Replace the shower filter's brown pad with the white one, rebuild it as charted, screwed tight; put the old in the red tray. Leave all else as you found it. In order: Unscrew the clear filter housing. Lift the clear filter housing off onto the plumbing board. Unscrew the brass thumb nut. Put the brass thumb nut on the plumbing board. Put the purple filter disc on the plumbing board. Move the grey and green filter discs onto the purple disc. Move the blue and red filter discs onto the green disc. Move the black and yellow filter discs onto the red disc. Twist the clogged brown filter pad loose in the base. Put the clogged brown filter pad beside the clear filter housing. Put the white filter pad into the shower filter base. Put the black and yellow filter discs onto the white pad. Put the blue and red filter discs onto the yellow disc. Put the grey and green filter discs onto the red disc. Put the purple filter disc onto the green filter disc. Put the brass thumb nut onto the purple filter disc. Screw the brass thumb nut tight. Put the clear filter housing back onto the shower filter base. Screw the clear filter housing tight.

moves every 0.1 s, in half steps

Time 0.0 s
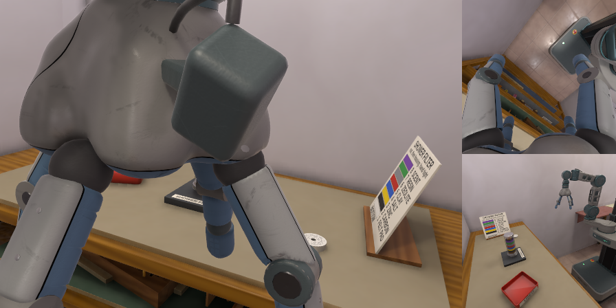C516 R491536294500600500409500541160t500407658i593500658m500593658r407500658e440487246

hold
R500496500
R500482500e500482500
R500466500e500464500
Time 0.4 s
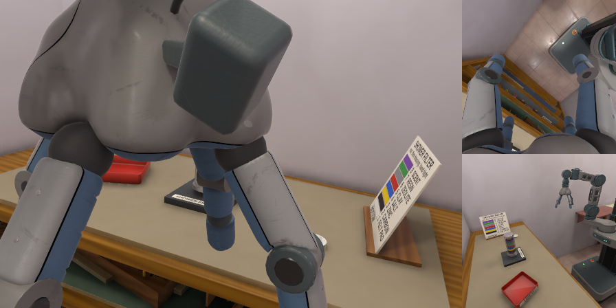C516 R492533294500600500409500541160t500407658i593500658m500593658r407500658e440485246

R500454500e500454500
R500446500e501456503
R500448500e501458503
R500458500e500458500
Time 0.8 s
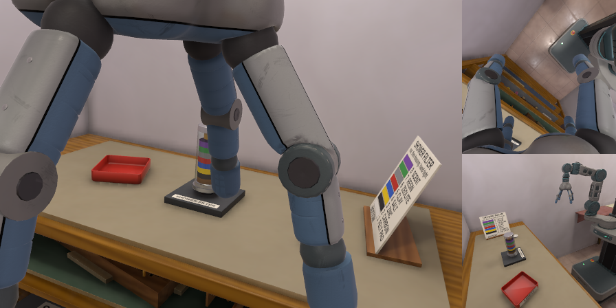C516 R491523294500600500409500541160t500407658i593500658m500593658r407500658e440476246

R500460500e500458500
R500458500e500458500
R500460500e500458500
R500472500e499458497
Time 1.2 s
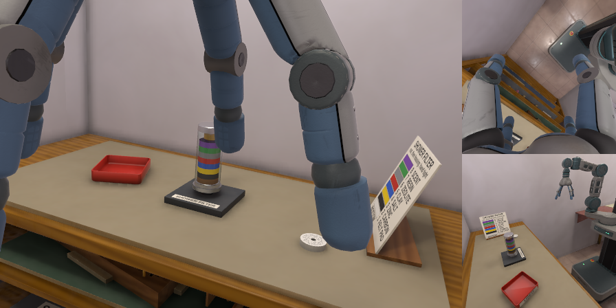C516 R491514294500600500409500541160t500407658i593500658m500593658r407500658e440467246

R500488500e499474497
hold
hold
hold
hold
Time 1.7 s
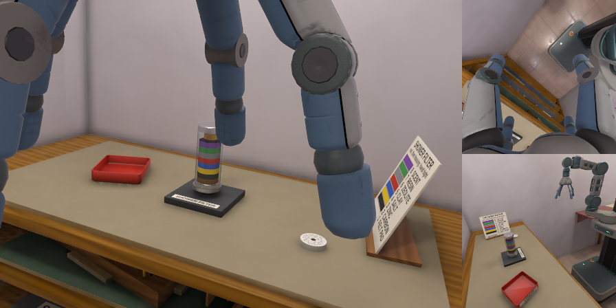C516 R491514294500600500409500541160t500407658i593500658m500593658r407500658e440464246

R500498500
B506500500
B516500500
B526500500
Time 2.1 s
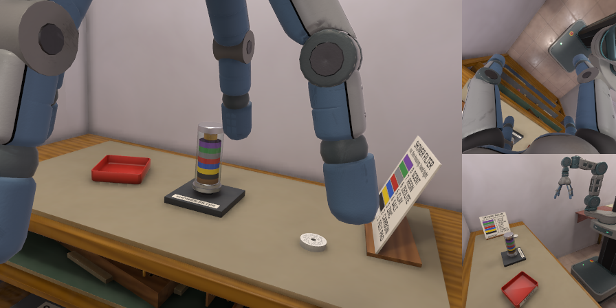C516 R493513298500600500409500542160t500407658i593500658m500593658r407500658e441464249

B536500500
B545500500
B553500500
B559500500
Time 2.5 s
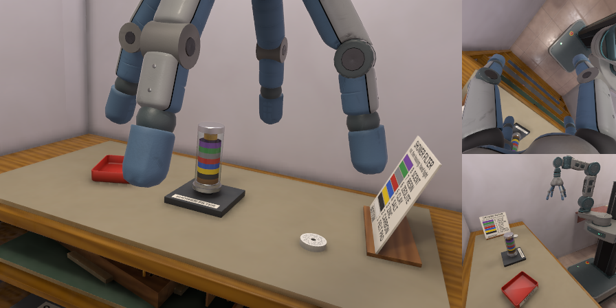C516 R502514317500600500409500541160t500407658i593500658m500593658r407500658e449464266

B563500500
B565500500
B565500500
B563500500
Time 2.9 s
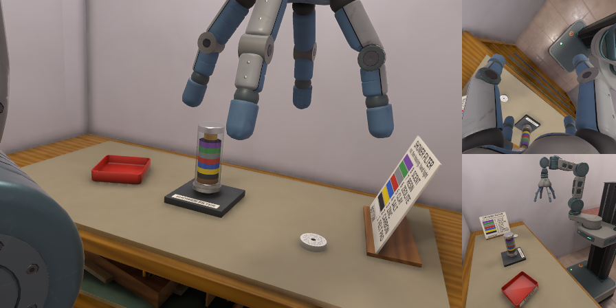C516 R514514344500600500409500541160t500407658i593500658m500593658r407500658e461464292

B560500500
B555500500
B548500500
B539500500
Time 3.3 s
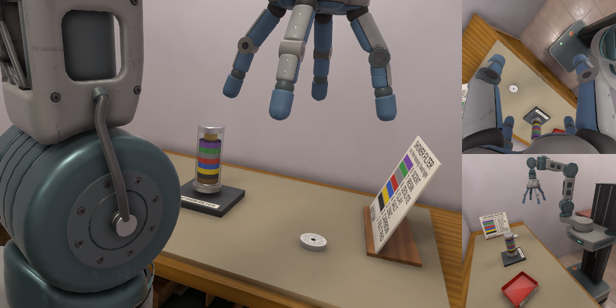C516 R524514365500600500409500541160t500407658i593500658m500593658r407500658e472464315

B530500500
B520500500
B509500500
hold
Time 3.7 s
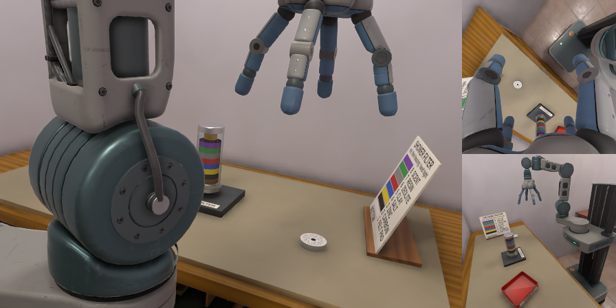C516 R527514372500600500409500541160t500407658i593500658m500593658r407500658e476464323

hold
hold
hold
hold
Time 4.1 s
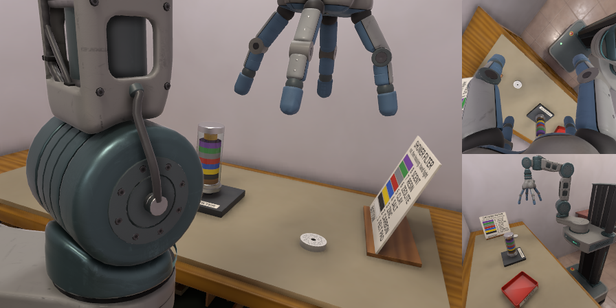C516 R527514371500600500409500541160t500407658i593500658m500593658r407500658e475464323

R492504516500526500500t500503500i497500500m500497500r503500500
R484508537500556500500t500512500i488500500m500488500r512500500
R478512555500580500500
R476514558500596500500t500511500i489500500m500489500r511500500
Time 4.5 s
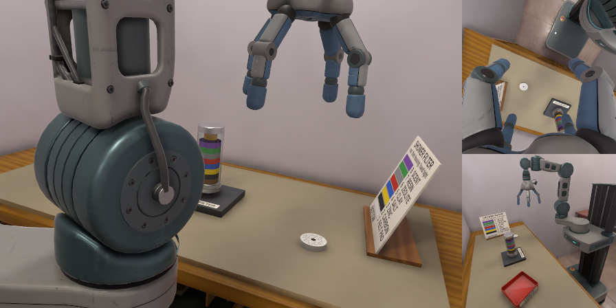C516 R523515380500600500436500577146t500418658i583500658m500583658r417500658e475464327

R475514560500604500500t500511499i490500499m500490499r510500499
R474514561500606500500t500511500i489500500m500489500r511500500
R474514561500608500500t500511500i489500500m500489500r511500500
R474514561500606500500t500512500i489500500m500489500r511500500
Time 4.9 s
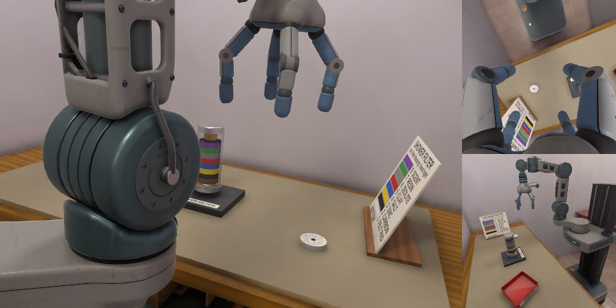C516 R518519392500600500510500600121t500431658i571500658m500571658r429500658e474464335

R476512558500600500500t500512500i489500500m500489500r511500500
R478510555501594498500t500511500i489500500m500489500r511500500e485500543
R479512553500590500500t500512500i489500500m500489500r511500500e481500538
R478512550500586500500t500512500i489500500m500489500r511500500
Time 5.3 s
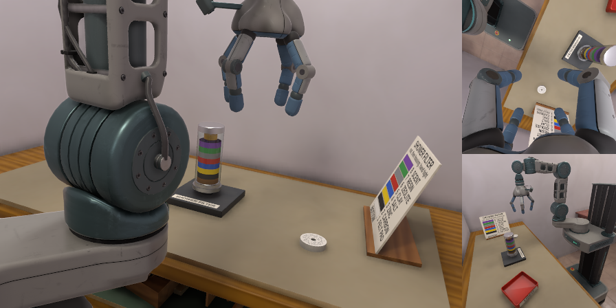C516 R513522404500600500571500570094t500446658i558500658m500558658r442500658e472464345

R478510550502586501500t500512500i488500500m500488500r512500500
R476510554502594501500t500506500i488500500m500488500r512500500
R476512558502602501500t500505500i489500500m500489500r511500500
R477514561502606501500t500504500i494500500m500494500r506500500
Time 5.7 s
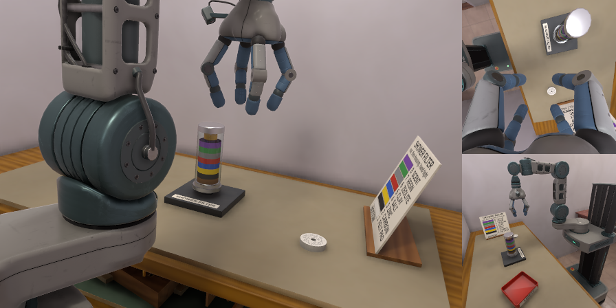C516 R508524416500600500600500507072t500455658i545500658m500545658r455500658e469464355

R474514561500606500500t500503499i497500499m500497499r503500499
R475514560500606500500t500509498i488500497m500488497r512500497
R475514560501608498500t500501500i498500500m500498500r502500500
R475514560501608498500
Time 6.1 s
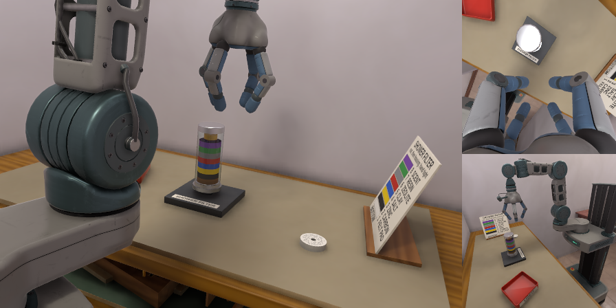C516 R503527429500600500575500434060t500460657i539500657m500539657r461500657e466464367

R474514561503606499500i504500501m500504501r496500501
R474514561502606501500
R475514560500606500500t500499500
R474514561500608500500e491510549
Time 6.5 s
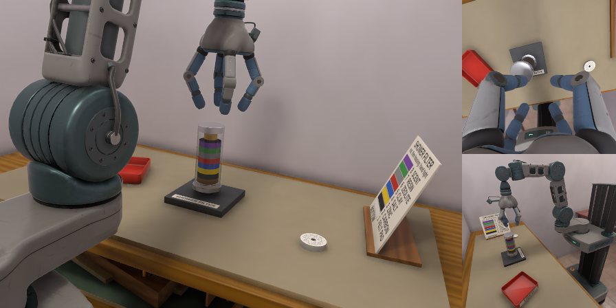C516 R498530442500600500506500400065t500458657i542500657m500542657r458500657e463465378

R477512556501598498500
R485510540501566498500
R490506527501538498500e478508531
R492504521502524501500e457512539
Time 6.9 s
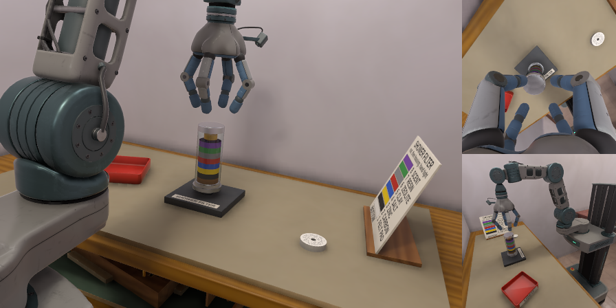C516 R495532451500600500462500407066t500457657i542500657m500542657r458500657e460468387

R490504520500522500500e443520547
R491504511500516500500e457518532
hold
hold
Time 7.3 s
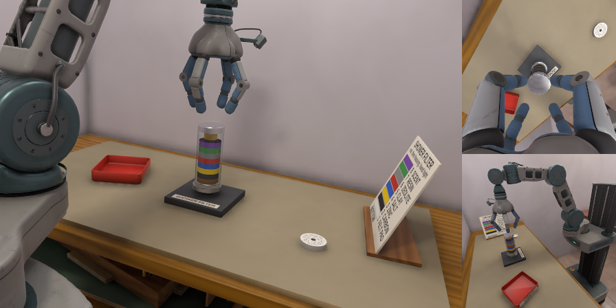C516 R493533452500600500454500411066t500457657i542500657m500542657r458500657e452471393

hold
hold
hold
hold
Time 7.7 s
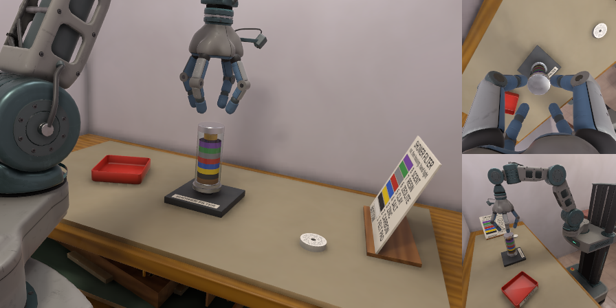C516 R493533453500600500454500411066t500457657i542500657m500542657r458500657e452471393

R502512501
R502526501
R502542501
R500550500
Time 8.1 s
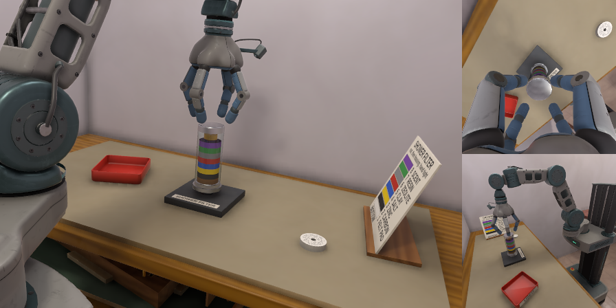C516 R494539453499600500454500411066t500457657i542500657m500542657r458500657e452471394

R500544500
R501530498t500505500i495500500m500495500r505500500
R501516498
R500506500t500505500i495500500m500495500r505500500
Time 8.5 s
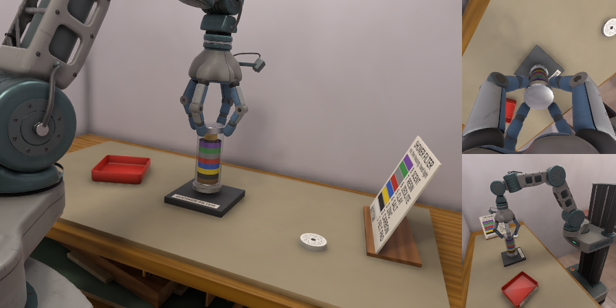C516 R494545453500600500454500411058t500461657i538500657m500538657r461500657e452471394

Rt500505500i495500500m500495500r505500500
Rt500499500i495500500m500495500r501500500
Rt500504499i494500498m500494498r506500498
Rt500512495i482500493m500482493r518500493
Rt500520493i472500488m500472488r529500488
R500502500501496498500t500520492i470500486m500470486r531500486
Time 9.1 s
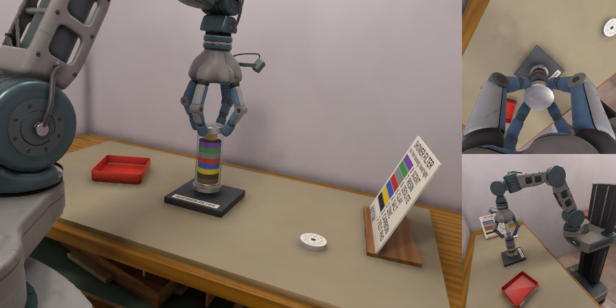C516 R494545453500600500454500411053t500464657i536500657m500536657r464500657e452471394

R500504500501484498500r530500487
R500504500500448500500i471500487
R500504500500410500500m500471487
R500502500500388500500
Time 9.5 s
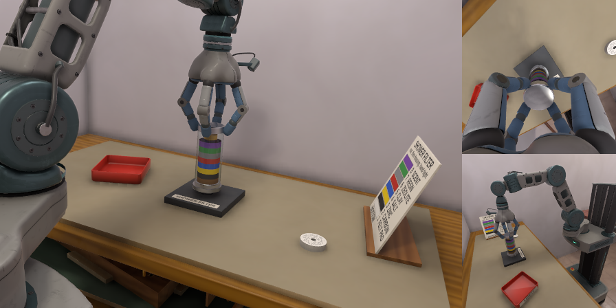C516 R494545453500600500476500403052t500464657i535500657m500535657r464500657e453471394

R500502500498384499500
R500502500498384499500
R500500500500386500500
R500500500500388500500
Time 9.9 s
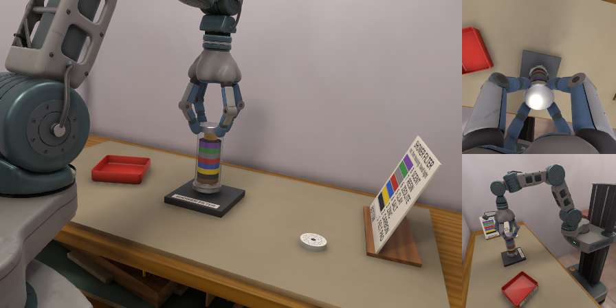C516 R494545453500600500564500423052t500464657i535500657m500535657r464500657e454470393

R500498500500388500500
R500498500500390500500
R500498500500390500500
R500498500500390500500
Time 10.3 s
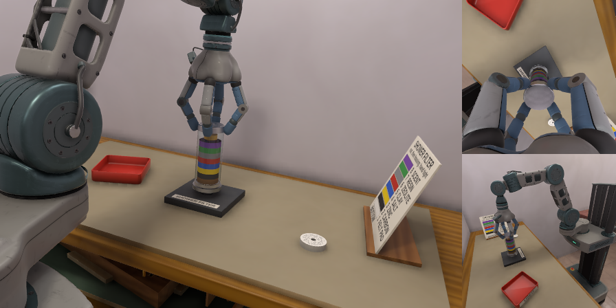C516 R494545453500600500600500493052t500464657i535500657m500535657r464500657e457469392

R500498500500390500500
R500498500500390500500
R500498500500390500500
R500498500500388500500
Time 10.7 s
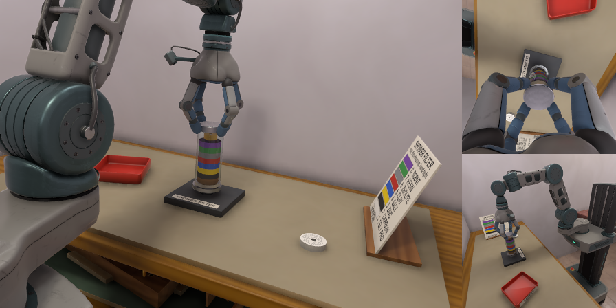C516 R494545453500600500580500560052t500464657i535500657m500535657r464500657e459469390

R500498500500388500500
R500498500500390500500
R500498500500390500500
R500498500500390500500
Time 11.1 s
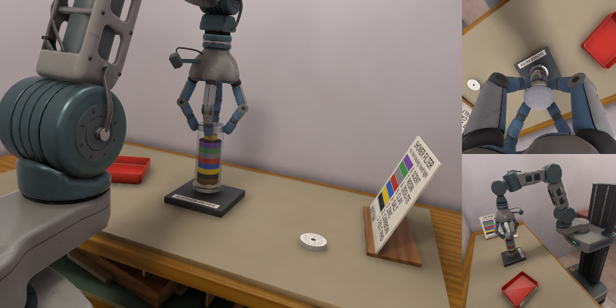C516 R494545453500600500501500600052t500464657i535500657m500535657r464500657e462468389

R500498500500390500500e508500495
R500498500500390500500
R500498500500390500500
R500498500500390500500
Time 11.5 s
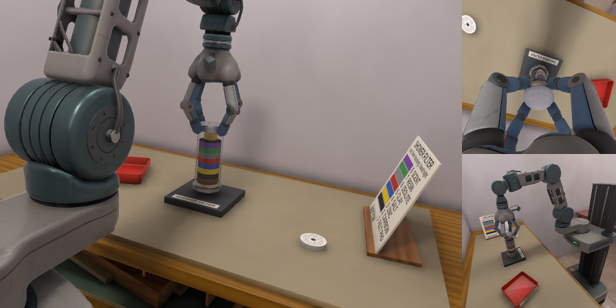C516 R494545453500600500428500569052t500464657i535500657m500535657r464500657e465468388

R500498500500390500500
R500498500500390500500
R500498500500390500500
R500498500500390500500
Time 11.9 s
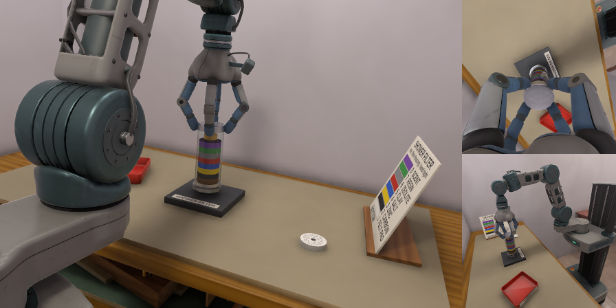C516 R494545453500600500400500496052t500464657i535500657m500535657r464500657e468469386

R500498500500390500500
R500498500501390498500
R500498500501394498500t500514495i477500491m500477491r523500491
R500498500500422500500t500505499i492500498m500492498r508500498
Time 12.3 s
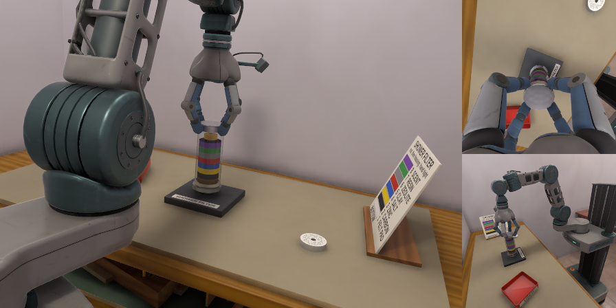C516 R494545453500600500433500425052t500464657i536500657m500535657r464500657e470469385

R500498500500452500500t500499500i501500500m500501500r499500500
R500500500500478500500t500497500i503500500m500503500r497500500
R500500500t500496500i504500500m500504500r496500500
hold
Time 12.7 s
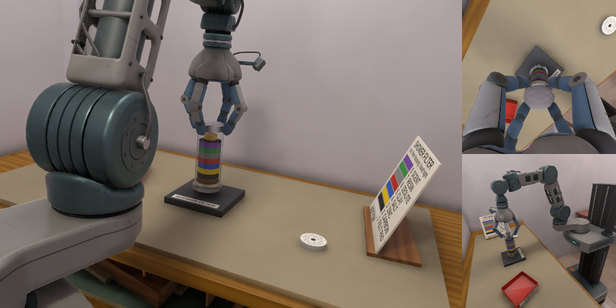C516 R494544453500600500452500413059t500461657i539500657m500538657r461500657e471469385

Rt500499500
R500500500500506500500t500499500i502500500m500502500r498500500
R500500500500534500500t500499500i502500500m500502500
R500500500500566500500t500498500
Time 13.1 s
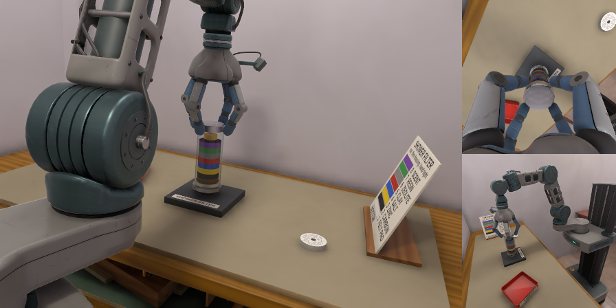C516 R494544453500600500443500418063t500459657i541500657m500541657r459500657e471469385

R500500500500590500500r499500500
R500500500500606500500
R500500500500612500500
R500500500500612500500
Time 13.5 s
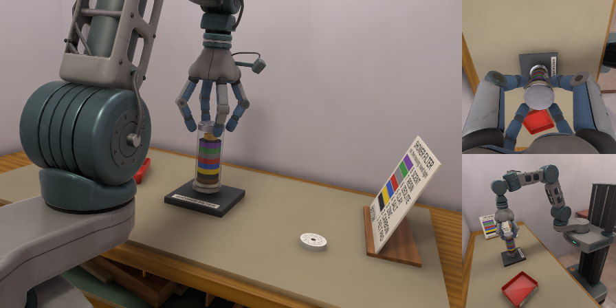C516 R494544453500600500403500478065t500458657i542500658m500542657r458500657e469469386

R500500500500612500500
R500500500500614500500
R500500500500614500500
R500500500500612500500
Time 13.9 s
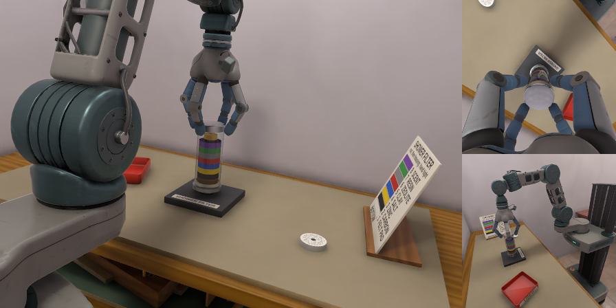C516 R494544453500600500418500557065t500458657i542500658m500542657r458500657e466468387

R500500500500612500500
R498500499500612500500e480500509
R499500497500612500500
R500500500502612501500
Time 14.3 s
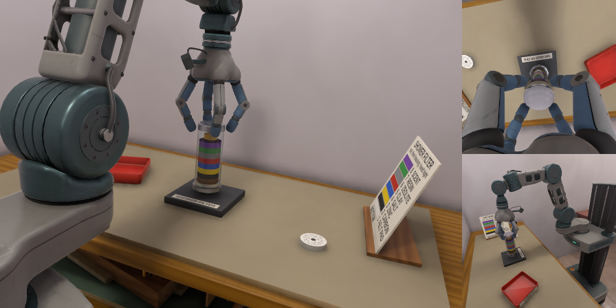C516 R494545453501600500487500599065t500458657i542500658m500542657r458500657e462468389

R502500501502612501500
R500500500499614502500
R498500499499614502500
R500500500500612500500
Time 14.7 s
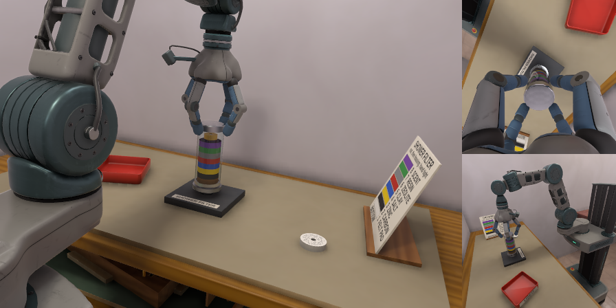C516 R494545453500600500565500576065t500458657i542500658m500542657r458500657e459469390

R503500499500612500500
R500500500500612500500
R500500500500612500500
R500500500500612500500
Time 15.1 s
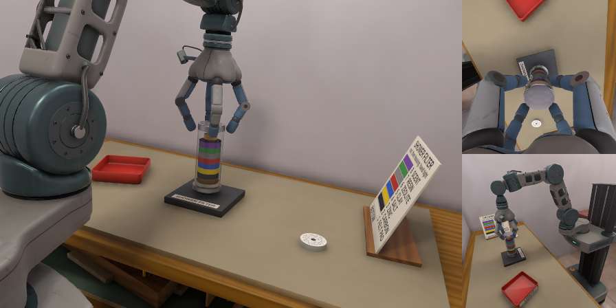C516 R494545453500600500600500504065t500458657i542500658m500542657r458500657e457469391

R500500500500614500500
R500500500500614500500
R500500500500612500500
R501500498500612500500
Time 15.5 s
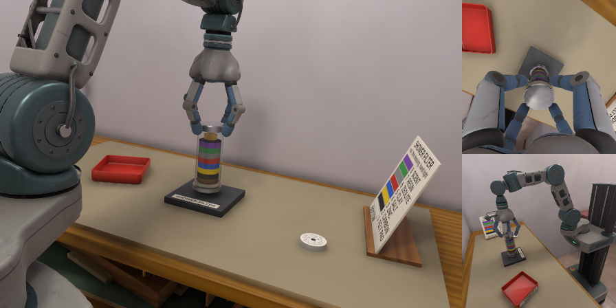C516 R494545453500600500570500429065t500458657i542500658m500542657r458500657e455470393

R500500500500612500500
R498500499500612500500
R500500500500612500500
R500500500500608500500t500504500i495500500m500495500r505500500
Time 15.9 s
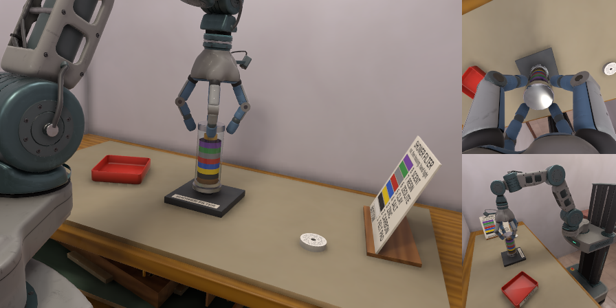C516 R494545452500600500505500400065t500458657i542500658m500542657r458500657e453471393

R500500500500580500500
R500500500501548498500i495500500m500495500
R500500500500522500500t500504500i495500500m500495500r505500500
Ri499500500m500495500r499500500
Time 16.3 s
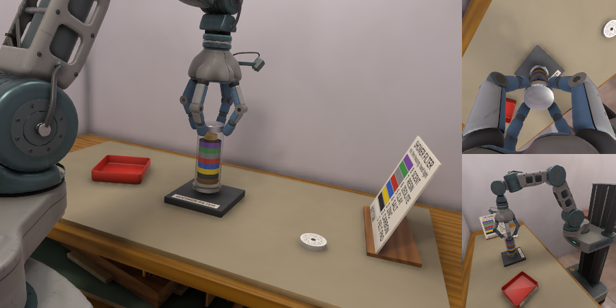C516 R494545453500600501454500411057t500461657i538500658m500537658r462500657e452471394

Rt500501500i496500499m500496499r503500499
Rt500506498i489500496m500489496r511500496
R500500500500494500500t500510496i482500493m500483493r519500493
R500500500501468498500t500512496i481500493m500482493r519500493
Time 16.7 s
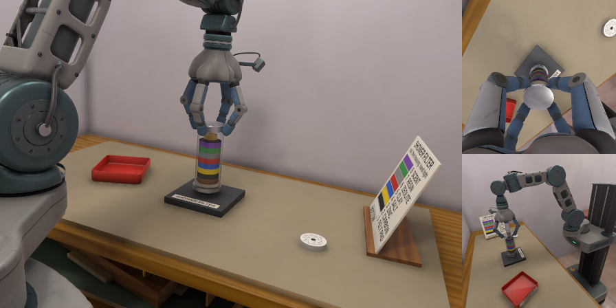C516 R494545452500600500456500410054t500463657i536500657m500536657r463500657e453471394

R500498500501434498500r518500494
R500498500500408500500
R500498500498394499500
R500498500500388500500
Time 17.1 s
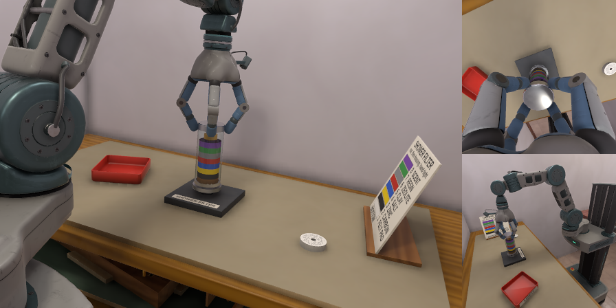C516 R494545453500600500515500401054t500463657i536500657m500535657r464500657e453470393

R500498500500386500500
R500498500500386500500
R500498500500388500500e502498497
R500498500500388500500
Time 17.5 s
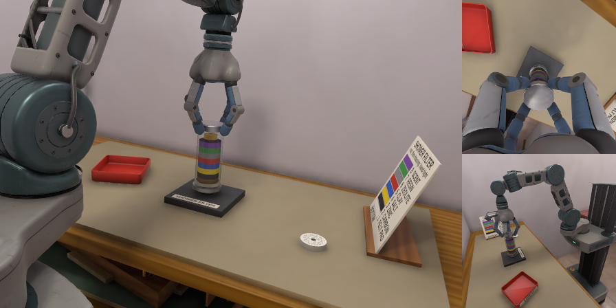C516 R494545453500600500583500444054t500463657i536500657m500535657r464500657e455470392

R498498499500386500500
R498498499500386500500
R499498497500386500500
R499498497500388500500
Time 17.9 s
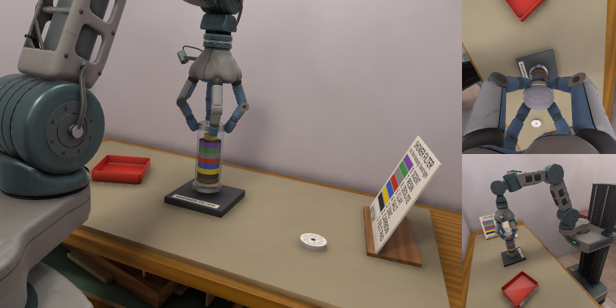C516 R494545453500600500597500525054t500463657i536500657m500535657r464500657e457469391

R499498497500388500500
R499498497500386500500
R499498497500386500500
R499498497500388500500
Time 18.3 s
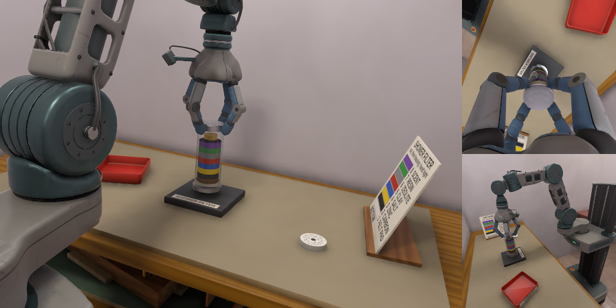C516 R494545453500600500547500588054t500463657i536500657m500536657r464500657e460469390

R499498497500388500500
R499498497500386500500
R501498498500386500500
R501498498500388500500
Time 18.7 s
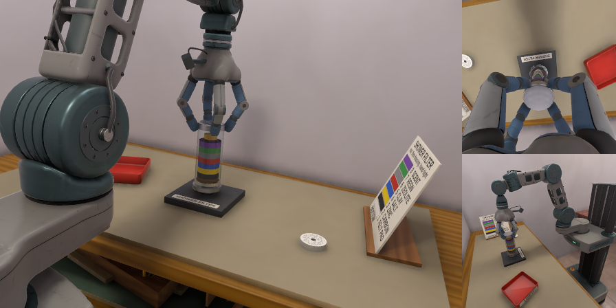C516 R494544453500600500466500594054t500463657i536500657m500535657r464500657e463468388

R501498498500388500500
R501498498500388500500
R501498498500386500500
R501498498500386500500
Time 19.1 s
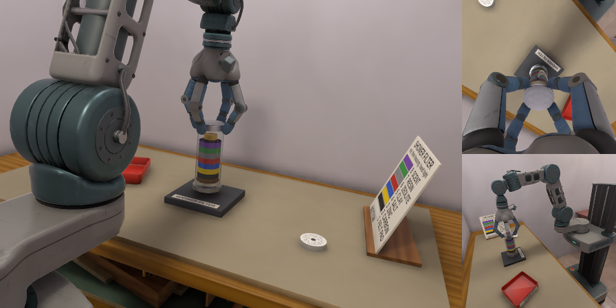C516 R494544453500600500408500539054t500463657i536500657m500535657r464500657e466468387

R501498498501388498500
R500498500501388498500
R500498500500388500500
R500500500500388500500
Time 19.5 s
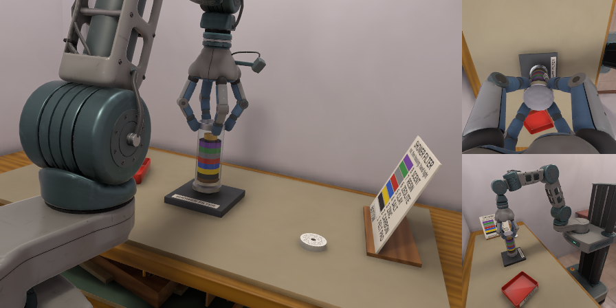C516 R494544453500600500409500458054t500463657i536500657m500535657r464500657e469469385

R500500500500392500500
R500498500500420500500
R500498500500452500500
R500496500500478500500
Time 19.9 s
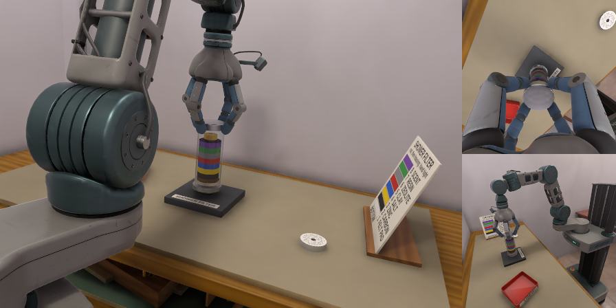C516 R494544453500600500449500414054t500463657i536500657m500535657r464500657e471469385

R501492498
hold
hold
hold
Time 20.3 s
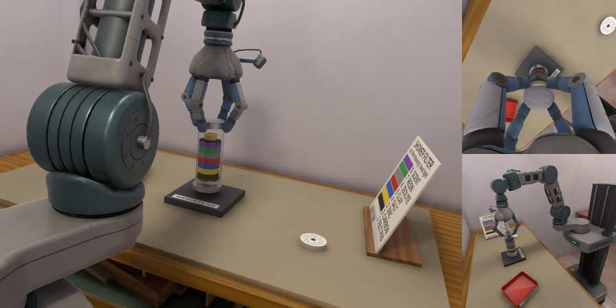C516 R494543452500600500451500413054t500463657i536500657m500535657r464500657e472469384

R500490500
R500478500500506500500
R500460500500538500500
R500442500500574500500
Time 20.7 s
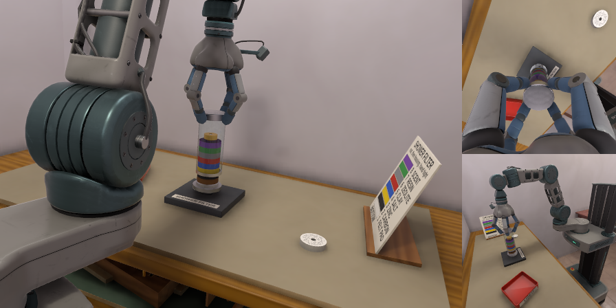C516 R494537452500600500436500423054t500463657i536500657m500535657r464500657e471469384

R497424501500592500500
R498412499500594500500
R500408500500590500500
R497412501499582502500
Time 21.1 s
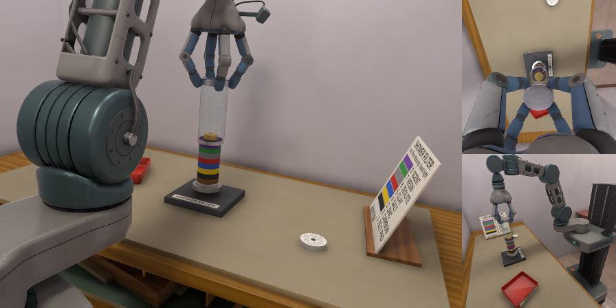C516 R494518452500600501402500480054t500463657i536500657m500535657r464500657e468468386

R486428501499572502500
R472450499498566499500
R447482498498574499500
R429512496500588500500e444486484
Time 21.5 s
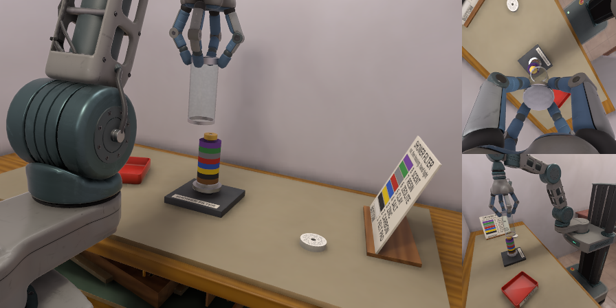C516 R486511452500600500406500534054t500463657i536500657m500535657r464500657e463468388

R424536498500594500500
R427550497500596500500
R437560496499596502500i482499494r517499495
R444568496499598502500i482499494r517499495
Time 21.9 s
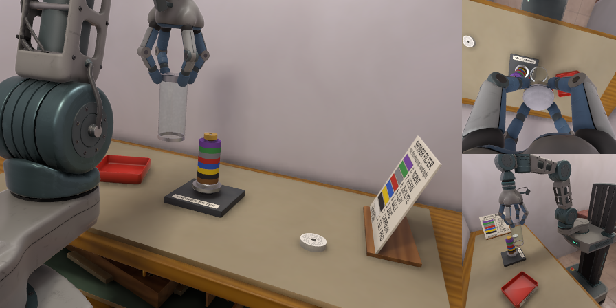C516 R471522452500600500451500587054t500463657i536500657m500535657r464500657e451466383

R449574499500598500500i482499494r517499495
R456578499500596500500i482499494r518499494
R466580498502596501500i482499494r518499494
R473582498502592501500i482499494r518499494
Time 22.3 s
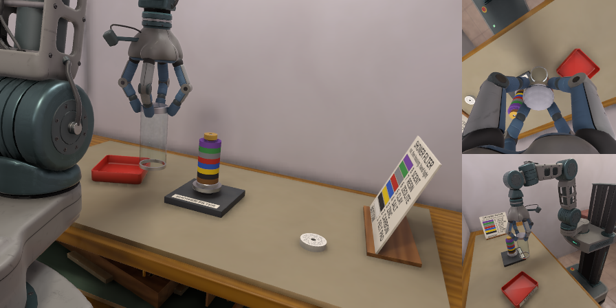C516 R462539451500600500520500598054t500463657i536500657m500535657r464500657e443465382

R482582498500576500500i482499494r517499494
R491576499500556500500i482499494r517499494
R496556500500530500500i482499494r518499494
R498534499500510500500t500508498i487499496m500487496r513499496
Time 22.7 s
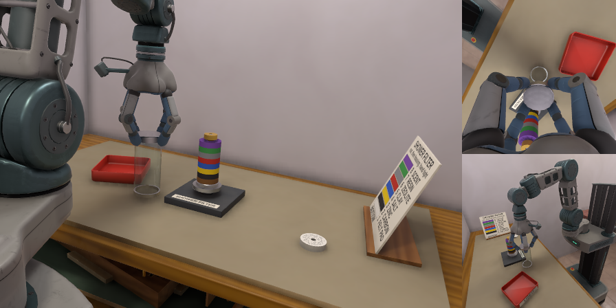C516 R460554451500600500552500586054t500463657i536500657m500535657r464500657e441466385

R500516500t500503499i495500499m500495499r505500499
R500508500t500499500i501500500m500501500r499500500
Rt500497500i503500500m500503500r497500500
Rt500497500i503500500m500503500r496500500
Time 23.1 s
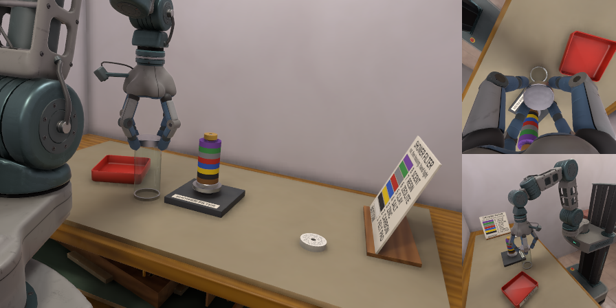C516 R460555451500600500552500586058t500460657i538500657m500538657r461500657e441466386

hold
Ri503500500m500503500
R500498500m500503500r498500500
R500488500t500499500m500503500
R500478500
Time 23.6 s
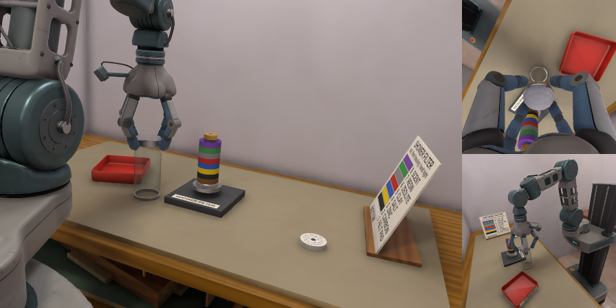C516 R460555451500600500552500586063t500459657i541500657m500541657r458500657e441466386

R501466498t500499501i501500500
R503460499500504500500t500505501i494500500m500494500r506500500
R509462501500526500500t500511500i488500500m500488500r512500500
R516468501500552500500t500512500m500488500r512500500
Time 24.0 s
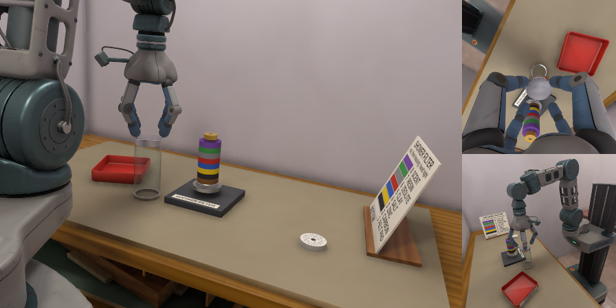C516 R461547451500600500558500581056t500463658i537500657m500538658r462500657e441465384

R525474501500576500500t500502499i498500499m500498499r502500499
R532478501500594500500t500505498i492500497m500492497r508500497
R537484501500602500500t500502499i497500499m500497499r503500499
R537488501500602500500t500508498i490500497m500490497r510500497
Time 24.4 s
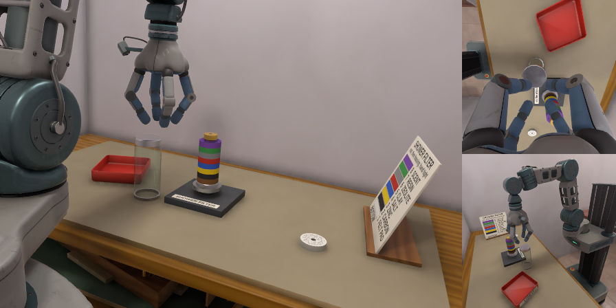C516 R467542452500600500595500530040t500470656i529500656m500529656r471500656e441466385

R537490501502602501500t500509497i486500495m500486495r514500495
R538492503502602501500t500510496i485500494m500485494r515500494
R539492501500602500500t500496502i504500502m500504502r496500502
R539494501500602500500t500498502i502500502m500502502r498500502
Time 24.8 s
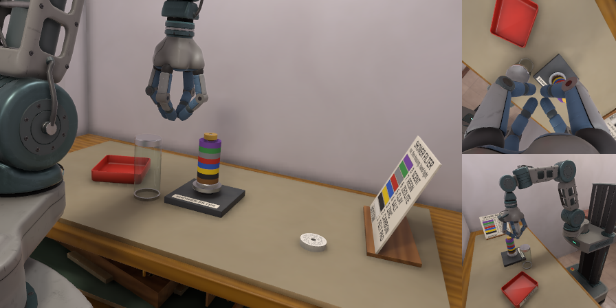C516 R475540452500600500590500457019t500478653i517500652m500517652r483500652e443467388

R538496503500604500500t500494503i508500504m500507504r492500504
R539496501500604500500t500503499i496500499m500496499r504500499
R539498501500602500500t500498502i506500503m500506503r494500503
R537500501500602500500
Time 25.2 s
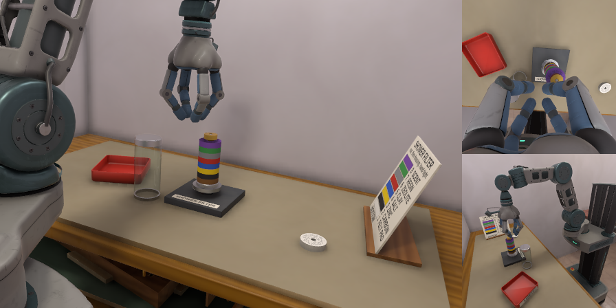C516 R484539452500600500536500407027t500475656i521500655m500521655r479500655e447469390

R538500503500602500500t500497502
R538502503500600500500
R535508500500582500500
R531512500501558498500
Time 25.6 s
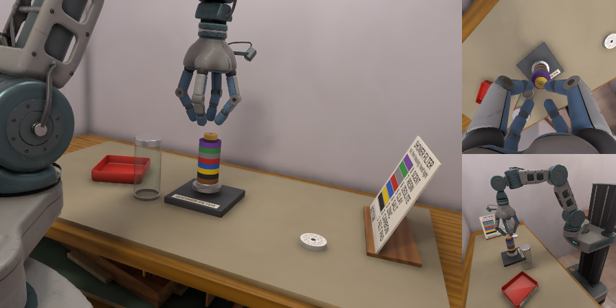C516 R492540452499600500467500406036t500472658i528500657m500527657r472500657e451471393

R518508502501532498500
hold
R500500500
hold
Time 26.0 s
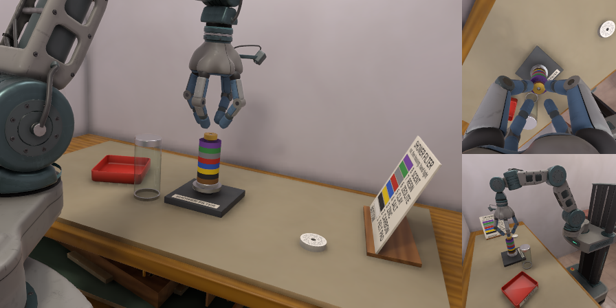C516 R494541453500600501454501411036t500472658i528500657m500527658r472500657e452471394

hold
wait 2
R498514499
R498530499497500501500
R500536500
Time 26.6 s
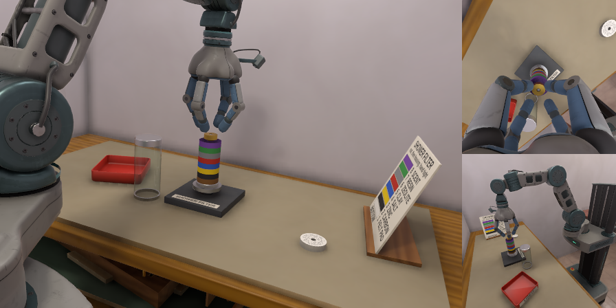C516 R494544452500600500454500411036t500472658i528500657m500527658r472500657e452472394

R501530503500500500500t500505500i495500500m500495500r505500500
R500518500
Rt500506500i495500500m500495500r505500500
R500502500i495500500m500495500r505500500
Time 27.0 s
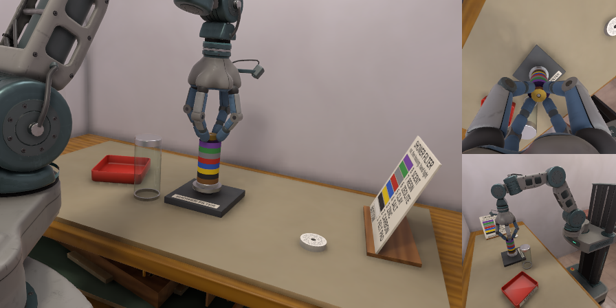C516 R494549453500600500454500411028t500477658i524500658m500523658r476500658e452472395

Rt500500499i498500500m500495500r502500500
Rt500508496i490500495m500489495r511500495
Rt500515492i479500488m500479488r521500488
Rt500521489i471500482m500471482r530500482
R500502500500496500500i472500484r528500483
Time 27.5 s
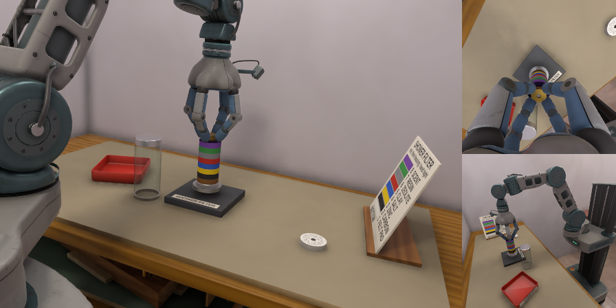C516 R494549453500600500454500411023t500479656i521500657m500521657r479500657e452472395

R500502500500484500500
R500502500500448500500
R500502500500412500500r527500484
R500502500500394500500e501500498
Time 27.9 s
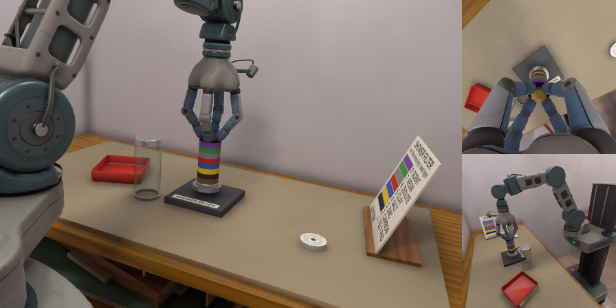C516 R494549453500600500488500401023t500479656i521500656m500520657r479500656e452472395

R500502500500390500500
R500500500500388500500
R500500500500388500500
R500498500500390500500
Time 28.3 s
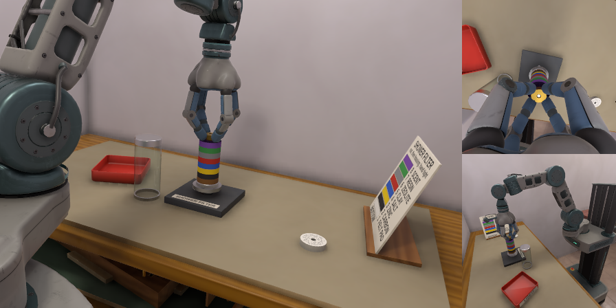C516 R494549453500600500564500423023t500479656i521500656m500520657r479500656e453471394

R500498500500390500500
R500498500500390500500
R500498500500390500500
R500498500499388502500
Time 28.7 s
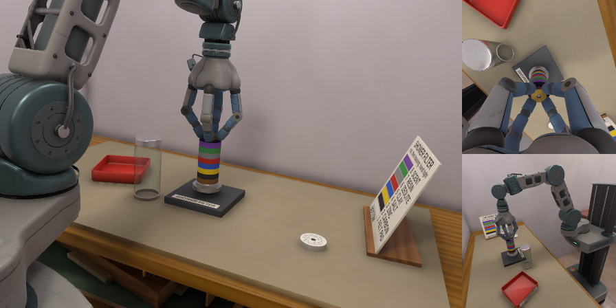C516 R494549453501600500600500493023t500479656i521500656m500520657r479500656e455470393

R500498500499388502500
R498498499500390500500
R498498499500390500500
R500498500500390500500t500518491m500472483
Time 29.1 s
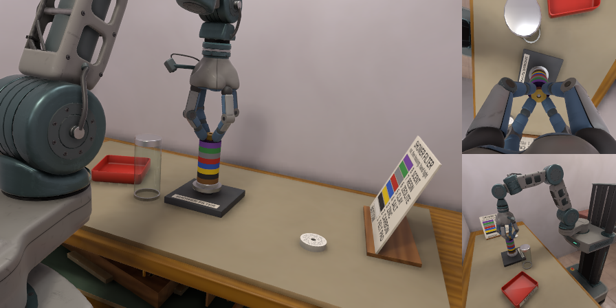C516 R494549453500600500573500568023t500479656i521500656m500521657r479500657e458470392

R501498498500390500500
R501498498500390500500
R501498498500390500500e507498497
R501498498500390500500
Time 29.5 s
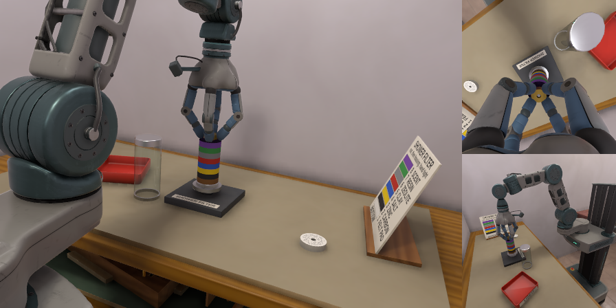C516 R494549453500600500501500600023t500479656i521500657m500520657r479500656e460469390

R500498500500390500500
R500498500498390499500
R500498500498390499500
R501498498500390500500
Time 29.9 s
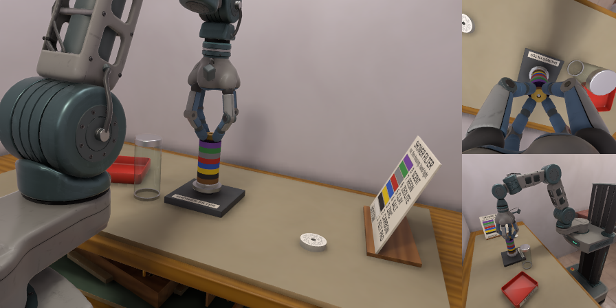C516 R494549453500600500428500570023t500479656i521500657m500520657r479500656e462469389

R501498498500390500500
R501498498500390500500
R501498498500390500500
R500498500500390500500
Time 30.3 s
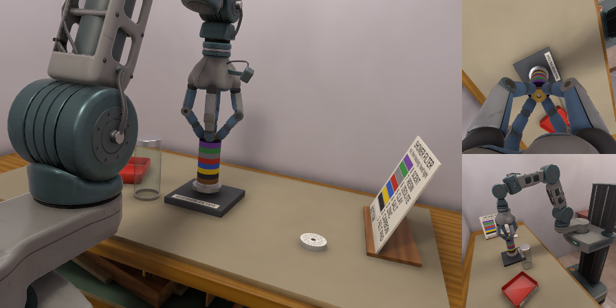C516 R494549453500600500400500496023t500479656i521500656m500520657r479500657e466469388

R500498500500390500500
R500498500500390500500
R500498500502396501500t500513494i479499489m500478488r521499489
R500498500502422501500t500505499i493500497m500492497r507500497
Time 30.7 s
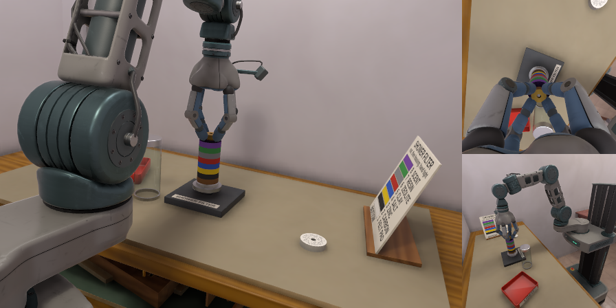C516 R494549453500600500433500426023t500479656i521500657m500520657r479500657e469469387

R500498500500452500500t500499500i501500500m500501500r499500500
R500498500500478500500t500497500i503500500m500503500r497500500
Rt500496499i504500499m500504499r496500499
hold
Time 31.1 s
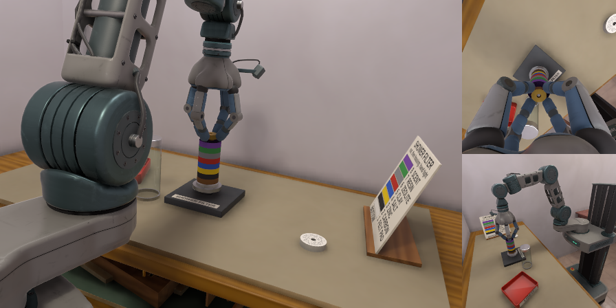C516 R494548453500600500451500413029t500476657i524500657m500524657r476500657e470469386

R500500500500500500500t500499500i502500500
Rt500499501i502500501m500503501r498500501
R500500500500506500500t500499501i502500501
R500500500500534500500t500498501
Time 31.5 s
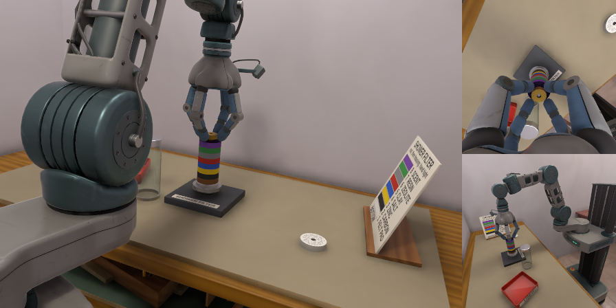C516 R494548453500600500450500413034t500474657i527500657m500527657r473500657e470469386

R500500500500566500500
R500500500500590500500m500501500r499500500
R500500500500606500500i501500500
R500500500500612500500
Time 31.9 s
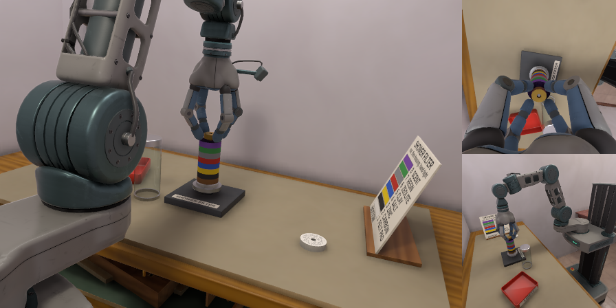C516 R494548453500600500409500458036t500472658i527500657m500528658r472500657e468469387

R500500500500612500500e478498510
R500500500500612500500
R498500499498614499500
R501500498498614499500
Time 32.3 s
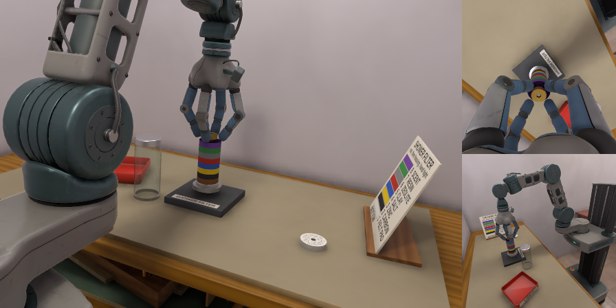C516 R494548453500600500404500529037t500472658i528500657m500528658r472500657e464469389

R500500500500612500500
R500500500500612500500
R500500500500612500500
R500500500500612500500
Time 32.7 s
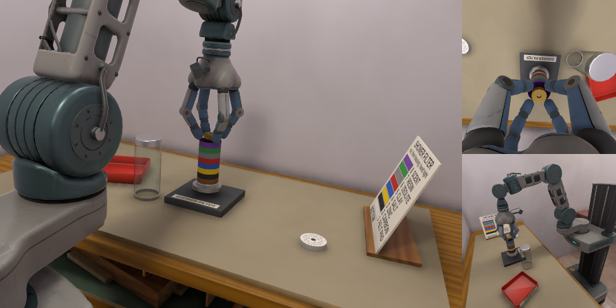C516 R494548453500600500466500594037t500472658i528500657m500528658r472500657e461469390

R500500500500614500500
R500500500500614500500
R500500500500612500500
R500500500500612500500
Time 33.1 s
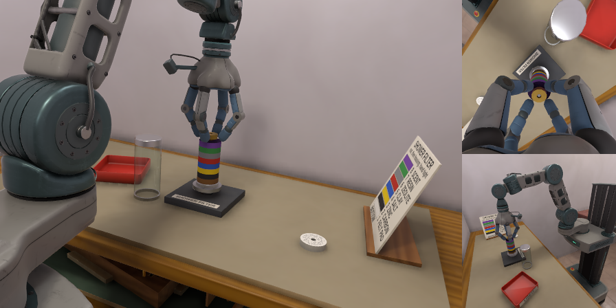C516 R494548453500600500547500588037t500472658i528500657m500528658r472500657e458469391

R500500500500612500500
R500500500500614500500
R500500500500614500500
R500500500500612500500
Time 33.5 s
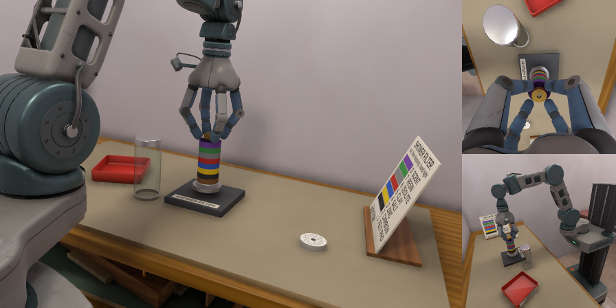C516 R494548453500600499597500524037t500472658i528500657m500528658r472500657e456470393

R500500500501612498500
R500500500501614498500
R500500500500614500500
R500500500500612500500
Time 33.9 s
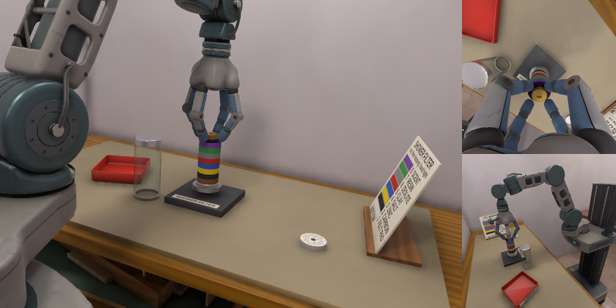C516 R494548453500600500583500444037t500472658i528500657m500528658r472500657e454471394

R500500500500612500500
R500500500500612500500
R500500500500612500500
R501500498500614500500
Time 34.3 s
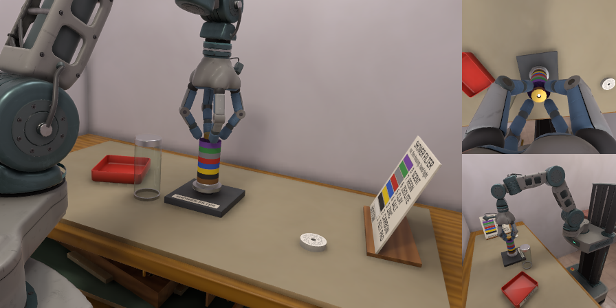C516 R494549453500600500525500403037t500472658i528500657m500528658r472500657e453472395

R500500500501608498500t500505500i496500500m500495500r504500500
R500500500500580500500
R500500500500548500500t500506500i496500500m500495500r504500500
R500500500500522500500t500506500i496500500m500495500r505500500
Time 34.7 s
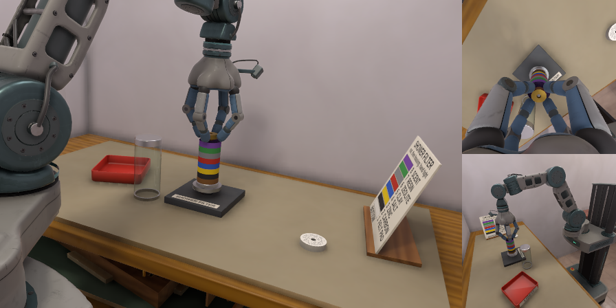C516 R494549453500600500457500410028t500477658i525500657m500524658r475500657e452472395

Rt500500499i496500500m500494499
Ri496500500m500500499r505500500
Rt500505497i496500498m500495497r504500498
R500500500500494500500t500511496i490500495m500488495r510500495
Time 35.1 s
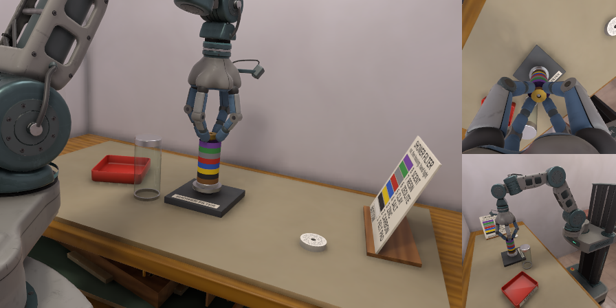C516 R494549453500600500454500411027t500477657i523500658m500523658r477500658e452472395

R500500500500466500500t500515494i484500491m500481491r517500491
R500500500500434500500i483500491m500481491r518500491
R500500500500408500500
R501498498500394500500i484500492
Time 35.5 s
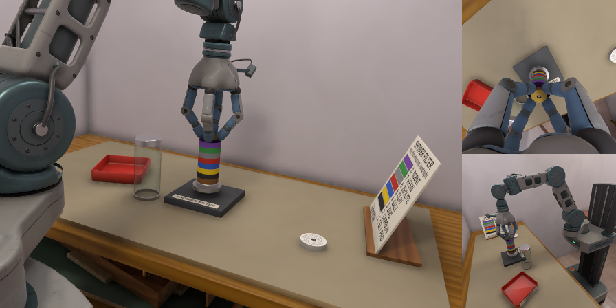C516 R494549453500600500495500400023t500479657i521500656m500521657r479500657e453472395

R501498498500388500500e501498498
R500498500500388500500
R500498500500388500500
R501498498500386500500
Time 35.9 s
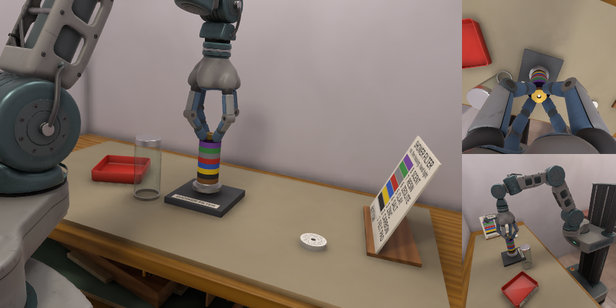C516 R494549453500600500570500428023t500479657i521500657m500521657r479500657e453471394

R501498498500386500500
R500498500500388500500
R500498500500388500500
R501498498500386500500
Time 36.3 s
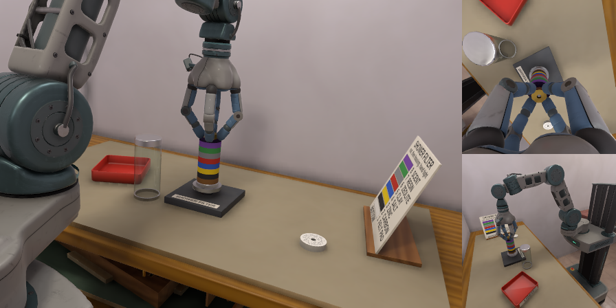C516 R494549453500600500600500503023t500479657i521500657m500521657r479500657e455470393

R501498498500386500500
R500498500500386500500
R500498500500388500500
R500498500499388502500
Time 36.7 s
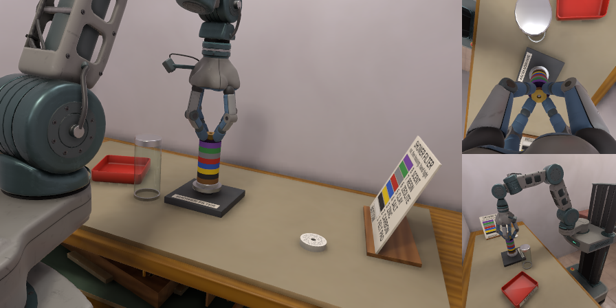C516 R494549453500600500565500576023t500479657i521500657m500521657r479500657e458469392

R500498500499386502500
R500498500500386500500
R500498500500388500500
R500498500500388500500
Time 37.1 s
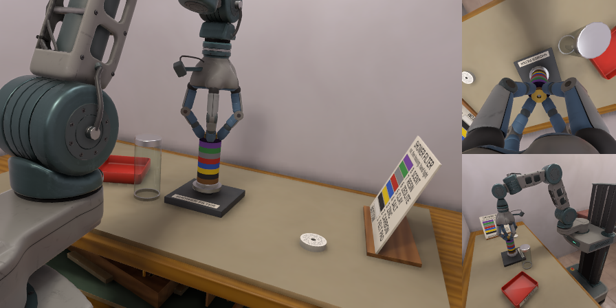C516 R494549453500600500487500599023t500479657i521500657m500521657r479500657e461469390

R500498500500386500500
R500498500500386500500
R500498500500388500500e508500495
R500498500500388500500
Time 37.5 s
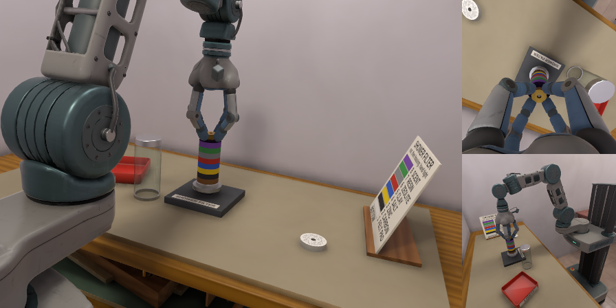C516 R494549453500600500418500557023t500479657i521500657m500521657r479500657e463469389

R500498500500386500500
R500498500500386500500
R500498500500388500500
R500498500500388500500
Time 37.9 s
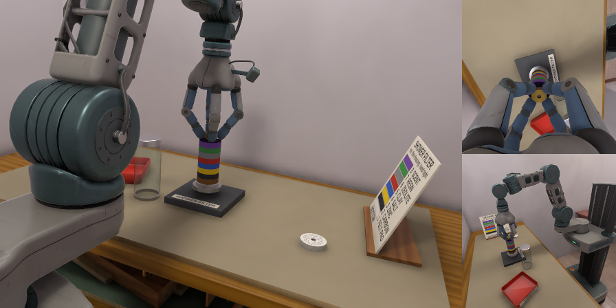C516 R494548453500600500403500478023t500479657i521500657m500521657r479500657e466469388

R500498500500386500500t500512495
R498498499500392500500t500509497i487500494m500486494r513500494
R498498499500420500500t500503499i496500498m500495498r504500498
R500498500500452500500t500499500i501500500m500501500r499500500
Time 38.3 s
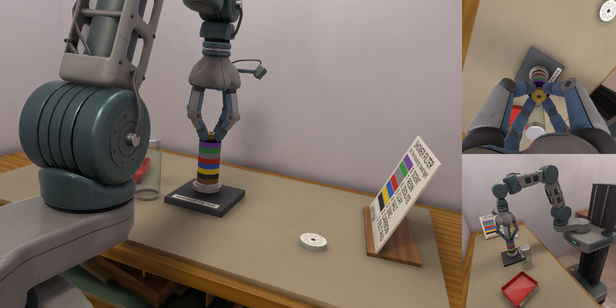C516 R494548453500600500443500418024t500479658i522500657m500522657r478500657e469469386

R500500500500478500500t500497500i503500500m500503500r497500500
R501500498t500496500i504500500m500504500r496500500
hold
Rt500497500i502500500m500503500
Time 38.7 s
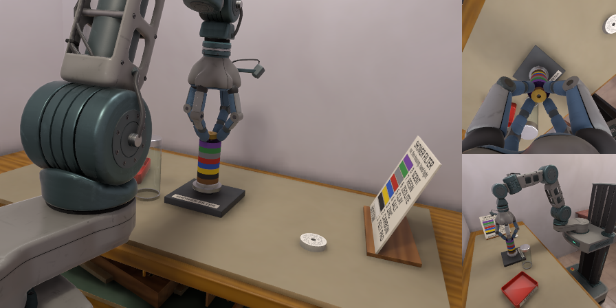C516 R494548453500600500451500413032t500475658i526500657m500525658r475500657e469469386

R500500500500506500500i501500500r498500500
R500500500500532500500i501500500
R500500500500564500500t500499500m500501500
R500500500500592500500i501500500
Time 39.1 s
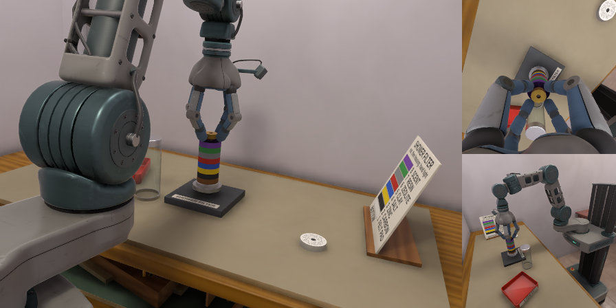C516 R494548453500600500432500427035t500473658i527500657m500527658r473500657e469469387

R500500500500606500500r499500500
R500500500500612500500
R500500500500614500500
R498500499500614500500
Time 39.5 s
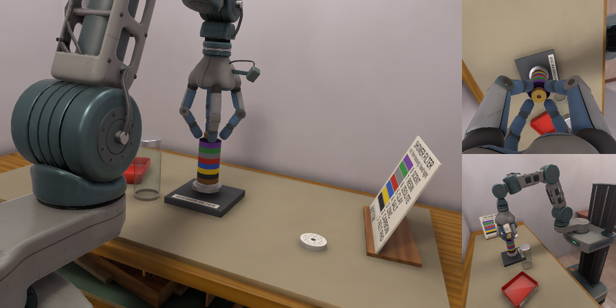C516 R494548453500600500400500498036t500472658i527500657m500528658r472500657e466469388

R498500499500612500500e479500508
R500500500500612500500
R499500502500612500500
R502500501500614500500
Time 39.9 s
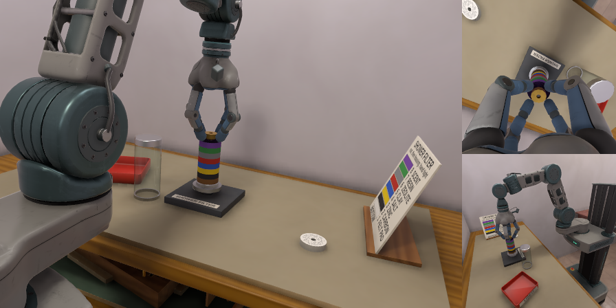C516 R494548453500600500431500573036t500472658i527500657m500528658r472500657e462469389

R500500500500614500500
R500500500500612500500
R500498500500612500500
R501498498500612500500
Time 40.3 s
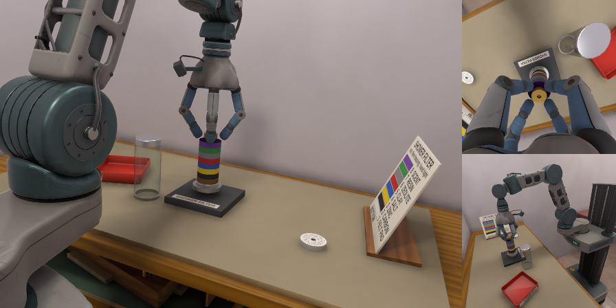C516 R494548453500600500508500600036t500472658i527500657m500528658r472500657e460469391

R500500500500612500500
R500500500500614500500
R500500500500614500500
R500500500500612500500
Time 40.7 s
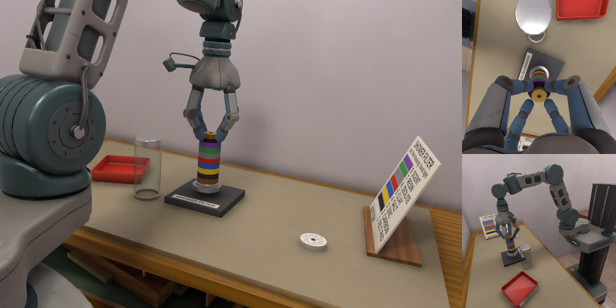C516 R494548453500600500579500561036t500472658i527500657m500528658r472500657e457470392

R500500500500612500500
R500500500500612500500
R500500500500614500500
R500500500500614500500
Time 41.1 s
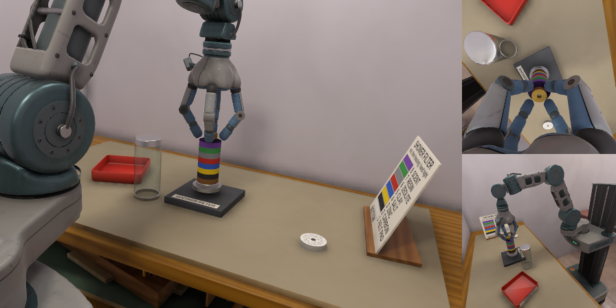C516 R494548453500600500599500483036t500472658i527500657m500528658r472500657e455470393

R500500500501612498500
R500500500501612498500
R500498500500614500500
R500500500500614500500
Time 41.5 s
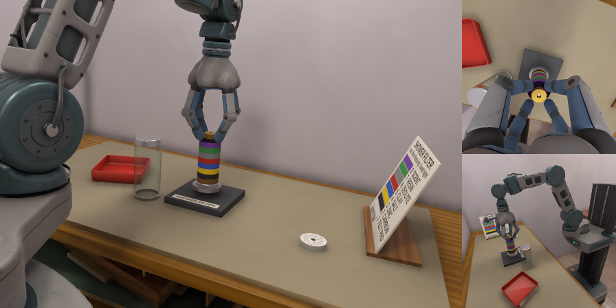C516 R494548453500600500554500416036t500472658i527500657m500528658r472500657e453471394

R500500500500612500500
R500500500500612500500
R500500500500608500500t500505500i496500500m500495500r504500500
R500500500500580500500
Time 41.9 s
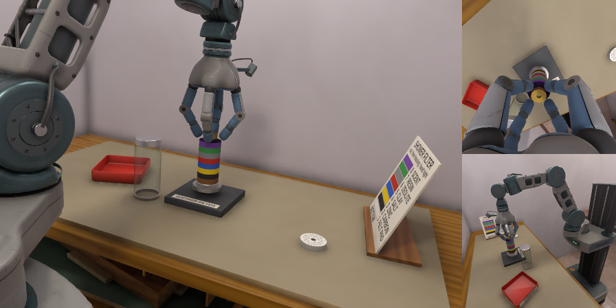C516 R494548453500600500475500403035t500473658i527500657m500527658r472500657e452472395

R500500500500548500500t500505500m500495500
R500500500500522500500t500506500i496500501m500495500r504500501
Rt500500499i496500501m500494500r504500501
Ri499500500m500499499r505500500
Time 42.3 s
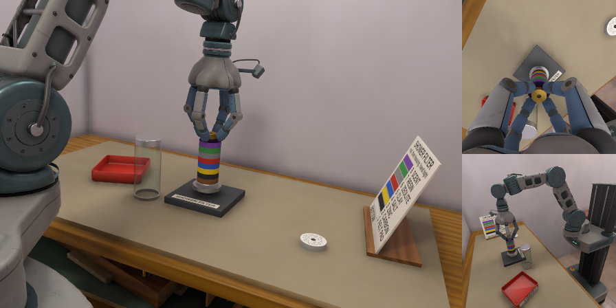C516 R494548453500600500454500411027t500477658i523500658m500523658r477500658e452472395

Rt500505498i496500498m500495498r504500498
R500500500500494500500t500511497i490500495m500489495r510500495
R500500500500466500500t500512496i486500493m500485493r513500493
R500500500500434500500
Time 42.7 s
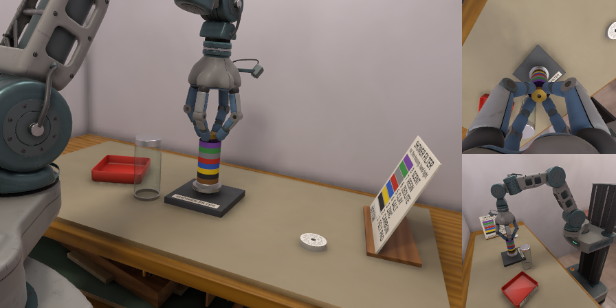C516 R494548453500600500463500407025t500478658i522500657m500522658r478500657e452472395

R501500498500408500500i486500494m500485493r513500494
R501498498500394500500t500512495i485500493m500483492r515500493e499498497
R501498498500388500500t500513494i483500492m500481491r517500492
R500498500500388500500i482500491m500481490r517500491
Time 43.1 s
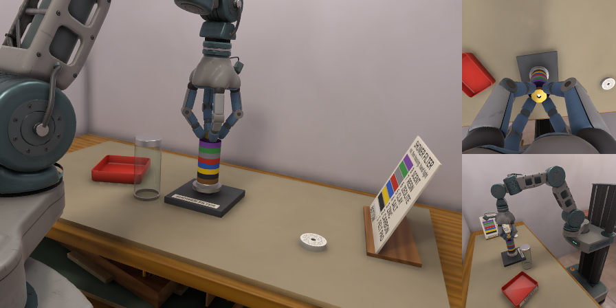C516 R494548453500600500535500406024t500479658i522500657m500522658r479500657e452472395

R500498500500388500500
R500498500500386500500m500481490
R500498500500386500500
R500498500500386500500
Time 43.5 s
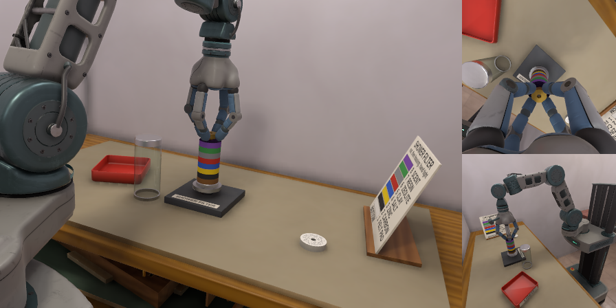C516 R494548453500600500589500454023t500479657i521500657m500521658r479500657e454471394

R500498500500386500500
R500498500500388500500
R500498500500388500500
R500498500500386500500
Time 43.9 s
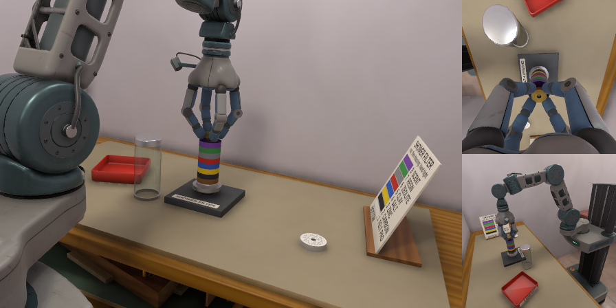C516 R494548453500600500590500544023t500479657i521500657m500521658r479500657e456470392

R500498500499386502500
R500498500499388502500
R500498500500388500500
R500498500500386500500
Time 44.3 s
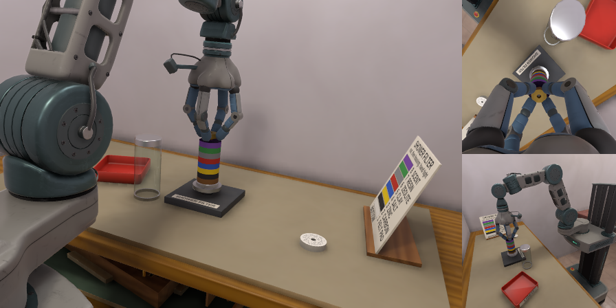C516 R494548453500600500528500596023t500479657i521500657m500521657r479500657e459469391

R500498500500386500500
R500498500500388500500e506498494
R500498500500388500500
R500498500500386500500
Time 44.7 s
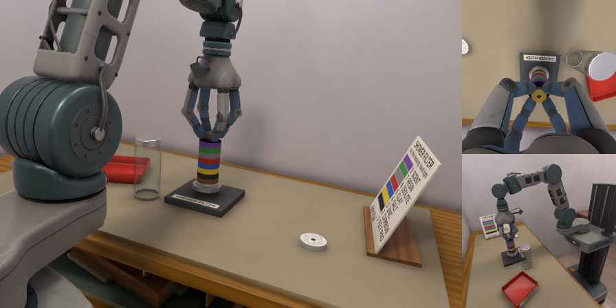C516 R494548453500600500448500586023t500479657i521500657m500521657r479500657e462469390

R500498500500386500500
R500498500500388500500
R500498500500388500500
R500498500500386500500
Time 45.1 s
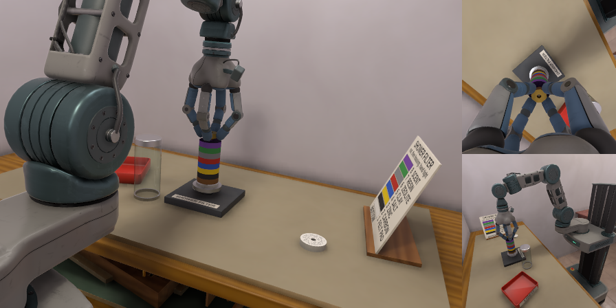C516 R494548453500600500404500529023t500479657i521500657m500521657r479500657e465469388

R498498499502386501500
R500498500502386501500
R500498500500386500500
R500498500500394500500t500510496i487500494m501485493r513500494
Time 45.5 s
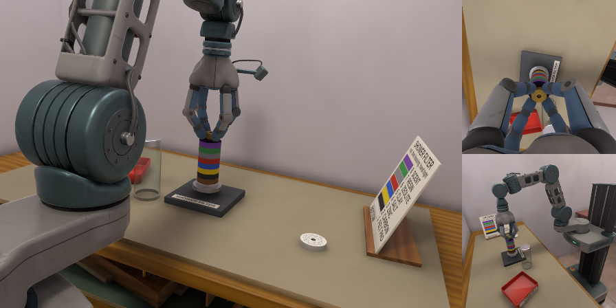C516 R494548453500600500420500440023t500479657i521500657m500521657r479500657e468469387

R501498498500420500500t500503499i495500498m500495498r504500498
R501498498500452500500t500499500i501500500m500501500r499500500
R500498500500478500500t500497500i503500500m500503500r497500500
Rt500495500i505500500m500505500r496500500
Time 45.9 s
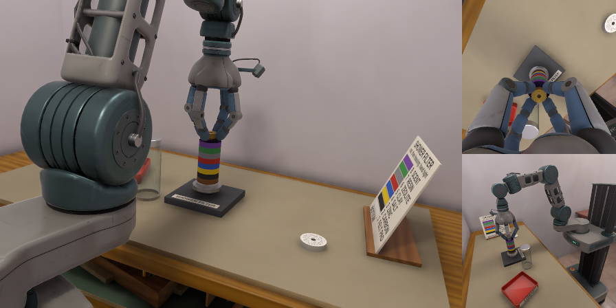C516 R494548453500600500451500413028t500477658i524500658m500524658r476500657e470469386

Rt500494499i506500499m500505499r495500499
Rt500496500i504500500r496500500
R500500500500506500500i502500500r498500500
R500500500500534500500
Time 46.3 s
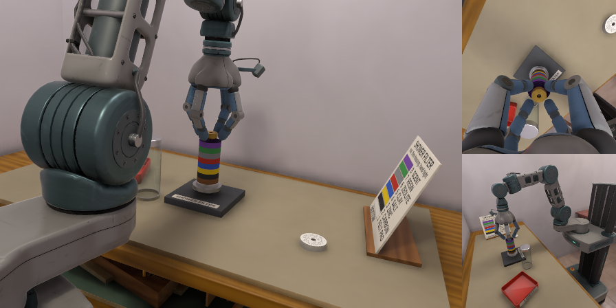C516 R494548453500600500450500413038t500472658i528500657m500528657r472500657e470469386

R498500499500566500500
R498500499500590500500
R501500498500602500500e481498507
R503500499500608500500
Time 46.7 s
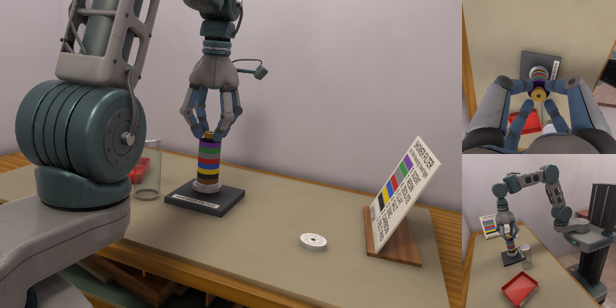C516 R494548453500600500410500457038t500471658i528500657m500528657r472500657e467469387

R500500500500610500500
R500500500500610500500
R500500500500608500500
R500500500500608500500
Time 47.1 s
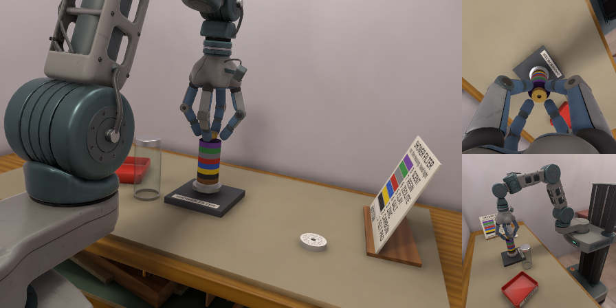C516 R494548453500600500406500535038t500471658i528500657m500528657r472500657e464469388

R500500500500610500500
R500500500500610500500
R500500500500608500500
R500500500499608502500
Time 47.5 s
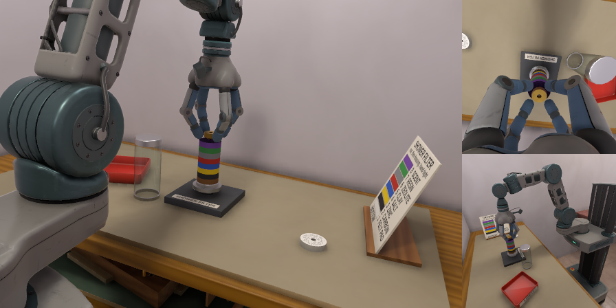C516 R494548453500600500460500592038t500471658i528500657m500528657r472500657e461469390

R500500500499610502500
R500500500500610500500
R500500500500608500500
R500500500500608500500
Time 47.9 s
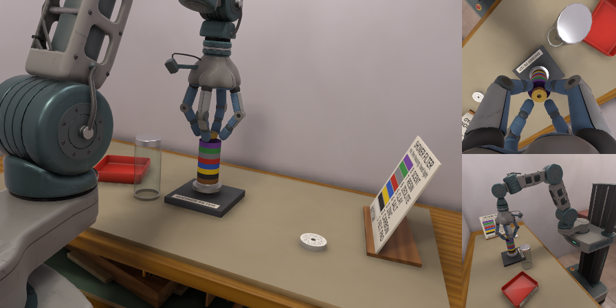C516 R494548453500600500539500592038t500471658i528500657m500528657r472500657e459469391

R501500498500610500500
R500500500500610500500
R500498500500608500500
R500500500500608500500
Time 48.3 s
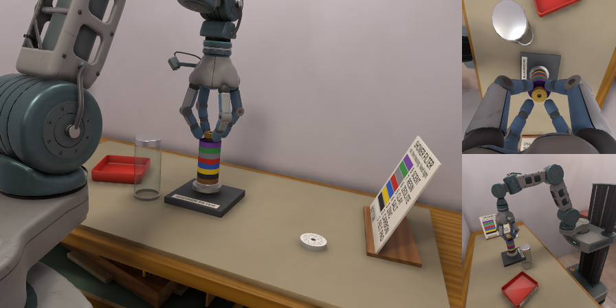C516 R494548453500600500593500536038t500471658i528500657m500528657r472500657e457470392

R500500500500610500500
R500500500500610500500
R500500500500604500500t500506499i496500500m500496500r504500500
R500500500500578500500
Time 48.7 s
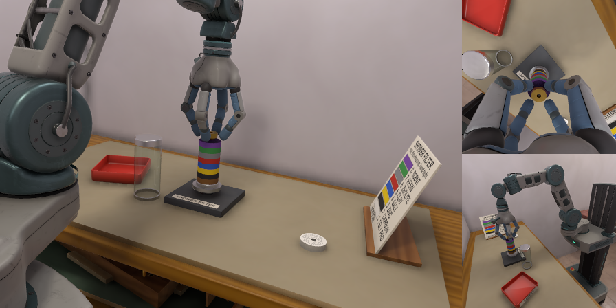C516 R494548453500600500591500458037t500473658i528500657m500528657r473500657e455470393

R500500500500546500500t500505500i496500500r504500500
R501500498500522500500t500504500i496500500m500496500r504500500
Rt500499500i496500500m500496500r504500500
Ri496500500m500496500r504500500
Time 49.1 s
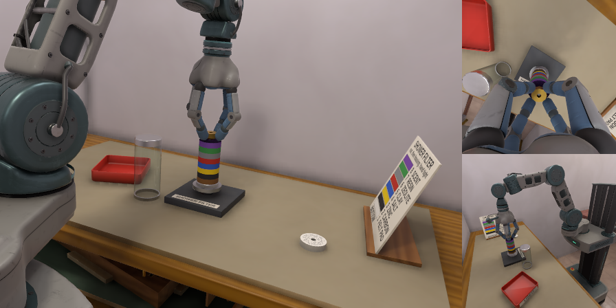C516 R494548452500600500579500439027t500477658i523500657m500523657r477500657e454471393

Ri501500500m500496500r504500500
R500500500500494500500i501500500m500496500r499500500
R500500500500466500500t500503499i495500498m500496498r505500498
R500500500500434500500t500508497i487500495m500490495r511500495e497500501
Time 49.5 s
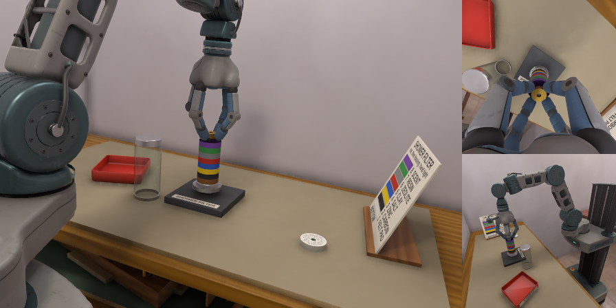C516 R494548452500600500585500448026t500476657i524500658m500521658r478500658e455470393

R500500500500410500500t500509496i484500493m500487493r515500493
R500500500500398500500t500510496i484500493m500486493r515500493
R500500500500392500500t500510496i482500492m500484492r517500492
R500498500500390500500i482500491m500483491r517500491
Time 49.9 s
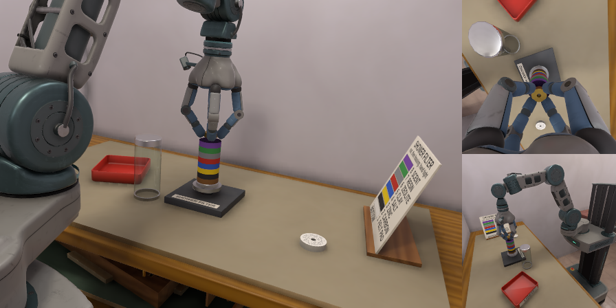C516 R494548452500600500599500516023t500478656i522500657m500520657r480500657e455470393

R500498500500390500500
R498498499500390500500
R498498499500390500500
R498498499500390500500
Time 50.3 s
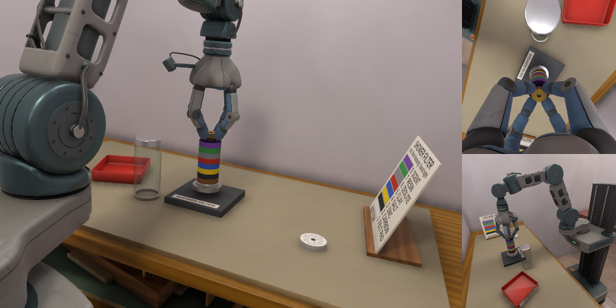C516 R494548453500600500564500577023t500478657i522500657m500520657r480500657e458469392

R499498497500390500500
R499498497500390500500
R499498497500392500500
R499498497500392500500
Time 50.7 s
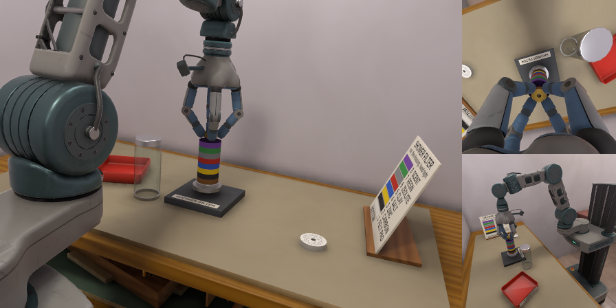C516 R494548453500600501479499598023t500478657i522500657m500520657r480500657e460469390

R499498497498390499500
R499498497498390499500
R500498496500392500500
R500498496500392500500
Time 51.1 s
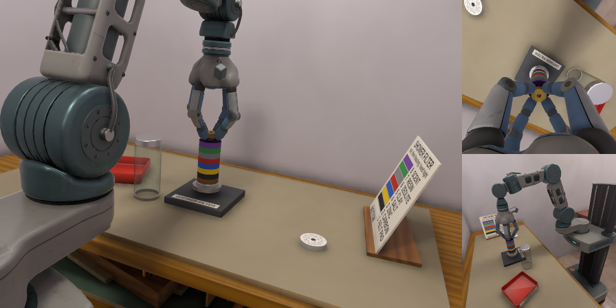C516 R494548453500600500415500553023t500478657i522500657m500520657r480500657e463468389

R500498496500390500500
R502498497500390500500
R502498497500392500500
R502500497500392500500t500510495i482501491m500484492r517501491
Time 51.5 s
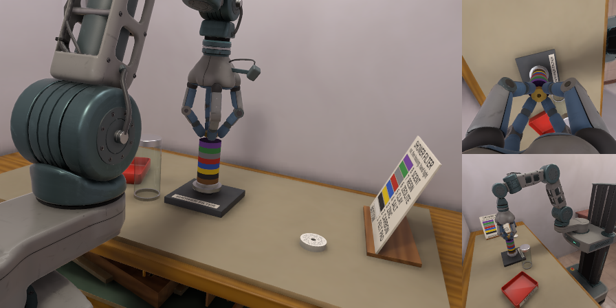C516 R494548453500600500403500475023t500478657i522500657m500520657r480500657e467468387

R501500498500392500500i482501491r517501491
R503498499500396500500i482501491r517501491
R503498499500422500500i482501491r517501491
R501498498500452500500i482502491r517501491
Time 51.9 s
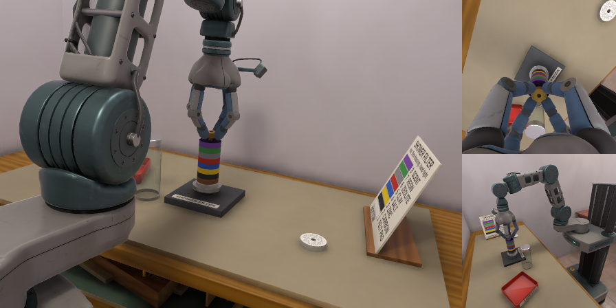C516 R494548453500600500443500418023t500478656i521500657m500520657r480500657e469469386

R503496499500478500500i482502491r517502491
R503492499i482502491r517502491
Ri482502491r517502491
Ri482502491r517502491
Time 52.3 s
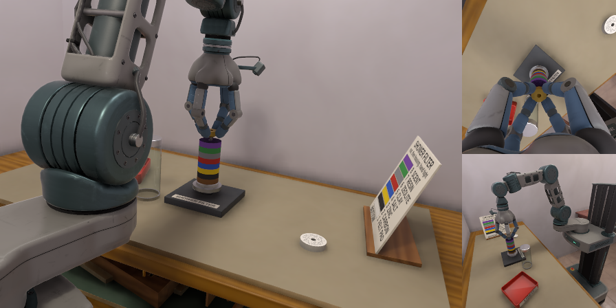C516 R494547452500600500452500412023t500478656i522500657m500520657r480500657e470469386

Ri482502491r517502491
Ri482502491r517502491
Ri482502491r517502491
Ri482502491r517502491
Ri482502491r517502491
Ri482502491r517502491
Ri482502491m499485492r517502491
R501494498i482502491m499485492r517502491
R501490498i482502491m499485492r517502491
R500488500i482502491m499485492r517502491
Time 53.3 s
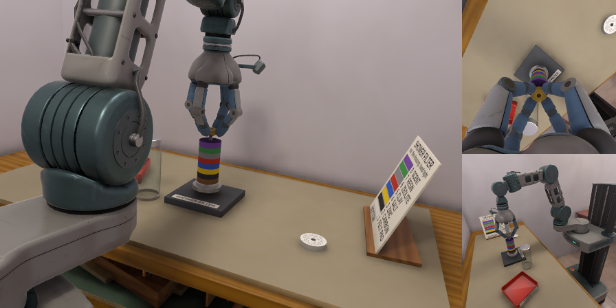C516 R494546452500600500451500413023t500478656i522500657m500520657r480500657e470469385

R503486499500504500500i481503490m499485492r517503491
R514482492500526500500i481503491r517503492e494498499
R531480484500554500500i481503491m499485493r517503492
R554500470500580500500i481503491m499485493r517503492
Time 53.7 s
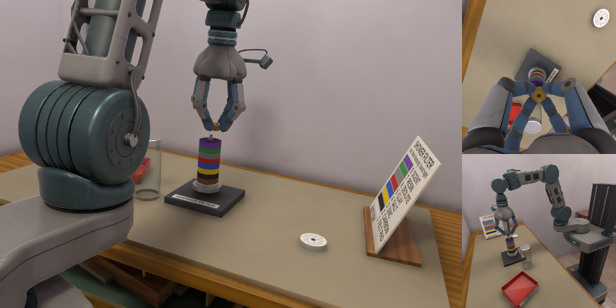C516 R497542451500600500435500424023t500478656i522500657m500520657r480500657e469468385

R572524460498598499500i481503491m499485493r517503491
R577546456498606499500i481503490m499484492r517503491
R572560460500608500500i481503490m499484492r517503491
R563572463500608500500t500509496i481503490m499484492r517503491
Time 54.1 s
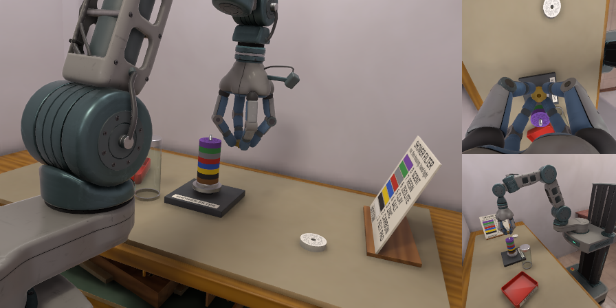C516 R512551442500600500401500489023t500478656i522500657m500520657r480500657e474469383

R555582468500608500500i481503490m499484492r517503491
R542590477501608498500i481503490m499484492r517503491
R532592482499604497500i481503490m499484492r517503491
R522590488498586499500i481503490m499484492r517503491
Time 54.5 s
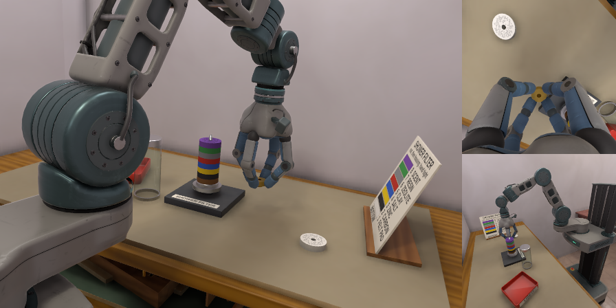C516 R522570436500600500422500563023t500478656i521500657m500520657r480500657e480472387

R511584493500562500500i481503490m499484492r517503491
R504562498501534498500i481503490m499484492r517503491
R500536500t500507497i486502493m499488494r513502493
R500516500t500502499i495501498m500496498r505501498
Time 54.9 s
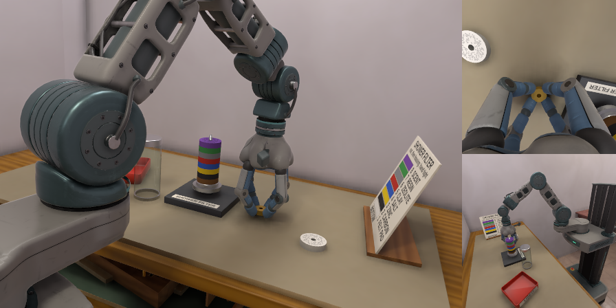C516 R523583436500600500444500583023t500478656i521500657m500520657r480500657e484476392

R500508500t500499500i501500500m500501500r499500500
Rt500497500i503500500m500503500r497500500
Rt500496500i504500500m500504500r496500500
hold
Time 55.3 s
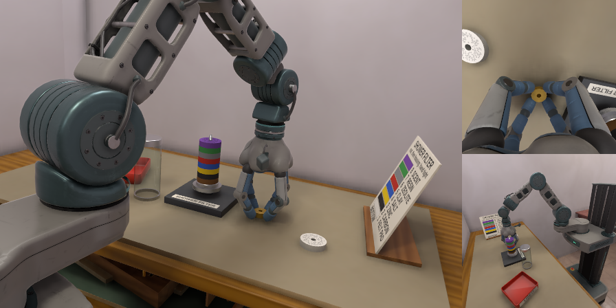C516 R523584436500600500444500583029t500475656i524500657m500523657r477500657e484477392

Rt500499500
Rt500501500
Ri502500500
hold
Ri502500500
Ri501500500
Ri499500500
Ri499500500
R500496500t500494500i505500500m500507500r493500500
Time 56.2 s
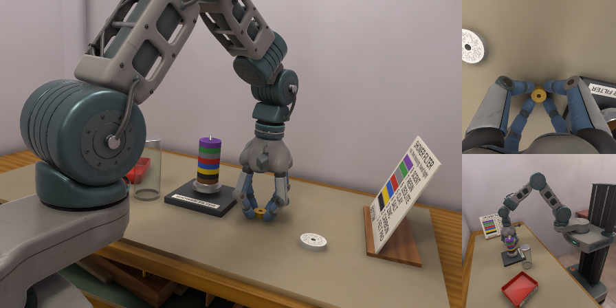C516 R523584436500600500444500583031t500475656i526500657m500525657r475500657e484477392

R500478500t500489500i511500500m500512500r488500500
R500456500500502500500t500489500m500512500r488500500
R497428501500508500500t500493501
R493406503500516500500
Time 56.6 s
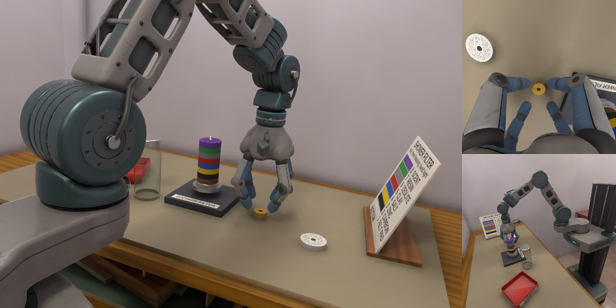C516 R523576436500600500446500584054t500464657i536500657m500536657r464500657e481474389

R486394508500524500500
R477394514499528502500
R463400522499530502500
R453408527499532502500
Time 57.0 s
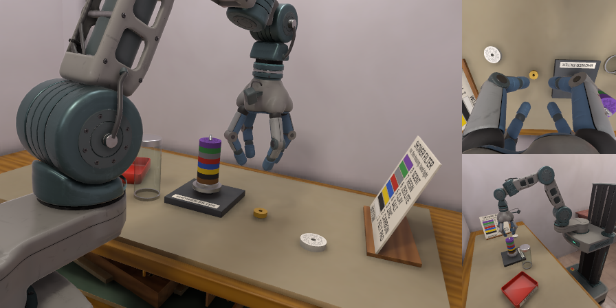C516 R518553438500600500463500593056t500463658i537500657m500537657r462500657e474469385

R439420535500532500500
R424436543500532500500
R414464548499532502500
R416490549499530502500
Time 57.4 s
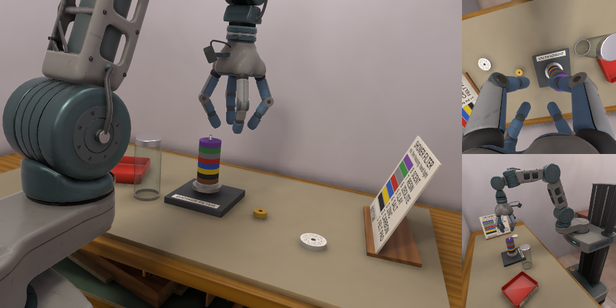C516 R503540447500600500486500599056t500463658i537500657m500537657r462500657e464468386

R437514537500524500500
R461526521500518500500
R483520508
R496508502502504501500
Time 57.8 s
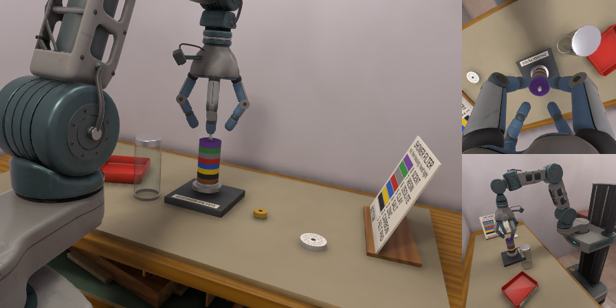C516 R494543452500600500500500600056t500463658i537500657m500538657r462500657e460469390

hold
R501498498
hold
hold
hold
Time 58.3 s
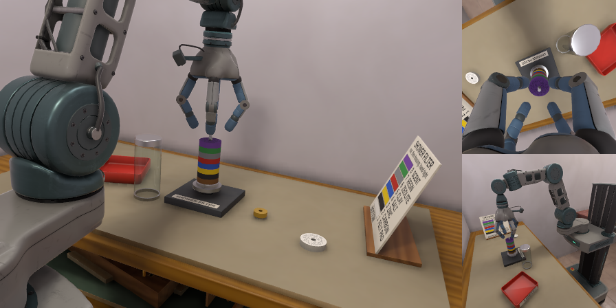C516 R494543452500600500500500600056t500463658i537500657m500538657r462500657e460468389

R502518501
R501534503e497506512
R501540503
R499534502t500505500i496500500m500496500r504500500
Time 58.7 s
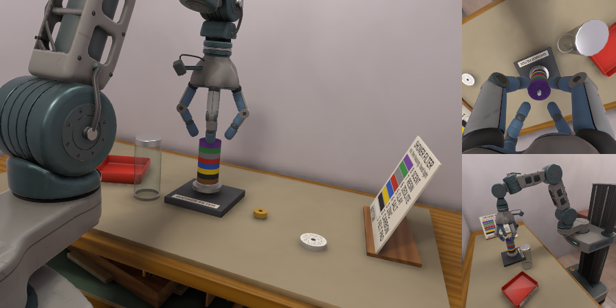C516 R494549453500600500501500600056t500463658i537500657m500538657r462500657e460469391

R501520498
R501508498t500505500r504500500
R500502500t500505500i496500500m500496500r504500500
Rt500505500i496500500m500496500r504500500
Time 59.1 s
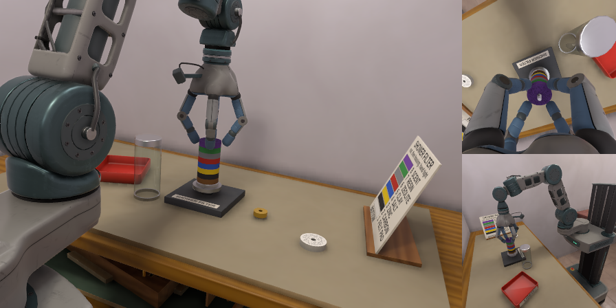C516 R494552453500600500500500600046t500468658i533500657m500533657r467500657e460469391

Rt500505500r504500501
Rt500500499i501500501m500501501r504500501
Rt500500499i501500500m500501500r504500500
Rt500503499i498500499m500498499r502500499
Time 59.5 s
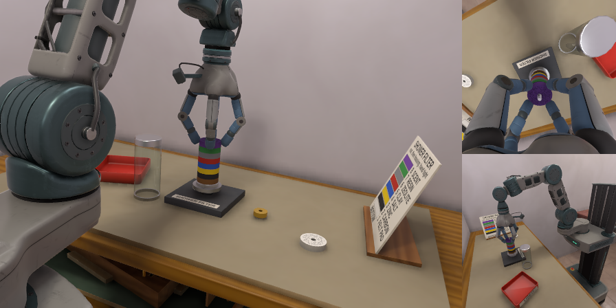C516 R494552453500600500500500600044t500470657i533500658m500533658r470500658e460469391

Rt500506499i494500498m500495498r504500498
R500492500t500505499r503500498
R500480500
R500464500
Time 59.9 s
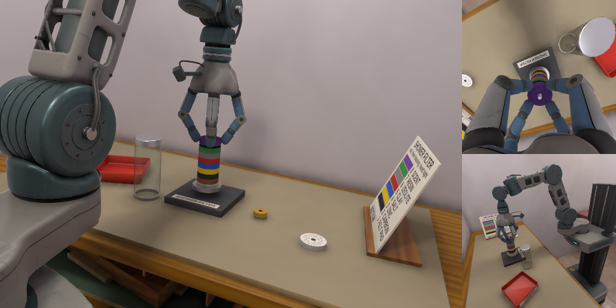C516 R494550453500600500500500600042t500471658i532500657m500532657r471500657e460469391

R498454499r504500499
R495452485
R489458465
R481484436
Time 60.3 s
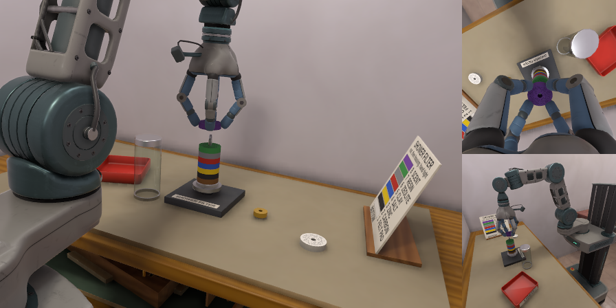C516 R493541449500600500500500600042t500471658i532500657m500532657r471500657e458467386

R473516415
R471546409
R473564415
R476578424
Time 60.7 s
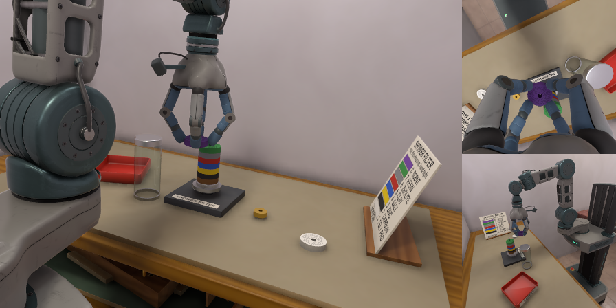C516 R487549431500600501500499600042t500471658i532500657m500532657r471500657e450464372

R477586434
R481594446
R487600457
R492600471
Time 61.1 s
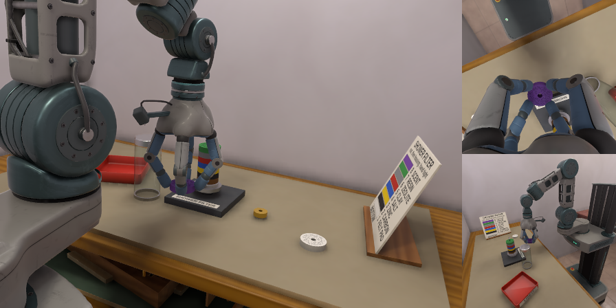C516 R483569420500600500500500600042t500471658i532500657m500532657r471500657e449464370

R494590482
R497564493
R499538497t500503499i496500499m501497499r503500499
R500518500t500501500i499500500m500499500r501500500
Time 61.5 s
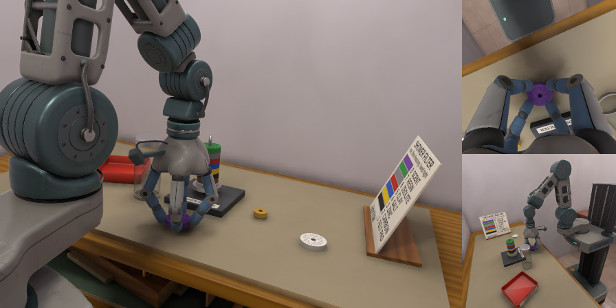C516 R482583417500600500500500600042t500471658i532500657m500532657r471500657e455465377

R500508500t500499500i501500500m500501500r499500500
Rt500497500i503500500m500503500r497500500
Rt500494500i505500500m500505500r495500500
Rt500490500i507500500m500508500r492500500
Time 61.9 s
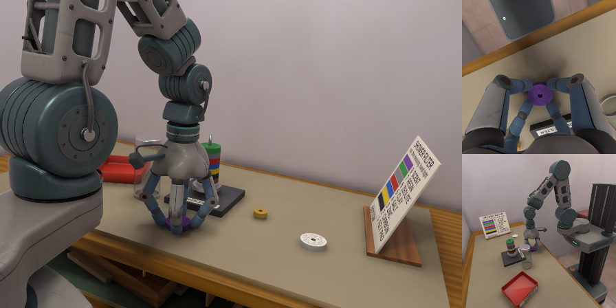C516 R482584417500600500500500600047t500469657i534500657m500535657r468500657e455465378

Rt500490500i504500500m500504500r494500500
Rt500492500m500501500
Rt500495500
Rt500498500m500501500
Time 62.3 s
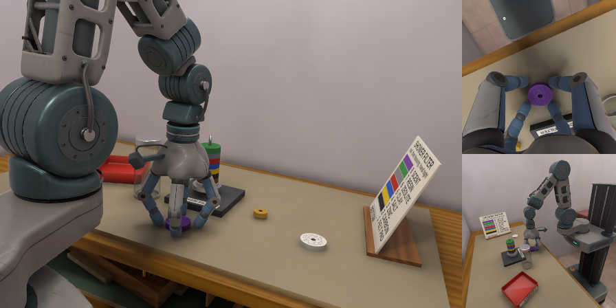C516 R482584417500600500500500600060t500459657i538500657m500539657r463500657e455465378

Rt500504499i495500499m500496499r505500499
Rt500505499
hold
Rt500502500r502500499
Rt500500501i504500501m500502501r496500501
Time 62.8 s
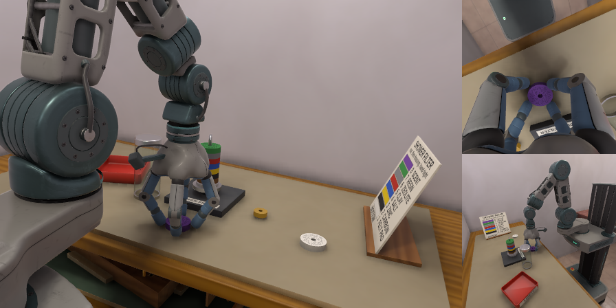C516 R482584417500600500500500600053t500463657i534500657m500535656r467500656e455465378

R500496500i504500501m500503501r495500501
R500482500
R500460500
R501430503
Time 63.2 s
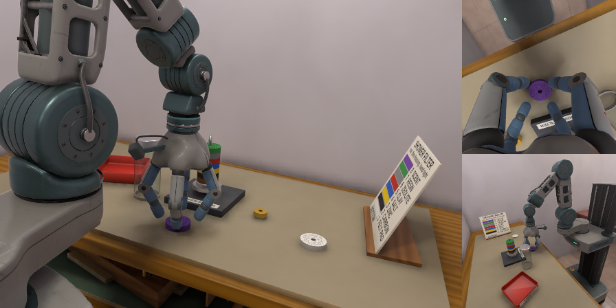C516 R482578417500600500500500600056t500462657i537500657m500537657r463500657e453464375

R502404508
R506392518
R510392530e480498483
R515398544e496498510
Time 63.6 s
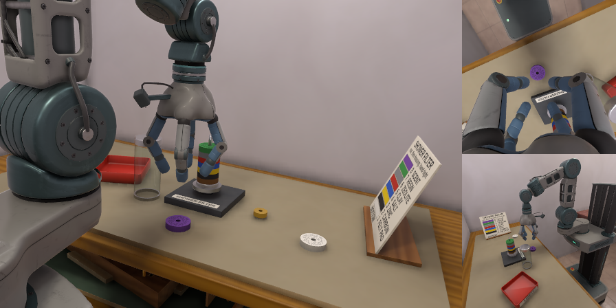C516 R484556422500600501501499600056t500462657i537500657m500538657r463500657e446464366

R520406559e514500527
R526422577
R530440589
R532466600
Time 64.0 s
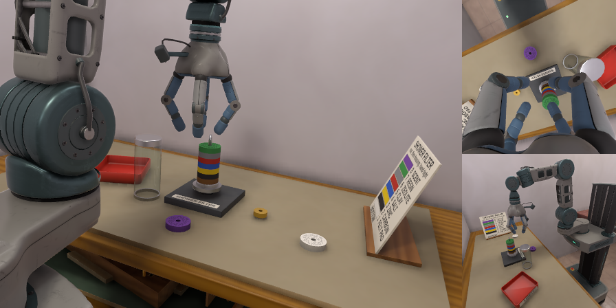C516 R489540438500600500500500600056t500462657i537500657m500538657r463500657e451464375

R532490600
R524514578
R516528550
R508520521
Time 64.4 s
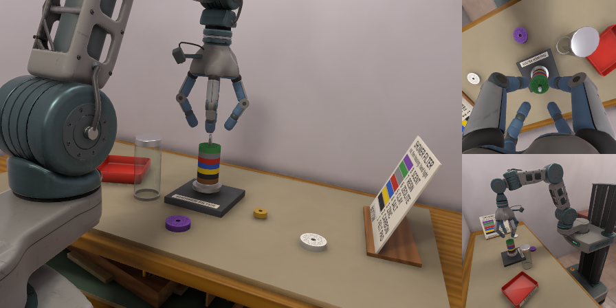C516 R494543452500600499500501600056t500463657i537500657m500538657r463500657e459468389

R503508507
hold
hold
hold
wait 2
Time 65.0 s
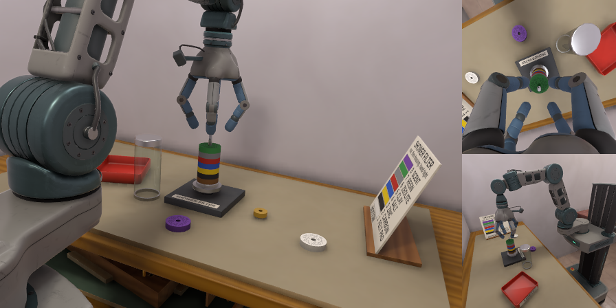C516 R494543453500600500500500600056t500463657i537500657m500538657r463500657e459469390

R500516500
R500532500
R502550501
R500558500
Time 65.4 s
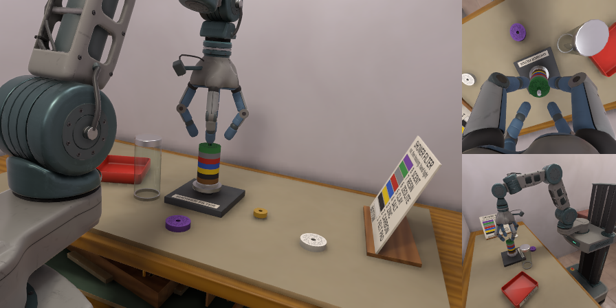C516 R494550453500600500500500600056t500463657i537500657m500538657r463500657e460469391

R500550500
R500534500t500505500i495500500m500495500r505500500
R500518500
R500508500t500505500i495500500r505500500
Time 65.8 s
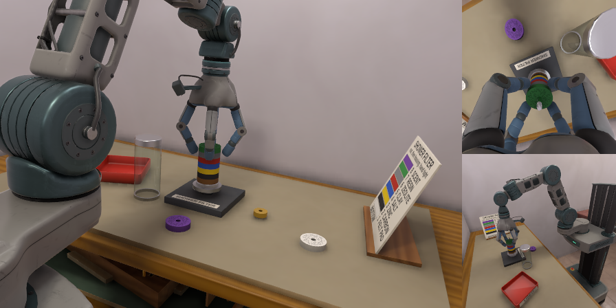C516 R494558453500600500500500600050t500466658i535500657m500535657r465500657e461470393

Rt500505500i495500500m500495500r505500500
Rt500505500i495500500m500496500r505500500
Rt500505500i495500500m500496500r505500500
Rt500501500i499500500m500499500r501500500
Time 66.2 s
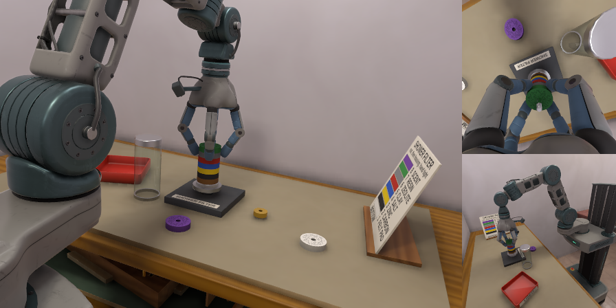C516 R494558453500600500500500600042t500470658i531500658m500531658r470500658e461470393

Rt500504498i494500498m500494498r506500498
Rt500505497i491500496m500491496r508500496
R500496500m500492497
R500482500r507500497
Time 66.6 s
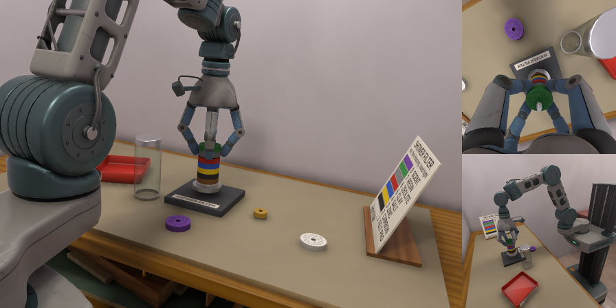C516 R494557453500600500500500600041t500471657i530500657m500530657r470500657e461470393

R500464500
R500440500
R499424497
R497432486
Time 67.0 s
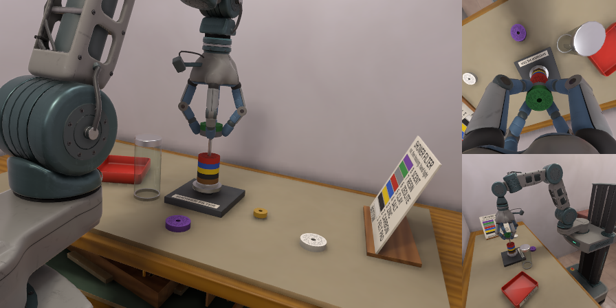C516 R494544452500600501500499600041t500471657i530500657m500530657r470500657e460469390

R491454469
R482490445
R475522426
R472546419
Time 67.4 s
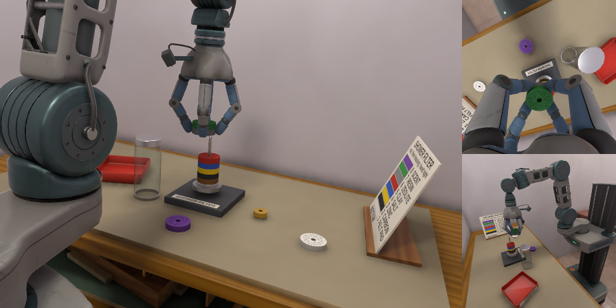C516 R490544440500600501500499600041t500471657i530500657m500530657r470500657e455465380

R474560420
R475570426
R478578433
R480584441e486500489
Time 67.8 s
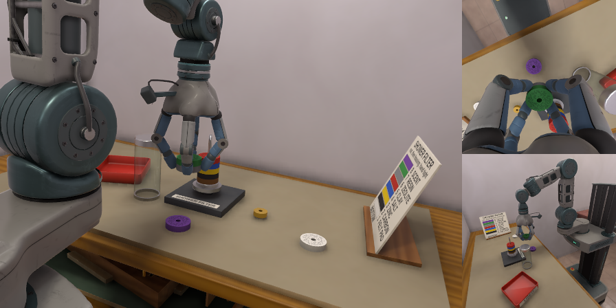C516 R485560425500600501500499600041t500471657i530500657m500530657r470500657e449464370

R484588450
R487588464
R493582477
R497560489
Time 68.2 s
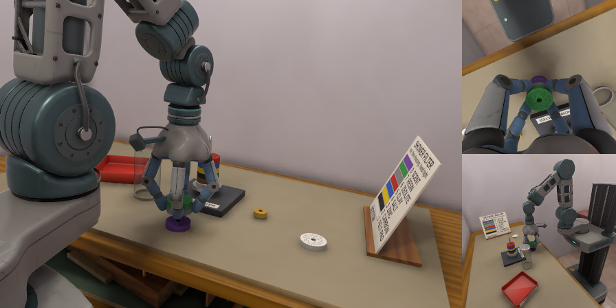C516 R482578418500600500500500600041t500471657i530500657m500530657r470500657e451464374

R499538497t500503499i494500498m500495498r505500498
R500518500t500501500i498500500m500498500r502500500
R500506500t500499500i501500500m500501500r499500500
R500502500t500497500i503500500m500503500r497500500
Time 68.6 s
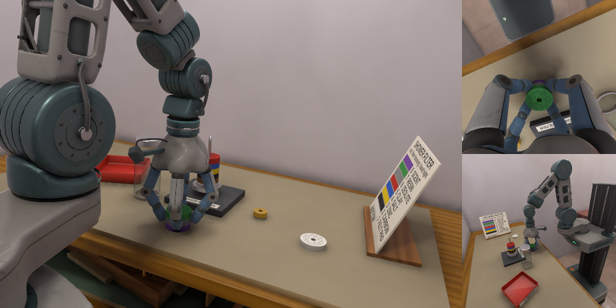C516 R482582418500600500500500600042t500470657i531500658m500531657r470500657e453464377

Rt500495500i505500500m500505500r495500500
Rt500493500i507500500m500507500r493500500
Rt500495500i505500500m500505500r495500500
hold
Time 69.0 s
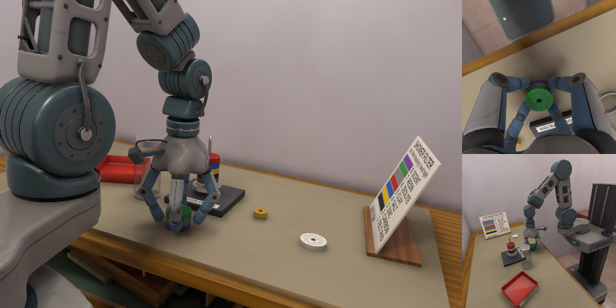C516 R482582418500600500500500600055t500463657i537500658m500537657r463500657e454465377

hold
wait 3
R500490500
R500478500
R500464500
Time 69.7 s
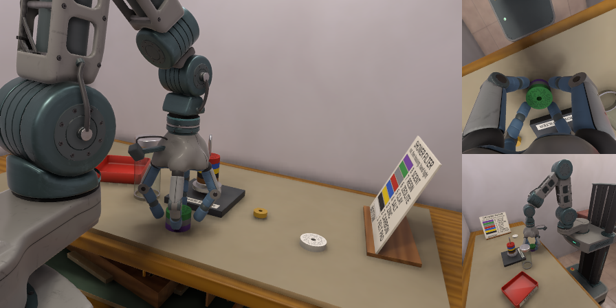C516 R482580418500600500500500600056t500462657i538500658m500538657r463500657e452464375

R500450500
R502424504
R504402509
R506394518
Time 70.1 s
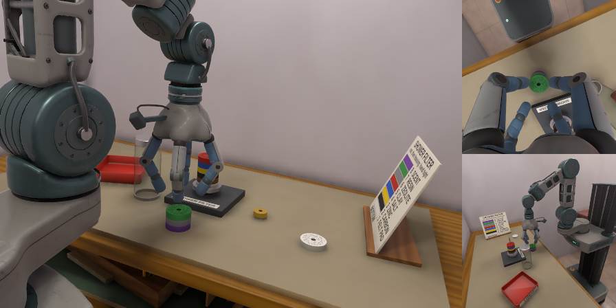C516 R482564419500600501500499600057t500462657i538500658m500538657r463500657e446464367

R510396530
R516406547
R521416562
R526434580
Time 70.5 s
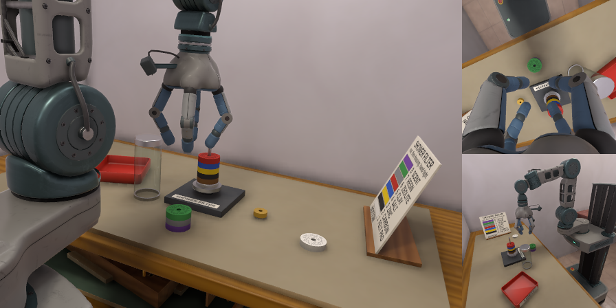C516 R485544428500600500500500600057t500462657i538500658m500538657r463500657e447464368

R530456592
R533486598
R533510595
R526528572
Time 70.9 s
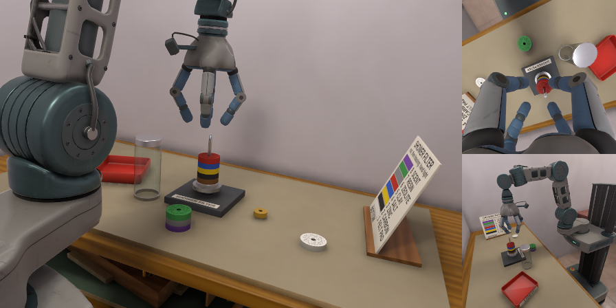C516 R492539447500600499501501600057t500462657i538500658m500538657r463500657e457467385

R515534544
R505522519
R501510506
hold
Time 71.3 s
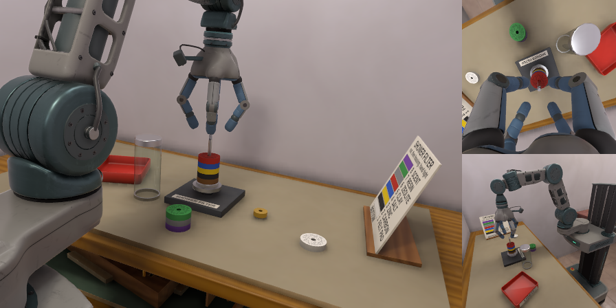C516 R494544453500600500500500600057t500462657i538500658m500538657r463500657e460469390

hold
hold
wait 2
R500512500
R500528500
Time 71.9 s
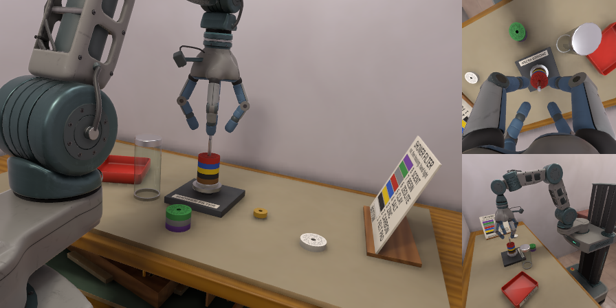C516 R494545453500600500500500600057t500462657i538500658m500538657r463500657e460469390

R500546500
R500560500
R500564500
R500560500
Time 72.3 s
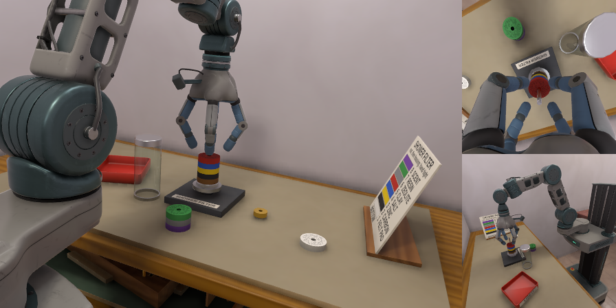C516 R494556453500600500500500600057t500462657i538500658m500538657r463500657e461470392

R500546500
R500530500t500504500i495500500m500495500r504500500
R500516500
R500506500t500504500i495500500r504500500
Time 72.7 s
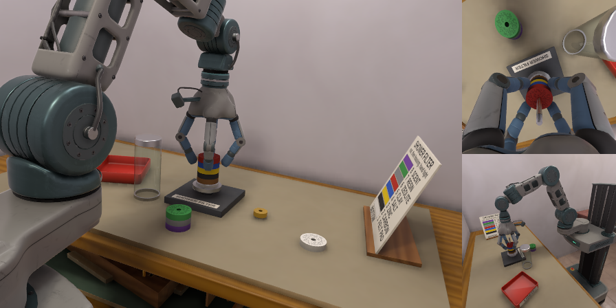C516 R494564453500600500500500600051t500465657i535500658m500535657r465500657e462471394

Rt500504500i495500500m500495500r504500500
R500500500t500504500i495500500m500495500r504500500
Rt500504500i495500500r504500500
Rt500501500i498500500m500499500r504500500
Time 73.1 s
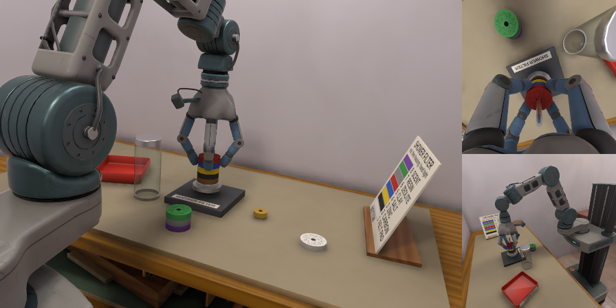C516 R494564453500600500500500600043t500469657i531500658m500531658r469500658e462471394

Rt500501500i496500499m500497499r503500499
Rt500504498i491500496m500492497r507500497
R500498500
R500488500
R500472500
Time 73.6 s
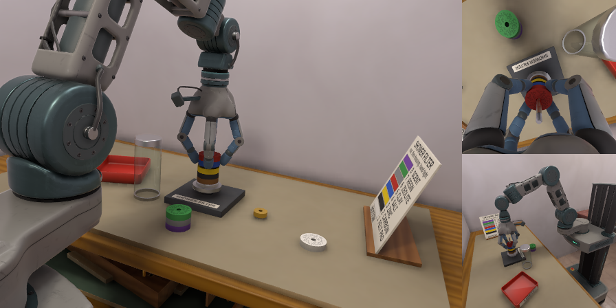C516 R494562453500600500500500600041t500470657i529500657m500530657r470500657e462471394

R501450498
R501434498i493500498
R502424501
R501424498
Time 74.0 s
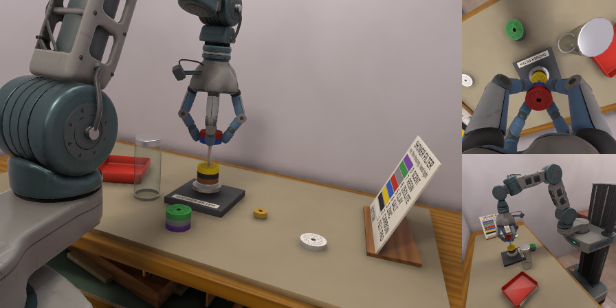C516 R494548453500600500500500600041t500470657i530500657m500530657r470500657e460469391

R497436489
R492456474
R483486452
R476514431e463482449
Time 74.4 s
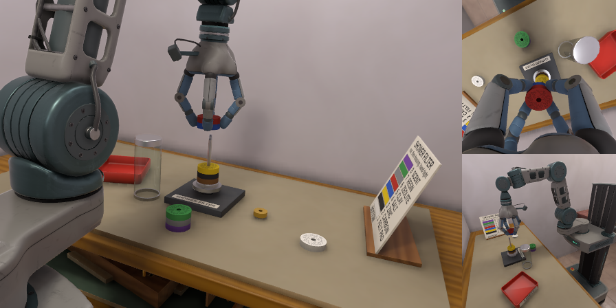C516 R492542445500600501500499600041t500470657i530500657m500530657r470500657e457466384

R474536423
R473550425
R476560429
R479564431
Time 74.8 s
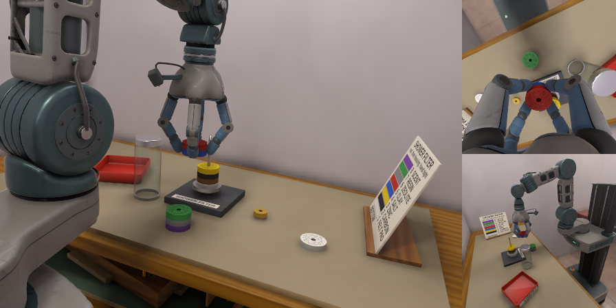C516 R486553430500600501500499600041t500470657i530500657m500530657r470500657e450464373

R481570436
R482574445
R486576458
R489572472
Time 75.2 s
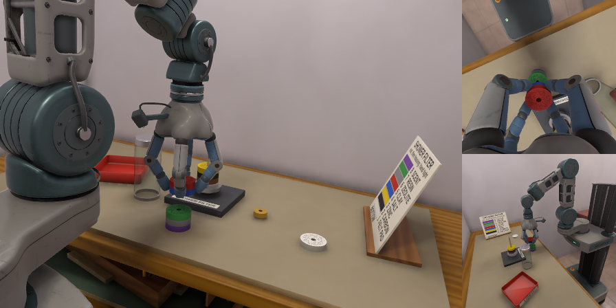C516 R483569419500600500500500600041t500470657i530500657m500530657r470500657e448464369

R495554485
R499534494t500503499i494500498m500495498r505500498
R500518500t500501500i498500500m500498500r502500500
Rt500499500i501500500m500501500r499500500
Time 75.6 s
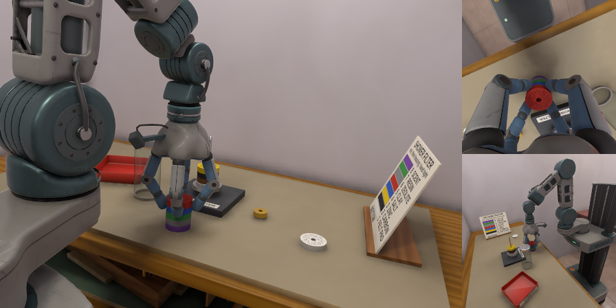C516 R482576418500600500500500600042t500469657i530500658m500530657r469500657e450464373

R500502500t500497500i503500500m500503500r497500500
Rt500495500i505500500m500505500r495500500
Rt500494500i508500500m500507500r493500500
Ri506500500m500505500r495500500
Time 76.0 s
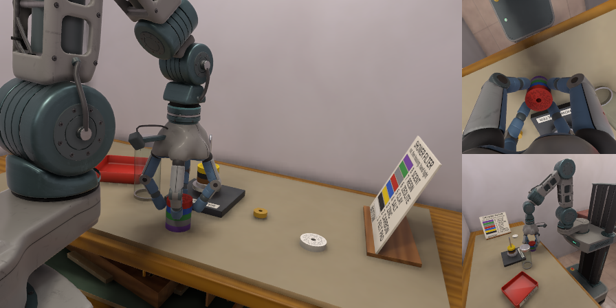C516 R482576418500600500500500600051t500465657i535500658m500535657r465500657e450464373

hold
Ri501500500
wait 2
R500490500
R500478500
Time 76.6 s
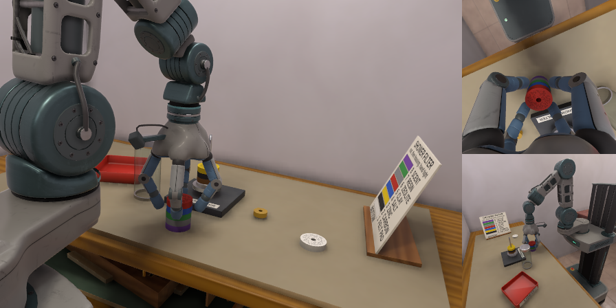C516 R482575418500600500500500600056t500462657i538500658m500537657r462500657e450464372

R500464500
R502450501
R501430506
R504414512
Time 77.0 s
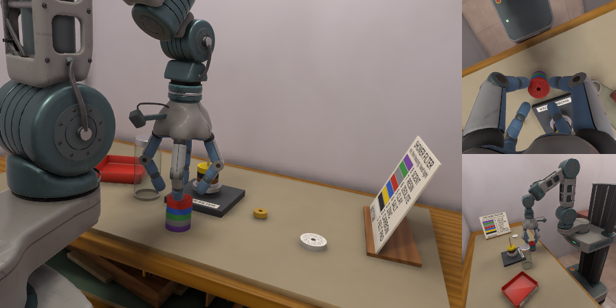C516 R482567418500600500500500600056t500462657i538500658m500537657r462500657e446464367

R508410526
R514414539
R519426556
R523438570
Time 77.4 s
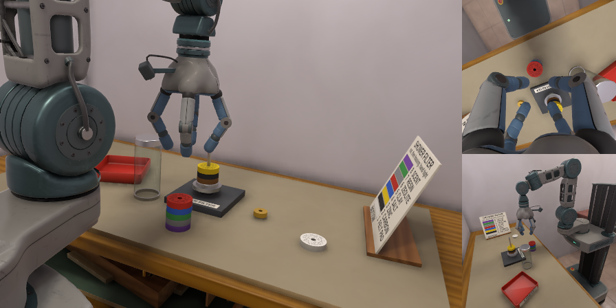C516 R485546426500600500500500600056t500462657i538500658m500537657r462500657e447464367

R527454582
R530470589
R530492589
R529508583
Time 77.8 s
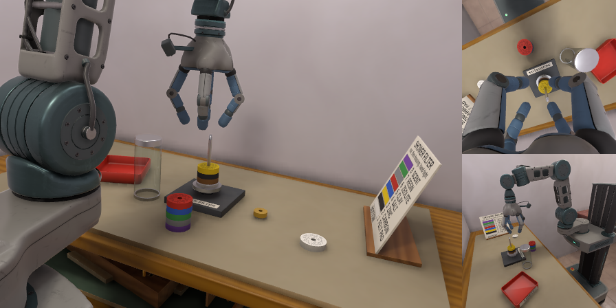C516 R491539444500600500500500600056t500462657i538500658m500537657r462500657e455466382

R521522562
R513528536
R505520515
hold
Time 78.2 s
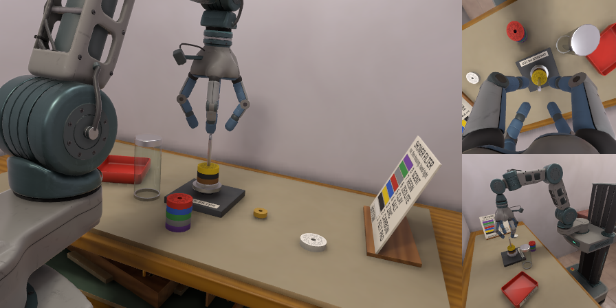C516 R494543453500600500500500600056t500462657i538500658m500537657r462500657e460469390

hold
hold
hold
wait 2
R502518501
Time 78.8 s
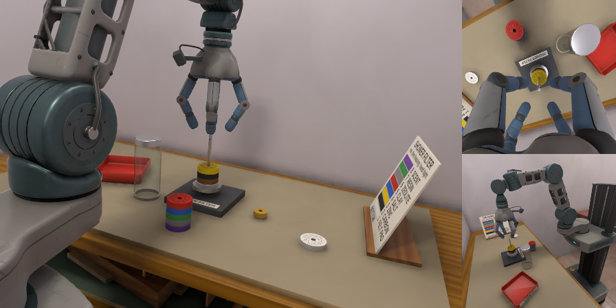C516 R494543453500600500500500600056t500462657i538500658m500537657r462500657e460469390

R502538501
R500562500
R500576500
R500582500
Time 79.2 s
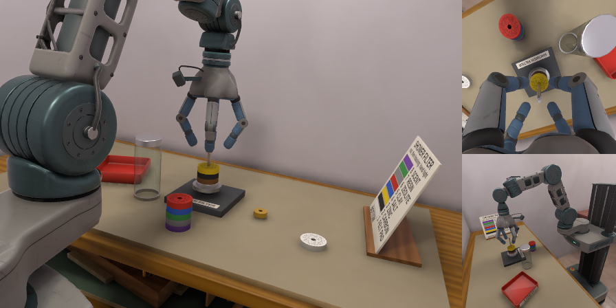C516 R494555453500600500500500600056t500462657i538500658m500537657r462500657e461470392

R500580500
R500562500
R498540499t500504500i494500499m500495500r504500500
R499522497
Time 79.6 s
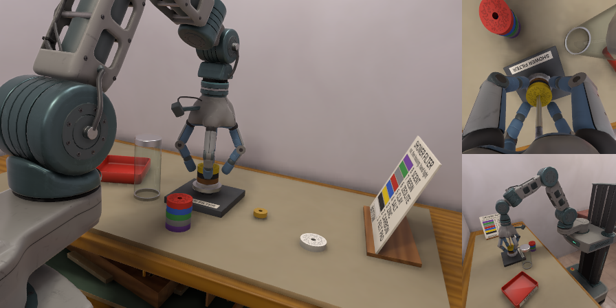C516 R494569453500600500500500600055t500463657i537500658m500537657r462500657e463472396

R500508500i494500500r504500500
Rt500504500i495500500m500495500r504500500
Ri496500500m500495500r504500500
Rt500503500i495500500m500495500r504500500
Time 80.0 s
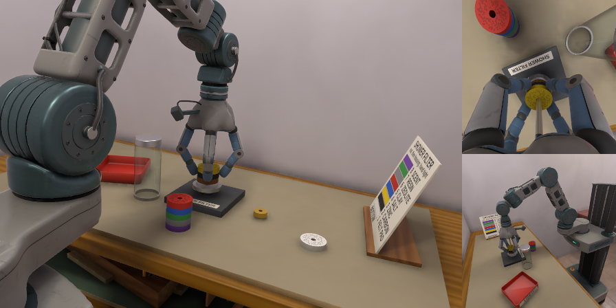C516 R494570453500600500500500600044t500468657i531500657m500531657r468500657e463472396

Rt500504500i499500500m500498500r504500500
Rt500499500r501500500
Rt500502499i494500497m500494497r505500498
R500498500t500504498i491500496m500491496r507500497
R501482498m500492497
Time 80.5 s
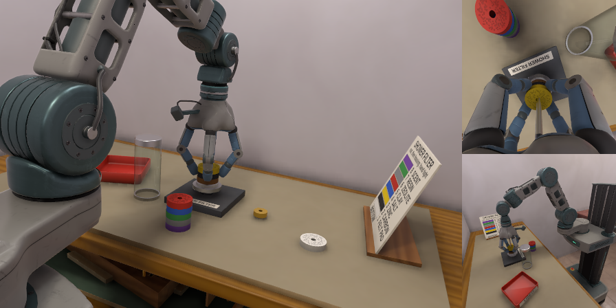C516 R494570453500600500500500600042t500469657i530500657m500529657r469500657e463472396

R501460498i493500498
R500432500
R500412500
R502402501
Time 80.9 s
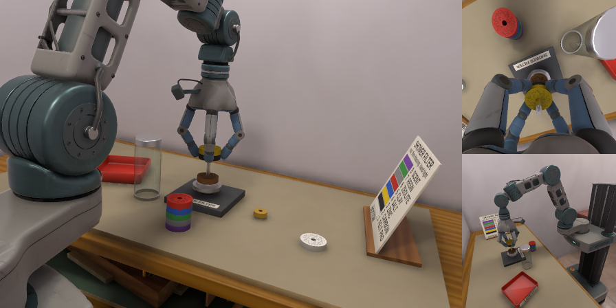C516 R494557453500600500500500600041t500469657i530500657m500529657r470500657e461470392

R501406498
R495426485
R489452468e480488471
R482490442e469484455
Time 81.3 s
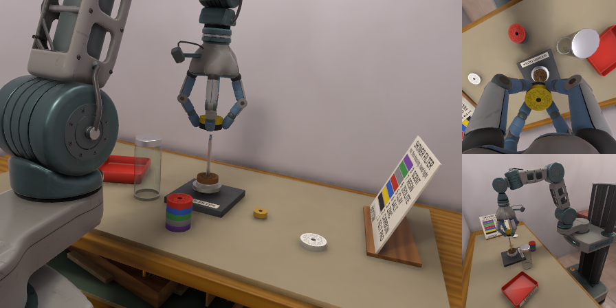C516 R493541450500600501501499600041t500469657i530500657m500529657r470500657e458467387

R474522423
R474544413
R474556413
R472566419
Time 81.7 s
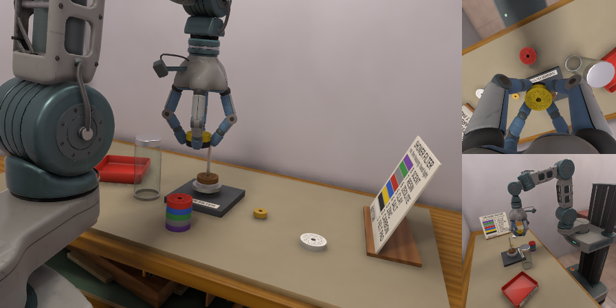C516 R487549432500600501500499600041t500469657i530500657m500529657r470500657e450464373

R475570426
R479574438
R484572453
R492556474
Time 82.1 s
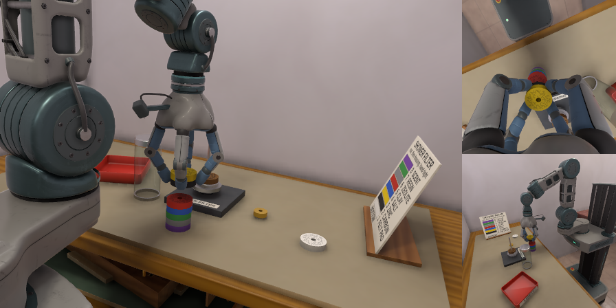C516 R483565419500600501500499600041t500469657i530500657m500529657r470500657e447464368

R498536492t500503499i494500498m500495498r504500498
R501518498t500501500i498500500m500498500r502500500
R500506500t500499500i501500500m500501500r499500500
Rt500497500i503500500m500503500r497500500
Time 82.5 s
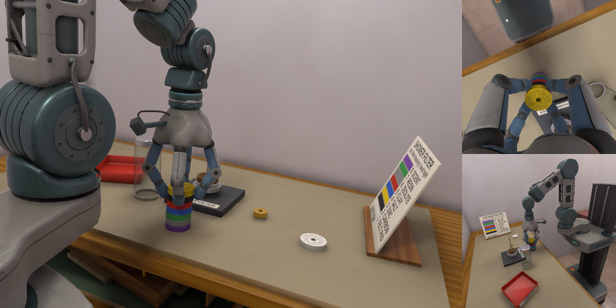C516 R483570418500600500500500600042t500468657i530500658m500530657r469500657e448464369

R500502500t500495500i505500500m500505500r495500500
hold
Ri505500500m500505500
Rm500504500r498500500
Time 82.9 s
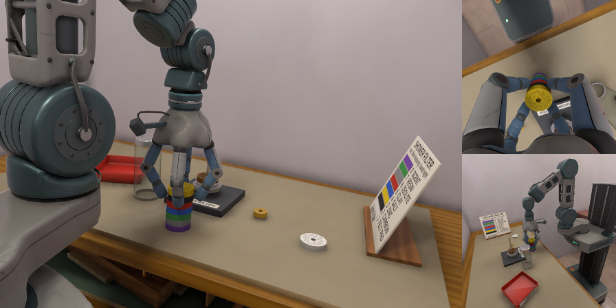C516 R483570418500600500500500600052t500464657i535500658m500535657r464500657e448464369

Rt500499500r498500500
hold
Ri501500500
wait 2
R500490500
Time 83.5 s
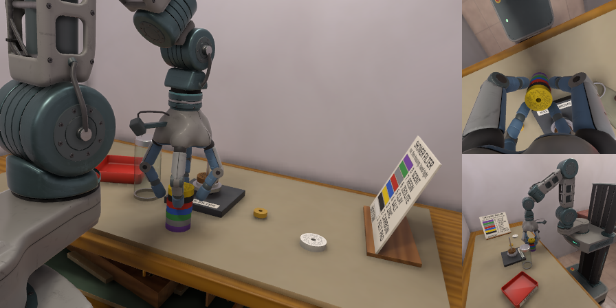C516 R483570418500600500500500600056t500463657i538500658m500537657r463500657e448464369

R500478500t500499501
R500464500
R501450503
R504430512
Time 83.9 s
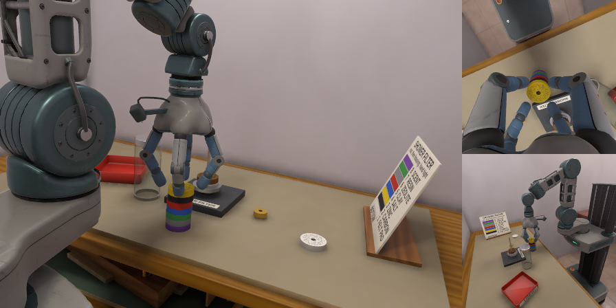C516 R483563418500600500500500600057t500462658i538500658m500537657r462500657e446464366

R509414527
R516414547
R522426567
R527446585
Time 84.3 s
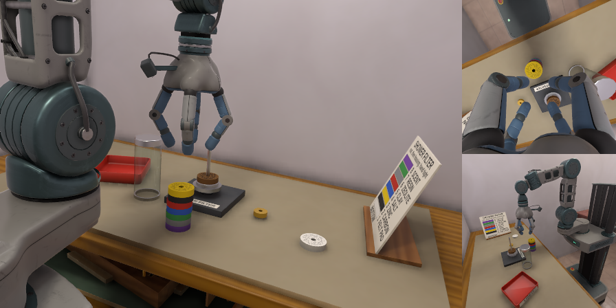C516 R486545427500600500500500600057t500462658i538500658m500537657r462500657e447464368

R531462594
R531482599
R531500594
R523516570
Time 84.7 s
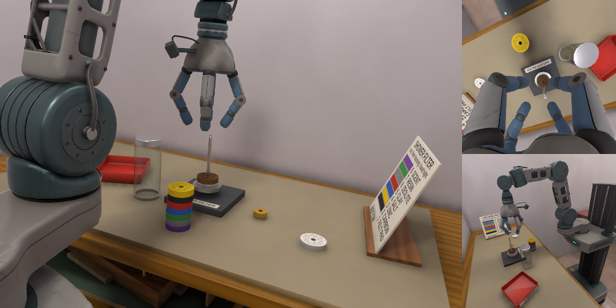C516 R491540445500600500500500600057t500462658i538500658m500537657r462500657e457467385

R515526544
R506520520
hold
hold
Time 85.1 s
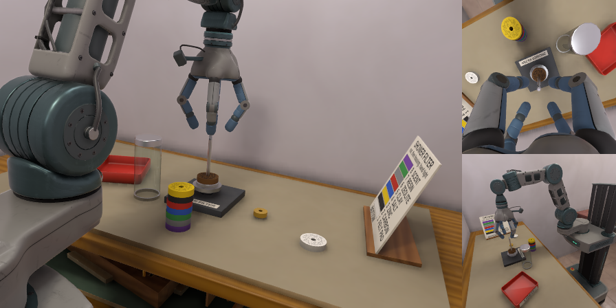C516 R494544453500600500500500600057t500462658i538500658m500537657r462500657e460469390

hold
hold
hold
hold
R500514500
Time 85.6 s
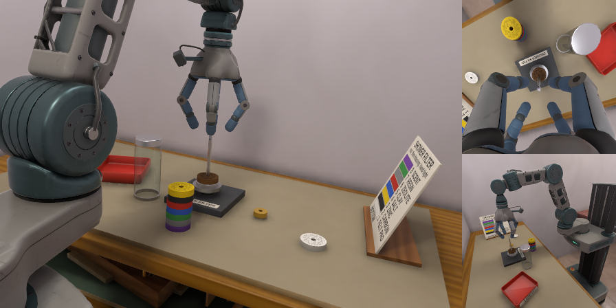C516 R494544453500600500500500600057t500462658i538500658m500537657r462500657e460469390

R500530500
R500552500
R500568500
R500576500
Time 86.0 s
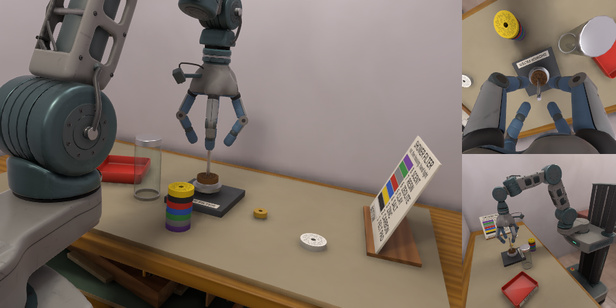C516 R494554453500600500500500600057t500462658i538500658m500537657r462500657e461470392

R498576499
R500572500
R501564498
R501546498
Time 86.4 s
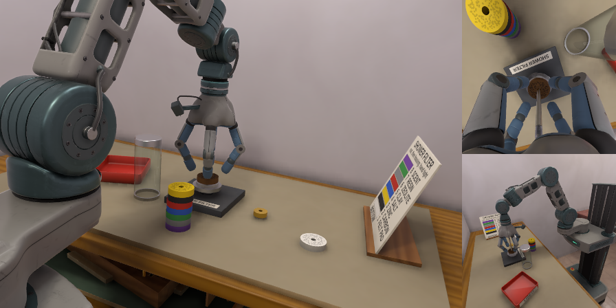C516 R494569453500600500500500600057t500462658i538500658m500537657r462500657e463472396

R500530500t500506500i495500500m500495500r504500500
R498516499
Rt500506500i495500500m500495500
R500500500t500506500i495500500m500495500r504500501
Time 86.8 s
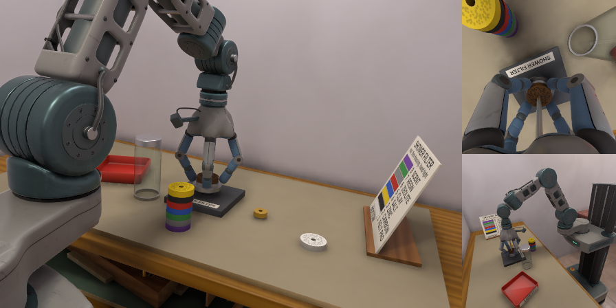C516 R494574453500600500500500600047t500467658i533500658m500533657r466500657e464473397

Rt500506500i495500500m500495500r504500501
Rt500506500i495500500m500495500r504500500
R500500500500506500500t500500499i499500500m500500499r506500500
R502500501500542500500t500503498i498500499m500498499r502500499
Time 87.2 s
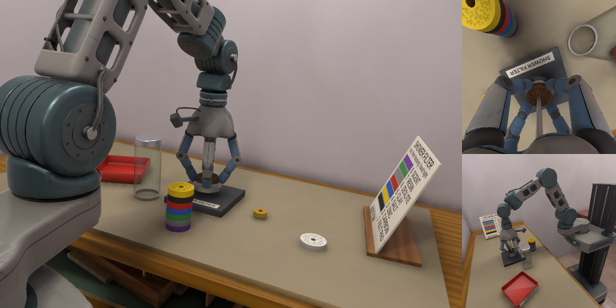C516 R494574453500600500502500600042t500470659i531500658m500531658r469500658e463473397

R502498501500582500500t500506498i493500498m500493498r506500498
R500498500500602500500t500510497i488500495m500488496r510500496
R500498500500604500500
R500498500500606500500i489500496
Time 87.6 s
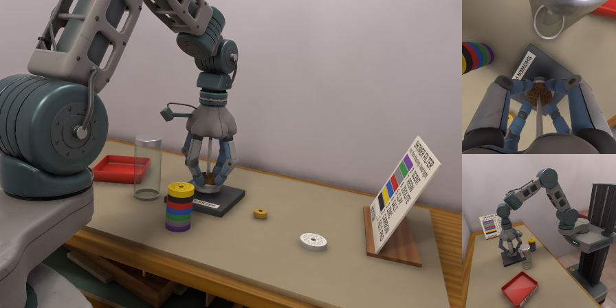C516 R494573453500600500564500577040t500471658i530500658m500530658r470500658e462474398

R500496500500606500500
R502496501500606500500
R502498501500604500500
R500498500500604500500
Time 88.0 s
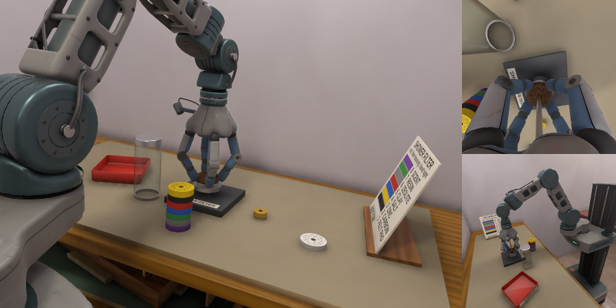C516 R494573453500600500599500510040t500471658i530500658m500530658r470500658e460474399

R500496500500606500500
R500496500500606500500
R500496500500604500500
R501496498500604500500
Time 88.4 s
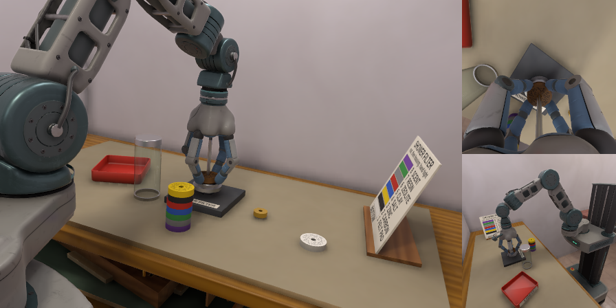C516 R494573453499600500578500438040t500471658i530500658m500530658r470500658e458475400

R501496498500606500500
R501498498500606500500e485508502
R501498498500598500500t500506498i492500497m500492497r507500497
R501498498498562499500t500502499i497500499m500497499r502500499
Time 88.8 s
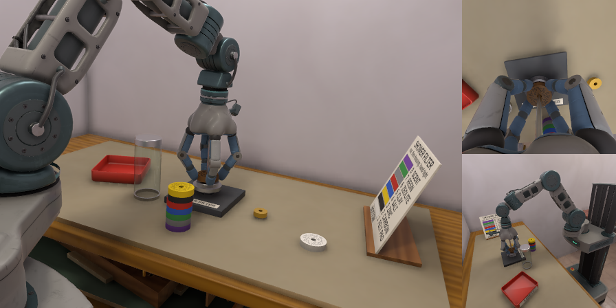C516 R494572453499600500514501401040t500471658i530500658m500530658r470500658e456476400

Rt500499500i501500500m500501500r499500500
R500498500501504498500t500497500i503500500m500503500r497500500
Rt500495500i505500500m500505500r495500500
Rt500494500i506500500m500506500r494500500
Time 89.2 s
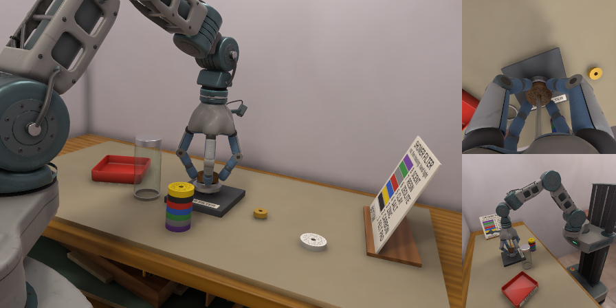C516 R494572453500600501503501400046t500468658i533500658m500533658r467500658e455476400

Rt500496500i503500500m500503500r497500500
hold
Rt500501500m500499500
Rt500501500
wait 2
R500504500
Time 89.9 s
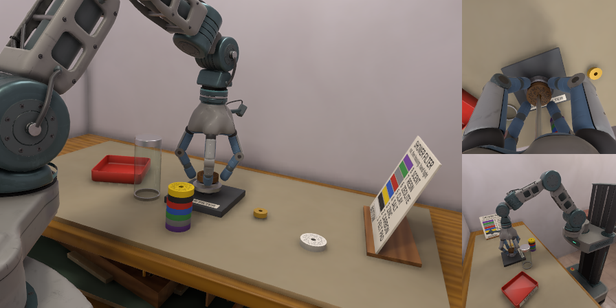C516 R494572453500600500504500400052t500465658i536500658m500536658r464500658e455476400

R500508500t500507500i494500500m500494500r506500500
R500508500
Rt500507499i494500500r506500500
Rt500502499i494500500m500494500r506500500
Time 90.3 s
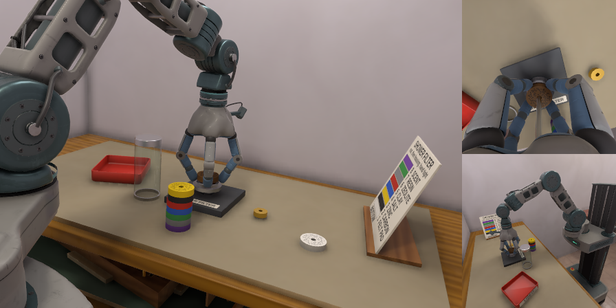C516 R494573453500600500504500400042t500470658i531500658m500531658r469500658e455477400

R501500498500492500500t500503499i498500499m500497499r502500499
R501500498500456500500t500509497i489500496m500488496r511500496
R500500500500418500500t500515494i481500491m500480491r520500491
R500498500500400500500t500519492i475500488m500475488r525500488
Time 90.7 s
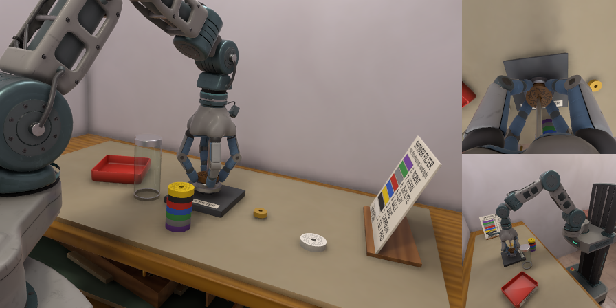C516 R494574453500600500534500406039t500472658i529500657m500530658r471500657e456476400

R501498498500396500500
R501496498500394500500t500516493m500476488
R501498498500394500500r520500490
R501498498500394500500i480500490m500479490
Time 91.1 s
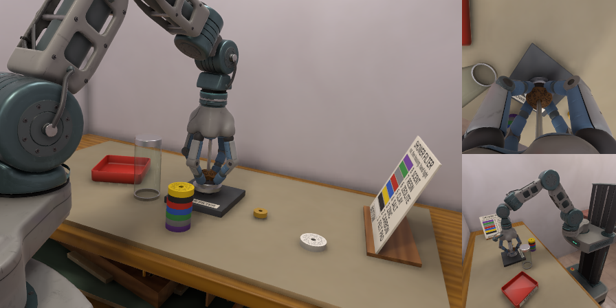C516 R494574453500600500590500456032t500475656i526500656m500526656r475500656e458475400

R501498498500396500500
R500498500500396500500
R500496500500394500500
R500496500500394500500
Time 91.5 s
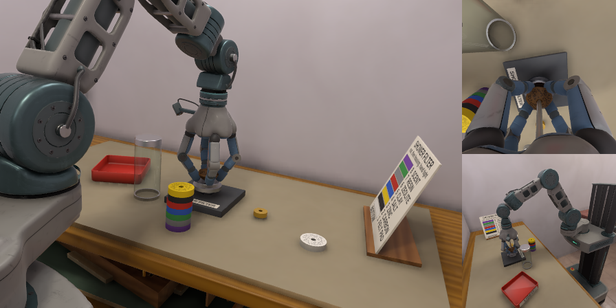C516 R494573453500600500595500532032t500475656i526500656m500526656r475500656e460474399

R502496501500394500500
R502494501500394500500
R500494500500396500500
R500494500500396500500
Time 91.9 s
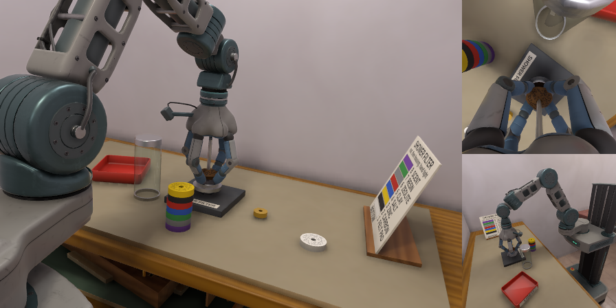C516 R494573453500600500554500584032t500475656i526500656m500526656r475500656e462473398

R500492500500402500500
R500488500500436500500
R500484500
R500476500
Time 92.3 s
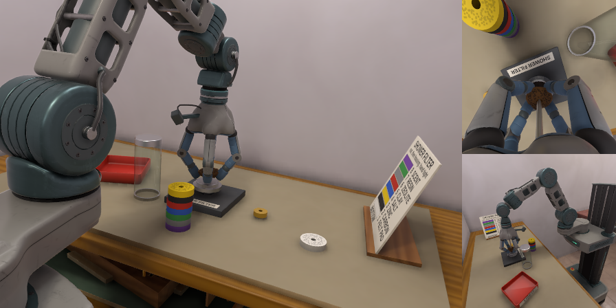C516 R494572453500600500500500600032t500475656i526500656m500526656r475500656e463473397

R500472500
R500468500
R500470500
R500480500
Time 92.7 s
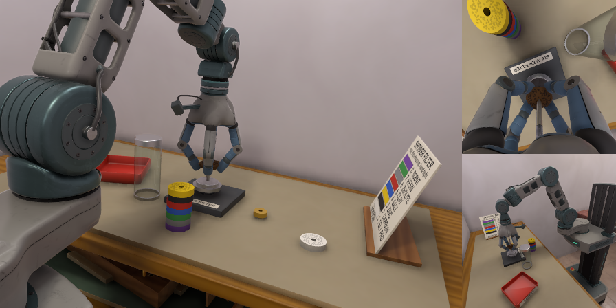C516 R494567453500600500500500600032t500475656i526500656m500526656r475500656e462472395

hold
hold
R500500500t500510496i485500493m500484493r514500494
Rt500503499i495500498m500495498r505500498
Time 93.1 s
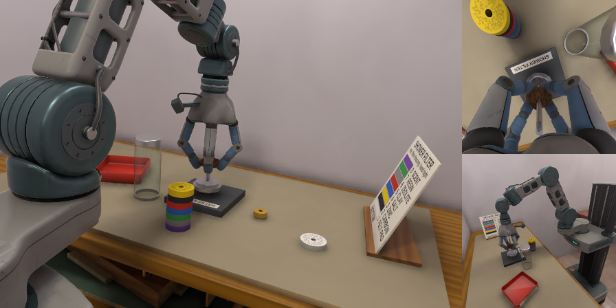C516 R494566453500600500500500600032t500475656i526500656m500526656r475500656e462472395

R500500500t500499500i501500500m500501500r499500500
Rt500497500i503500500m500503500r497500500
Rt500496500i504500500m500505500r496500500
Rt500493500i506500500m500506500r494500500
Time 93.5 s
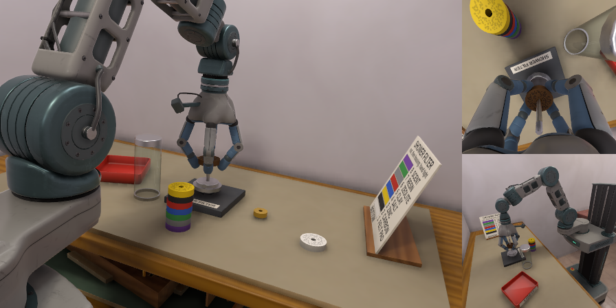C516 R494566453500600500500500600039t500472657i529500656m500529656r471500656e462472395

Ri505500501r495500501
Rm500503501r496500501
hold
R500504500
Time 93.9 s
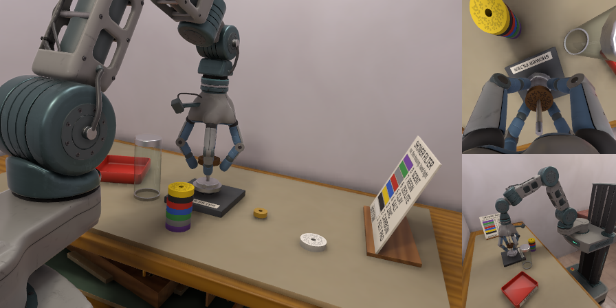C516 R494566453500600500500500600049t500466657i534500657m500534657r467500657e462472395

R500506500
R500512500
R500516500t500505500i495500500m500494500r505500500
R500518500t500511500i489500500m500489500r511500500
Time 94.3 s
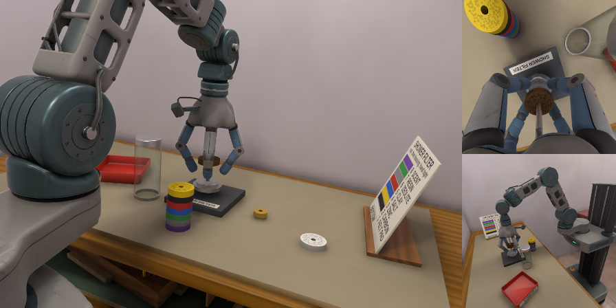C516 R494569453500600500500500600048t500466657i533500657m500534658r467500657e463472396

R500518500
R500512500t500502500i496500499m500495499r504500499
Rt500503500i497500500m500497500r503500500
Rt500502499i495500498m500495498r504500498
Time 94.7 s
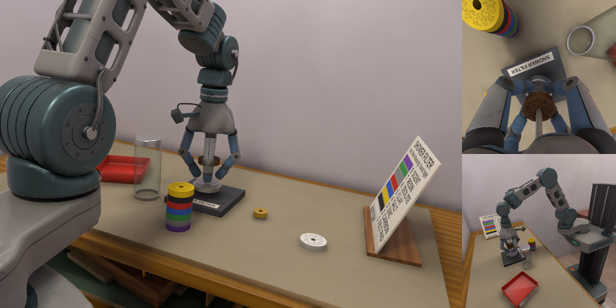C516 R494572453500600500500500600031t500474657i525500657m500525657r475500657e463473397

Rt500503501i498500501m500498501r502500501
Rt500502500i496500499m500495499r504500499
Rt500499501i502500501m500501501r498500501
Rt500499500i501500500r499500500
Rt500499500i502500501r498500501
hold
Rt500501500
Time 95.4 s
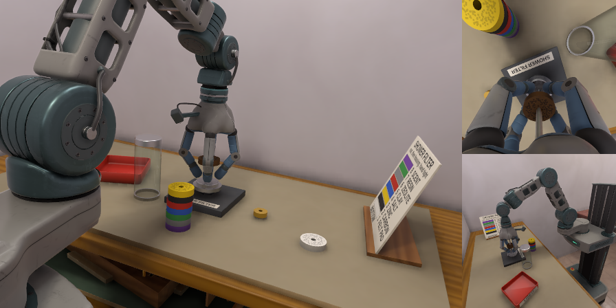C516 R494571453500600500500500600027t500476657i523500658m500522657r477500657e463473397

R500498500
R500486500
R500472500
R501458498
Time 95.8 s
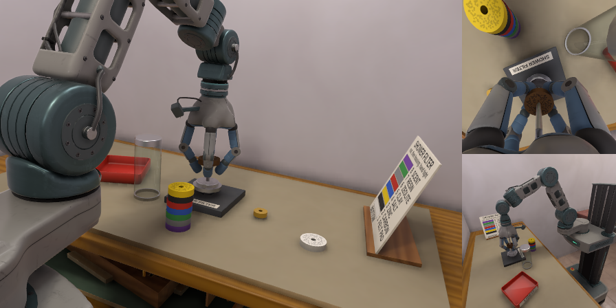C516 R494568453500600500500500600027t500477657i524500658m500523658r476500658e463472396

R501450498
R500442500
R500438500i497500499r502500499
R500438500m500497499r503500499
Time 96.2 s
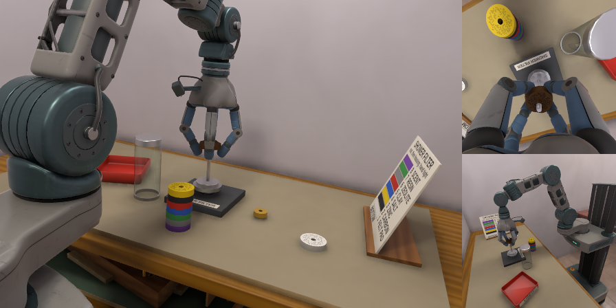C516 R494557453500600500500500600031t500476658i525500659m500525659r475500658e461470393

R500440500t500502499i496500498m500496498
R501440498r504500498
R500440500500498500500i495500498m500495498r505500498
R487446506500492500500i497500499m500497499r503500499
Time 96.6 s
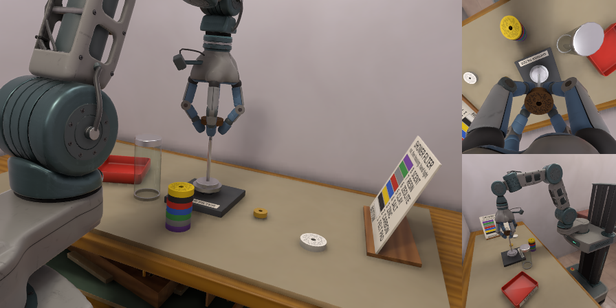C516 R494544453500600500499500600026t500477657i522500657m500522657r477500657e460469390

R470458514500486500500i499500500m500499500r501500500
R443472528500478500500e473502514
R422486539500472500500i501500500m500501500
R411502546500470500500
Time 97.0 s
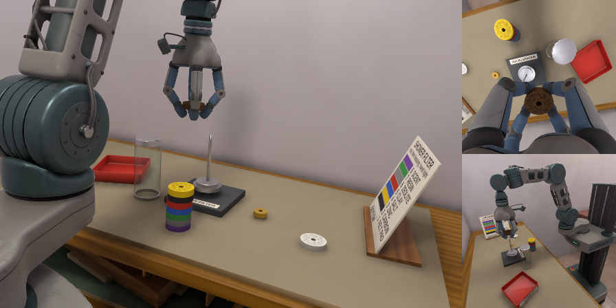C516 R480539460500600501482500598027t500477657i523500657m500523657r477500657e455469392

R408514547499472502500
R408522547499472502500
R408530547500470500500r499500500
R409536545501470498500
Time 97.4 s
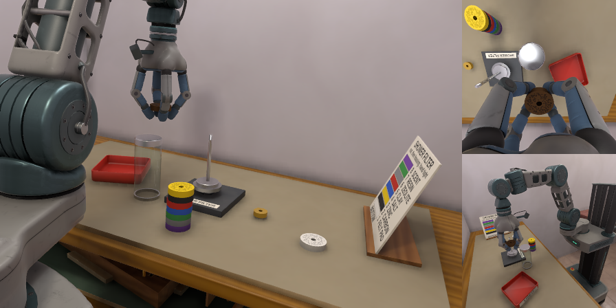C516 R461544470500600500461500592027t500477657i523500657m500523657r477500657e448471398

R413542543502470501500
R418552541502472501500
R425560538500472500500
R436568531500470500500
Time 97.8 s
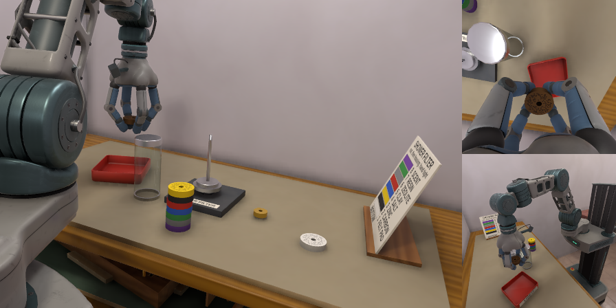C516 R444556478500600499442501582027t500477657i523500657m500523657r476500657e441476407

R450570523502472501500
R473558514502478501500
R489542507502484501500
R496522502502490501500
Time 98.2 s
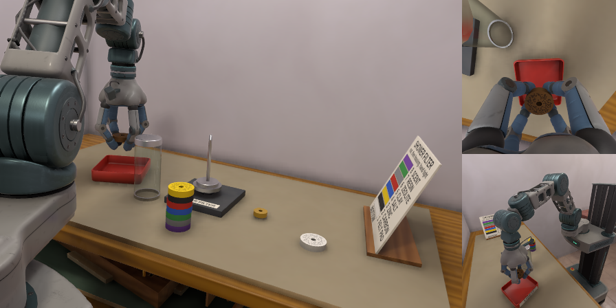C516 R438567481500600500431500572027t500477657i523500657m500523657r476500657e438480412

hold
hold
hold
hold
R500506507
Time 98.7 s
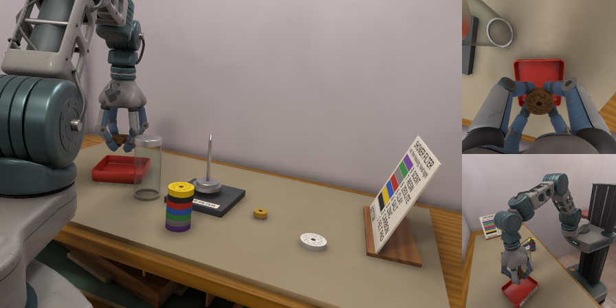C516 R438567481500600500430500571027t500477657i523500657m500523657r476500657e438480412

R498514515500502500500
R497532517
R499548513t500493500i506500500m500506500r494500500
R499554506t500483500i516500500m500516500r484500500
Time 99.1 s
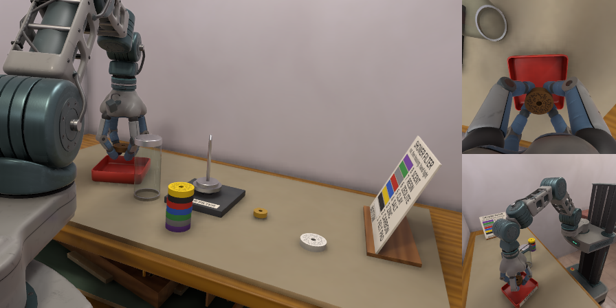C516 R438575484500600500431500572033t500474657i526500657m500526657r474500657e438484416

R499554502r485500500
R500540500t500490500
R500524500
R501512498
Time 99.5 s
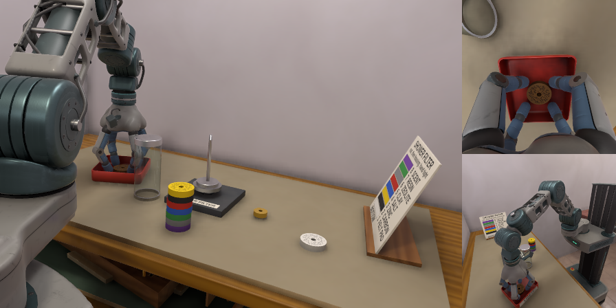C516 R438583484500600500431500572059t500461657i539500657m500539657r461500657e438487419

R501504498
hold
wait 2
R500490500
R500480500
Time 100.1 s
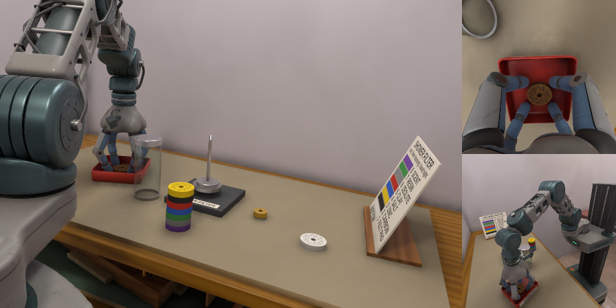C516 R438583484500600500431500572059t500461657i539500657m500539657r461500657e438486419

R500466500
R501454498i499500500m500499500r501500500
R508426495500502500500t500503499i494500498m500494498r506500498
R515402491500504500500t500500501i499500500m500499500r501500500
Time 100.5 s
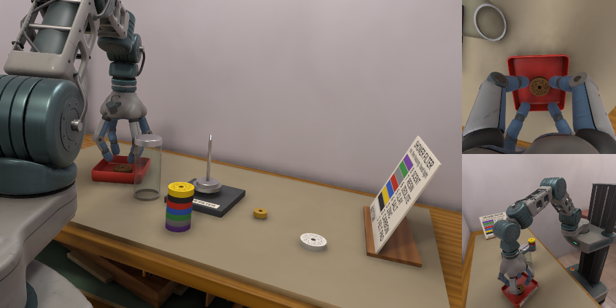C516 R438572484500600500431499572058t500461657i538500657m500538657r462500657e438483415

R530396478500506500500t500504499i495500499m500494499r506500499
R545404469498506499500t500499501i501500501m500501501r499500501
R560416460498508499500i501500501r498500501
R572428452500508500500t500499501m500503501r497500501
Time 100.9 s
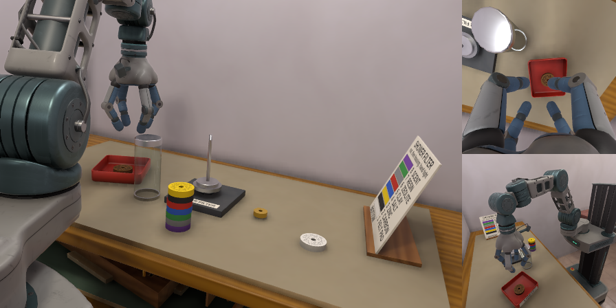C516 R447551478500600501435500576055t500462658i536500657m500536657r464500657e442475406

R581442444500508500500
R588454441497508501500i501500500e528476451
R589466440497508501500
R590474438498508499500
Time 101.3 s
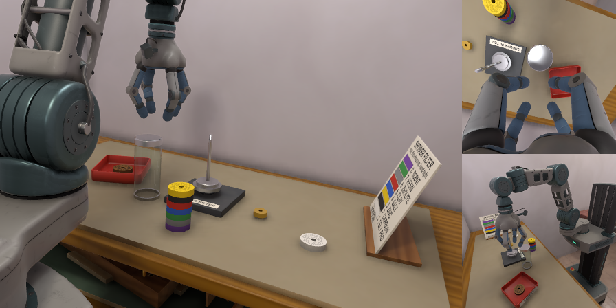C516 R465541465500600501439499579056t500462658i537500657m500538658r463500658e449469395

R594482436498508499500
R594490436498508499500
R594496438500508500500
R594500436500508500500
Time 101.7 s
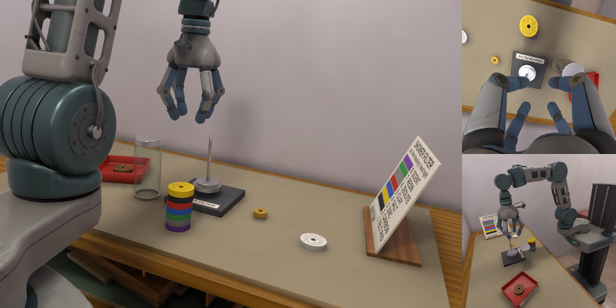C516 R485538452500600501444499583056t500462658i538500657m500538658r463500658e456467385

R595506434498508499500
R594512436498508499500
R593516437500508500500
R593520437500508500500
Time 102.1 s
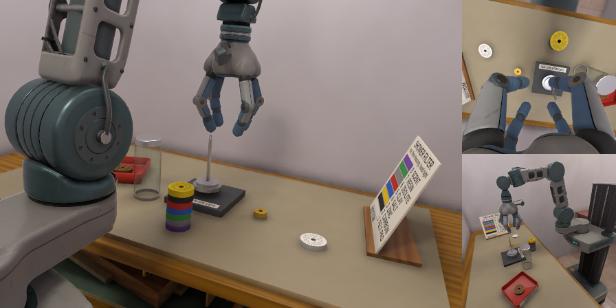C516 R505541438500600501449499586056t500462658i538500657m500538658r463500658e464466379

R592524439498508499500
R592530439498508499500
R589536440500508500500
R587542439500508500500
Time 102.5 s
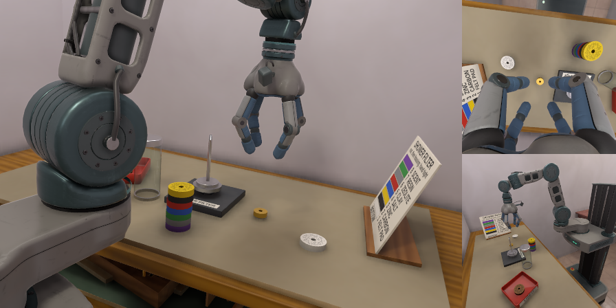C516 R524547424500600500454500589056t500462658i538500657m500538658r463500658e473467376

R584548444500508500500
R580556446501508498500
R573568451499508497500
R560576457498508499500
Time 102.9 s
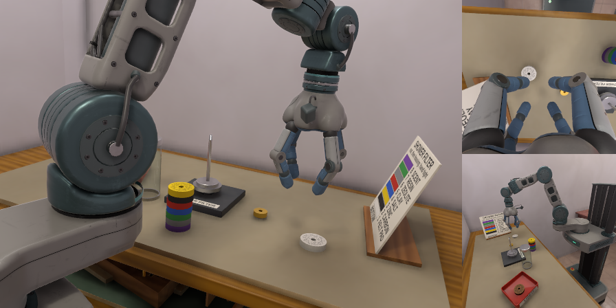C516 R541559413500600500459500591056t500462658i538500657m500538658r463500658e486469374

R537570474500508500500
R517554487
R505528496
hold
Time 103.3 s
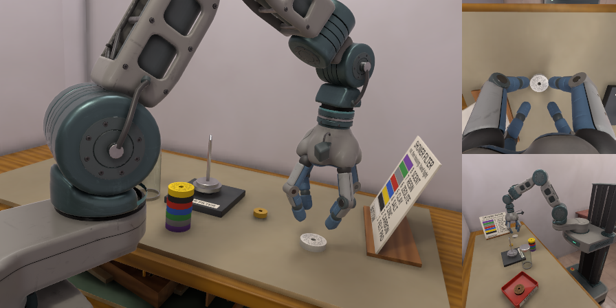C516 R547571409499600500462499593056t500462658i538500657m500538658r463500658e493472375

hold
R499500502
hold
hold
hold
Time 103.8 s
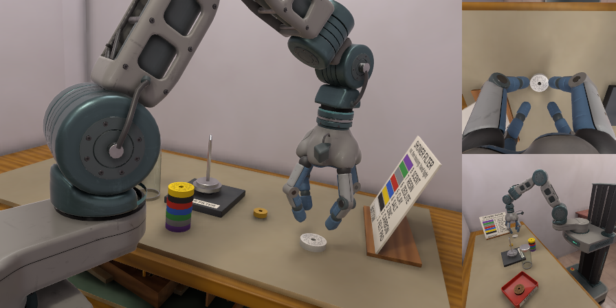C516 R547571409500600500462500593056t500462658i538500657m500538658r463500658e492472375

R498514499
R497530501
R499548502
R499556502501502498500
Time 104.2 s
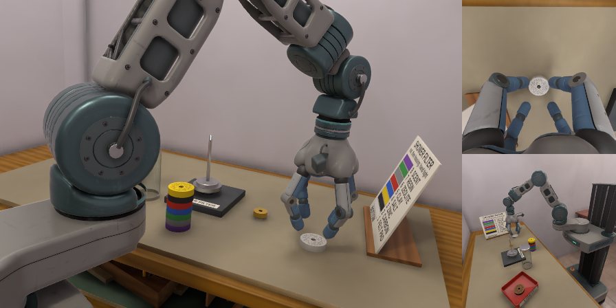C516 R546575409499600500462500593056t500462658i538500657m500538658r463500658e494474377

R500548500
R500532500t500506500i495500500m500495500r505500500
R500518500
Rt500506500i495500500m500495500r505500500
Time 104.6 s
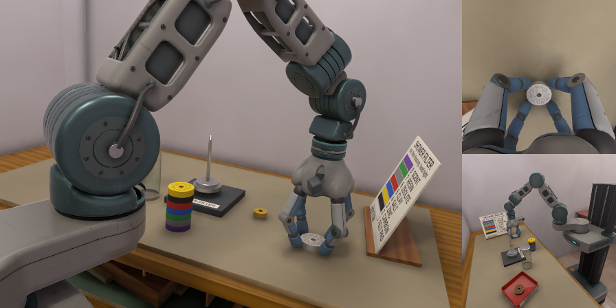C516 R547584409500600500463500593050t500466658i535500657m500535658r465500658e497476379

R499504502t500506500i495500500m500495500r505500500
Rt500507499i495500500m500494500r505500500
Rt500503499i498500499m500498499r502500499
Rt500505498i495500498m500495498r505500498
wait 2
R498492503
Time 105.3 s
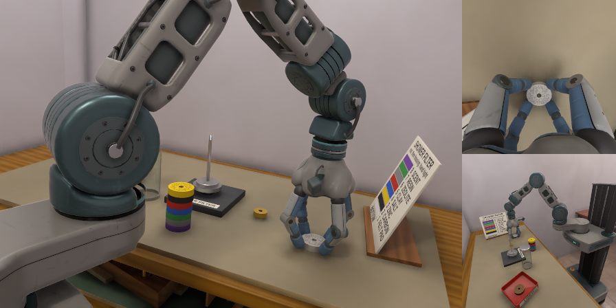C516 R547584409501600500463500593046t500468658i532500657m500532658r468500658e497476379

R497478505
R485450512500504500500
R472428523500508500500r505500498
R454420537500510500500
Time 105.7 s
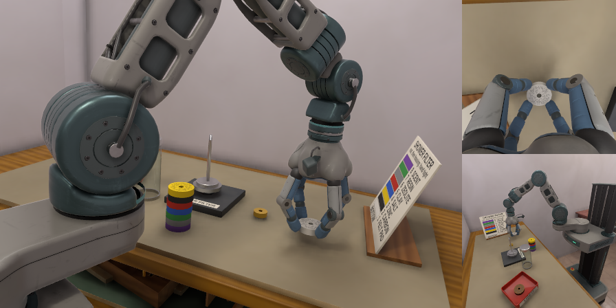C516 R543575412501600500466500594045t500468658i532500657m500532658r468500658e491473377

R443424547499512502500
R435430552499514502500
R433436555500514500500
R430440556500514500500
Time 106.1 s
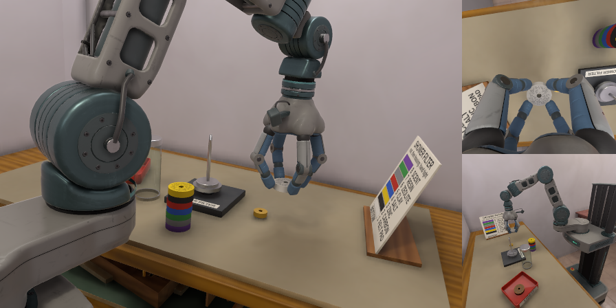C516 R530560422501600500475500597045t500468658i532500657m500532658r468500657e479469378

R429442557499514502500e449494518
R428446559499514502500
R427450561500514500500
R426454560502514501500
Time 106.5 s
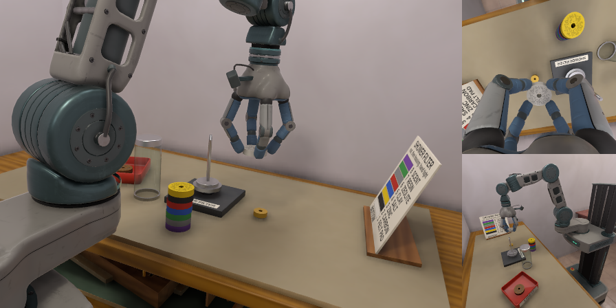C516 R515548435501600500486500599045t500468658i532500657m500532658r468500657e468467382

R424458562501516503500
R423466563499514502500
R426478563500514500500
R442500549500512500500
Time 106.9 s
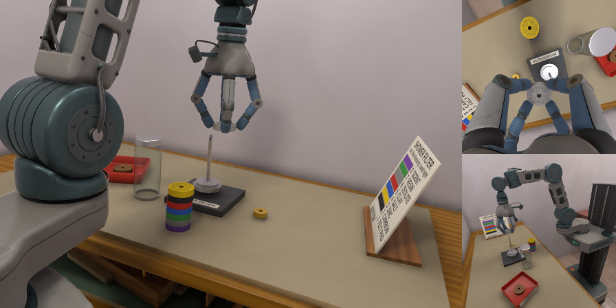C516 R499540448501600500497500600045t500468658i532500657m500532658r468500657e461468387

R462520531500508500500
R483522516
R494514506502500501500
hold
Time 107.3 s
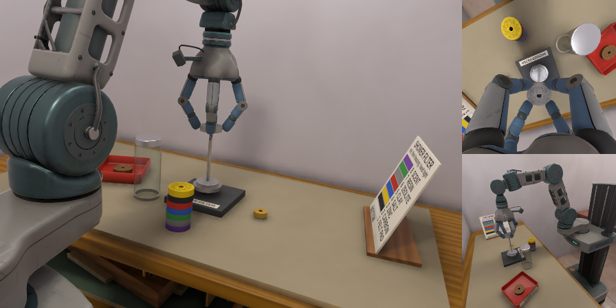C516 R494544453501600500501500600045t500468658i532500657m500532658r468500657e459469390

hold
hold
R501500498
hold
hold
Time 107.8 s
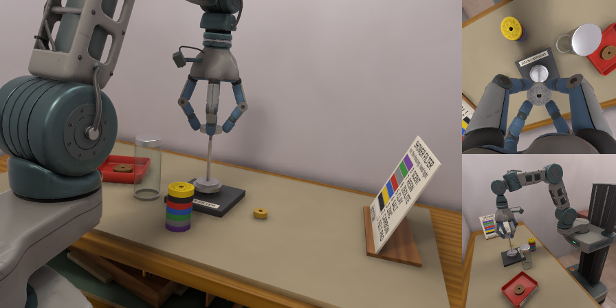C516 R494544453500600500500500600045t500468658i532500657m500532658r468500657e460469390

hold
R500504500
R501508498
R499510497
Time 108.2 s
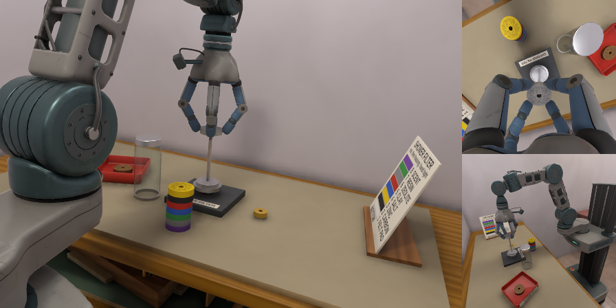C516 R494545453500600500500500600045t500468658i532500657m500532658r468500657e460469390

R499512497
R500522500
R500538500
R500558500
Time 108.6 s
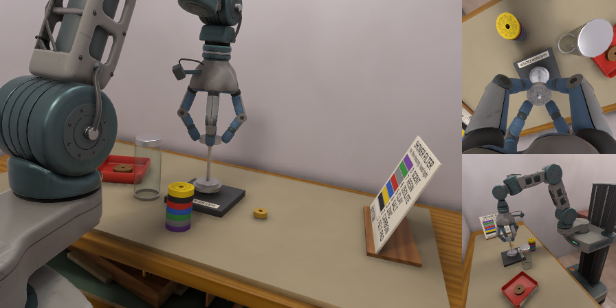C516 R494552452500600500500500600045t500468658i532500657m500532658r468500657e460469391

R500572500
R500578500
R500576500
R500564500
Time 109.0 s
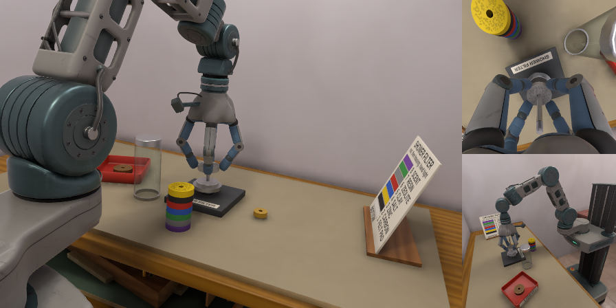C516 R494568453500600500500500600045t500468658i532500657m500532658r468500657e462471395

R500546500t500502499i496501498r503501499
R500526500t500501500i499500500m500499500r501500500
R499512497t500499500i501500500m500501500r499500500
Rt500497500i503500500m500504500r497500500
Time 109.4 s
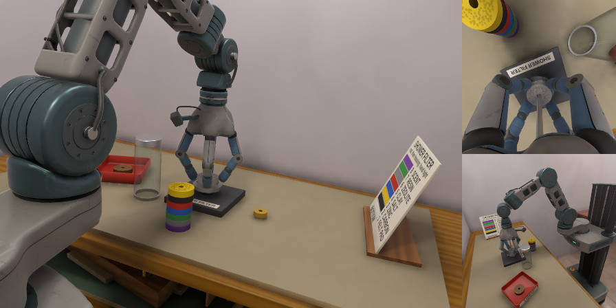C516 R494573453500600500500500600046t500468658i533500658m500533658r467500658e463473397

Rt500495500i505500500m500505500r495500500
Rt500494500i506500500m500506500r494500500
Rt500496500i503500500m500503500r497500500
R502496501m500501500
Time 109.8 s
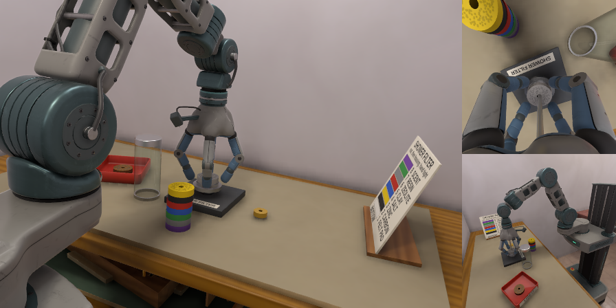C516 R494573452500600500500500600058t500462658i538500658m500539658r462500658e463473397

R502478501
R500454500t500501500
R498424499
R500402500
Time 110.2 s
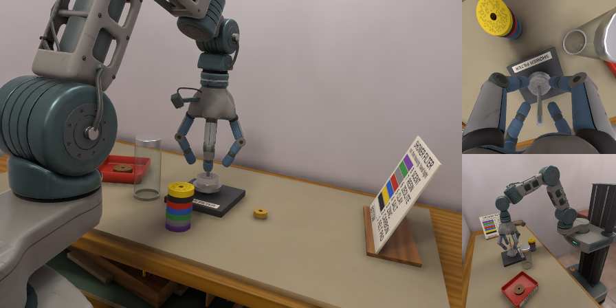C516 R494561452500600501500499600057t500462658i538500658m500539658r462500658e462471394

R500392500
R499396497
R495418485
R488446467
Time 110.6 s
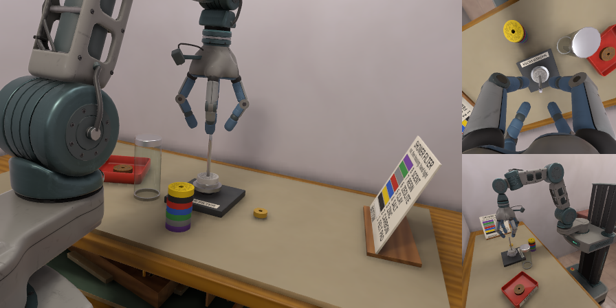C516 R493541450500600501500499600057t500463658i538500658m500539658r462500658e459468388

R479480438
R474510416
R471534407e453486431
R471548407
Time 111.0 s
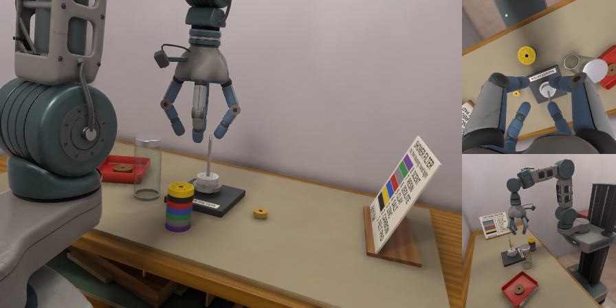C516 R488543435500600501500499600057t500463658i538500658m500539658r462500658e451464374

R471558414
R476564424
R484560446
R491546469
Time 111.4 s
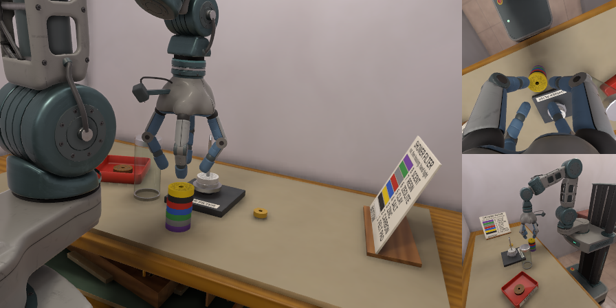C516 R483557419500600501500499600057t500462658i538500658m500538658r462500658e445464364

R497526486
hold
hold
hold
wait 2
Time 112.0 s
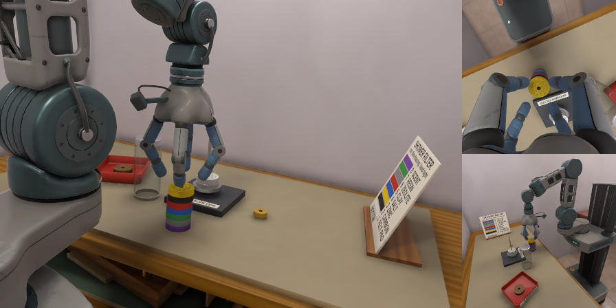C516 R483560418500600500500500600057t500463658i538500658m500538658r462500658e445464364

R500500500500502500500
hold
hold
R500510500
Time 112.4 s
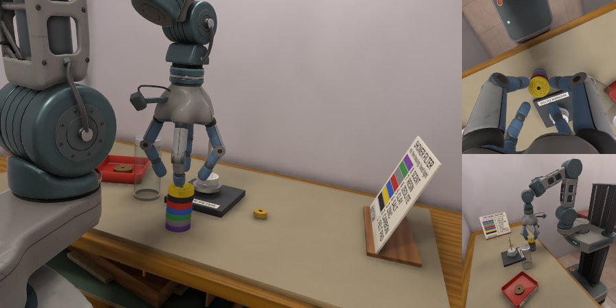C516 R483560418500600500501500600057t500463658i538500658m500538658r462500658e445464364

R500522500
R500534500500498500500
R500540500
R500534500
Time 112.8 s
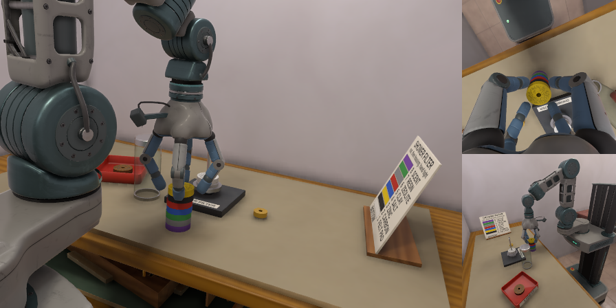C516 R483567418500600500500500600057t500463658i538500658m500538658r462500658e447464367

R500524500t500506500i495500500m500494500r505500500
R500514500
R500506500t500506500i495500500m500494500r505500500
Rt500506500i495500500m500494500r505500500
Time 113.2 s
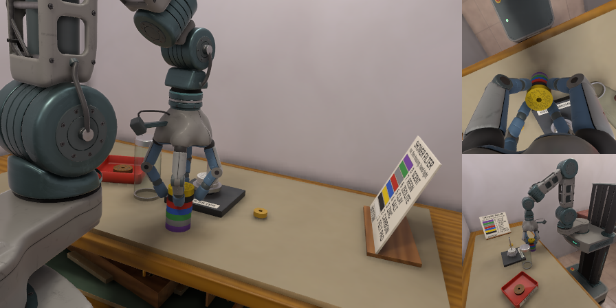C516 R483570418500600500500500600045t500469658i533500657m500533658r467500658e448464369

Rt500506500i495500500m500494500r505500500
Rt500504500i495500500m500497500r505500500
Rt500503499i499500500m500497499r501500500
Rt500505498i495500498m500492497r505500498
Rt500507497i492500497m500489496r508500497
Rm500489496
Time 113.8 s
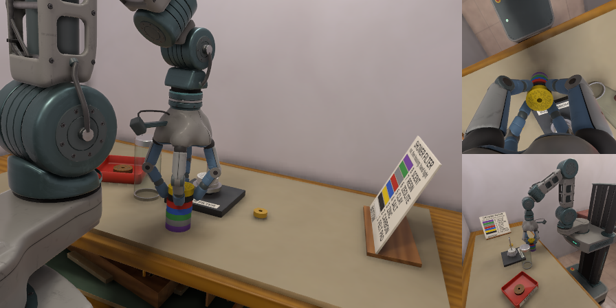C516 R483570418500600500500500600041t500472658i530500658m500531658r470500658e448464369

R501488498
R500472500
R504444509
R505422522
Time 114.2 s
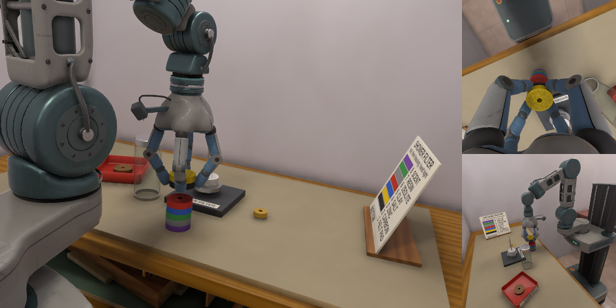C516 R483561419500600500500500600041t500472658i530500658m500531658r470500658e447464366

R514414542
R519418561
R526432577
R528444588
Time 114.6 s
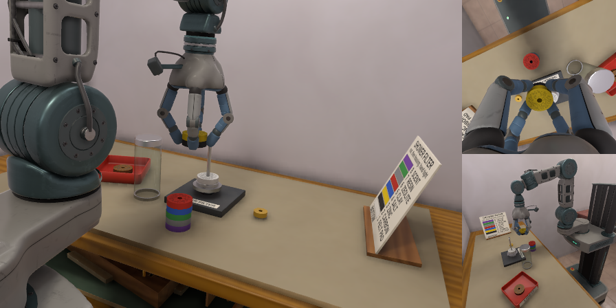C516 R487546430500600500500500600040t500472658i530500658m500531658r470500658e449464371

R530460596
R530478596
R526502580
R518520555
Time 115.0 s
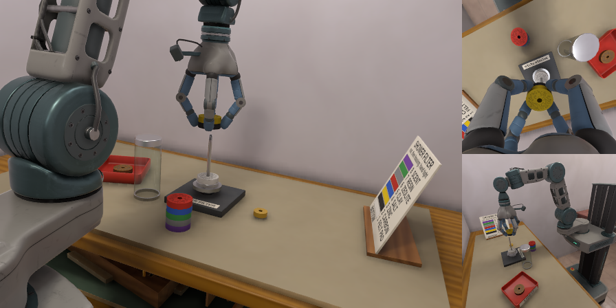C516 R493542450500600499500501600040t500472658i530500658m500531658r470500658e458467386

R508522529
R503514511
hold
hold
hold
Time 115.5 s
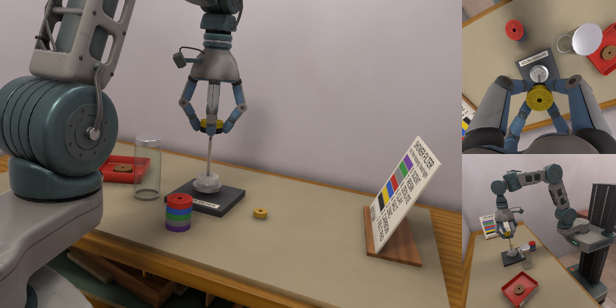C516 R494544453500600500500500600040t500472658i530500658m500531658r470500658e460469390

hold
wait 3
R499504497
R498508496
R499510497
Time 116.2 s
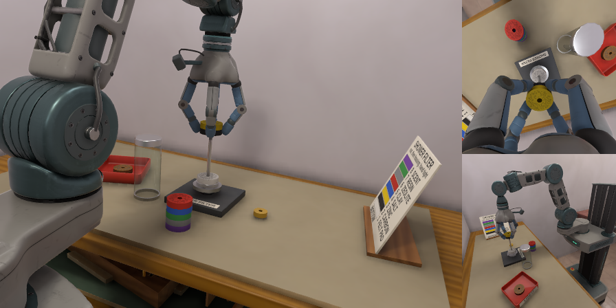C516 R494546452500600500500500600040t500472658i530500658m500531658r470500658e460469390

R501512498
R501522498
R500534500
R500550500
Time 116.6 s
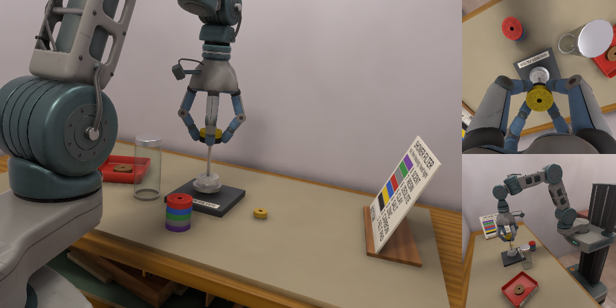C516 R494551452500600500500500600040t500472658i530500657m500531658r470500657e460469390

R500566500
R500570500
R498568499
R499556497
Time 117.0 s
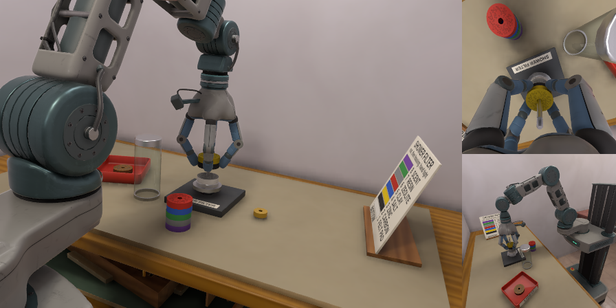C516 R494566452500600500500500600040t500472658i530500657m500531658r470500657e462471394

R501540498t500505498i494501498m500492497r506501498
R500522500t500502499i498500499m500497499r502500499
R500510500t500499500i501500500m500501500r499500500
Rt500497500i503500500m500503500r497500500
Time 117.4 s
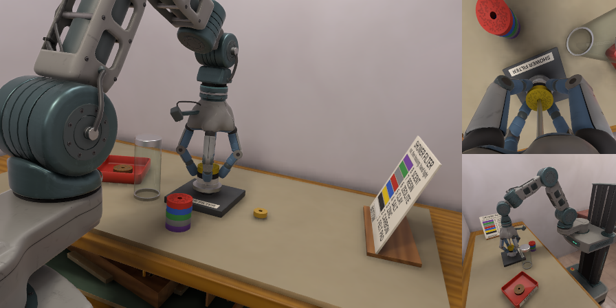C516 R494570452500600500500500600043t500470658i531500658m500532658r469500658e463472396

R500502500t500495500i505500500m500505500r495500500
Rt500490500i509500500m500508500r491500500
Rt500493500i505500500m500505500r494500500
Rm500502499r497500500
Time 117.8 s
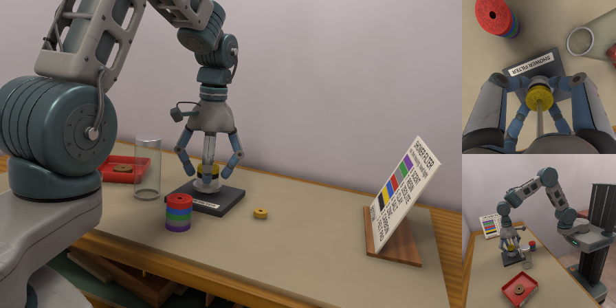C516 R494571452500600500500500600058t500462658i538500658m500538658r462500658e463472396

hold
Rt500501500
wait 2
R501480498
R501458498
R500430500
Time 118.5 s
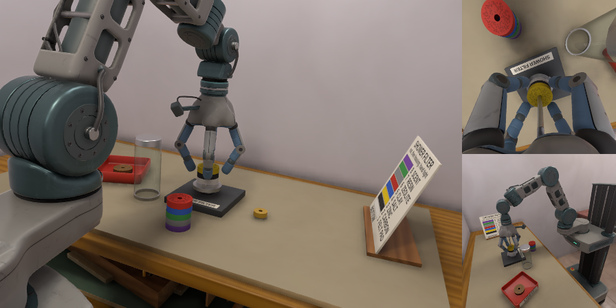C516 R494566452500600500500500600056t500462658i538500658m500538657r462500658e462471394

R500412500
R500402500
R499404497
R496422488
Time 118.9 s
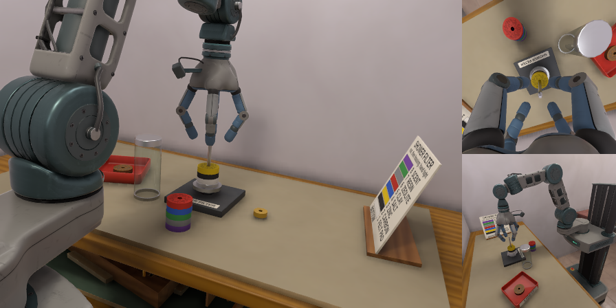C516 R494547452500600501500499600056t500463658i538500658m500538657r462500658e460468389

R491446473
R482478449
R477506427e462482444
R475528419
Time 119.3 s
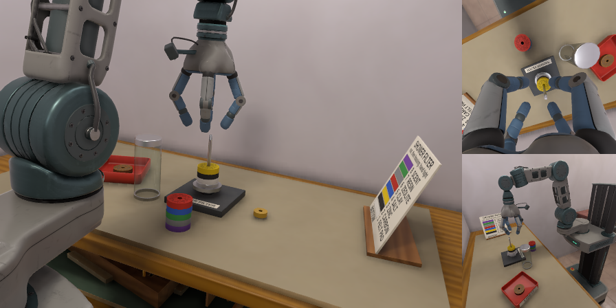C516 R491541442500600501500499600056t500463658i538500658m500538657r462500658e455465380

R473542418
R477554423
R479562428
R479568438
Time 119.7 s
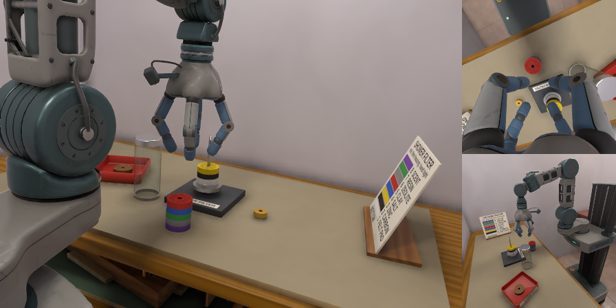C516 R485552425500600501500499600056t500463658i538500658m500538657r462500658e447464368

R484570450
R489560468
R496544483
R499524494
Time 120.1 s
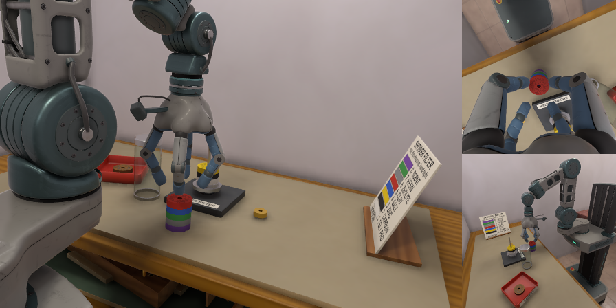C516 R483565418500600500500500600056t500463658i538500658m500538657r462500658e447464366

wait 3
R500500500
hold
hold
R498510499500502500500
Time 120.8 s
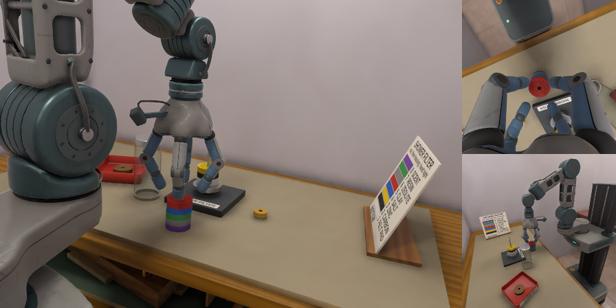C516 R483566418500600500500500600056t500463658i538500658m500538657r462500658e447464367

R498522499
R498534499
R500540500
R500534500
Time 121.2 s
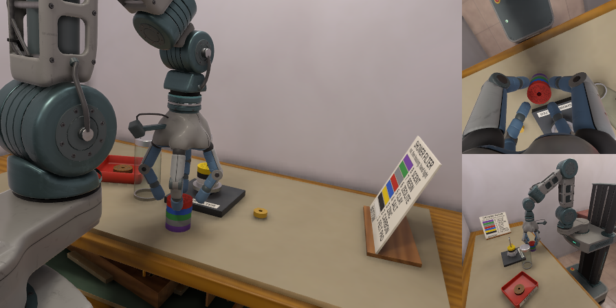C516 R482572418500600500501500600056t500463658i538500658m500538657r462500658e449464370

R500524500t500506500i495500500m500495500r505500500
R500512500
R500506500t500506499i495500500r505500500
Rt500506499i495500500m500495500r505500500
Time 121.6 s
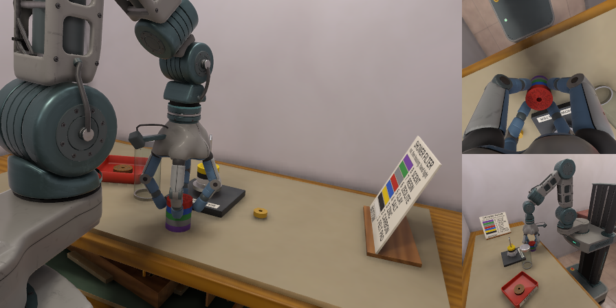C516 R482576418500600500501500600047t500468658i534500658m500534657r466500658e451464372

Rt500506500i495500500m500495500r505500500
Ri495500500r505500500
Rt500499500i499500500m500501500r505500500
Rt500503498i495500498m500495498r505500498
Rt500506497i491500496m500490496r508500496
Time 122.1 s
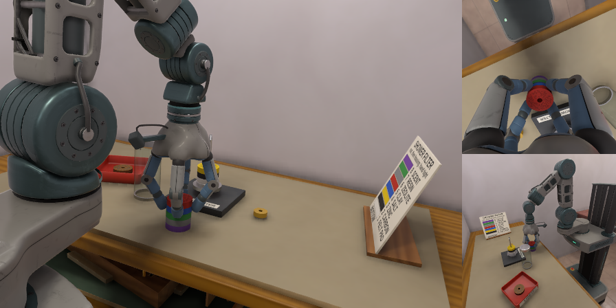C516 R482576418500600500501500600043t500471658i531500658m500533658r470500658e451464372

R500498500
R500488500i492500497m500491497r507500497
R501474503
R503450511
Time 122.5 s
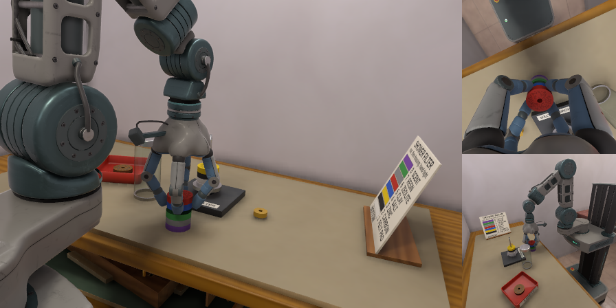C516 R482573418500600500501500600041t500472657i530500657m500531657r470500657e450464371

R507428523
R512420538
R518420551
R522426563499500502500
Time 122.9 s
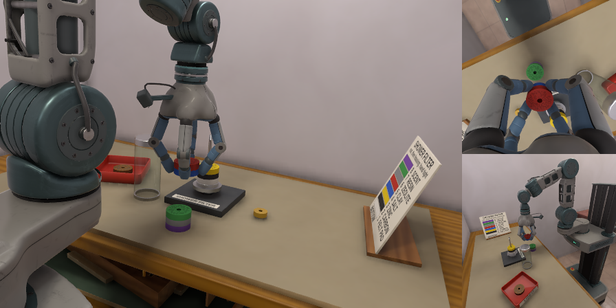C516 R485557425500600500501500600041t500472657i530500657m500531657r470500657e448464369

R524430569
R524438571
R526444577
R526458580
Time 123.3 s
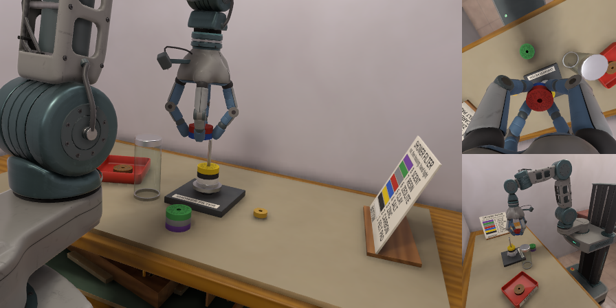C516 R490543440500600500501500600041t500472657i530500657m500531657r470500657e454465379

R525476574
R518504555
R512526533
R505526515
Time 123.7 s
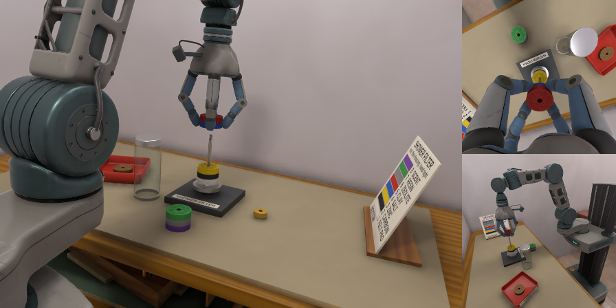C516 R493542452500600499501501600041t500472657i530500657m500531657r470500657e460469389

R501514506
R500506500
hold
hold
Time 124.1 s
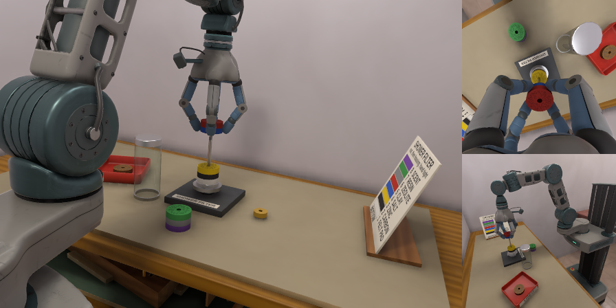C516 R494545453500600500501500600041t500472657i530500657m500531657r470500657e460469390

hold
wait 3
R498502496
R498506496
R498508496
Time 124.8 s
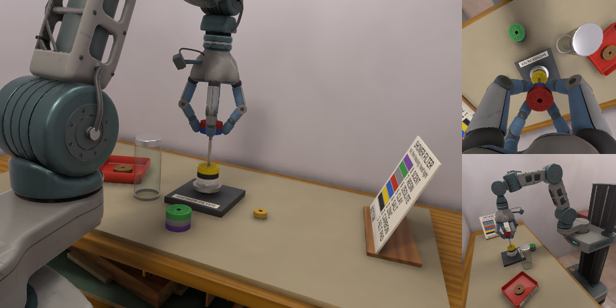C516 R494545452500600500501500600041t500472657i530500657m500531657r470500657e460469390

R498512499
R500524500
R500538500
R500556500
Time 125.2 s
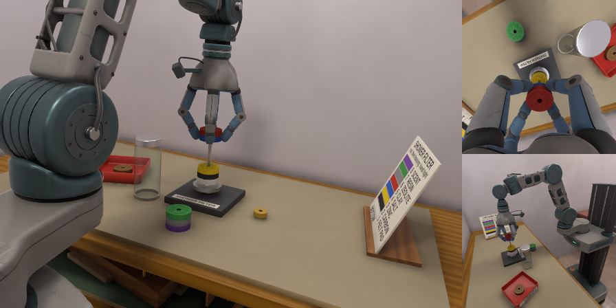C516 R494550452500600500501500600041t500472657i530500657m500531657r470500657e460469390

R500568500
R500560500
R501544498t500504499i494500498m500494498r505500498
R499526497t500501499i498500499m500498499r502500499
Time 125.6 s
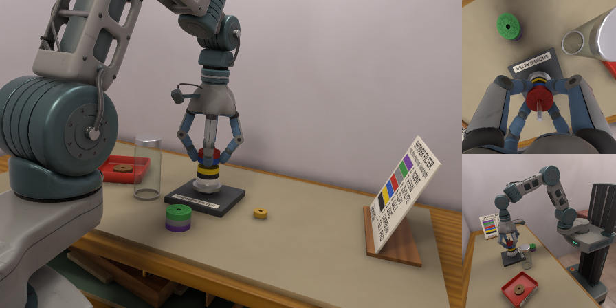C516 R494563452500600500501500600041t500472657i530500657m500531657r470500657e462471393

R500512500t500499500i501500500m500501500r499500500
Rt500497500i503500500m500503500r497500500
Rt500495500i505500500m500505500r495500500
Rt500491500i507500500m500508500r492500500
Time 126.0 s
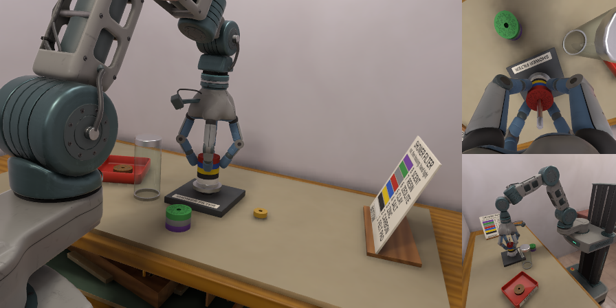C516 R494564452500600500501500600047t500469657i533500657m500534657r467500657e462471394

Rt500493500i505500500m500504500r495500500
Rt500496500m500501500
hold
hold
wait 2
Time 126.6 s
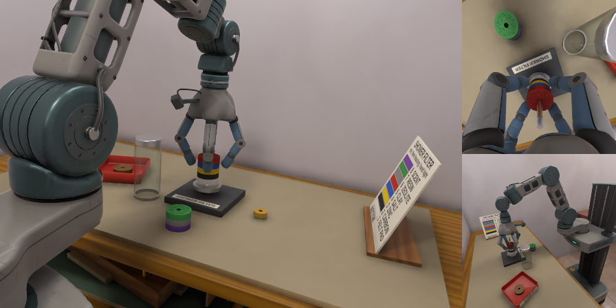C516 R494564452500600500501500600057t500462657i538500658m500538657r462500657e462471394

R500488500
R500470500
R501450498
R501434498
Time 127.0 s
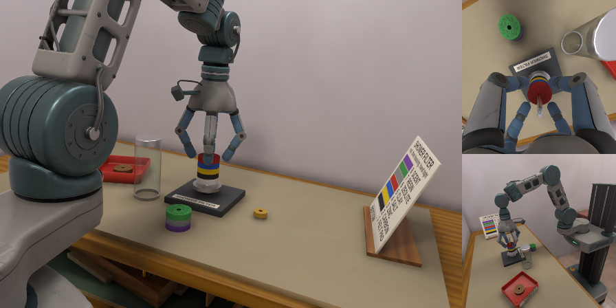C516 R494558452500600500501500600057t500462657i538500658m500538657r462500657e461470392

R498422499
R497420498
R496424488
R493436472
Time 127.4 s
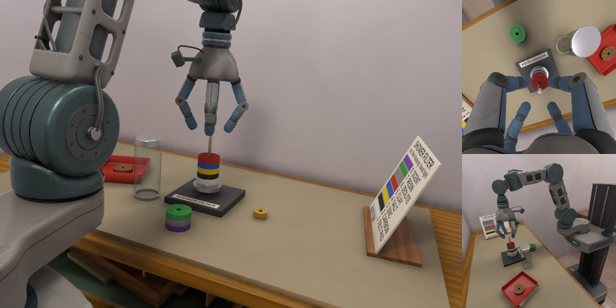C516 R493542451500600500501500600057t500462657i538500658m500538657r462500657e459468388

R485472448
R477510427e460482443
R472542419
R472562419
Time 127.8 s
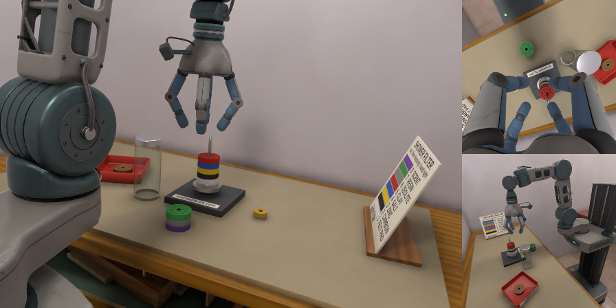C516 R489542438500600501501499600057t500462657i538500658m500538657r462500657e452464376

R476574424
R477580430
R479588438
R485588448
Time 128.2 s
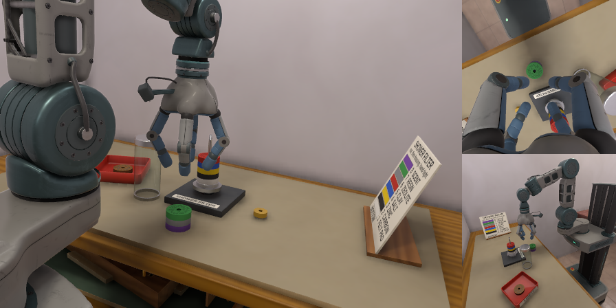C516 R484559423500600501501499600057t500462657i538500658m500538657r462500657e447464368

R490574466
R494554482
R497528493
R499508497
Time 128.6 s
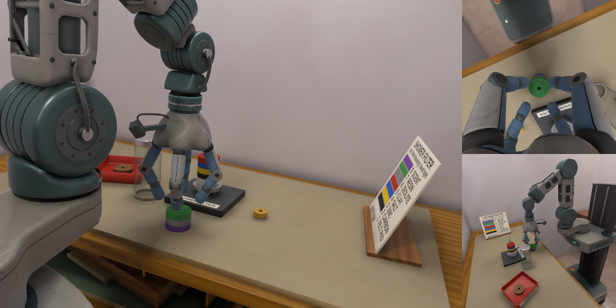C516 R482571418500600500501500600057t500462657i538500658m500538657r462500657e449464370

hold
hold
R500500500
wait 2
R499510502
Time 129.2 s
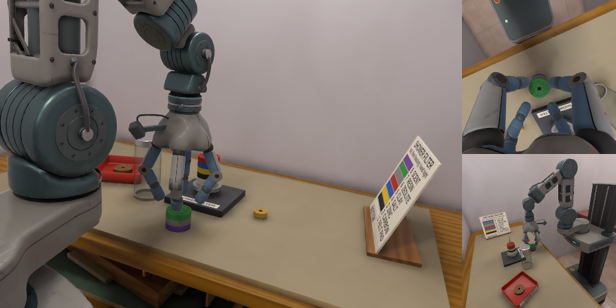C516 R482571418500600500501500600057t500462657i538500658m500538657r462500657e449464370

R499522502
R499536502
R500540500
R500534500501500498500
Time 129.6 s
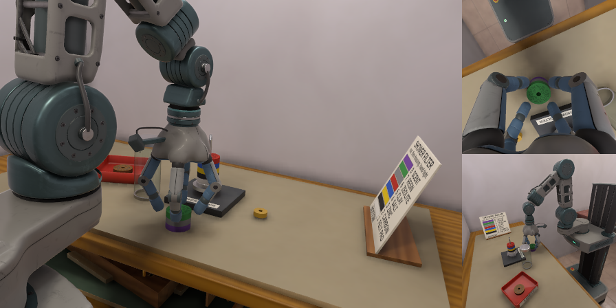C516 R482578418500600500501500600057t500462657i538500658m500538657r462500657e452464374

R500524500t500505500i495500500m500495500r505500500
R500514500
Ri495500500
R502502501t500505500i495500500m500495500r505500500
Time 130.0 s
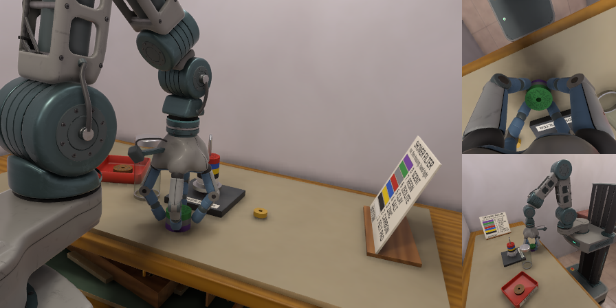C516 R482582418500600500501500600048t500467657i534500658m500533657r467500657e454465377

Ri495500500m500495500r505500500
R500500500t500505500i495500500
Rt500501500i499500500m500499500r501500500
Rt500503499i494500498m500495498r505500498
Rt500505498i492500497m500492497r508500497
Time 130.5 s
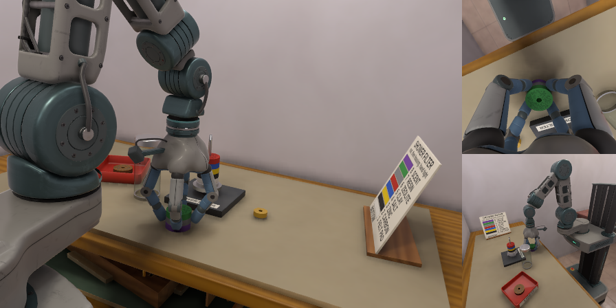C516 R482582418500600500501500600042t500470658i531500658m500531658r470500657e454465377

R500498500
R500488500i492500497
R500472500
R501444503
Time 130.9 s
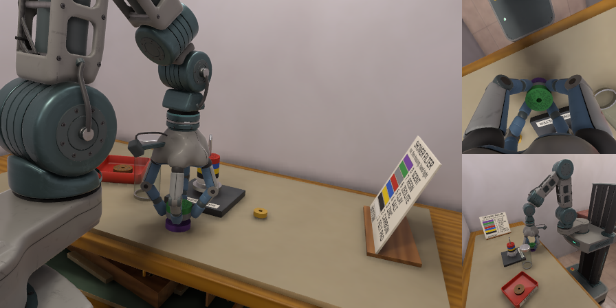C516 R482578418500600500501500600041t500470657i530500658m500530657r470500657e452464375

R503418507
R505404515
R509400524
R514404539
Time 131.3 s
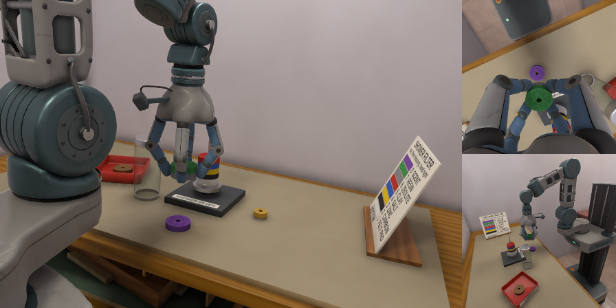C516 R483557422501600501501499600041t500470657i530500658m500530657r470500657e447464366

R518412551
R524426569
R527442582
R531464594
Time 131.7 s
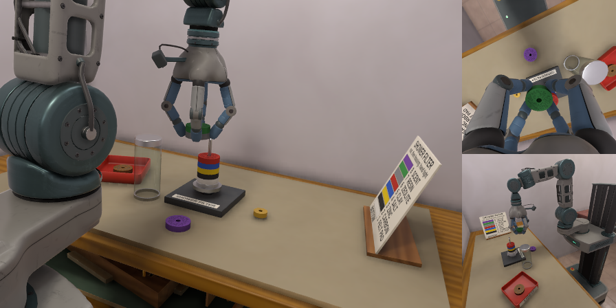C516 R489543437500600500501500600041t500470657i530500658m500530657r470500657e451464374

R532484597
R527504582
R520518559
R511518532
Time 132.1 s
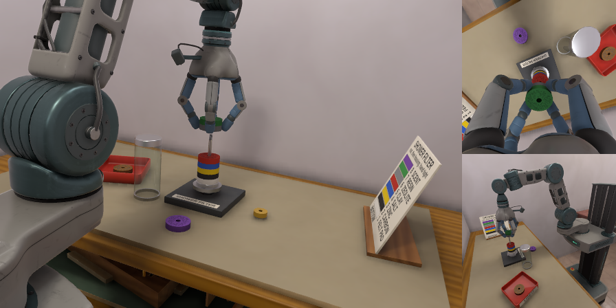C516 R494544452500600500501500600041t500470657i530500658m500530657r470500657e459468389

R503512511
hold
R500502500
hold
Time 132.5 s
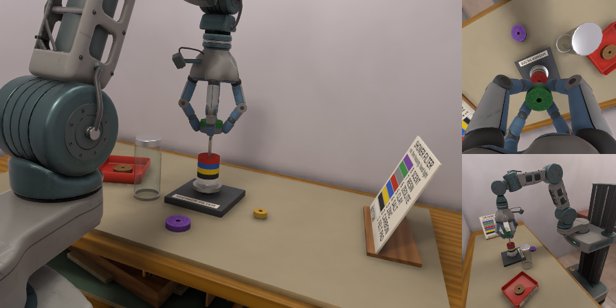C516 R494545453500600500501500600041t500470657i530500658m500530657r470500657e460469390

hold
hold
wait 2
R499504497
R499506497
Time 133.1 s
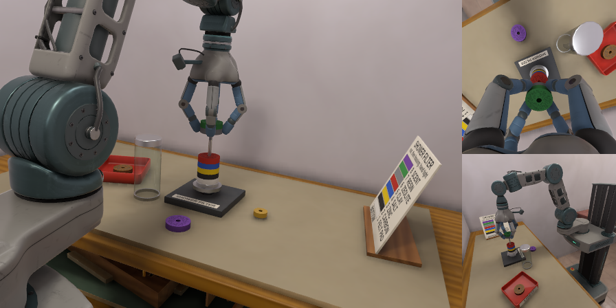C516 R494545453500600500501500600041t500470657i530500658m500530657r470500657e460469390

R499508497
R498514499
R500528500
R500544500
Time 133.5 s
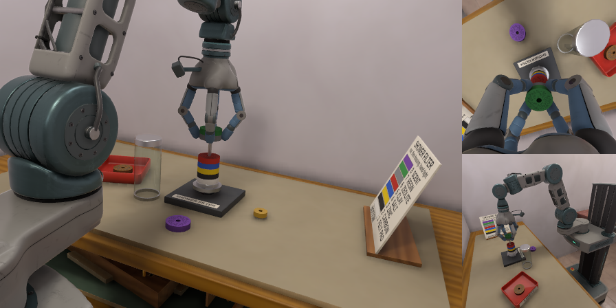C516 R494550453500600500501500600041t500470657i530500657m500530657r470500657e460469390

R500550500
R500548500t500503499i495500498m500495498r505500498
R500532500t500501499i498500499m500498499r502500499
R500516500t500499500i501500500m500501500r499500500
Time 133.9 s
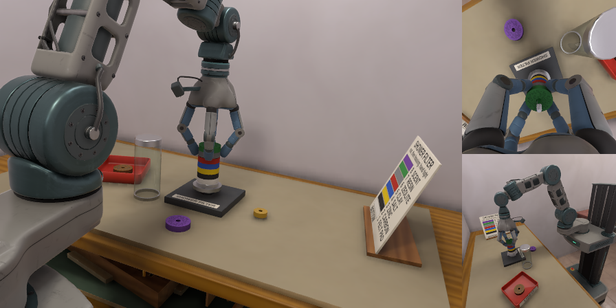C516 R494559453500600500501500600042t500469657i531500658m500531657r470500657e461470392

Rt500497500i503500500m500503500r497500500
Rt500495500i505500500m500505500r495500500
Rt500493500i507500500m500507500r493500500
Rt500495500i505500500m500505500r495500500
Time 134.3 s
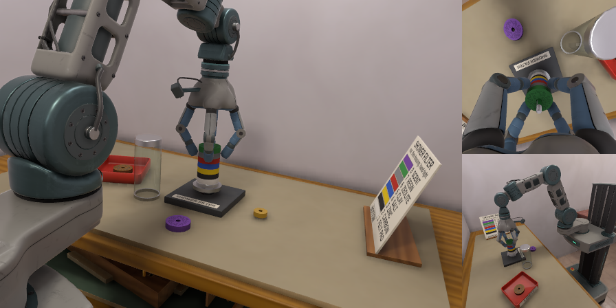C516 R494559453500600500501500600051t500465657i535500658m500535657r465500657e461470392

hold
hold
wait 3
R501482498
R501460498
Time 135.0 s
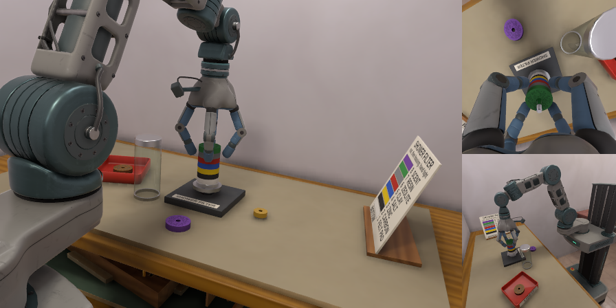C516 R494557453500600500501500600057t500462657i538500658m500538657r462500657e461470392

R500436500
R498422499
R494426487499498502500
R490446470
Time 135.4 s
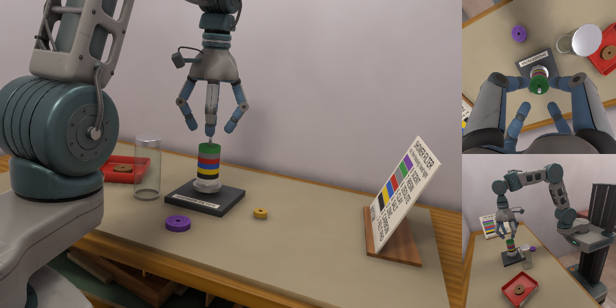C516 R493543452500600501500499600057t500462657i538500658m500538657r462500657e459468388

R484476446
R477502427
R475526419e458486439
R474546420
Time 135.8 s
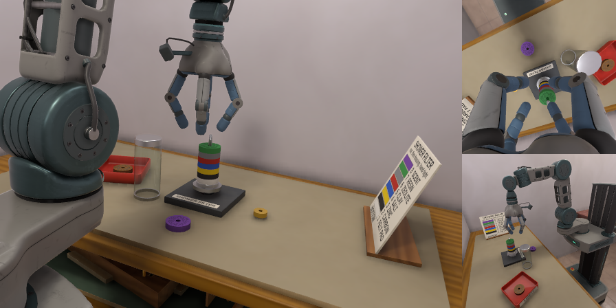C516 R489542438500600501500499600057t500462657i538500658m500538657r462500657e453464376

R474562428
R479570435
R482578445
R486586454
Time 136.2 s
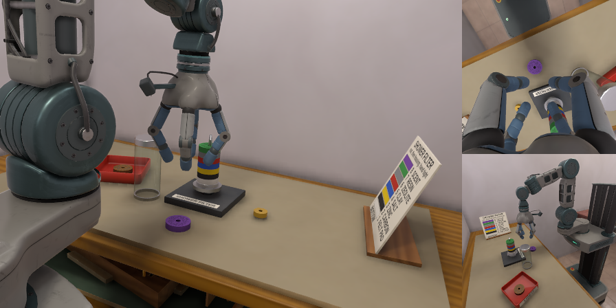C516 R484557424500600501500499600057t500462657i538500658m500538657r462500657e447464368

R489588465
R494586475
R497570486
R499548494
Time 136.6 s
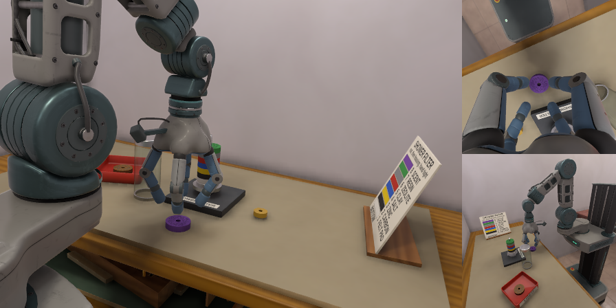C516 R482575418500600500500500600057t500462657i538500658m500538657r462500657e451464372

R498524499
hold
hold
hold
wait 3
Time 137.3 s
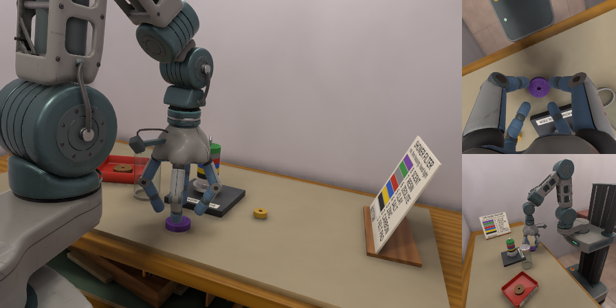C516 R482578418500600500500500600057t500462657i538500658m500538657r462500657e452464374

R500514500
R500528500
R500534500
R500530500t500505500i495500500m500495500r505500500
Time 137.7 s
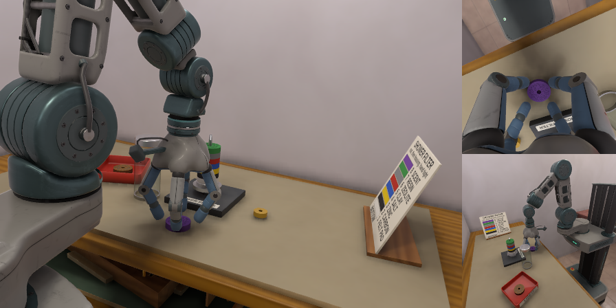C516 R482582418500600500500500600057t500462657i538500658m500538657r462500657e454465377

R500518500
R500506500i495500500
R500504500t500505500i494500500m500495500r505500500
Rt500505500m500495500r505500500
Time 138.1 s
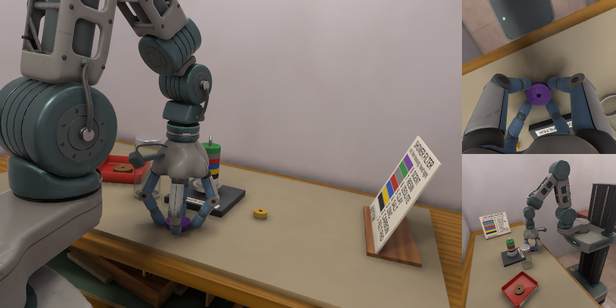C516 R482584418500600500500500600046t500467657i535500658m500533657r465500658e455465379

Ri494500500m500495500
Rt500499500i493500499m500499500r506500500
Rt500499500i493500499m500500499r506500500
Ri492500499r506500500
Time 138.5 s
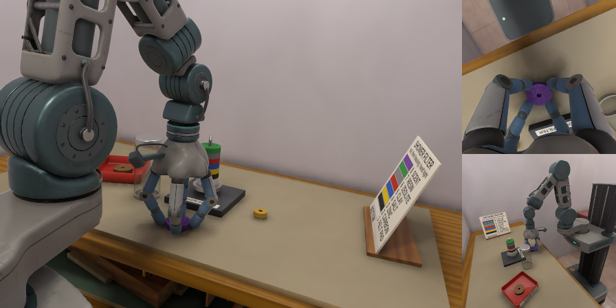C516 R482584418499600500500500600044t500468658i532500658m500531658r469500658e455465378

Ri493500500r501500500
Rt500503499i494500498m500495499r505500498
R500504500t500504498i493500497m500494498r506500497
R503494499t500504499i494500497m500494499
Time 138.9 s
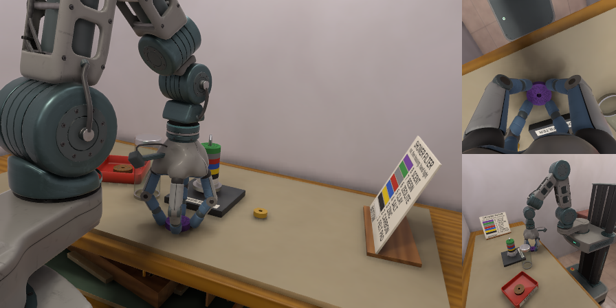C516 R482584418500600500500500600042t500469657i531500658m500530657r470500658e455465378

R500478500t500503499
R501444503
R501416506
R505400515i495500498
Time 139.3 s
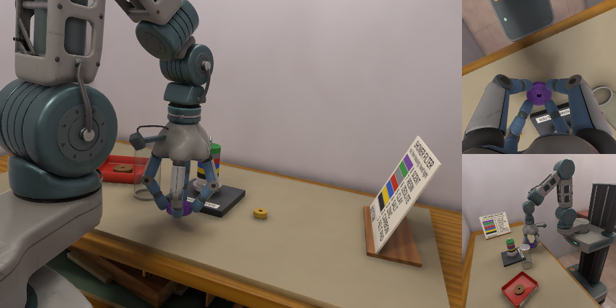C516 R482574418500600500500500600042t500470657i531500658m500530657r470500658e450464371

R509396524
R514400539
R517406553
R522420567
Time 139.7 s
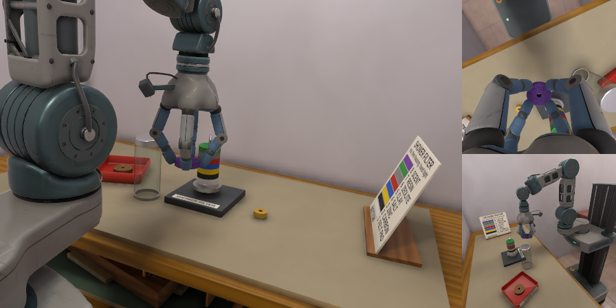C516 R485553426500600500500500600042t500470657i531500658m500530657r470500658e448464369

R526434580
R532452590
R533470595
R527494582
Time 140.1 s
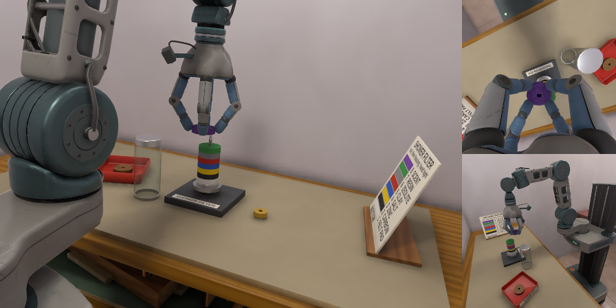C516 R490542442500600500500500600042t500470657i531500658m500530657r470500658e456466382

R519510564
R511514535
R504510512
R500504500
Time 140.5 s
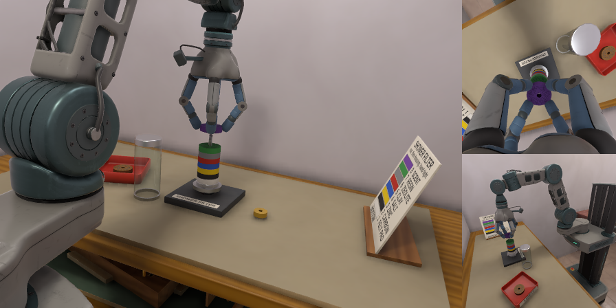C516 R494544453500600500500500600042t500470657i531500658m500530657r470500658e460469390

hold
R500502500
hold
hold
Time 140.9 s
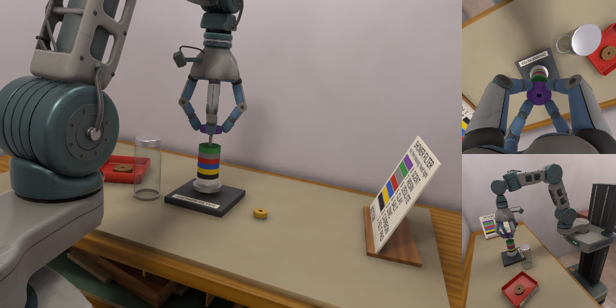C516 R494544453500600500500500600042t500470657i531500658m500530657r470500658e460469390

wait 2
R500502500501502498500
R500506500
R500510500
R500512500
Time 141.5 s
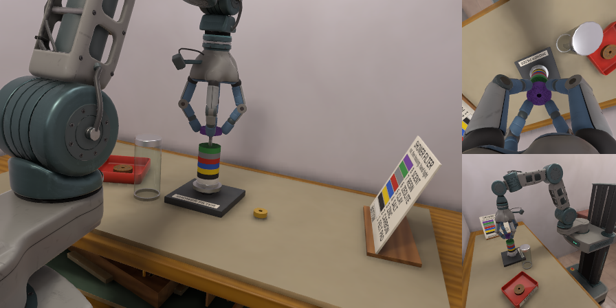C516 R494545453501600501501499600042t500470657i531500658m500530657r470500658e460469390

R501516498
R500520500
R500522500
R500522500t500502499i496500499m500496498r504500499
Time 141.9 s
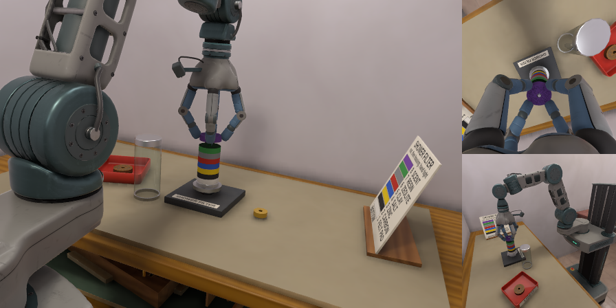C516 R494549453500600501501499600042t500470657i531500658m500530657r470500658e460469390

R500516500t500501500i499500500m500499500r501500500
R500508500t500499500i501500500m500501500r499500500
R500504500t500497500i503500500m500503500r497500500
Rt500495500i505500500m500505500r495500500
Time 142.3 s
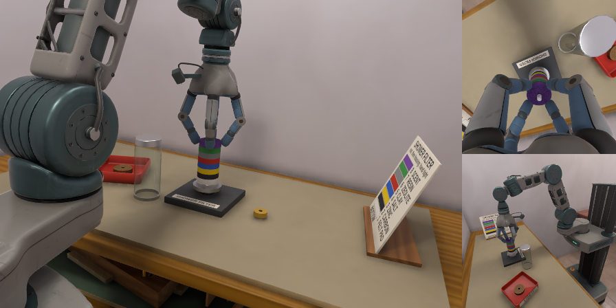C516 R494552453501600501501499600044t500468657i532500658m500532658r469500658e460469391

Rt500493500i506500500m500507500r493500500
Rt500495500m500505500
Rt500498500
hold
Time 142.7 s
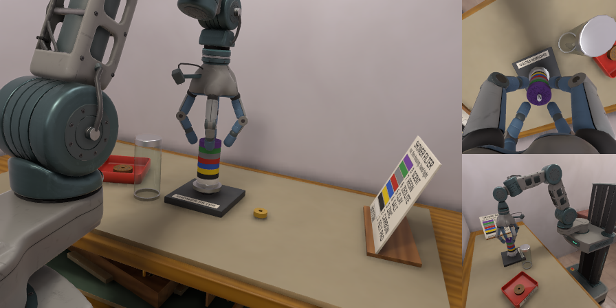C516 R494552453501600501501499600056t500462657i538500658m500538658r462500658e460469391

hold
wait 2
R500490500
R500478500
R500464500
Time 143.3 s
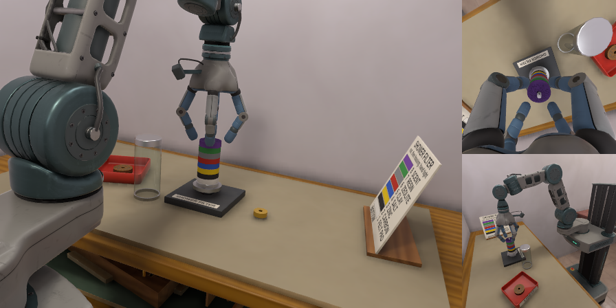C516 R494549453501600501501499600056t500462657i538500658m500538658r462500658e460469390

R504458498500498500500t500505500i494500499m500495500r506500499
R518458490500492500500t500510500
R536466480499484502500t500504500i494500499m500495500r506500499
R560488467499476502500t500505500i495500500m500495500r505500500
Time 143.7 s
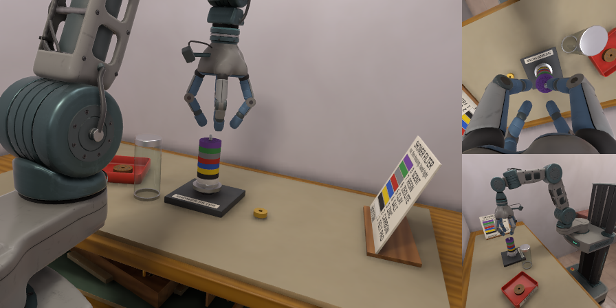C516 R497541451500600501495499600045t500470657i533500657m500534658r467500657e462468388

R578514457500472500500i495500500m500495500r504500500
R582536454500470500500r504500500
R576552457500468500500t500503499i496500498m500495498r504500498
R564570464500468500500t500499500i499500500m500499500r500500501
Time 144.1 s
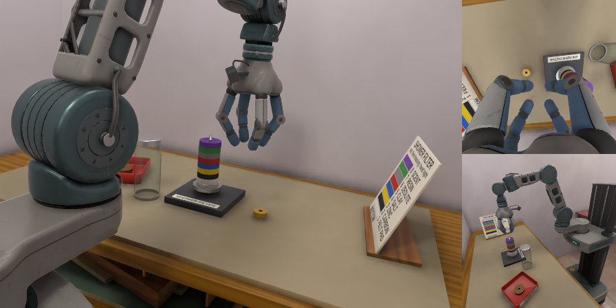C516 R516550440499600501470499595037t500472657i528500657m500528657r472500657e471469385

R554582470499468497500t500503499i496500499m500496499r504500499
R540588477499468497500
R526590485501470498500
R514576492500476500500t500498501i502500501m500502501r499500501
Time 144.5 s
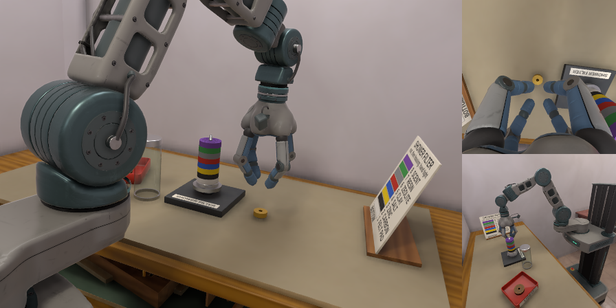C516 R523566436500600500451500587032t500474656i525500656m500525656r474500656e479472387

R507552497500482500500
R500526500
R497508501501498498500
Rr499500500
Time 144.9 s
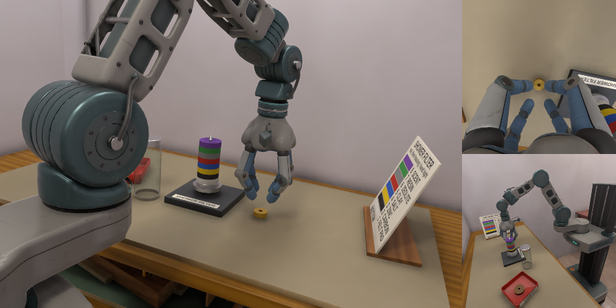C516 R523573436500600501444500583037t500472657i527500657m500528657r473500657e482473388

hold
hold
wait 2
R501512498
R502524497
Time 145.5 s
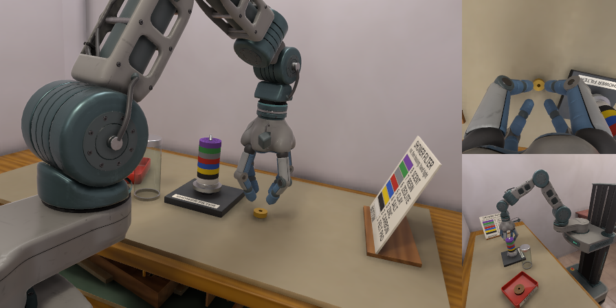C516 R523575436500600500444500583037t500472657i527500657m500528657r472500657e482474389

R502538497
R501544498
R500538500
R500528500t500505500i495500500m500495500r505500500
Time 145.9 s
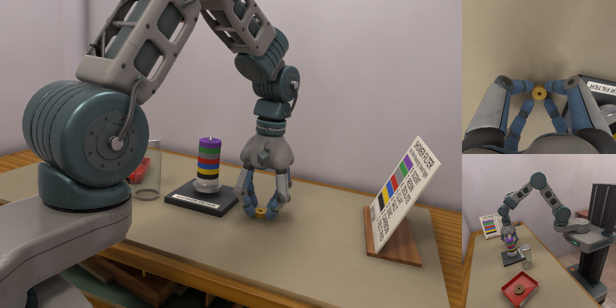C516 R524583436500600500445500583037t500472657i527500657m500528657r472500657e484476391

R498516499
Rt500505500m500495500r505500500
R500504500500498500500t500505500i495500500m500495500r505500500
R499504502t500506500i495500500m500495500r505500500
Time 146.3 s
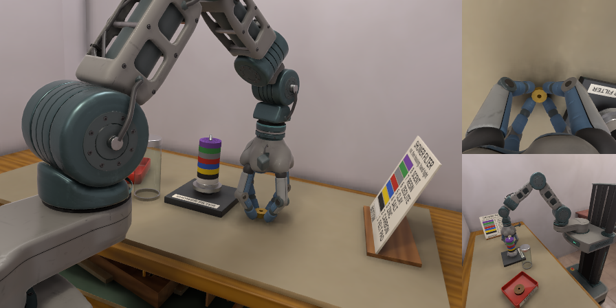C516 R524584435500600500444500583028t500476658i523500658m500523658r478500658e485476392

Ri499500500m500499500r505500500
Rt500506500i501500500r500500499
Rt500504498i494500497m500494497r505500497
Rt500506496i489500495m500489495r509500495
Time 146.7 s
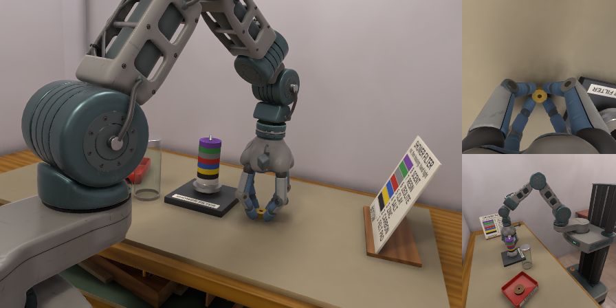C516 R524584435501600500444500583024t500479658i522500658m500523658r478500657e485476392

hold
Rt500505498i491500497r509500497
R499500502t500505498m500491497r508500497
R499490502
R497476501500496500500
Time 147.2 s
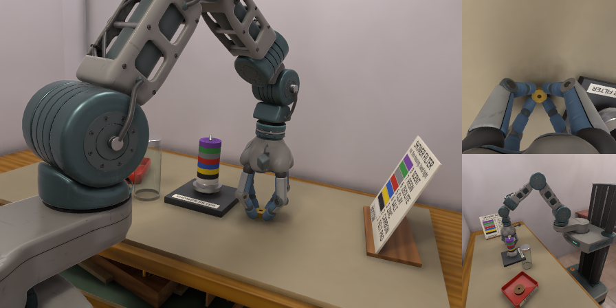C516 R524584435500600500444500583024t500479657i521500658m500522658r479500657e485476392

R497444501500474500500e479482485
R496418502500448500500
R489402507500420500500
R479400511500402500500
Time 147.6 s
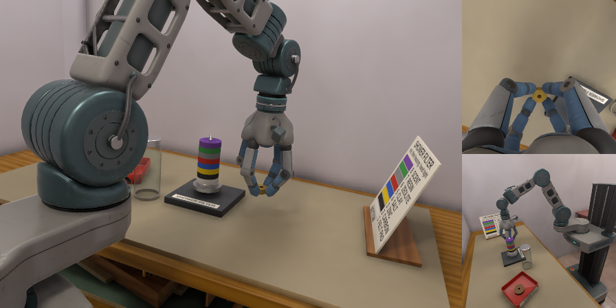C516 R522568436500600501419500558024t500479657i521500658m500522658r479500657e480472387

R468402518500392500500
R456408525498390499500
R445420532498392499500
R434432539499392502500
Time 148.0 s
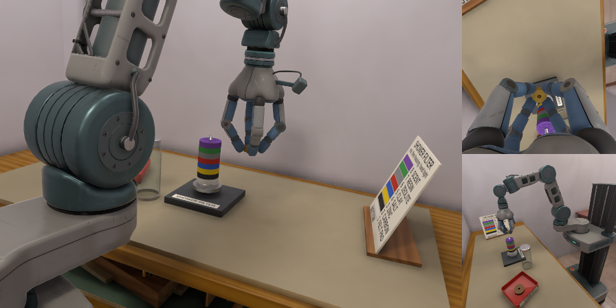C516 R514549441501600501402501483024t500479657i521500658m500522658r479500657e474468382

R421452545499392502500
R417472547500396500500
R428494540500414500500
R449510530500438500500
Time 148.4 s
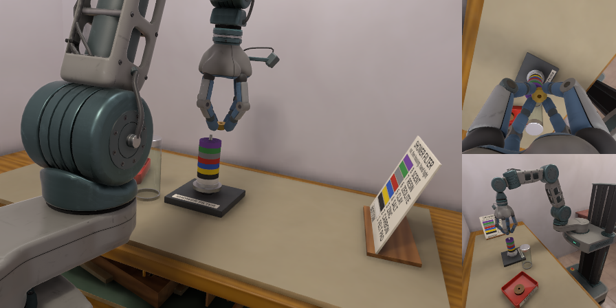C516 R497542450500600500439500421024t500479657i521500658m500522658r479500657e470468384

R473514516500466500500i491501496r508501497
R491510506
R500506500
hold
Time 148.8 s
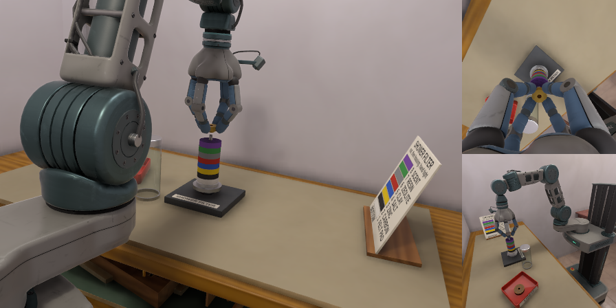C516 R494544453501600500452500412024t500479657i521500658m500522658r479500657e469469386

Rt500504498i491501496r508501497
Ri491501496r508501497
Ri491501496r508501497
Ri491501496r508501497
Ri491501496r508501497
Ri491501496r508501497
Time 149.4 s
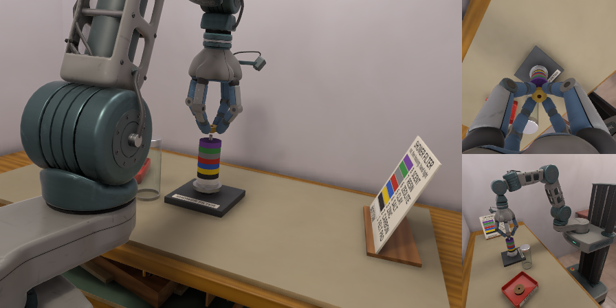C516 R494544453500600500451500413024t500479657i521500658m500522658r479500658e469469385

Ri491501496m500490496r508501497
Ri491501496r508501496
Ri491501496r508502496
R499502502i491502496r508502497
R499506502t500504499i491502496r508502497
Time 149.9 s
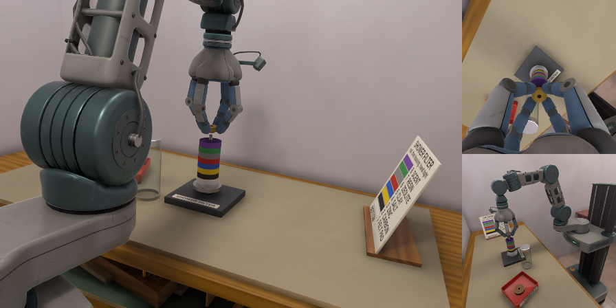C516 R494544453500600500451500413024t500479657i521500658m500522658r479500657e469469386

R499510502i491502496r508502497
R500512500i491502496r508502497
R500512500i491502496r508502496
R500512500i491502496r508502496
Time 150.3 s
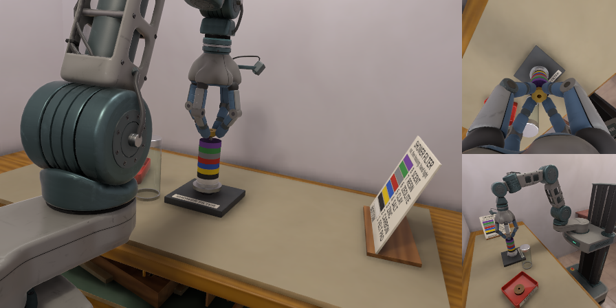C516 R494547453500600500451500413024t500479658i521500658m500522658r479500658e469469386

Ri491502496r508502496
Ri491502496r508502497
Ri491502496r508502497
Ri491502496r508502497
R500500500500504500500i491502496r508502497
R500500500500532500500i491502496r508502497
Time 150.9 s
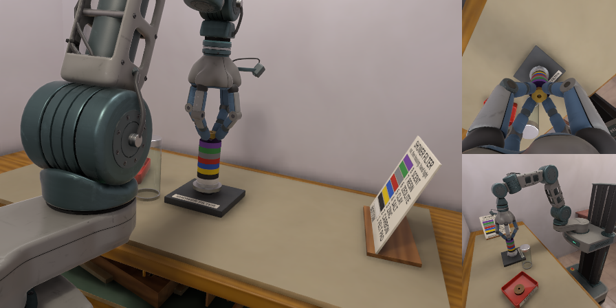C516 R494548453500600500450500413024t500479658i521500658m500522658r479500658e469469386

R500500500500566500500i491502496r508502497
R501500498502592501500i491502496r508502496
R501500498502606501500i491502496r508502496
R501500498499612502500i491502496r508502497
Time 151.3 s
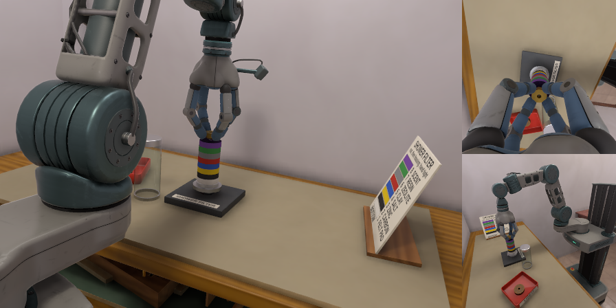C516 R494548453500600501409500458024t500479658i521500658m500522658r479500657e468469387

R500500500499614502500i491502496r508502497e479500511
R500500500500612500500i491502496r508502497
R498500499498612499500i491502496r508502496
R499500497498612499500i491502496r508502496
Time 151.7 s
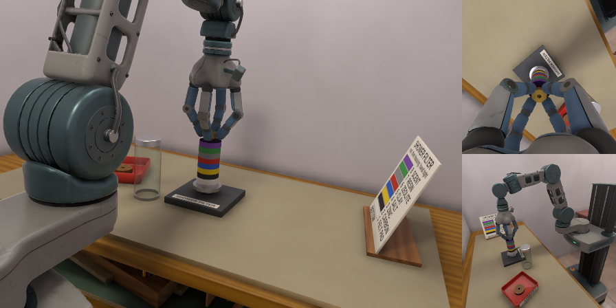C516 R494548453500600500408500538024t500479658i521500658m500522658r479500658e464469388

R499500497500614500500i491502496r508502496
R498500499500614500500i491502496r508502497
R498500499500614500500i491502496r508502497
R498500499500612500500i491502496m500490495r508502496
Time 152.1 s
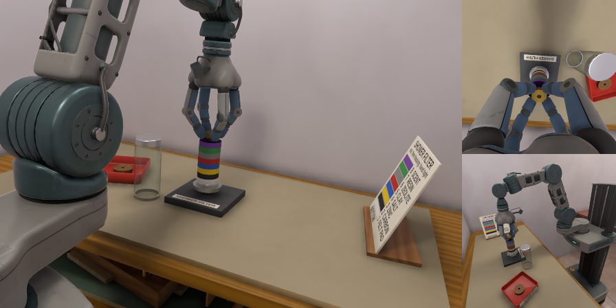C516 R494548453500600500466500594024t500479658i521500657m500522658r479500657e461469390

R498500499500612500500i491502496r509502496
R498500499499614502500i491502496r509502496
R498500499499614502500i491502496r508502497
R498500499500612500500i491502496r508502497
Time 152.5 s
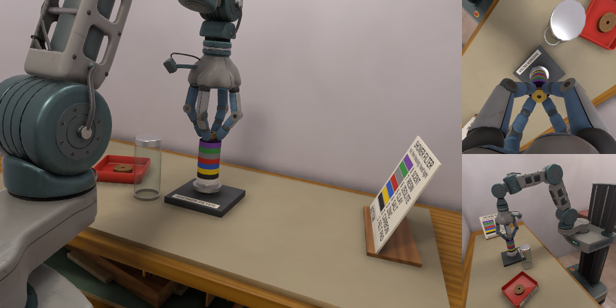C516 R494548453500600500547500588024t500479658i521500657m500522658r479500657e458469391

R498500499500612500500i491502496r508502497
R498500499500614500500i491502496r508502497
R500500500500614500500i491502496r508502497
R500500500500612500500i491502496r508502497
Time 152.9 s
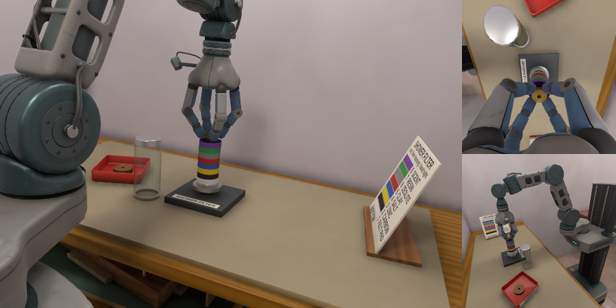C516 R494548453500600500597500524024t500479658i521500658m500522658r479500657e456470393

R499500502500612500500i491502496m500490496r508502497
R499500502500614500500i491502496r508502497
R500500500501614498500i491502496r508502497
R500500500501612498500i491502496r508502496
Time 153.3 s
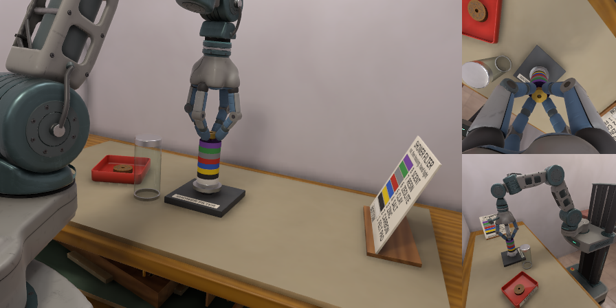C516 R494548453500600500583500445024t500479658i521500658m500522658r479500658e454471394

R500500500500612500500i491502496r508502497
R500500500500614500500i491502496r508502497
R500500500500614500500i491502496r508502497
R500500500500612500500i491502496r508502496
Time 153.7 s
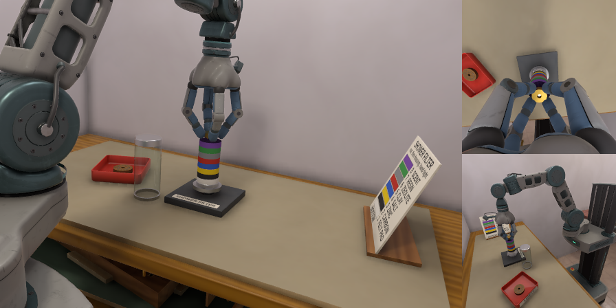C516 R494548453500600500515500401023t500479658i521500658m500522658r479500658e453472395

R500500500500608500500t500503499i493502497m500493497r506502497
R500500500500582500500t500501499i498501499m500498499r502501499
R500500500500548500500t500499500i501500500m500501500r499500500
R500500500500522500500t500497500i503500500m500503500r497500500
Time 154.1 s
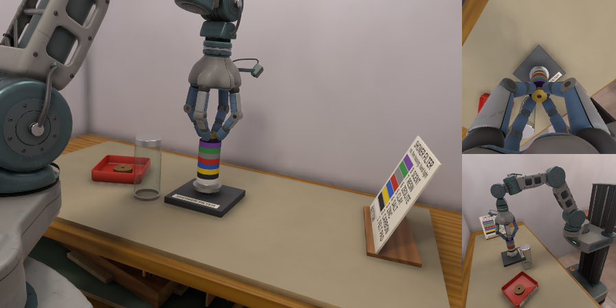C516 R494548453500600500459500409025t500479658i522500658m500522658r479500657e452472395

Rt500495500i505500500m500505500r495500500
Rt500493500i507500500m500507500r493500500
Rt500495500i504500500m500504500r495500500
Rt500498500r498500500
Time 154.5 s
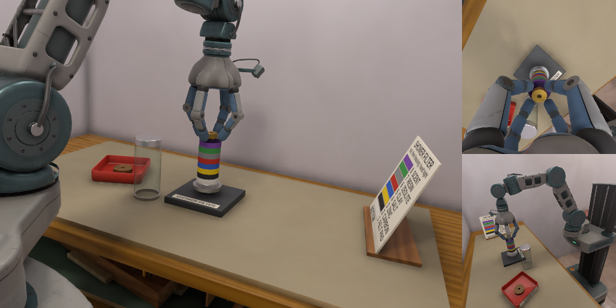C516 R494548453500600500454500411038t500472658i528500658m500528658r472500658e452472395

R500500500500494500500
R500500500500466500500
R500500500500434500500
R500500500500410500500
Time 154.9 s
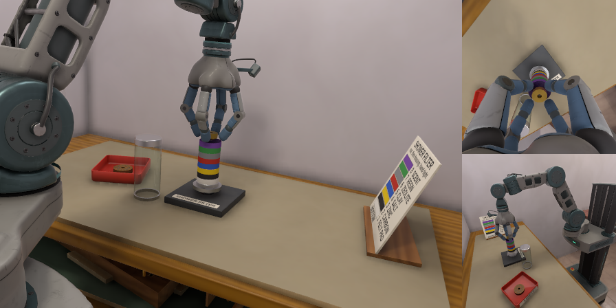C516 R494548453500600500477500403038t500472658i528500658m500529658r472500658e452472395

R503500499500396500500
R501500498500388500500e502498497
R500500500500386500500
R498500499500386500500
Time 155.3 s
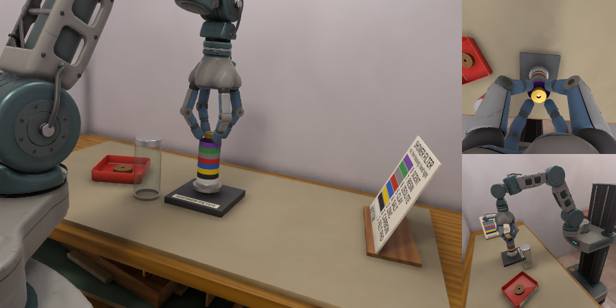C516 R494548453500600500554500416038t500472658i528500658m500529658r472500658e453471395

R501500498500386500500
R503500499502388501500
R500498500502388501500
R500500500500388500500
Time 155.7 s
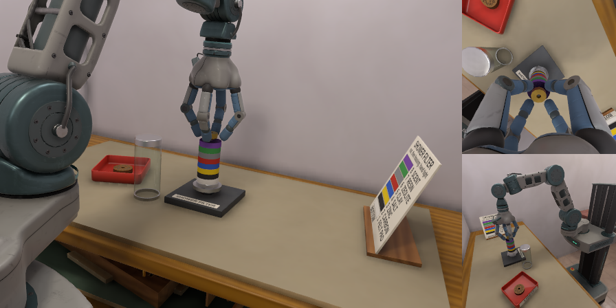C516 R494548453500600500599500483038t500472658i528500658m500529658r472500658e455470393

R500500500500386500500
R500500500500386500500
R501500498500388500500
R500500500500388500500
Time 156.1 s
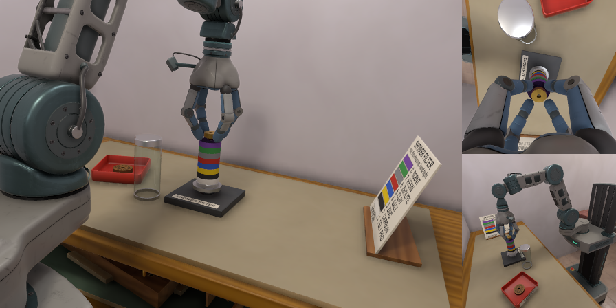C516 R494548453500600500579500562038t500472658i528500658m500529658r472500658e458470392

R500500500500388500500
R500500500500386500500e506498499
R500500500500386500500
R500500500500388500500
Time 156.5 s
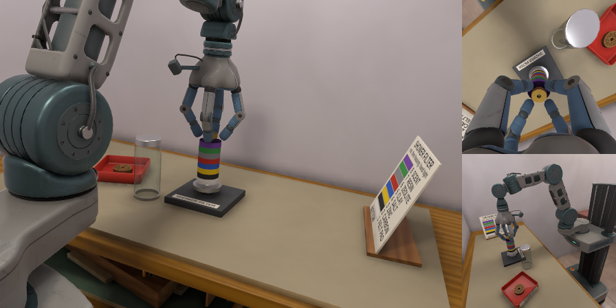C516 R494548453500600500507500600038t500472658i528500658m500529658r472500658e459469391

R501500498501388498500
R501498498501388498500
R498498499500386500500
R500500500498386499500
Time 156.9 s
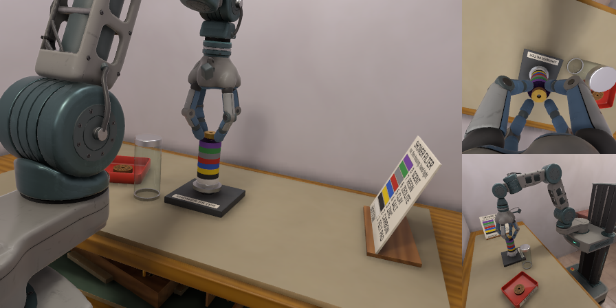C516 R494548453500600501439499579038t500472658i528500658m500529658r472500658e462469389

R502502501500388500500
R500500500500388500500
R500500500500388500500
R500500500500386500500
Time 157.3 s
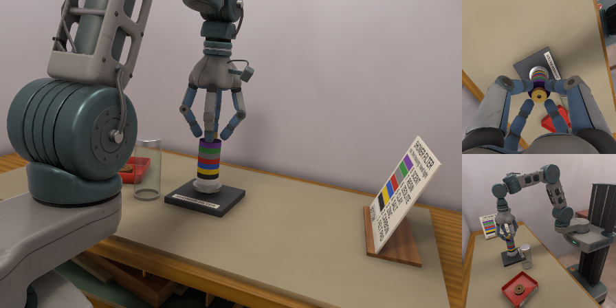C516 R494548453500600500400500498038t500472658i528500658m500529658r472500658e466469388

R500500500500386500500
R501500498500388500500
R500500500500394500500t500506500i494500500m500494500r505500500
R500500500502420501500
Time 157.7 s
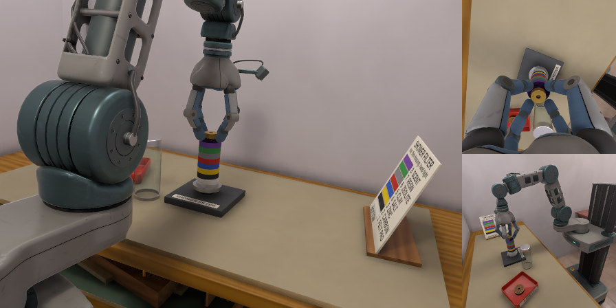C516 R494548453500600499433500426036t500473658i528500658m500528658r473500658e469469387

R500498500502452501500t500506500i494500500m500494500r505500500
R501498498501478498500t500506500i494500500m500494500r505500500
Rt500501500i494500500m500494500r505500500
R498500499500500500500i494500499m500499499r501500499
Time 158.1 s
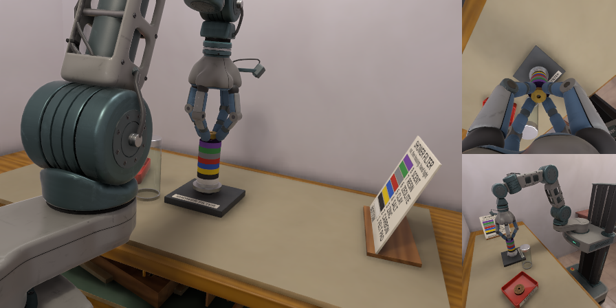C516 R494548453500600500452500412025t500478659i521500658m500522659r477500658e470469386

Rt500505498i496500498m500495498r505500498
Rt500509496i492500495m500491495r509500495
R500500500500506500500t500507497i494500496m500492496r508500496
R500500500500534500500i493500496
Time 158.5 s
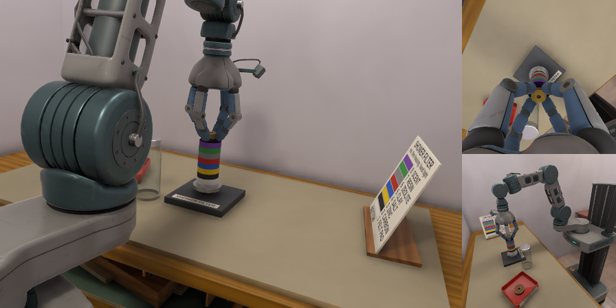C516 R494548453500600500450500413023t500479658i520500657m500521658r478500657e470469386

R500500500500566500500m500492497r508500497
R500500500500590500500t500507498i492500497
R500500500500606500500t500507497i491500496m500490496r509500496
R500500500500612500500t500508497r510500496
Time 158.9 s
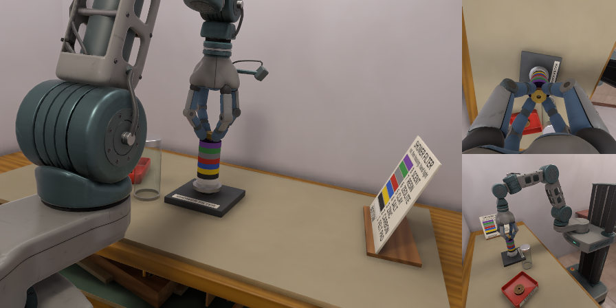C516 R494548453500600500414500448023t500479658i520500657m500521658r478500657e468469387

R500500500500614500500m500489495e479500508
R500500500500614500500
R500500500500614500500t500507497
R500500500500612500500
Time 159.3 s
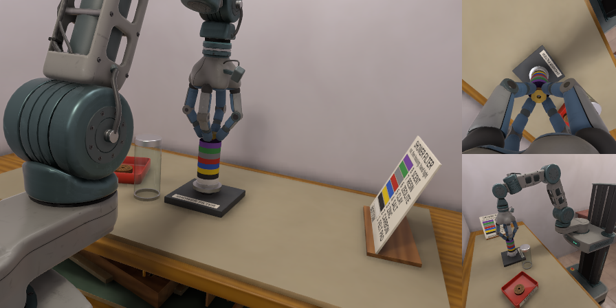C516 R494548453500600500408500539023t500480658i520500657m500521658r478500657e464469388

R500500500500612500500
R502500501500614500500
R502500501499614502500
R502500501500612500500
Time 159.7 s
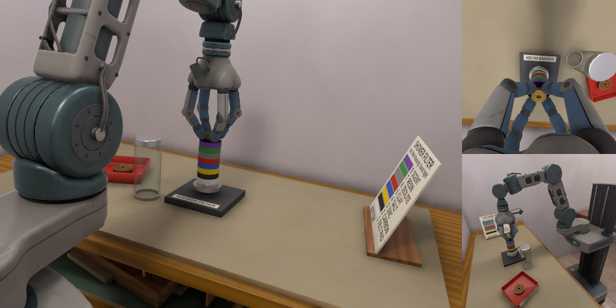C516 R494548453500600500467500594023t500479658i520500657m500521658r478500657e461469390

R503500499500612500500
R503500499500614500500
R503500499500614500500
R503500499500614500500
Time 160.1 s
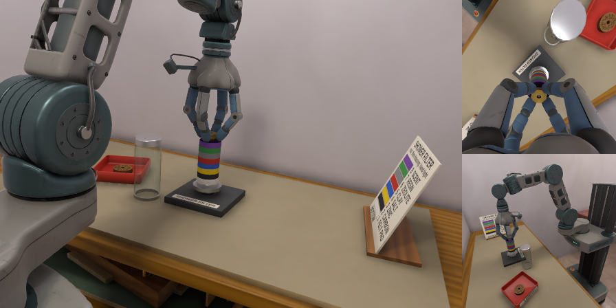C516 R494548453500600500547500588023t500479658i520500657m500521658r478500657e458469391

R501500498500614500500
R501500498500614500500
R501500498500612500500
R501500498500612500500
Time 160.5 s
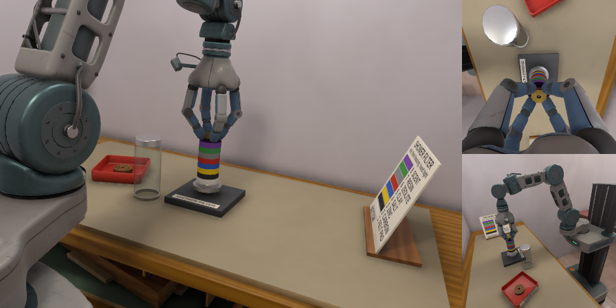C516 R494548453500600500597500525023t500479658i520500657m500521658r478500657e456470393

R501500498500614500500
R502500497500614500500
R502500497500612500500
R501500498500612500500
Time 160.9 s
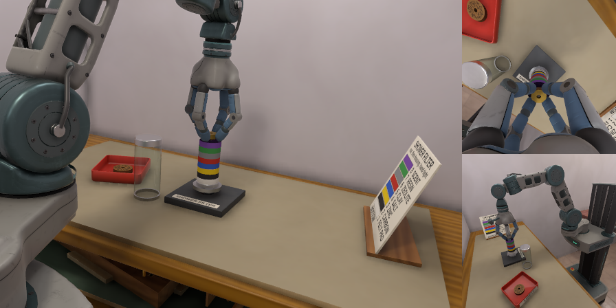C516 R494549453500600500584500445023t500479658i520500657m500521658r478500657e454471394

R501500498500614500500
R499500497500614500500
R499500497500614500500
R499500497500614500500
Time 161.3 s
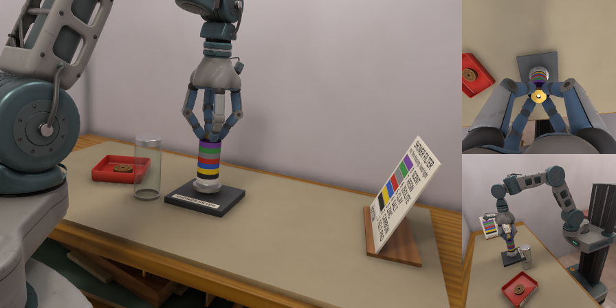C516 R494549453500600500515500401023t500479658i520500657m500521658r478500657e453472394

R499500497500608500500t500506497i493500497m500492497r507500497
R498500499500580500500t500502499i498500499m500497499r502500499
R500500500500548500500t500499500i501500500m500501500r499500500
R500500500500522500500t500497500i503500500m500503500r497500500
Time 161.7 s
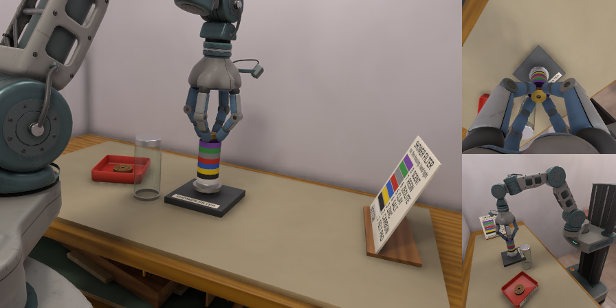C516 R494549453500600501457501410025t500478658i521500657m500522658r477500658e452472395

Rt500495500i505500500m500505500r495500500
Rt500493500i507500500m500507500r493500500
Rt500495500i505500500m500505500r496500500
Rm500502500r499500500
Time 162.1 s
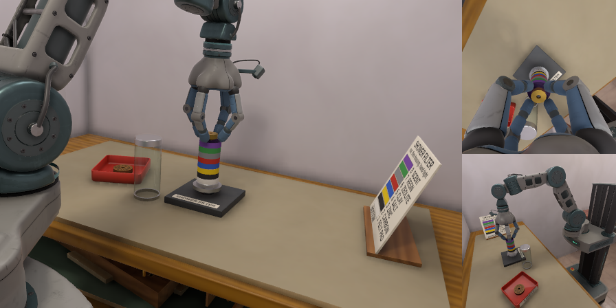C516 R494549453500600501454501411036t500473658i526500657m500527658r472500658e452472395

R500500500500494500500t500500499
R500500500500466500500
R500500500500434500500
R500500500500408500500
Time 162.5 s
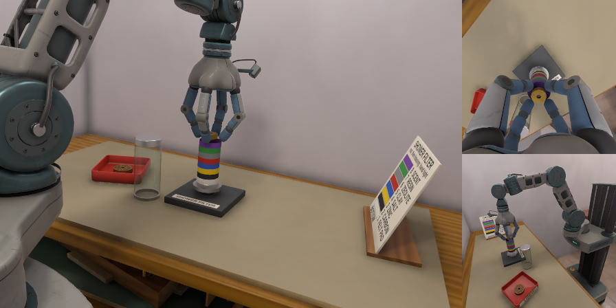C516 R494549453500600501477500403037t500472657i528500657m500528658r472500658e452472395

R501498498500394500500e502500501
R500498500500388500500
R500500500500388500500
R500500500500388500500
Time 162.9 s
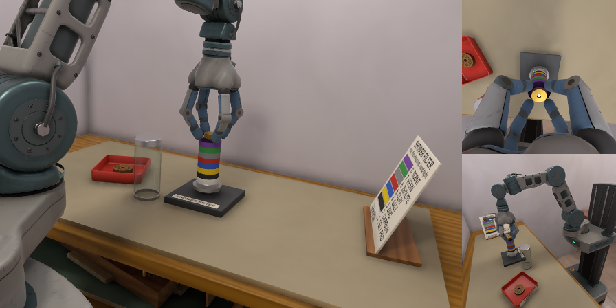C516 R494548453500600500554500416037t500472657i528500657m500528658r472500658e453471394

R501500498500386500500
R500500500500386500500
R500500500500388500500
R500500500500388500500
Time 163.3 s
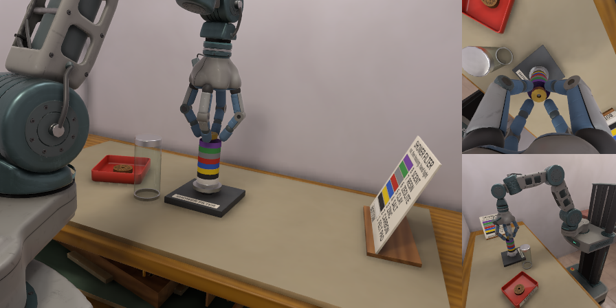C516 R494549453500600500599500483037t500472657i528500657m500528658r472500658e455470393

R500500500500386500500
R500500500500386500500
R501500498500388500500
R500500500500388500500
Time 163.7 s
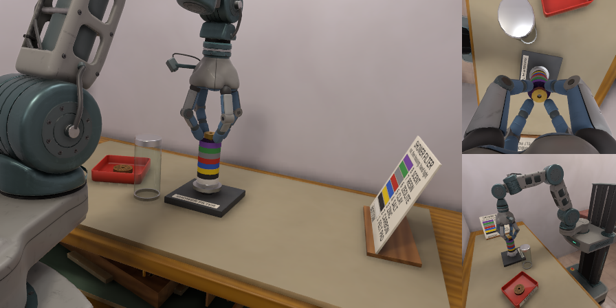C516 R494549453500600500579500562037t500472657i528500657m500528658r472500658e457470392

R500500500500388500500
R500500500500388500500
R500500500500386500500
R500500500500386500500
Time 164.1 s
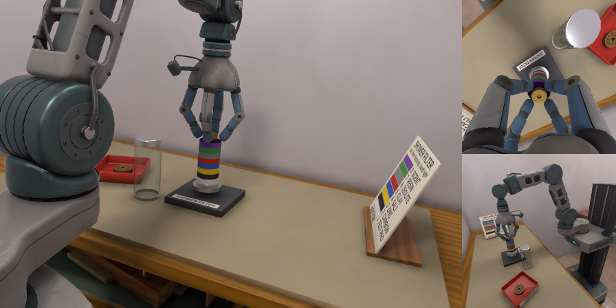C516 R494549453500600500507500600037t500472657i528500657m500528658r472500658e460469391

R500500500500388500500
R500500500500388500500
R500500500500386500500
R500500500500386500500
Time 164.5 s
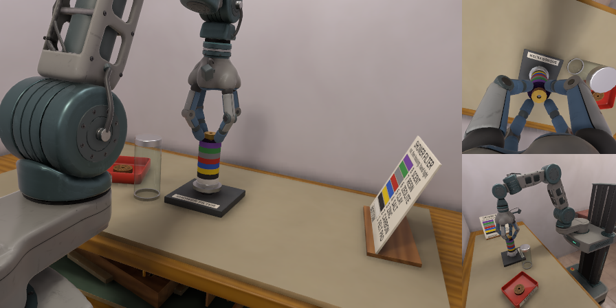C516 R494549453500600500431500572037t500472657i528500657m500528658r472500658e463469389

R500500500500388500500
R501500498500388500500e508500495
R501500498500388500500
R500500500500388500500
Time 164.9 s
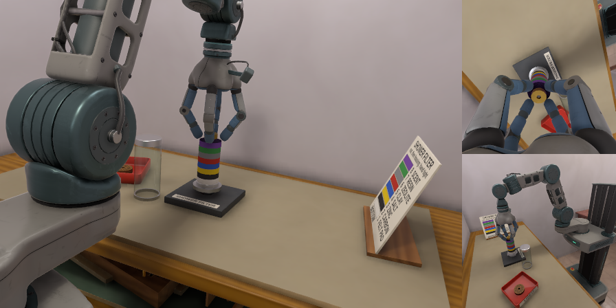C516 R494549453500600500400500498037t500472657i528500657m500528658r472500658e465469388

R502500501500388500500
R500500500500386500500
R500498500502392501500t500504500i495500500m500494500r505500500
R500498500502420501500
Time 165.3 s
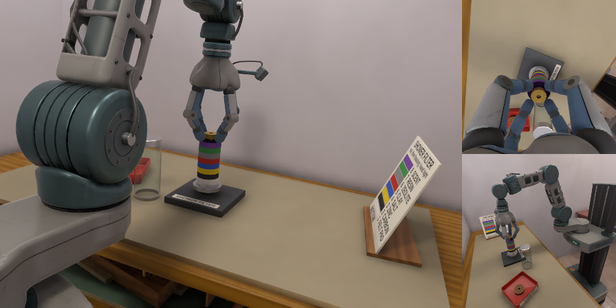C516 R494549453500600500433500426036t500472657i527500657m500527658r473500658e469469387

R500500500501452498500t500504500i495500500m500494500r505500500
R499500502501478498500t500504501i495500500m500494500r506500500
R500500500t500504501i495500500m500494500r506500500
Rt500505500i495500500m500499499r506500500
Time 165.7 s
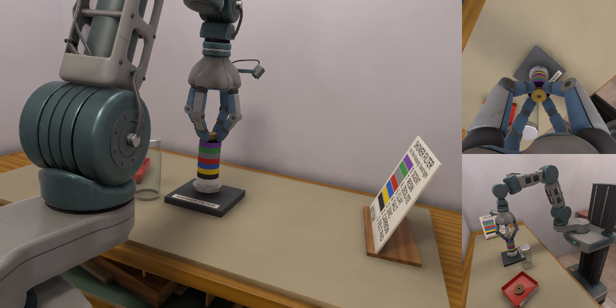C516 R494549453500600500452500412025t500477658i522500658m500521659r478500658e469469386

Rt500502499i497500499m500495498r504500498
R500500500500506500500t500505497i493500496m500490495r509500495
R501500498499534502500t500506496i490500494m500487494r511500494
R500500500500566500500i490500495m500488495
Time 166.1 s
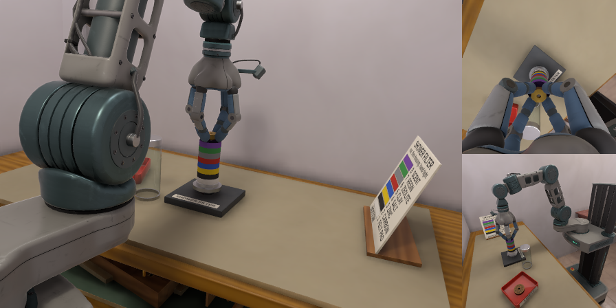C516 R494549453500600500443500418023t500478657i521500657m500521658r479500658e469469386

R500500500500592500500i491500496m500489495
R501500498500606500500
R501500498500612500500
R501500498500614500500
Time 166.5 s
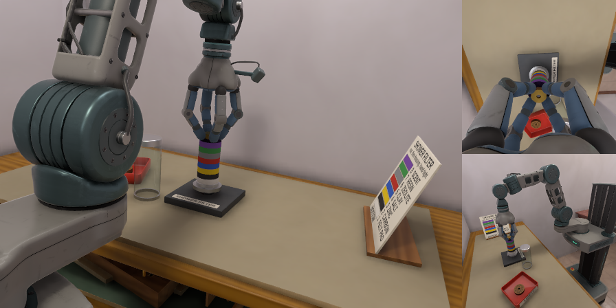C516 R494549453500600500403500477023t500478657i521500657m500520658r479500658e466469387

R503498499500614500500
R503498499499612502500
R501500498499612502500
R501500498500614500500e479500511
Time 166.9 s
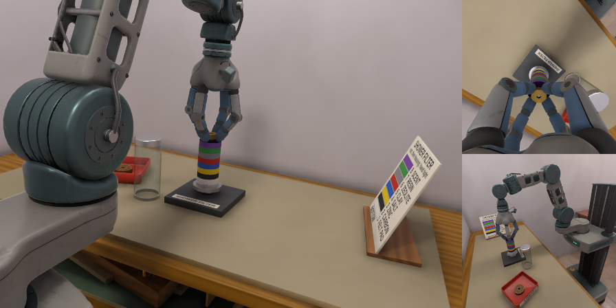C516 R494549453499600500417499556023t500479657i521500657m500521658r479500658e464469389

R501500498498614499500
R501500498498614499500
R501500498500612500500
R501500498500612500500
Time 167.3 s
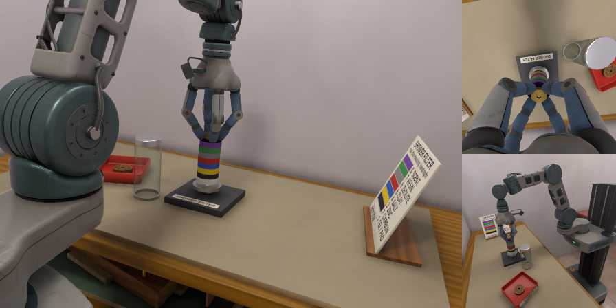C516 R494549453500600500486500599023t500479657i521500657m500521658r479500658e460469390

R501500498500614500500
R501500498499614502500
R501500498499614502500
R501500498500614500500
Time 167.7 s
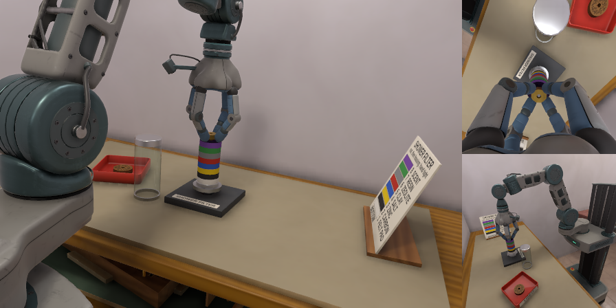C516 R494549453500600500564500577023t500478657i521500657m500520658r479500658e458469392

R501500498500612500500
R501500498500612500500
R501500498500614500500
R501500498500614500500
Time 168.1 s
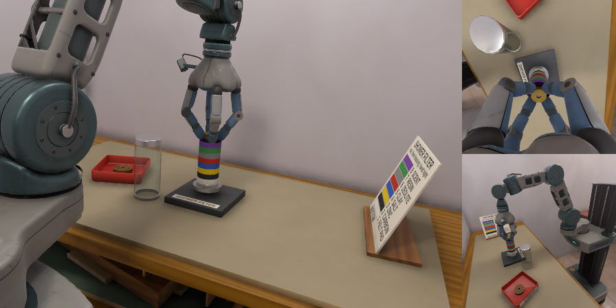C516 R494549453500600500600500504023t500478657i521500657m500520658r479500658e455470393

R501500498499614502500
R500500500500614500500
R500500500500612500500
R500500500500612500500
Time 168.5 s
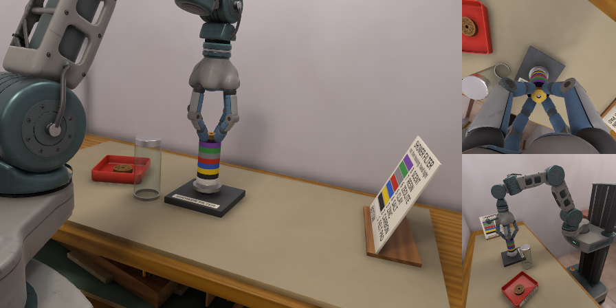C516 R494549453500600500570500429023t500478657i521500657m500520658r479500658e454471394

R500500500502612501500
R500500500500614500500
R500500500500614500500
R500500500500608500500t500504499i493500497m500492497r508500497
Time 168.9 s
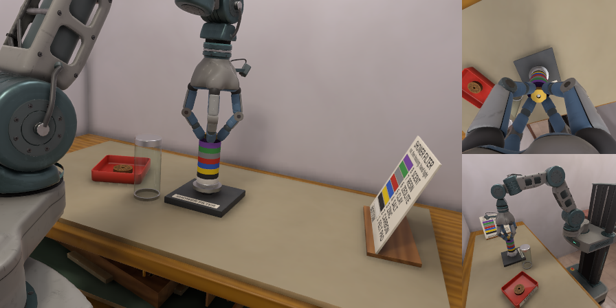C516 R494549453500600500494500400023t500478657i521500657m500520658r479500658e453472395

R500500500501580498500t500501500i498500499m500497499r503500499
R500500500500548500500t500499500i501500500m500501500r499500500
R502500501500522500500t500497500i503500500m500503500r497500500
Rt500495500i505500500m500505500r495500500
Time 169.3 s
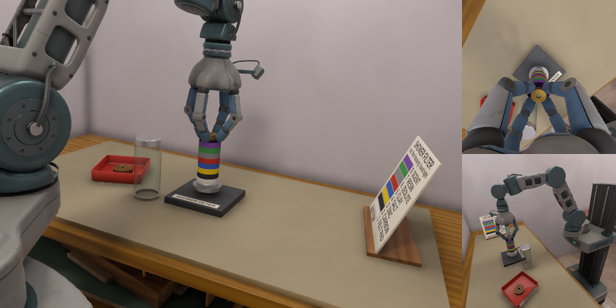C516 R494549453500600500455500411026t500476657i523500658m500522658r477500658e452472395

R500500500t500494500i506500500m500508500r494500500
Rt500497500i504500500m500508499r494500499
R500500500500494500500m500504500r497500500
R500500500500468500500m500501500
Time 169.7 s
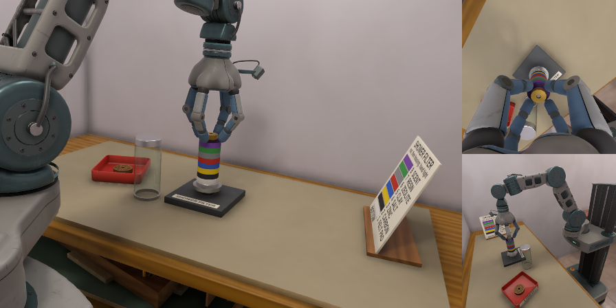C516 R494549453500600500456500410039t500472657i528500658m500529657r471500657e452472395

R500500500500436500500m500499500r501500500
R500500500500408500500
R501500498500394500500m500499500e501500498
R500500500500388500500
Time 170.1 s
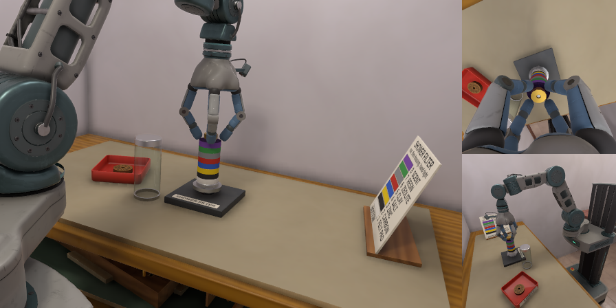C516 R494549453500600500515500401038t500472657i528500657m500529658r472500658e453472395

R500500500500386500500
R500500500500386500500
R501500498500388500500
R500500500500388500500
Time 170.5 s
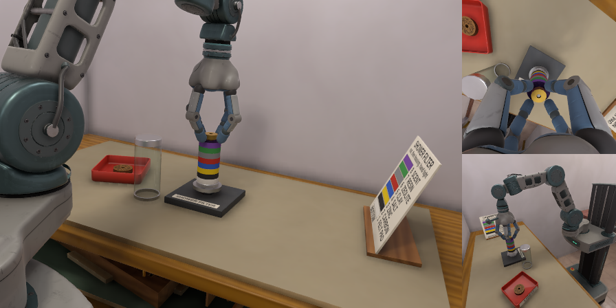C516 R494549453500600500577500436037t500472657i528500657m500528658r472500658e454471394

R500500500500386500500
R500500500500386500500
R500498500500388500500
R500500500500388500500
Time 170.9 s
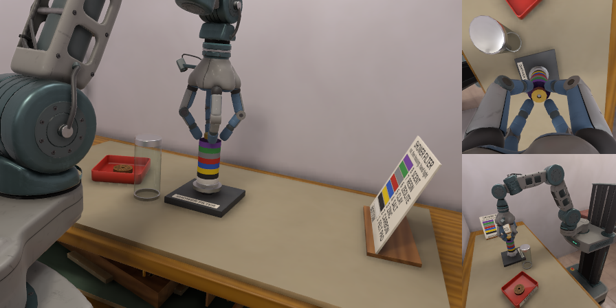C516 R494549453500600500597500524037t500472657i528500657m500528658r472500658e456470393

R500500500500388500500
R500500500500388500500
R500500500500386500500
R500500500500386500500
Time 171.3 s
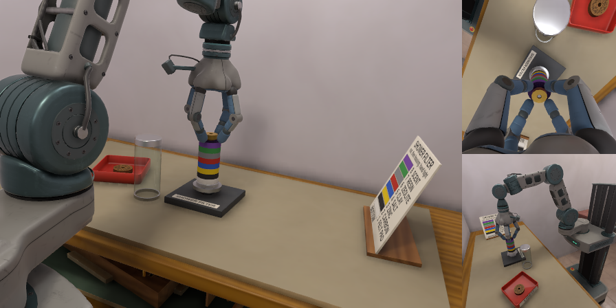C516 R494549453500600501547499588037t500472657i528500657m500528658r472500658e458469391

R502500501500388500500
R500500500500388500500
R500500500498386499500e508500498
R500500500498386499500
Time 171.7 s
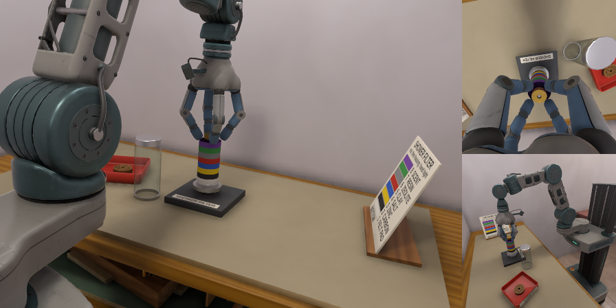C516 R494549453500600500466500594037t500472657i528500657m500528658r472500658e461469390

R500500500500388500500
R501500498500388500500
R501500498500388500500
R499500502500388500500
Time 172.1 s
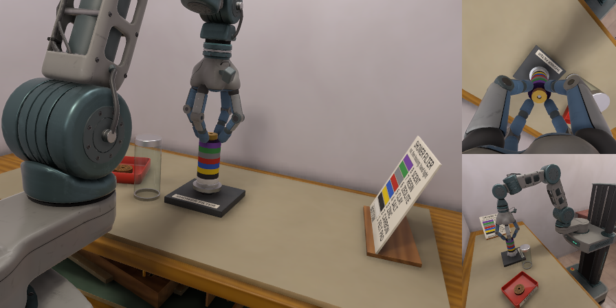C516 R494549453500600500408500539037t500472657i528500657m500528658r472500658e464469389

R500500500500386500500
R501500498500386500500
R500500500500388500500
R500500500500388500500
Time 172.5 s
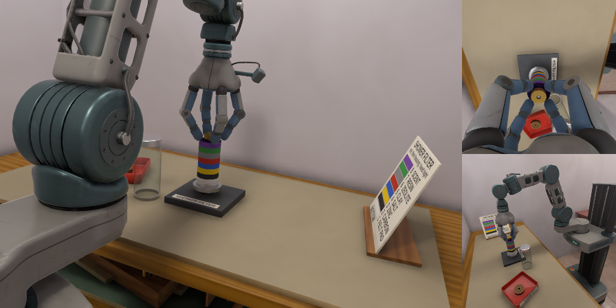C516 R494549453500600500409500458037t500472657i528500657m500528658r472500658e467469387

R500500500500392500500t500505500i495500500m500495500r505500500
R500498500502420501500
R500498500502452501500t500505500i495500500m500495500r505500500
R500498500500478500500t500505500i495500500m500494500r505500500
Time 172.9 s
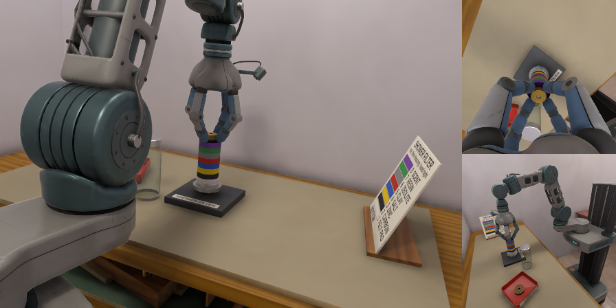C516 R494549453500600500446500416030t500476657i524500658m500525658r476500658e470469386

R500500500t500505500i495500500m500495500r505500500
Rt500500499i495500500m500494500r501500500
Rt500502498i497500498m500496498r504500498
R500502500500506500500t500506497i493500496m500492496r509500496
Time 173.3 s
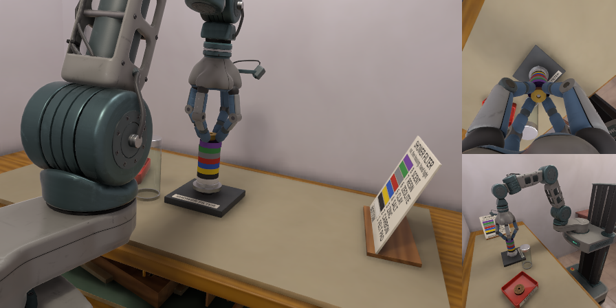C516 R494549453500600500452500412025t500477657i521500658m500521659r477500658e470469386

R500502500500534500500t500508497i491500495m500490495r511500495e487496502
R500500500500566500500t500505499i494500497m500493497r508500497
R500500500500592500500
R500500500500604500500t500505498i493500497m500492496
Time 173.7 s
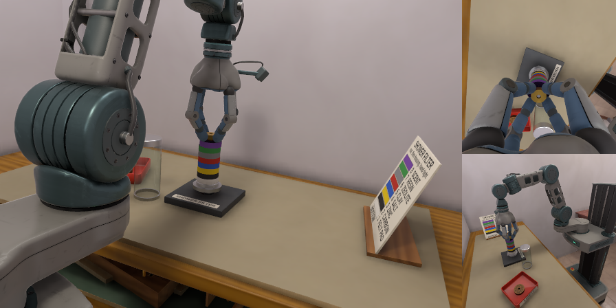C516 R494549453499600500420500440024t500478658i521500657m500521658r478500658e468469387

R500500500500608500500i492500497r509500496
R500500500500610500500t500506497i491500496m500490495r510500495
R500500500500610500500
R500500500498610499500
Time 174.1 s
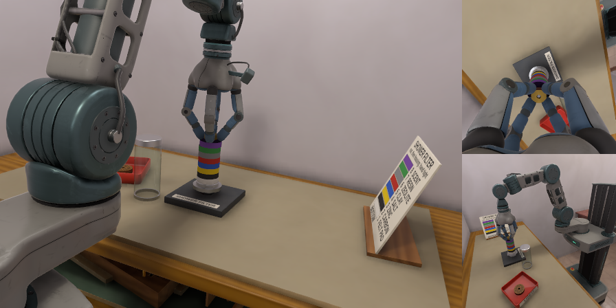C516 R494549453500600501401499516023t500479657i521500657m500521657r478500657e465469388

R500500500498610499500
R502500501500610500500
R503500499500610500500
R503500499500612500500
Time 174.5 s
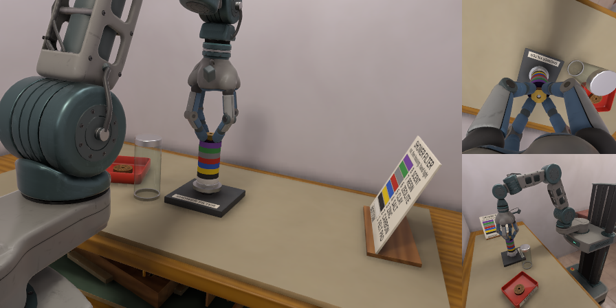C516 R494549453500600500443500582024t500479657i521500657m500521657r478500657e462469390

R503500499500612500500
R501500498500610500500
R503500499500610500500
R503500499500610500500
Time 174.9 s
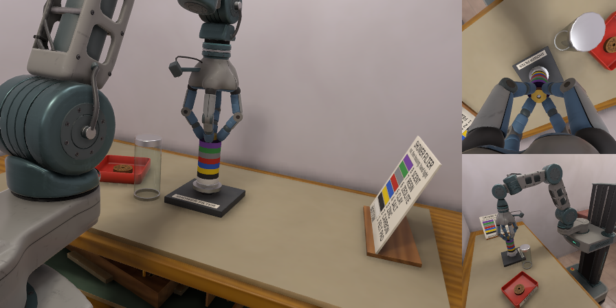C516 R494549453500600500521500598024t500479657i521500657m500521657r478500657e459469391

R501500498500610500500
R501500498500612500500
R501500498500612500500
R501502498500610500500
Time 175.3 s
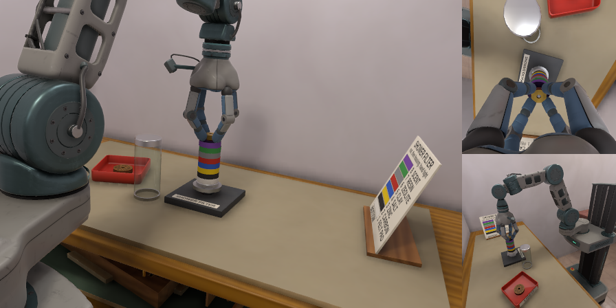C516 R494549453500600500586500552024t500479657i521500657m500521657r478500657e457470392

R501502498500610500500
R501500498500610500500
R501502498500610500500
R501502498502610501500
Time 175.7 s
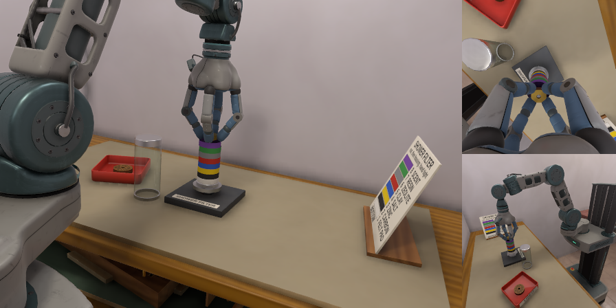C516 R494549453500600500597500474024t500479657i521500657m500521657r478500657e455470393

R501502498502610501500
R501502498499612502500
R501502498499612502500
R501502498500606500500
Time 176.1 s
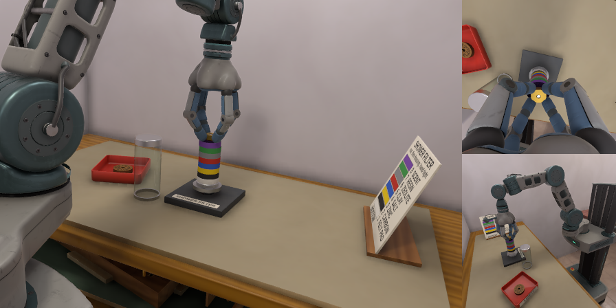C516 R494549453500600500548500412024t500478657i521500657m500521657r478500657e454471394

R499502497500578500500
R500502500500548500500
R500500500500524500500
hold
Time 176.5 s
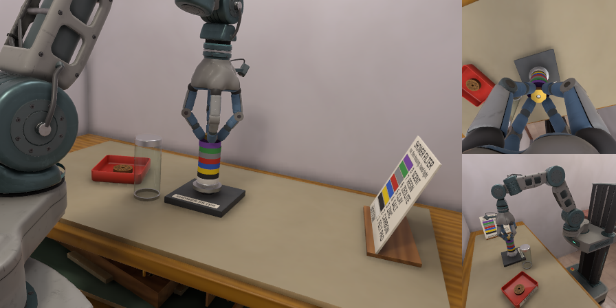C516 R494549453500600500509500400024t500478657i521500657m500521657r478500657e453472395

hold
R500502500500502500500t500508497i489500495m500489495r511500495
R500502500500508500500t500512495i482499491m500482491r518499492
R500502500500514500500t500514493i479499489m500479489r521499489
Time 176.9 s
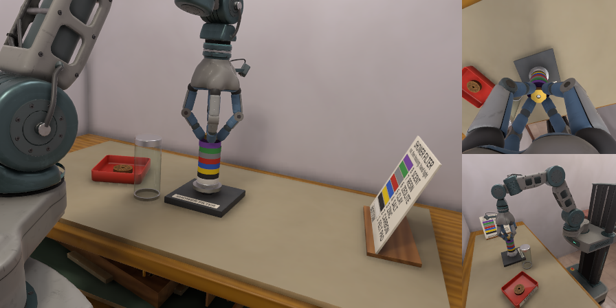C516 R494549453500600500506500400023t500479657i520500657m500521657r478500657e453472395

R500502500500518500500
R500502500500514500500
Rt500513494i480499489r521499490
hold
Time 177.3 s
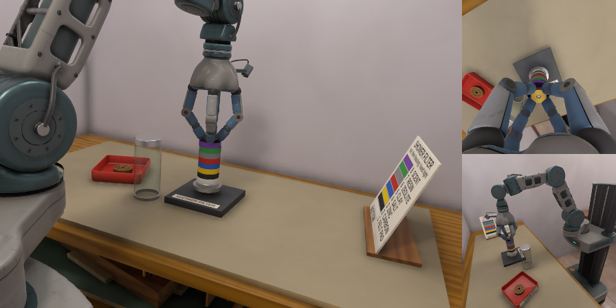C516 R494549453500600500498500400022t500479657i520500657m500520657r479500657e453472395

hold
R500502500500512500500t500514493i479499488m500478488r522499489
R500502500500522500500i478499488r522499489e492506502
R500502500500518500500i478499488r522499489
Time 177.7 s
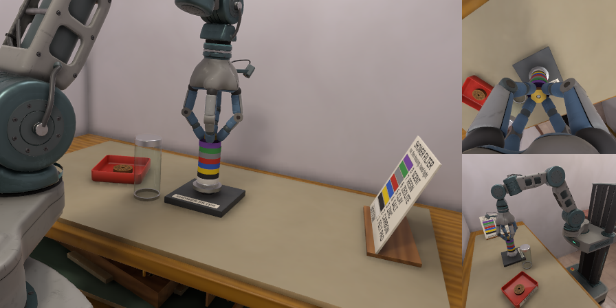C516 R494549453500600500490500400022t500479657i520500657m500520657r479500657e452472395

Ri478499488
Ri478499488
hold
Rt500513494i480499489m500480489r520499490
Rt500511496i483499492m500483492r517499492
R500500500t500509496i486499493m500485493r515499493
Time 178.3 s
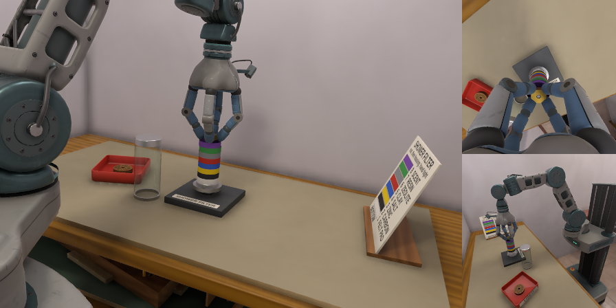C516 R494549453500600500487500401023t500479657i520500657m500521657r479500657e452473395

Rt500505498i492499496m500491496r508499496
Ri491499496r509499496
Ri491499496r509499496
Ri491499496r509499496
Rt500504498i493499497m500493497r507499497
R500500500500490500500t500501499i498500499m500498499r502500499
R500500500500480500500t500499500i501500500m500501500r499500500
R500500500500484500500t500497500i503500500m500503500r497500500
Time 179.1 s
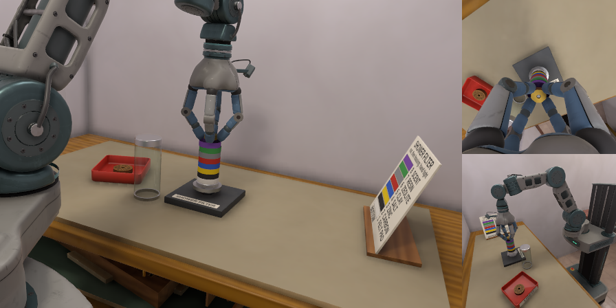C516 R494549453500600500494500400025t500478657i521500657m500522657r477500657e452472395

Rt500495500i505500500m500505500r495500500
Rt500494500i506500500m500506500r494500500
Rt500497500
R500500500500494500500r498500500
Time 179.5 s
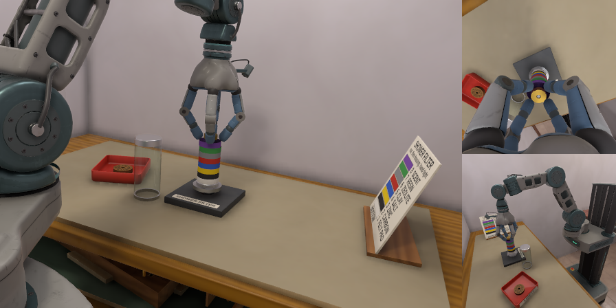C516 R494549453500600500497500400036t500472657i527500657m500527657r472500657e452472395

R500500500500468500500m500501500
R501500498500436500500r501500500
R501500498500412500500
R500500500500402500500
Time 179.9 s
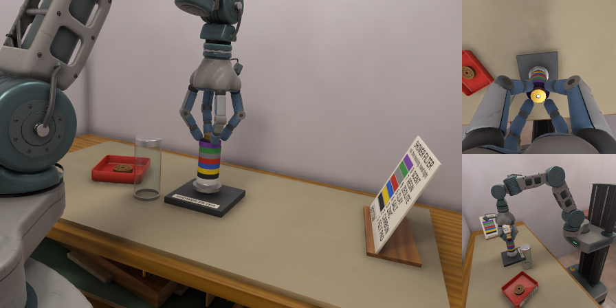C516 R494549453500600500537500407037t500472657i528500657m500528657r472500657e453472395

R500500500500398500500
R500500500500398500500
R500500500500398500500
R500498500500402500500t500504500i495500500m500495500r505500500
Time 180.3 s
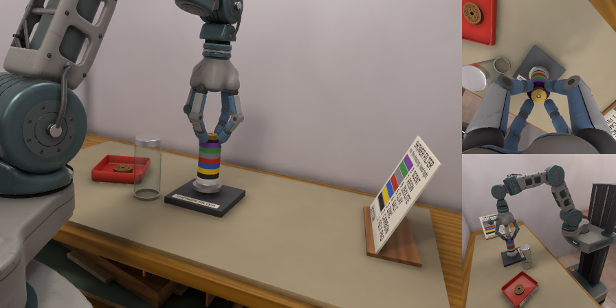C516 R494549453500600500590500457037t500472657i528500657m500528657r472500657e454471394

R500500500500426500500
R501500498502454501500t500504500r505500500
R500500500500478500500t500499500i495500500m500495500r505500500
Rt500499500i501500500m500495500r505500500
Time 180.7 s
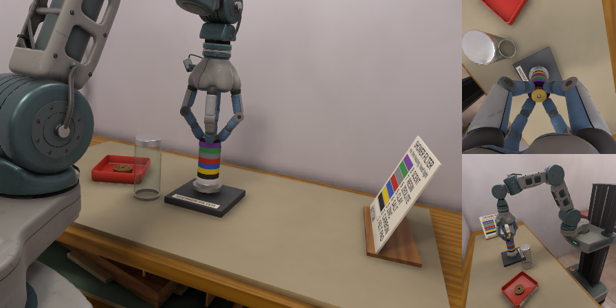C516 R494549453500600500600500495028t500476657i524500658m500523657r477500658e455470393

Ri501500500m500495500r501500500
Rt500501500i497500499m500498499r503500499
Rt500504499i492500497m500494497r507500497
R498502499502504501500t500506498i489500496m500492496r509500496
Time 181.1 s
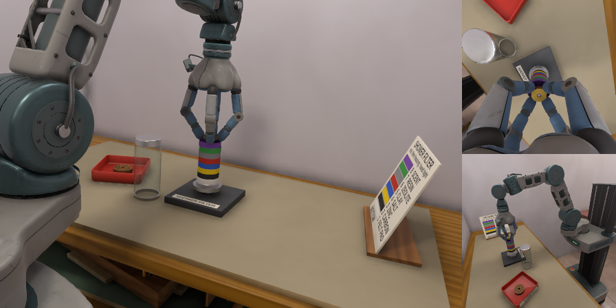C516 R494549453500600500600500495025t500477657i523500657m500521657r479500657e455470393

R498502499502532501500t500505498m500492496r510500496
R498500499500564500500i490500496m500492496
R500500500499578502500
R500500500500580500500
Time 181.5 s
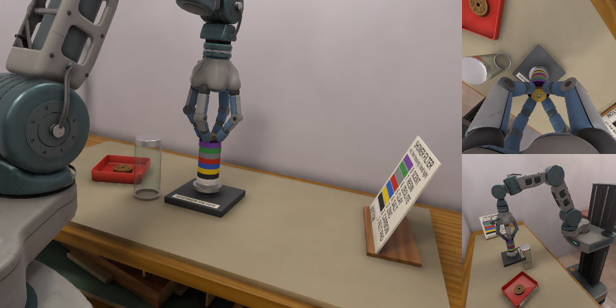C516 R494549452500600500588500453024t500477657i522500657m500520657r480500657e455471393

R500500500500580500500r508500496
R500500500500576500500
R500500500500560500500
R500500500500542500500
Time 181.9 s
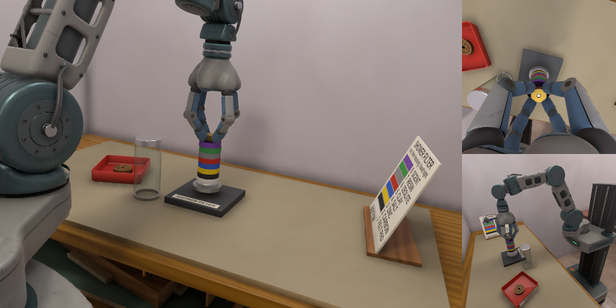C516 R494549452500600500556500417024t500477657i522500657m500520657r479500657e454471394

R500500500500522500500
R500500500500508500500
hold
hold
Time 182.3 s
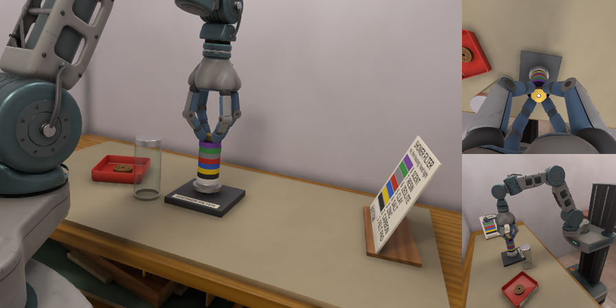C516 R494549452500600500551500414024t500477657i522500657m500520657r479500657e453471394

R500500500500504500500t500507496i485500493m500487493r514500493
R500500500500510500500t500511495i479500490m500481490r520500490
R500500500500516500500t500511495i479500489
R500500500500518500500m500481490r520500490
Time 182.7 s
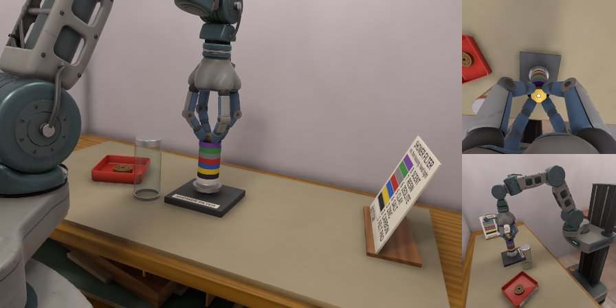C516 R494549452500600500545500411023t500478656i521500657m500520657r480500657e453471394

R500500500500512500500
R500500500500506500500
hold
hold
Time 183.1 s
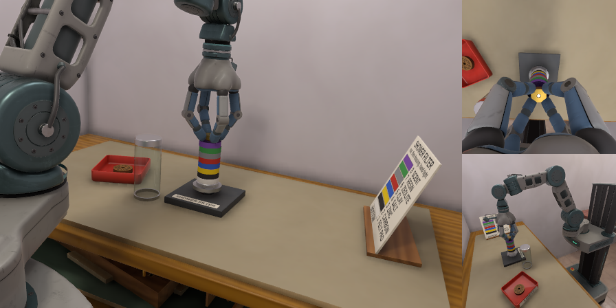C516 R494549452500600500541500409023t500478656i521500657m500520657r480500657e453471394

R500500500500514500500t500511495i478501488m500480489r521501489
R500500500500524500500i478501488r521501489
R500500500500518500500i478501488r521501489
Ri478501488r521501489
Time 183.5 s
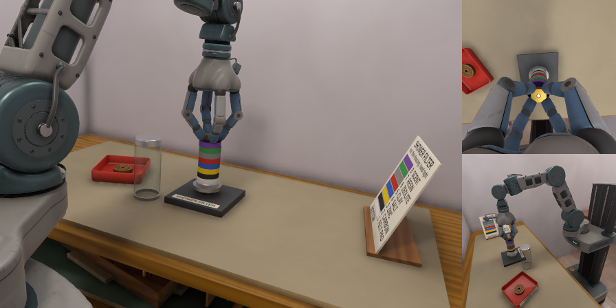C516 R494549452500600500531500405022t500478656i521500657m500520656r480500657e453471394

Ri478501488r521501489
hold
Rt500510495i480501489m500482490r519501490
Rt500508496i483501491m500485492r516501492
Rt500506498i485501493m500487494r514501494
Rt500505498i486501494m500489495r512501494
Ri487501494m500490495r511501495
Rt500505499i488501495m500491496r510501496
Rt500504499i489501495r510501496
R502500501500500500500t500503499i492501496m500494497r507501497
R502500501500490500500t500501499i497500499m500498499r503500499
R500500500500482500500t500499500i501500500m500501500r499500500
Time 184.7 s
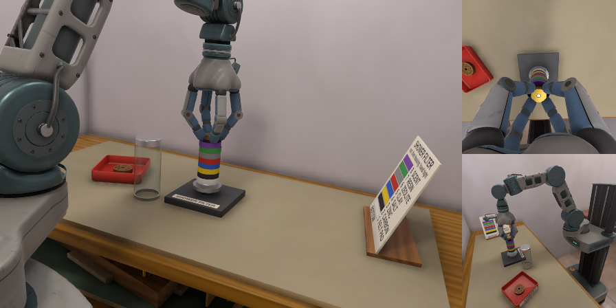C516 R494549452500600500535500406025t500477657i522500657m500521657r479500657e453472394

R500500500500486500500t500497500i503500500m500503500r497500500
Rt500496500i503500500m500503500r497500500
hold
Rt500499500i503500500m500504500r496500500
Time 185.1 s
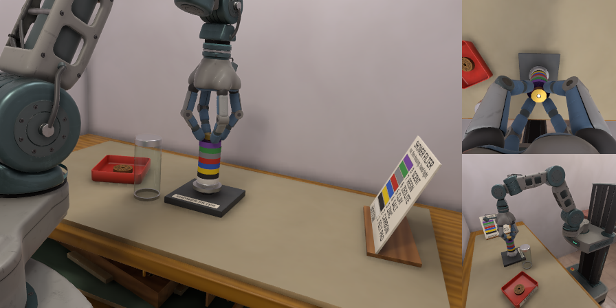C516 R494549453500600500539500408032t500473657i525500657m500524657r476500657e453471394

R500500500500494500500m500504500r496500500
R500500500500466500500t500499500i502500500
R500500500500436500500
R503498499500416500500t500499501i501500500r499500500
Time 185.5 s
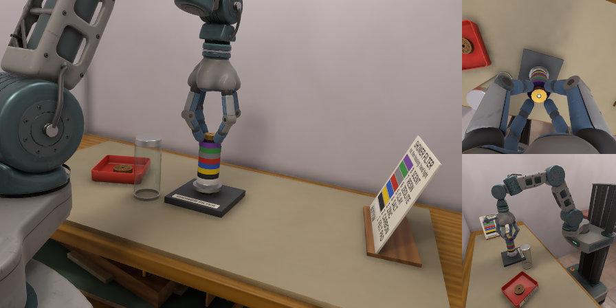C516 R494549453500600500566500425036t500472657i527500657m500527657r473500657e454471394

R502498501500408500500e503498499
R500500500500406500500
R498500499500410500500t500505500i495500500m500496500r505500500
R501500498500432500500
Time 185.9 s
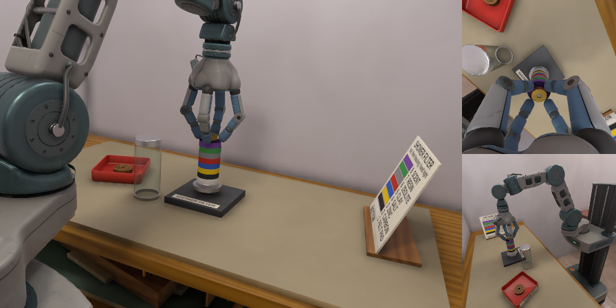C516 R494549453500600500598500481033t500474658i526500657m500526657r474500657e454470393

R500500500500456500500t500505500r505500500
R500500500500478500500t500501500i495500500m500496500r505500500
Ri499500500m500496501r505500500
Rt500499500r500500499
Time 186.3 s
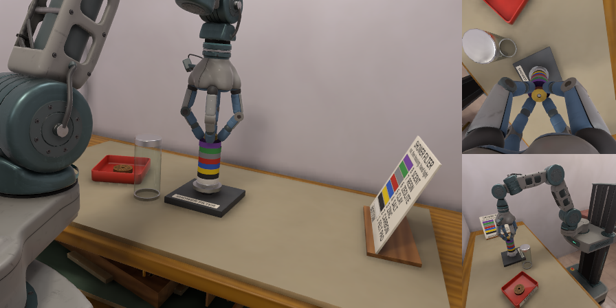C516 R494549453500600500600500496027t500476658i524500658m500522658r478500658e455470393

R500500500t500503499i496500498m500498499r503500498
R500500500500506500500t500507497i490500496m500494496r507500496
R500500500500534500500i490500496m500494496r509500497
R500500500500564500500m500493497
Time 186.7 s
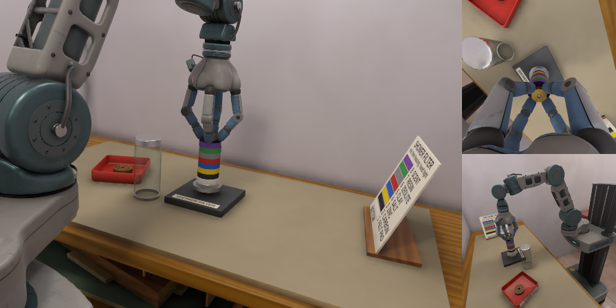C516 R494549453500600500598500479024t500478657i522500657m500521657r479500657e455470393

R500498500500578500500m500494497
R501498498500580500500
R501500498500578500500t500505498i491500496m500493497r508500496
R501500498500576500500m500492496r509500496
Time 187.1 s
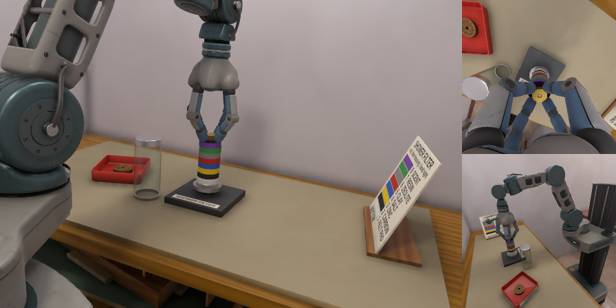C516 R493549453500600500571500430025t500478657i523500658m500523657r479500657e453471394

R503500499500562500500m500491496
R503500499500544500500
R503500499500522500500i489500495
hold
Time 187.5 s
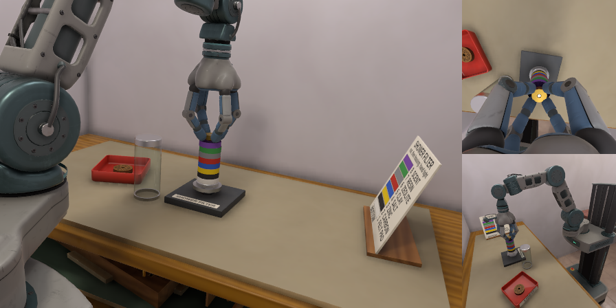C516 R494549453500600500551500414024t500478657i522500657m500521656r479500657e453471394

R503500499500502500500
hold
hold
R501500498500504500500t500506498i488500495m501491496r511500495
R501500498500508500500t500511495i482500491m501484492r517500491
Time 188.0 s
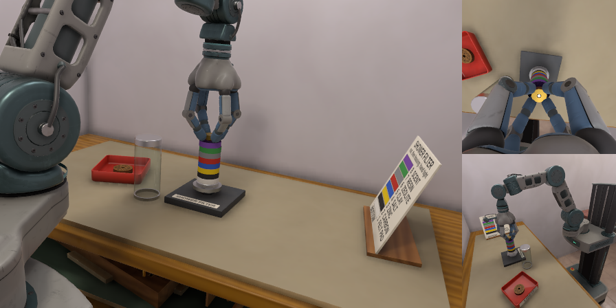C516 R494549453500600500549500413024t500478657i522500657m500521656r479500657e453471394

R503500499500514500500t500513494i479500489m501481490r520500489
R503500499500518500500i479500489
Rm501482491
R501500498500506500500m501482491
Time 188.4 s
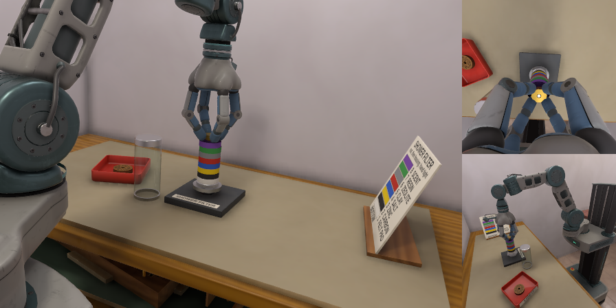C516 R494549453500600500542500409022t500479657i521500657m500520656r480500657e453471395

Rm501482491
hold
Rt500509496i484500493m501487494r515500493
R503498499500500500500t500503499i495500498m500495498r505500498
R503498499500496500500t500499500i501500500m500501500r499500500
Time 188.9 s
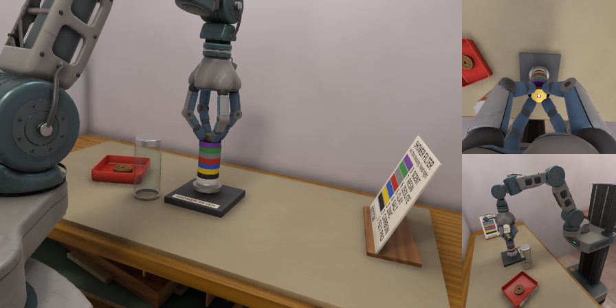C516 R494549453500600500542500409023t500479657i521500657m500520656r480500657e453471395

Rt500497500i503500500m500503500r497500500
R500500500t500496500i504500500m500504500r496500500
hold
hold
Rt500499500i502500500m500502500r498500500
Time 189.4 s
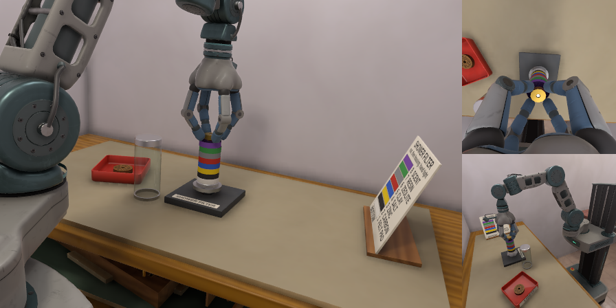C516 R494549452500600500543500410032t500474657i526500657m500524656r475500657e453471394

Rt500499500i502500500m500503501r498500500
R500490500t500488500i512500500m500513501r487500500
R500470500t500484500i516500500m500517501r484500500
R496456500500486500500
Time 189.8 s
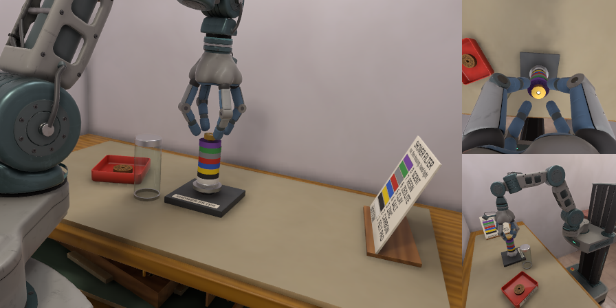C516 R494545453500600500544500410056t500462657i537500657m500537657r463500657e453471394

R487452499501464498500r492500500
R475460499500440500500
R461474499500420500500
R452488498500410500500r499500500
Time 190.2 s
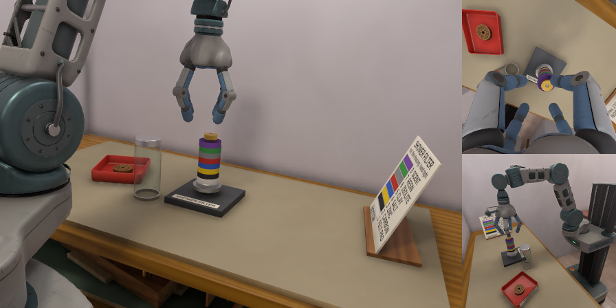C516 R487538452500600501581500441066t500458657i542500657m500542657r458500657e450469391

R447498498500406500500
R445504497500404500500
R448510496500404500500
R448512496500404500500e477496488
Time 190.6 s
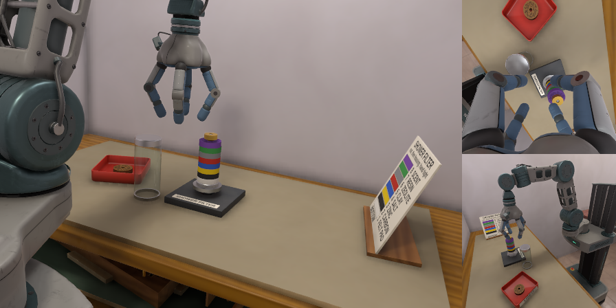C516 R476539452500600501600500507066t500457657i542500657m500542657r458500657e445467387

R450514497498406499500e477496491
R449516499498406499500e483496490
R450518497499404502500e488494488
R454518498499414502500
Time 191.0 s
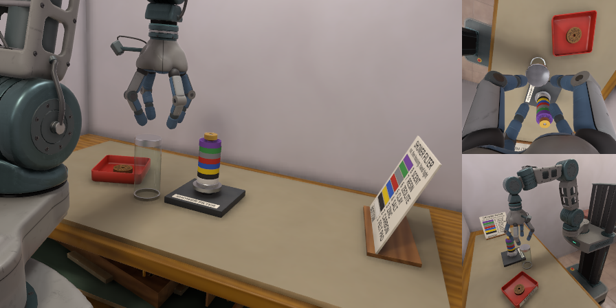C516 R466542451500600500577500564066t500457657i542500657m500542657r458500657e441466385

R459516498500434500500
R471512498500460500500
R487506499500482500500
hold
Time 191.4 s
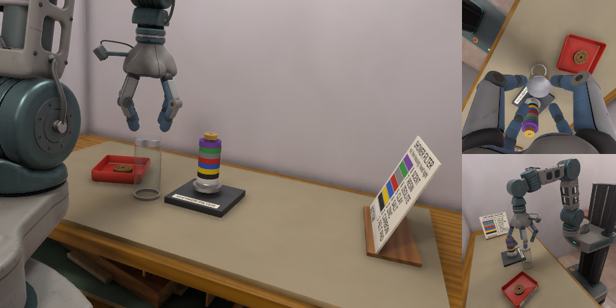C516 R460545451500600500551500586066t500457657i542500657m500542657r458500657e440465383

hold
hold
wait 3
R501510498
R501522498
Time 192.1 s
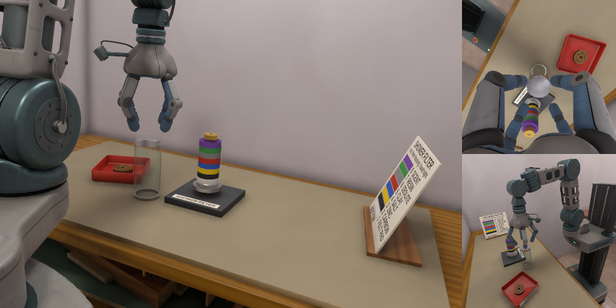C516 R460546451500600500552500586066t500457657i542500657m500542657r458500657e440465383

R501534498
R500540500
R500534500
R500526500t500504500i495500500m500495500r505500500
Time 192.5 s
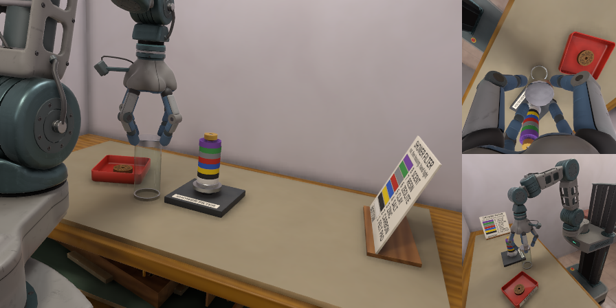C516 R460552451500600500552500586066t500457657i542500657m500542657r458500657e440466385

R500514500
Rt500504500m500495500r505500500
Rt500504500i495500500m500495500r505500500
Rt500504500i501500500m500495500r505500500
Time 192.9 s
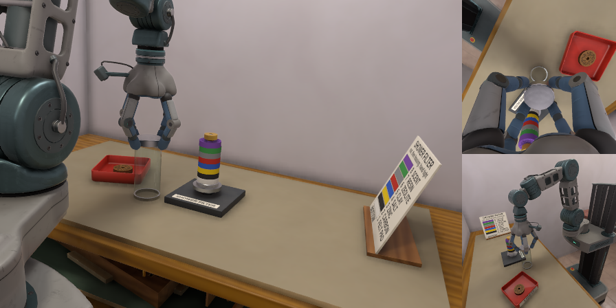C516 R460555451500600500552500586056t500462657i538500658m500537658r463500658e440466386

Rt500501500i499500500m500498500r502500500
Rt500504498i491500497m500492497r508500497
Rt500509497i483500495m500485495r515500495
R500490500t500512496i480500493m500481493r519500493
R501474498500496500500
R503446499500474500500
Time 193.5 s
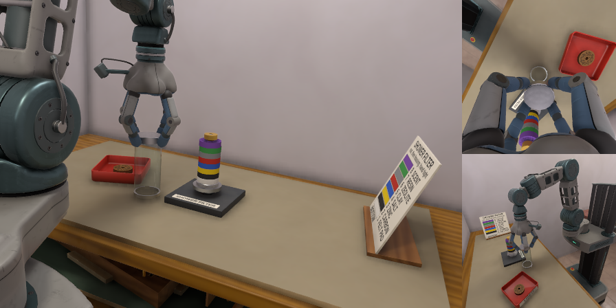C516 R460553451500600500551500586054t500463657i537500657m500536657r464500657e440466385

R504420500500448500500
R507408500500422500500
R510406499500404500500
R518408502499396502500
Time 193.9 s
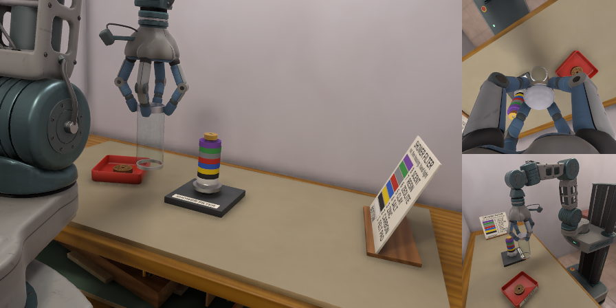C516 R462534451500600501500499600054t500463657i537500657m500536657r464500657e443465381

R524410503500396500500
R531422503498406499500
R535434500498416499500
R543442503500418500500
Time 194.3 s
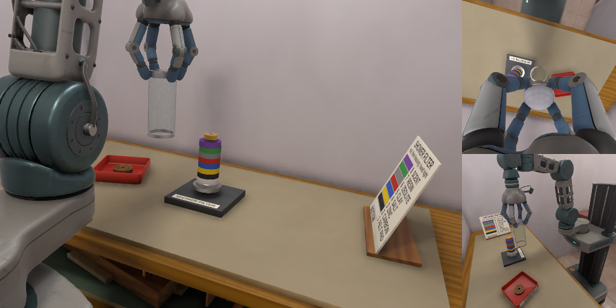C516 R468517451501600500436500577054t500463657i537500657m500536657r464500657e450465383

R559446503502408501500
R578460503500398500500
R588484505498394499500
R586508506500402500500
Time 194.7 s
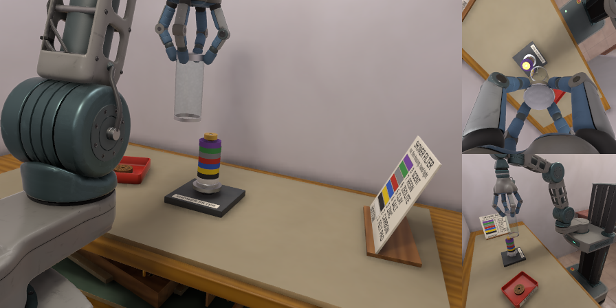C516 R483509452500600500401500516054t500463657i537500657m500536657r464500657e461468388

R571526504500422500500
R551530501501446498500
R525522501501474498500
R504512500
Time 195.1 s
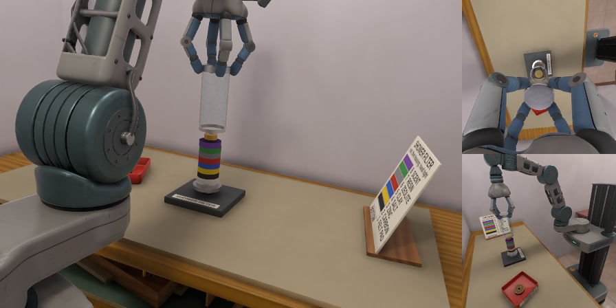C516 R494514452500600500403500474054t500463657i537500657m500536657r464500657e468469388

hold
hold
hold
hold
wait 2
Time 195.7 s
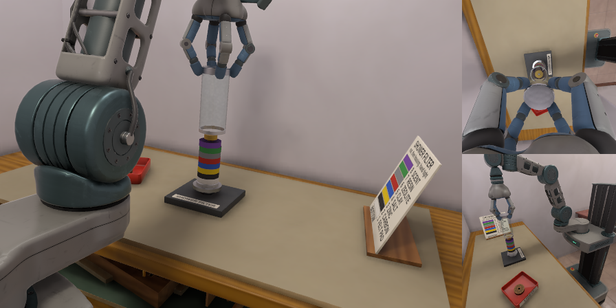C516 R494515453500600500403500474054t500463657i537500657m500536657r464500657e468469388

hold
R500514500
R500532500
R500546500
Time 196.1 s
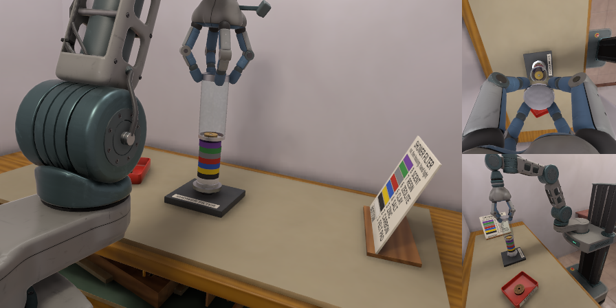C516 R494518453500600500403500474054t500463657i537500657m500536657r464500657e468469387

R500552500m501482493
R498556499e507498488
R498556499e508500491
R500554500m501482493r518499493e503500495
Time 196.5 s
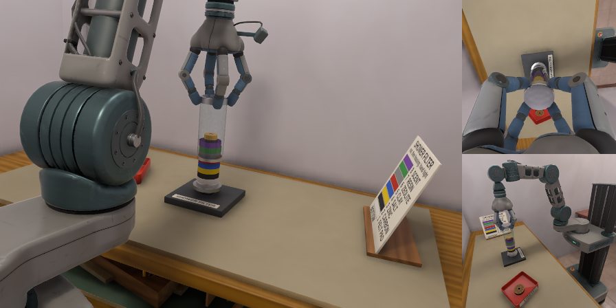C516 R494532452500600500403500474053t500463657i537500657m500536657r465500657e469468385

R499554502m501482493r518499493e501500498
R499552502m501482493r518499493e502500501
R501546498i481499493m501482493r517499493e502500501
R499534497i481499493m501482493r517499493
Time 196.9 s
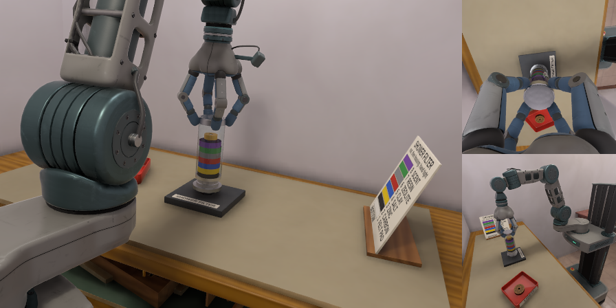C516 R494542453500600500403500474053t500463657i537500657m500535657r465500657e469469385

R498522499i481499494m502482494r517499494
R500510500i481499494m502482494r517499494
Ri481499494m502482494r517499494
Ri482499494m502482494r518499494
Ri482499494m502482494r518499494
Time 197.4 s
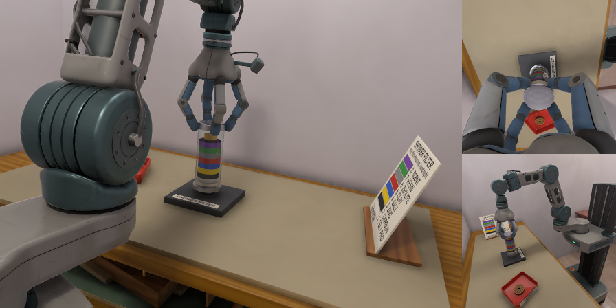C516 R494544453500600500403500474053t500463657i537500657m500535657r464500657e469469385

R500500500500504500500i482499494m502482494r518499494
R500500500500532500500i482499493m502482493r518499493
R500500500500566500500i482499493m502482493r518499493
R500500500500588500500i482499493m502482493r518499493
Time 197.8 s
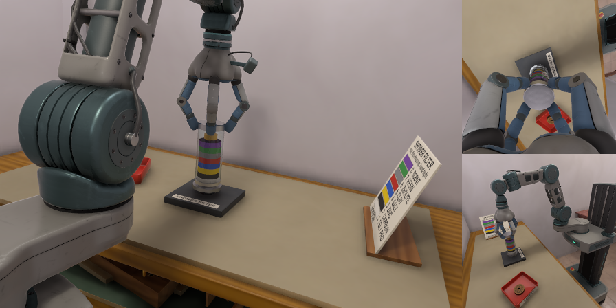C516 R494544453500600500400500506053t500463657i537500657m500535657r464500657e469469386

R500500500500600500500i482499494m502482494r518499494
R500500500500604500500i482499494m502482494r518499494
R500500500500604500500i482499494m502482494r518499494
R500500500500604500500i482499494m502482494r518499494
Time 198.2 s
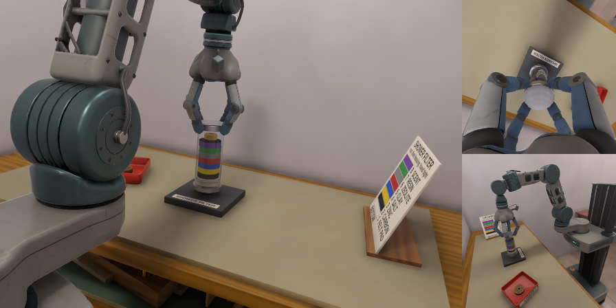C516 R494544453500600500432500573053t500463657i537500657m500535657r464500657e466468387

R500500500500606500500i482499494m502482494r518499494
R500500500500606500500i482499493m502482493r518499493
R500500500500606500500i482499493m502482493r518499493
R500500500500604500500i482499494m502482494r518499494
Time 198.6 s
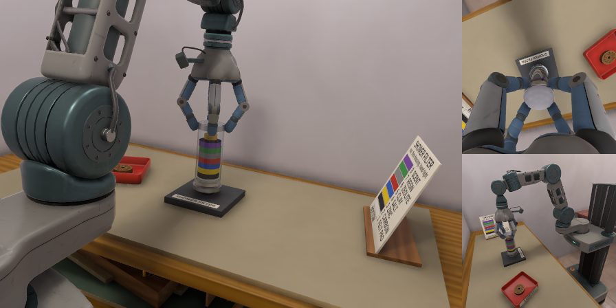C516 R494544453500600500503500600053t500463657i537500657m500535657r464500657e463468388

R500500500500604500500i482499494m502482494r518499494
R500500500500604500500i482499494m502482494r518499494
R500500500500606500500i482499494m502482494r518499494
R500500500500606500500i482499493m502482493r518499493
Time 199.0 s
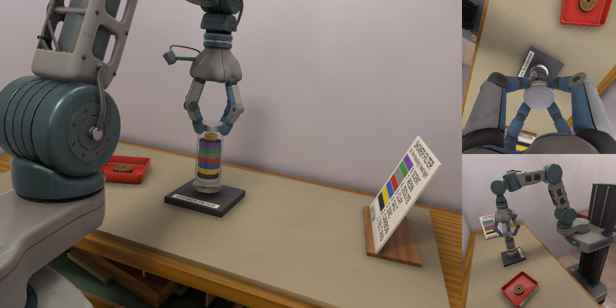C516 R494544453500600500572500569053t500463657i537500657m500536657r464500657e461469390

R500500500502604501500i482499493m502482493r518499493
R500500500502604501500i482499494m502482494r518499494
R500500500500604500500i482499494m502482494r518499494
R500500500499606502500i482498494m502482494r518498494
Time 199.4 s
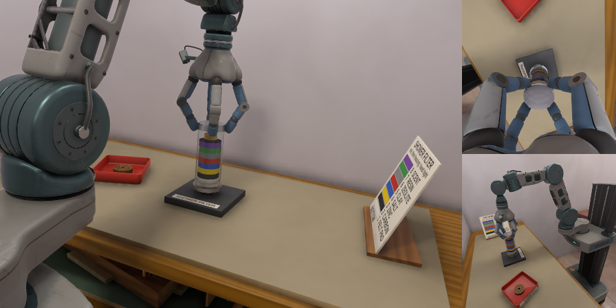C516 R494545453500600500600500500053t500463657i537500657m500536657r464500657e458469391

R500500500500606500500i482498494m502482494r518498494
R500500500500604500500i482498493m502482493r518498493
R500500500500604500500i482498493m502482493r518498493
R501500498500606500500i482498494m502482493r518498493
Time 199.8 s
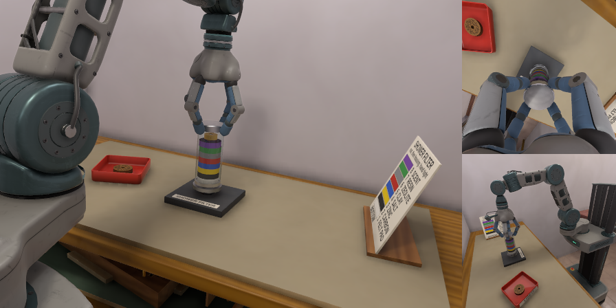C516 R494545453500600500571500430053t500463657i537500657m500535657r464500657e456470392

R500500500500606500500i482498494m502482494r518498494
R500500500500604500500i482498494m502482494r518498494
R500500500500604500500i482498494m502482494r518498494
R500500500500606500500i482498494m502482493r518498493
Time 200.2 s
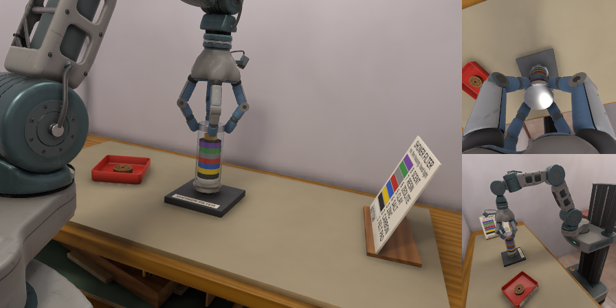C516 R494545453500600500502500400053t500463657i537500657m500535657r464500657e454470393

R500500500500600500500t500508497i486499495m502486495r514499495
R500500500500576500500t500503500i495500499m501495499r505500499
R500500500500546500500t500499500i501500500m500501500r499500500
R501500498500522500500t500497500i503500500m500503500r497500500
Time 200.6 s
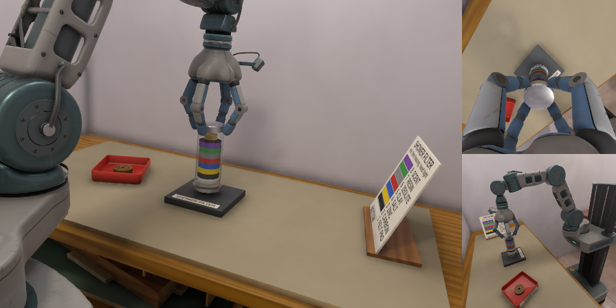C516 R494545453500600500455500411056t500462657i538500657m500537658r463500658e453471394

Rt500496500i504500500m500504500r496500500
hold
R500500500t500499500i502500500
R500500500500494500500i501500500m500503500r498500500
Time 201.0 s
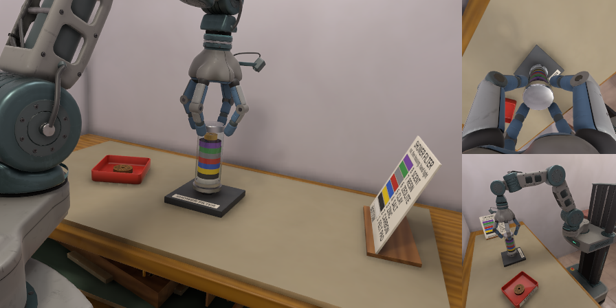C516 R494545452500600500454500411063t500459657i541500657m500540658r460500658e453471394

R500500500500466500500t500499500i501500500r498500500
R500500500500434500500r498500500
R500500500500408500500
R500500500500394500500
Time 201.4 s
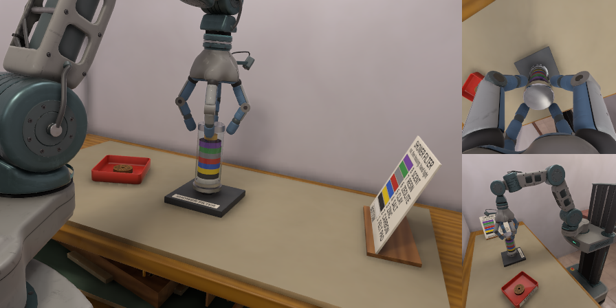C516 R494545453500600500505500400066t500458657i542500657m500542658r458500658e454470393

R500500500500388500500e502498497
R500500500502388501500
R500500500502388501500
R501500498500388500500
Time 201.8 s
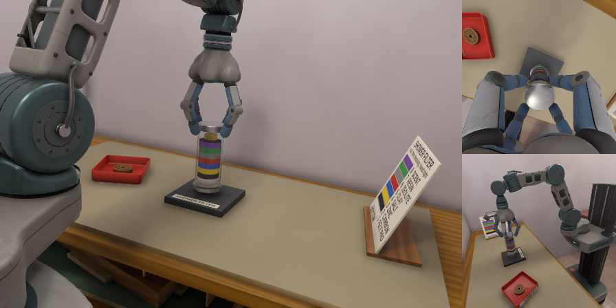C516 R494545452500600500577501436066t500458657i542500657m500542658r458500658e455470392

R500500500500388500500
R499500502500386500500
R502500501500386500500
R501500498500388500500
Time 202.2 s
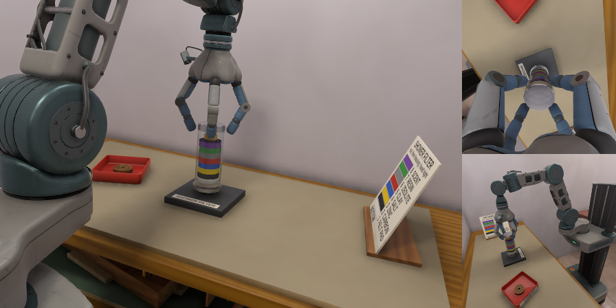C516 R494545453500600500599500514066t500458657i542500657m500542658r458500658e458469391

R500500500500388500500
R500500500500388500500
R500502500500388500500
R500500500502386501500
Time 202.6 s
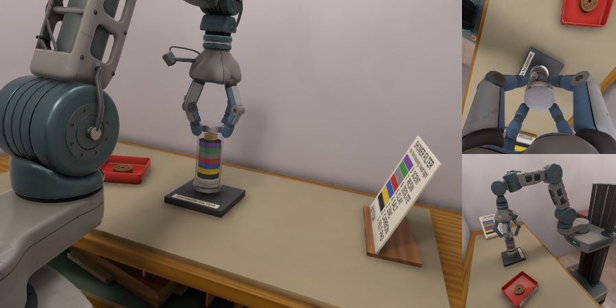C516 R494545453500600500556500583066t500458657i542500657m500542658r458500658e460469390

R500500500500386500500
R501500498500388500500
R500500500500388500500
R500500500500388500500
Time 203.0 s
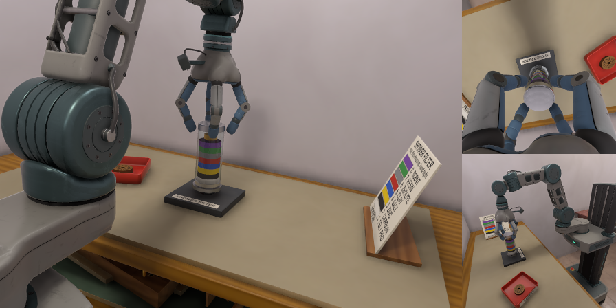C516 R494545453500600500476500597066t500458657i542500657m500542658r458500658e463468388

R500500500500388500500
R500500500500388500500
R500500500500386500500
R500500500500386500500
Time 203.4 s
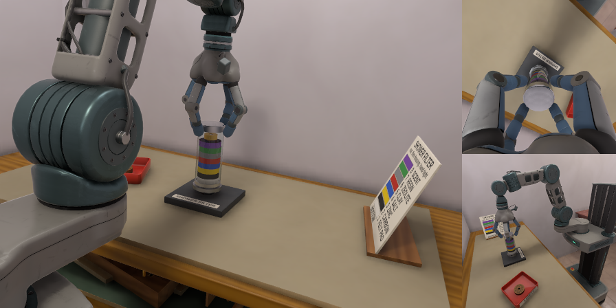C516 R494545453500600500412500548066t500458657i542500657m500542658r458500658e467469387

R500500500500388500500
R502500501502388501500
R502500501502388501500
R500500500501388498500
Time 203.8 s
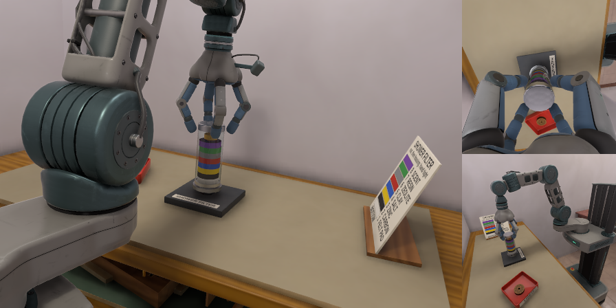C516 R494545453499600500405499468066t500458657i542500657m500542658r458500658e470469386

R500500500501388498500
R500500500500392500500t500504500i495500500m500495500r505500500
R501500498500420500500
R500500500502452501500t500504500m500495500r505500500
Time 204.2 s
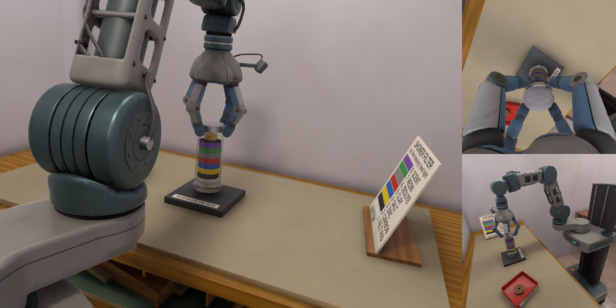C516 R494545453500600500446500416059t500461657i538500657m500539658r461500658e472469385

R500500500502478501500t500504500i495500500m500495500r505500500
Rt500504500m500495500r500500499
R500500500t500501500i499500500m500498499r503500499
Rt500503499i494500498m500493498r508500498
R500500500500506500500r509500498
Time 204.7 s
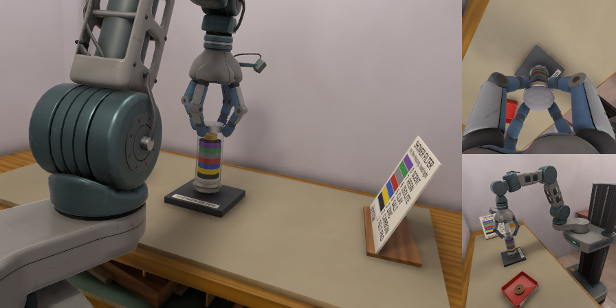C516 R494545453499600500451500413056t500462657i537500658m500537658r462500657e473469384

R500500500500534500500m500493498
R500500500500566500500i494500498
R500500500500590500500e481496507
R500500500500604500500r507500498
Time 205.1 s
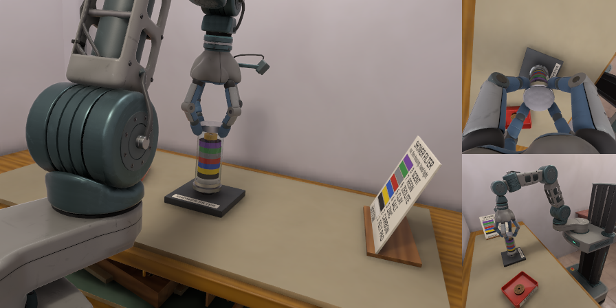C516 R494545453499600501420500440055t500463657i536500657m500537658r463500657e471469385

R500500500498610499500
R500500500497612501500
R500500500499612502500
R501500498500612500500
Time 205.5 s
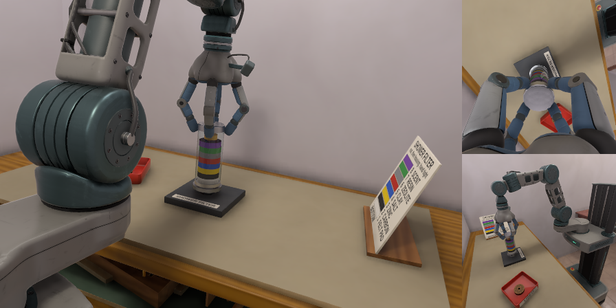C516 R494545453499600500402499517055t500463657i537500657m500537658r463500657e468469386

R501500498500612500500
R500500500500612500500
R503500499499612502500
R503500499499612502500
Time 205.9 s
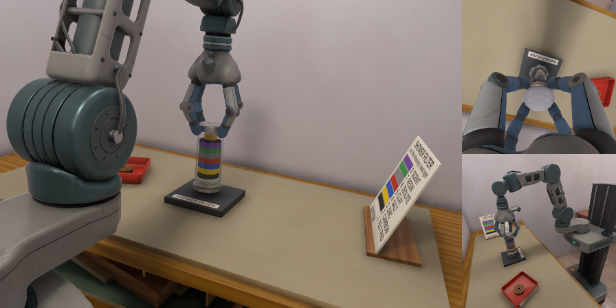C516 R494546453500600501446499584055t500463657i537500657m500537658r463500657e465468388

R501500498500612500500
R501500498500612500500
R501500498499612502500
R501500498499612502500
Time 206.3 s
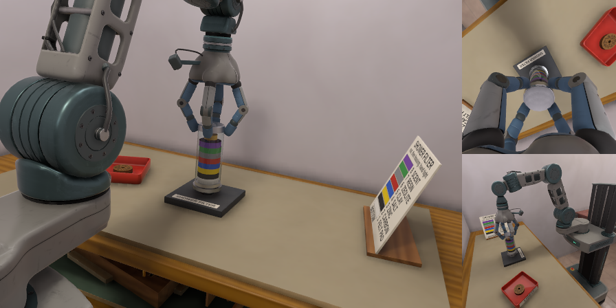C516 R494546453500600501515499599055t500463657i537500657m500537658r463500657e462469389

R501500498500612500500
R501500498500612500500
R501500498500612500500
R501500498499610502500
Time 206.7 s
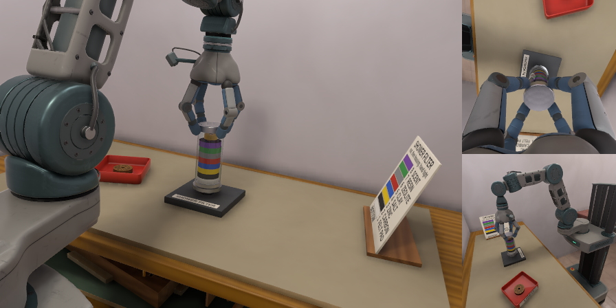C516 R494546453500600500588500547055t500463657i537500657m500537658r463500657e459469390

R501500498499610502500
R501500498500612500500
R500500500500612500500
R500500500500612500500
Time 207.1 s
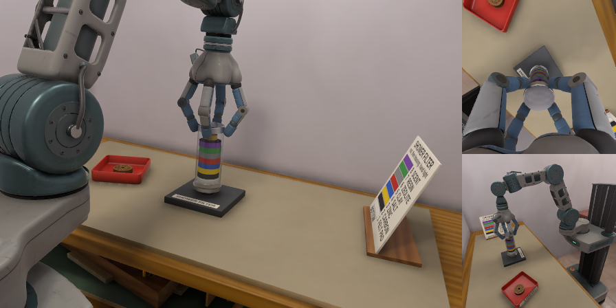C516 R494546453500600500595500468055t500463657i537500657m500536657r463500657e457470392

R500500500500612500500
R500500500500612500500
R500500500500612500500
R500500500500612500500
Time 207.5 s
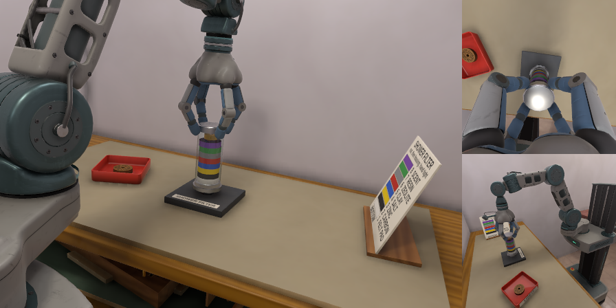C516 R494546453499600500541500409055t500463657i537500657m500536657r463500657e455470393

R500500500500612500500
R500500500500608500500
R500500500500582500500
R500500500500550500500
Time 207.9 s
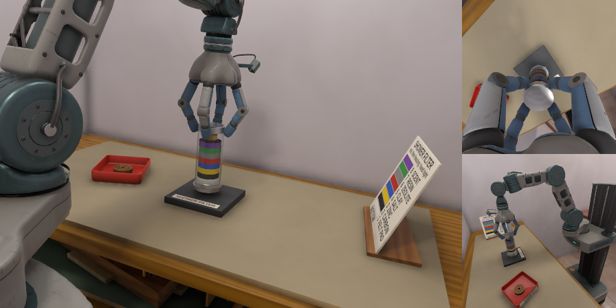C516 R494546453499600500475500403055t500462657i537500657m500536657r463500657e453471394

R500500500498524499500
hold
R502500501500504500500
hold
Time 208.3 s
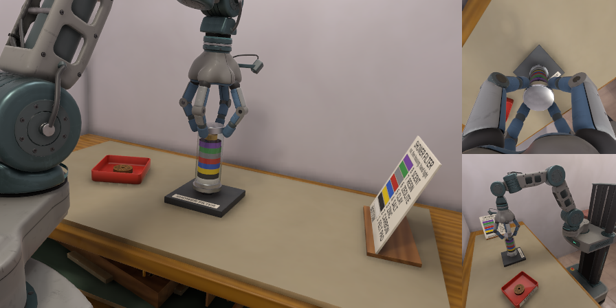C516 R494546453500600500461500408055t500462657i537500657m500536657r463500657e453471394

hold
R500502500500504500500t500505499i492500498m500492498r508500498
R500504500500510500500t500508497i487500496m500487496r513500496
R502504501500516500500t500509497e492506505
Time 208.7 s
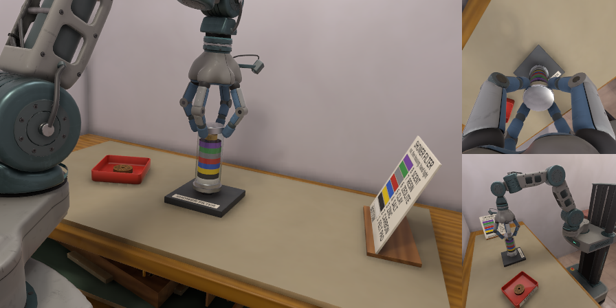C516 R494546453500600500459500409054t500463657i536500657m500536657r463500657e453471394

R502506501500520500500m500487495r514499496e480518513
R500506500500516500500
hold
Ri487499496r513499496
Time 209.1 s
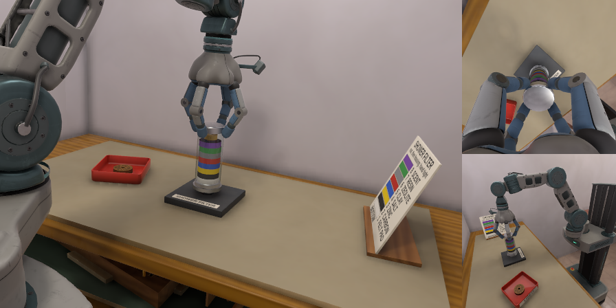C516 R494546453499600501453500411053t500463657i536500657m500536657r464500657e451473395

hold
Rt500506498i490500497m500490497r510500497
R500502500500504500500t500502499i497500499m500497499r503500499
R500500500500502500500t500499500i501500500m500501500r499500500
Rt500497500i503500500m500503500r497500500
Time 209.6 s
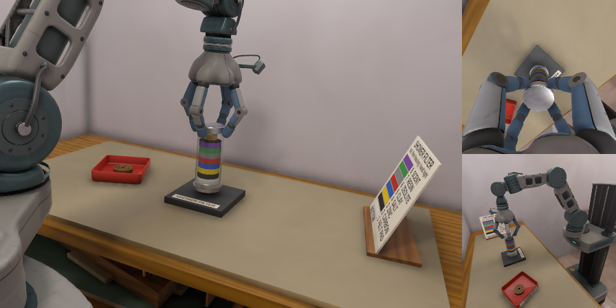C516 R494546453500600501454500411055t500462657i537500657m500537657r463500657e450473395

Rt500497500i504500500m500504500r496500500
R502500501500502500500t500497500i503500500
Rt500499500m500503500r497500500
R500498500t500499500i502500500m500502500
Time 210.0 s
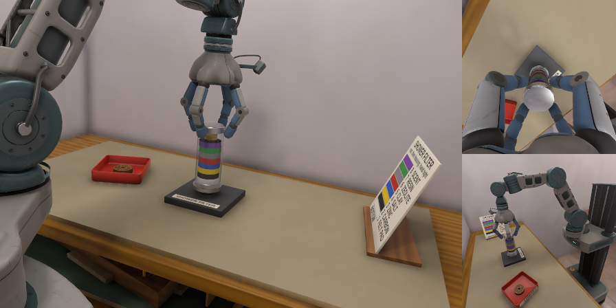C516 R494546453500600501453500412062t500459657i540500657m500540657r459500657e451473395

R498492499m500502500
R498482499t500493501i507500500m500507500r494500500
R500468500t500487501i513500500m500513500r487500500
R499456497
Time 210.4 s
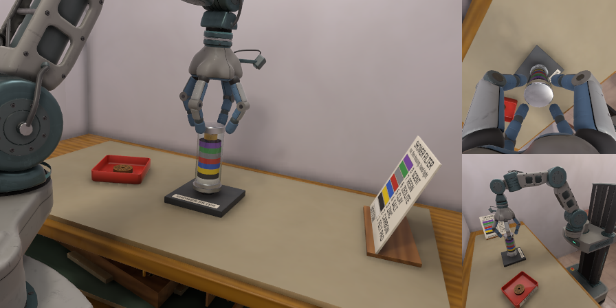C516 R494542453500600501453500412074t500453657i546500657m500546657r454500657e451473395

R496442488r492500500
R491432476t500497500e486494484
R484436464e479488477
R480446460498500499500e470490477
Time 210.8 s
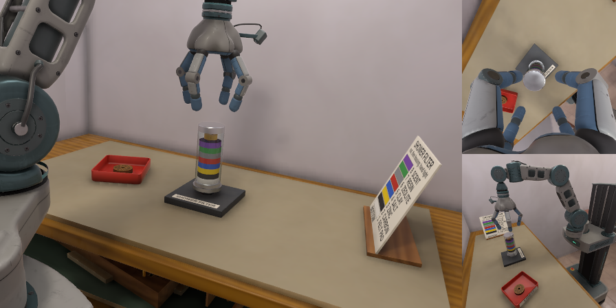C516 R493531449500600501453501412089t500446658i554500657m500554657r446500657e448470391

R484458462e469494481
R485470467499500502500e477494484
R489482479e489494491
Re496496495
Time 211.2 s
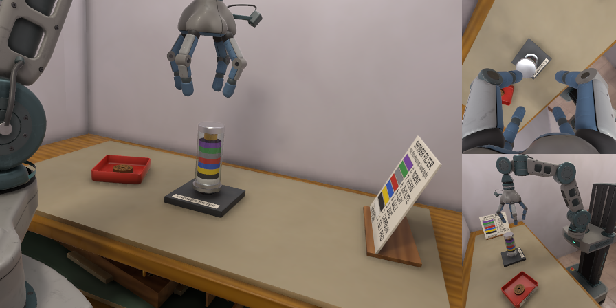C516 R489522441500600500453500412089t500446658i554500657m500554657r446500657e442469387

hold
hold
hold
hold
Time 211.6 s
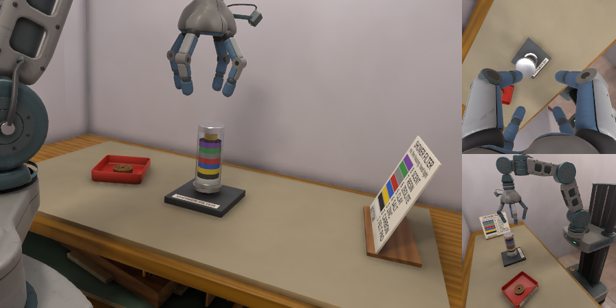C516 R489522441500600500453500412089t500446658i554500657m500554657r446500657e442469387

hold
hold
hold
hold
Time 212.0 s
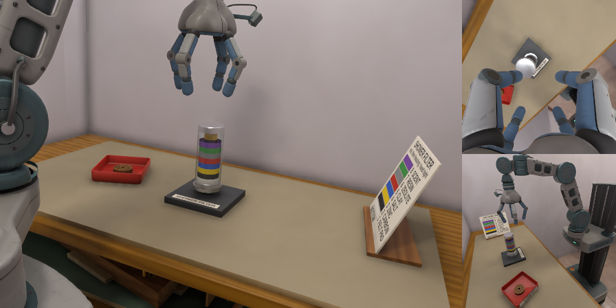C516 R489522441500600500453500412089t500446658i554500657m500554657r446500657e442469387

hold
hold
hold
hold
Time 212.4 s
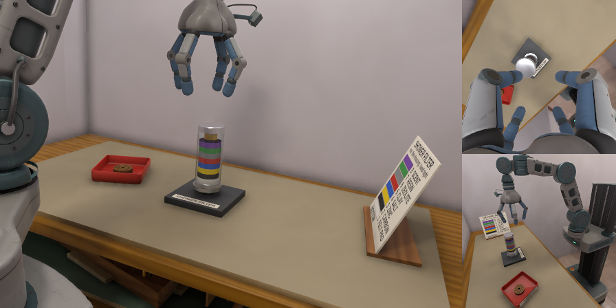C516 R489522441500600500453500412089t500446658i554500657m500554657r446500657e442469387

done
